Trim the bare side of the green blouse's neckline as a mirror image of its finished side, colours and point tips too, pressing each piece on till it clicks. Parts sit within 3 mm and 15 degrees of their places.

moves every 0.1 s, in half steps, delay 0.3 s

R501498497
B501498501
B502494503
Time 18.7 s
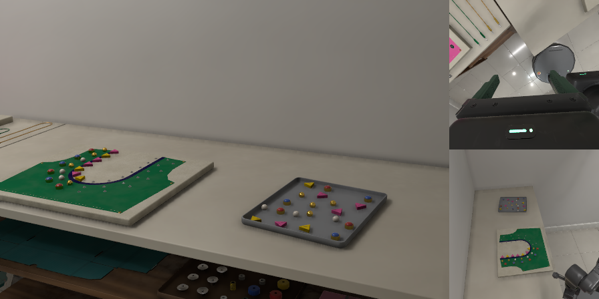C518 R278572594500600500556500417110e275469513

B504488506
B506481509
B508475511
B511469514
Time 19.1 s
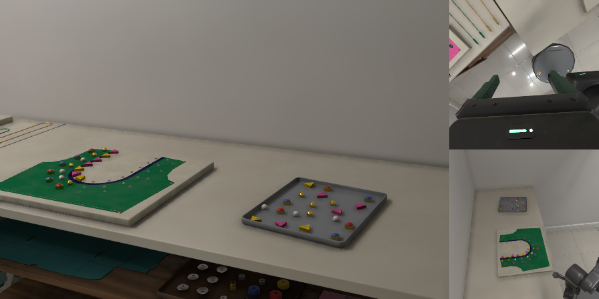C518 R279572593500600500557500418110e276469512

R502500499 B513464517
B514459519
B516454521
B518450524
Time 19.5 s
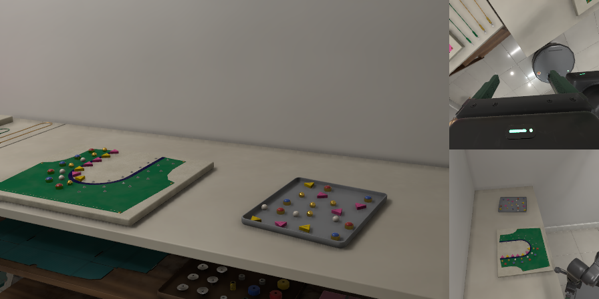C518 R283571587500600500559500419110e283469505

B519446526
B520443527
B522439528
B523437530
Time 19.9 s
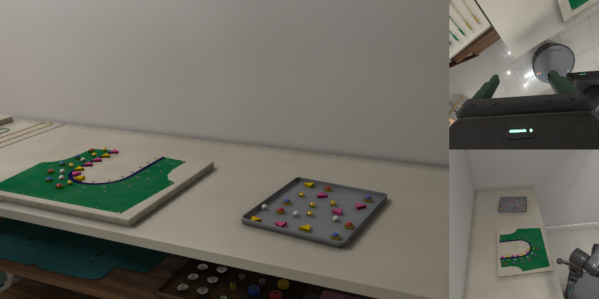C518 R295572574500600500565500424110e298469494

B523435531
B524433532
B525432532
B525432532
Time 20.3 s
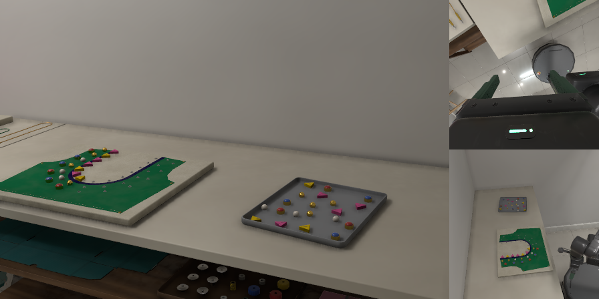C518 R309572559500600500572500430110e319469481

B524432532
B524433532
B524435531
B523437530
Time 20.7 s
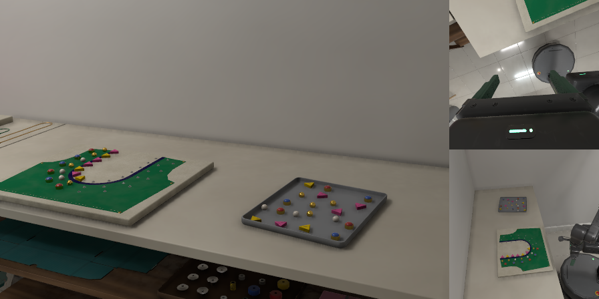C518 R327572545500600500578500438110e344469468

B522439529
B521441527
B519444526
B518449524
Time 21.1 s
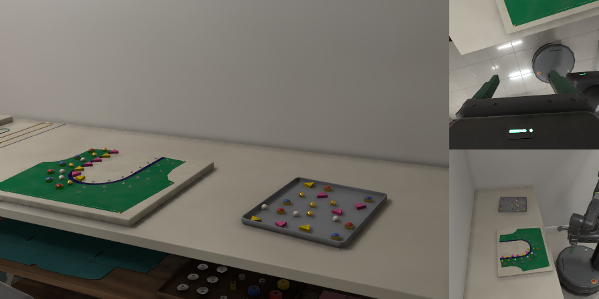C518 R344572533500600500584500445110e369469458

B517453522
B515458520
B513463518
B511468515
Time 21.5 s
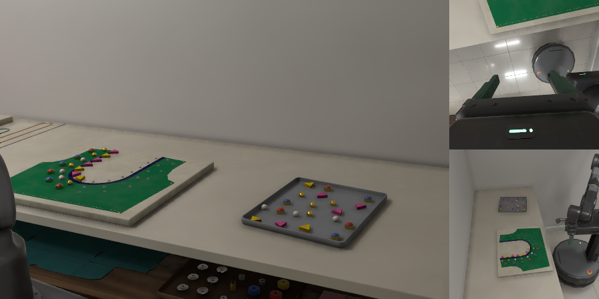C518 R359571525500600500587500451110e391469451

B508474512
B506480509
B505486507
B503492504
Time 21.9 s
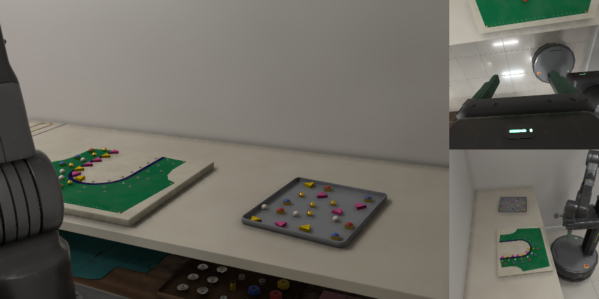C518 R370572520500600500590500456110e407469447

hold
hold
R528502500500500500460
R562506502500498500460
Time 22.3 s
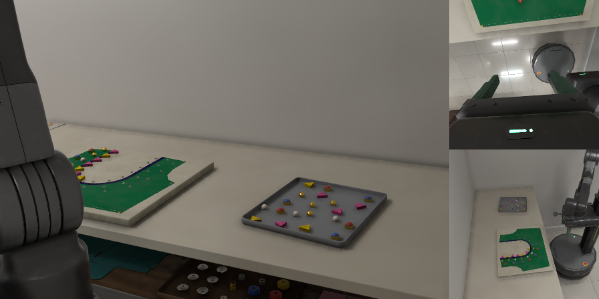C518 R375572518500600500591500458110e413469446

R594512504500498500460
R612518507500498500500
R619520507500496500460
R621522506500496500460
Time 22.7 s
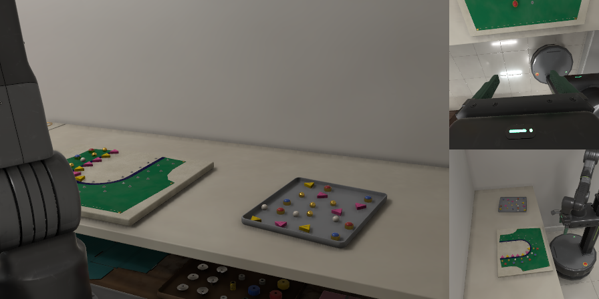C518 R383573518500600500591500459110e416468445

R621524506502496499463
R621526506
R621528506501498497500
R622528508499496498500
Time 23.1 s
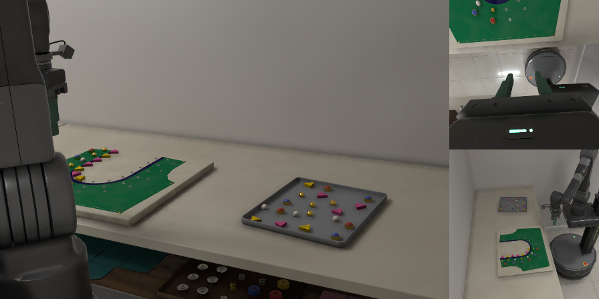C518 R405577519499600500592501461047e423467444

R622528508499496498500
R622530508
R621532506501496497500
R621532506
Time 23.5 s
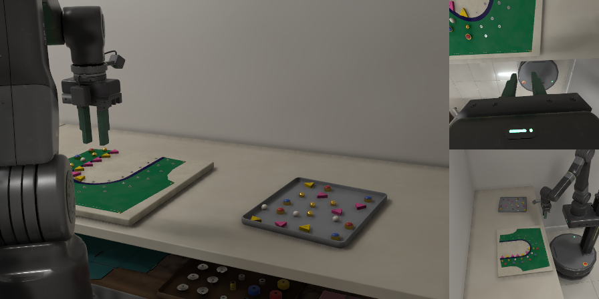C518 R435584521499600500593501463030e429467448

R621532506502496499500
R622532508
R622532508499498498500
R622534508499496498500
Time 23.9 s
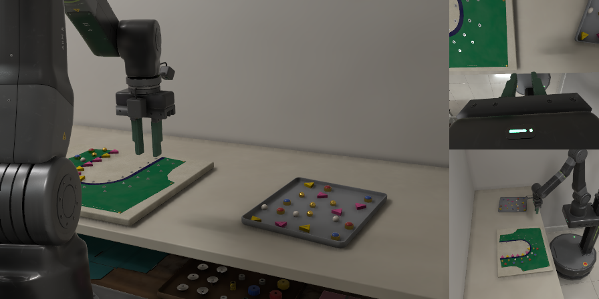C518 R458590522500600500594500465030e436470457

R619536507501496497500
R619536507501496497500
R619534507
R621534506499498498500
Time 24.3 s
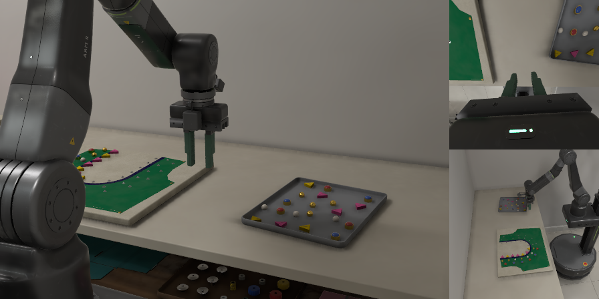C518 R488598524499600500595501468030e448475467

R621536506502496499500
R619538507502496499500
R619536507
R616536507499496498500
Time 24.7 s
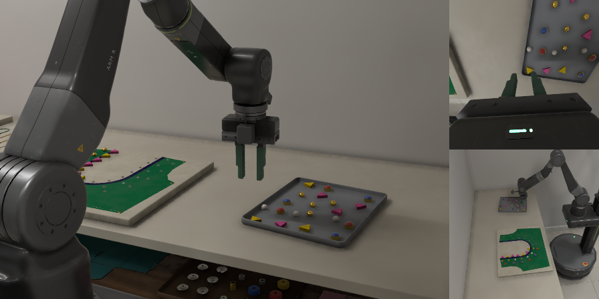C518 R514606526499600500595500470030e464484476

R606534506
R592530505501498497500
R566520505
R542512503502498499500
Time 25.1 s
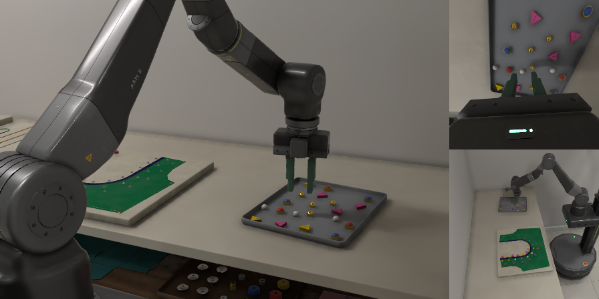C518 R540614527499600499596501473030e481496482

R519504500
R504500500
hold
hold
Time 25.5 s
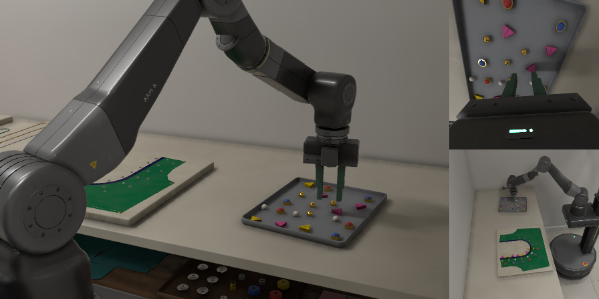C518 R553619528500600500597500474030e491506485

hold
hold
R496496500
hold
hold
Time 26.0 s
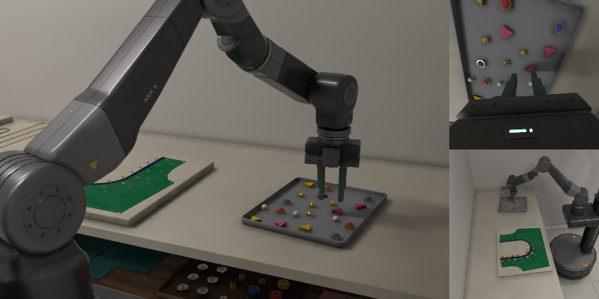C518 R553619528500600500597500474030e491506485

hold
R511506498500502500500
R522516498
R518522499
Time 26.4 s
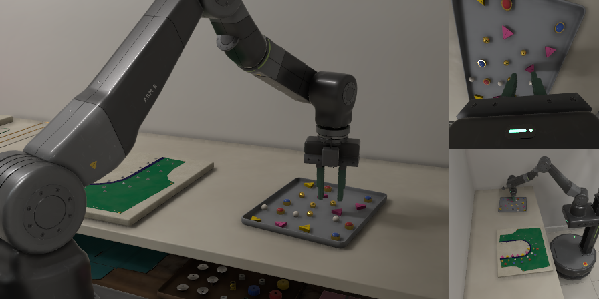C518 R553618528500600500597500474030e491506485

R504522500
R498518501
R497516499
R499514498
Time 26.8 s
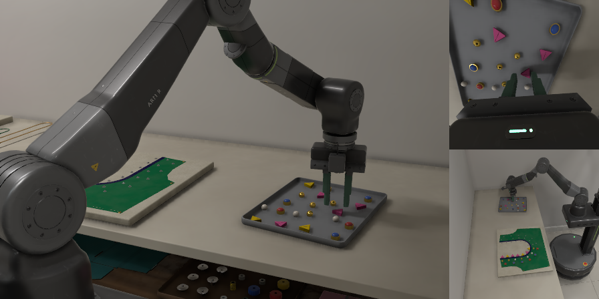C518 R557622528500600500596500473030e494509486

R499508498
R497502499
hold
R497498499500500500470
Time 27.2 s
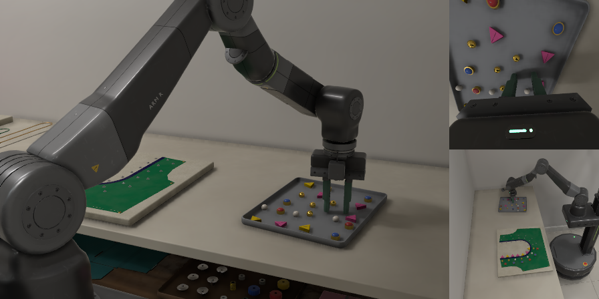C518 R557626528500600500596500473030e495511487

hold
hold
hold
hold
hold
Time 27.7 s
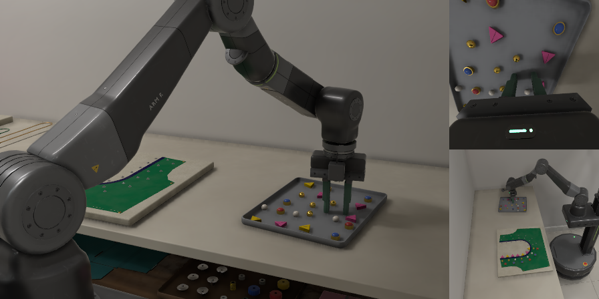C518 R557626528500600500596500473020e495512487

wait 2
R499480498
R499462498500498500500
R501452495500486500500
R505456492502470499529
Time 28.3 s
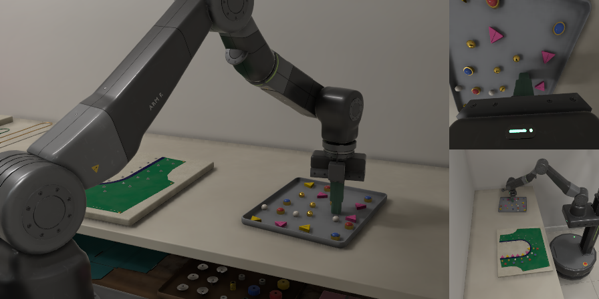C518 R557626528500600500596500473000e495512487

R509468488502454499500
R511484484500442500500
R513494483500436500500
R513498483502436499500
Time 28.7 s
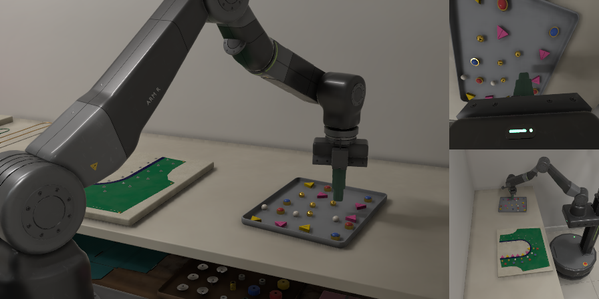C518 R557619528500600500598500481000e493507484

R513498483502436499500
R511498484503438501500
R510510485501442502500
R508520486500450500500
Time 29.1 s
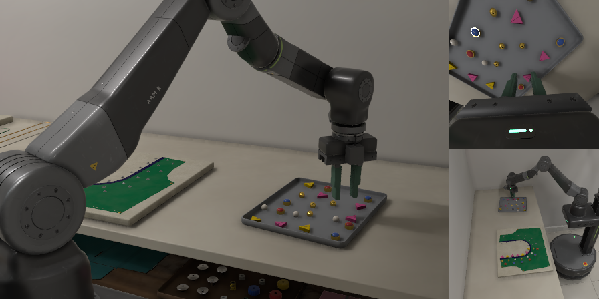C518 R561616524500600501595500530029e495506482

R505520490500464500500
R503514493500476500500
R502506496
hold
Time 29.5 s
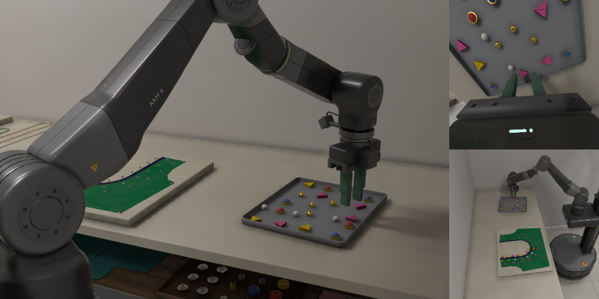C518 R563618521498600502574500568029e497508481

hold
hold
R497510499
R496522498
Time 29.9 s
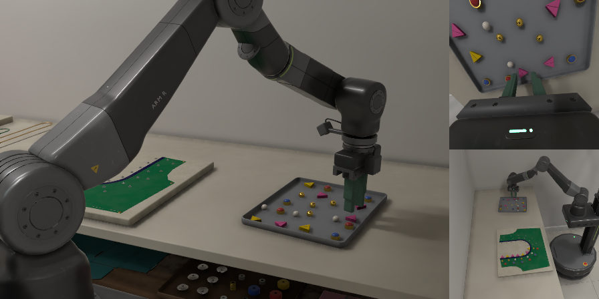C518 R564620520498600501566500575029e499509481

R496526498
R497520499
R497512499
R497504499
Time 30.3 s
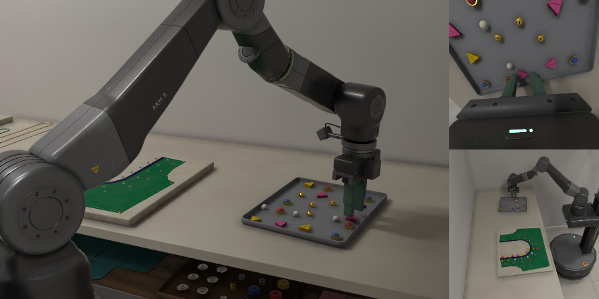C518 R564624520498600501566500575029e499511482

R497500499
hold
R497498499500498500471
hold
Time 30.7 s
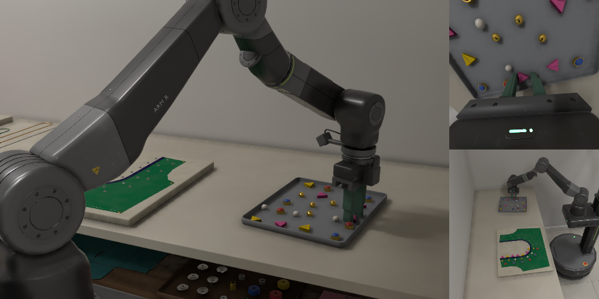C518 R564626520498600501566500575029e500512482

hold
hold
hold
hold
hold
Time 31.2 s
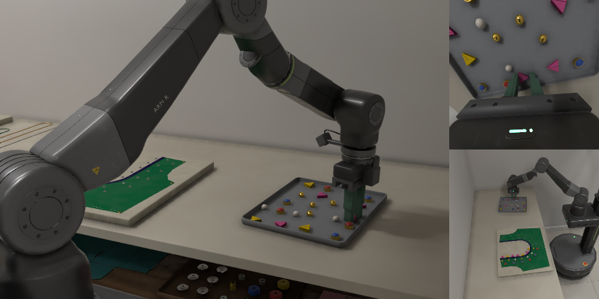C518 R564626520498600501565500576023e500512482

hold
R497478499
R495458503
R475450517502502499500
R450456537500504500500
R423464558500504500500
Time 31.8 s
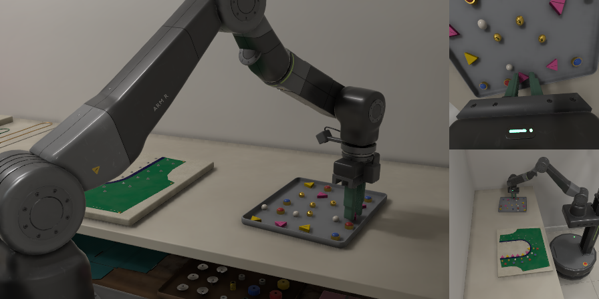C518 R564623520498600501566500576021e500511482

R406474573500504500500
R398486578500506500500
R399494580500506500500
R398498578500506500500
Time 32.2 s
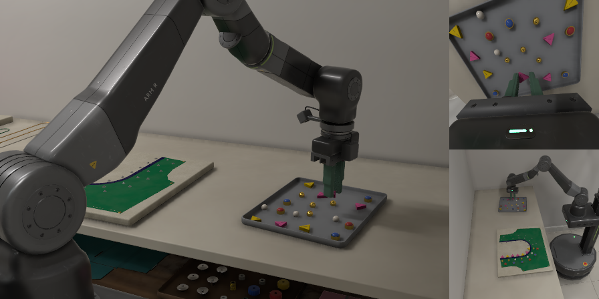C518 R552615530498600502568500574021e492505483

R398498578501506502500
R398498578501506502500
R399500580500506500500
R399500580500504500500
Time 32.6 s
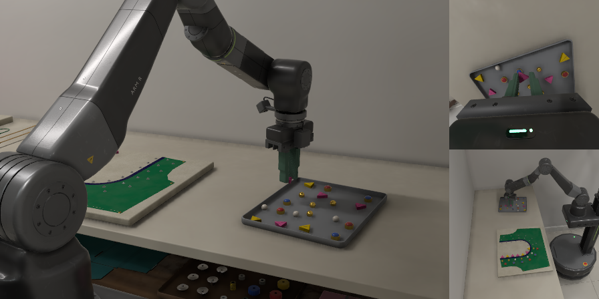C518 R529614548499600501571500571021e479502491

R399498577501504502500
R399498577503506501500
R399498577502506499500
R400500579500506500500
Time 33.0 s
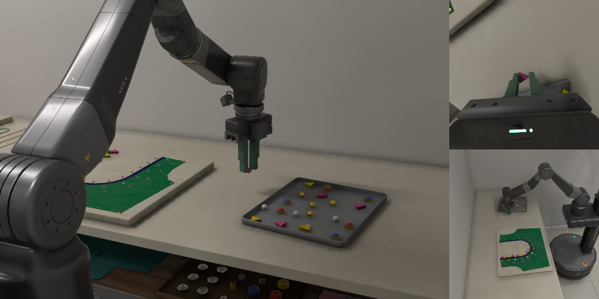C518 R510614564499600501573500568021e466504499

R400498579501506502500
R400500579501506502500
R399498577500506500500
R401498576500506500500
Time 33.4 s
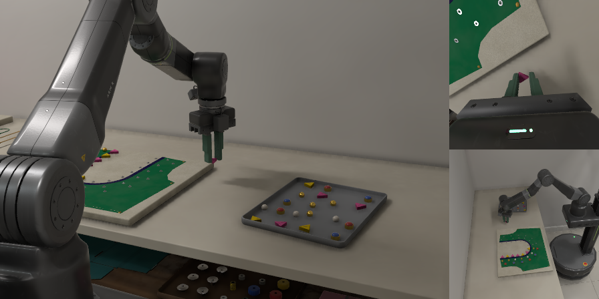C518 R485614584499600501577500564021e454509507

R404498577503504501500
R411498570503504501500
R422498561501504502500
R443498544501504502500
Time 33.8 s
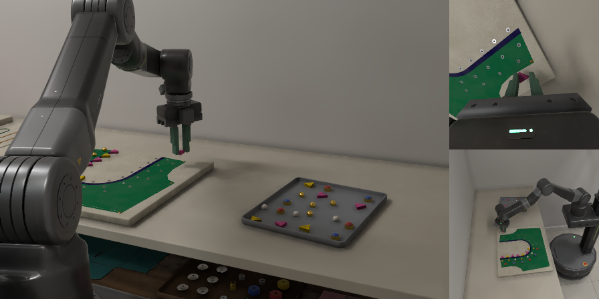C518 R464614601499600501580500560021e442519516

R464500526
R486498511
R496498500500500500500
hold
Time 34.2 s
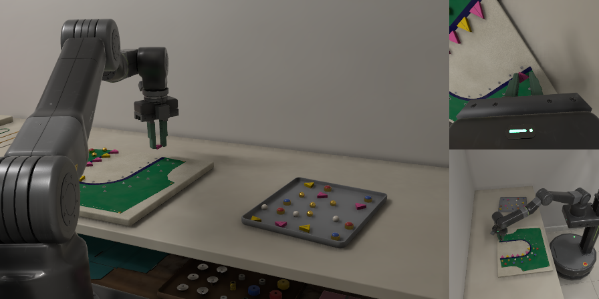C518 R448614614498600502581500558021e434533523

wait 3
R503496498
R505496497
R504498495
hold
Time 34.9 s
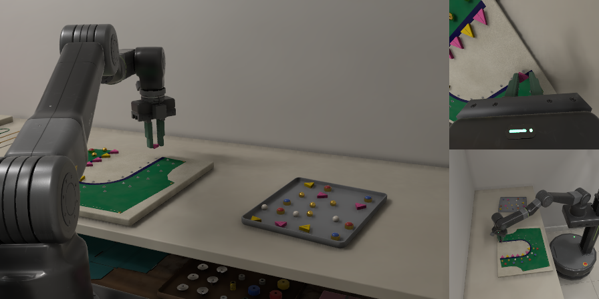C518 R447614615498600502581500558021e432536524

hold
R501516497
R502532499
R502532499
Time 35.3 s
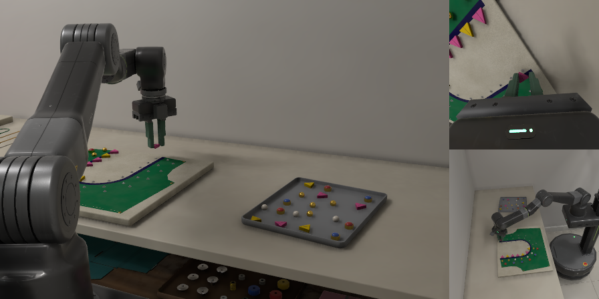C518 R448614614498600502581500558021e433535524

R501522497502502499500
R501516495
R501512497
R502510499
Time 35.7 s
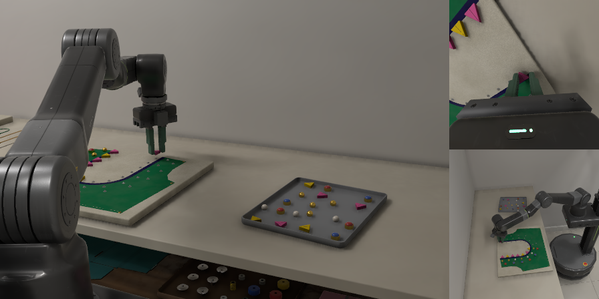C518 R448619615498600502581500558022e433538525

R501508497
hold
hold
R502502496
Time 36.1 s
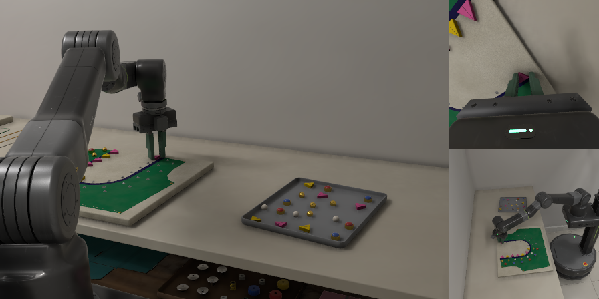C518 R448622614499600502582500557022e433539525

R502496496
hold
hold
R501496497500500500510
R501496497500500500507
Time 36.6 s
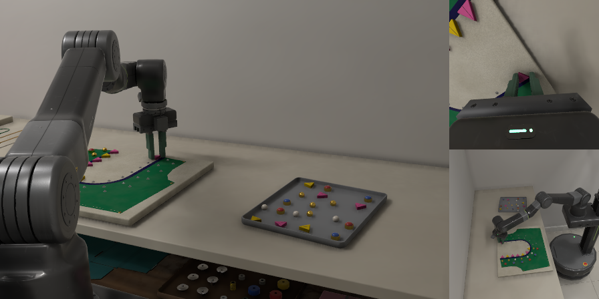C518 R448622614499600502582500557023e433539525

hold
hold
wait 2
R501488497
R501470497
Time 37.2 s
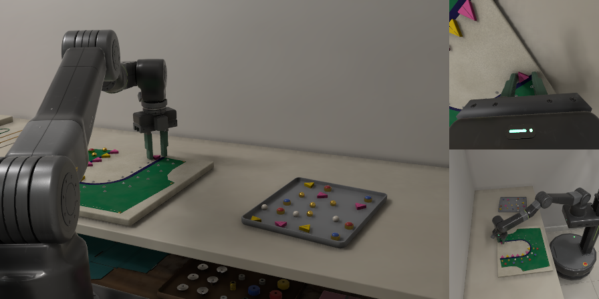C518 R448622614499600502582500557033e433539525

R512464486500502500500
R531474462500506500500
R555484436500514500500
R574492413500520500500
R583496401500520500500
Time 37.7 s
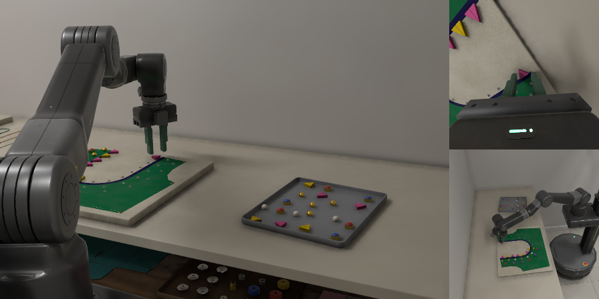C518 R448618613499600502582500557030e433535524

R585498397500522500500
R585498397497522499500
R586498399497522499500
R586498399499522498500
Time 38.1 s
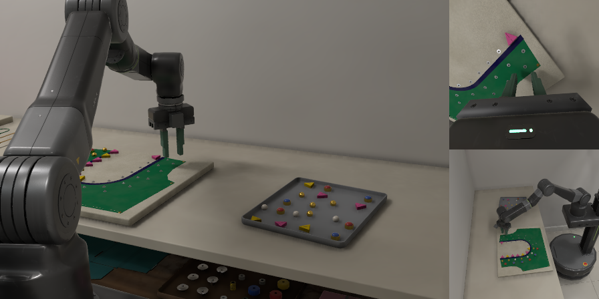C518 R463616596499600502589500546030e441517514

R585498397499522498500
R583498398498522501500
R584498400498522501500
R586498399499522498500
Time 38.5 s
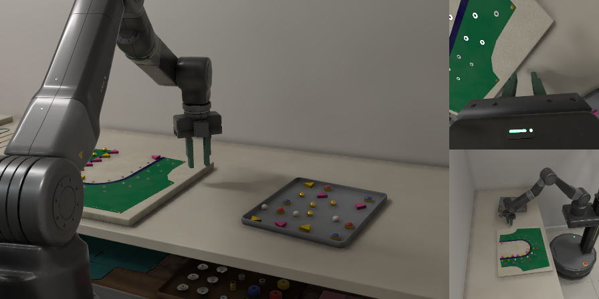C518 R482616574500600502595500530030e451504504

R586498399499522498500
R584498400497522499500
R584500400497522499500
R584498400499522498500
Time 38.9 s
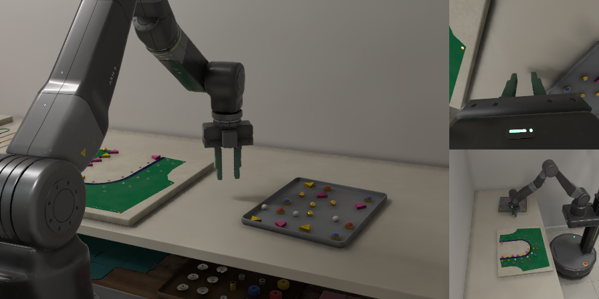C518 R500616552500600502599500514030e461496494

R583498398500522500500
R578504404498520501500
R572516414497518499500
R557522433499514498500
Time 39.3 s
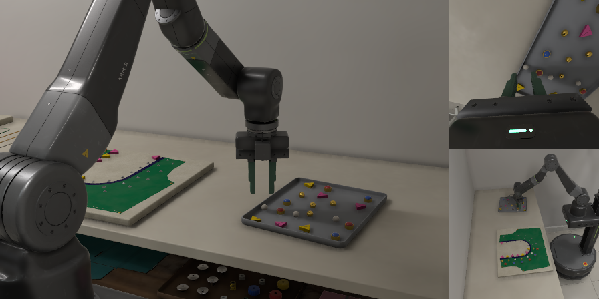C518 R519616530500600501600500497030e471492484

R538518454499510498500
R518510472499506498500
R507504489
hold
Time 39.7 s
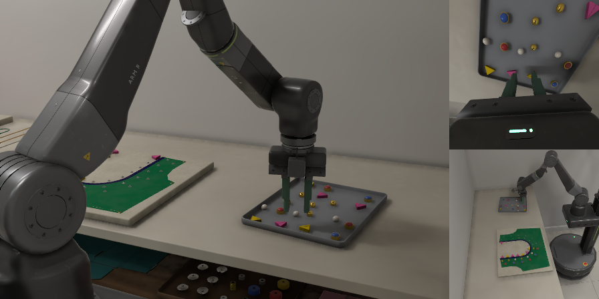C518 R535619512500600500599500483030e482492476

R497498499500500500500
hold
R497504499
R497518502
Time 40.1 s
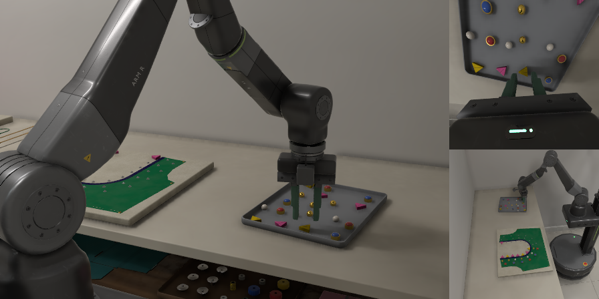C518 R538620508500600500598500481030e484493476

R497524502
R496522500
R496514498
R497508499
hold
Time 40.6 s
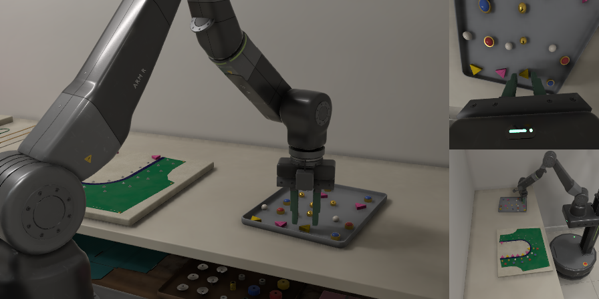C518 R537624508500600500598500480030e485495477

R499500498
R499500498500500500471
hold
hold
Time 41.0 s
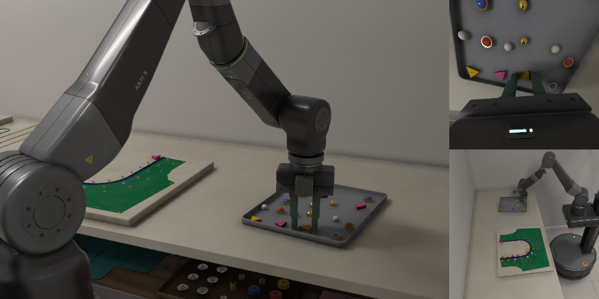C518 R537626508500600500598500481030e486496478

hold
hold
hold
hold
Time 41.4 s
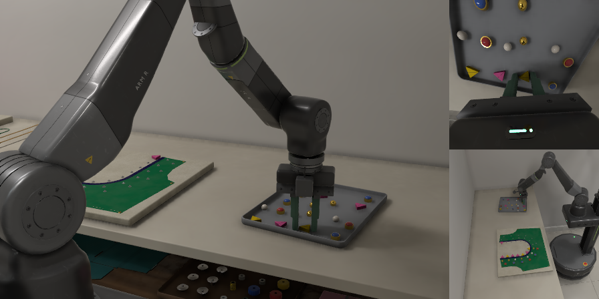C518 R537626508500600500598500481022e486496478

hold
hold
R497498499
R496498500
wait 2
R497498499
hold
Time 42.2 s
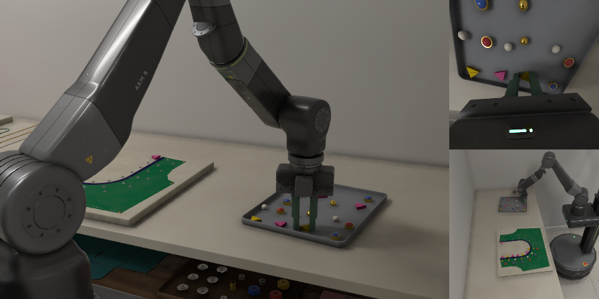C518 R537626509500600500598500481021e486496478

R497496499
R497480499
R495462503
R477452521500502500500
R456454543
R432464565500504500500
R416474581500506500500
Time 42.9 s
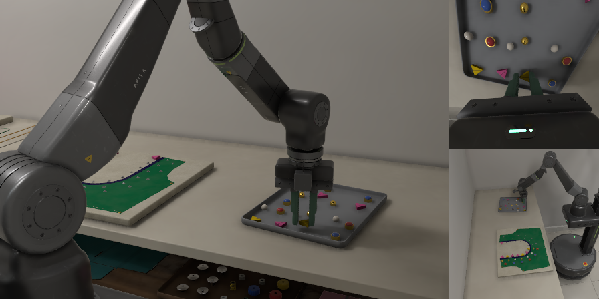C518 R537622509500600500598500481021e484494477

R408486588500506500500
R408496591500506500500
R409500590501506502500
R408500588501506502500
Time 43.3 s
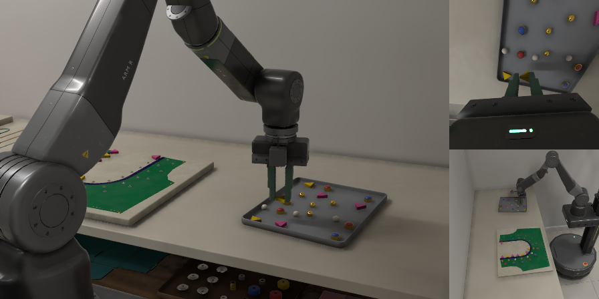C518 R526615520500600500598500478021e473490480

R408498588503506501500
R409498590502506499500
R411498589500506500500
R411498589501506502500
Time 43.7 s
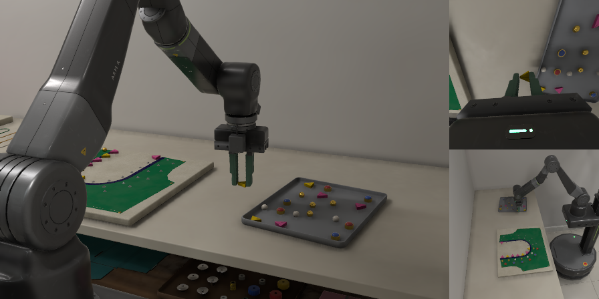C518 R503614543500600499596500473021e462492489

R410500587501506502500
R408500588501506502500
R409498590502506499500
R411498589502506499500
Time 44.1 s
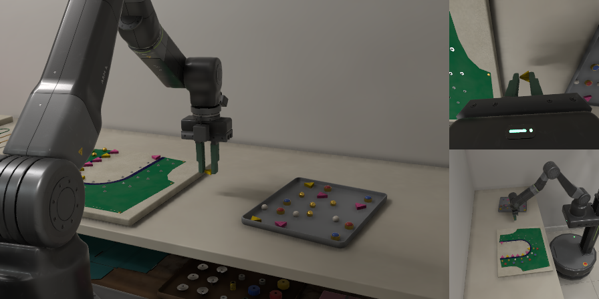C518 R484614563500600499595500468021e451497498

R410500587501506502500
R412500586501506502500
R419498579501506502500
R431498567503506501500
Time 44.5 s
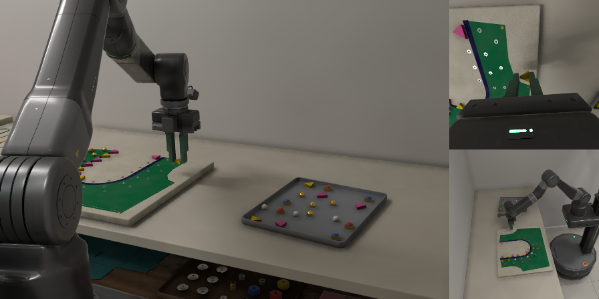C518 R464614583501600499593499464021e441506508

R450498549
R468498531500502500500
R486498515
hold
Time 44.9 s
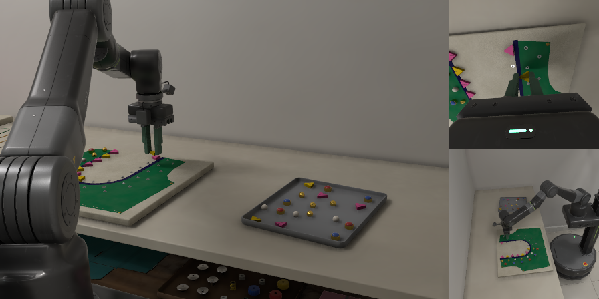C518 R446614601500600500591500460021e431519516

hold
hold
hold
hold
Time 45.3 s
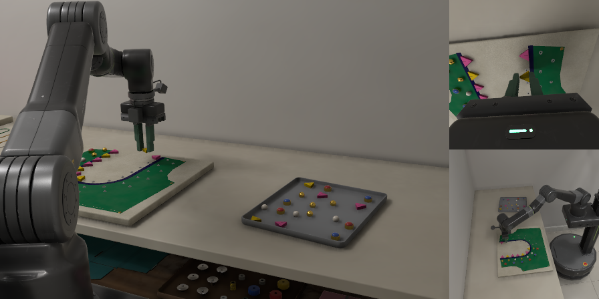C518 R442614606500600499591500459021e429525519

R502496496
R504496495
hold
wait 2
R501516497502498499500
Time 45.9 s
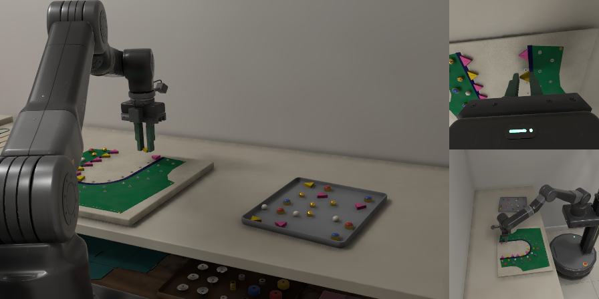C518 R442614605500600499591500459021e429524519

R501532497502494499500
R501532497
R501524497
R501518497
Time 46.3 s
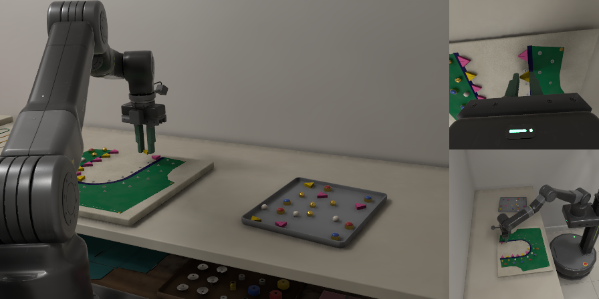C518 R442615605500600500591500459021e429524519

R501512497
R502510499
R501512497
R501512497
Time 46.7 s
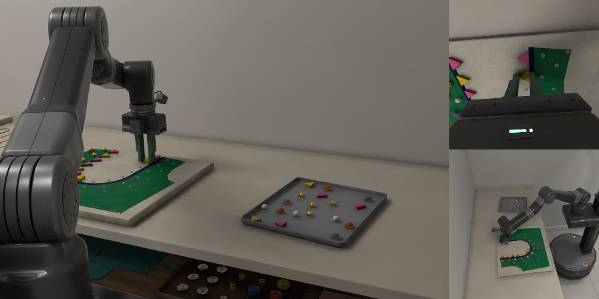C518 R442622605501600500592499461022e429527520

hold
R501504497
R501498497
R501496497
hold
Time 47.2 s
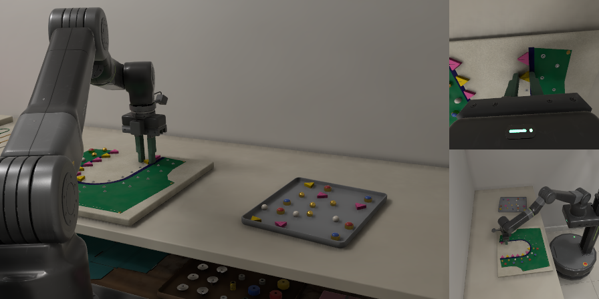C518 R442622605501600500592499461022e429528521

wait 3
R501494497
hold
hold
R501498497
hold
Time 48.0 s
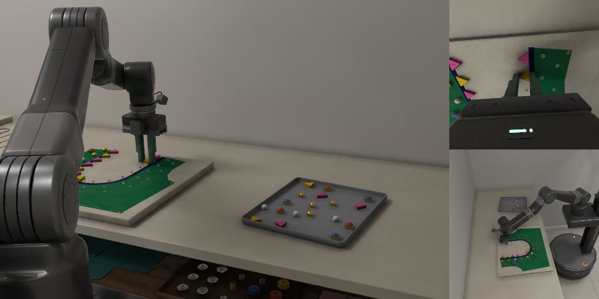C518 R442622605500600500592500461022e429527520

hold
hold
R501498497500500500510
R501498497500500500507
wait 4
R501490497
R501472497
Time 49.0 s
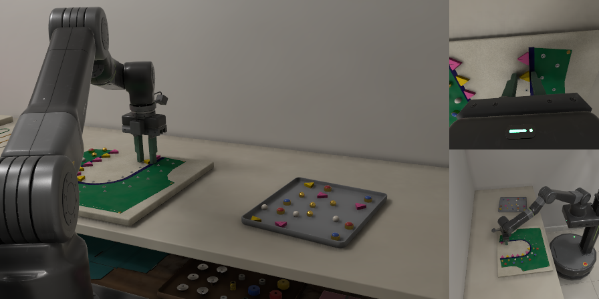C518 R442622605500600500592500461029e429527520

R512460493501498502500
R537468480500490500500
R565484465500482500500
R593492453500476500500
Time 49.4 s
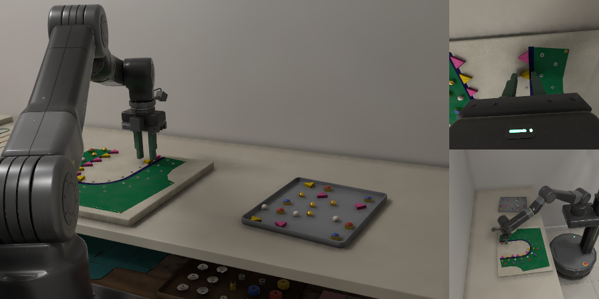C518 R442619605500600500592500461029e429526520

R611496444500472500500
R616498441500470500500
R614498441500468500500
R615498442500468500500
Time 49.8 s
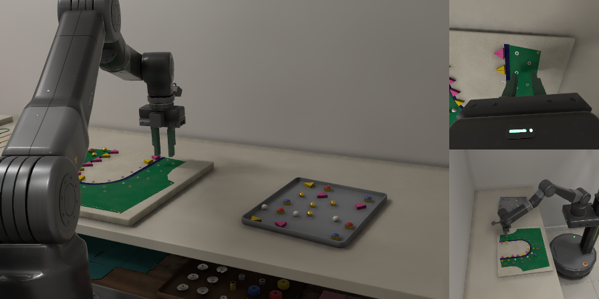C518 R455616599500600500596500473029e436519516

R616498441500468500500
R616498441499470498500
R614498441499470498500
R614498441500468500500
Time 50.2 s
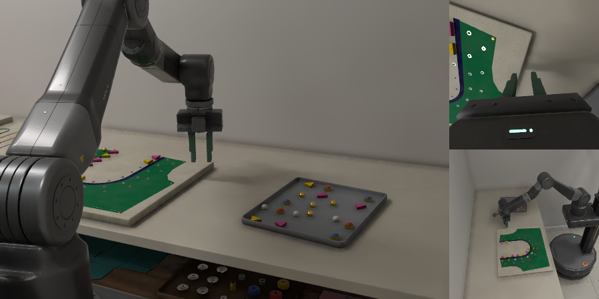C518 R484616585500600500600500499029e450512510

R615498442500468500500
R615498442499470498500
R615498442499470498500
R615498442500468500500
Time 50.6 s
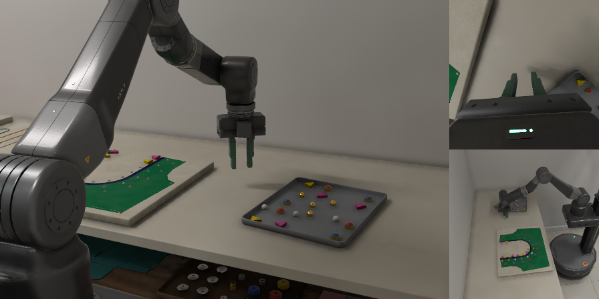C518 R506616573500600500598500520029e464510505

R610504445500470500500
R600514449500474500500
R582520458501478497500
R557518470501484497500
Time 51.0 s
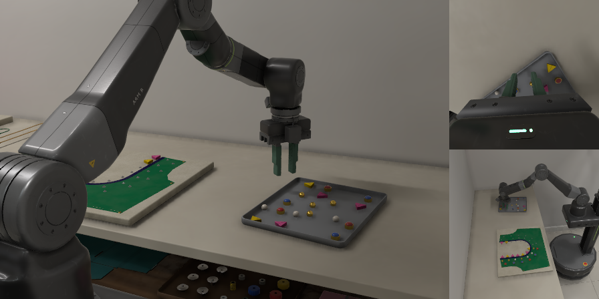C518 R534616559499600500589501545029e478512500

R534510482500490500500
R514506492500496500500
hold
hold
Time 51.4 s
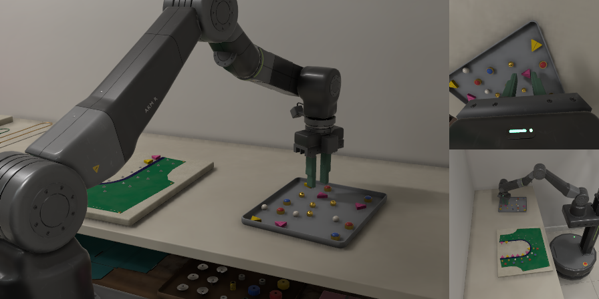C518 R550619552500600500582500557029e489517497

hold
hold
hold
R496498500
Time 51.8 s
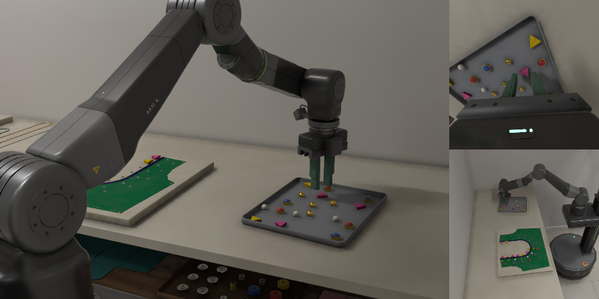C518 R552620551500600500581500559029e490518496

hold
R496498500
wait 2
R499512498
R501524497
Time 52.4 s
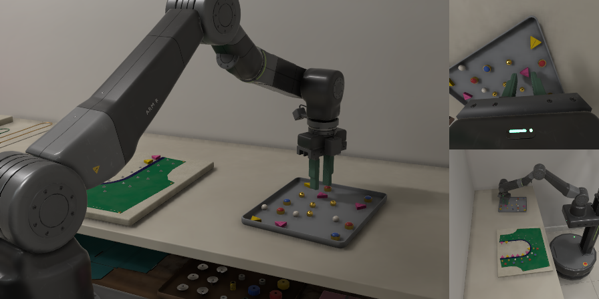C518 R551620551500600500581500559029e490518497

R501526497
R499518498
R496512498
R497506499
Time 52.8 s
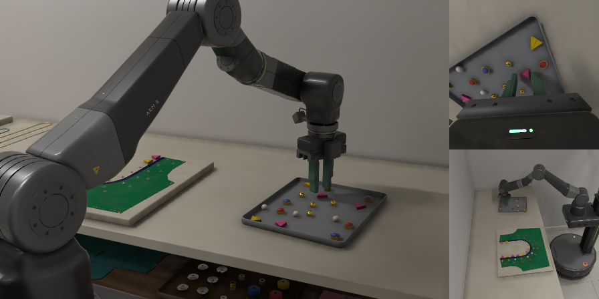C518 R551623551500600500581500559029e490519497

hold
hold
R499498498500500500471
hold
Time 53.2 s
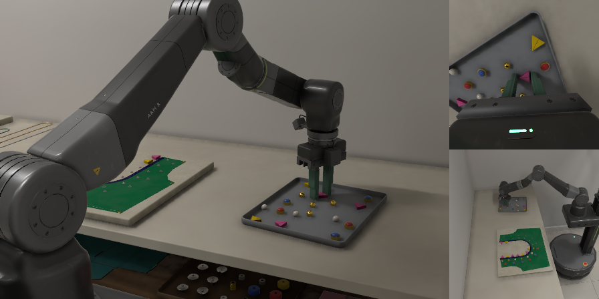C518 R551626551500600500581500559029e491521498

hold
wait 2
R497498499
hold
hold
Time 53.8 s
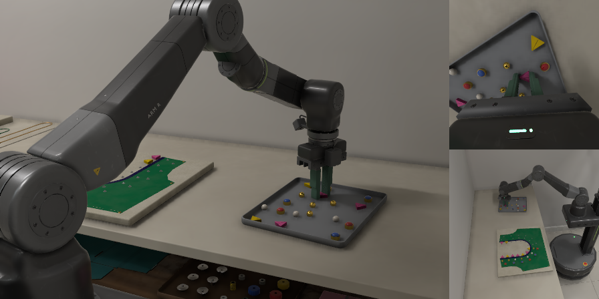C518 R551627551500600500581500559022e491521498

hold
R499478498
R494458501
R470450509500508500500
R440456520500516500500
R410464533499522498500
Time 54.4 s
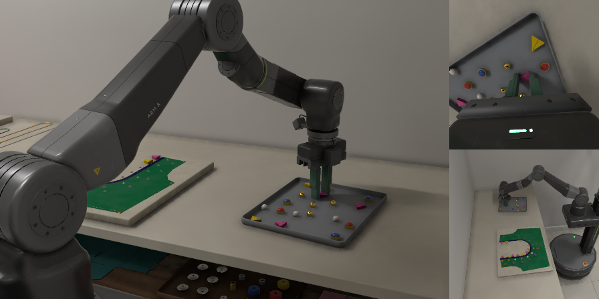C518 R551625551500600500581500559021e491520498

R389474544500528500500
R379486547500532500500
R378496546500532500500
R378498546500530500500
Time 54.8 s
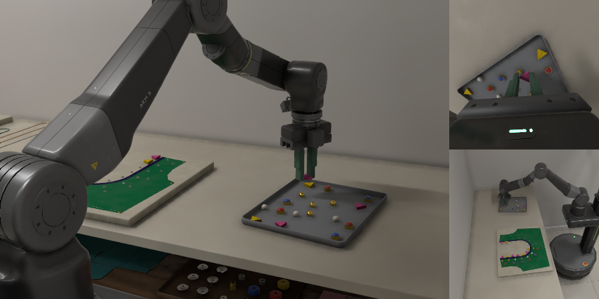C518 R543616554500600500586500552021e482512497

R380498545501532502500
R381498546501532502500
R381498546501532502500
R380500545500532500500
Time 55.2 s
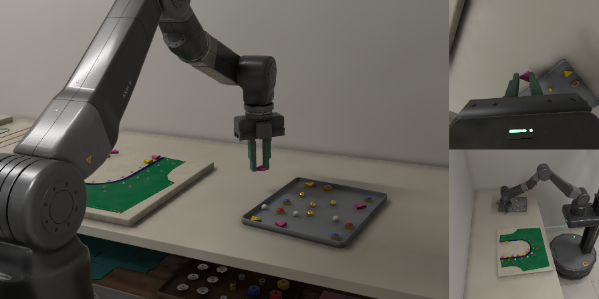C518 R517614565501600500595499530021e467507501

R380498545500532500500
R381498546501530502500
R383498545501530502500
R381500544500532500500
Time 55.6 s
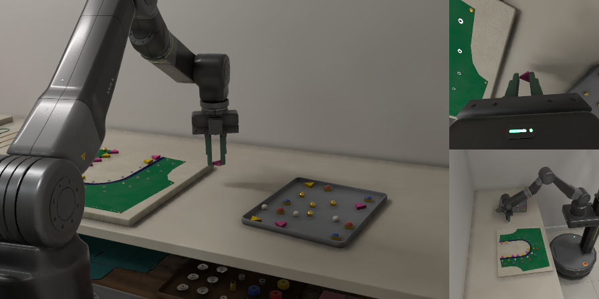C518 R487614577501600500600499503021e453506505

R383500545500532500500
R392498542501528502500
R409498534501524502500
R433498524501518502500
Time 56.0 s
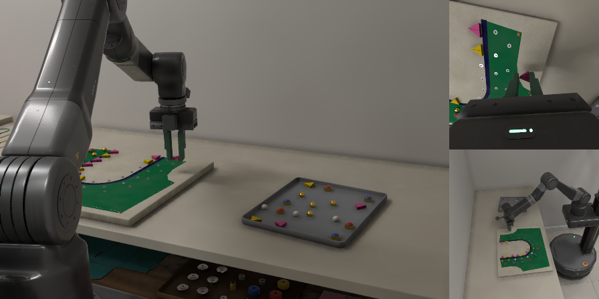C518 R461614587501600500598499480021e439509510

R457498514501512502500
R480498505
R496498500500502500500
hold
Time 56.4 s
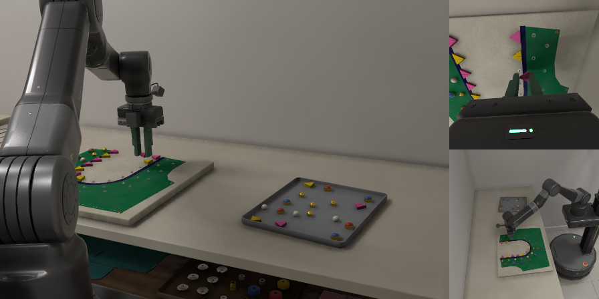C518 R440614595500600500593500462021e428514513

hold
hold
hold
R502498496
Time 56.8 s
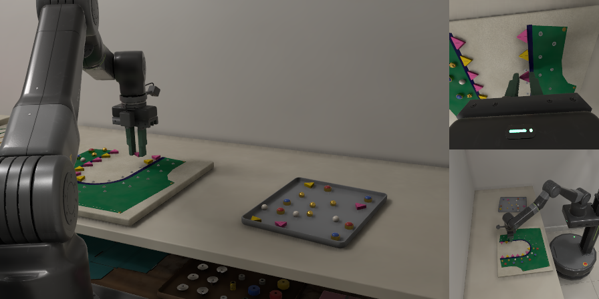C518 R438614597500600500591500459021e427515514

R504498495
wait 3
R501514497500498500500
R501530497500494500500
R501532497
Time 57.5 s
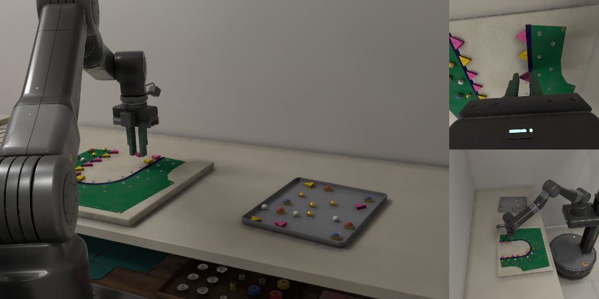C518 R438614596500600500591500459021e427515514

R501524497
R501516497
R502512499
R502512499
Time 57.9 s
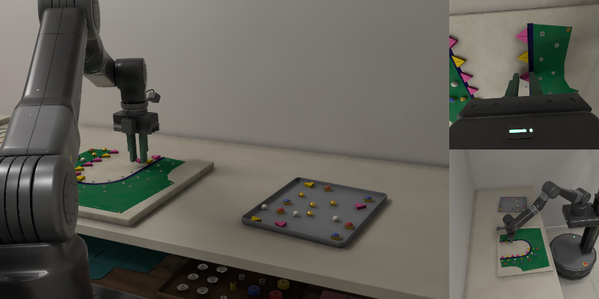C518 R438619596500600499592500462021e427517515

R501512497
hold
R501510497500500500500
R501504497
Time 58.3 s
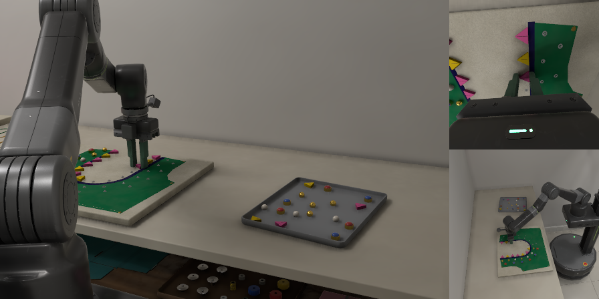C518 R438623596500600500592500462022e427519516

R502498496
R502496496
hold
hold
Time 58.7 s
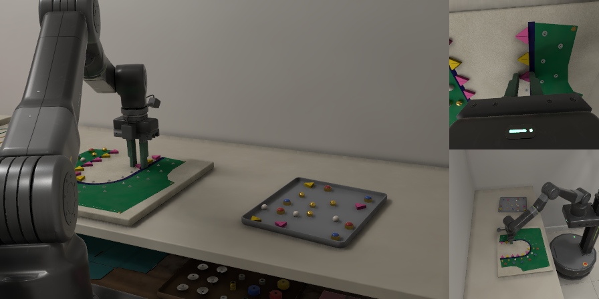C518 R438623596500600500592500462022e427519516

R501496497500500500510
R501496497500500500507
hold
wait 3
R502488499
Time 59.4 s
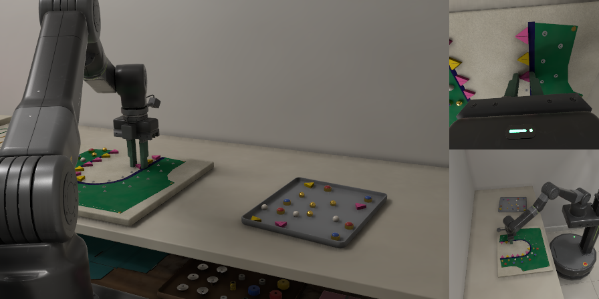C518 R438623596500600500592500462023e427519516

R501470497
R512464486
R533472466500502500500
R558486446500504500500
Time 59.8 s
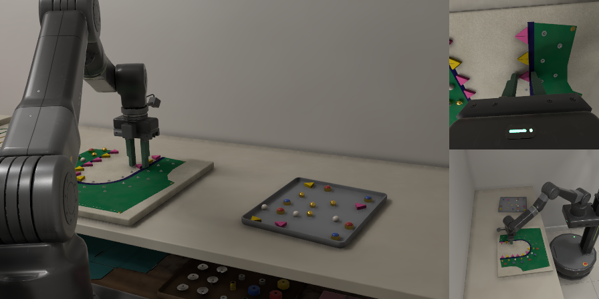C518 R438622596500600500592500462029e427518516

R579494426500506500500
R590496413500508500500
R593496411500508500500
R592498412500506500500
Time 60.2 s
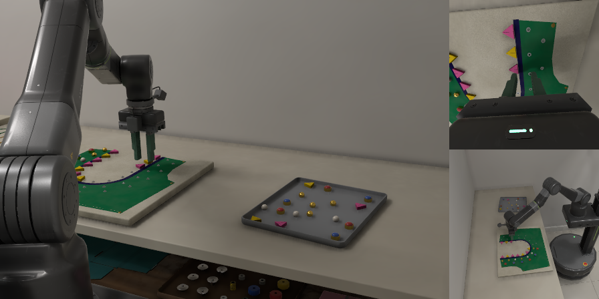C518 R445616590500600500592500461029e431510511

R592500412500506500500
R592498412500506500500
R592498412499508498500
R592498412499508498500
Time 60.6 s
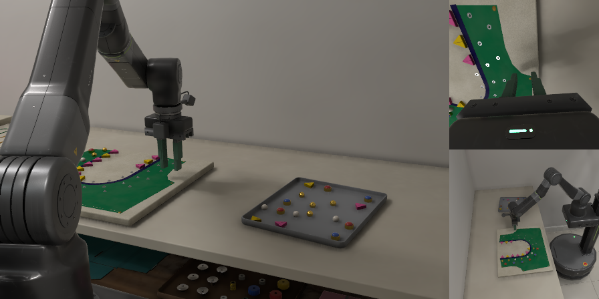C518 R465616571500600500590500456029e441500502

R592498412500506500500
R592498412500506500500
R592498412499508498500
R590500413499508498500
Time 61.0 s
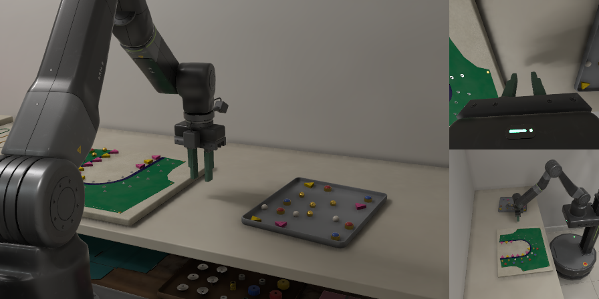C518 R485616552500600500587500451029e452493493

R590500413500506500500
R586504418500506500500
R578514425499506498500
R562520439497504499500
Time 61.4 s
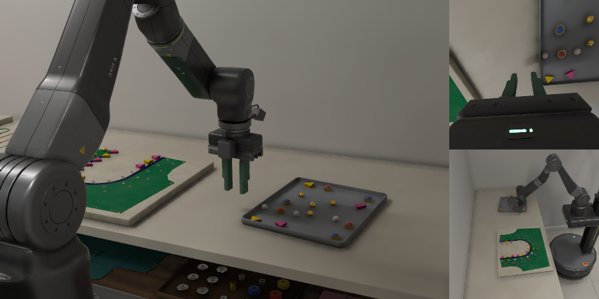C518 R505616533500600501584500446029e464489484

R542518458
R523510477499502498500
R508504490
hold
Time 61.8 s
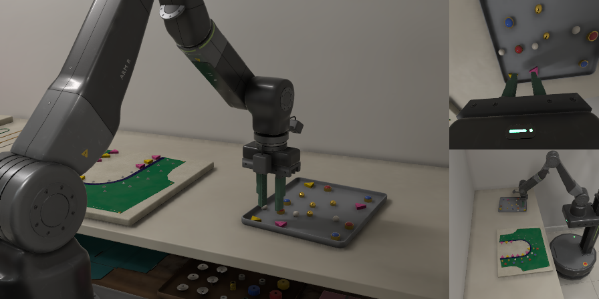C518 R522619516499600500582501443029e475490479

hold
hold
hold
R496500500
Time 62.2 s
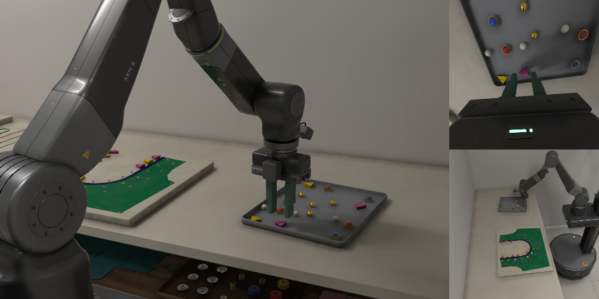C518 R525620513500600500582500442029e477491478

hold
hold
R497498499
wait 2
R499510498
R499522498
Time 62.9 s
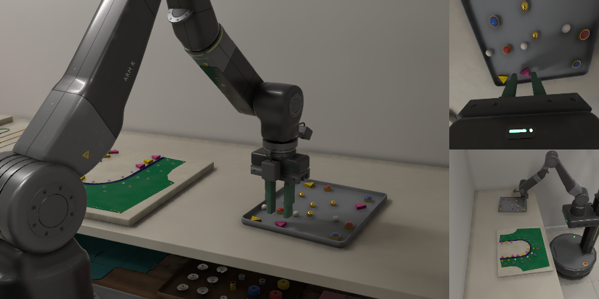C518 R525620514500600500582500442029e477491478

R497526499
R498520501
R499512498
R499504498
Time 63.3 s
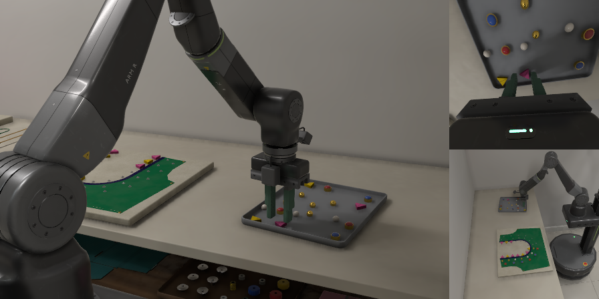C518 R525624514500600500582500442029e478492480

R499500498
R497500499502500499471
hold
R500498500500500500500
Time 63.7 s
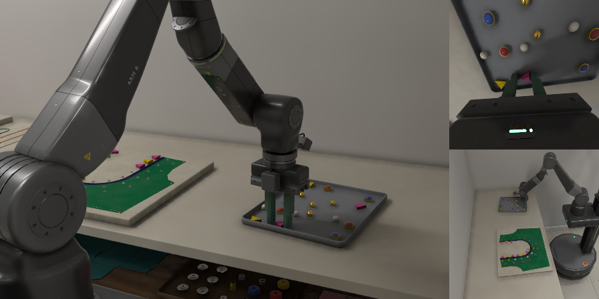C518 R525626514500600500582500442029e479494481

hold
hold
hold
hold
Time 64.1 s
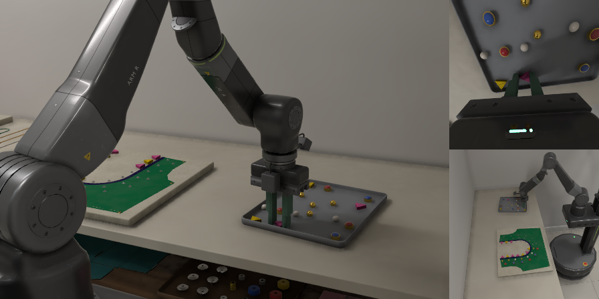C518 R525626514500600500582500442022e479494481

hold
R497478499
R494460501500498500500
R476452514500484500500
R453454535500468500500
R428464555500450500500
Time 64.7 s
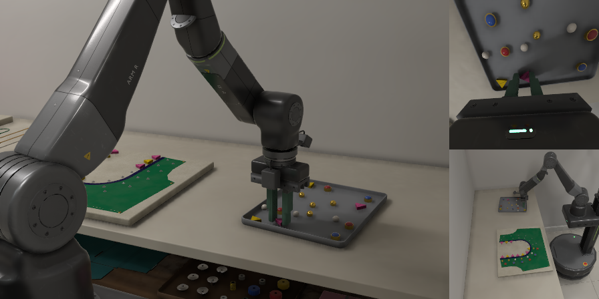C518 R525625514500600500582500442021e478493480

R410476568500436500500
R404488572500430500500
R405494574501430502500
R405498574501432502500
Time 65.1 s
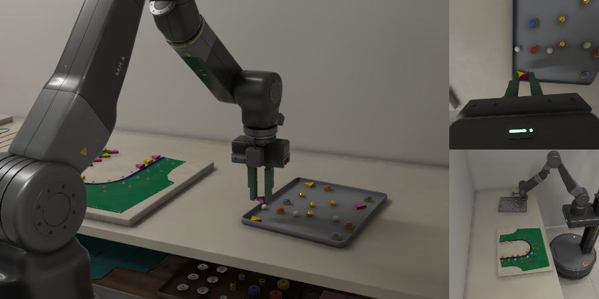C518 R513615523500600500595500469021e470488479

R405500574500432500500
R405500574500430500500
R405500574501430502500
R405498574501432502500
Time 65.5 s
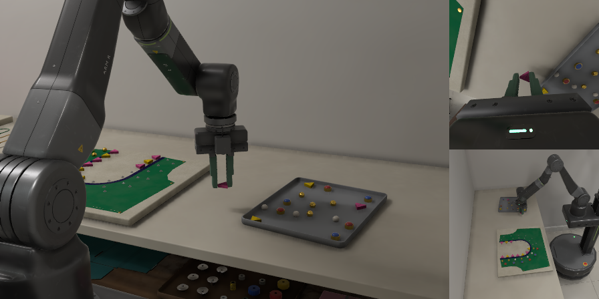C518 R492614540500600500598500521021e458488486

R405498574501432502500
R404498572500430500500
R405498571500430500500
R406498573503432501500
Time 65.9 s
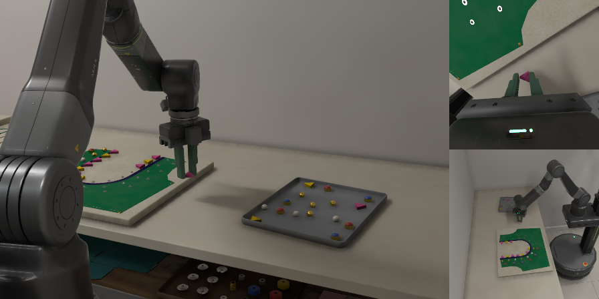C518 R471614557500600500573500568021e446492493

R408500572501432502500
R416500565501438502500
R428498558501446502500
R446496542501460502500
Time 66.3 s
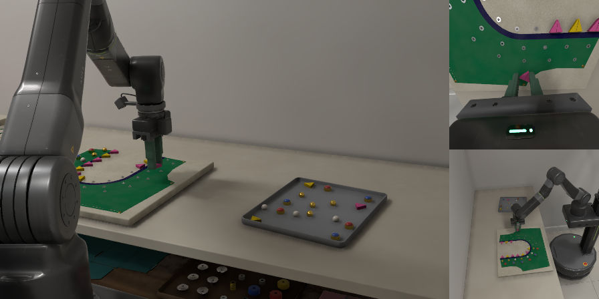C518 R450614574500600500529500596021e435498501

R466498525500474500500
R485498509502488499500
R497498502
R502496499501500502500
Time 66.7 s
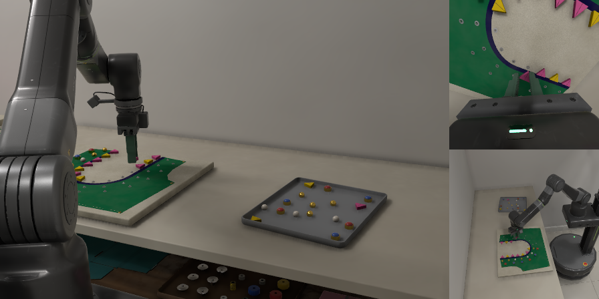C518 R436614585500600499493501600021e427506507

hold
hold
hold
R501498497
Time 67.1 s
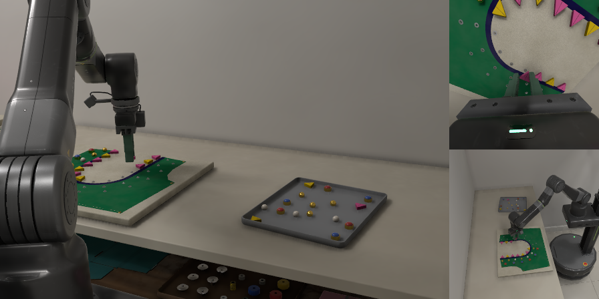C518 R435614586500600500489500599021e425507508

R502498496
hold
R502498496
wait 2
R501516497500498500500
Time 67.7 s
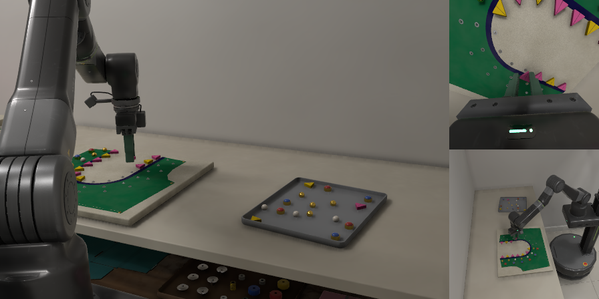C518 R435614586500600500489500599021e426506508

R502532499
R502532499
R502522496
R501516497
R501514497
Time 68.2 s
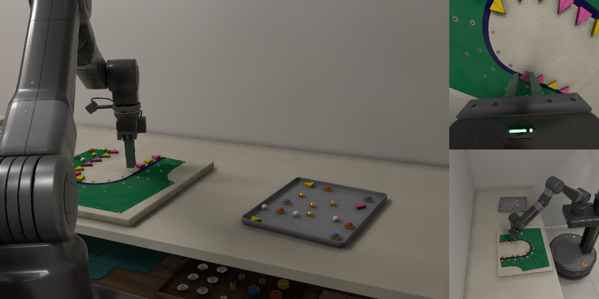C518 R435618586500600500488500599021e426508509

R501512497
R501510497
R502510496
hold
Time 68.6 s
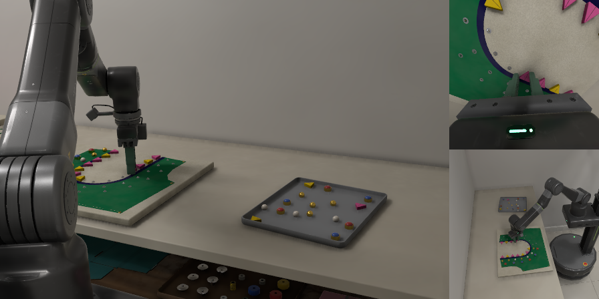C518 R435622586500600500488500599022e426510510

R502504496
R502496496
hold
hold
R502496496500500500510
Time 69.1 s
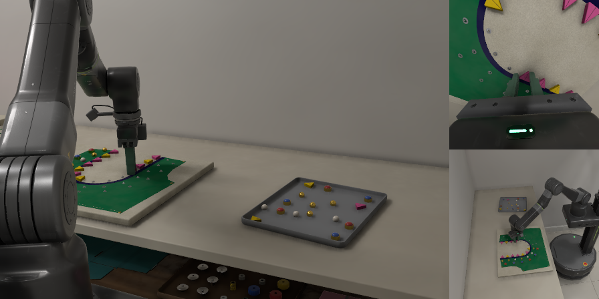C518 R435622586500600500488500599022e426511511

R502496496500500500506
hold
hold
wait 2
R499488498
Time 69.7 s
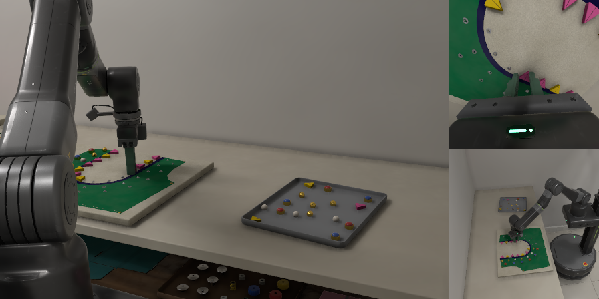C518 R435622586500600500488500599023e426510510

R499470498
R516464495
R541472491
R573486486
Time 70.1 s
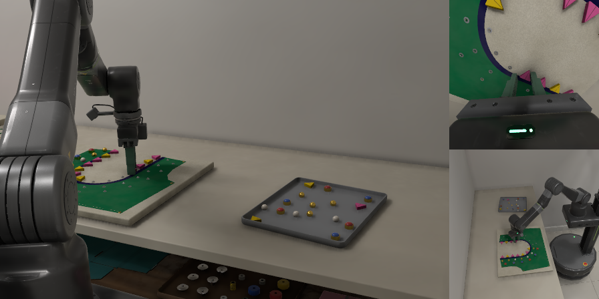C518 R435621586500600500488500599029e426510510

R599494482
R616498479500502500500
R618498478
R618498478
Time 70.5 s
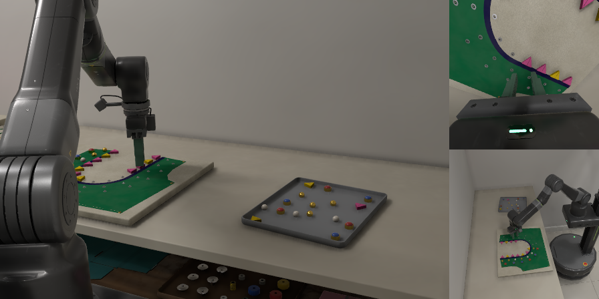C518 R444616584500600500488500599029e430506508

R618498478502502499500
R618498478
R616498479
R616498479499502498500
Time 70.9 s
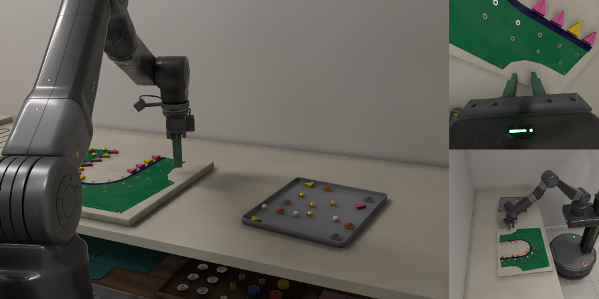C518 R469616580499600500489500599029e444506507

R618498478
R618498478
R616498479500502500500
R616500479
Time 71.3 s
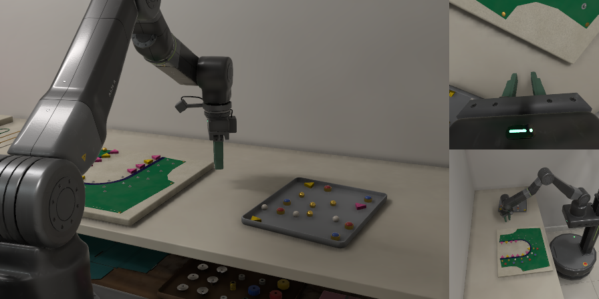C518 R495616576500600500491500600029e458508506

R615500477
R609504479
R599514482502502499500
R578520486
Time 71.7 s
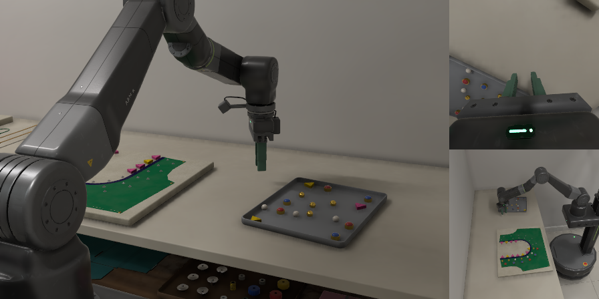C518 R521616571500600500492500600029e472514505

R554518488
R529510494
R510504497
hold
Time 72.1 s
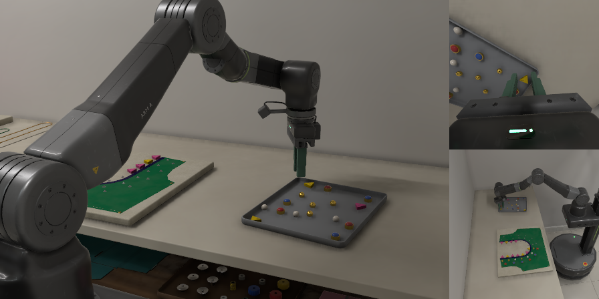C518 R541618567499600500493500600029e484524504

hold
hold
hold
hold
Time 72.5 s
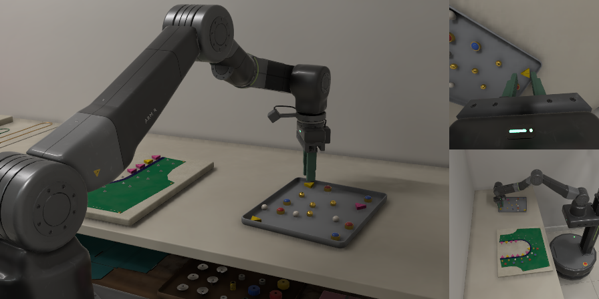C518 R547620566500600500493499600029e487526504

R497498502
hold
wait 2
R498510497
R498522497
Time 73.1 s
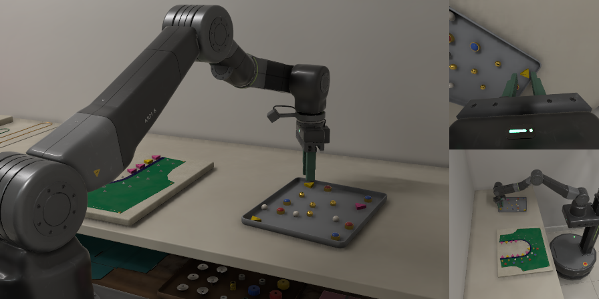C518 R546620567500600500493500600029e487527504

R499524498
R498518501500502500500
R497514499
R499516498498500501472
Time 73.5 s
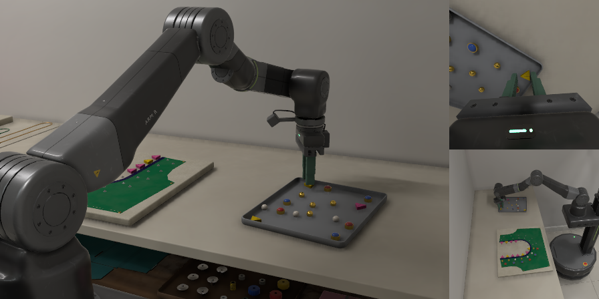C518 R546624567500600500493500600029e487528505

hold
hold
hold
R497514495
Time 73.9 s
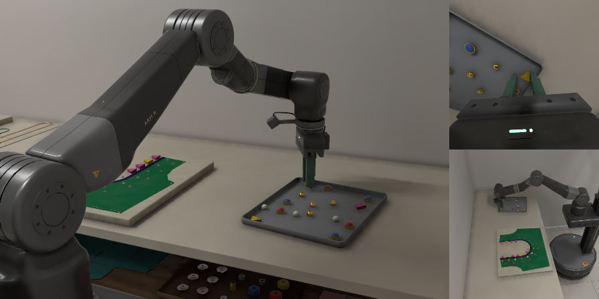C518 R546624567500600501493499600028e487529505

hold
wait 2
R499498498500500500500
hold
hold
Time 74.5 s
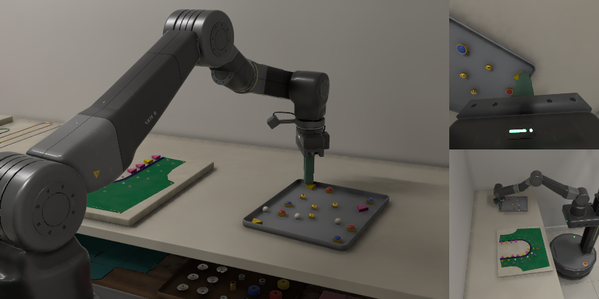C518 R546624568500600501493499600000e487529505

hold
R499498498500500500500
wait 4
R499498498500500500528
hold
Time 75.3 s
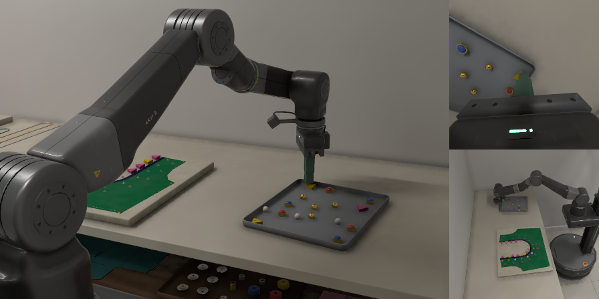C518 R547624568500600502493498600000e487528505

hold
hold
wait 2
R496494498498500501500
R496488493496500500500
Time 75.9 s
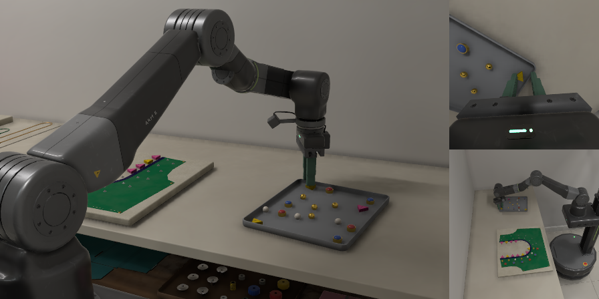C518 R547624568500600502493498600028e487528505

R496484493
R497482495
R498484497
hold
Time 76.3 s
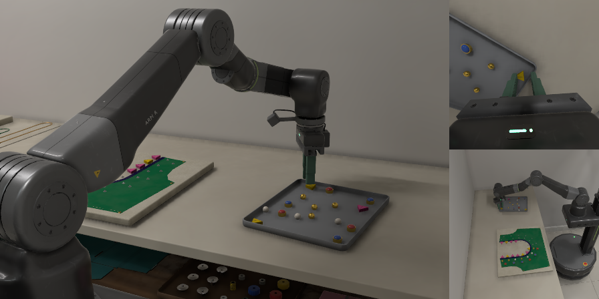C518 R546623567500600500493500600028e487528505

hold
hold
R500498493500500500505
R502498487
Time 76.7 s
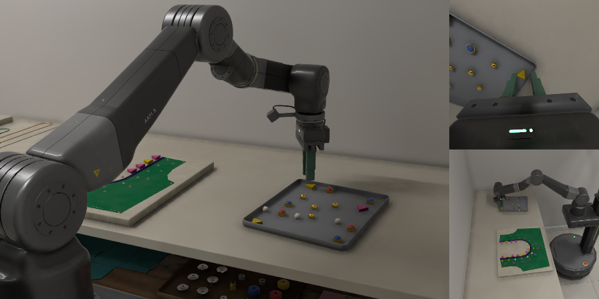C518 R546620567500600500493500600028e487527504

R501498486
R500498488502502499496
hold
R499498498500500500500
hold
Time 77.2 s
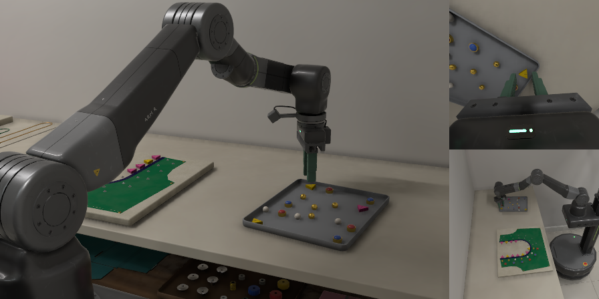C518 R547620565500600500493500600033e487525503

hold
hold
hold
R499510498
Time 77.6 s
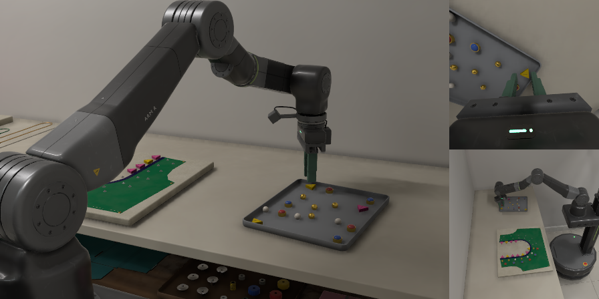C518 R547620564500600500494500600029e487525503

R499524498
R499526498
R499518498
R499514498
R499516498500500500471
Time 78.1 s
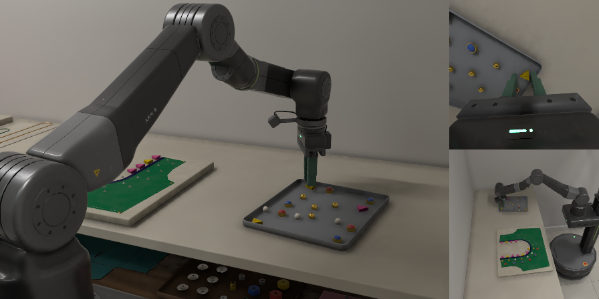C518 R547624564500600500494500600029e487526504

R499516498498500501500
hold
hold
hold
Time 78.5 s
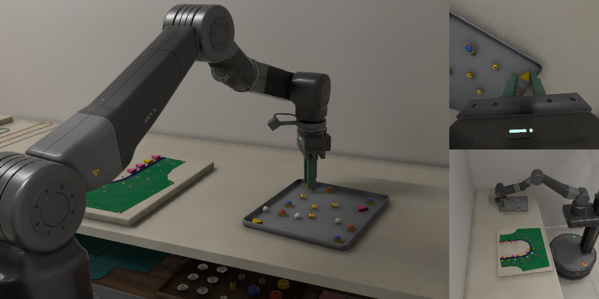C518 R547624564501600501493499600029e487527504

hold
hold
hold
hold
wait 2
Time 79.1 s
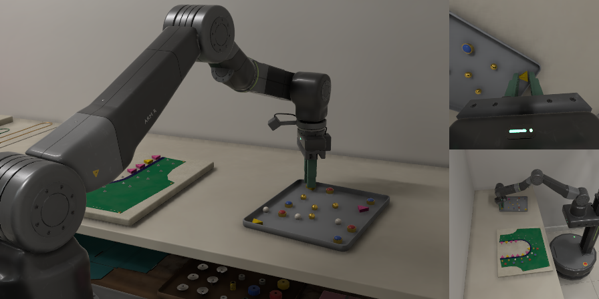C518 R547624565501600502493498600011e488527504

hold
R499498498500500500500
hold
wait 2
R499498498500500500500
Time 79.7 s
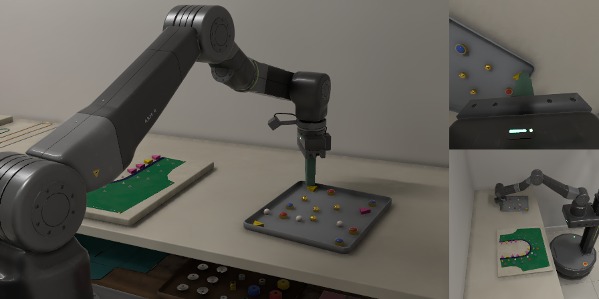C518 R547624565501600502493498600000e487527504

hold
hold
hold
hold
R499498498500500500529
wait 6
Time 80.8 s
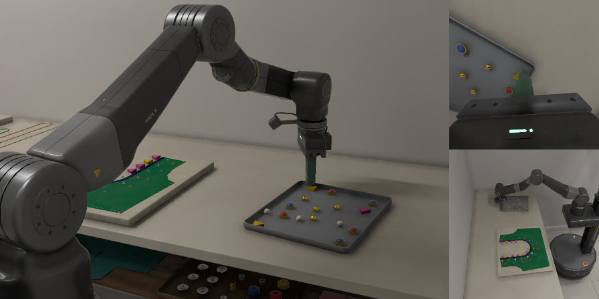C518 R547624565501600502493498600000e487526504

hold
R496494498498500501500
R496488493497500502500
R496484493
R497482495
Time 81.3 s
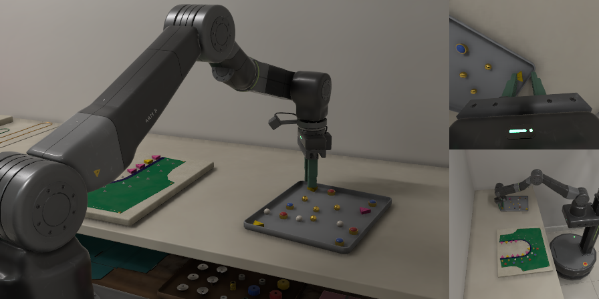C518 R547624565501600502493498600029e487526504

R498486497
R499492498
hold
hold
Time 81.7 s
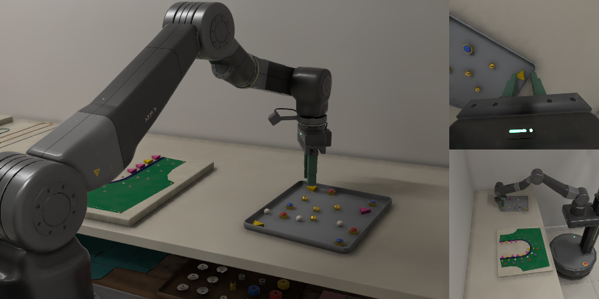C518 R547621564500600500493500600029e487525503

hold
R502498492
R504498484
R504498484
R501498490
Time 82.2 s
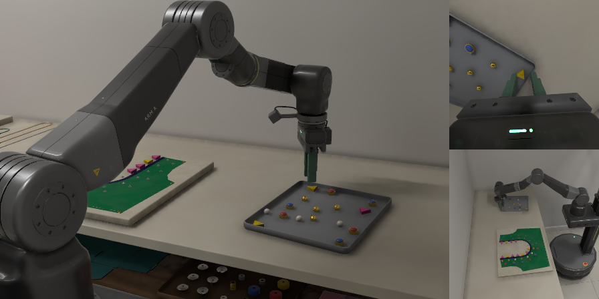C518 R547620564500600500493500600029e487525503

R499498494
hold
R499498498
hold
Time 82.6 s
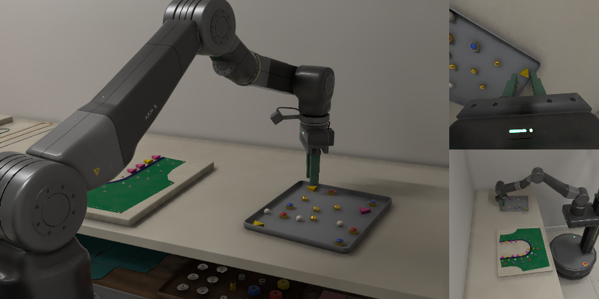C518 R548620561500600500493500600029e488523502

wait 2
R499512498
R499524498
R499526498
R499518498
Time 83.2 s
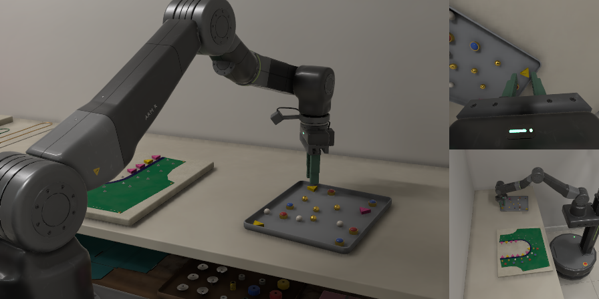C518 R548620561500600500493500600029e488523502

R499514498
R497516499498500501471
hold
hold
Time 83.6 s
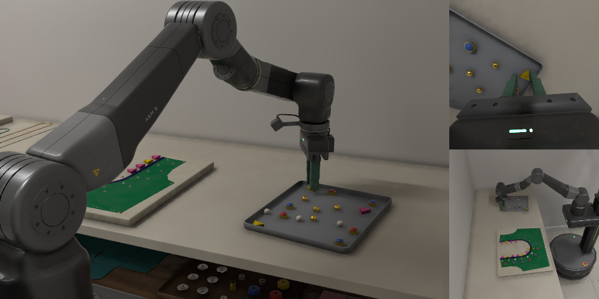C518 R548624561500600501493499600029e488525502

R498516497497500499500
hold
hold
hold
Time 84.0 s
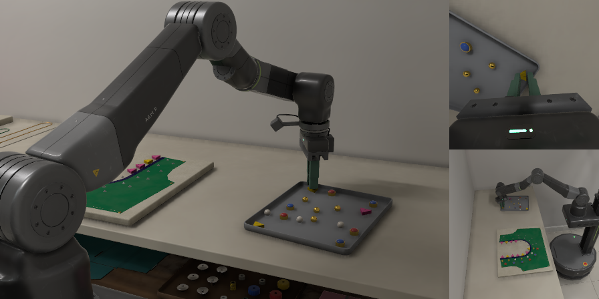C518 R548624562500600502493498600004e488525502

hold
R499498498500500500500
hold
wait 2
R499498498500500500500
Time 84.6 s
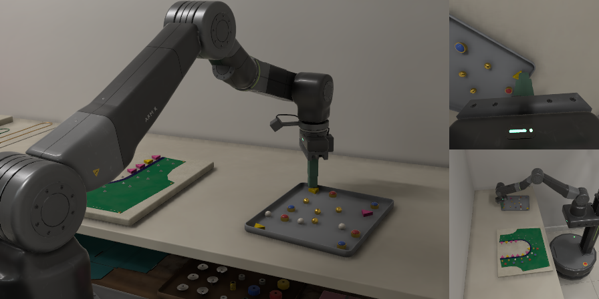C518 R548624562501600501493499600000e488525502

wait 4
R497498499500500500529
hold
hold
R499498498
hold
hold
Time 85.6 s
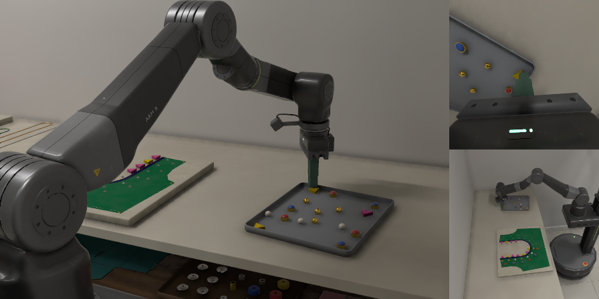C518 R548624562501600502493498600001e488525502

R498494497498500501500
R496490493497500502500
R496486493
R498480497
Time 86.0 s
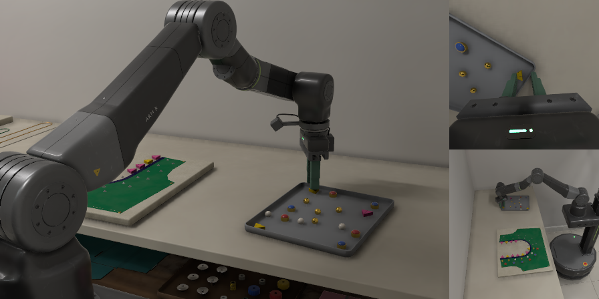C518 R548624562501600501493499600029e488525502

R499482498
hold
hold
hold
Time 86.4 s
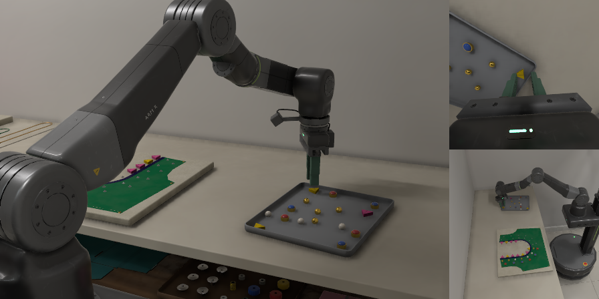C518 R548621561500600500493500600029e488524502

hold
R497498499500518500500
R499498498500538500500
R498498497500554500500
R498498497500566500500
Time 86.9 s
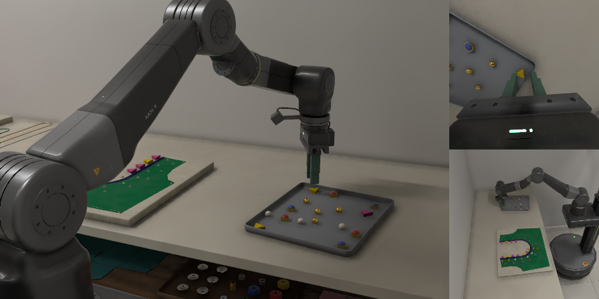C518 R548620561500600500495500600029e488523502

R498498497500570500500
R499500498500572500500
R499500498500572500500
R498498497500572500500
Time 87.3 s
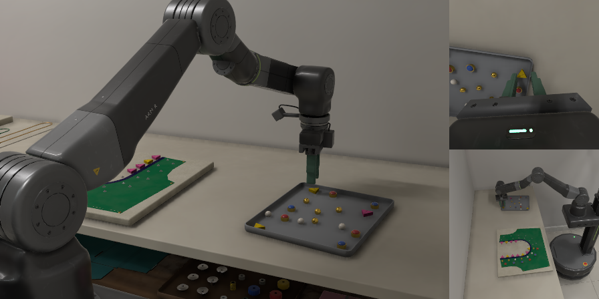C518 R548620561500600500538500593029e488523501

R500498496500572500500
R500498496500572500500
R498498497500572500500
R499498498499572498500
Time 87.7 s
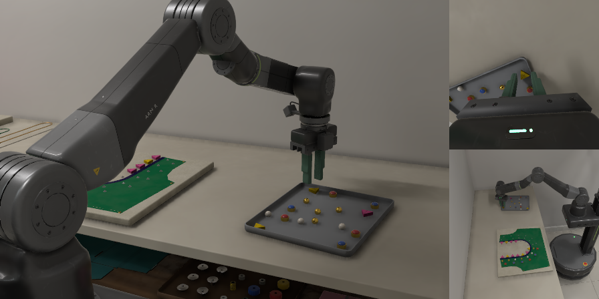C518 R548620560500600500580500559029e488523501

R499498498500572500500
R498500497500572500500
R498498497500566500500
R499498498500558500500
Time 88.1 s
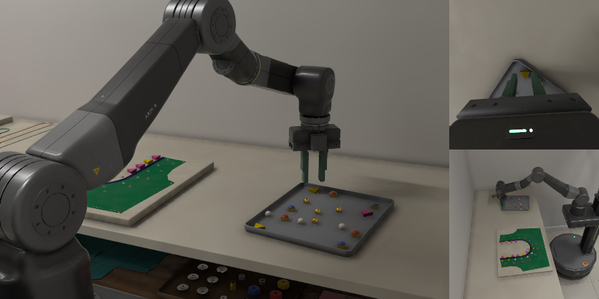C518 R548620560500600500600500509029e488522501

R499498498500542500500
R498498497500526500500
R499498498500514500500
R499498498
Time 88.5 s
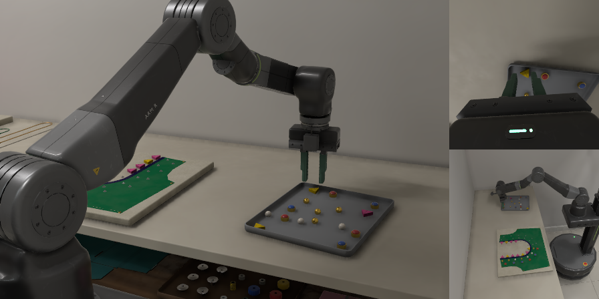C518 R548620560500600500593500463029e488522501

hold
hold
R497510499
R498522501500498500500
R500526500
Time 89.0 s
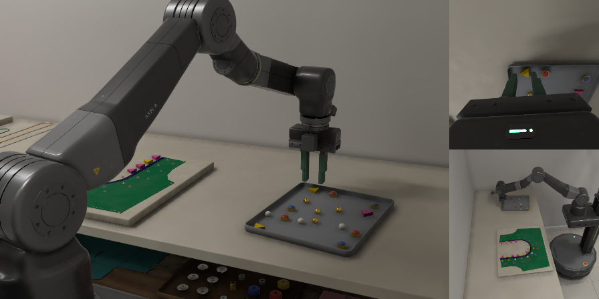C518 R548620560500600500589500454029e488522501

R499518498
R498510497
R497506499
hold
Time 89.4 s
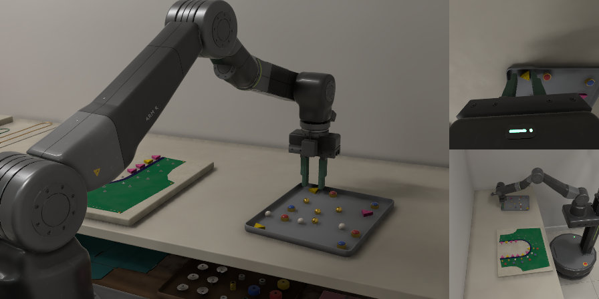C518 R548625560500600500589500455029e489525502

hold
R499498498502500499471
hold
R499498498500500500500
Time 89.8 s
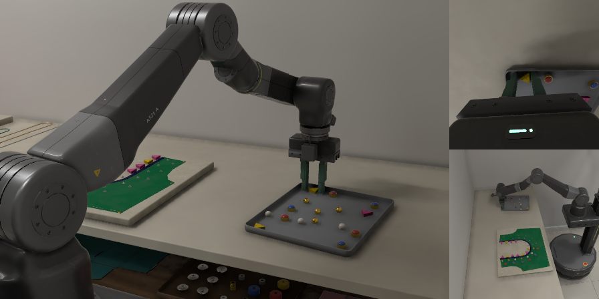C518 R548626560500600500589500455029e489526502

hold
hold
hold
hold
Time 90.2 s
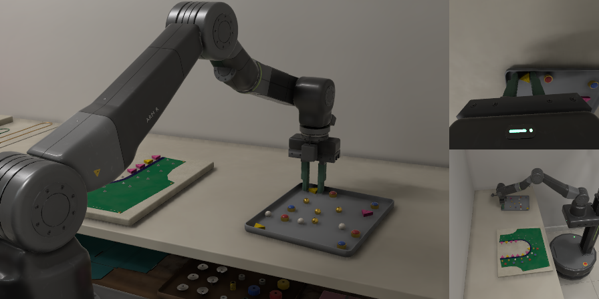C518 R548626560500600500589500455023e489525502

hold
R499478498
R493458500500502500500
R469450503500516500500
R439454507500532500500
R408464514500548500500
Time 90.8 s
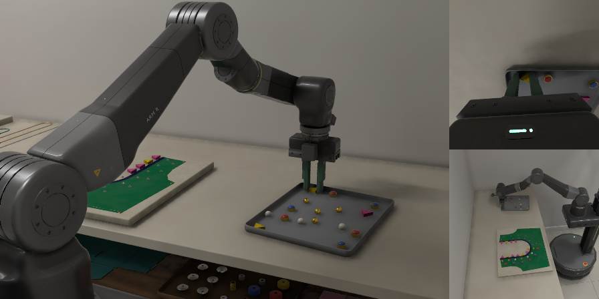C518 R548625560500600500589500455021e489525502

R385474516500562500500
R375486517500566500500
R375494517500568500500
R378498518500568500500
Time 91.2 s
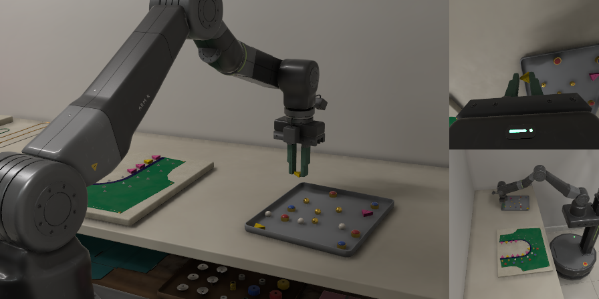C518 R536616562500600500577500436021e480515500

R378498518501568502500
R377498516501568502500
R377500516501568502500
R377500516500568500500
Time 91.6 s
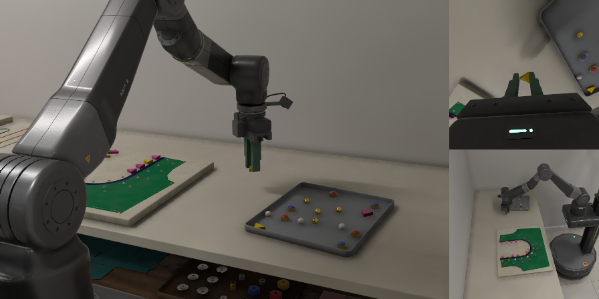C518 R513614565501600500542500409021e465505501

R378498518500568500500
R378498518501568502500
R378498515501568502500
R378498515501568502500
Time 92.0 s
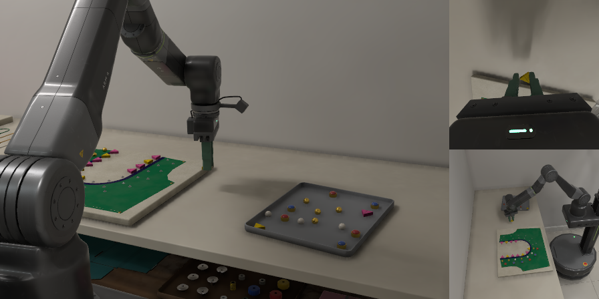C518 R486614570501600500492500400021e450501502

R379498517500566500500
R390500515500562500500
R405500513501554502500
R432498508501540502500
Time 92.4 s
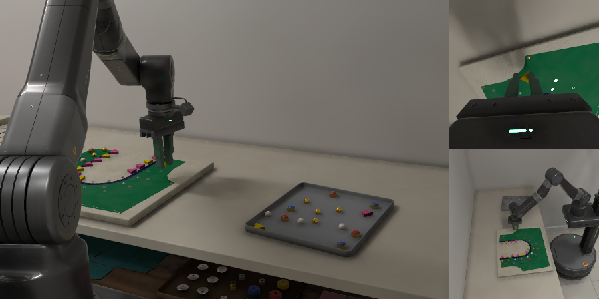C518 R455614574500600500439500421021e436500502

R456498505501526502500
R479498501
hold
R501498497500500500500
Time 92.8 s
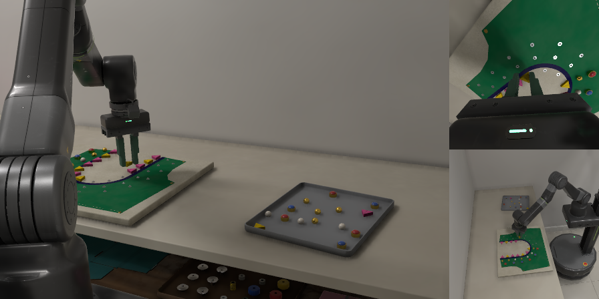C518 R434614578501600500413501451021e425501503

hold
R501500497
R503514498
R505530497
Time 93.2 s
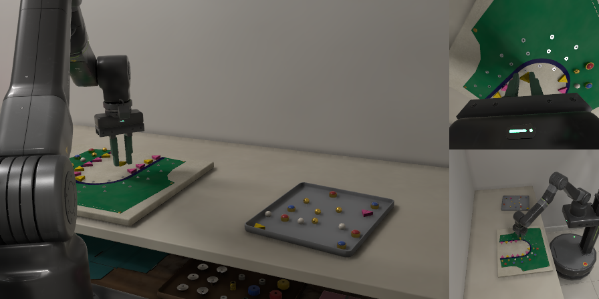C518 R432614578500600500410500456021e424501503

R503532498
R501524497
R501516497
R501512497
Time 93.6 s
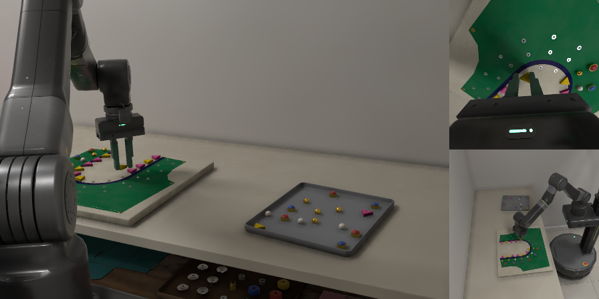C518 R432618578500600500410500456021e424503505

R501512497500502500500
R501512497
R502512499
hold
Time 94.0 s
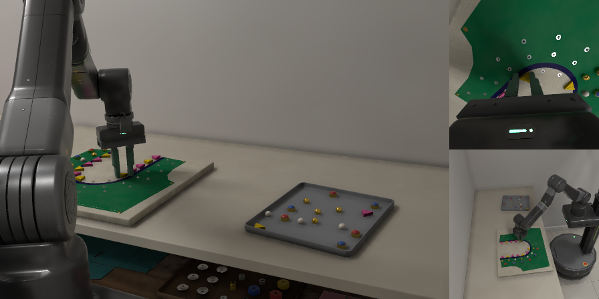C518 R432622578500600500410500456022e424505506

R502504499
R501498497
R501496497
hold
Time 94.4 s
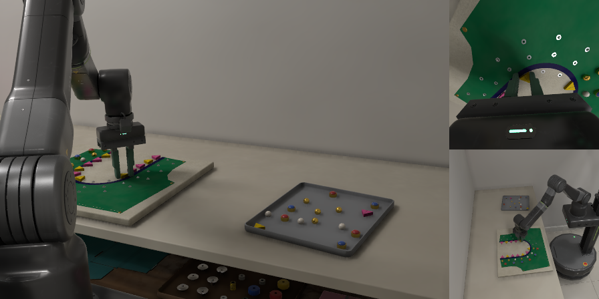C518 R432622578500600500410500456022e424506507

hold
hold
R502496499500500500510
R502496499500500500507
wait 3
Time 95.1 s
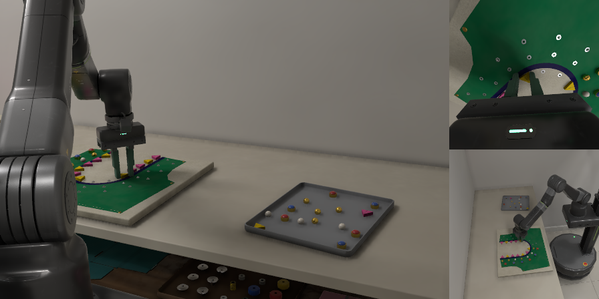C518 R432622578500600500410500456023e424505506

hold
R501496497
R501480497
R504466495500498500500
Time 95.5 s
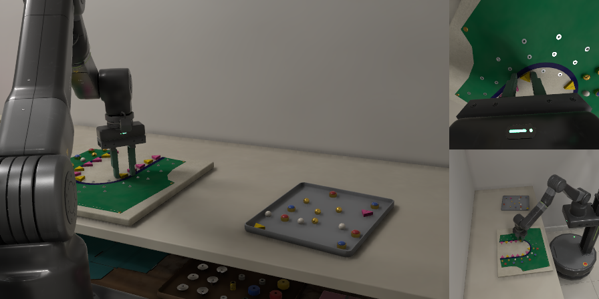C518 R432622578500600500410500456030e424505506

R525468487500482500500
R550480479500464500500
R576490471500446500500
R592494463500430500500
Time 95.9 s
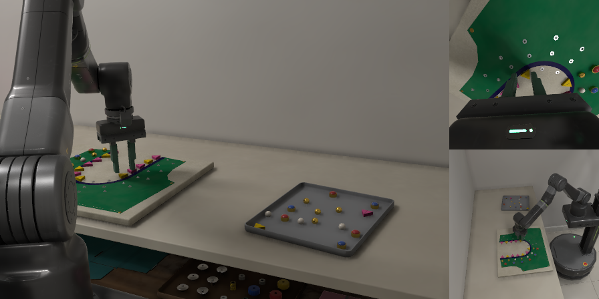C518 R432618578500600500410500455030e424503505

R600498461500424500500
R600498461500424500500
R600498461500424500500
R602498459500424500500
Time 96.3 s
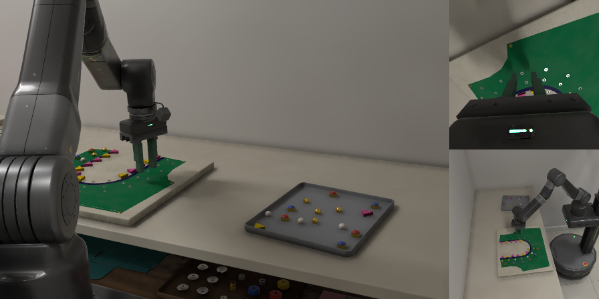C518 R450616571500600500440500420030e432499502

R602500459500422500500
R600498461500422500500
R600498461499424498500
R600498461499424498500
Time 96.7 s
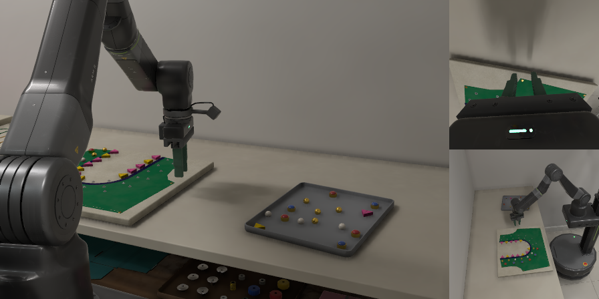C518 R472616563500600500493500400030e444496498

R600500461500422500500
R600498461500422500500
R600498461499424498500
R599498463501424497500
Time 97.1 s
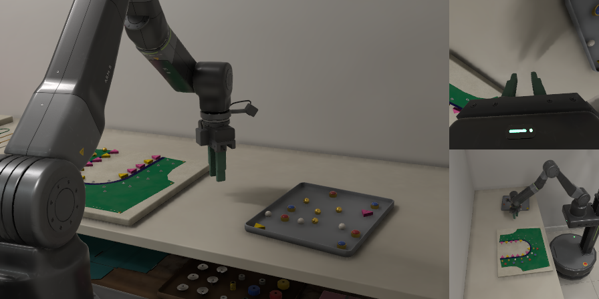C518 R494616554500600500549500413030e456496495

R599500463500422500500
R600498461500422500500
R600498461500424500500
R598498462501424497500
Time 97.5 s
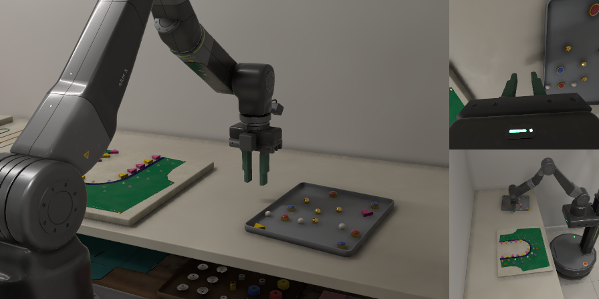C518 R517616546500600500589500454030e468498492

R598500462501424497500
R598498462500422500500
R598498462500422500500
R597500463499424498500
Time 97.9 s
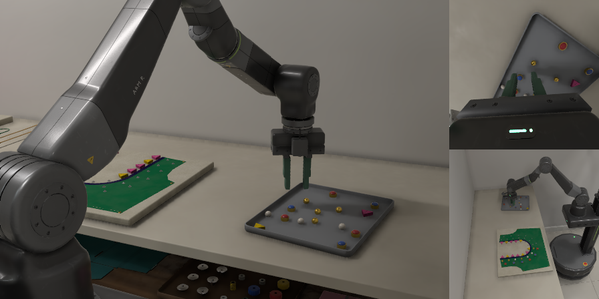C518 R539616538500600500599500511030e481502489

R589510465499430498500
R577518470502440499500
R557518477502456499500
R536514485501472497500
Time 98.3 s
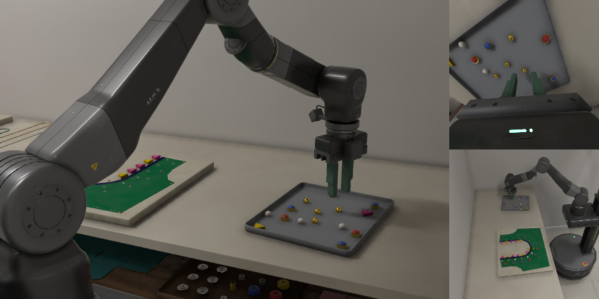C518 R561616529500600500577500563030e493508485

R515506493499486498500
hold
R497498499
hold
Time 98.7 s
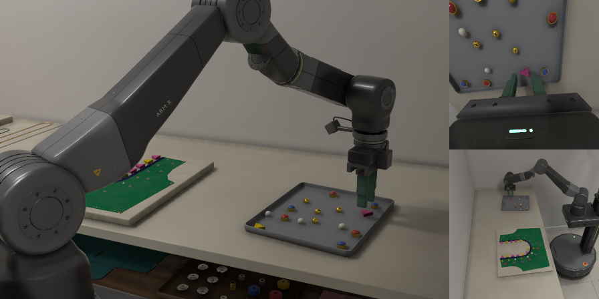C518 R572620525500600500556500583030e502516484

R497500499
R496512500
R496522500
R496524500
R497518499
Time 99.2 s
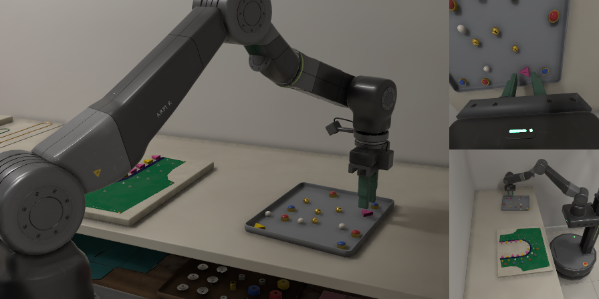C518 R572621525500600500555500583030e502516484

R497510499
R499504498
hold
hold
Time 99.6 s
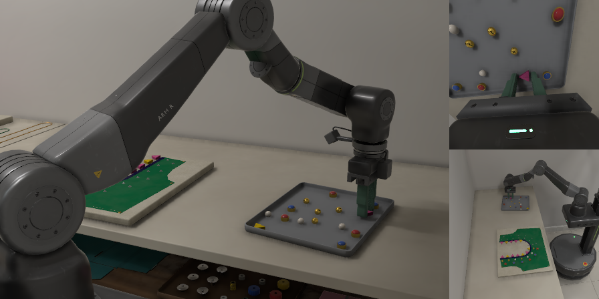C518 R572626525500600500555500583030e503519485

R497498499500500500471
hold
hold
hold
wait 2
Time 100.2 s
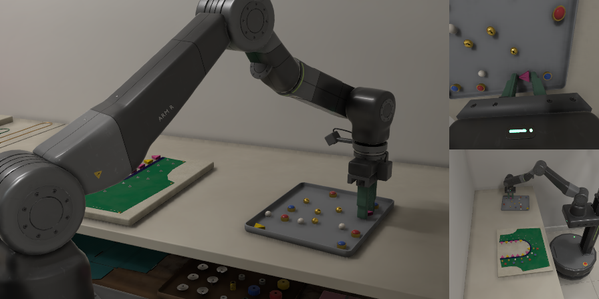C518 R572626525500600500555500583030e503519485

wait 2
R497480499
R493460500502502499500
R469450507502510499500
R442452516500522500500
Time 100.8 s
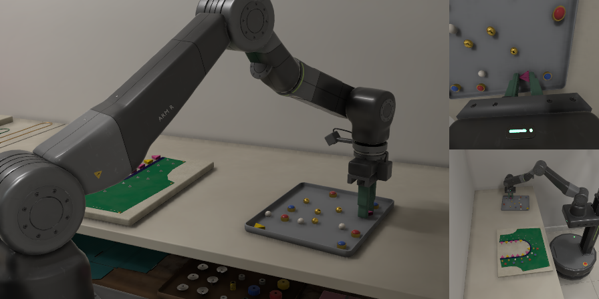C518 R572626525500600500555500583021e503519485

R413462527498534501500
R391474533498544501500
R382486536500548500500
R381494535500548500500
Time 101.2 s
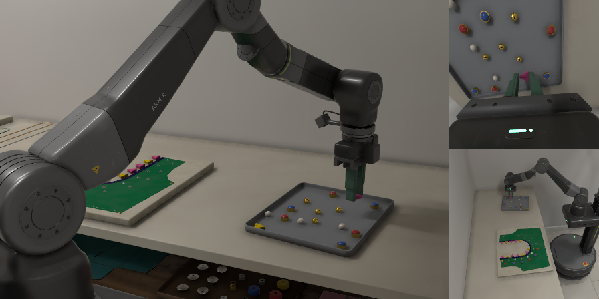C518 R563616528500600500565500576021e498511484

R381498535500548500500
R382498536500548500500
R384498535501548502500
R384498535501548502500
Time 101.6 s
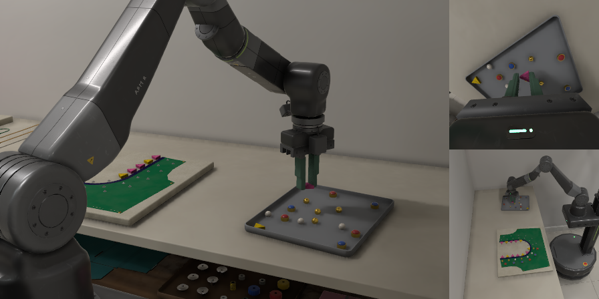C518 R541614535500600500585500552021e483501487

R384498535500548500500
R382498534500548500500
R382500534501548502500
R384500535501548502500
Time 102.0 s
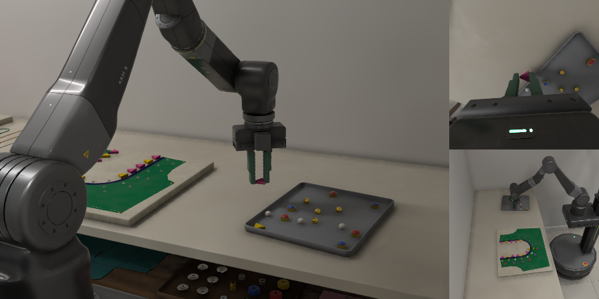C518 R512614544500600500599500514021e469496490

R384498535501548502500
R384498535500548500500
R385498534500548500500
R385500534501548502500
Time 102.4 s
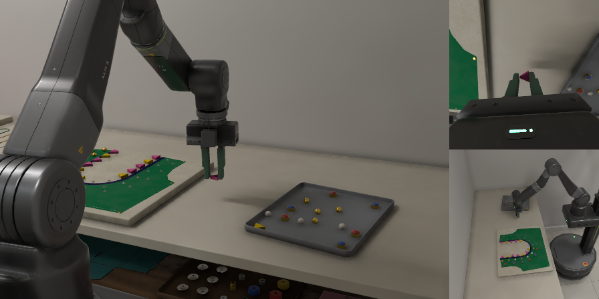C518 R487614552500600500597500478021e455493492

R385500534501550502500
R384498535501550502500
R382498534501548502500
R387498533500546500500
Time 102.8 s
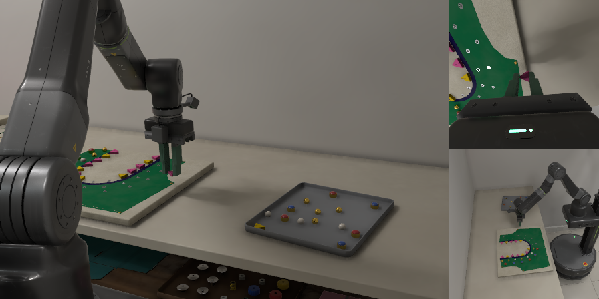C518 R461614561500600500583499444021e441493495

R397498530500544500500
R411500526501538502500
R434498519501528502500
R458498511501518502500
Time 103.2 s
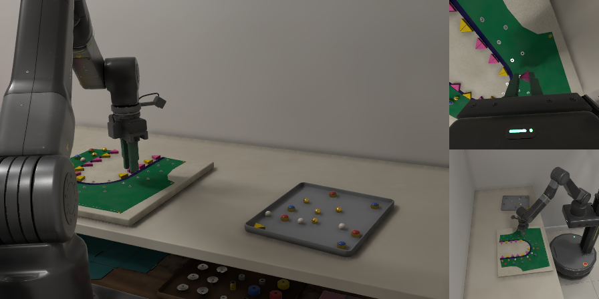C518 R436614569501600499558499419021e427495498

R481498504
R496498500500502500500
hold
hold
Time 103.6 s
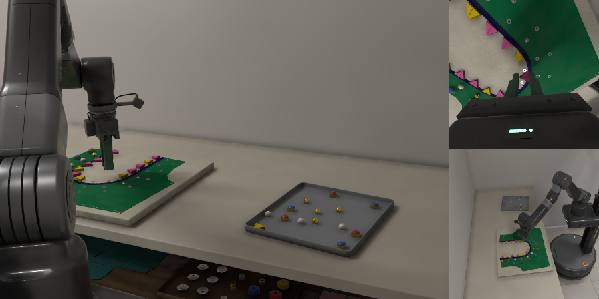C518 R423614572500600500542500409021e420498500

hold
hold
R504498495
R506498494
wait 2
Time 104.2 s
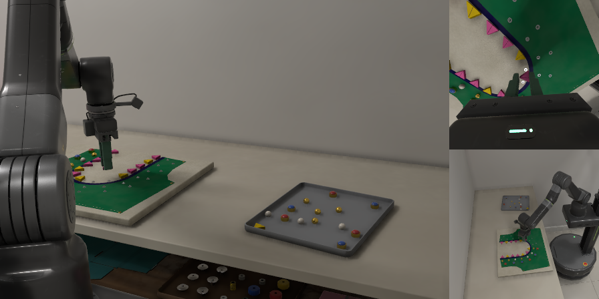C518 R423614573500600499542499409021e419499500

hold
R500516500
R500532500502496499500
R500532500
R501522497
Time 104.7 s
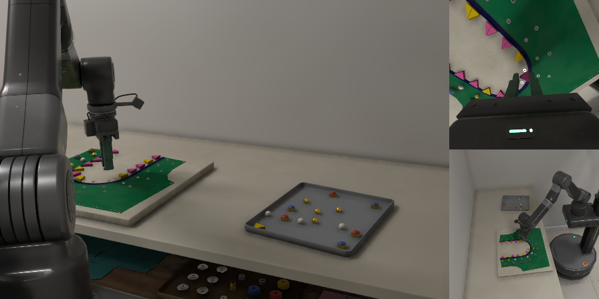C518 R423614572500600500542499409021e420498500

R501516497501500502500
R501512497
R501512497
R502512496
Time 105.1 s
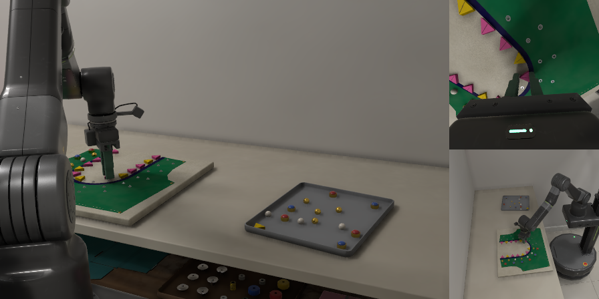C518 R423621573501600500543500410022e419501503

R502512496
hold
R503506498
R503498498
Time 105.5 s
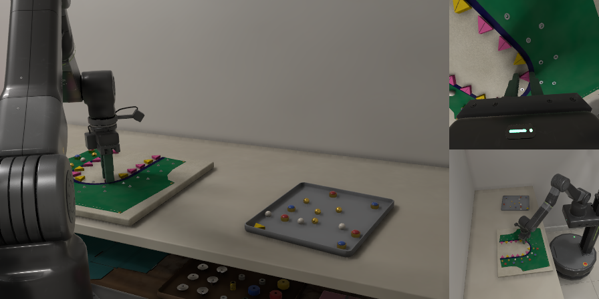C518 R423622573500600500543500410022e419502503

hold
R502496496
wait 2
R503496498500500500510
R503496498500500500505
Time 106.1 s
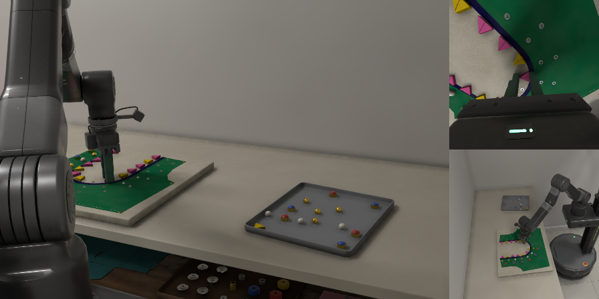C518 R423622573500600500543500410022e419502503

hold
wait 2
R501498497
R499488498
R499472498
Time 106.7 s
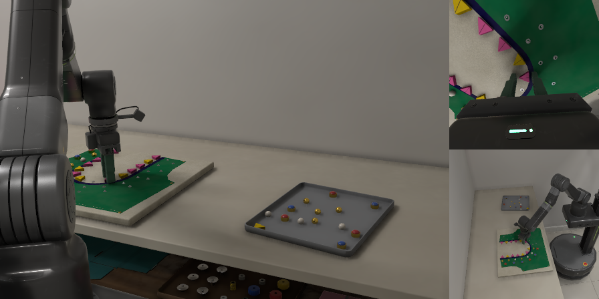C518 R423622573500600500543500410032e419502503

R512464488500498500500
R536474474500492500500
R563486457500484500500
R582494443500476500500
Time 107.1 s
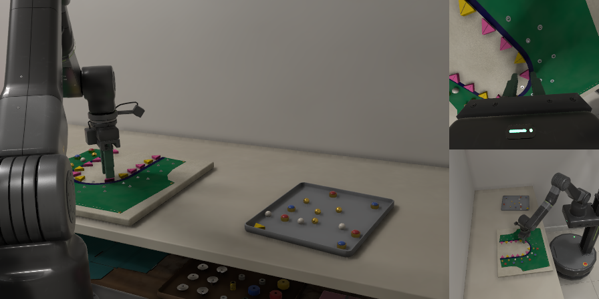C518 R423618573500600500543500410027e419501502

R593498434500474500500
R597498432500474500500
R599498431500474500500
R599498431499472498500
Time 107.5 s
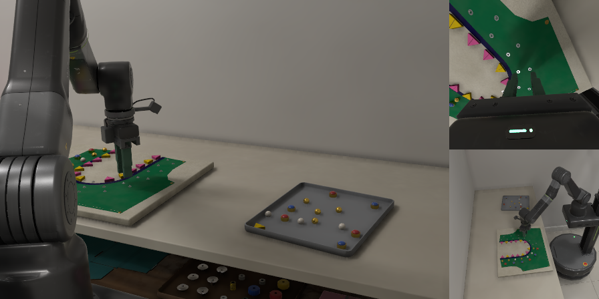C518 R435616564500600500553500415027e426494497

R598498434499472498500
R598498434500474500500
R597500432500474500500
R597500432499474498500
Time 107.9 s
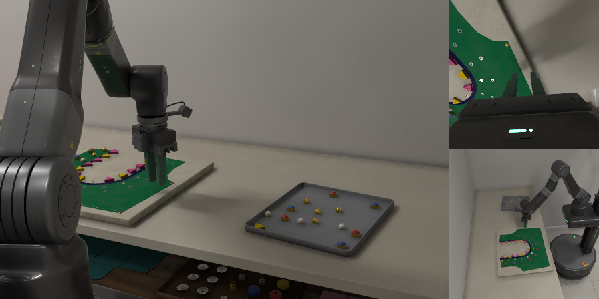C518 R459616548500600500571500430027e437489490

R597498432499474498500
R597498432499474498500
R597498432499472498500
R595500433500472500500
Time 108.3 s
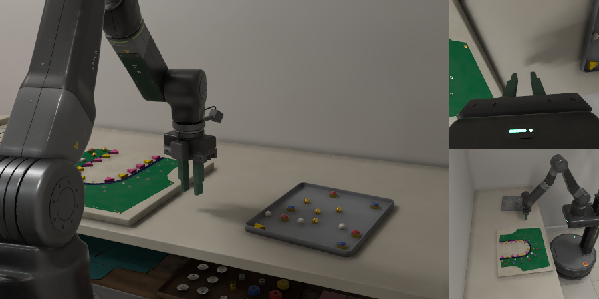C518 R481616533500600500584500445027e449485485

R591506438500474500500
R582516443499478498500
R566520455499482498500
R546516468501488497500
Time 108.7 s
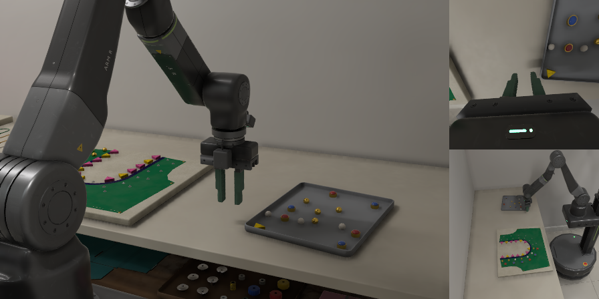C518 R499616520499600500592501462027e461484478

R524510481501492497500
R506504491
hold
hold
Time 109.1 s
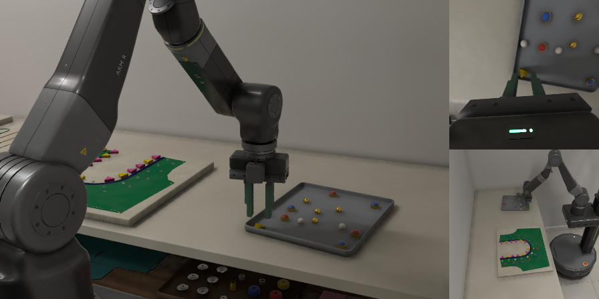C518 R515620510500600500597500475027e471487476

hold
hold
R497498502
hold
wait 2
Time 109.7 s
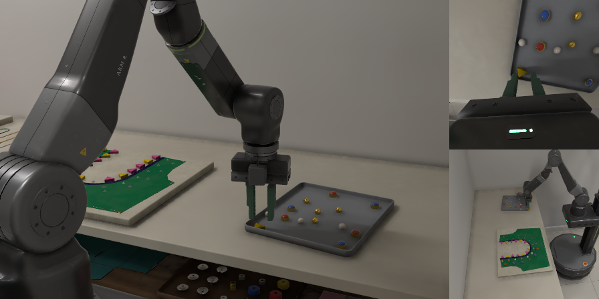C518 R515621509500600500597500476027e472487476

R497512499
R498524501
R498526501
R497518499
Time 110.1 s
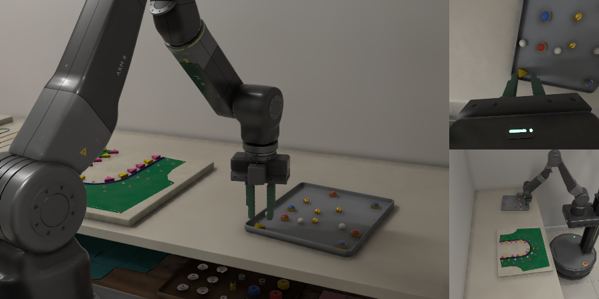C518 R515620510500600500597500476027e472487476

R498510497
R499506498
hold
hold
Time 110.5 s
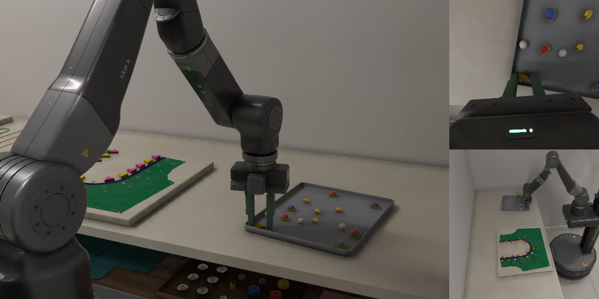C518 R515626510500600500597500476027e473490479

hold
R499498498500500500473
hold
hold
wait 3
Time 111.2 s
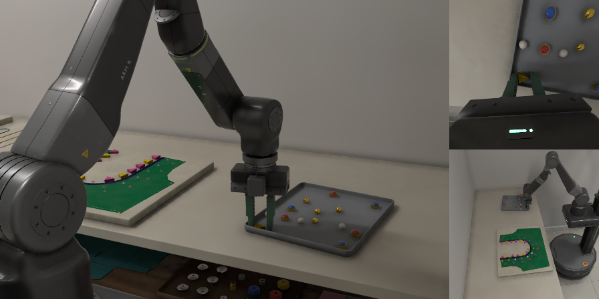C518 R515626510500600500597500476027e474490480

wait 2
R499480498
R494460501500498500500
R473452514500488500500
R448456529500476500500
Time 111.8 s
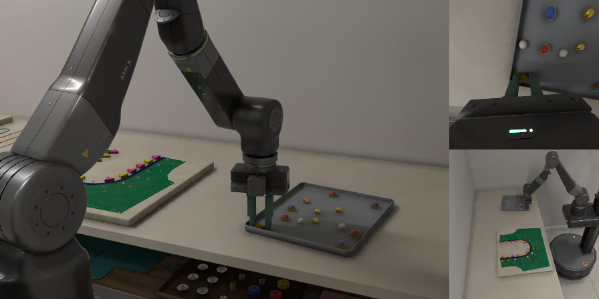C518 R515626510500600500597500476021e474490480

R420464546500464500500
R400474558500454500500
R391486564501448502500
R391496564501448502500
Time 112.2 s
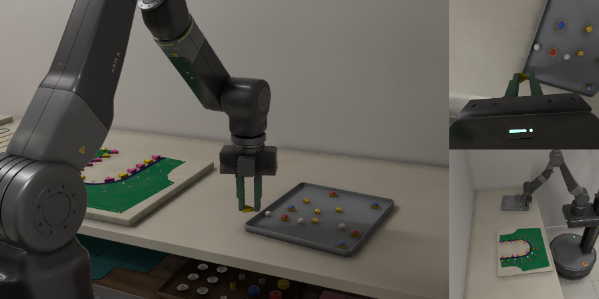C518 R507617515501600500599499489021e467485476

R393500562500450500500
R393500562500450500500
R393498562501448502500
R393498562501448502500
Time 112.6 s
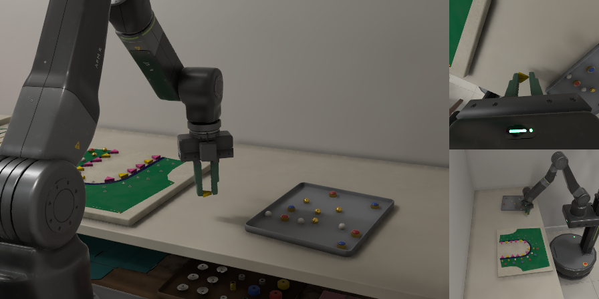C518 R484614529501600500596499527021e453483480

R395498561501450502500
R395500561501450502500
R395500561501450502500
R393500562500450500500
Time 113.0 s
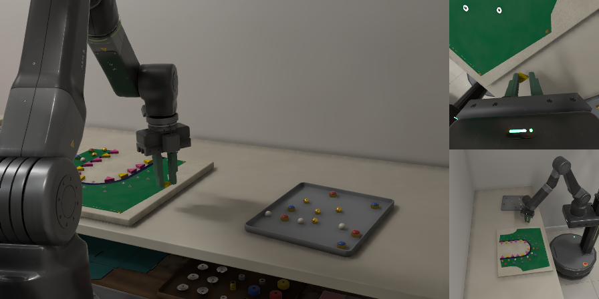C518 R461614543501600500579500562021e440485486

R393498562500450500500
R396498560501450502500
R405498555501454502500
R417498548501460502500
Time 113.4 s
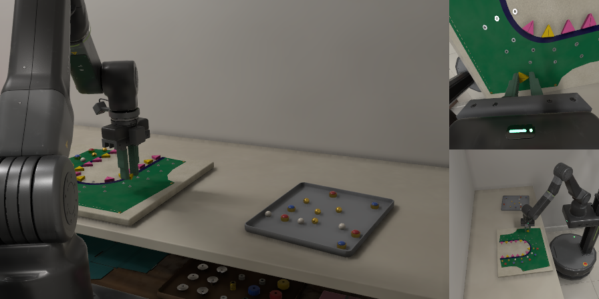C518 R437614558501600500550500587021e428490492

R441498533501470502500
R463498520501482502500
R482496509500492500500
R496498500500498500500
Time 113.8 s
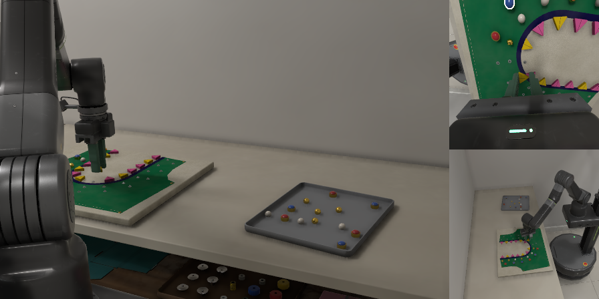C518 R417614569500600500519500598021e417496497

hold
hold
hold
hold
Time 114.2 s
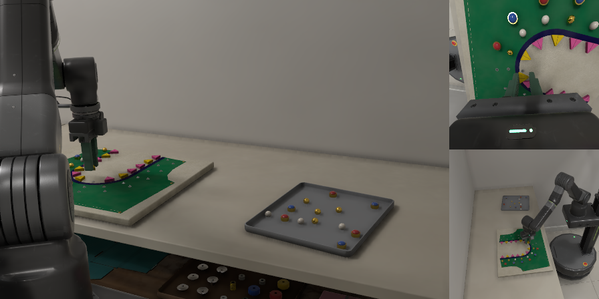C518 R414614572500600500513500599021e415498499

R503498498
hold
R502498496
hold
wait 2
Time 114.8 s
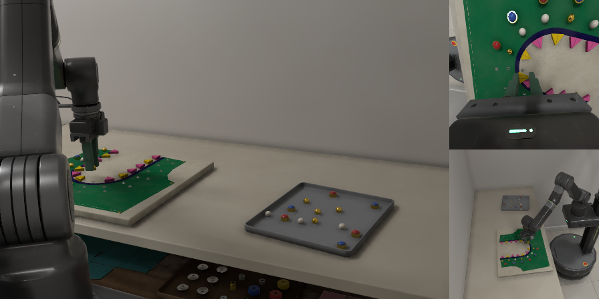C518 R414614572500600500513500599021e415498499

R501516497
R499532498500502500500
R500532500
R502522499
R501516497
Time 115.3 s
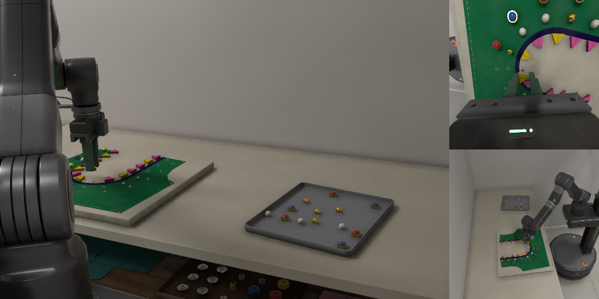C518 R414616571500600500513500599021e415499499

R501514497
R501512497
R501512497
R502512499
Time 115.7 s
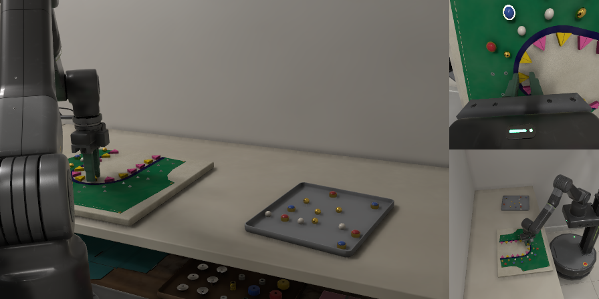C518 R414622572500600500514500599022e414502502

hold
R502504499
R502498499
R502496499
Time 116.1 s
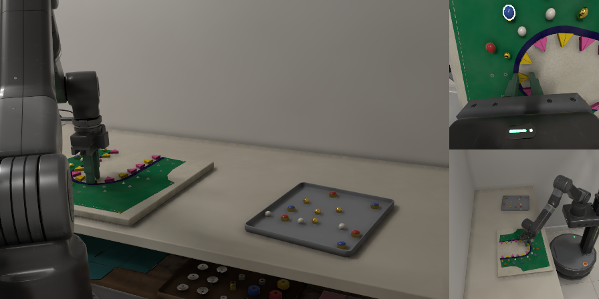C518 R414622571500600500514500599022e414502502

hold
hold
R502496499500500500510
R502496499500500500507
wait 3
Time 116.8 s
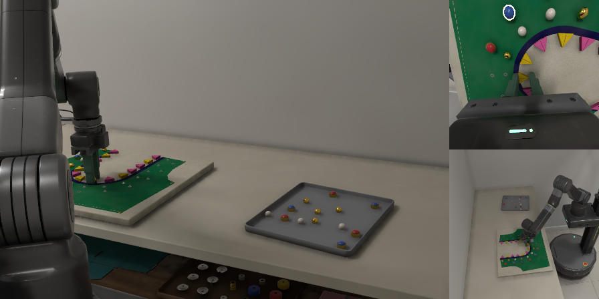C518 R414622571500600500514500599022e414502502

hold
R501488497
R501470497
R517464494502506499500
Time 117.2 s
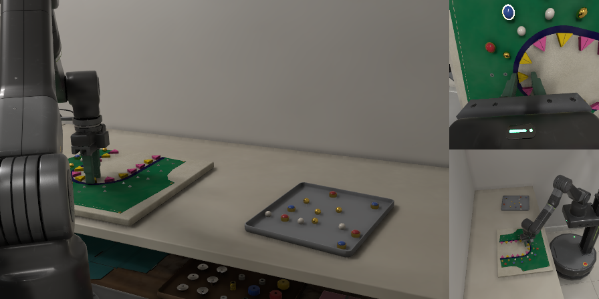C518 R414622572500600500514500599029e414502502

R544474487502514499500
R575486481500524500491
R602494476500536500500
R619498472500540500500
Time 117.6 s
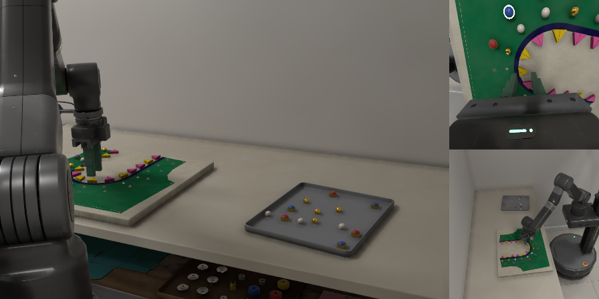C518 R416617571500600500517500599029e415499500

R622498473500542500500
R621498471500542500500
R622500470500542500500
R623498472500542500500
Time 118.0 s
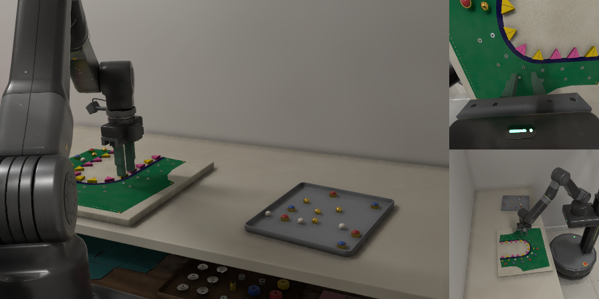C518 R436616567500600500539500592029e426495498

R621498471499542498500
R621498471499542498500
R621498471500540500500
R622498473502540499500
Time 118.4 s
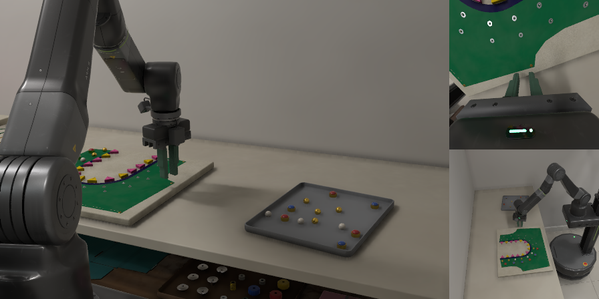C518 R463616561499600500566500575020e440494496

R622498473501542497500
R621500471499542498500
R621500471500542500500
R619498472500542500500
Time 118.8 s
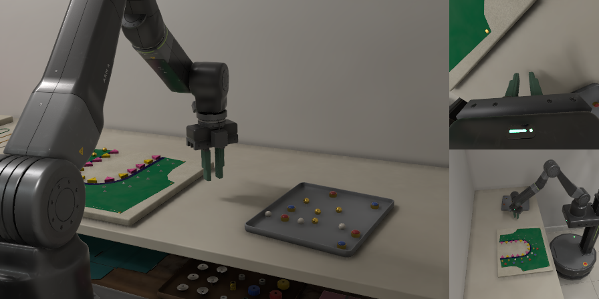C518 R489616555499600500586500551020e455495495

R619498472500542500500
R615504475499538498500
R604516475499534498500
R581520479502528499500
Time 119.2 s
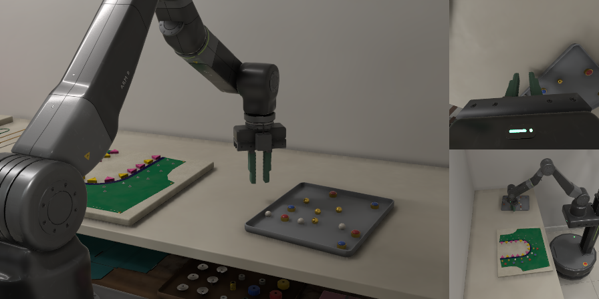C518 R519616548499600500599501517020e470499493

R556518487502520499500
R531510493499512498500
hold
hold
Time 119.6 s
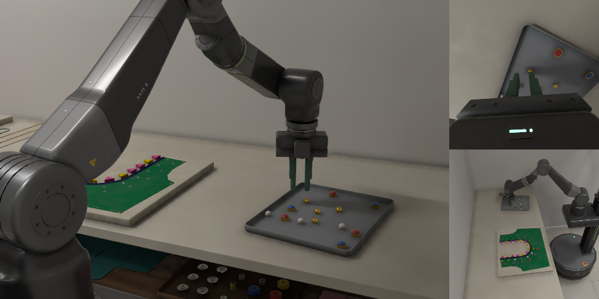C518 R540619543499600500600501493020e483506492

hold
hold
hold
R496500500
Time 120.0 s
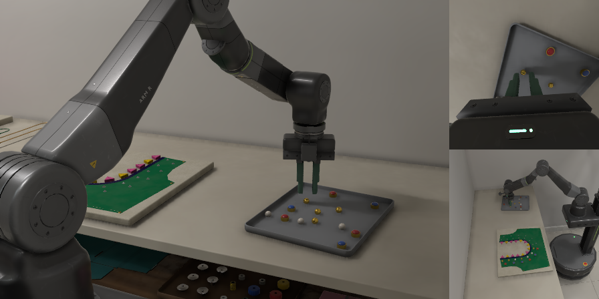C518 R543620543500600500599500489020e485509492

hold
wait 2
R497510499
R497522499
R497524499
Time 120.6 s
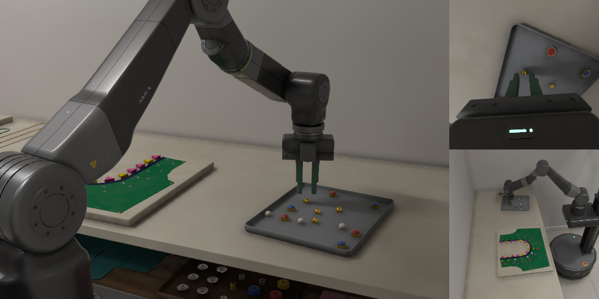C518 R542621543500600500599500489020e485509493

R497518499
R499510498
R499506498
hold
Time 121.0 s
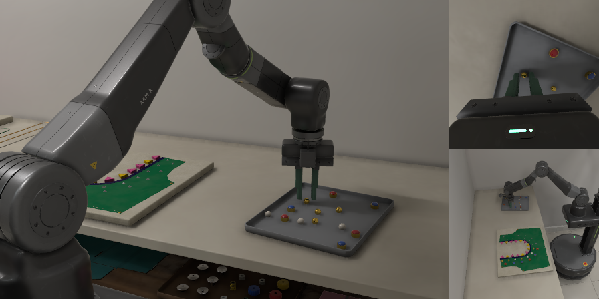C518 R542624543500600500599500489020e486511494

hold
R498498501502500499480
hold
R499498498
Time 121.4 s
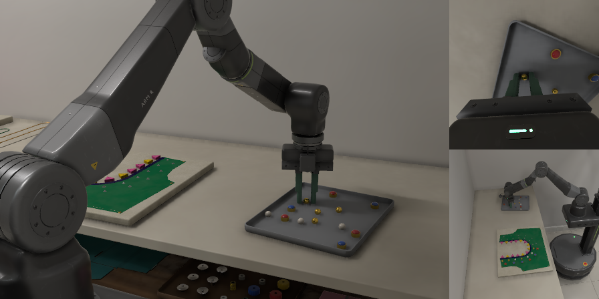C518 R542626543500600500599500489020e486512494

hold
hold
hold
hold
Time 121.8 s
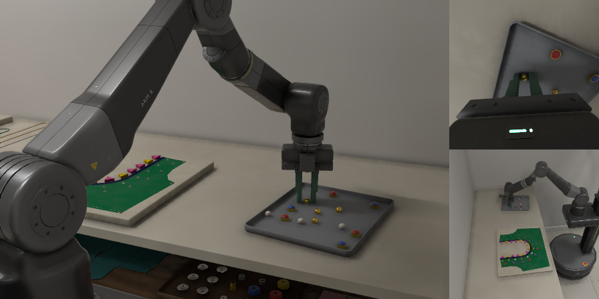C518 R542626543500600500599500489017e486512494

hold
R497478499
R494458501
R476452514
R454456532
R431464551
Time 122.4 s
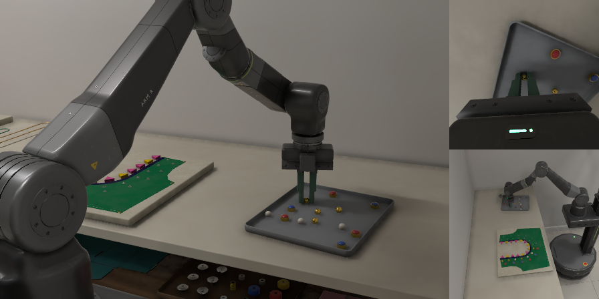C518 R542625543500600500599500489012e486511494

R414474563
R407486570
R407494570
R406498569
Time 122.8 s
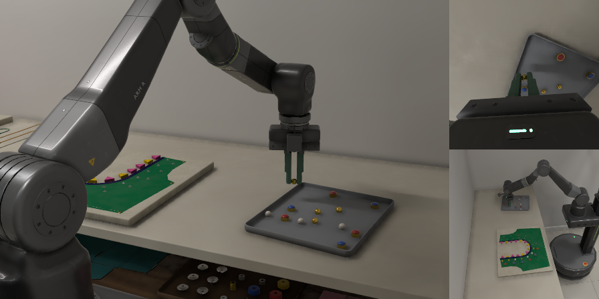C518 R536617548500600500599500489012e479506494

R406500569
R409498569
R408498568
R408498568
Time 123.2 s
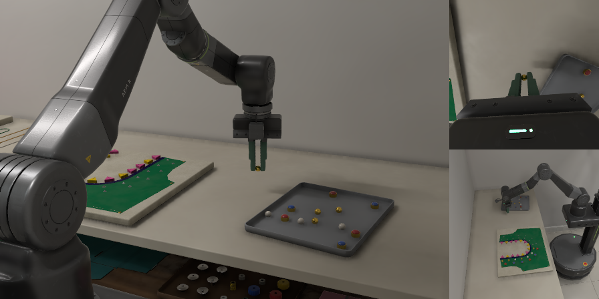C518 R513614566501600500599499489012e467506501

R409498569
R409500569
R408500568
R408498568
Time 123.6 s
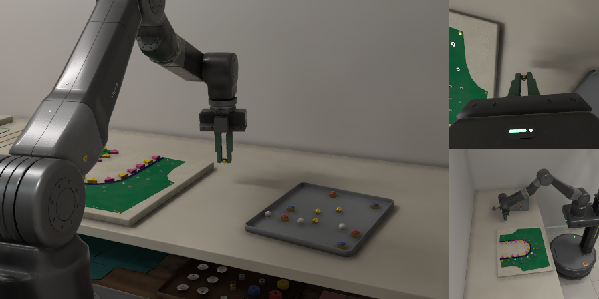C518 R493614581501600500599499489012e456511508

R410498568501500502500
R418498561
R429498552
R448498538
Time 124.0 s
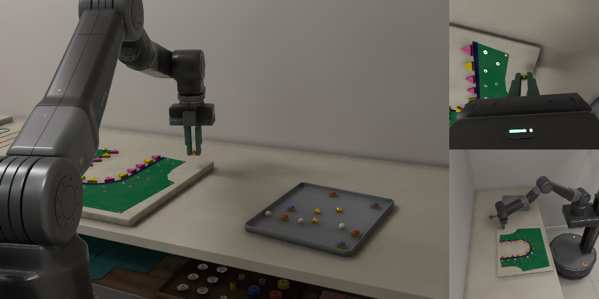C518 R472614597501600500599499489012e445519516

R468498524
R486498511
hold
hold
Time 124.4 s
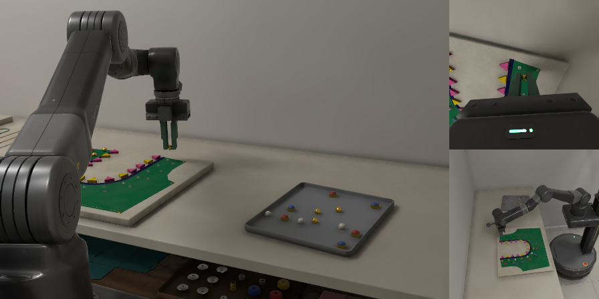C518 R457614609500600500599500489012e437530522

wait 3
R502498496
R504498495
hold
hold
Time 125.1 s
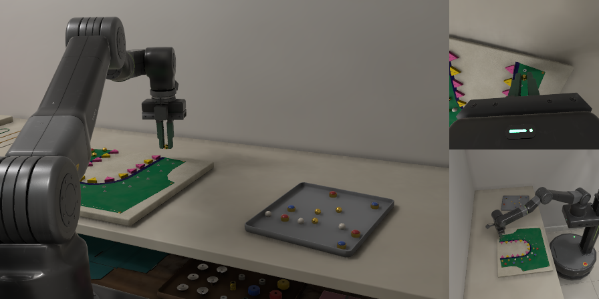C518 R455614611500600500599500489012e436532523

hold
R502514499
R502530499
R502534499
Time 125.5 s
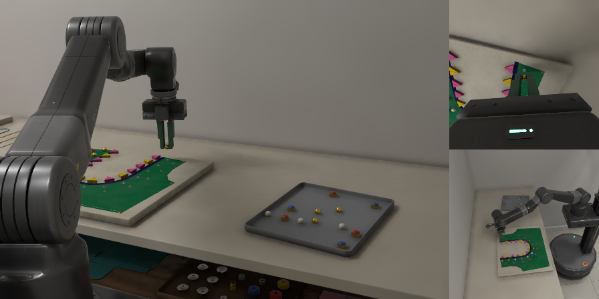C518 R455614611500600500599500489012e436532522

R501524497
R501516497
R501512497
R501510497
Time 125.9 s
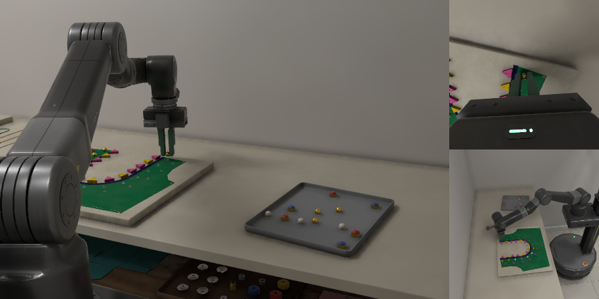C518 R455620611500600500599500489012e437535523

R501510497
R502510499
hold
R502502499
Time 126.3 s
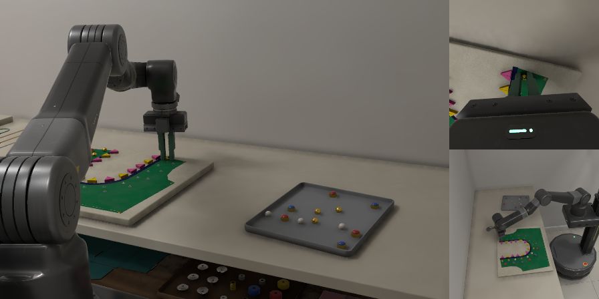C518 R455622611500600500599500489012e436536524

R502496499
hold
R502494499
hold
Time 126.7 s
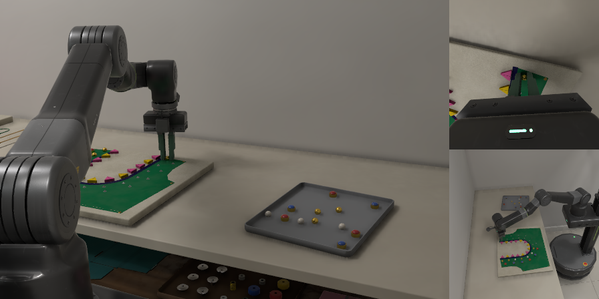C518 R455622611500600500599500489012e437537524

hold
R502494499502500499510
R502494499502500499508
hold
R501494497500500500500
R501488497
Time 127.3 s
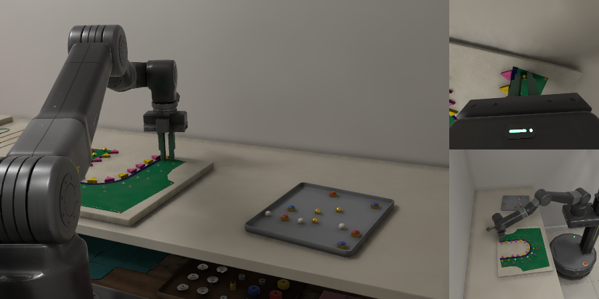C518 R455622611500600500599500489012e437536524

R501472497
R514466485
R535474465
R560484445
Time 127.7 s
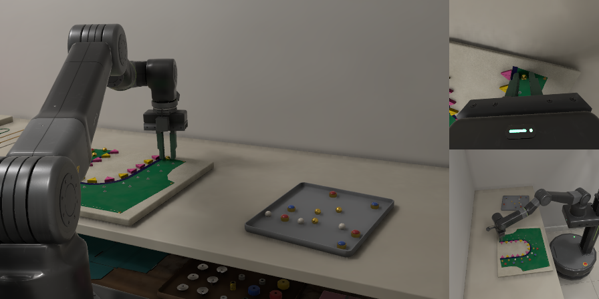C518 R456621611500600500599500489020e437536524

R582492427
R595496414
R598498410
R596498411
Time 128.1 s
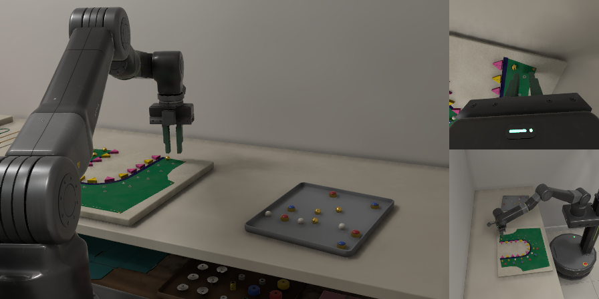C518 R463616604500600500599500489020e440526519

R596498411
R596498411
R596498411
R596498411
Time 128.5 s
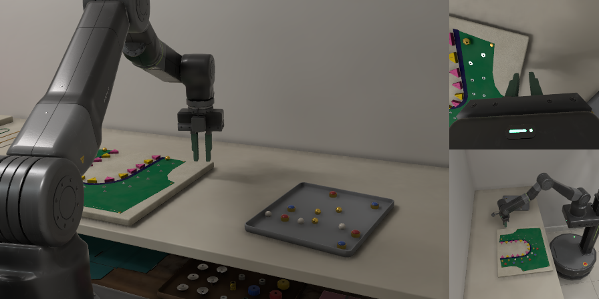C518 R483616586500600500599500489020e452512510

R596498411
R596500411
R596500411
R594498413
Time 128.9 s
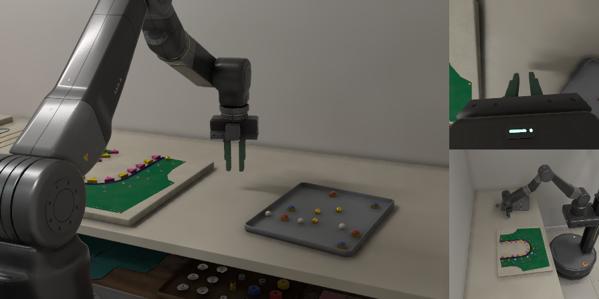C518 R505616566500600501599500489020e463505501

R594498413
R590504417
R581514425
R564520440
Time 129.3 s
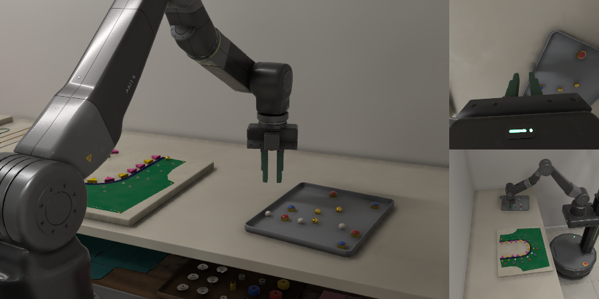C518 R523616549500600500599500489020e475502492

R545518459
R523512477
R508504490
hold
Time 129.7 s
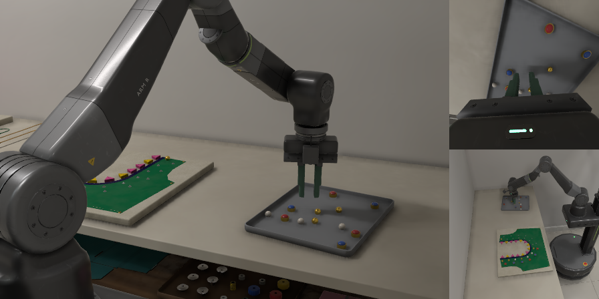C518 R542618532500600500599501489020e486503486

hold
hold
hold
hold
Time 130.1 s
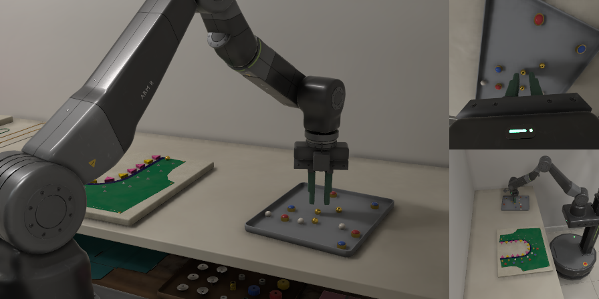C518 R547621528500600500599500489020e488504485

R496498500
R494498501
hold
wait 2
R499510498
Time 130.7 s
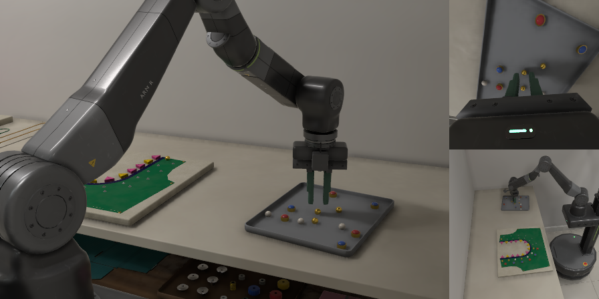C518 R547620528500600500599500489020e488504485

R499522498
R499524498
R499518498
R497512499
R497506499
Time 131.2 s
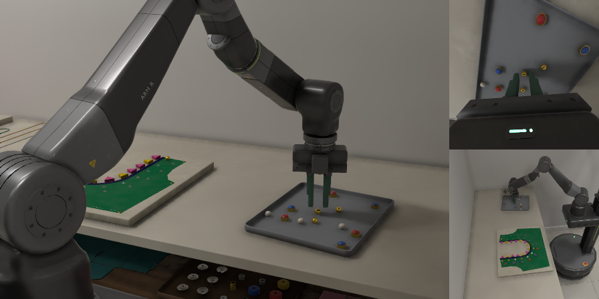C518 R547622528500600500599500489020e489505486

hold
hold
R499498498500500500480
hold
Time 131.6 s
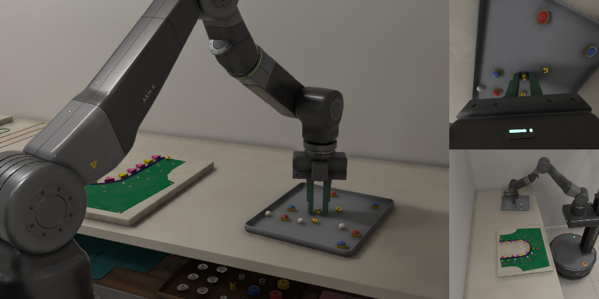C518 R547626528500600500599500489020e490507487

hold
hold
hold
hold
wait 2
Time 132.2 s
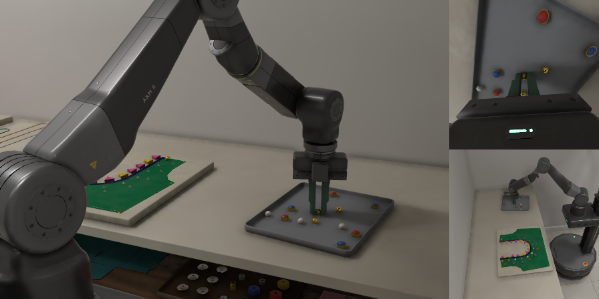C518 R547626528500600500599500489013e490507487

R497480499
R494460501
R474450516
R449454536
R424464556
R405476567
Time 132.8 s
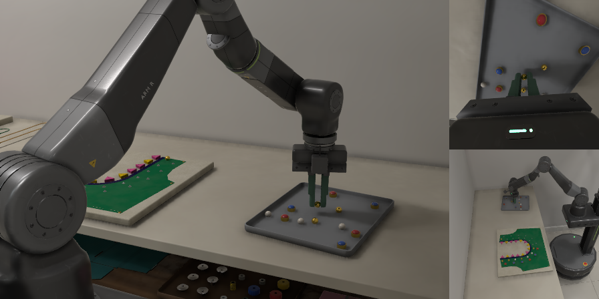C518 R546621529500600500599500489013e488504486

R396486572
R395494573
R397498574
R397498574
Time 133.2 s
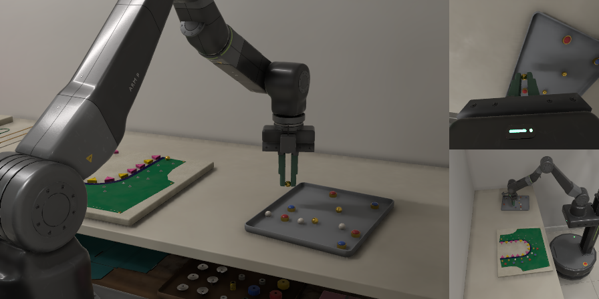C518 R529614542500600500599500489013e478500489

R397498574
R396500572
R398500571
R399498573
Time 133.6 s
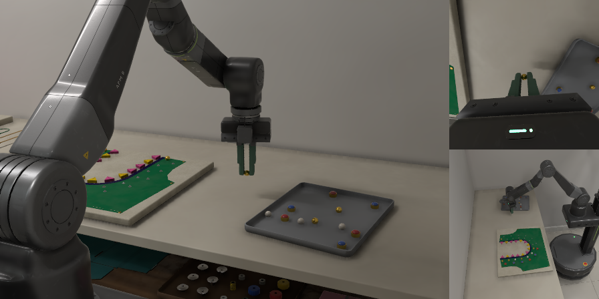C518 R506614558500600500599500489013e465500496

R399498573
R397500574
R398498571
R400498570
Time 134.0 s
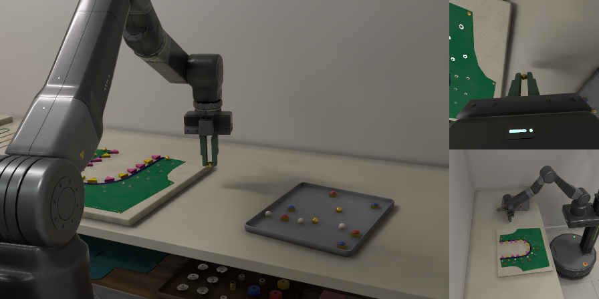C518 R484614575500600500599500489013e453504503

R408498565
R420498558
R443498541
R465498523
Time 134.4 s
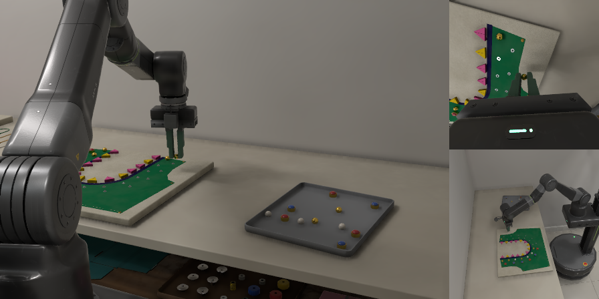C518 R464614589500600500599500489013e441511511

R485498509
hold
hold
hold
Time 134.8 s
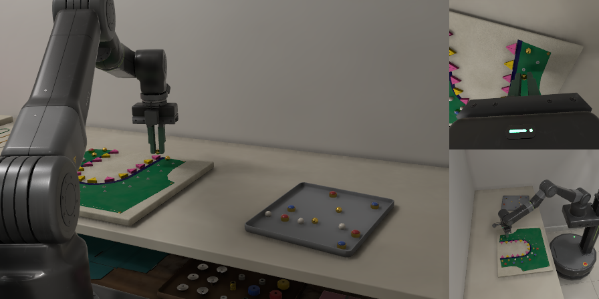C518 R450614599500600500599500489013e434518516

hold
hold
R503498498
R505498497
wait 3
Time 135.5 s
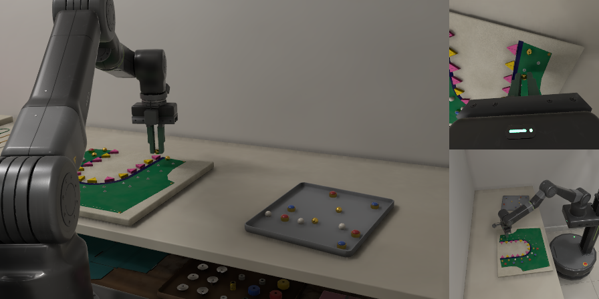C518 R450614600500600500599500489013e434518516

R501514497
R501532497
R501534497
R501524497
R501516497
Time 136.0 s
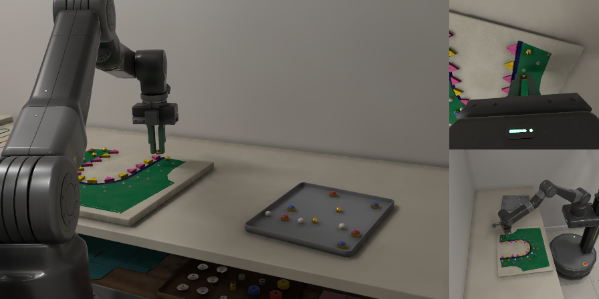C518 R451615599500600500599500489013e434519516

R501512497
R501510497
R501512497
hold
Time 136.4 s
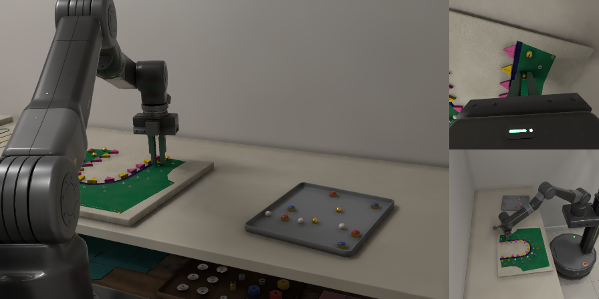C518 R451621599500600500599500489013e434522518

hold
R502504499
R502496499
hold
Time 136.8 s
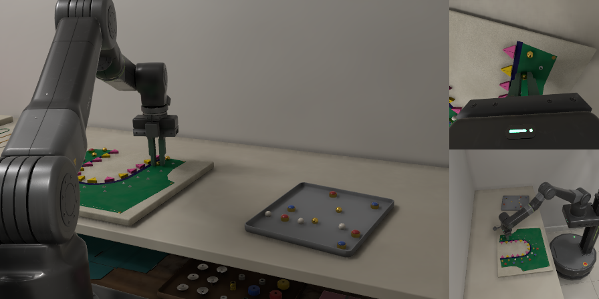C518 R450622599500600500599500489013e434522518

hold
R502494499502500499510
R502494499502500499508
hold
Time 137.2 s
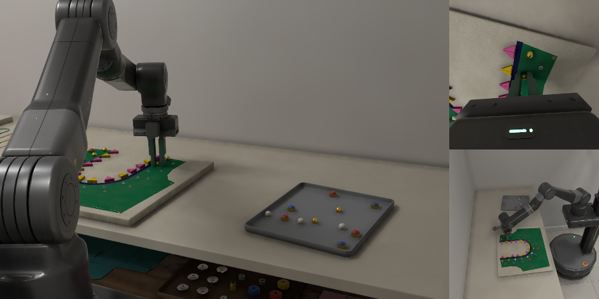C518 R450622599500600500599500489013e434522518

hold
hold
hold
R500490496
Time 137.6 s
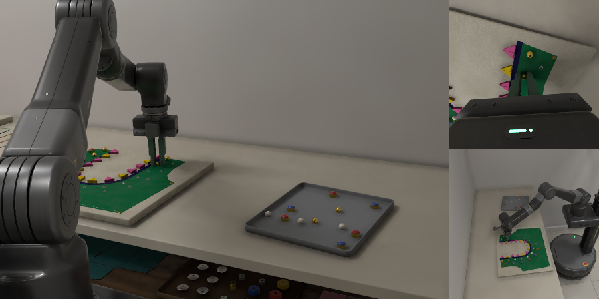C518 R450622599500600500599500489013e434522518

R500472496
R512464486500502500500
R534474468500508500500
R557488444500514500500
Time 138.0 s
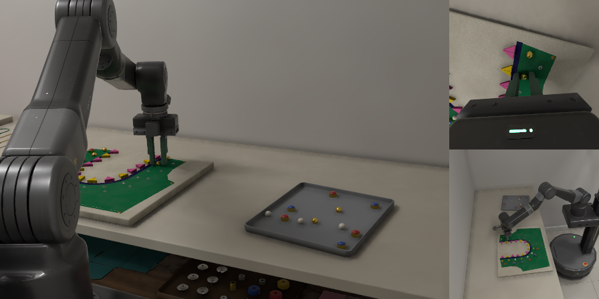C518 R451622600500600500599500489021e434521517

R577494426500518500500
R588496414500520500500
R593498411500520500500
R591498410500520500500
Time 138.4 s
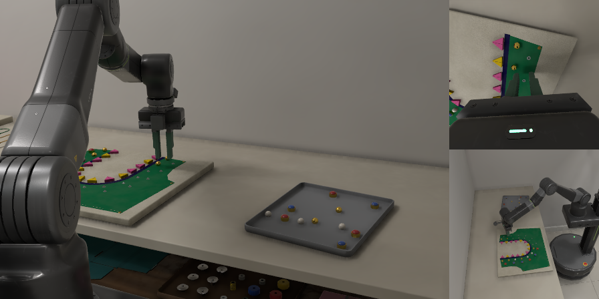C518 R457616593500600500599500483021e437514513

R591498410500522500500
R592498412500522500500
R592498412499522498500
R589498411497520499500
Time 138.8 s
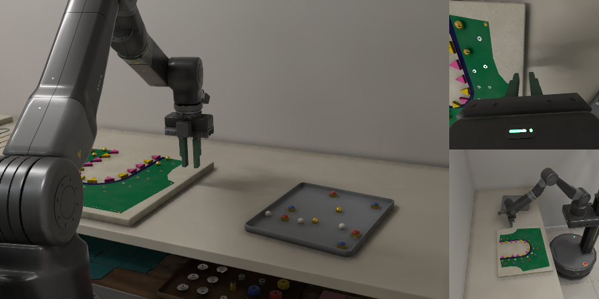C518 R477616574500600501595500469021e448503504

R589498411498520501500
R592500412500522500500
R591498410499522498500
R589498411499520498500
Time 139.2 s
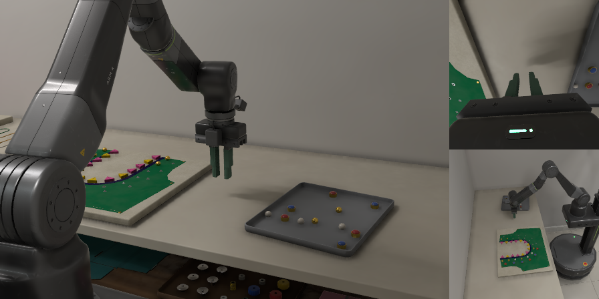C518 R494616557500600500589500455021e459497495

R590498413500520500500
R585506416500520500500
R577516423499518498500
R560520440499514498500
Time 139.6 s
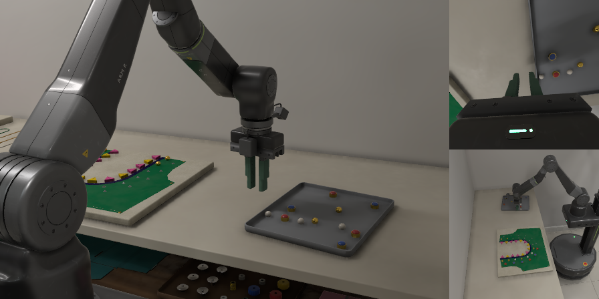C518 R517616535500600500580500440021e470493486

R541518459500510500500
R523510477500506500500
hold
R499500498
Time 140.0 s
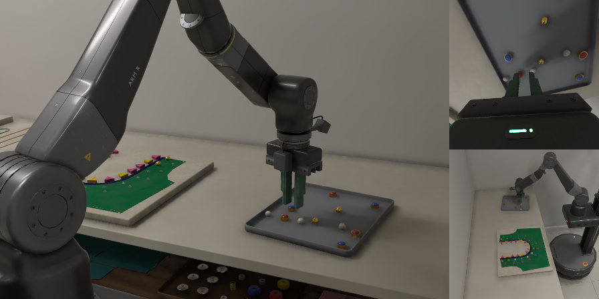C518 R534619519500600500571500430021e481494480

hold
R497498499
hold
hold
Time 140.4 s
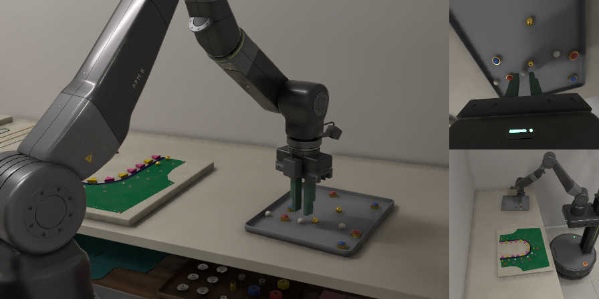C518 R537620516500600500569501428021e483495479

R496498500
R494498501
hold
hold
hold
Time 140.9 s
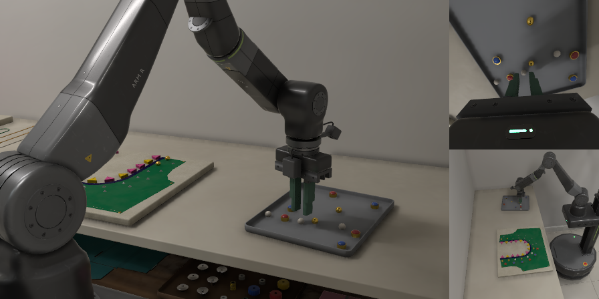C518 R537620516500600500569500428021e483495479

R499512498
R499524498
R499526498
R499518498
R499510498
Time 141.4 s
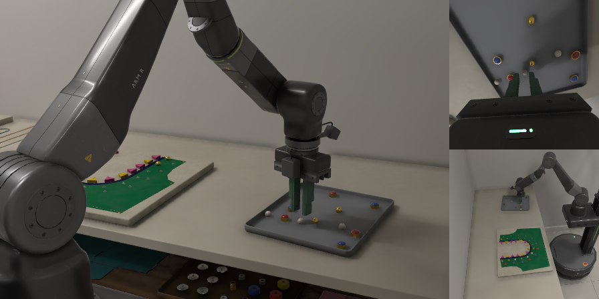C518 R536621516500600500569500428021e483496480

R499506498
hold
hold
R497498499499500498480
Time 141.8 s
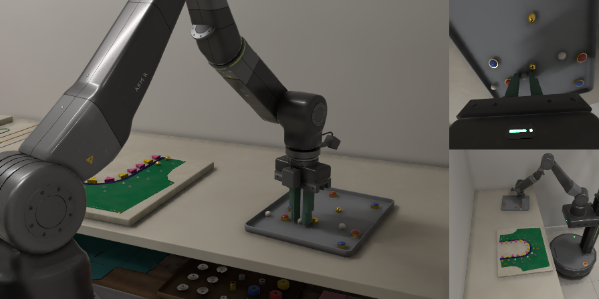C518 R536626516500600500569500428021e485498482

hold
hold
hold
hold
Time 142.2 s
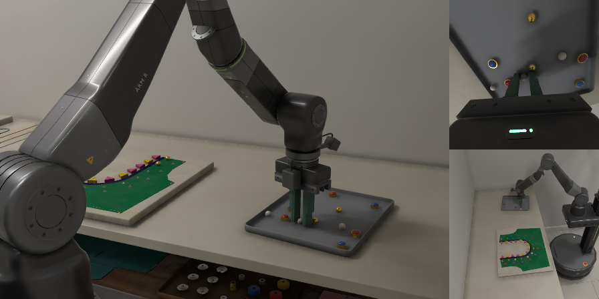C518 R536626516500600500569500428021e485498482

hold
hold
hold
R499498498
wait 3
R499480498
R494460501
R475452517
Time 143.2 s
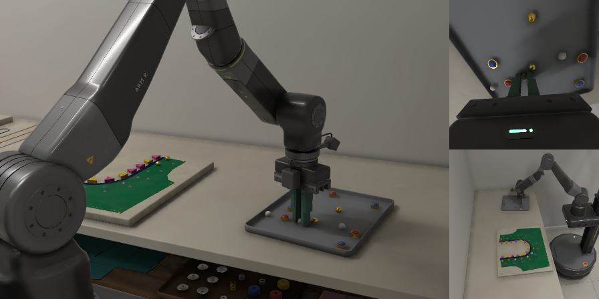C518 R536626516500600500569500428012e485498482

R453454535
R428464555
R410474568
R402486573
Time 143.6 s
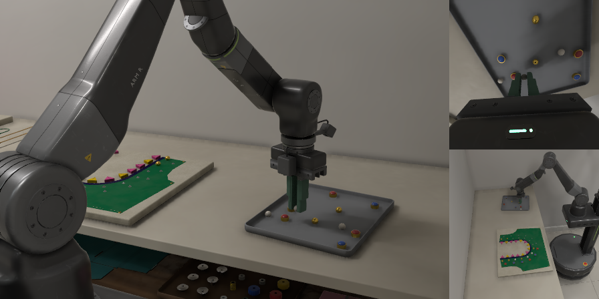C518 R533619519500600500569500428012e481495480

R403494575
R403498575
R403500575
R402500573
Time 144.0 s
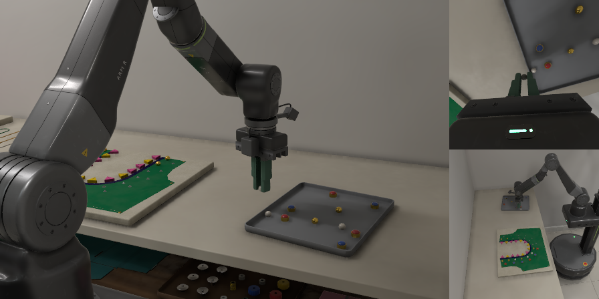C518 R514614534501600499569499428012e469491484

R404500572
R404498572
R405498574
R405498574
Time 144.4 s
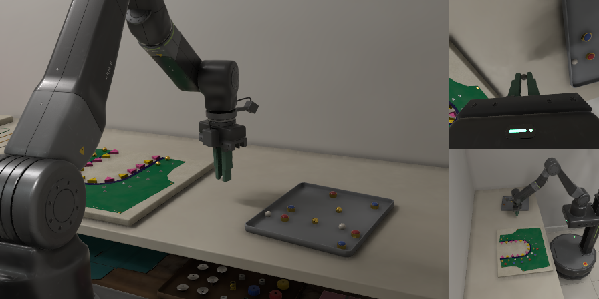C518 R495614549501600499569499428012e458493492

R405500574
R405498574
R405498571
R414498566
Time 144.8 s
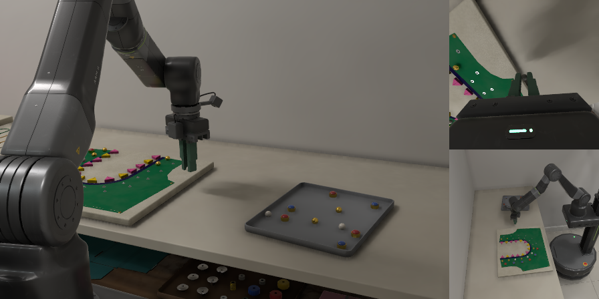C518 R474614565501600499569499428012e446497499

R425500557
R446500542
R466498525
R485496509
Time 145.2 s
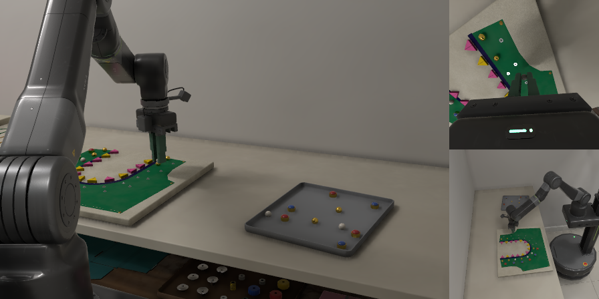C518 R452614583501600499569499428012e435505506

hold
hold
hold
hold
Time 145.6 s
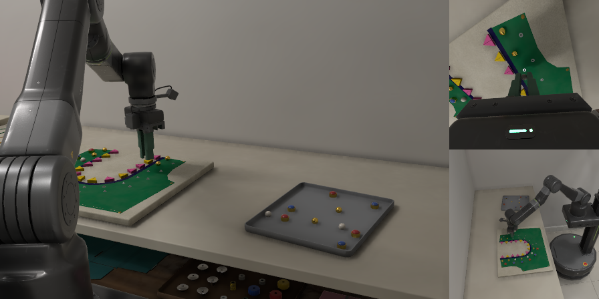C518 R445614588500600500569499428012e431509510

R503498498
R505498497
hold
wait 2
R501516497
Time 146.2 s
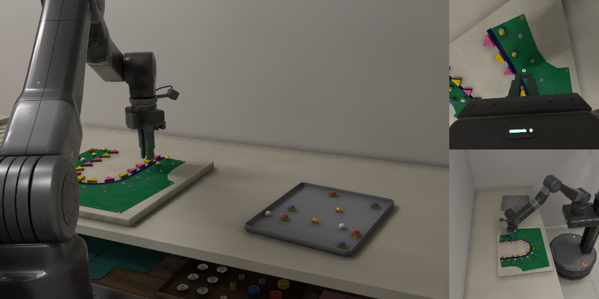C518 R446614588500600500569499428012e431509510

R501532497
R501532497
R501522497
R501518497
R501514497
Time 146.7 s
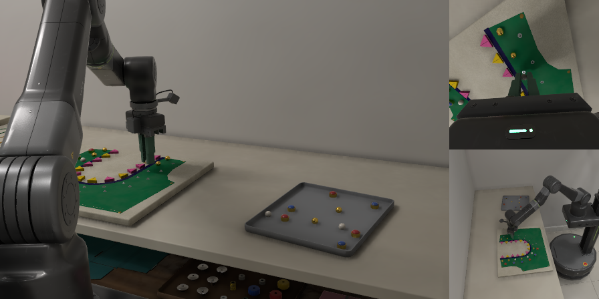C518 R446617588500600500569499428012e431510511

R502510499
R502512499
hold
hold
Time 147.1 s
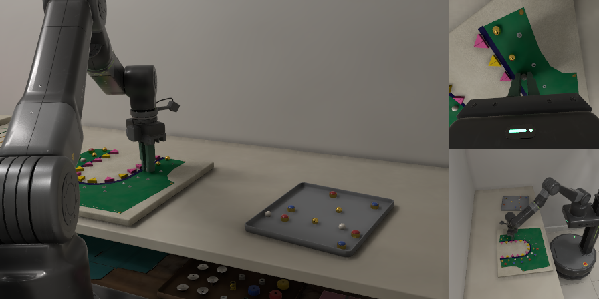C518 R446622588500600500569500428012e431512512

R503504498
R503498498
R503496498
hold
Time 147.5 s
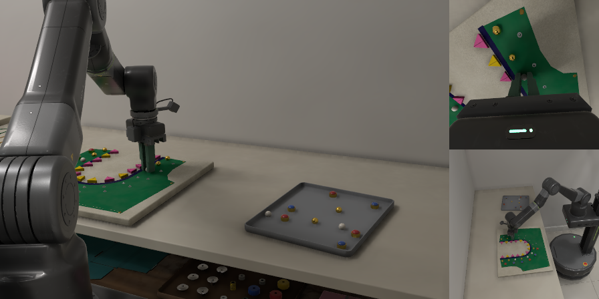C518 R445622588500600500569500428012e431513513

hold
R503496498502500499510
R503496498502500499508
hold
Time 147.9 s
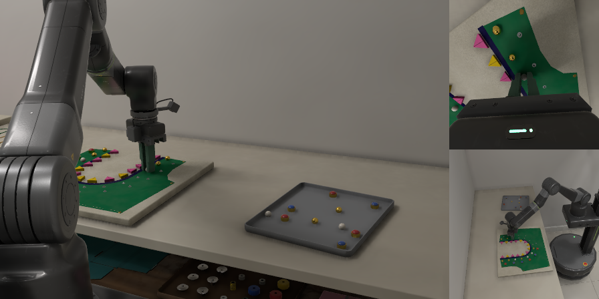C518 R445622588500600500569500428012e431513512

hold
hold
hold
R499488498
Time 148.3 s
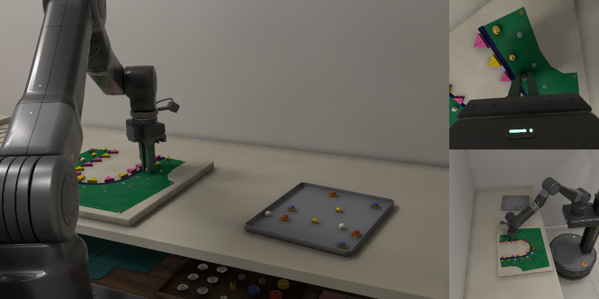C518 R446622588500600500569500428021e431512512

R499470498
R514464489
R538474470
R564486452
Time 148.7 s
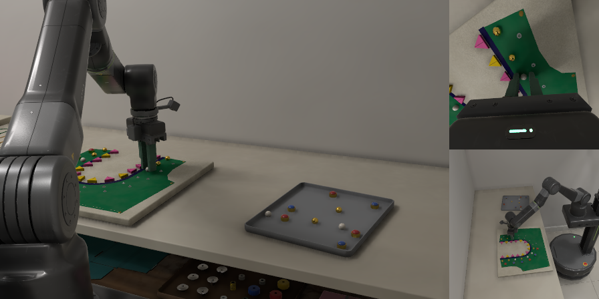C518 R446622588501600500569500428020e431512512

R587494436
R602496425
R605498422
R603498423
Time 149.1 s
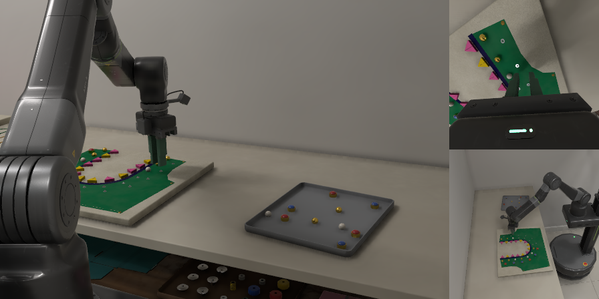C518 R456616581501600500569500428020e435506507

R603500423
R603498423
R603498423
R603498423
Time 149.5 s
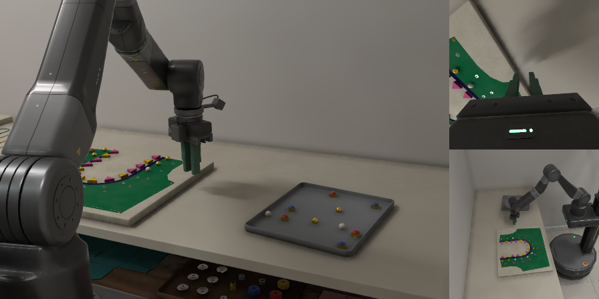C518 R479616564500600501569500428020e447499500

R603500423
R603500423
R603498423
R602498422
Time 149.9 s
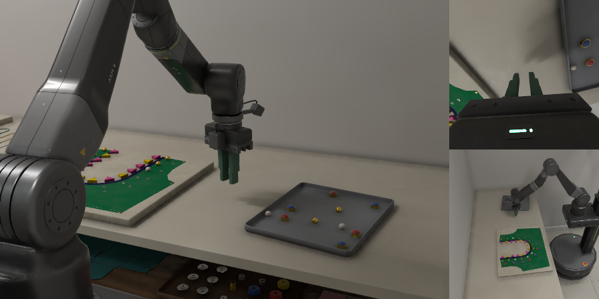C518 R501616548500600500569500428020e460495493

R601498423
R596504428
R587516436
R569520449
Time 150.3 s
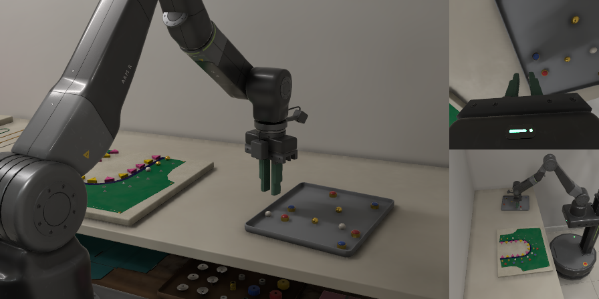C518 R524616531500600501569500428020e473494485

R548518464
R525510480
R509504492
R499498498500500500500
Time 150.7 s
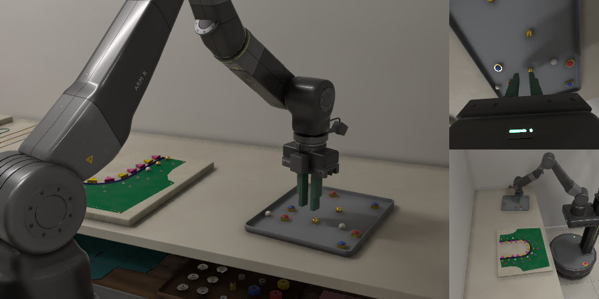C518 R541619519500600500569500428020e485497480

hold
R497498499
hold
hold
R494498501
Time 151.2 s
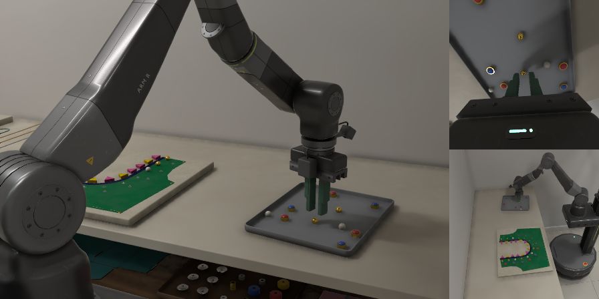C518 R544621516500600500569500428020e487498479

hold
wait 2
R497512499
R497524499
R499524498
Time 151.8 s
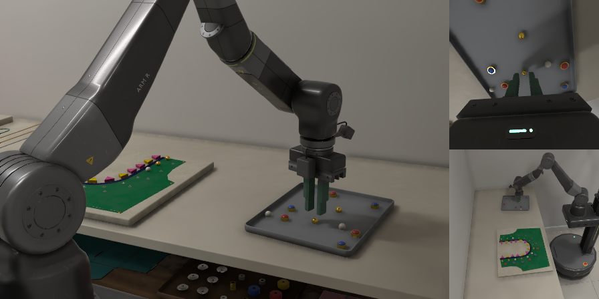C518 R544620517500600500569500428020e487498480

R499518498
R499512498
R497506499
hold
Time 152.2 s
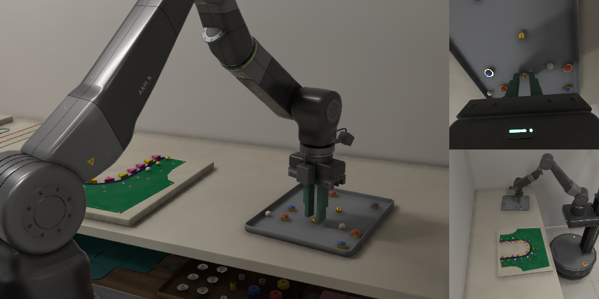C518 R544625517500600500569500428020e488500481

hold
R500498500500500500480
hold
hold
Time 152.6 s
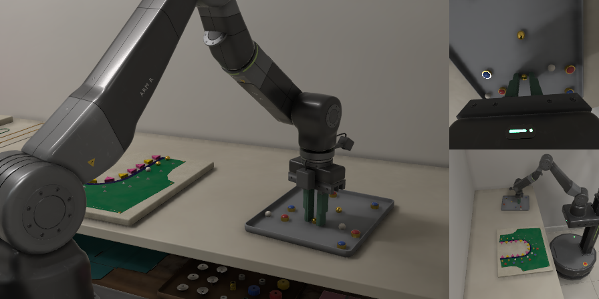C518 R544627516500600500569500428020e489501482

hold
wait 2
R497478499
R494460501
R471452513
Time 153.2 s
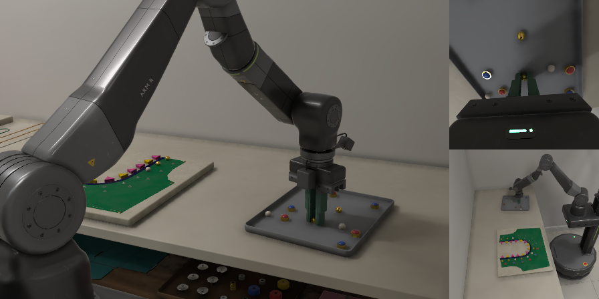C518 R544627517500600500569500428012e489501482

R445456529
R418464545
R399476557
R390486562
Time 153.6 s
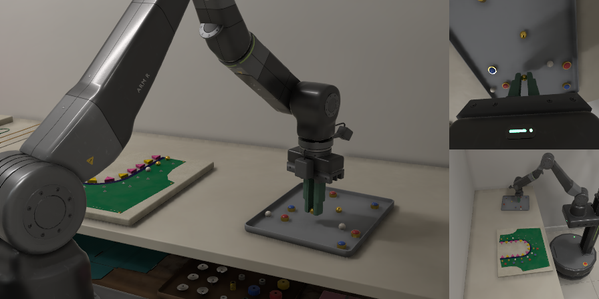C518 R541620518500600500569500428012e485497480

R388494563
R390498562
R390500562
R390498562
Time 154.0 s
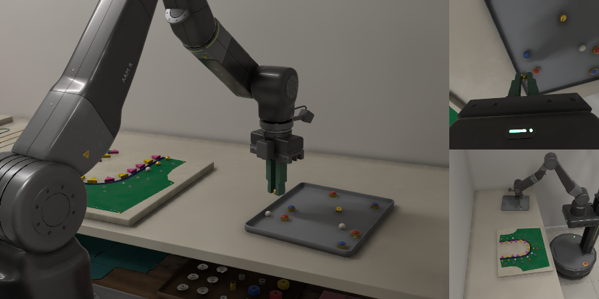C518 R521614530500600500569500428012e472492483

R390498562
R391498564
R391500564
R392500561
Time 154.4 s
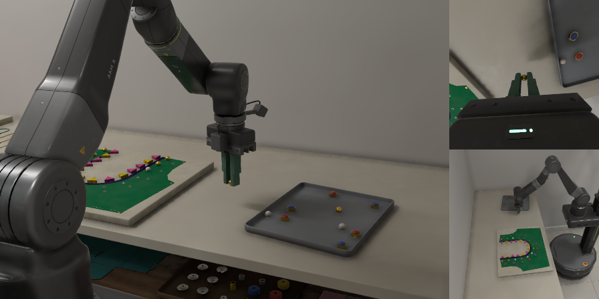C518 R497614544500600500569500428012e459491489

R392498561
R392498561
R394498560
R402500555
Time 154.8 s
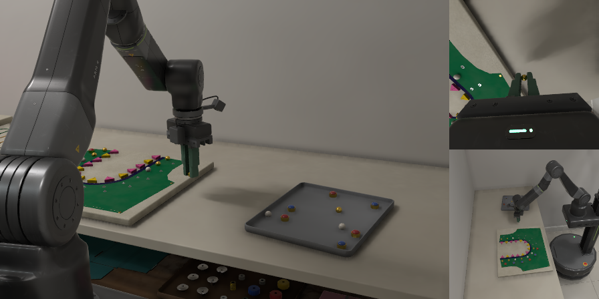C518 R473614558500600500569500428012e446493495

R414498547
R439498535
R461498521
R482500509
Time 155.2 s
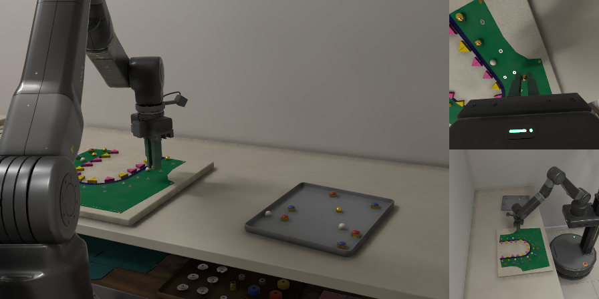C518 R450614572500600500569500428012e433498501

hold
hold
hold
hold
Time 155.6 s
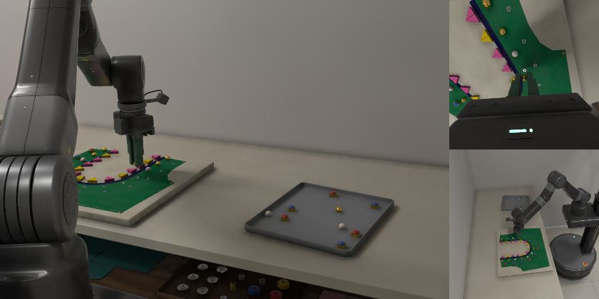C518 R440615578500600500569500428012e428501503

hold
R505496497
hold
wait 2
R502516496
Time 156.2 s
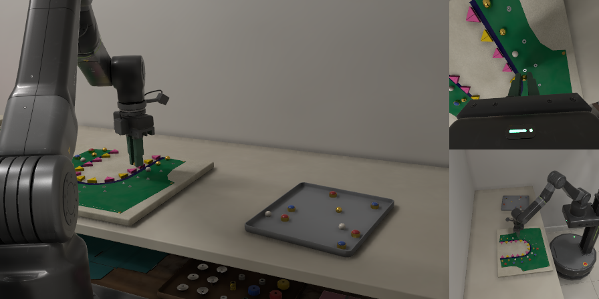C518 R440614578500600500569500428012e429501503

R502532496
R501532497
R501524497
R501518497
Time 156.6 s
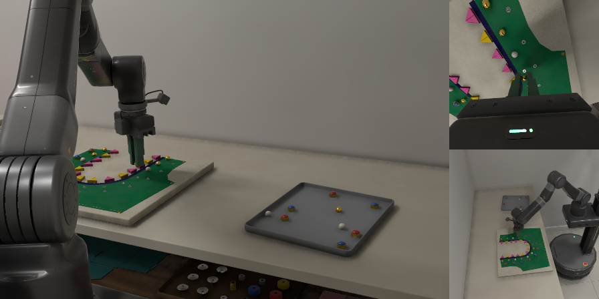C518 R441615578500600500569500428012e429502504

R502512499
R502510499
R502512499
R501514497
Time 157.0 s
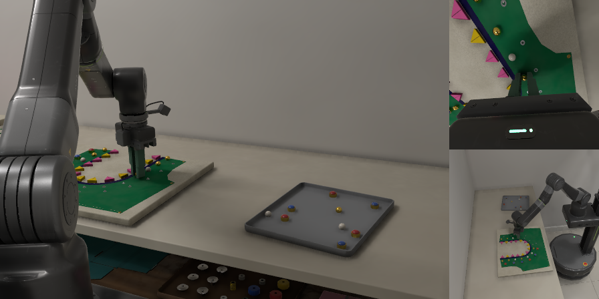C518 R441622577500600500569500428012e429505506

R503510498
R503504498
R503498498
R503496498
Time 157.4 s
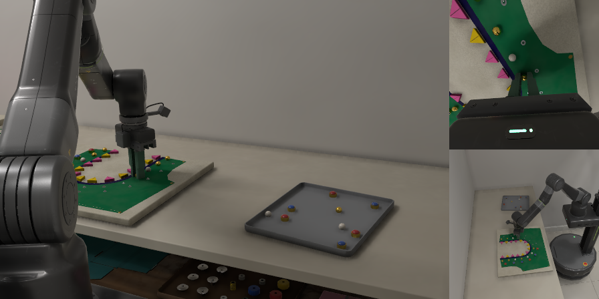C518 R441623577500600500569500428012e429505507

hold
hold
R503496498500500500510
R503496498500500500508
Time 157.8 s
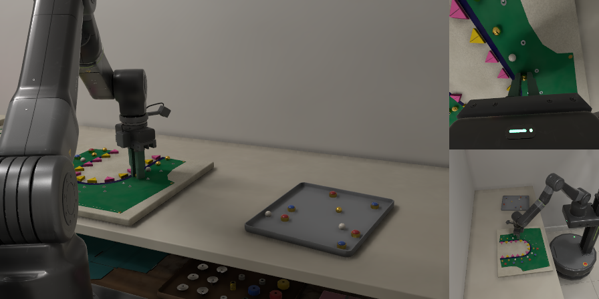C518 R441623577500600500569500428012e429505507

hold
hold
hold
hold
R499488498
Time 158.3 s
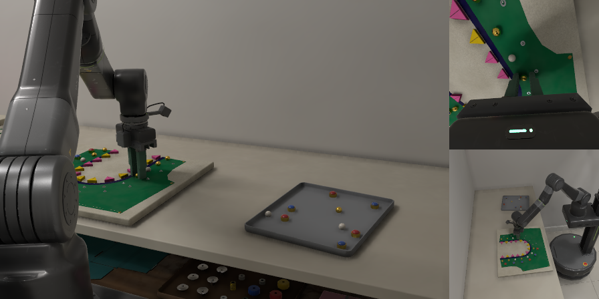C518 R441622577499600500569500428020e429505507

R501470497
R514464489502492499500
R539472472500476500500
R568486454500456500500
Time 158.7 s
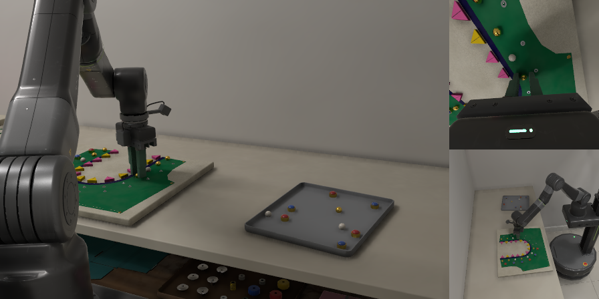C518 R441621577500600500569500428020e429504506

R594494439500440500500
R606498429500430500500
R610498427500428500500
R610498427499428498500
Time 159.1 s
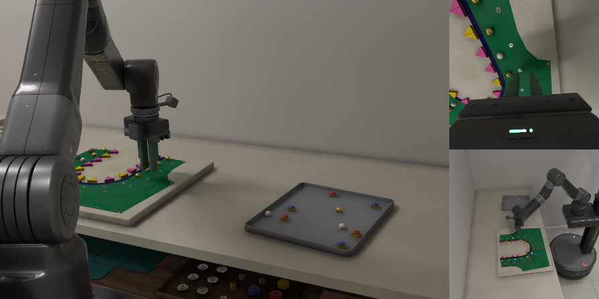C518 R452616570500600500585500447020e433499502

R610498427499426498500
R610498427500426500500
R610498427500428500500
R608498428499426498500
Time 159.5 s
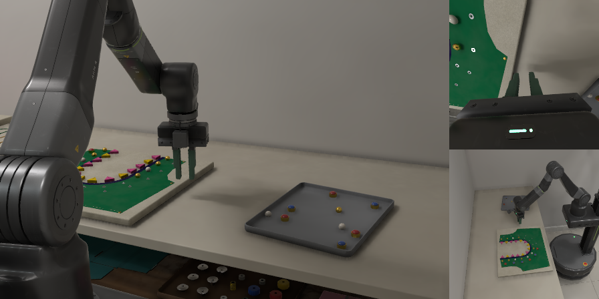C518 R473616557500600500600500491020e446493495

R609498429501426497500
R604506432499430498500
R593516437499438498500
R573522451500450500500
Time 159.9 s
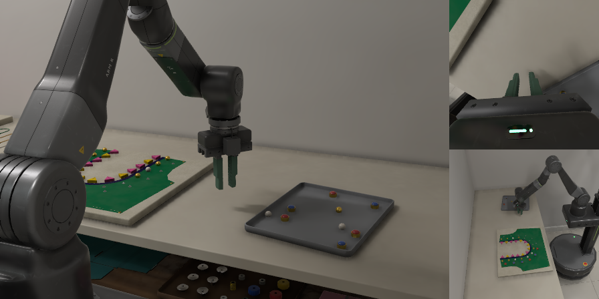C518 R497616541499600500589500545020e459491488

R551518464500464500500
R528510481499480498500
R509502492501492497500
hold
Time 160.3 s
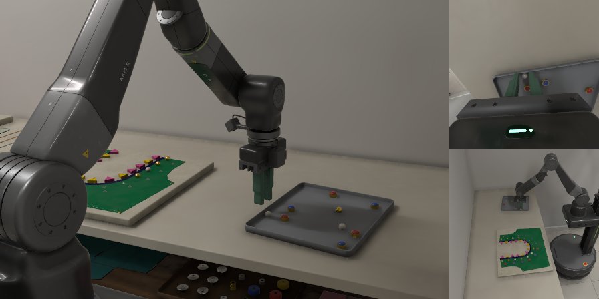C518 R519619527499600500557500582020e472492484

hold
R497500499
hold
hold
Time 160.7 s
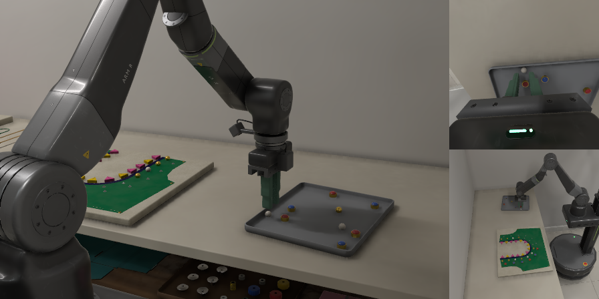C518 R521620525500600500552499585020e474493483

R496500500
hold
hold
hold
R499510498
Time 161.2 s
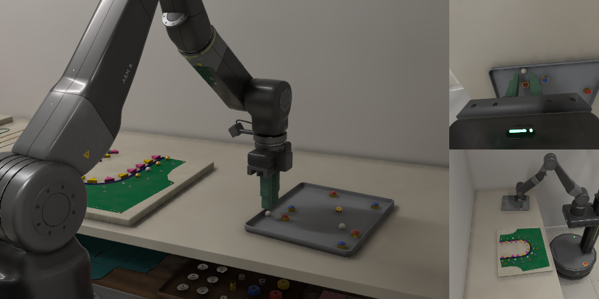C518 R521621525500600500552499585020e474493484

R499522498
R499524498
R499518498500500500500
R499512498
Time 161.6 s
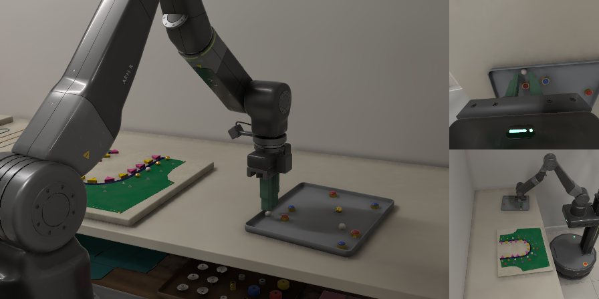C518 R520622525500600500552500585020e474494484

R499506498
hold
R499500498
R500500500500500500480
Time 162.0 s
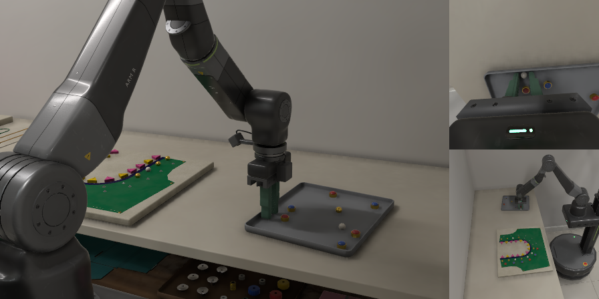C518 R521626525500600500552500585020e476496486

hold
hold
hold
hold
hold
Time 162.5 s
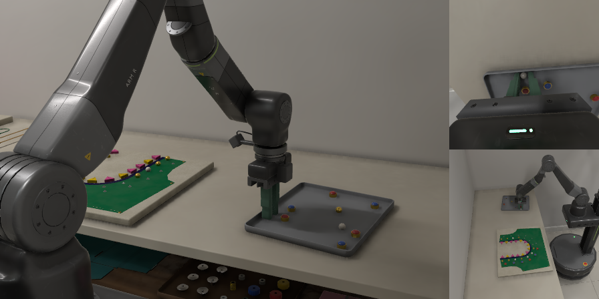C518 R521627525500600500552500585013e476497487

hold
hold
R499496498
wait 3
R499480498
R494460501
R473452509
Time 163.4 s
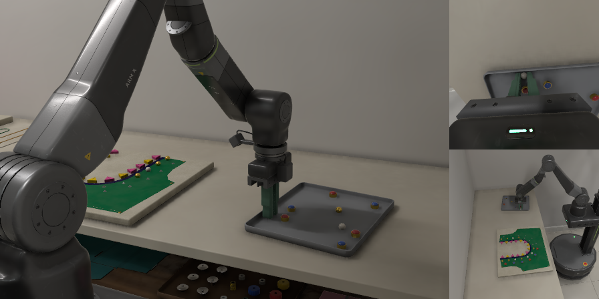C518 R521626525500600500552500585012e476496486

R450454521
R423464535
R404474546
R396486549
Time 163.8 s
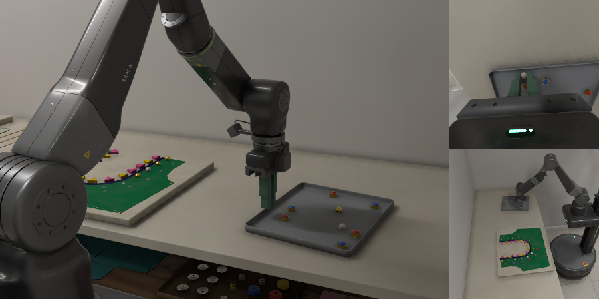C518 R519620526500600500552500585012e472492484

R395496547
R396500549
R396498549
R396498549
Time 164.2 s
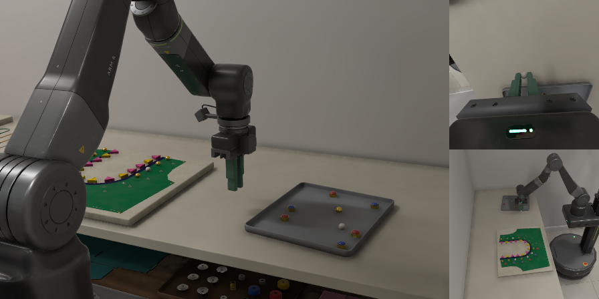C518 R499614536501600500552500585012e460488485

R398500548
R398500548
R398498548
R397498546
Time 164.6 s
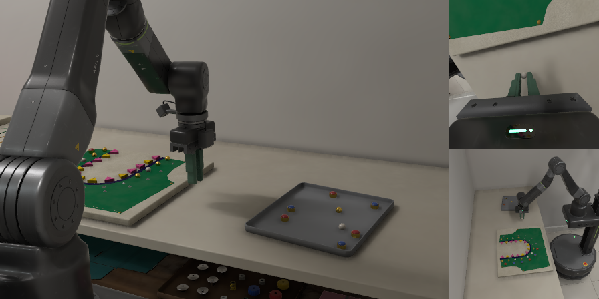C518 R479614545501600500552500585012e447489489

R399500545
R407500543
R420498537
R441498526
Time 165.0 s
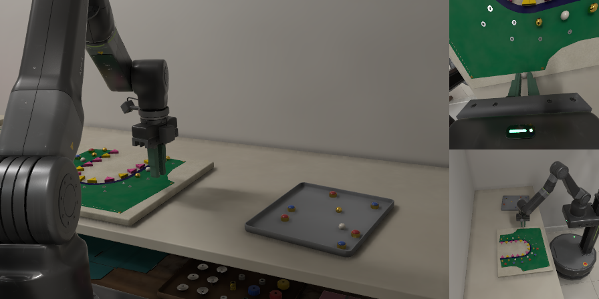C518 R454614558501600500552500585012e435491493

R464498517
R485498507
R496498500
R501498497
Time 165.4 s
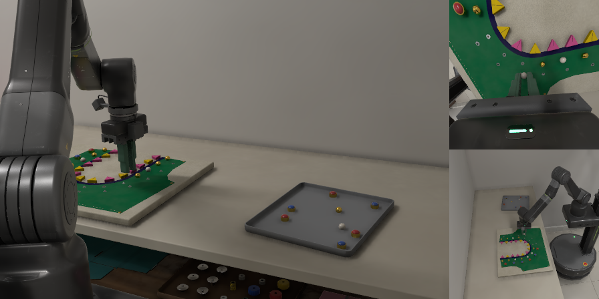C518 R436614566501600500552500585012e426494497

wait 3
R502498496
R505498497
hold
hold
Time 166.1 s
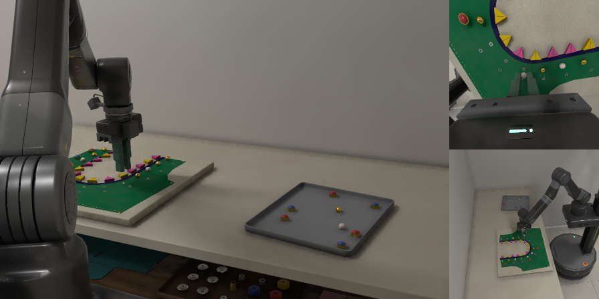C518 R434614567500600500552500585012e425495497

hold
R500516496
R500532496
R500532496
R501522497
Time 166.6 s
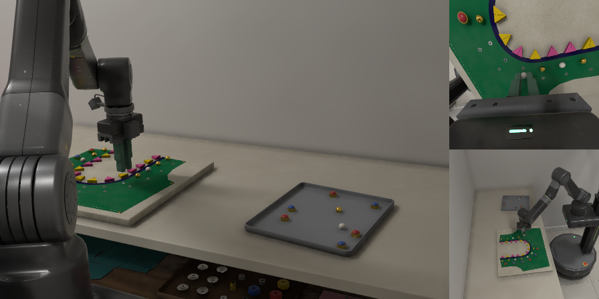C518 R435614567500600500552500585012e426495497

R501516497
R502514499
R502512499
R501510497
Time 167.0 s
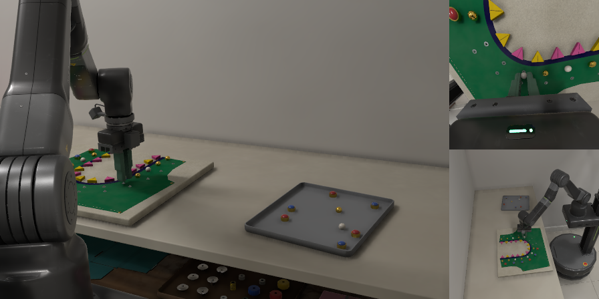C518 R434620567500600500552500585012e425498500

hold
hold
R503502498
R503496498
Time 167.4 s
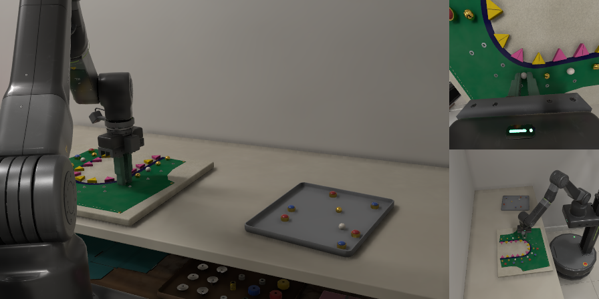C518 R434623567500600500552500585012e425499501

R503494498
hold
hold
R501498497500500500500
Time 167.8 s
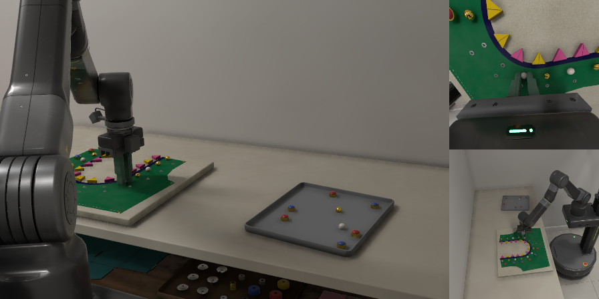C518 R434623567500600500552500585012e425499501

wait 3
R502498496500500500510
R502498496500500500508
hold
hold
R502490499
R502472499
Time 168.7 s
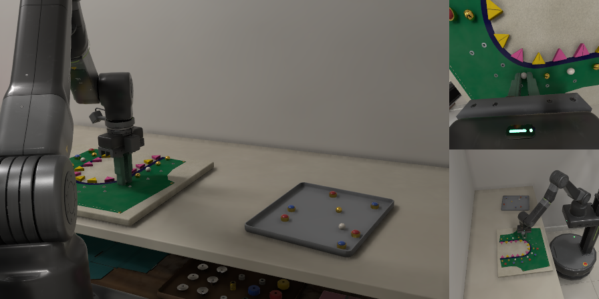C518 R434623567500600500552500585021e425499501

R512460493502502499500
R535470481502508499500
R565484468500514500500
R594494455498520501500
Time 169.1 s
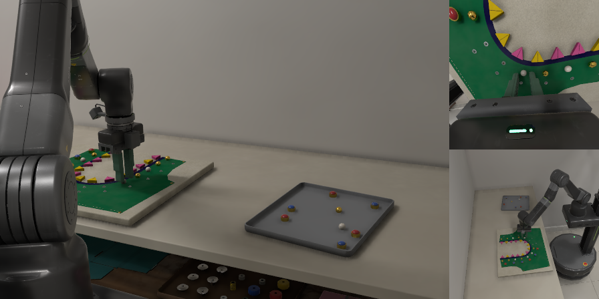C518 R435620567500600500552500585022e425498500

R611496447500526500500
R616498444500526500500
R616498444500526500500
R616500444500526500500
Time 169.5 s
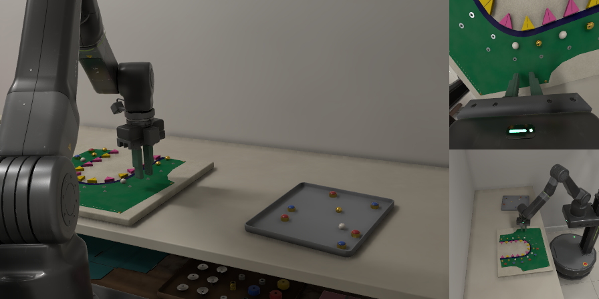C518 R451616559500600500562500578020e432493496

R616500444499526498500
R616498444499526498500
R614498445499526498500
R614498445500526500500
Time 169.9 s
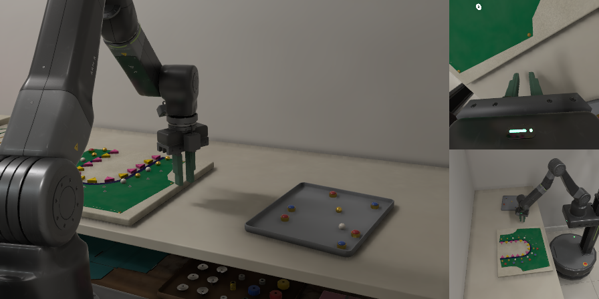C518 R473616549499600500575500566020e446490491

R614498445500526500500
R616498444499526498500
R614498445501526497500
R614500445501526497500
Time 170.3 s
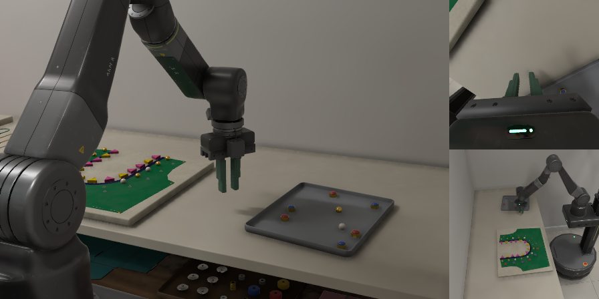C518 R502616535499600500588501547020e460490486

R614500445499526498500
R614498445500526500500
R609502448500524500500
R599514452499522498500
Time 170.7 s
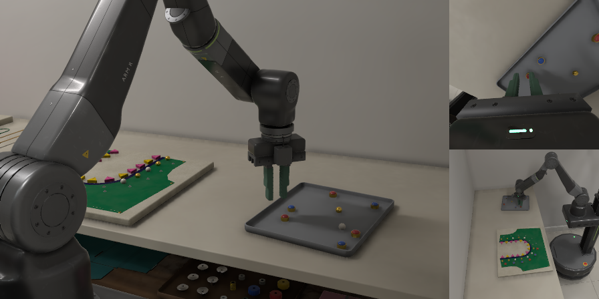C518 R527616523500600500596500529020e474492481

R581520460499518498500
R558518472499514498500
R532512483501508497500
R512504493
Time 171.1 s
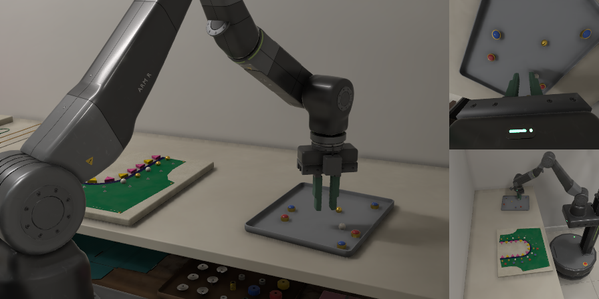C518 R550618512500600500599500512020e489497477

R502498499500500500500
hold
R497498499
hold
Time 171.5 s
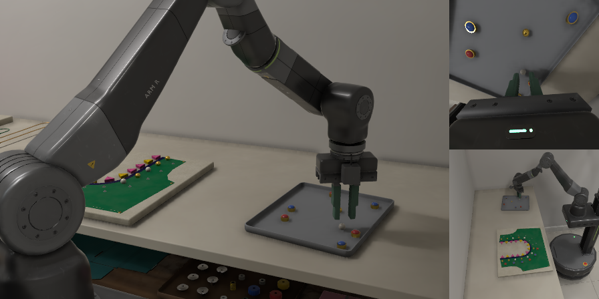C518 R557620509500600500600500507020e495501476

hold
R494498501
R492498502
hold
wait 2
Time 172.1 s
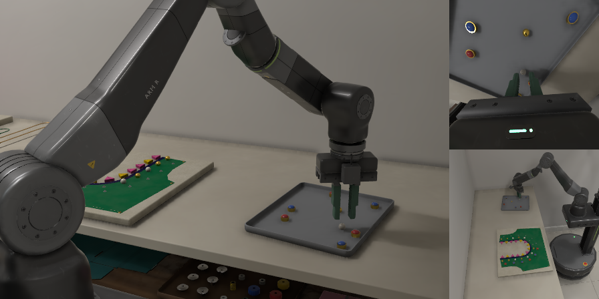C518 R557620509500600500600500507020e495501476

R499510498
R499522498
R497524499
R496518498
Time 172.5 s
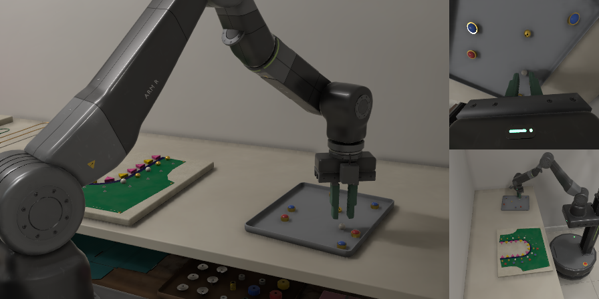C518 R556621509500600500600500507020e494501476

R496512498
R497506499
hold
hold
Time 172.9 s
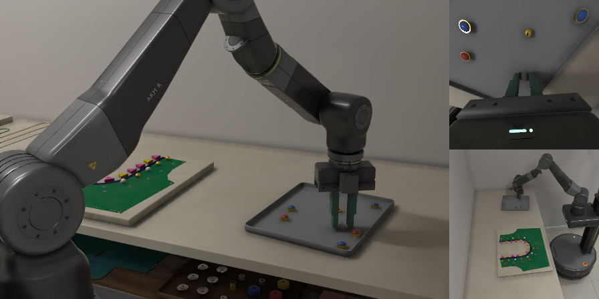C518 R556626509500600500600500507020e496504477

R499498498500500500480
hold
hold
hold
hold
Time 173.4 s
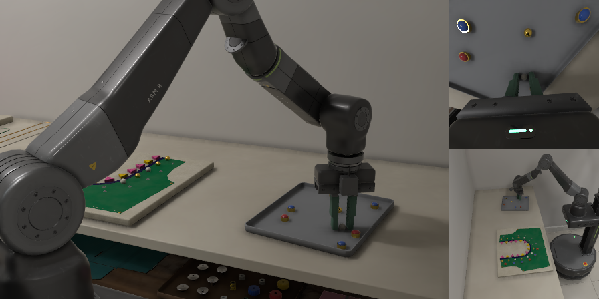C518 R556626509500600500600500507020e496504478

hold
R497478499
R492460502
R471452510
R442454521
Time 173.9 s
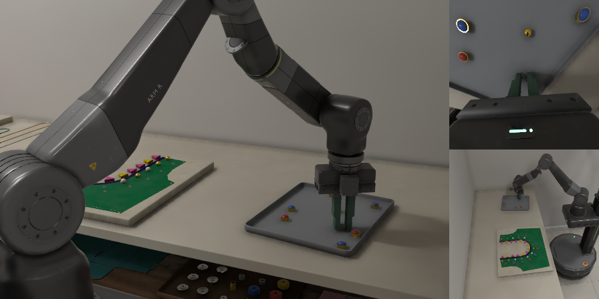C518 R556626509500600500600500507013e496504478

R414462531
R393474539
R384486544
R384494544
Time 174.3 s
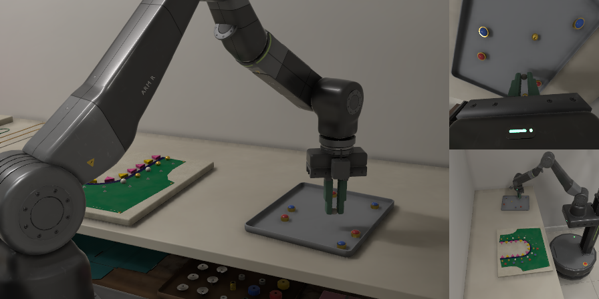C518 R550617512500600500600500507013e490498476

R383498543
R383500543
R383498543
R386498543
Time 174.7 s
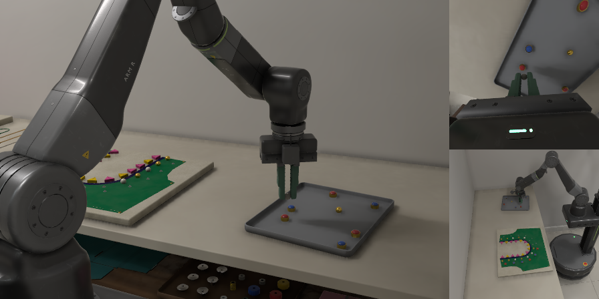C518 R529614520500600500600500507013e475490479

R386498543
R386500543
R386500543
R386500543
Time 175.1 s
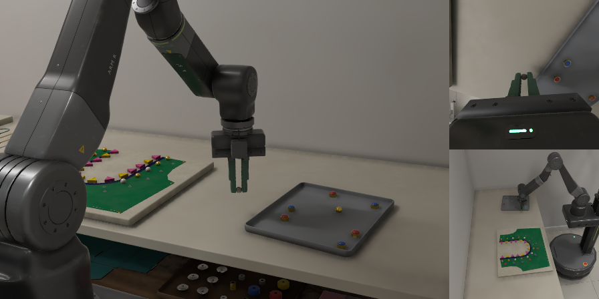C518 R501614531500600500600500507013e461487483

R385498542
R385498542
R386498543
R386500543
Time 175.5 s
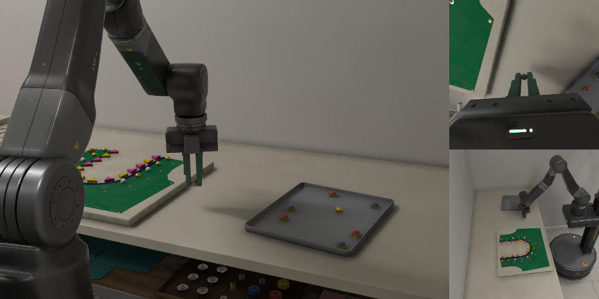C518 R476614541500600500600500507013e447486486

R386498543
R388498542
R397500539
R412500532
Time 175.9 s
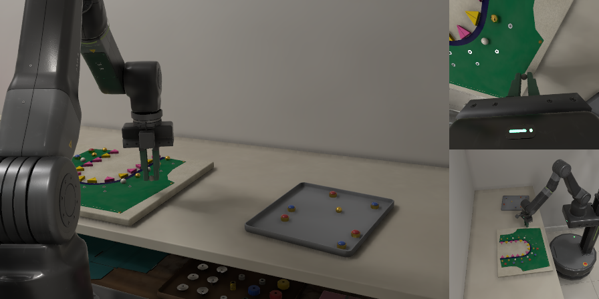C518 R451614551500600500600500507013e434488490

R436498522
R460496515
R483498506
R496498500
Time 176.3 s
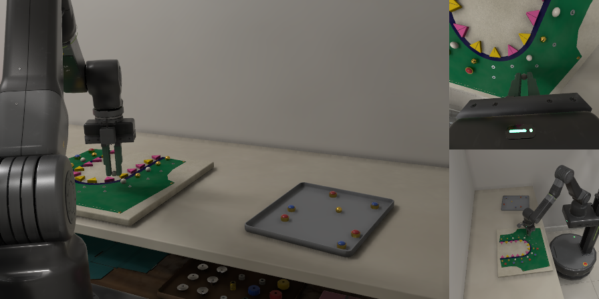C518 R428614560500600500600500507013e422492493

hold
R501498497
hold
hold
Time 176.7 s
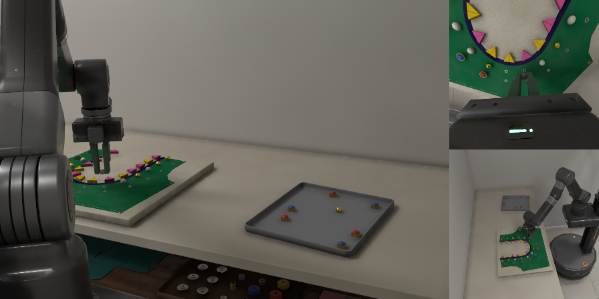C518 R422614562500600500600500507013e419493494

R502500496
R504500495
hold
R503498498
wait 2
R501516497
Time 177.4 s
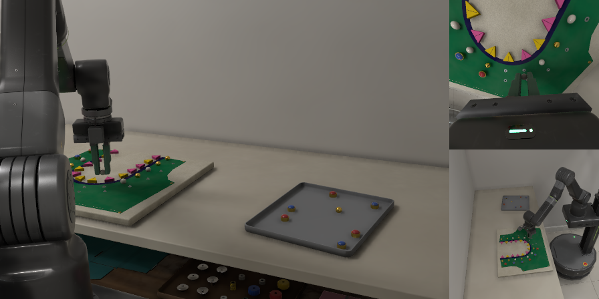C518 R423614562500600500600500507013e419493494

R501532497
R501532497
R501522497
R501516497
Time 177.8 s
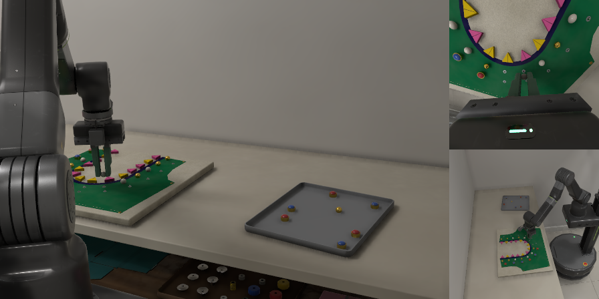C518 R423616562500600500600500507013e419493495

R502512499
R502510499
R502512499
R502512499
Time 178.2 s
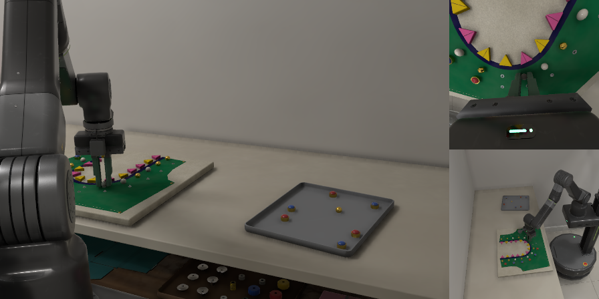C518 R423622562500600500600500507013e419496498

hold
R502506499
R502498499
hold
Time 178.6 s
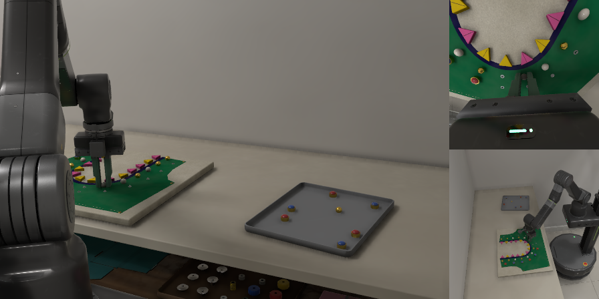C518 R423622562500600500600500507013e419497498

hold
R503498498502500499510
R503498498502500499508
hold
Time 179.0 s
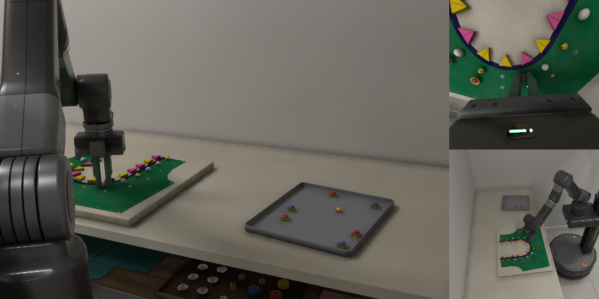C518 R423622562500600500600500507013e419497498

hold
R501486497
R499470498
R516464495
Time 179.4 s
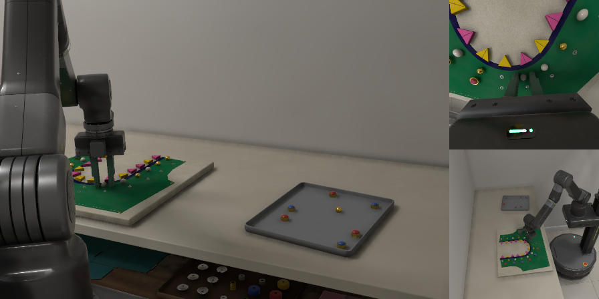C518 R423622562500600500600500507022e419497498

R546474486
R581486479
R610494473
R624498469
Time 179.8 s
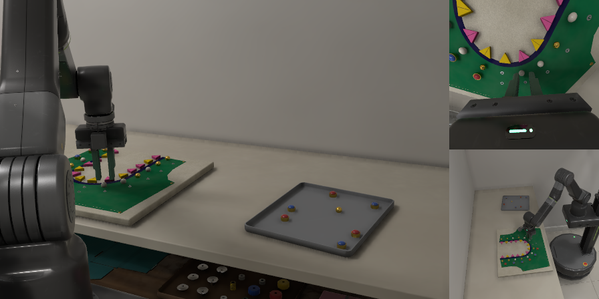C518 R425617562500600500600500507021e420494496

R627498467
R629498469
R629498469
R629498469
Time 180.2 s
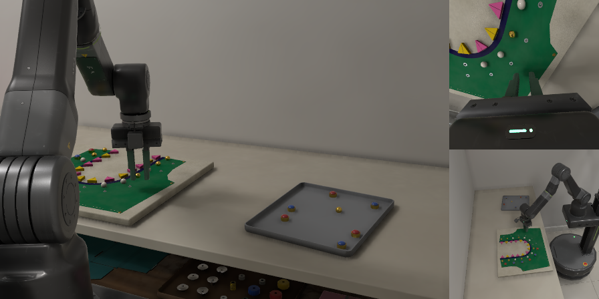C518 R449616556500600500600500507021e431491493

R629498469
R627500467
R627500467
R629498469
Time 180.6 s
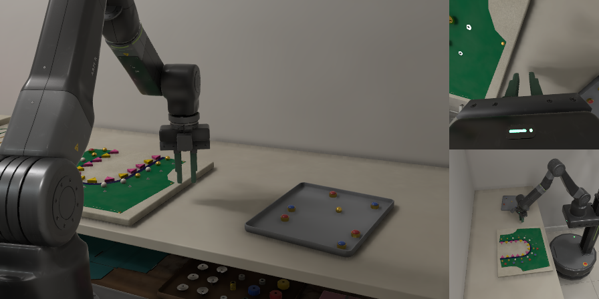C518 R478616549499600500600500507021e447490492

R629498469
R627498470
R626498468
R626500468
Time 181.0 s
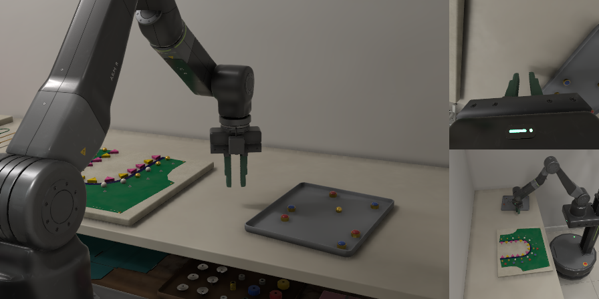C518 R506616542499600500600500507021e462493490

R627500470
R621504471
R607514473
R585520479
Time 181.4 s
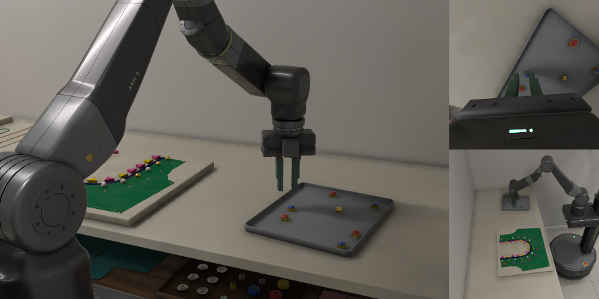C518 R534616536499600500600501507021e478499487

R559518485
R532510490
R510502497
hold
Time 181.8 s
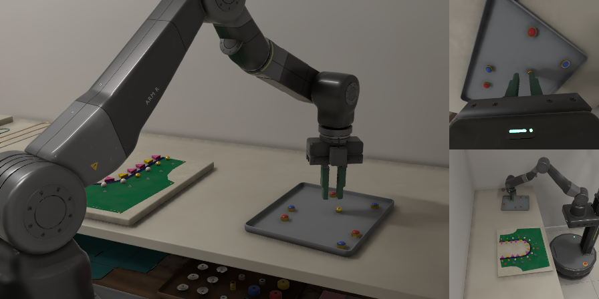C518 R556619530499600500600501507021e492508486

hold
hold
hold
hold
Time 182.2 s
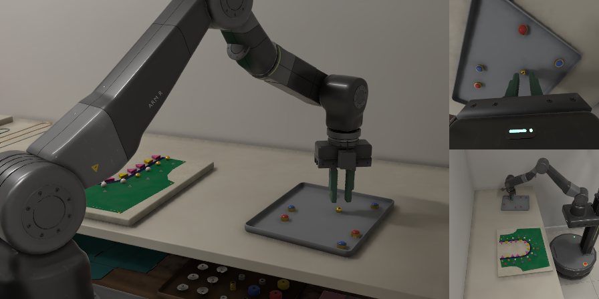C518 R559620530500600500600500507021e495510486

R496498500
R494498501
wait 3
R499510498
R499522498
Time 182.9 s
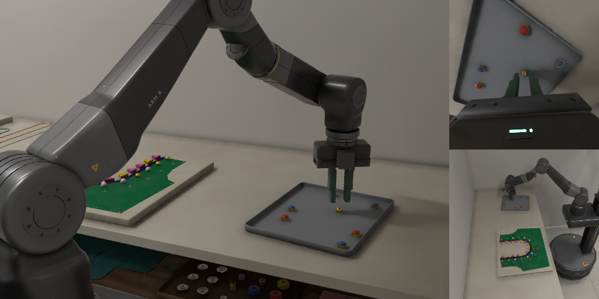C518 R558620530500600500600500507021e494510486

R497524499
R497518499
R497510499
R497506499
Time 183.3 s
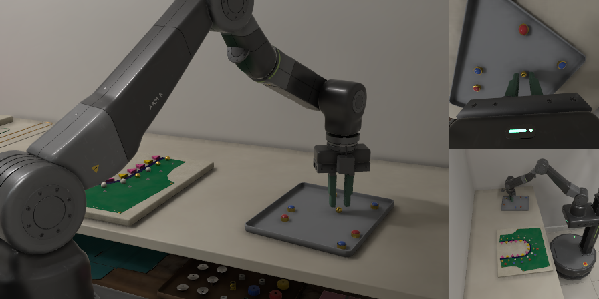C518 R559624530500600500600500507021e495512487

hold
hold
R499498498500500500479
hold
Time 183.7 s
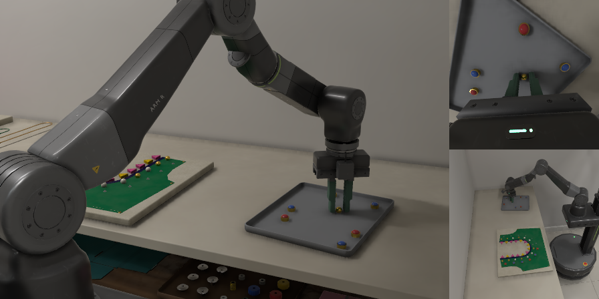C518 R558626530500600500600500507021e496513488

hold
hold
hold
hold
hold
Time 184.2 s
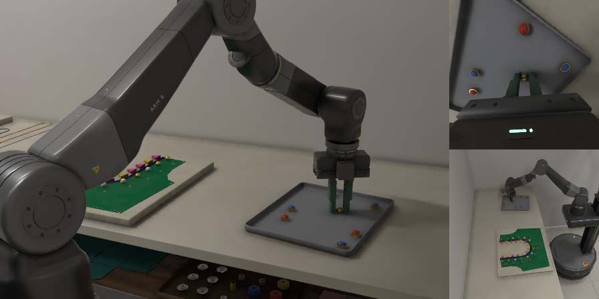C518 R558626530500600500600500507019e496513488

hold
R497478499
R494460501
R469450507
R437454512
R404462519
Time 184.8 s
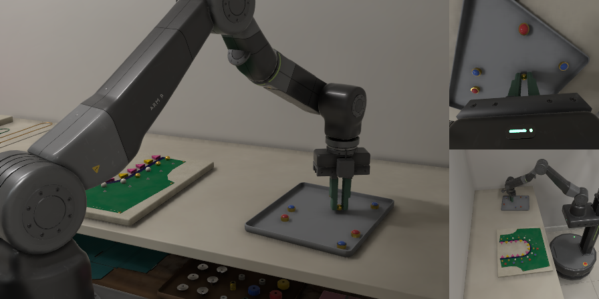C518 R558625530500600500600500507013e495513487

R381474523
R371486527
R371494527
R373498526
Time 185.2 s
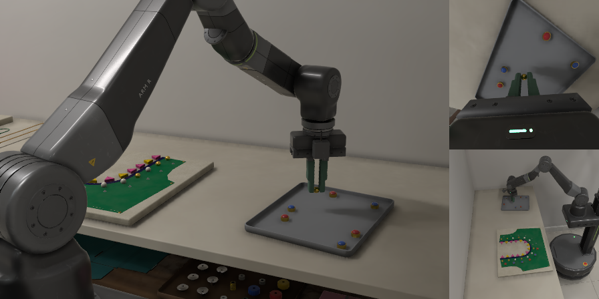C518 R543615533500600500600500507013e486503486

R373498526
R373500526
R373498526
R373498526
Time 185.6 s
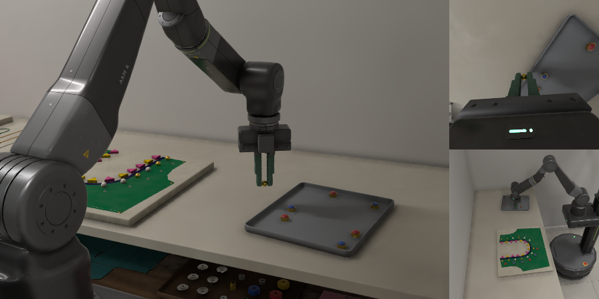C518 R515614540500600500600500507013e470494487

R373498526
R375500524
R375498524
R375498524
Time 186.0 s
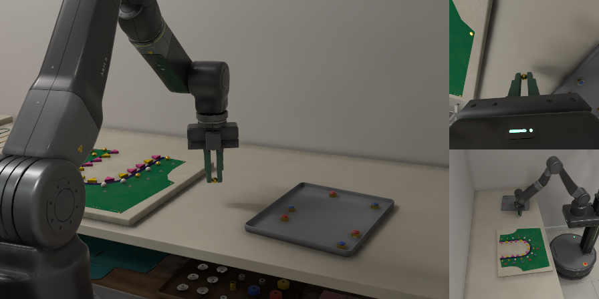C518 R487614546500600500600500507013e455490489

R375500524
R375500524
R373498526
R376498526
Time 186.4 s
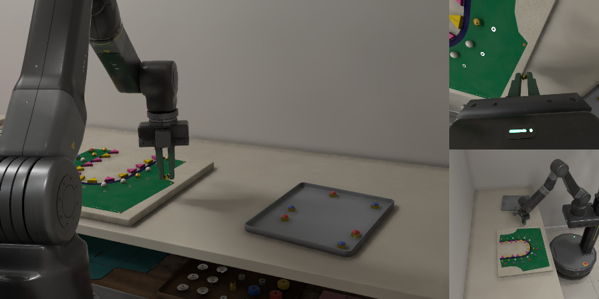C518 R459614552501600500600499507013e440489490

R377498525
R387500522
R401500518
R428498513
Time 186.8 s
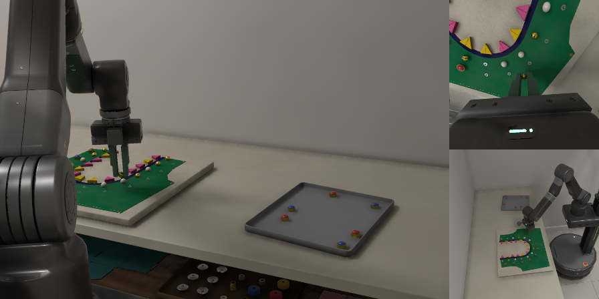C518 R431614558501600500600499507013e425490492

R456496508
R480498502
hold
hold
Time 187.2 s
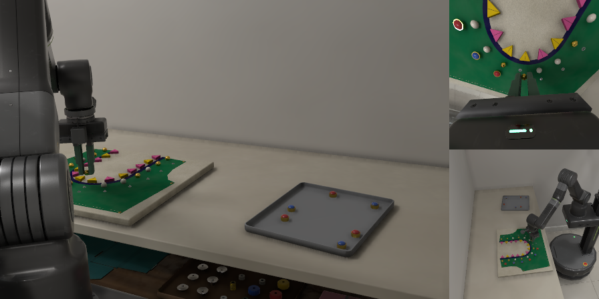C518 R413614562500600500600500507013e414493493

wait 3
R503498498
R505498497
hold
hold
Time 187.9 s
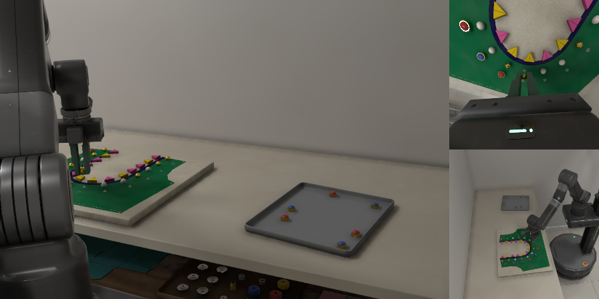C518 R410614562500600500600500507013e413493493

hold
R500516496
R500532496
R500532496
R501522497
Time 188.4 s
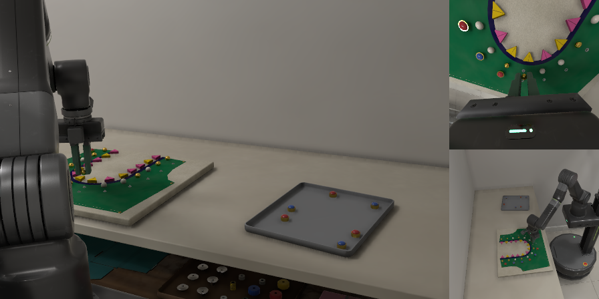C518 R411614562500600500600500507013e413493493

R501516497
R501514497
R501512497
R502512499
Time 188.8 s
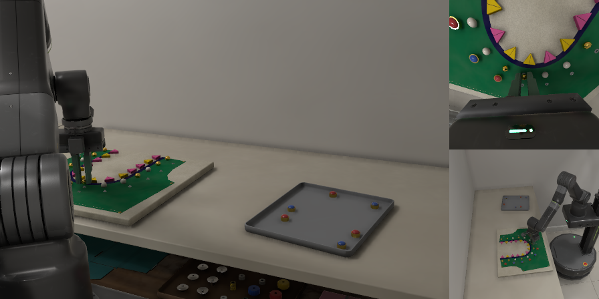C518 R411620562500600500600500507013e412496496

R502512499
hold
R502504499
R502498499
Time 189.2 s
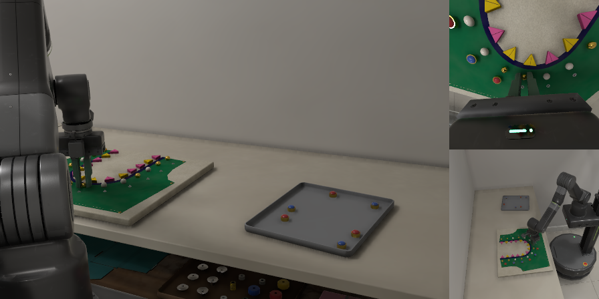C518 R411622562500600500600500507013e412497497

R502496499
hold
hold
R502496499500500500510
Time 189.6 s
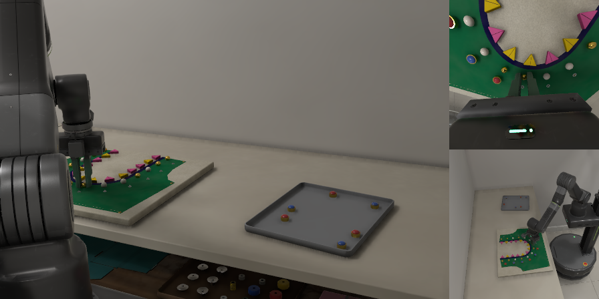C518 R411622562500600500600500507013e412497497

R502496499500500500508
hold
hold
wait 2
R501488497
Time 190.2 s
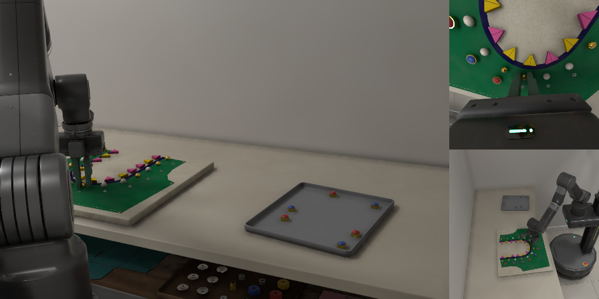C518 R411622562500600500600500507019e412497497

R501472497
R516466492500502500500
R543474483
R578486471500504500504
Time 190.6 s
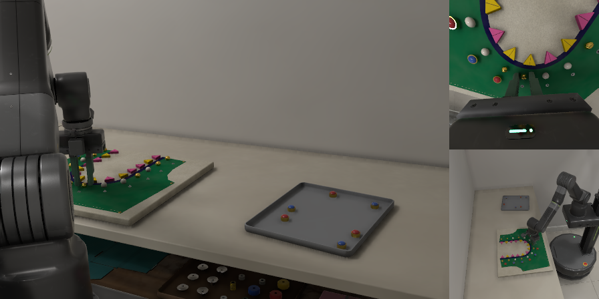C518 R411620562500600500600500507021e412497497

R606494462500504500500
R621498457500504500500
R625498455500506500500
R625498455500506500500
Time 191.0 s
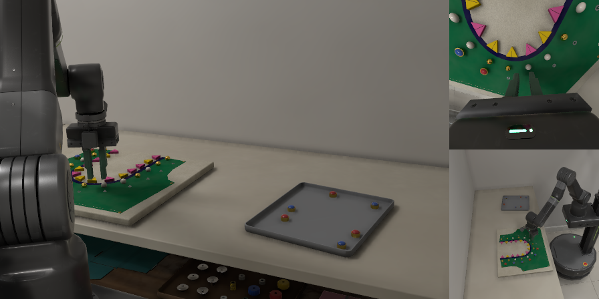C518 R423616558500600500600500504022e418492493

R623498456502506499500
R623498456
R625498455499504498500
R625498455499506498500
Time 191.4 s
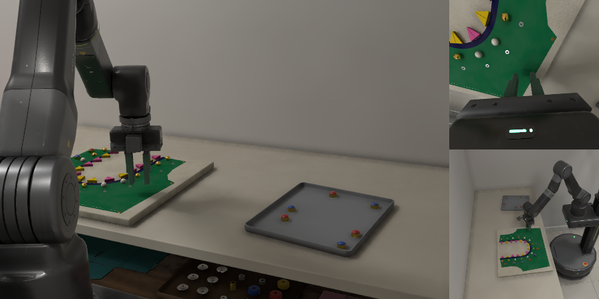C518 R450616548499600500600501500025e432488490

R625498455499506498500
R623498456499506498500
R623500456500506500500
R623500456500506500500
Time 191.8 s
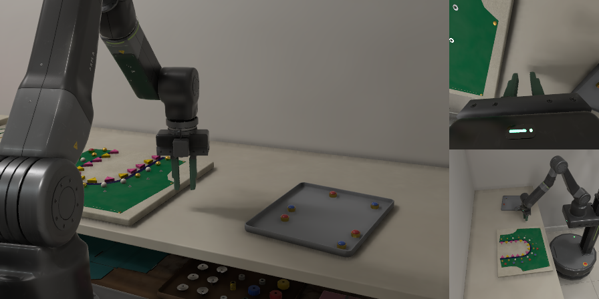C518 R477616539500600500600500497025e447486487

R623498456
R617504457501504497500
R606516462501506497500
R585520470
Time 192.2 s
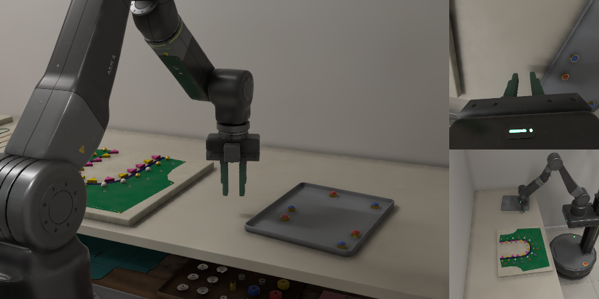C518 R505616529499600500600501492025e462488483

R558518479499502498500
R530510489
hold
R499498498
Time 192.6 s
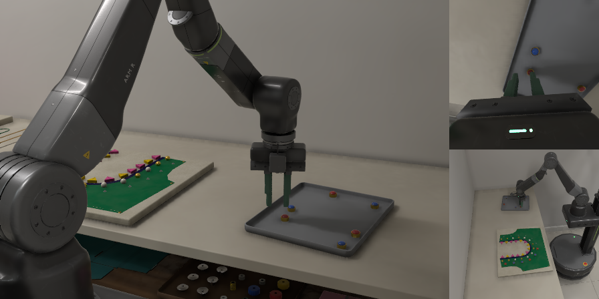C518 R526619521500600500599500489025e476492481

R497498499
hold
hold
hold
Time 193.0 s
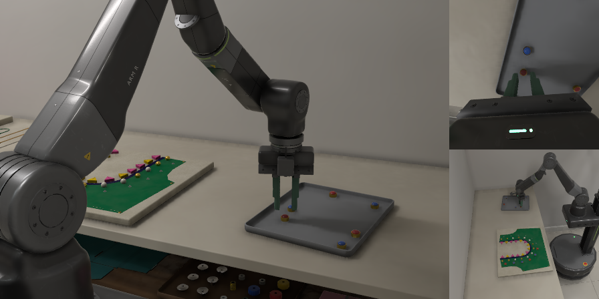C518 R529620521500600500599500489025e478494482

R496498500
hold
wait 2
R499512498
R499524498
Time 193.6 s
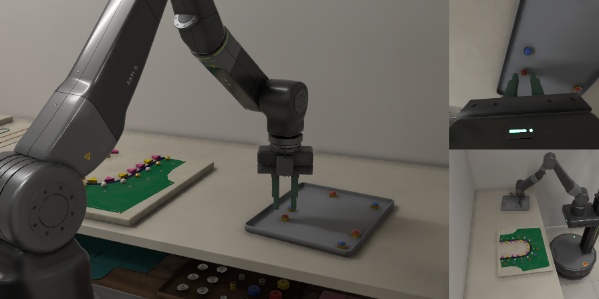C518 R528620521500600500599500489025e478494482

R499526498
R499520498
R499512498
R500506500
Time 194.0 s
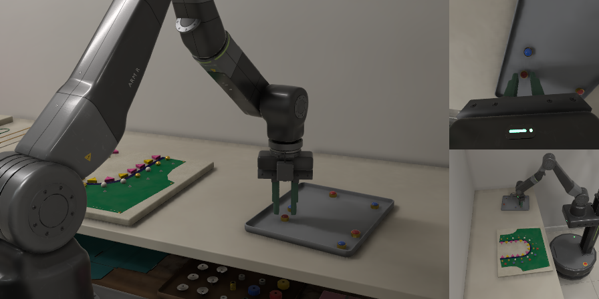C518 R528624521500600500599500489025e479495483

hold
hold
R497498499500500500476
hold
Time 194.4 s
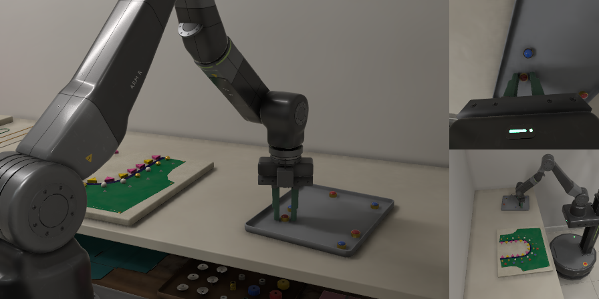C518 R529627521500600500599500489025e480497484

hold
R499498498
hold
hold
R499480498
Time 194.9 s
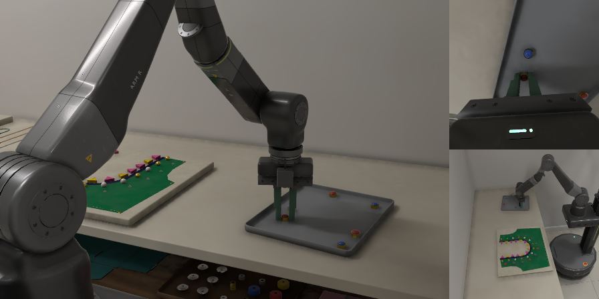C518 R528626521500600500599500489017e480497484

R495460503
R477450521
R459454544
R437464571
R424476590
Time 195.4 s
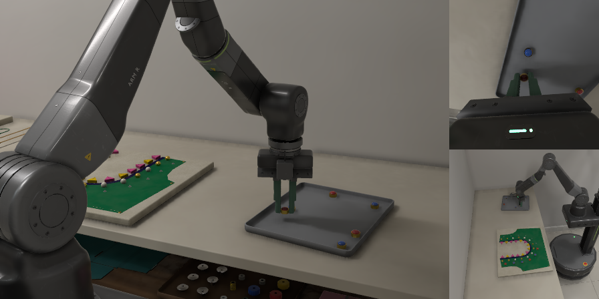C518 R528621522500600500599500489017e479495483

R418488596
R417496595
R417498595
R418498596
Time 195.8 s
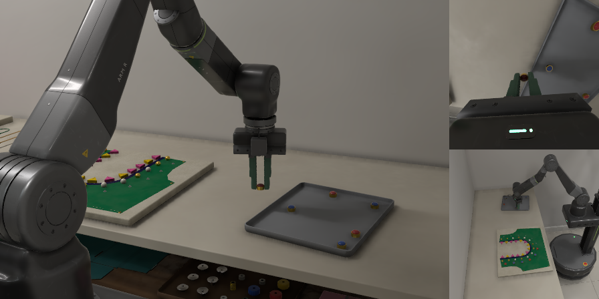C518 R516615536501600500599499489017e469493486

R418498596
R417498595
R417498595
R420500595
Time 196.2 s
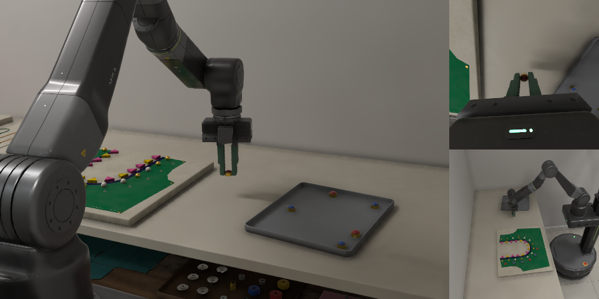C518 R496614560501600499599499489017e459498496

R420500595
R420498593
R425498585
R435498574
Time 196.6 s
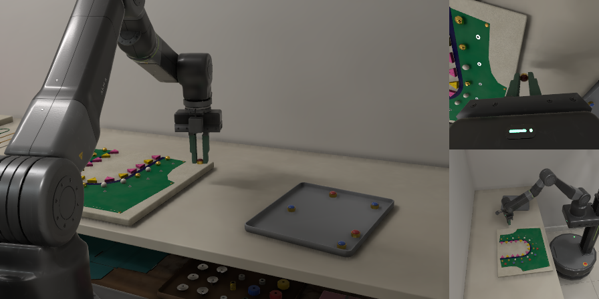C518 R478614581501600499599499489017e449506506

R453498554
R471498534
R488498514
hold
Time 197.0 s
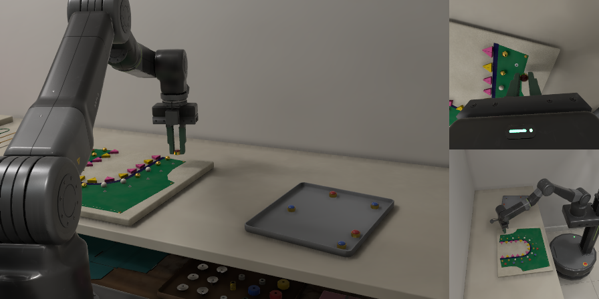C518 R462614600501600499599499489017e441519516

hold
hold
hold
hold
R504498495
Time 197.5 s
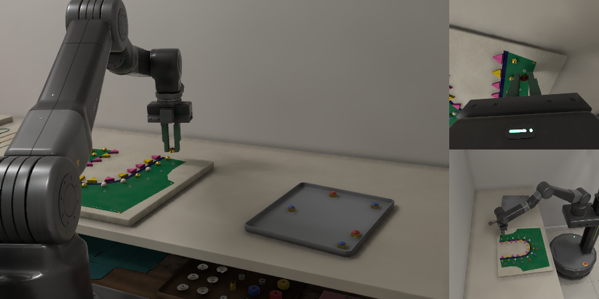C518 R460614603500600500599500489017e439523518

hold
hold
hold
R501516497
R501532497
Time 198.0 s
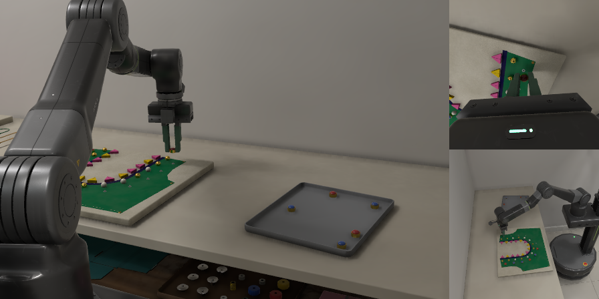C518 R460614603500600500599500489017e439523518

R501532497
R500522500
R501516497
R501514497
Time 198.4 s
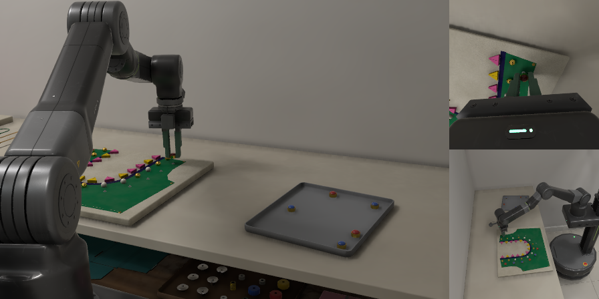C518 R460619603500600500599500489017e439525519

R501510497
R502512499
hold
hold
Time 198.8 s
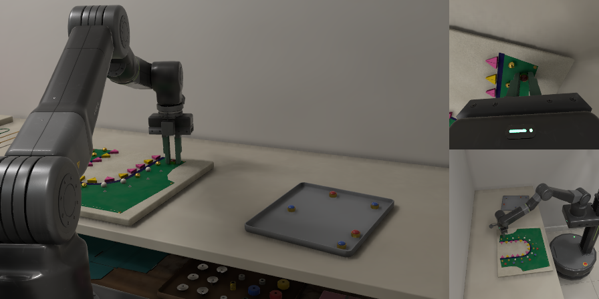C518 R460622603500600500599500489017e439527520

R503504498
R503496498
hold
R503494498
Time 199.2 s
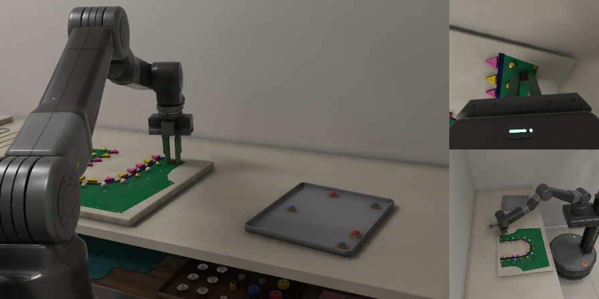C518 R460623603500600500599500489017e439527520

hold
hold
R501498497
hold
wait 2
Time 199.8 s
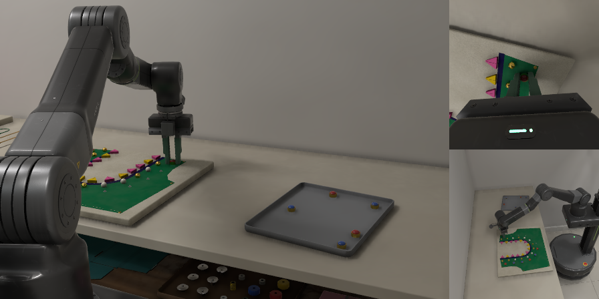C518 R460623603500600500599500489017e439527520

R501498497500500500510
R501498497500500500508
hold
hold
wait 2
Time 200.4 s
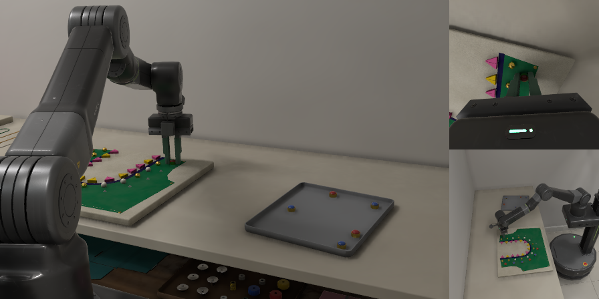C518 R460623603500600500599500489024e439527520

R502490499
R503472498
R511462491
R527468472
R550482451
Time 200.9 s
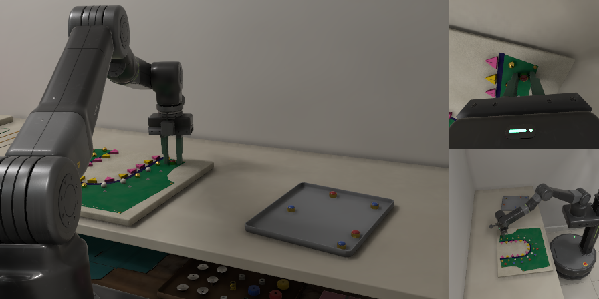C518 R460622603500600500599500489025e439527520

R571492431
R584498419
R588498414
R588498414
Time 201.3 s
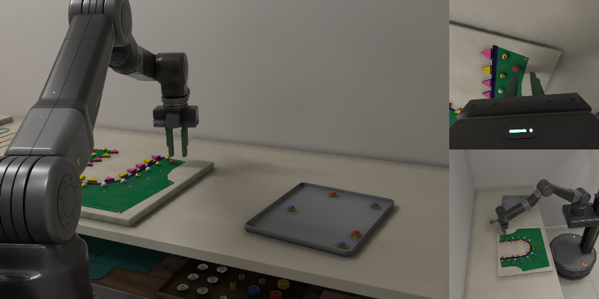C518 R466616597500600500599500489025e442519516

R586498415
R587498417
R586498415
R586498415
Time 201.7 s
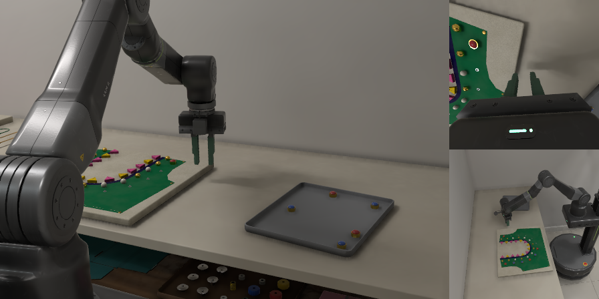C518 R482616582500600500599500489025e452508507

R586498418
R586498415
R586498415
R582502420
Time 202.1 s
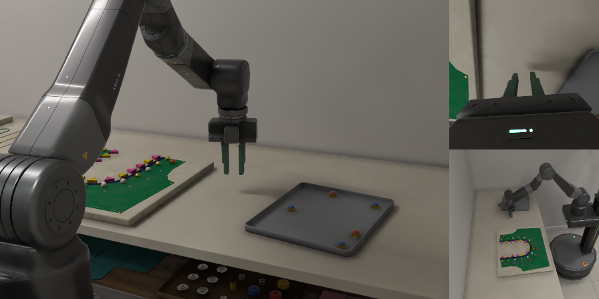C518 R504616561500600500599500489025e463502499

R575514427
R563520438
R543518455
R525512476
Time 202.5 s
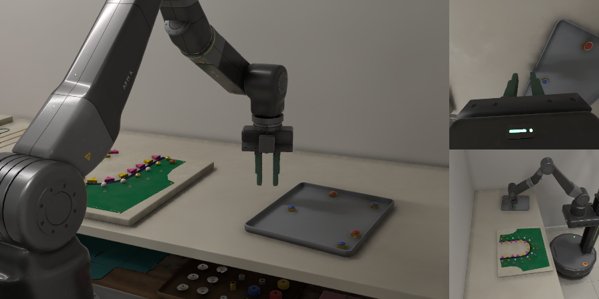C518 R520616545500600500599500489025e473499491

R510506489
hold
hold
hold
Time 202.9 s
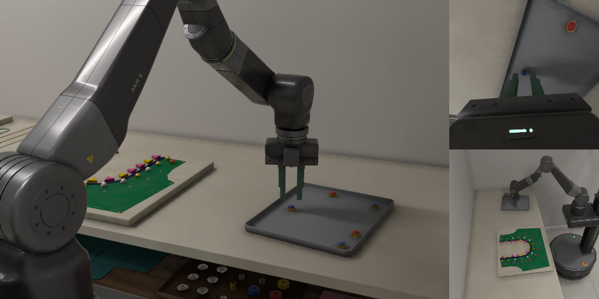C518 R533620533500600500599500489025e480500487

hold
R497498499
R496498500
R496498500
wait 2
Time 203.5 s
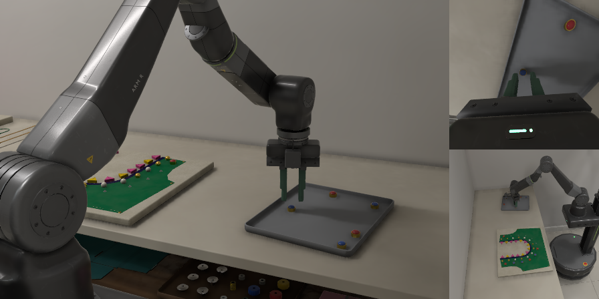C518 R533620533500600500599500489025e480500487

R497512499
R497524499
R499524498
R499516498
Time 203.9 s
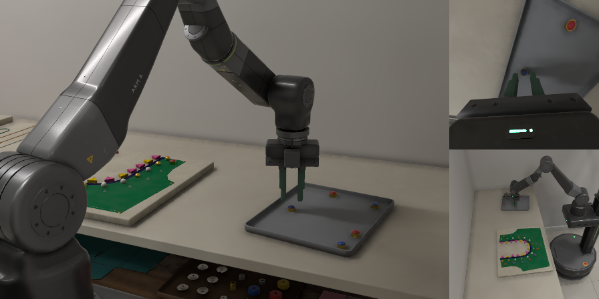C518 R533621533500600500599500489025e480500488

R499512498
hold
R499502498
R499500498500500500475
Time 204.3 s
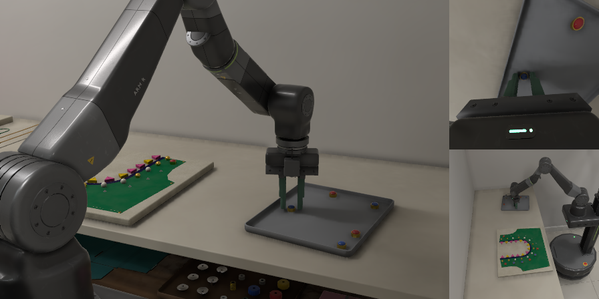C518 R533626533500600500599500489025e481503489

hold
R497498499
hold
hold
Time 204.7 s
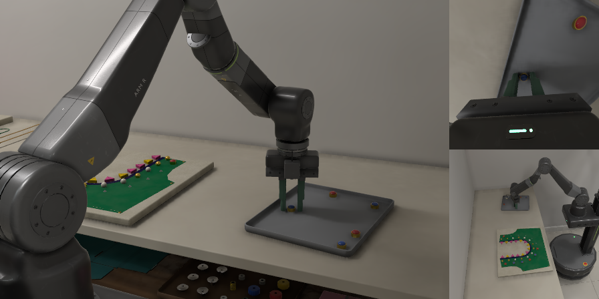C518 R533627533500600500599500489025e482503490

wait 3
R499478498
R496460500
R476452514
R453454531
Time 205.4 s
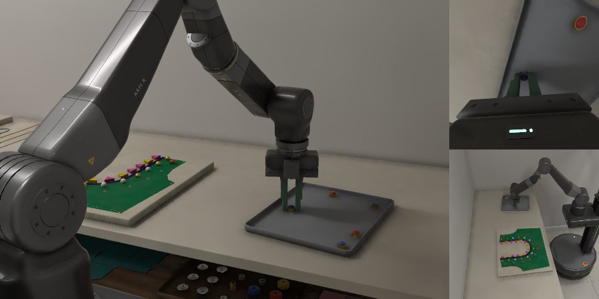C518 R533626533500600500599500489017e482503490

R428464548
R412474560
R406486564
R404494565
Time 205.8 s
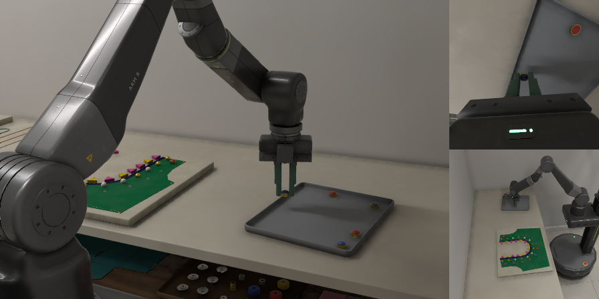C518 R528617536500600500599500489017e477498488

R404498565
R406500564
R405500562
R405498562
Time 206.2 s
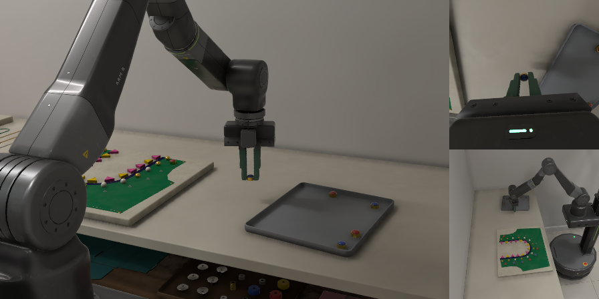C518 R508614550500600499599499489017e465497493

R406498564
R406498564
R406500564
R407498563
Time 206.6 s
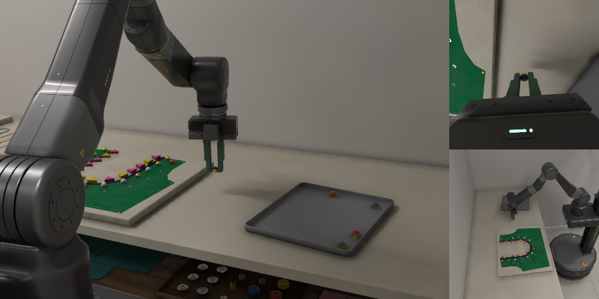C518 R490614563500600499599499489017e453499499

R415498556
R427498549
R447500537
R467498522
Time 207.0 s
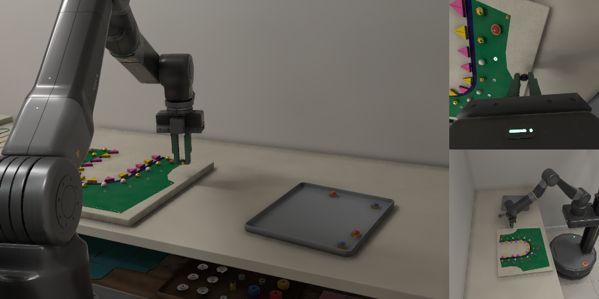C518 R467614579500600499599499489017e442505506

R486498508
R496496500
hold
R501498497
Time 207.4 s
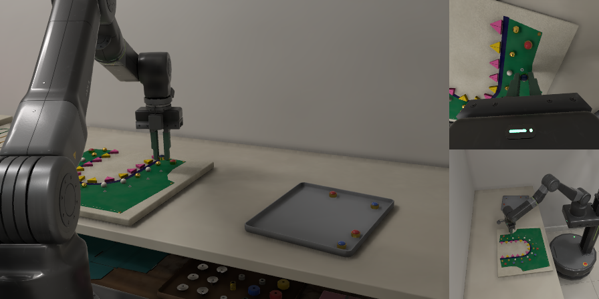C518 R454614588500600499599500489017e436509510

hold
hold
R502498496
R504498495
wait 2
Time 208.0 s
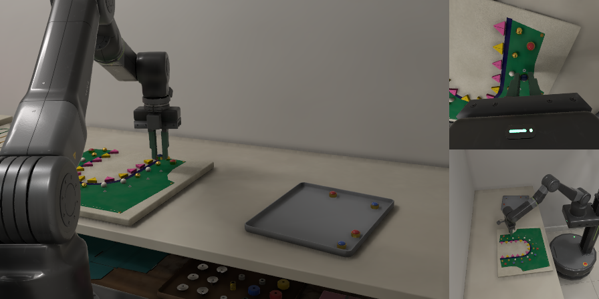C518 R454614589500600499599500489017e435509510

hold
R501516497
R501532497
R500532500
R499524498
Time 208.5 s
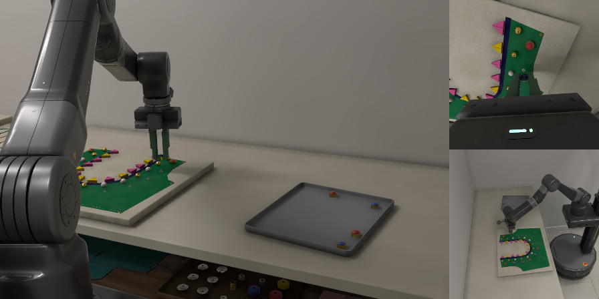C518 R454614588500600499599500489017e436509510

R501516497503500501500
R501512497
R501510497
R502512499
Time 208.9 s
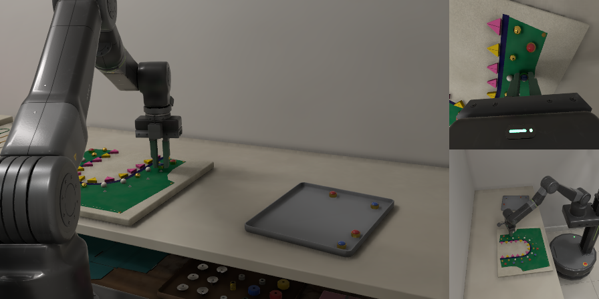C518 R454621588500600499599500489017e436513512

hold
hold
R503502498
R503496498
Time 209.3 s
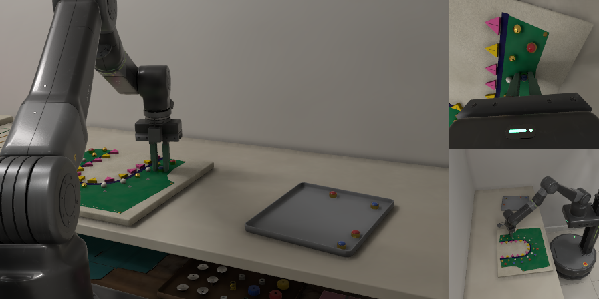C518 R454622588500600501599500489017e436513513

R503494498
hold
hold
R501498497
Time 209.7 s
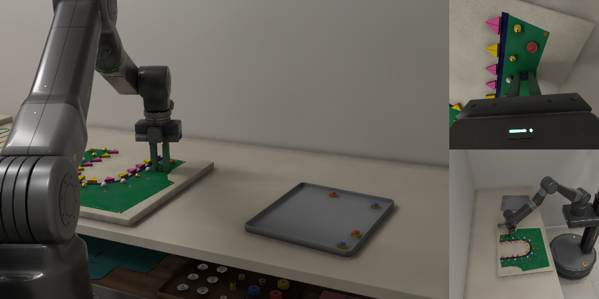C518 R454623588500600500599500489017e436513513

hold
hold
hold
R501498497500500500510
R501498497500500500508
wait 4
R502490499
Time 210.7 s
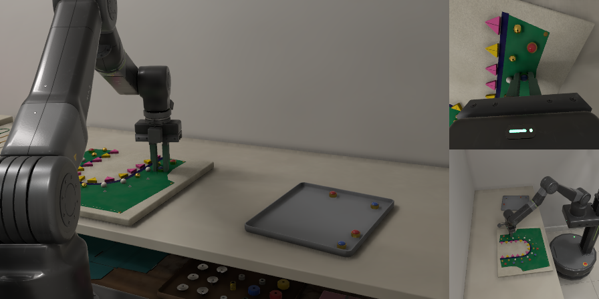C518 R454623588500600500599500489017e436513512

R503472498
R513462494
R536468483
R567484469
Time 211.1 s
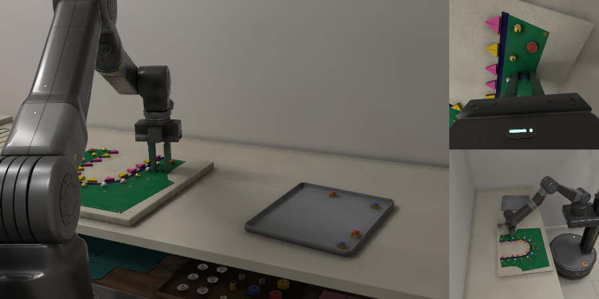C518 R454622588500600500599500489025e436513512

R596492458
R614496452
R619498449
R620498446
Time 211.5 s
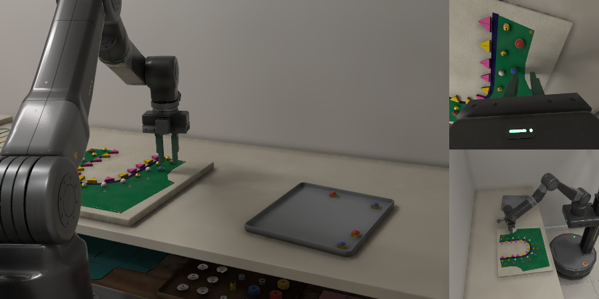C518 R462616585500600500599500489025e440508509

R618498447
R618500447
R619500449
R619498449
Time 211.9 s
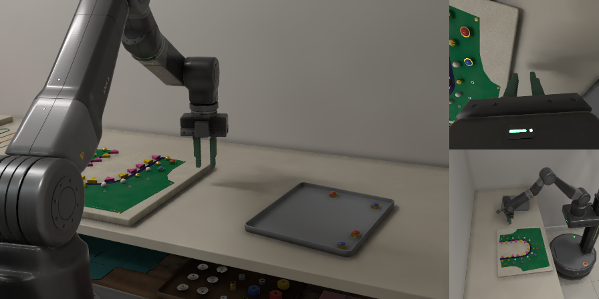C518 R487616574499600501599501489025e454505505

R616498448
R616500448
R617498450
R617498450
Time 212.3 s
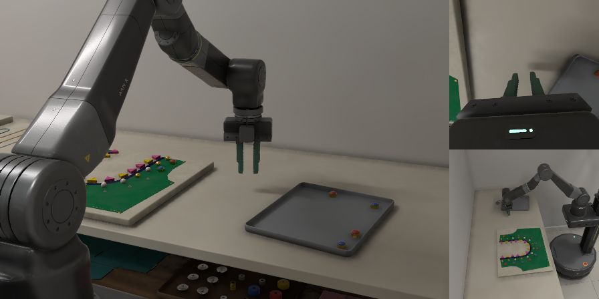C518 R510616565499600501599501489025e468506500

R617500450
R616498448
R616498448
R611502452
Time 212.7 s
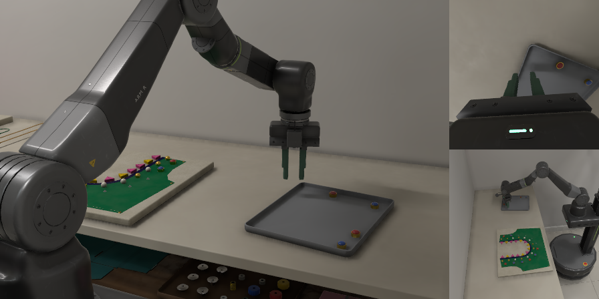C518 R539616552499600500599501489025e482510496

R602514457
R585520463
R559518474
R533510485
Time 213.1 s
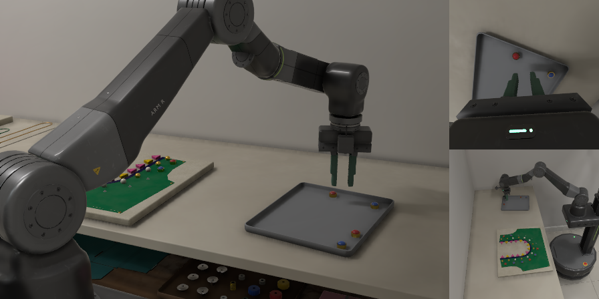C518 R565616541499600500599501489025e497519491

R510504494
R501500497
hold
hold
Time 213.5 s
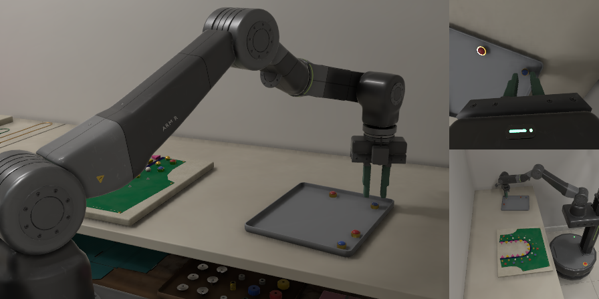C518 R578620535499600500599501489025e506528489

hold
hold
R494496501
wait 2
R497498499
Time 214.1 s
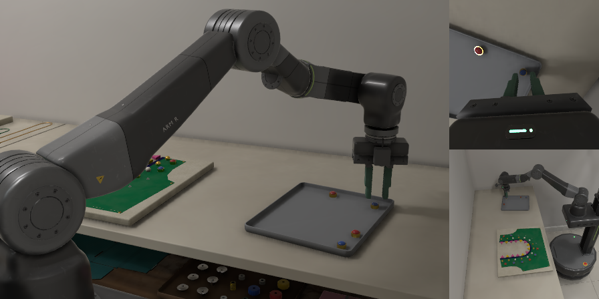C518 R579621535500600500599500489025e506528489

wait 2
R497510499
R498522501
R498524501
R497518499
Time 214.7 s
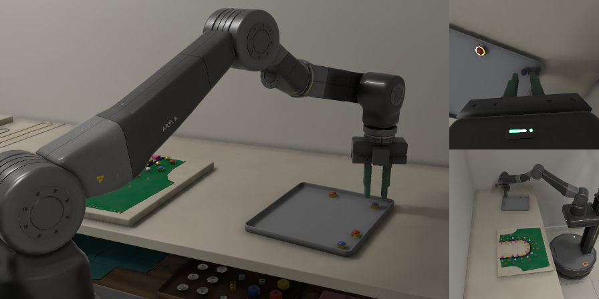C518 R579621535500600500599500489025e506528489

R496510498
R497506499
hold
hold
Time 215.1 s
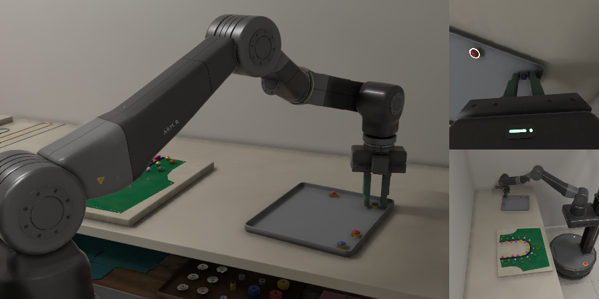C518 R579626535500600500599500489025e506530490

R497496499500500500475
hold
hold
hold
hold
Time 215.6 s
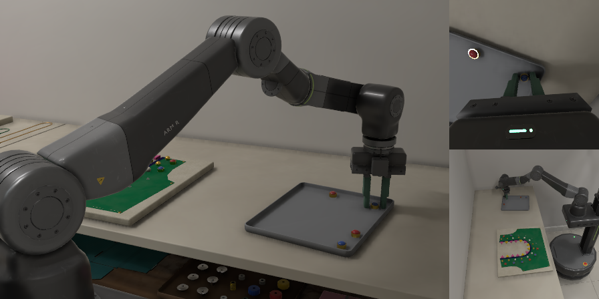C518 R579627535500600500599500489025e507531490

hold
hold
hold
R499480498
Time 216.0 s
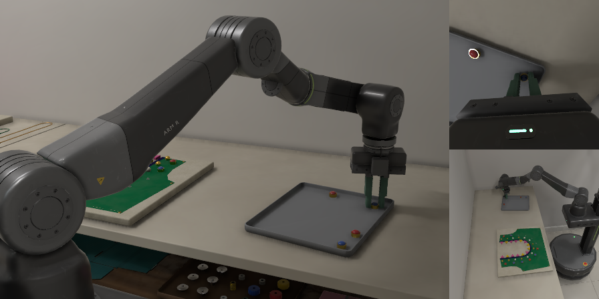C518 R579626535500600500599501489017e507531490

R493460500
R469450507499498498500
R438452517499494498500
R404462527500490500500
R384474533500486500500
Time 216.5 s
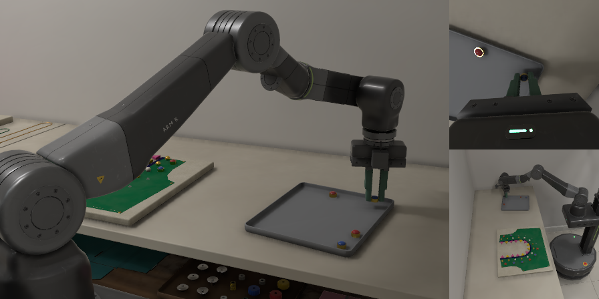C518 R578621536500600500599500489017e506529489

R374486534500486500500
R374494534501486502500
R375498536501486502500
R375498536500486500500
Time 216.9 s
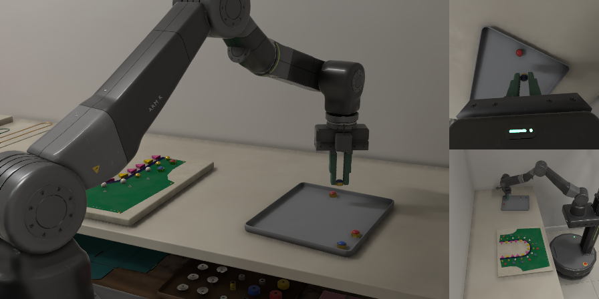C518 R557614542501600500600499498017e494514491

R374498534498486501500
R375498533498486501500
R376498535500486500500
R375498536501486502500
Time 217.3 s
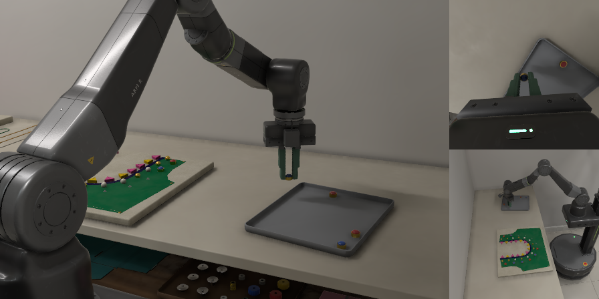C518 R533614549500600500600499507017e478504493

R374498534501486502500
R375498533500486500500
R376498535500486500500
R376498535501486502500
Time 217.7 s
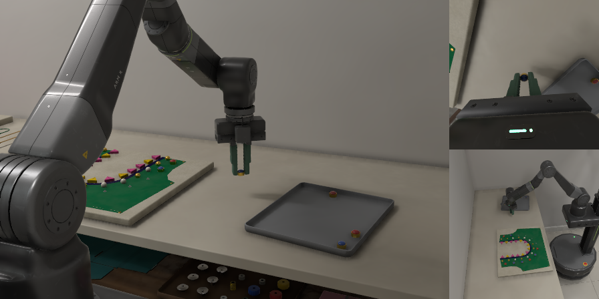C518 R505614558500600500598500518017e463500496

R376498535501484502500
R378498534501486502500
R388500531500488500500
R403498526500488500500
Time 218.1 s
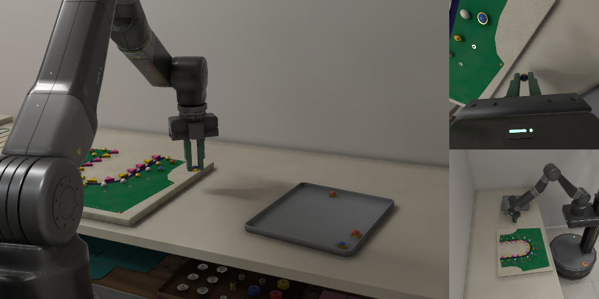C518 R474614567500600500596500530017e448498499

R430498519501492502500
R455498511501496502500
R480498505
hold
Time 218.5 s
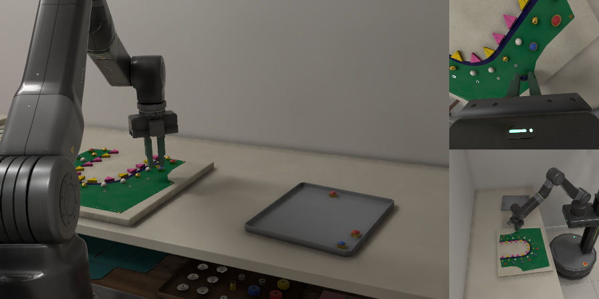C518 R451614574501600500592500539017e435499502

hold
hold
hold
R501498497500498500500
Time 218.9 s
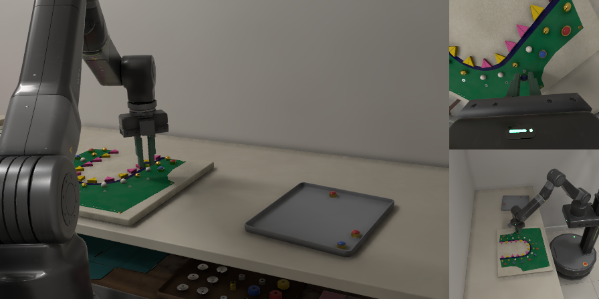C518 R447614575500600500592500540017e432500502

R501508497
R502524496
R502532496
R501528497
R501520497
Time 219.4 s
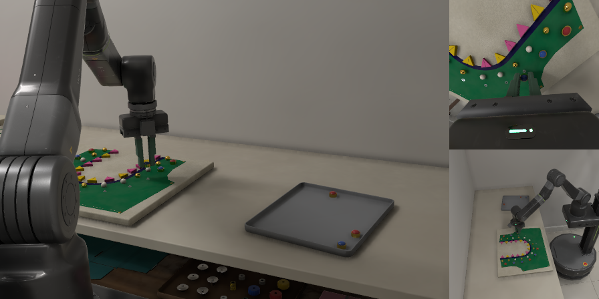C518 R447615575500600500592500540017e432500502

R501514497
R501512497
R502512499
R502512499
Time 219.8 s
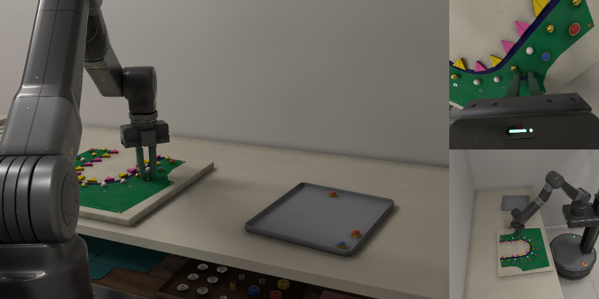C518 R447621575500600500591500540017e432503505

R500512500
R500506500
R502498499
R502494499
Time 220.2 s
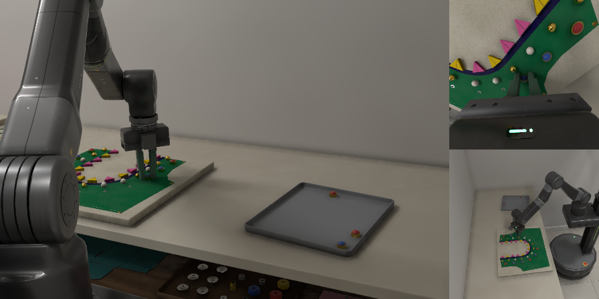C518 R447623574500600500592500540017e432504506

hold
hold
R502492499500500500510
R502492499500500500508
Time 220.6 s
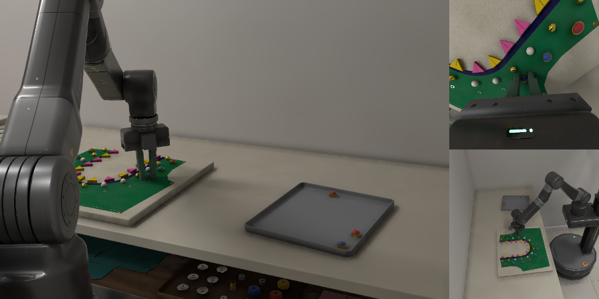C518 R447623574500600500592500540017e432504506

hold
hold
hold
hold
R499490498
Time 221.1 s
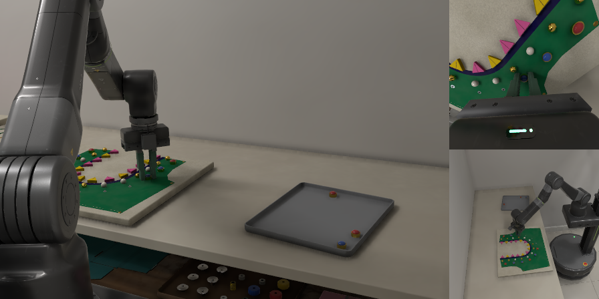C518 R447622575500600500592500540024e432504506

R501472497
R515466493502504499500
R542476489502508499500
R572486484500514500500
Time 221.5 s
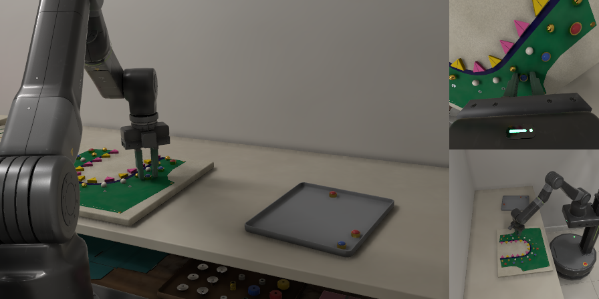C518 R447622575500600500592500540025e432503505

R600494479498520501500
R614498476500524500500
R618500475500524500500
R618498475500524500500
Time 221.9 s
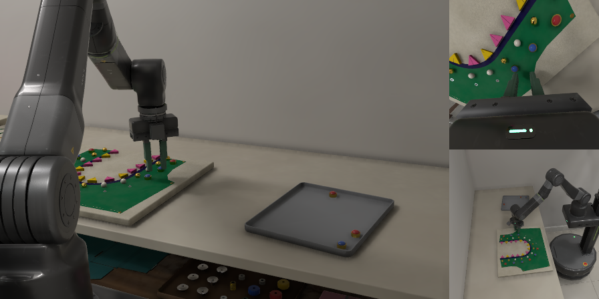C518 R456616573500600500594500535025e437500502

R618498475500524500500
R617498473500524500500
R617498476502524499500
R617498476501524497500
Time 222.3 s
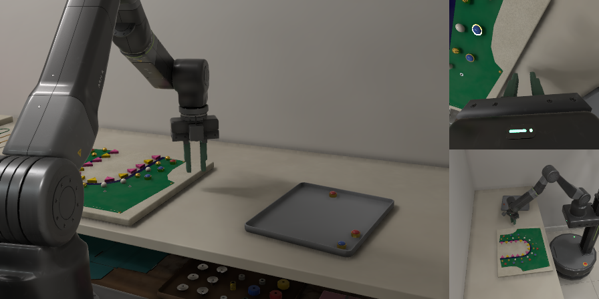C518 R481616568500600500599500517025e450501501

R617500476499522498500
R617500476500522500500
R615498475500524500500
R615498475500524500500
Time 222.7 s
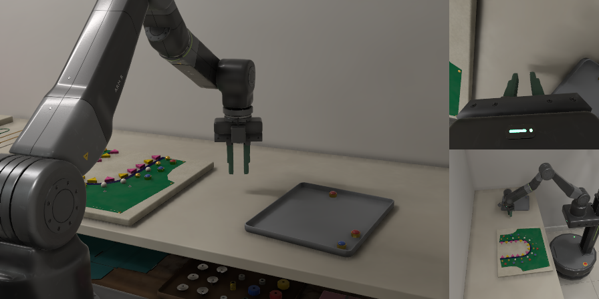C518 R507616563500600500600500499025e465504500

R617498476502524499500
R610504478501522497500
R600516479499520498500
R578522483500516500500
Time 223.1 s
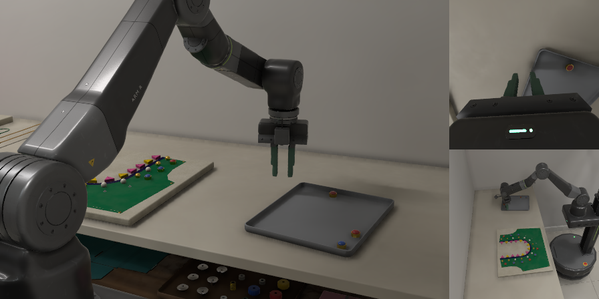C518 R533616557499600500598501481025e479511498

R554518488500512500500
R528508492
R510502497501502497500
R500498500
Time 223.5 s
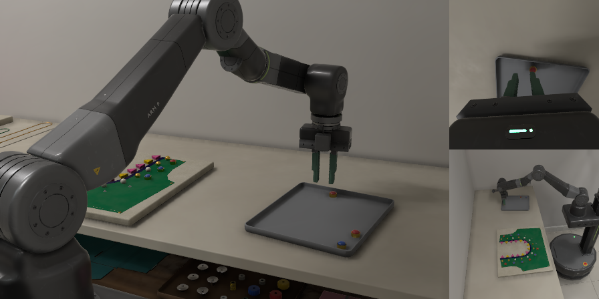C518 R555619553499600500594501466025e492521497

hold
hold
R496510498
R495522499
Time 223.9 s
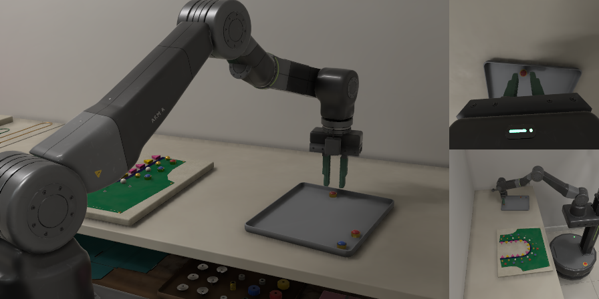C518 R559620552500600500593500464025e494524497

R497524499
R497520499
R499512498
R497506499
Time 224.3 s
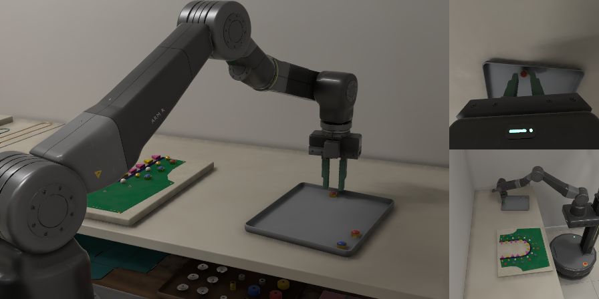C518 R559623552500600500593500464025e494525498

hold
hold
R499498498500500500475
hold
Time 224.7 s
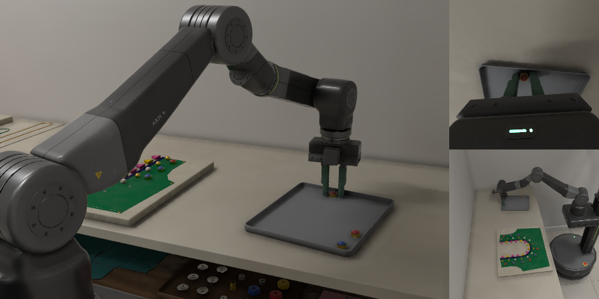C518 R559626552500600500593500464025e495527499

hold
hold
hold
hold
hold
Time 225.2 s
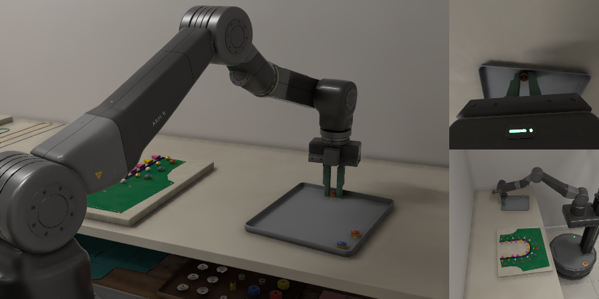C518 R559627552500600500593500464017e495527499

hold
R497478499
R493458500
R468450501500498500500
R437454503500494500500
R404462507500492500500
R381474509500490500500
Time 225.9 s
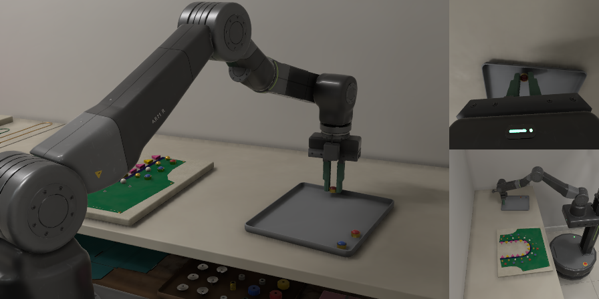C518 R559624552500600500593500464017e494524498

R372488509498490501500
R371496508498490501500
R371498508500490500500
R371496508501490502500
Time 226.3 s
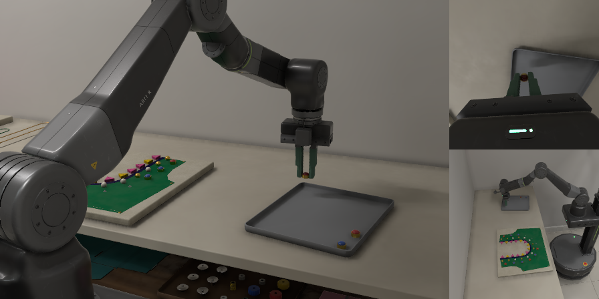C518 R540615554500600500595500469017e482511496

R371498508501488502500
R374500508500488500500
R374498508500490500500
R372498509500490500500
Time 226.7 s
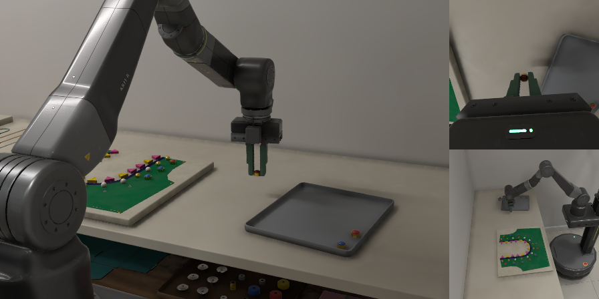C518 R515614556501600500597500476017e466501496

R371498508499490503500
R373498507499490503500
R374498508500490500500
R376498507500490500500
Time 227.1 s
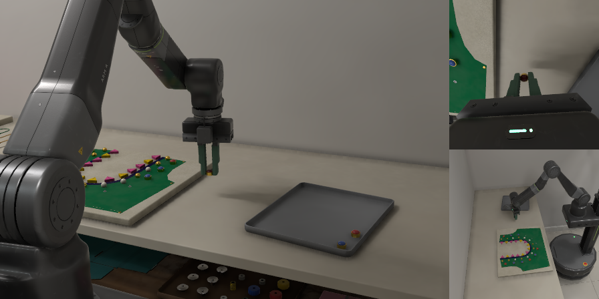C518 R487614558501600500599499484017e451495496

R386498508501490502500
R401498506501490502500
R429500503
R456498501500496500500
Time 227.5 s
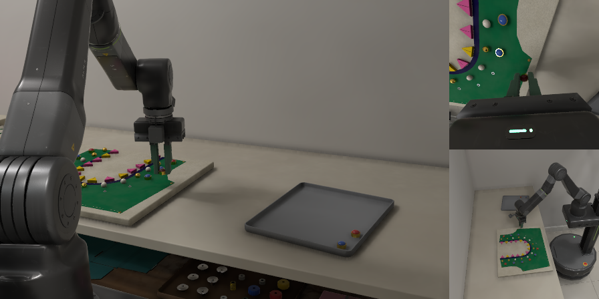C518 R456614561501600500600499492017e436493495

R479498501
hold
R501498497501500502500
hold
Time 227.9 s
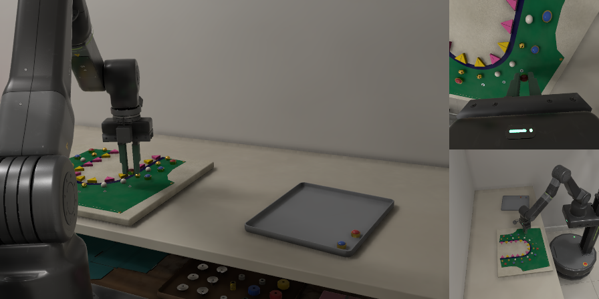C518 R439614562501600500600499497017e428493495

hold
hold
hold
R503500498
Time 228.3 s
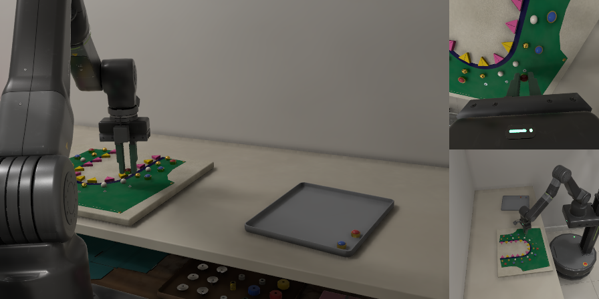C518 R438614562500600500600500498017e427492495

R505500497
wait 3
R501514497
R501532497
R501534497
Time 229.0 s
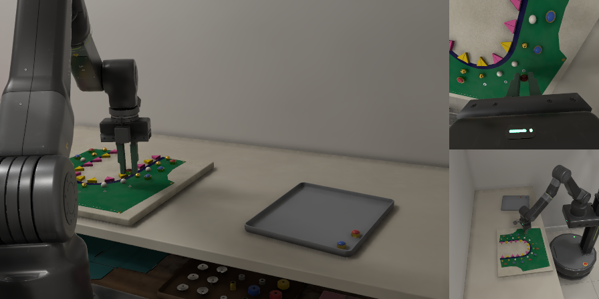C518 R439614562500600500600500498017e428492495

R501524497
R501516497
R502512499
R502510499
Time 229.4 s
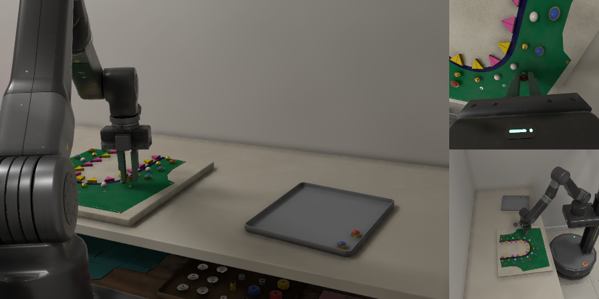C518 R439620562500600500600500498017e427495498

R501510497
R501512497
hold
R502502499
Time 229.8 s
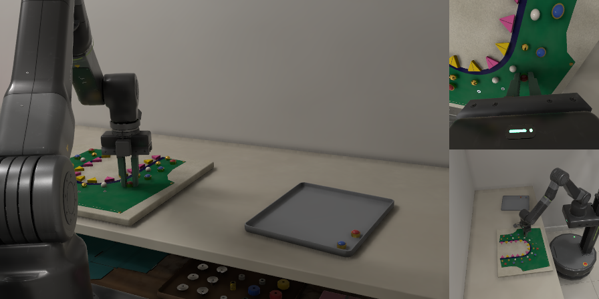C518 R438622562500600500600500498017e427497499

R503496498
R503494498
hold
hold
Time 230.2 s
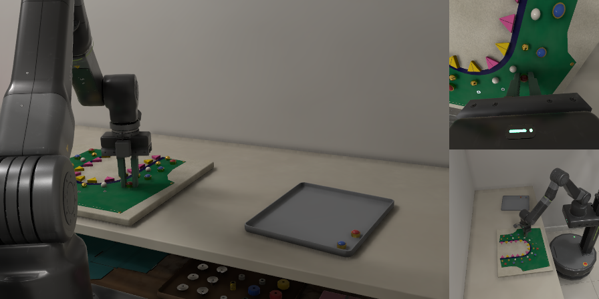C518 R438623562500600500600500498017e427497499

R501498497
hold
hold
hold
R501498497500500500510
R501498497500500500508
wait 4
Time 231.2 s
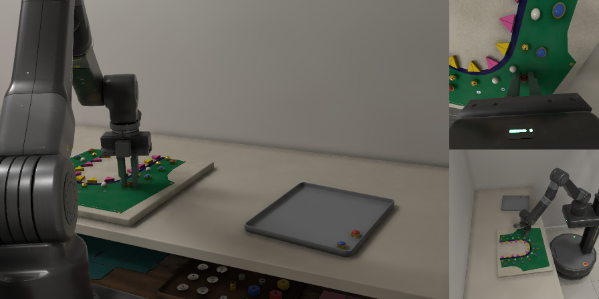C518 R438623562500600500600500498017e427497499

R502490499
R503472498
R512462493
R533468478500498500500
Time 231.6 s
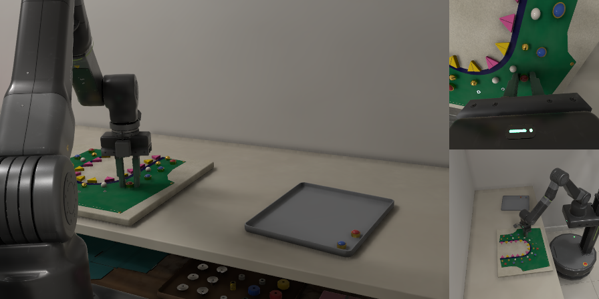C518 R438623562500600500600500498025e427497499

R561482461500494500500
R588492444500492500500
R604496432500492500500
R609498429500490500500
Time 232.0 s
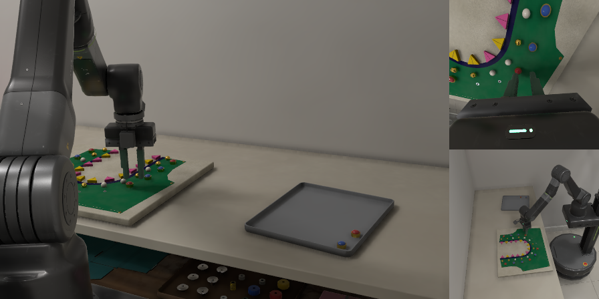C518 R443616559500600500600500499025e429493495

R607498430500490500500
R607500430499490498500
R608498432499490498500
R608498432499492498500
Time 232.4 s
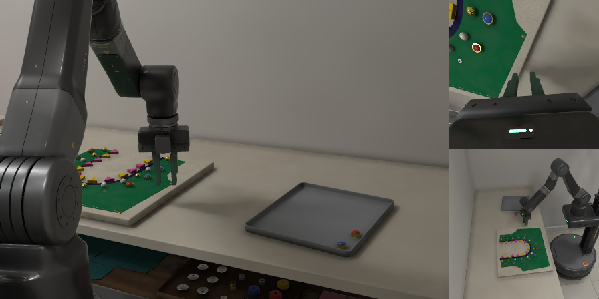C518 R463616547499600500600500505025e441488489

R607498430500492500500
R607500430500490500500
R608500432499490498500
R608498432499490498500
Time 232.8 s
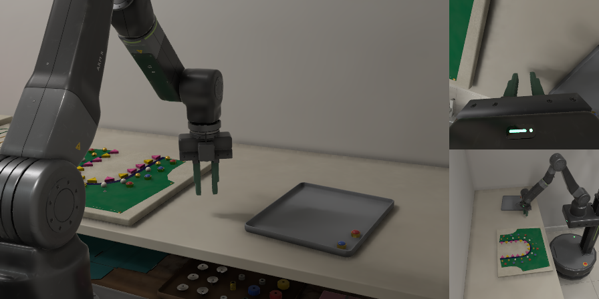C518 R489616530500600500599500513025e454485483

R608498432499490498500
R607500430499492498500
R606500431501492497500
R606498431502490499500
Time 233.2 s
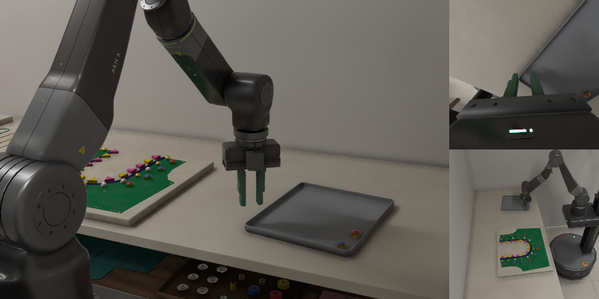C518 R513616515499600500598501521025e467486477

R603502435500490500500
R595514440499492498500
R578520451499494498500
R553518463499496498500
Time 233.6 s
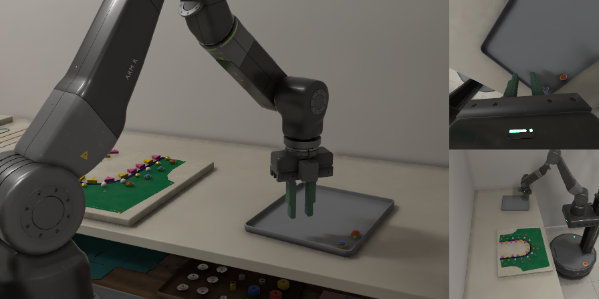C518 R534616502499600501596500527025e481488470

R531512479
R511504491499498498500
hold
hold
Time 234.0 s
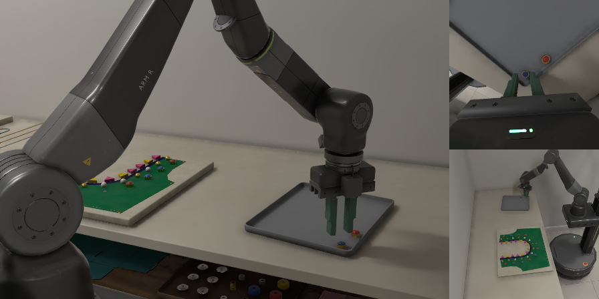C518 R552620491499600500595501531025e493494467

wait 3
R496498500
hold
R496498500
hold
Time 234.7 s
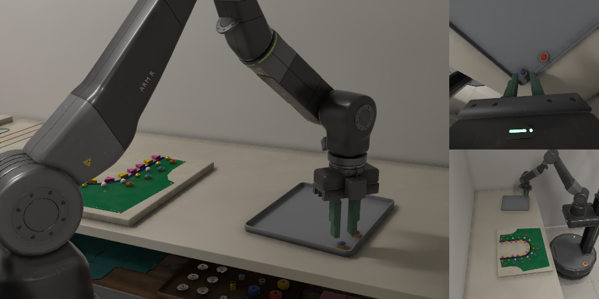C518 R553620490500600500595500532025e494494466

hold
R497512499
R496524500
R496526500
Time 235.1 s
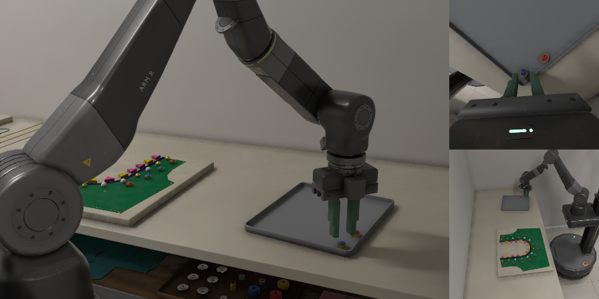C518 R553620490500600500595500532025e494494467

R497518499
R497510499
R497506499
hold
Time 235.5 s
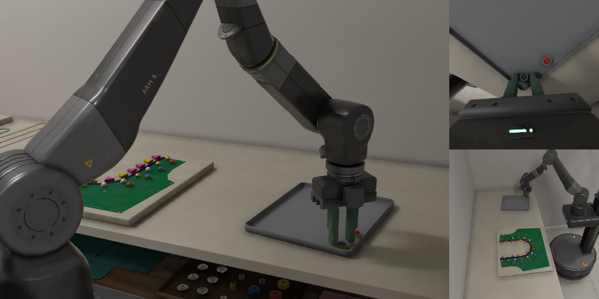C518 R553625490500600500595500532025e495496468

hold
R499498498500500500475
hold
hold
hold
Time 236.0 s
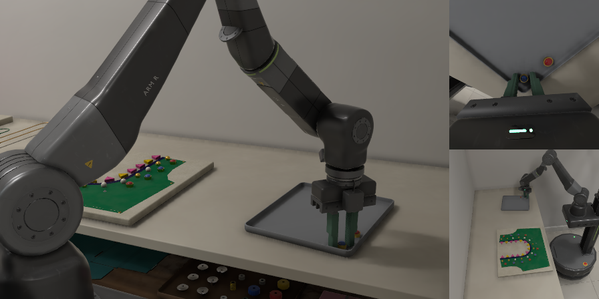C518 R552626490500600500595500532025e496497469

hold
R497498499
hold
hold
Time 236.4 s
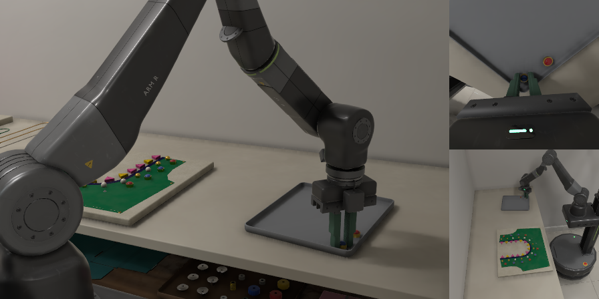C518 R553626490500600500595500532017e496498469

R497478499
R494460501
R472452512
R446454526
R417462541
R396474549
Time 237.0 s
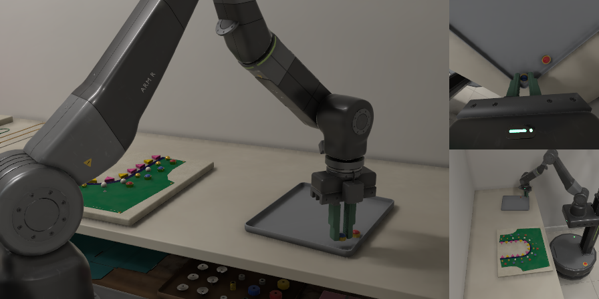C518 R552621491500600500595500532017e494495467

R389486553
R389494556
R388498554
R389498553
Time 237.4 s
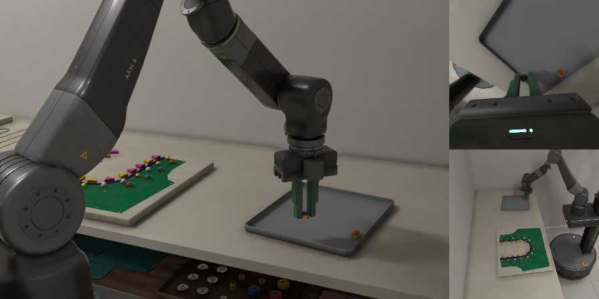C518 R536615499500600500595500532017e481487469

R389500553
R390500555
R390498555
R389498553
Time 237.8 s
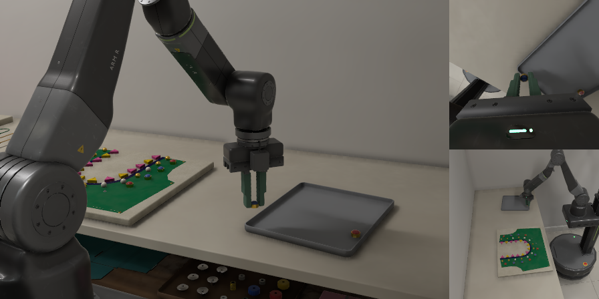C518 R509614512500600499595500532017e467483473

R389498553
R390500555
R390500555
R389498553
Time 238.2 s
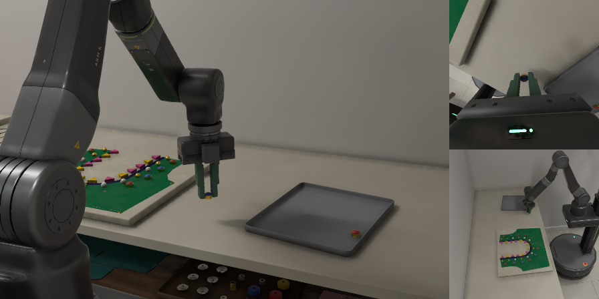C518 R485614525500600499595500532017e454482478

R389498553
R390498555
R391498556
R394500553
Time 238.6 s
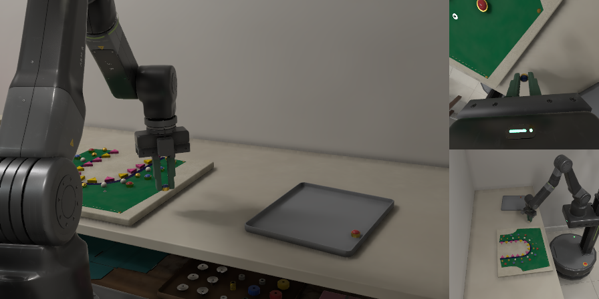C518 R460614537500600499595500532017e440483483

R402500547
R414498540
R438498528
R462498518
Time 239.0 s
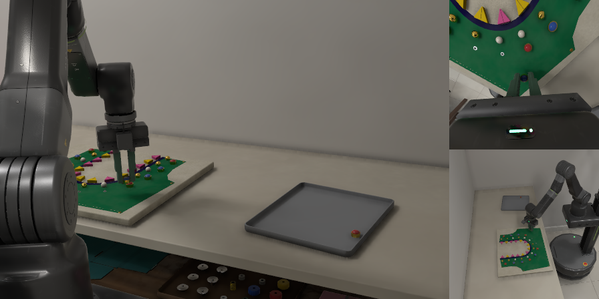C518 R437614549500600499595500532017e428486487

R482498509
hold
hold
hold
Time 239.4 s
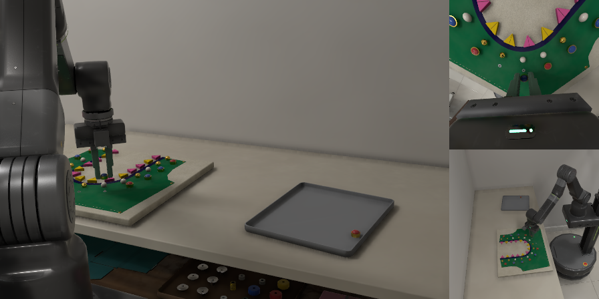C518 R425614555500600499595500532017e421489490

hold
hold
R504498495
R506498494
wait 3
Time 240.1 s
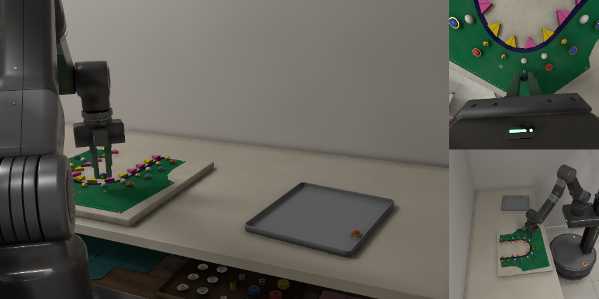C518 R424614556500600500595500532017e420490491

R499516498
R499532498
R499532498
R501522497
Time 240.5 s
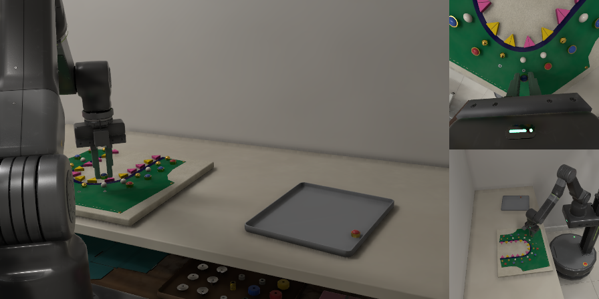C518 R425614555500600500595500532017e421489490

R501516497
R501514497
R501512497
R501510497
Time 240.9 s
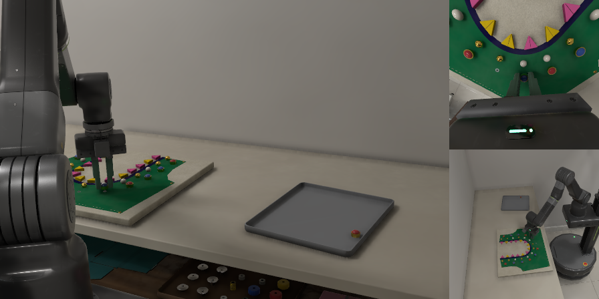C518 R425621555500600500595500532017e420493494

R501510497
hold
R501502497
R501496497
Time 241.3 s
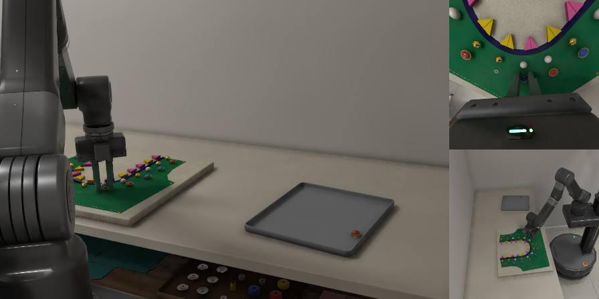C518 R425622555500600500595500532017e419494495

R501494497
hold
hold
R501498497
hold
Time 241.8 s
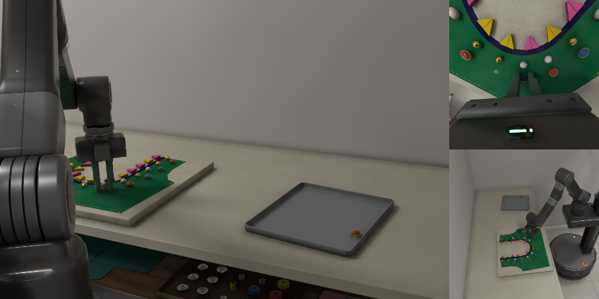C518 R425623555500600500595500532017e419494495

hold
hold
R501498497500500500510
R501498497500500500508
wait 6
R501490497
R502472499
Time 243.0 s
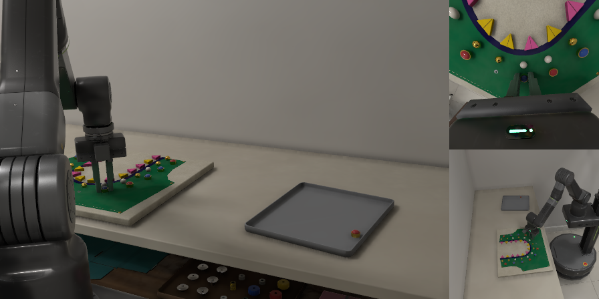C518 R425623555500600500595500532017e419494495

R511462495
R537470484500498500500
R567482471500494500500
R596492461500490500500
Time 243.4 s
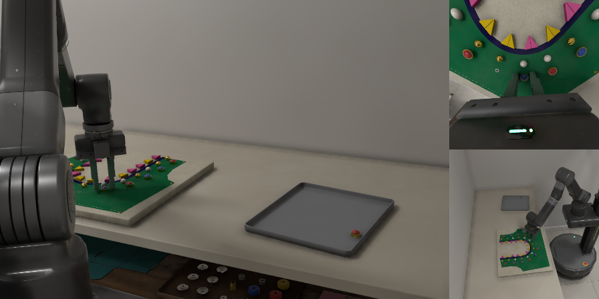C518 R425620555500600500595500532025e420492494

R613496455500486500500
R618500452500486500500
R618498452502488499500
R618498452502488499500
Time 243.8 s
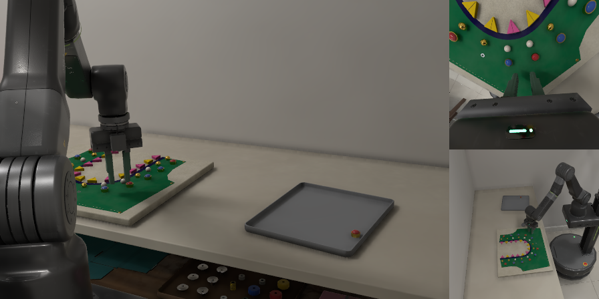C518 R438616550500600500593500536025e427488489

R618498452500488500500
R616500453499486498500
R616500453499486498500
R616498453499488498500
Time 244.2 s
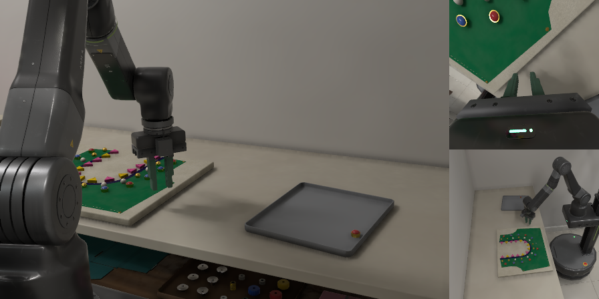C518 R461616541500600500590500545025e441485486

R618498452499488498500
R616498453502488499500
R616500453502488499500
R616500453499486498500
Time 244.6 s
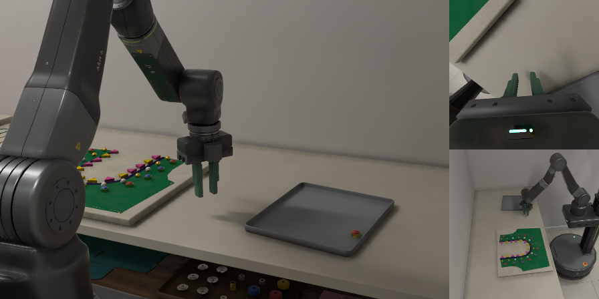C518 R490616530499600500584500554025e455485482

R616500453499486498500
R617498455499488498500
R616498453499488498500
R615498454499488498500
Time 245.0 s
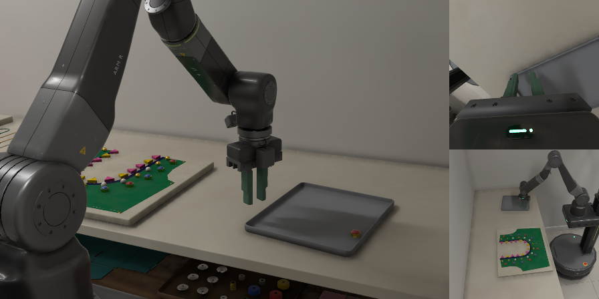C518 R516616519499600500578500562025e470488478

R611502456500488500500
R602512459502488499500
R583520466501490497500
R555518476499494498500
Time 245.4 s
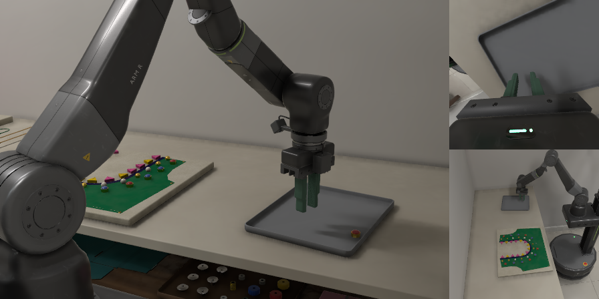C518 R542616509500600500572500570025e485493474

R533512485499496498500
R515504493
hold
hold
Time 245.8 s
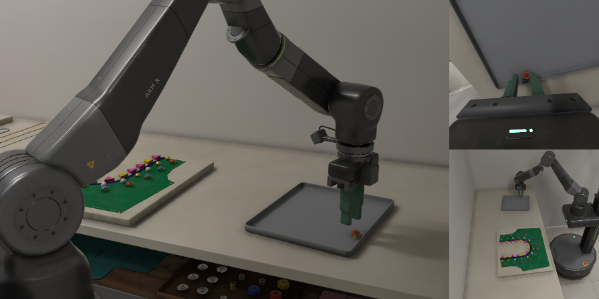C518 R560620502499600500567500575025e497500472

hold
hold
R496498500
R494498501
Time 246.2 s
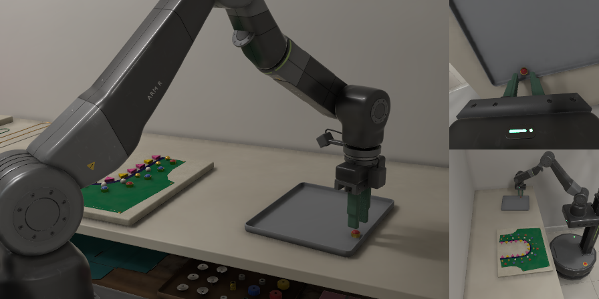C518 R562620501500600500566500575025e498501472

hold
hold
R496512500
R496524500
R497524499
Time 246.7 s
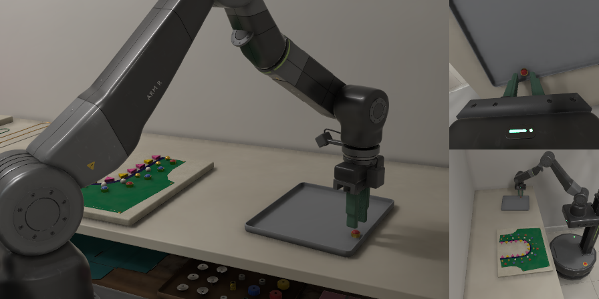C518 R562620501500600500566500575025e498501472

R497518499
R497512499
R497506499
hold
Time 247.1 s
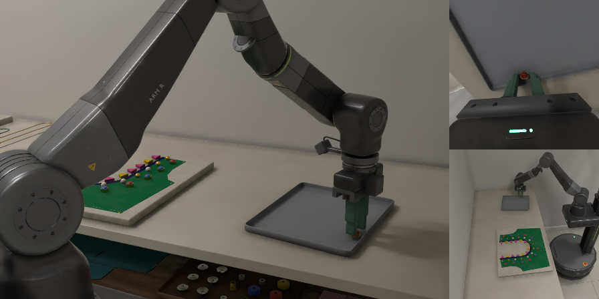C518 R562625501500600500566500575025e499503473

hold
R497498499500500500475
hold
hold
hold
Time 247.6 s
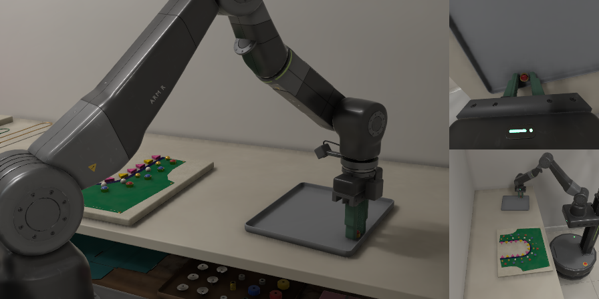C518 R562626501500600500566500575025e500504474

hold
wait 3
R499478498
R494458501
R470450509500502500500
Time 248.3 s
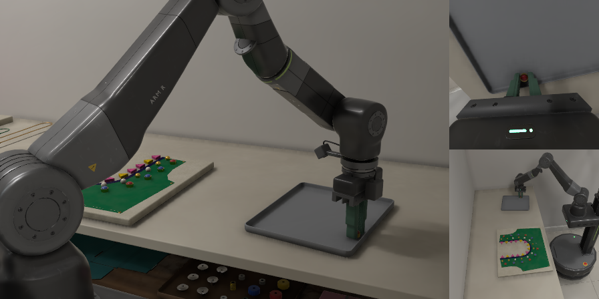C518 R561626501500600500566500575017e500504474

R441456519
R411464531500504500500
R389474537500506500500
R379486540500506500500
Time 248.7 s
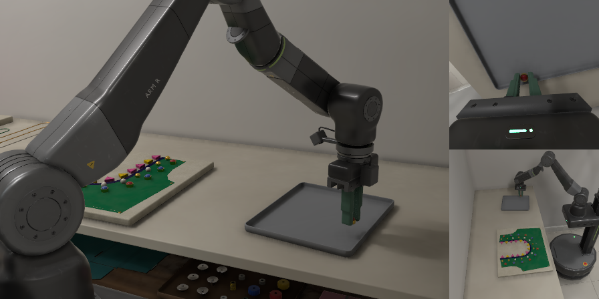C518 R557618503500600500567500575017e496500472

R378494539501506502500
R379498540501506502500
R379498540500506500500
R379500540500506500500
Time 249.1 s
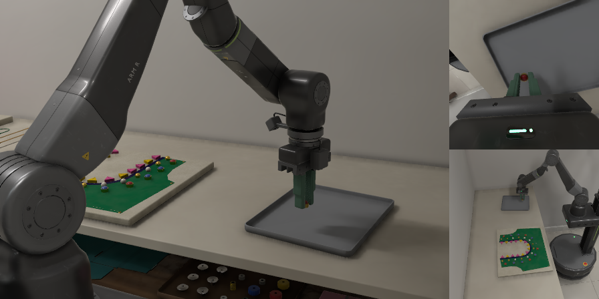C518 R537614510501600500569500572017e481490474

R379498540501506502500
R381498539501506502500
R381498539501506502500
R381500539501506502500
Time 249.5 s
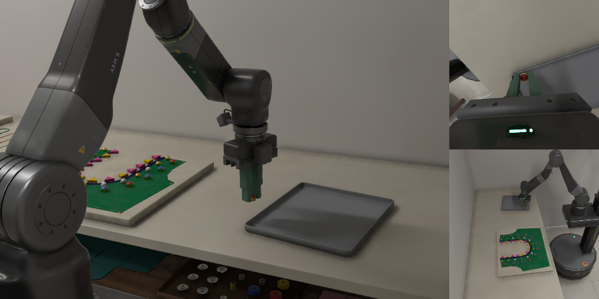C518 R511614519501600500572500569017e466485477

R379498540500506500500
R379498540500506500500
R381498539501504502500
R383500538501504502500
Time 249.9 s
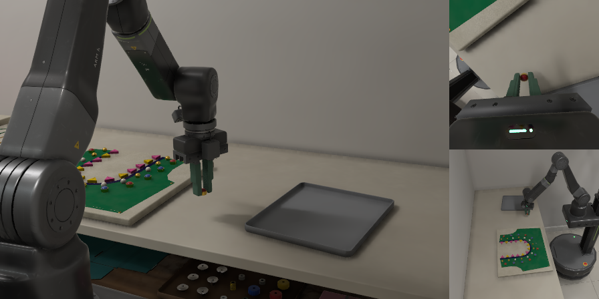C518 R481614530500600500576500565017e452483480

R381500539501506502500
R382498541501506502500
R382498541501506502500
R381498539499506503500
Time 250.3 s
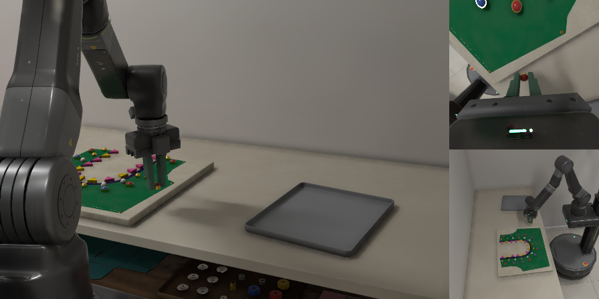C518 R455614539501600500579499562017e438483483

R383498538500506500500
R393498536500504500500
R408500530501504502500
R434498522
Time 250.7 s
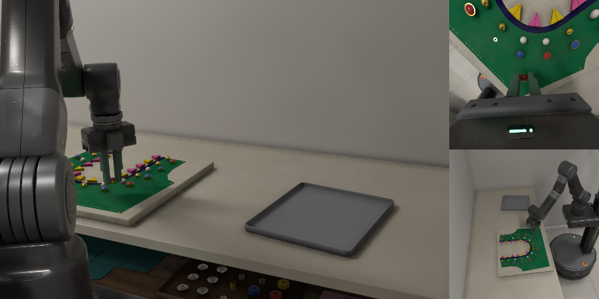C518 R429614548500600500581500558017e424486486

R459498513501502502500
R480498505
R495498499
hold
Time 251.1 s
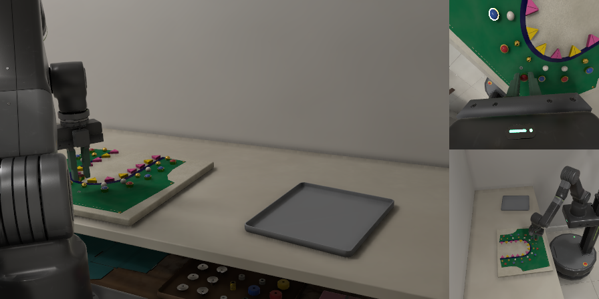C518 R411614554500600500583500556017e414489489

hold
hold
hold
R503498498
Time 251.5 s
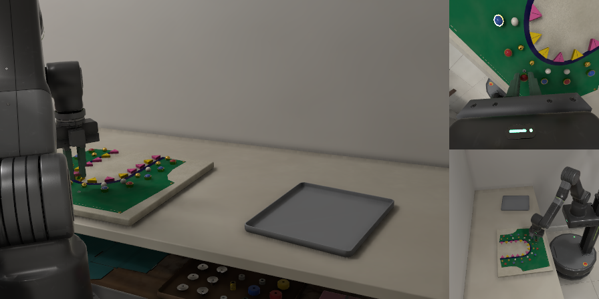C518 R409614555500600500583500556017e412490489

R505498497
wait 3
R501516497
R500532496
R500534496
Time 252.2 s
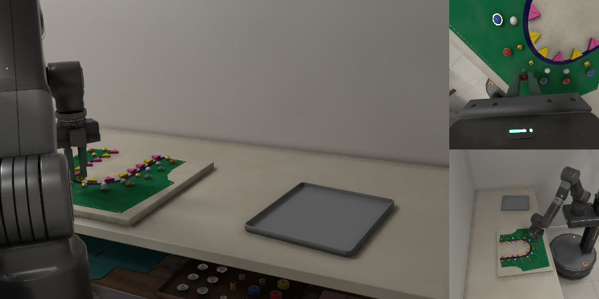C518 R410614555500600500583500556017e413490489

R501524497
R501516497
R501514497
R501512497
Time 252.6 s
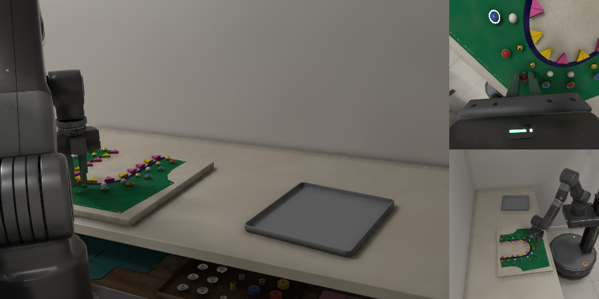C518 R409619555500600500583500556017e412492492

R502510499
R502510499
hold
R503502498
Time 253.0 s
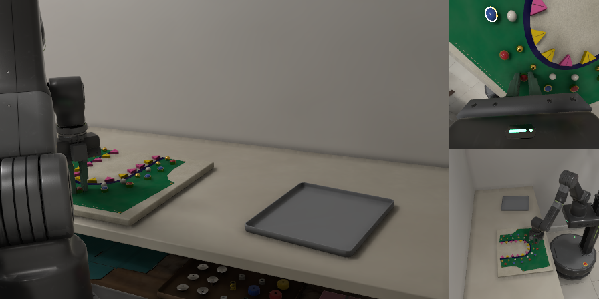C518 R409622555500600500583500556017e411494493

R503496498
R503494498
hold
hold
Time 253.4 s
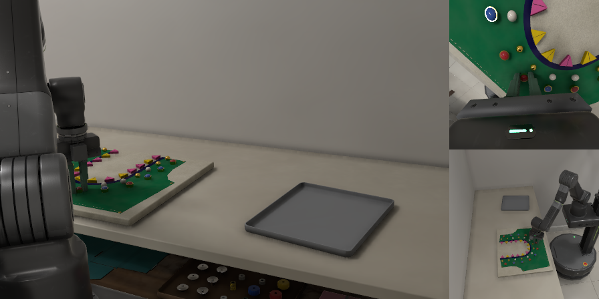C518 R409623555500600500583500556017e411494494

R501498497
hold
hold
hold
R501498497500500500510
R501498497500500500508
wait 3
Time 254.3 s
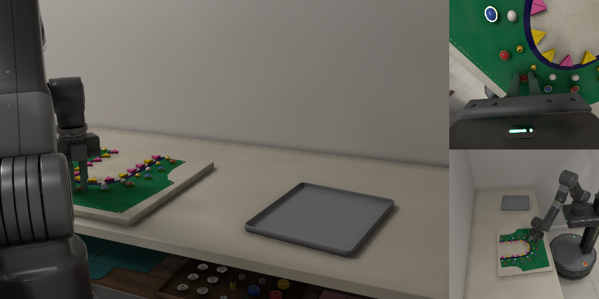C518 R409623555500600500583500556017e411494493

hold
R502490499
R503472498
R507450496
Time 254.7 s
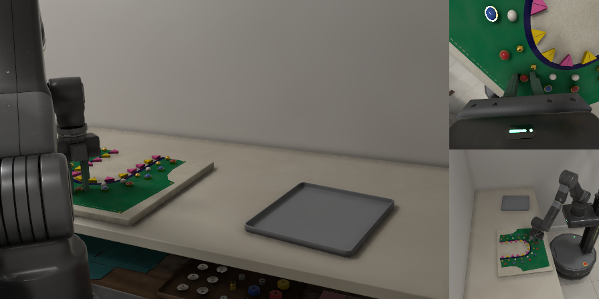C518 R409623554500600500583500556025e411494493

R514428492
R523416488500500500535
R536418483
R543428479
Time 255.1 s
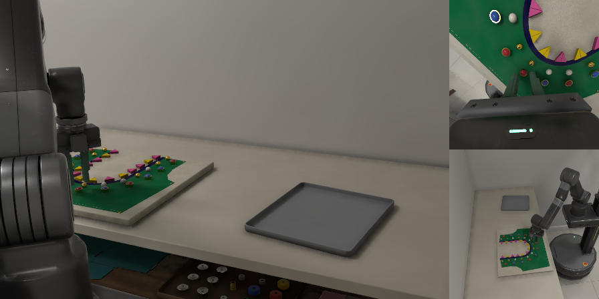C518 R410615554500600500583500556025e412491490

R543438479
R538452482
R528468485
R517480490
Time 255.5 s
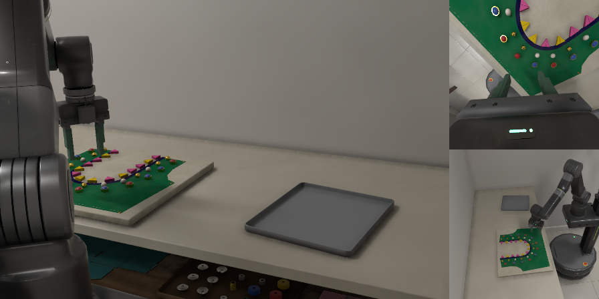C518 R418598551500600500583500556060e419482480

hold
hold
hold
hold
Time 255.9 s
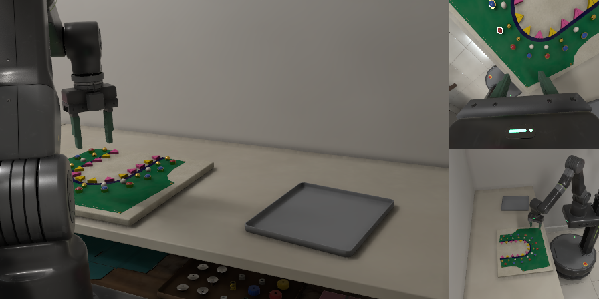C518 R423592548500600500583500556060e422478474

hold
hold
hold
hold
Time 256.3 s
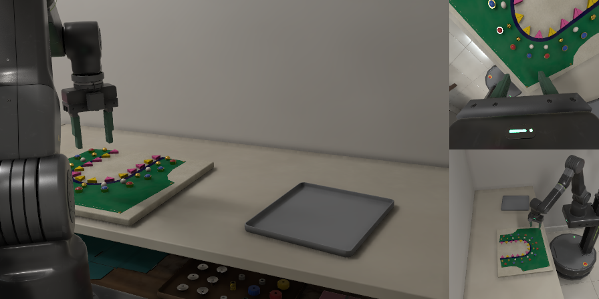C518 R423592548500600500583500556060e422478474

hold
hold
hold
hold
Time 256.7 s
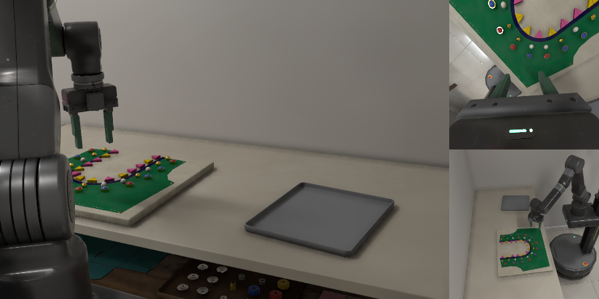C518 R423592548500600500583500556060e422478474

done
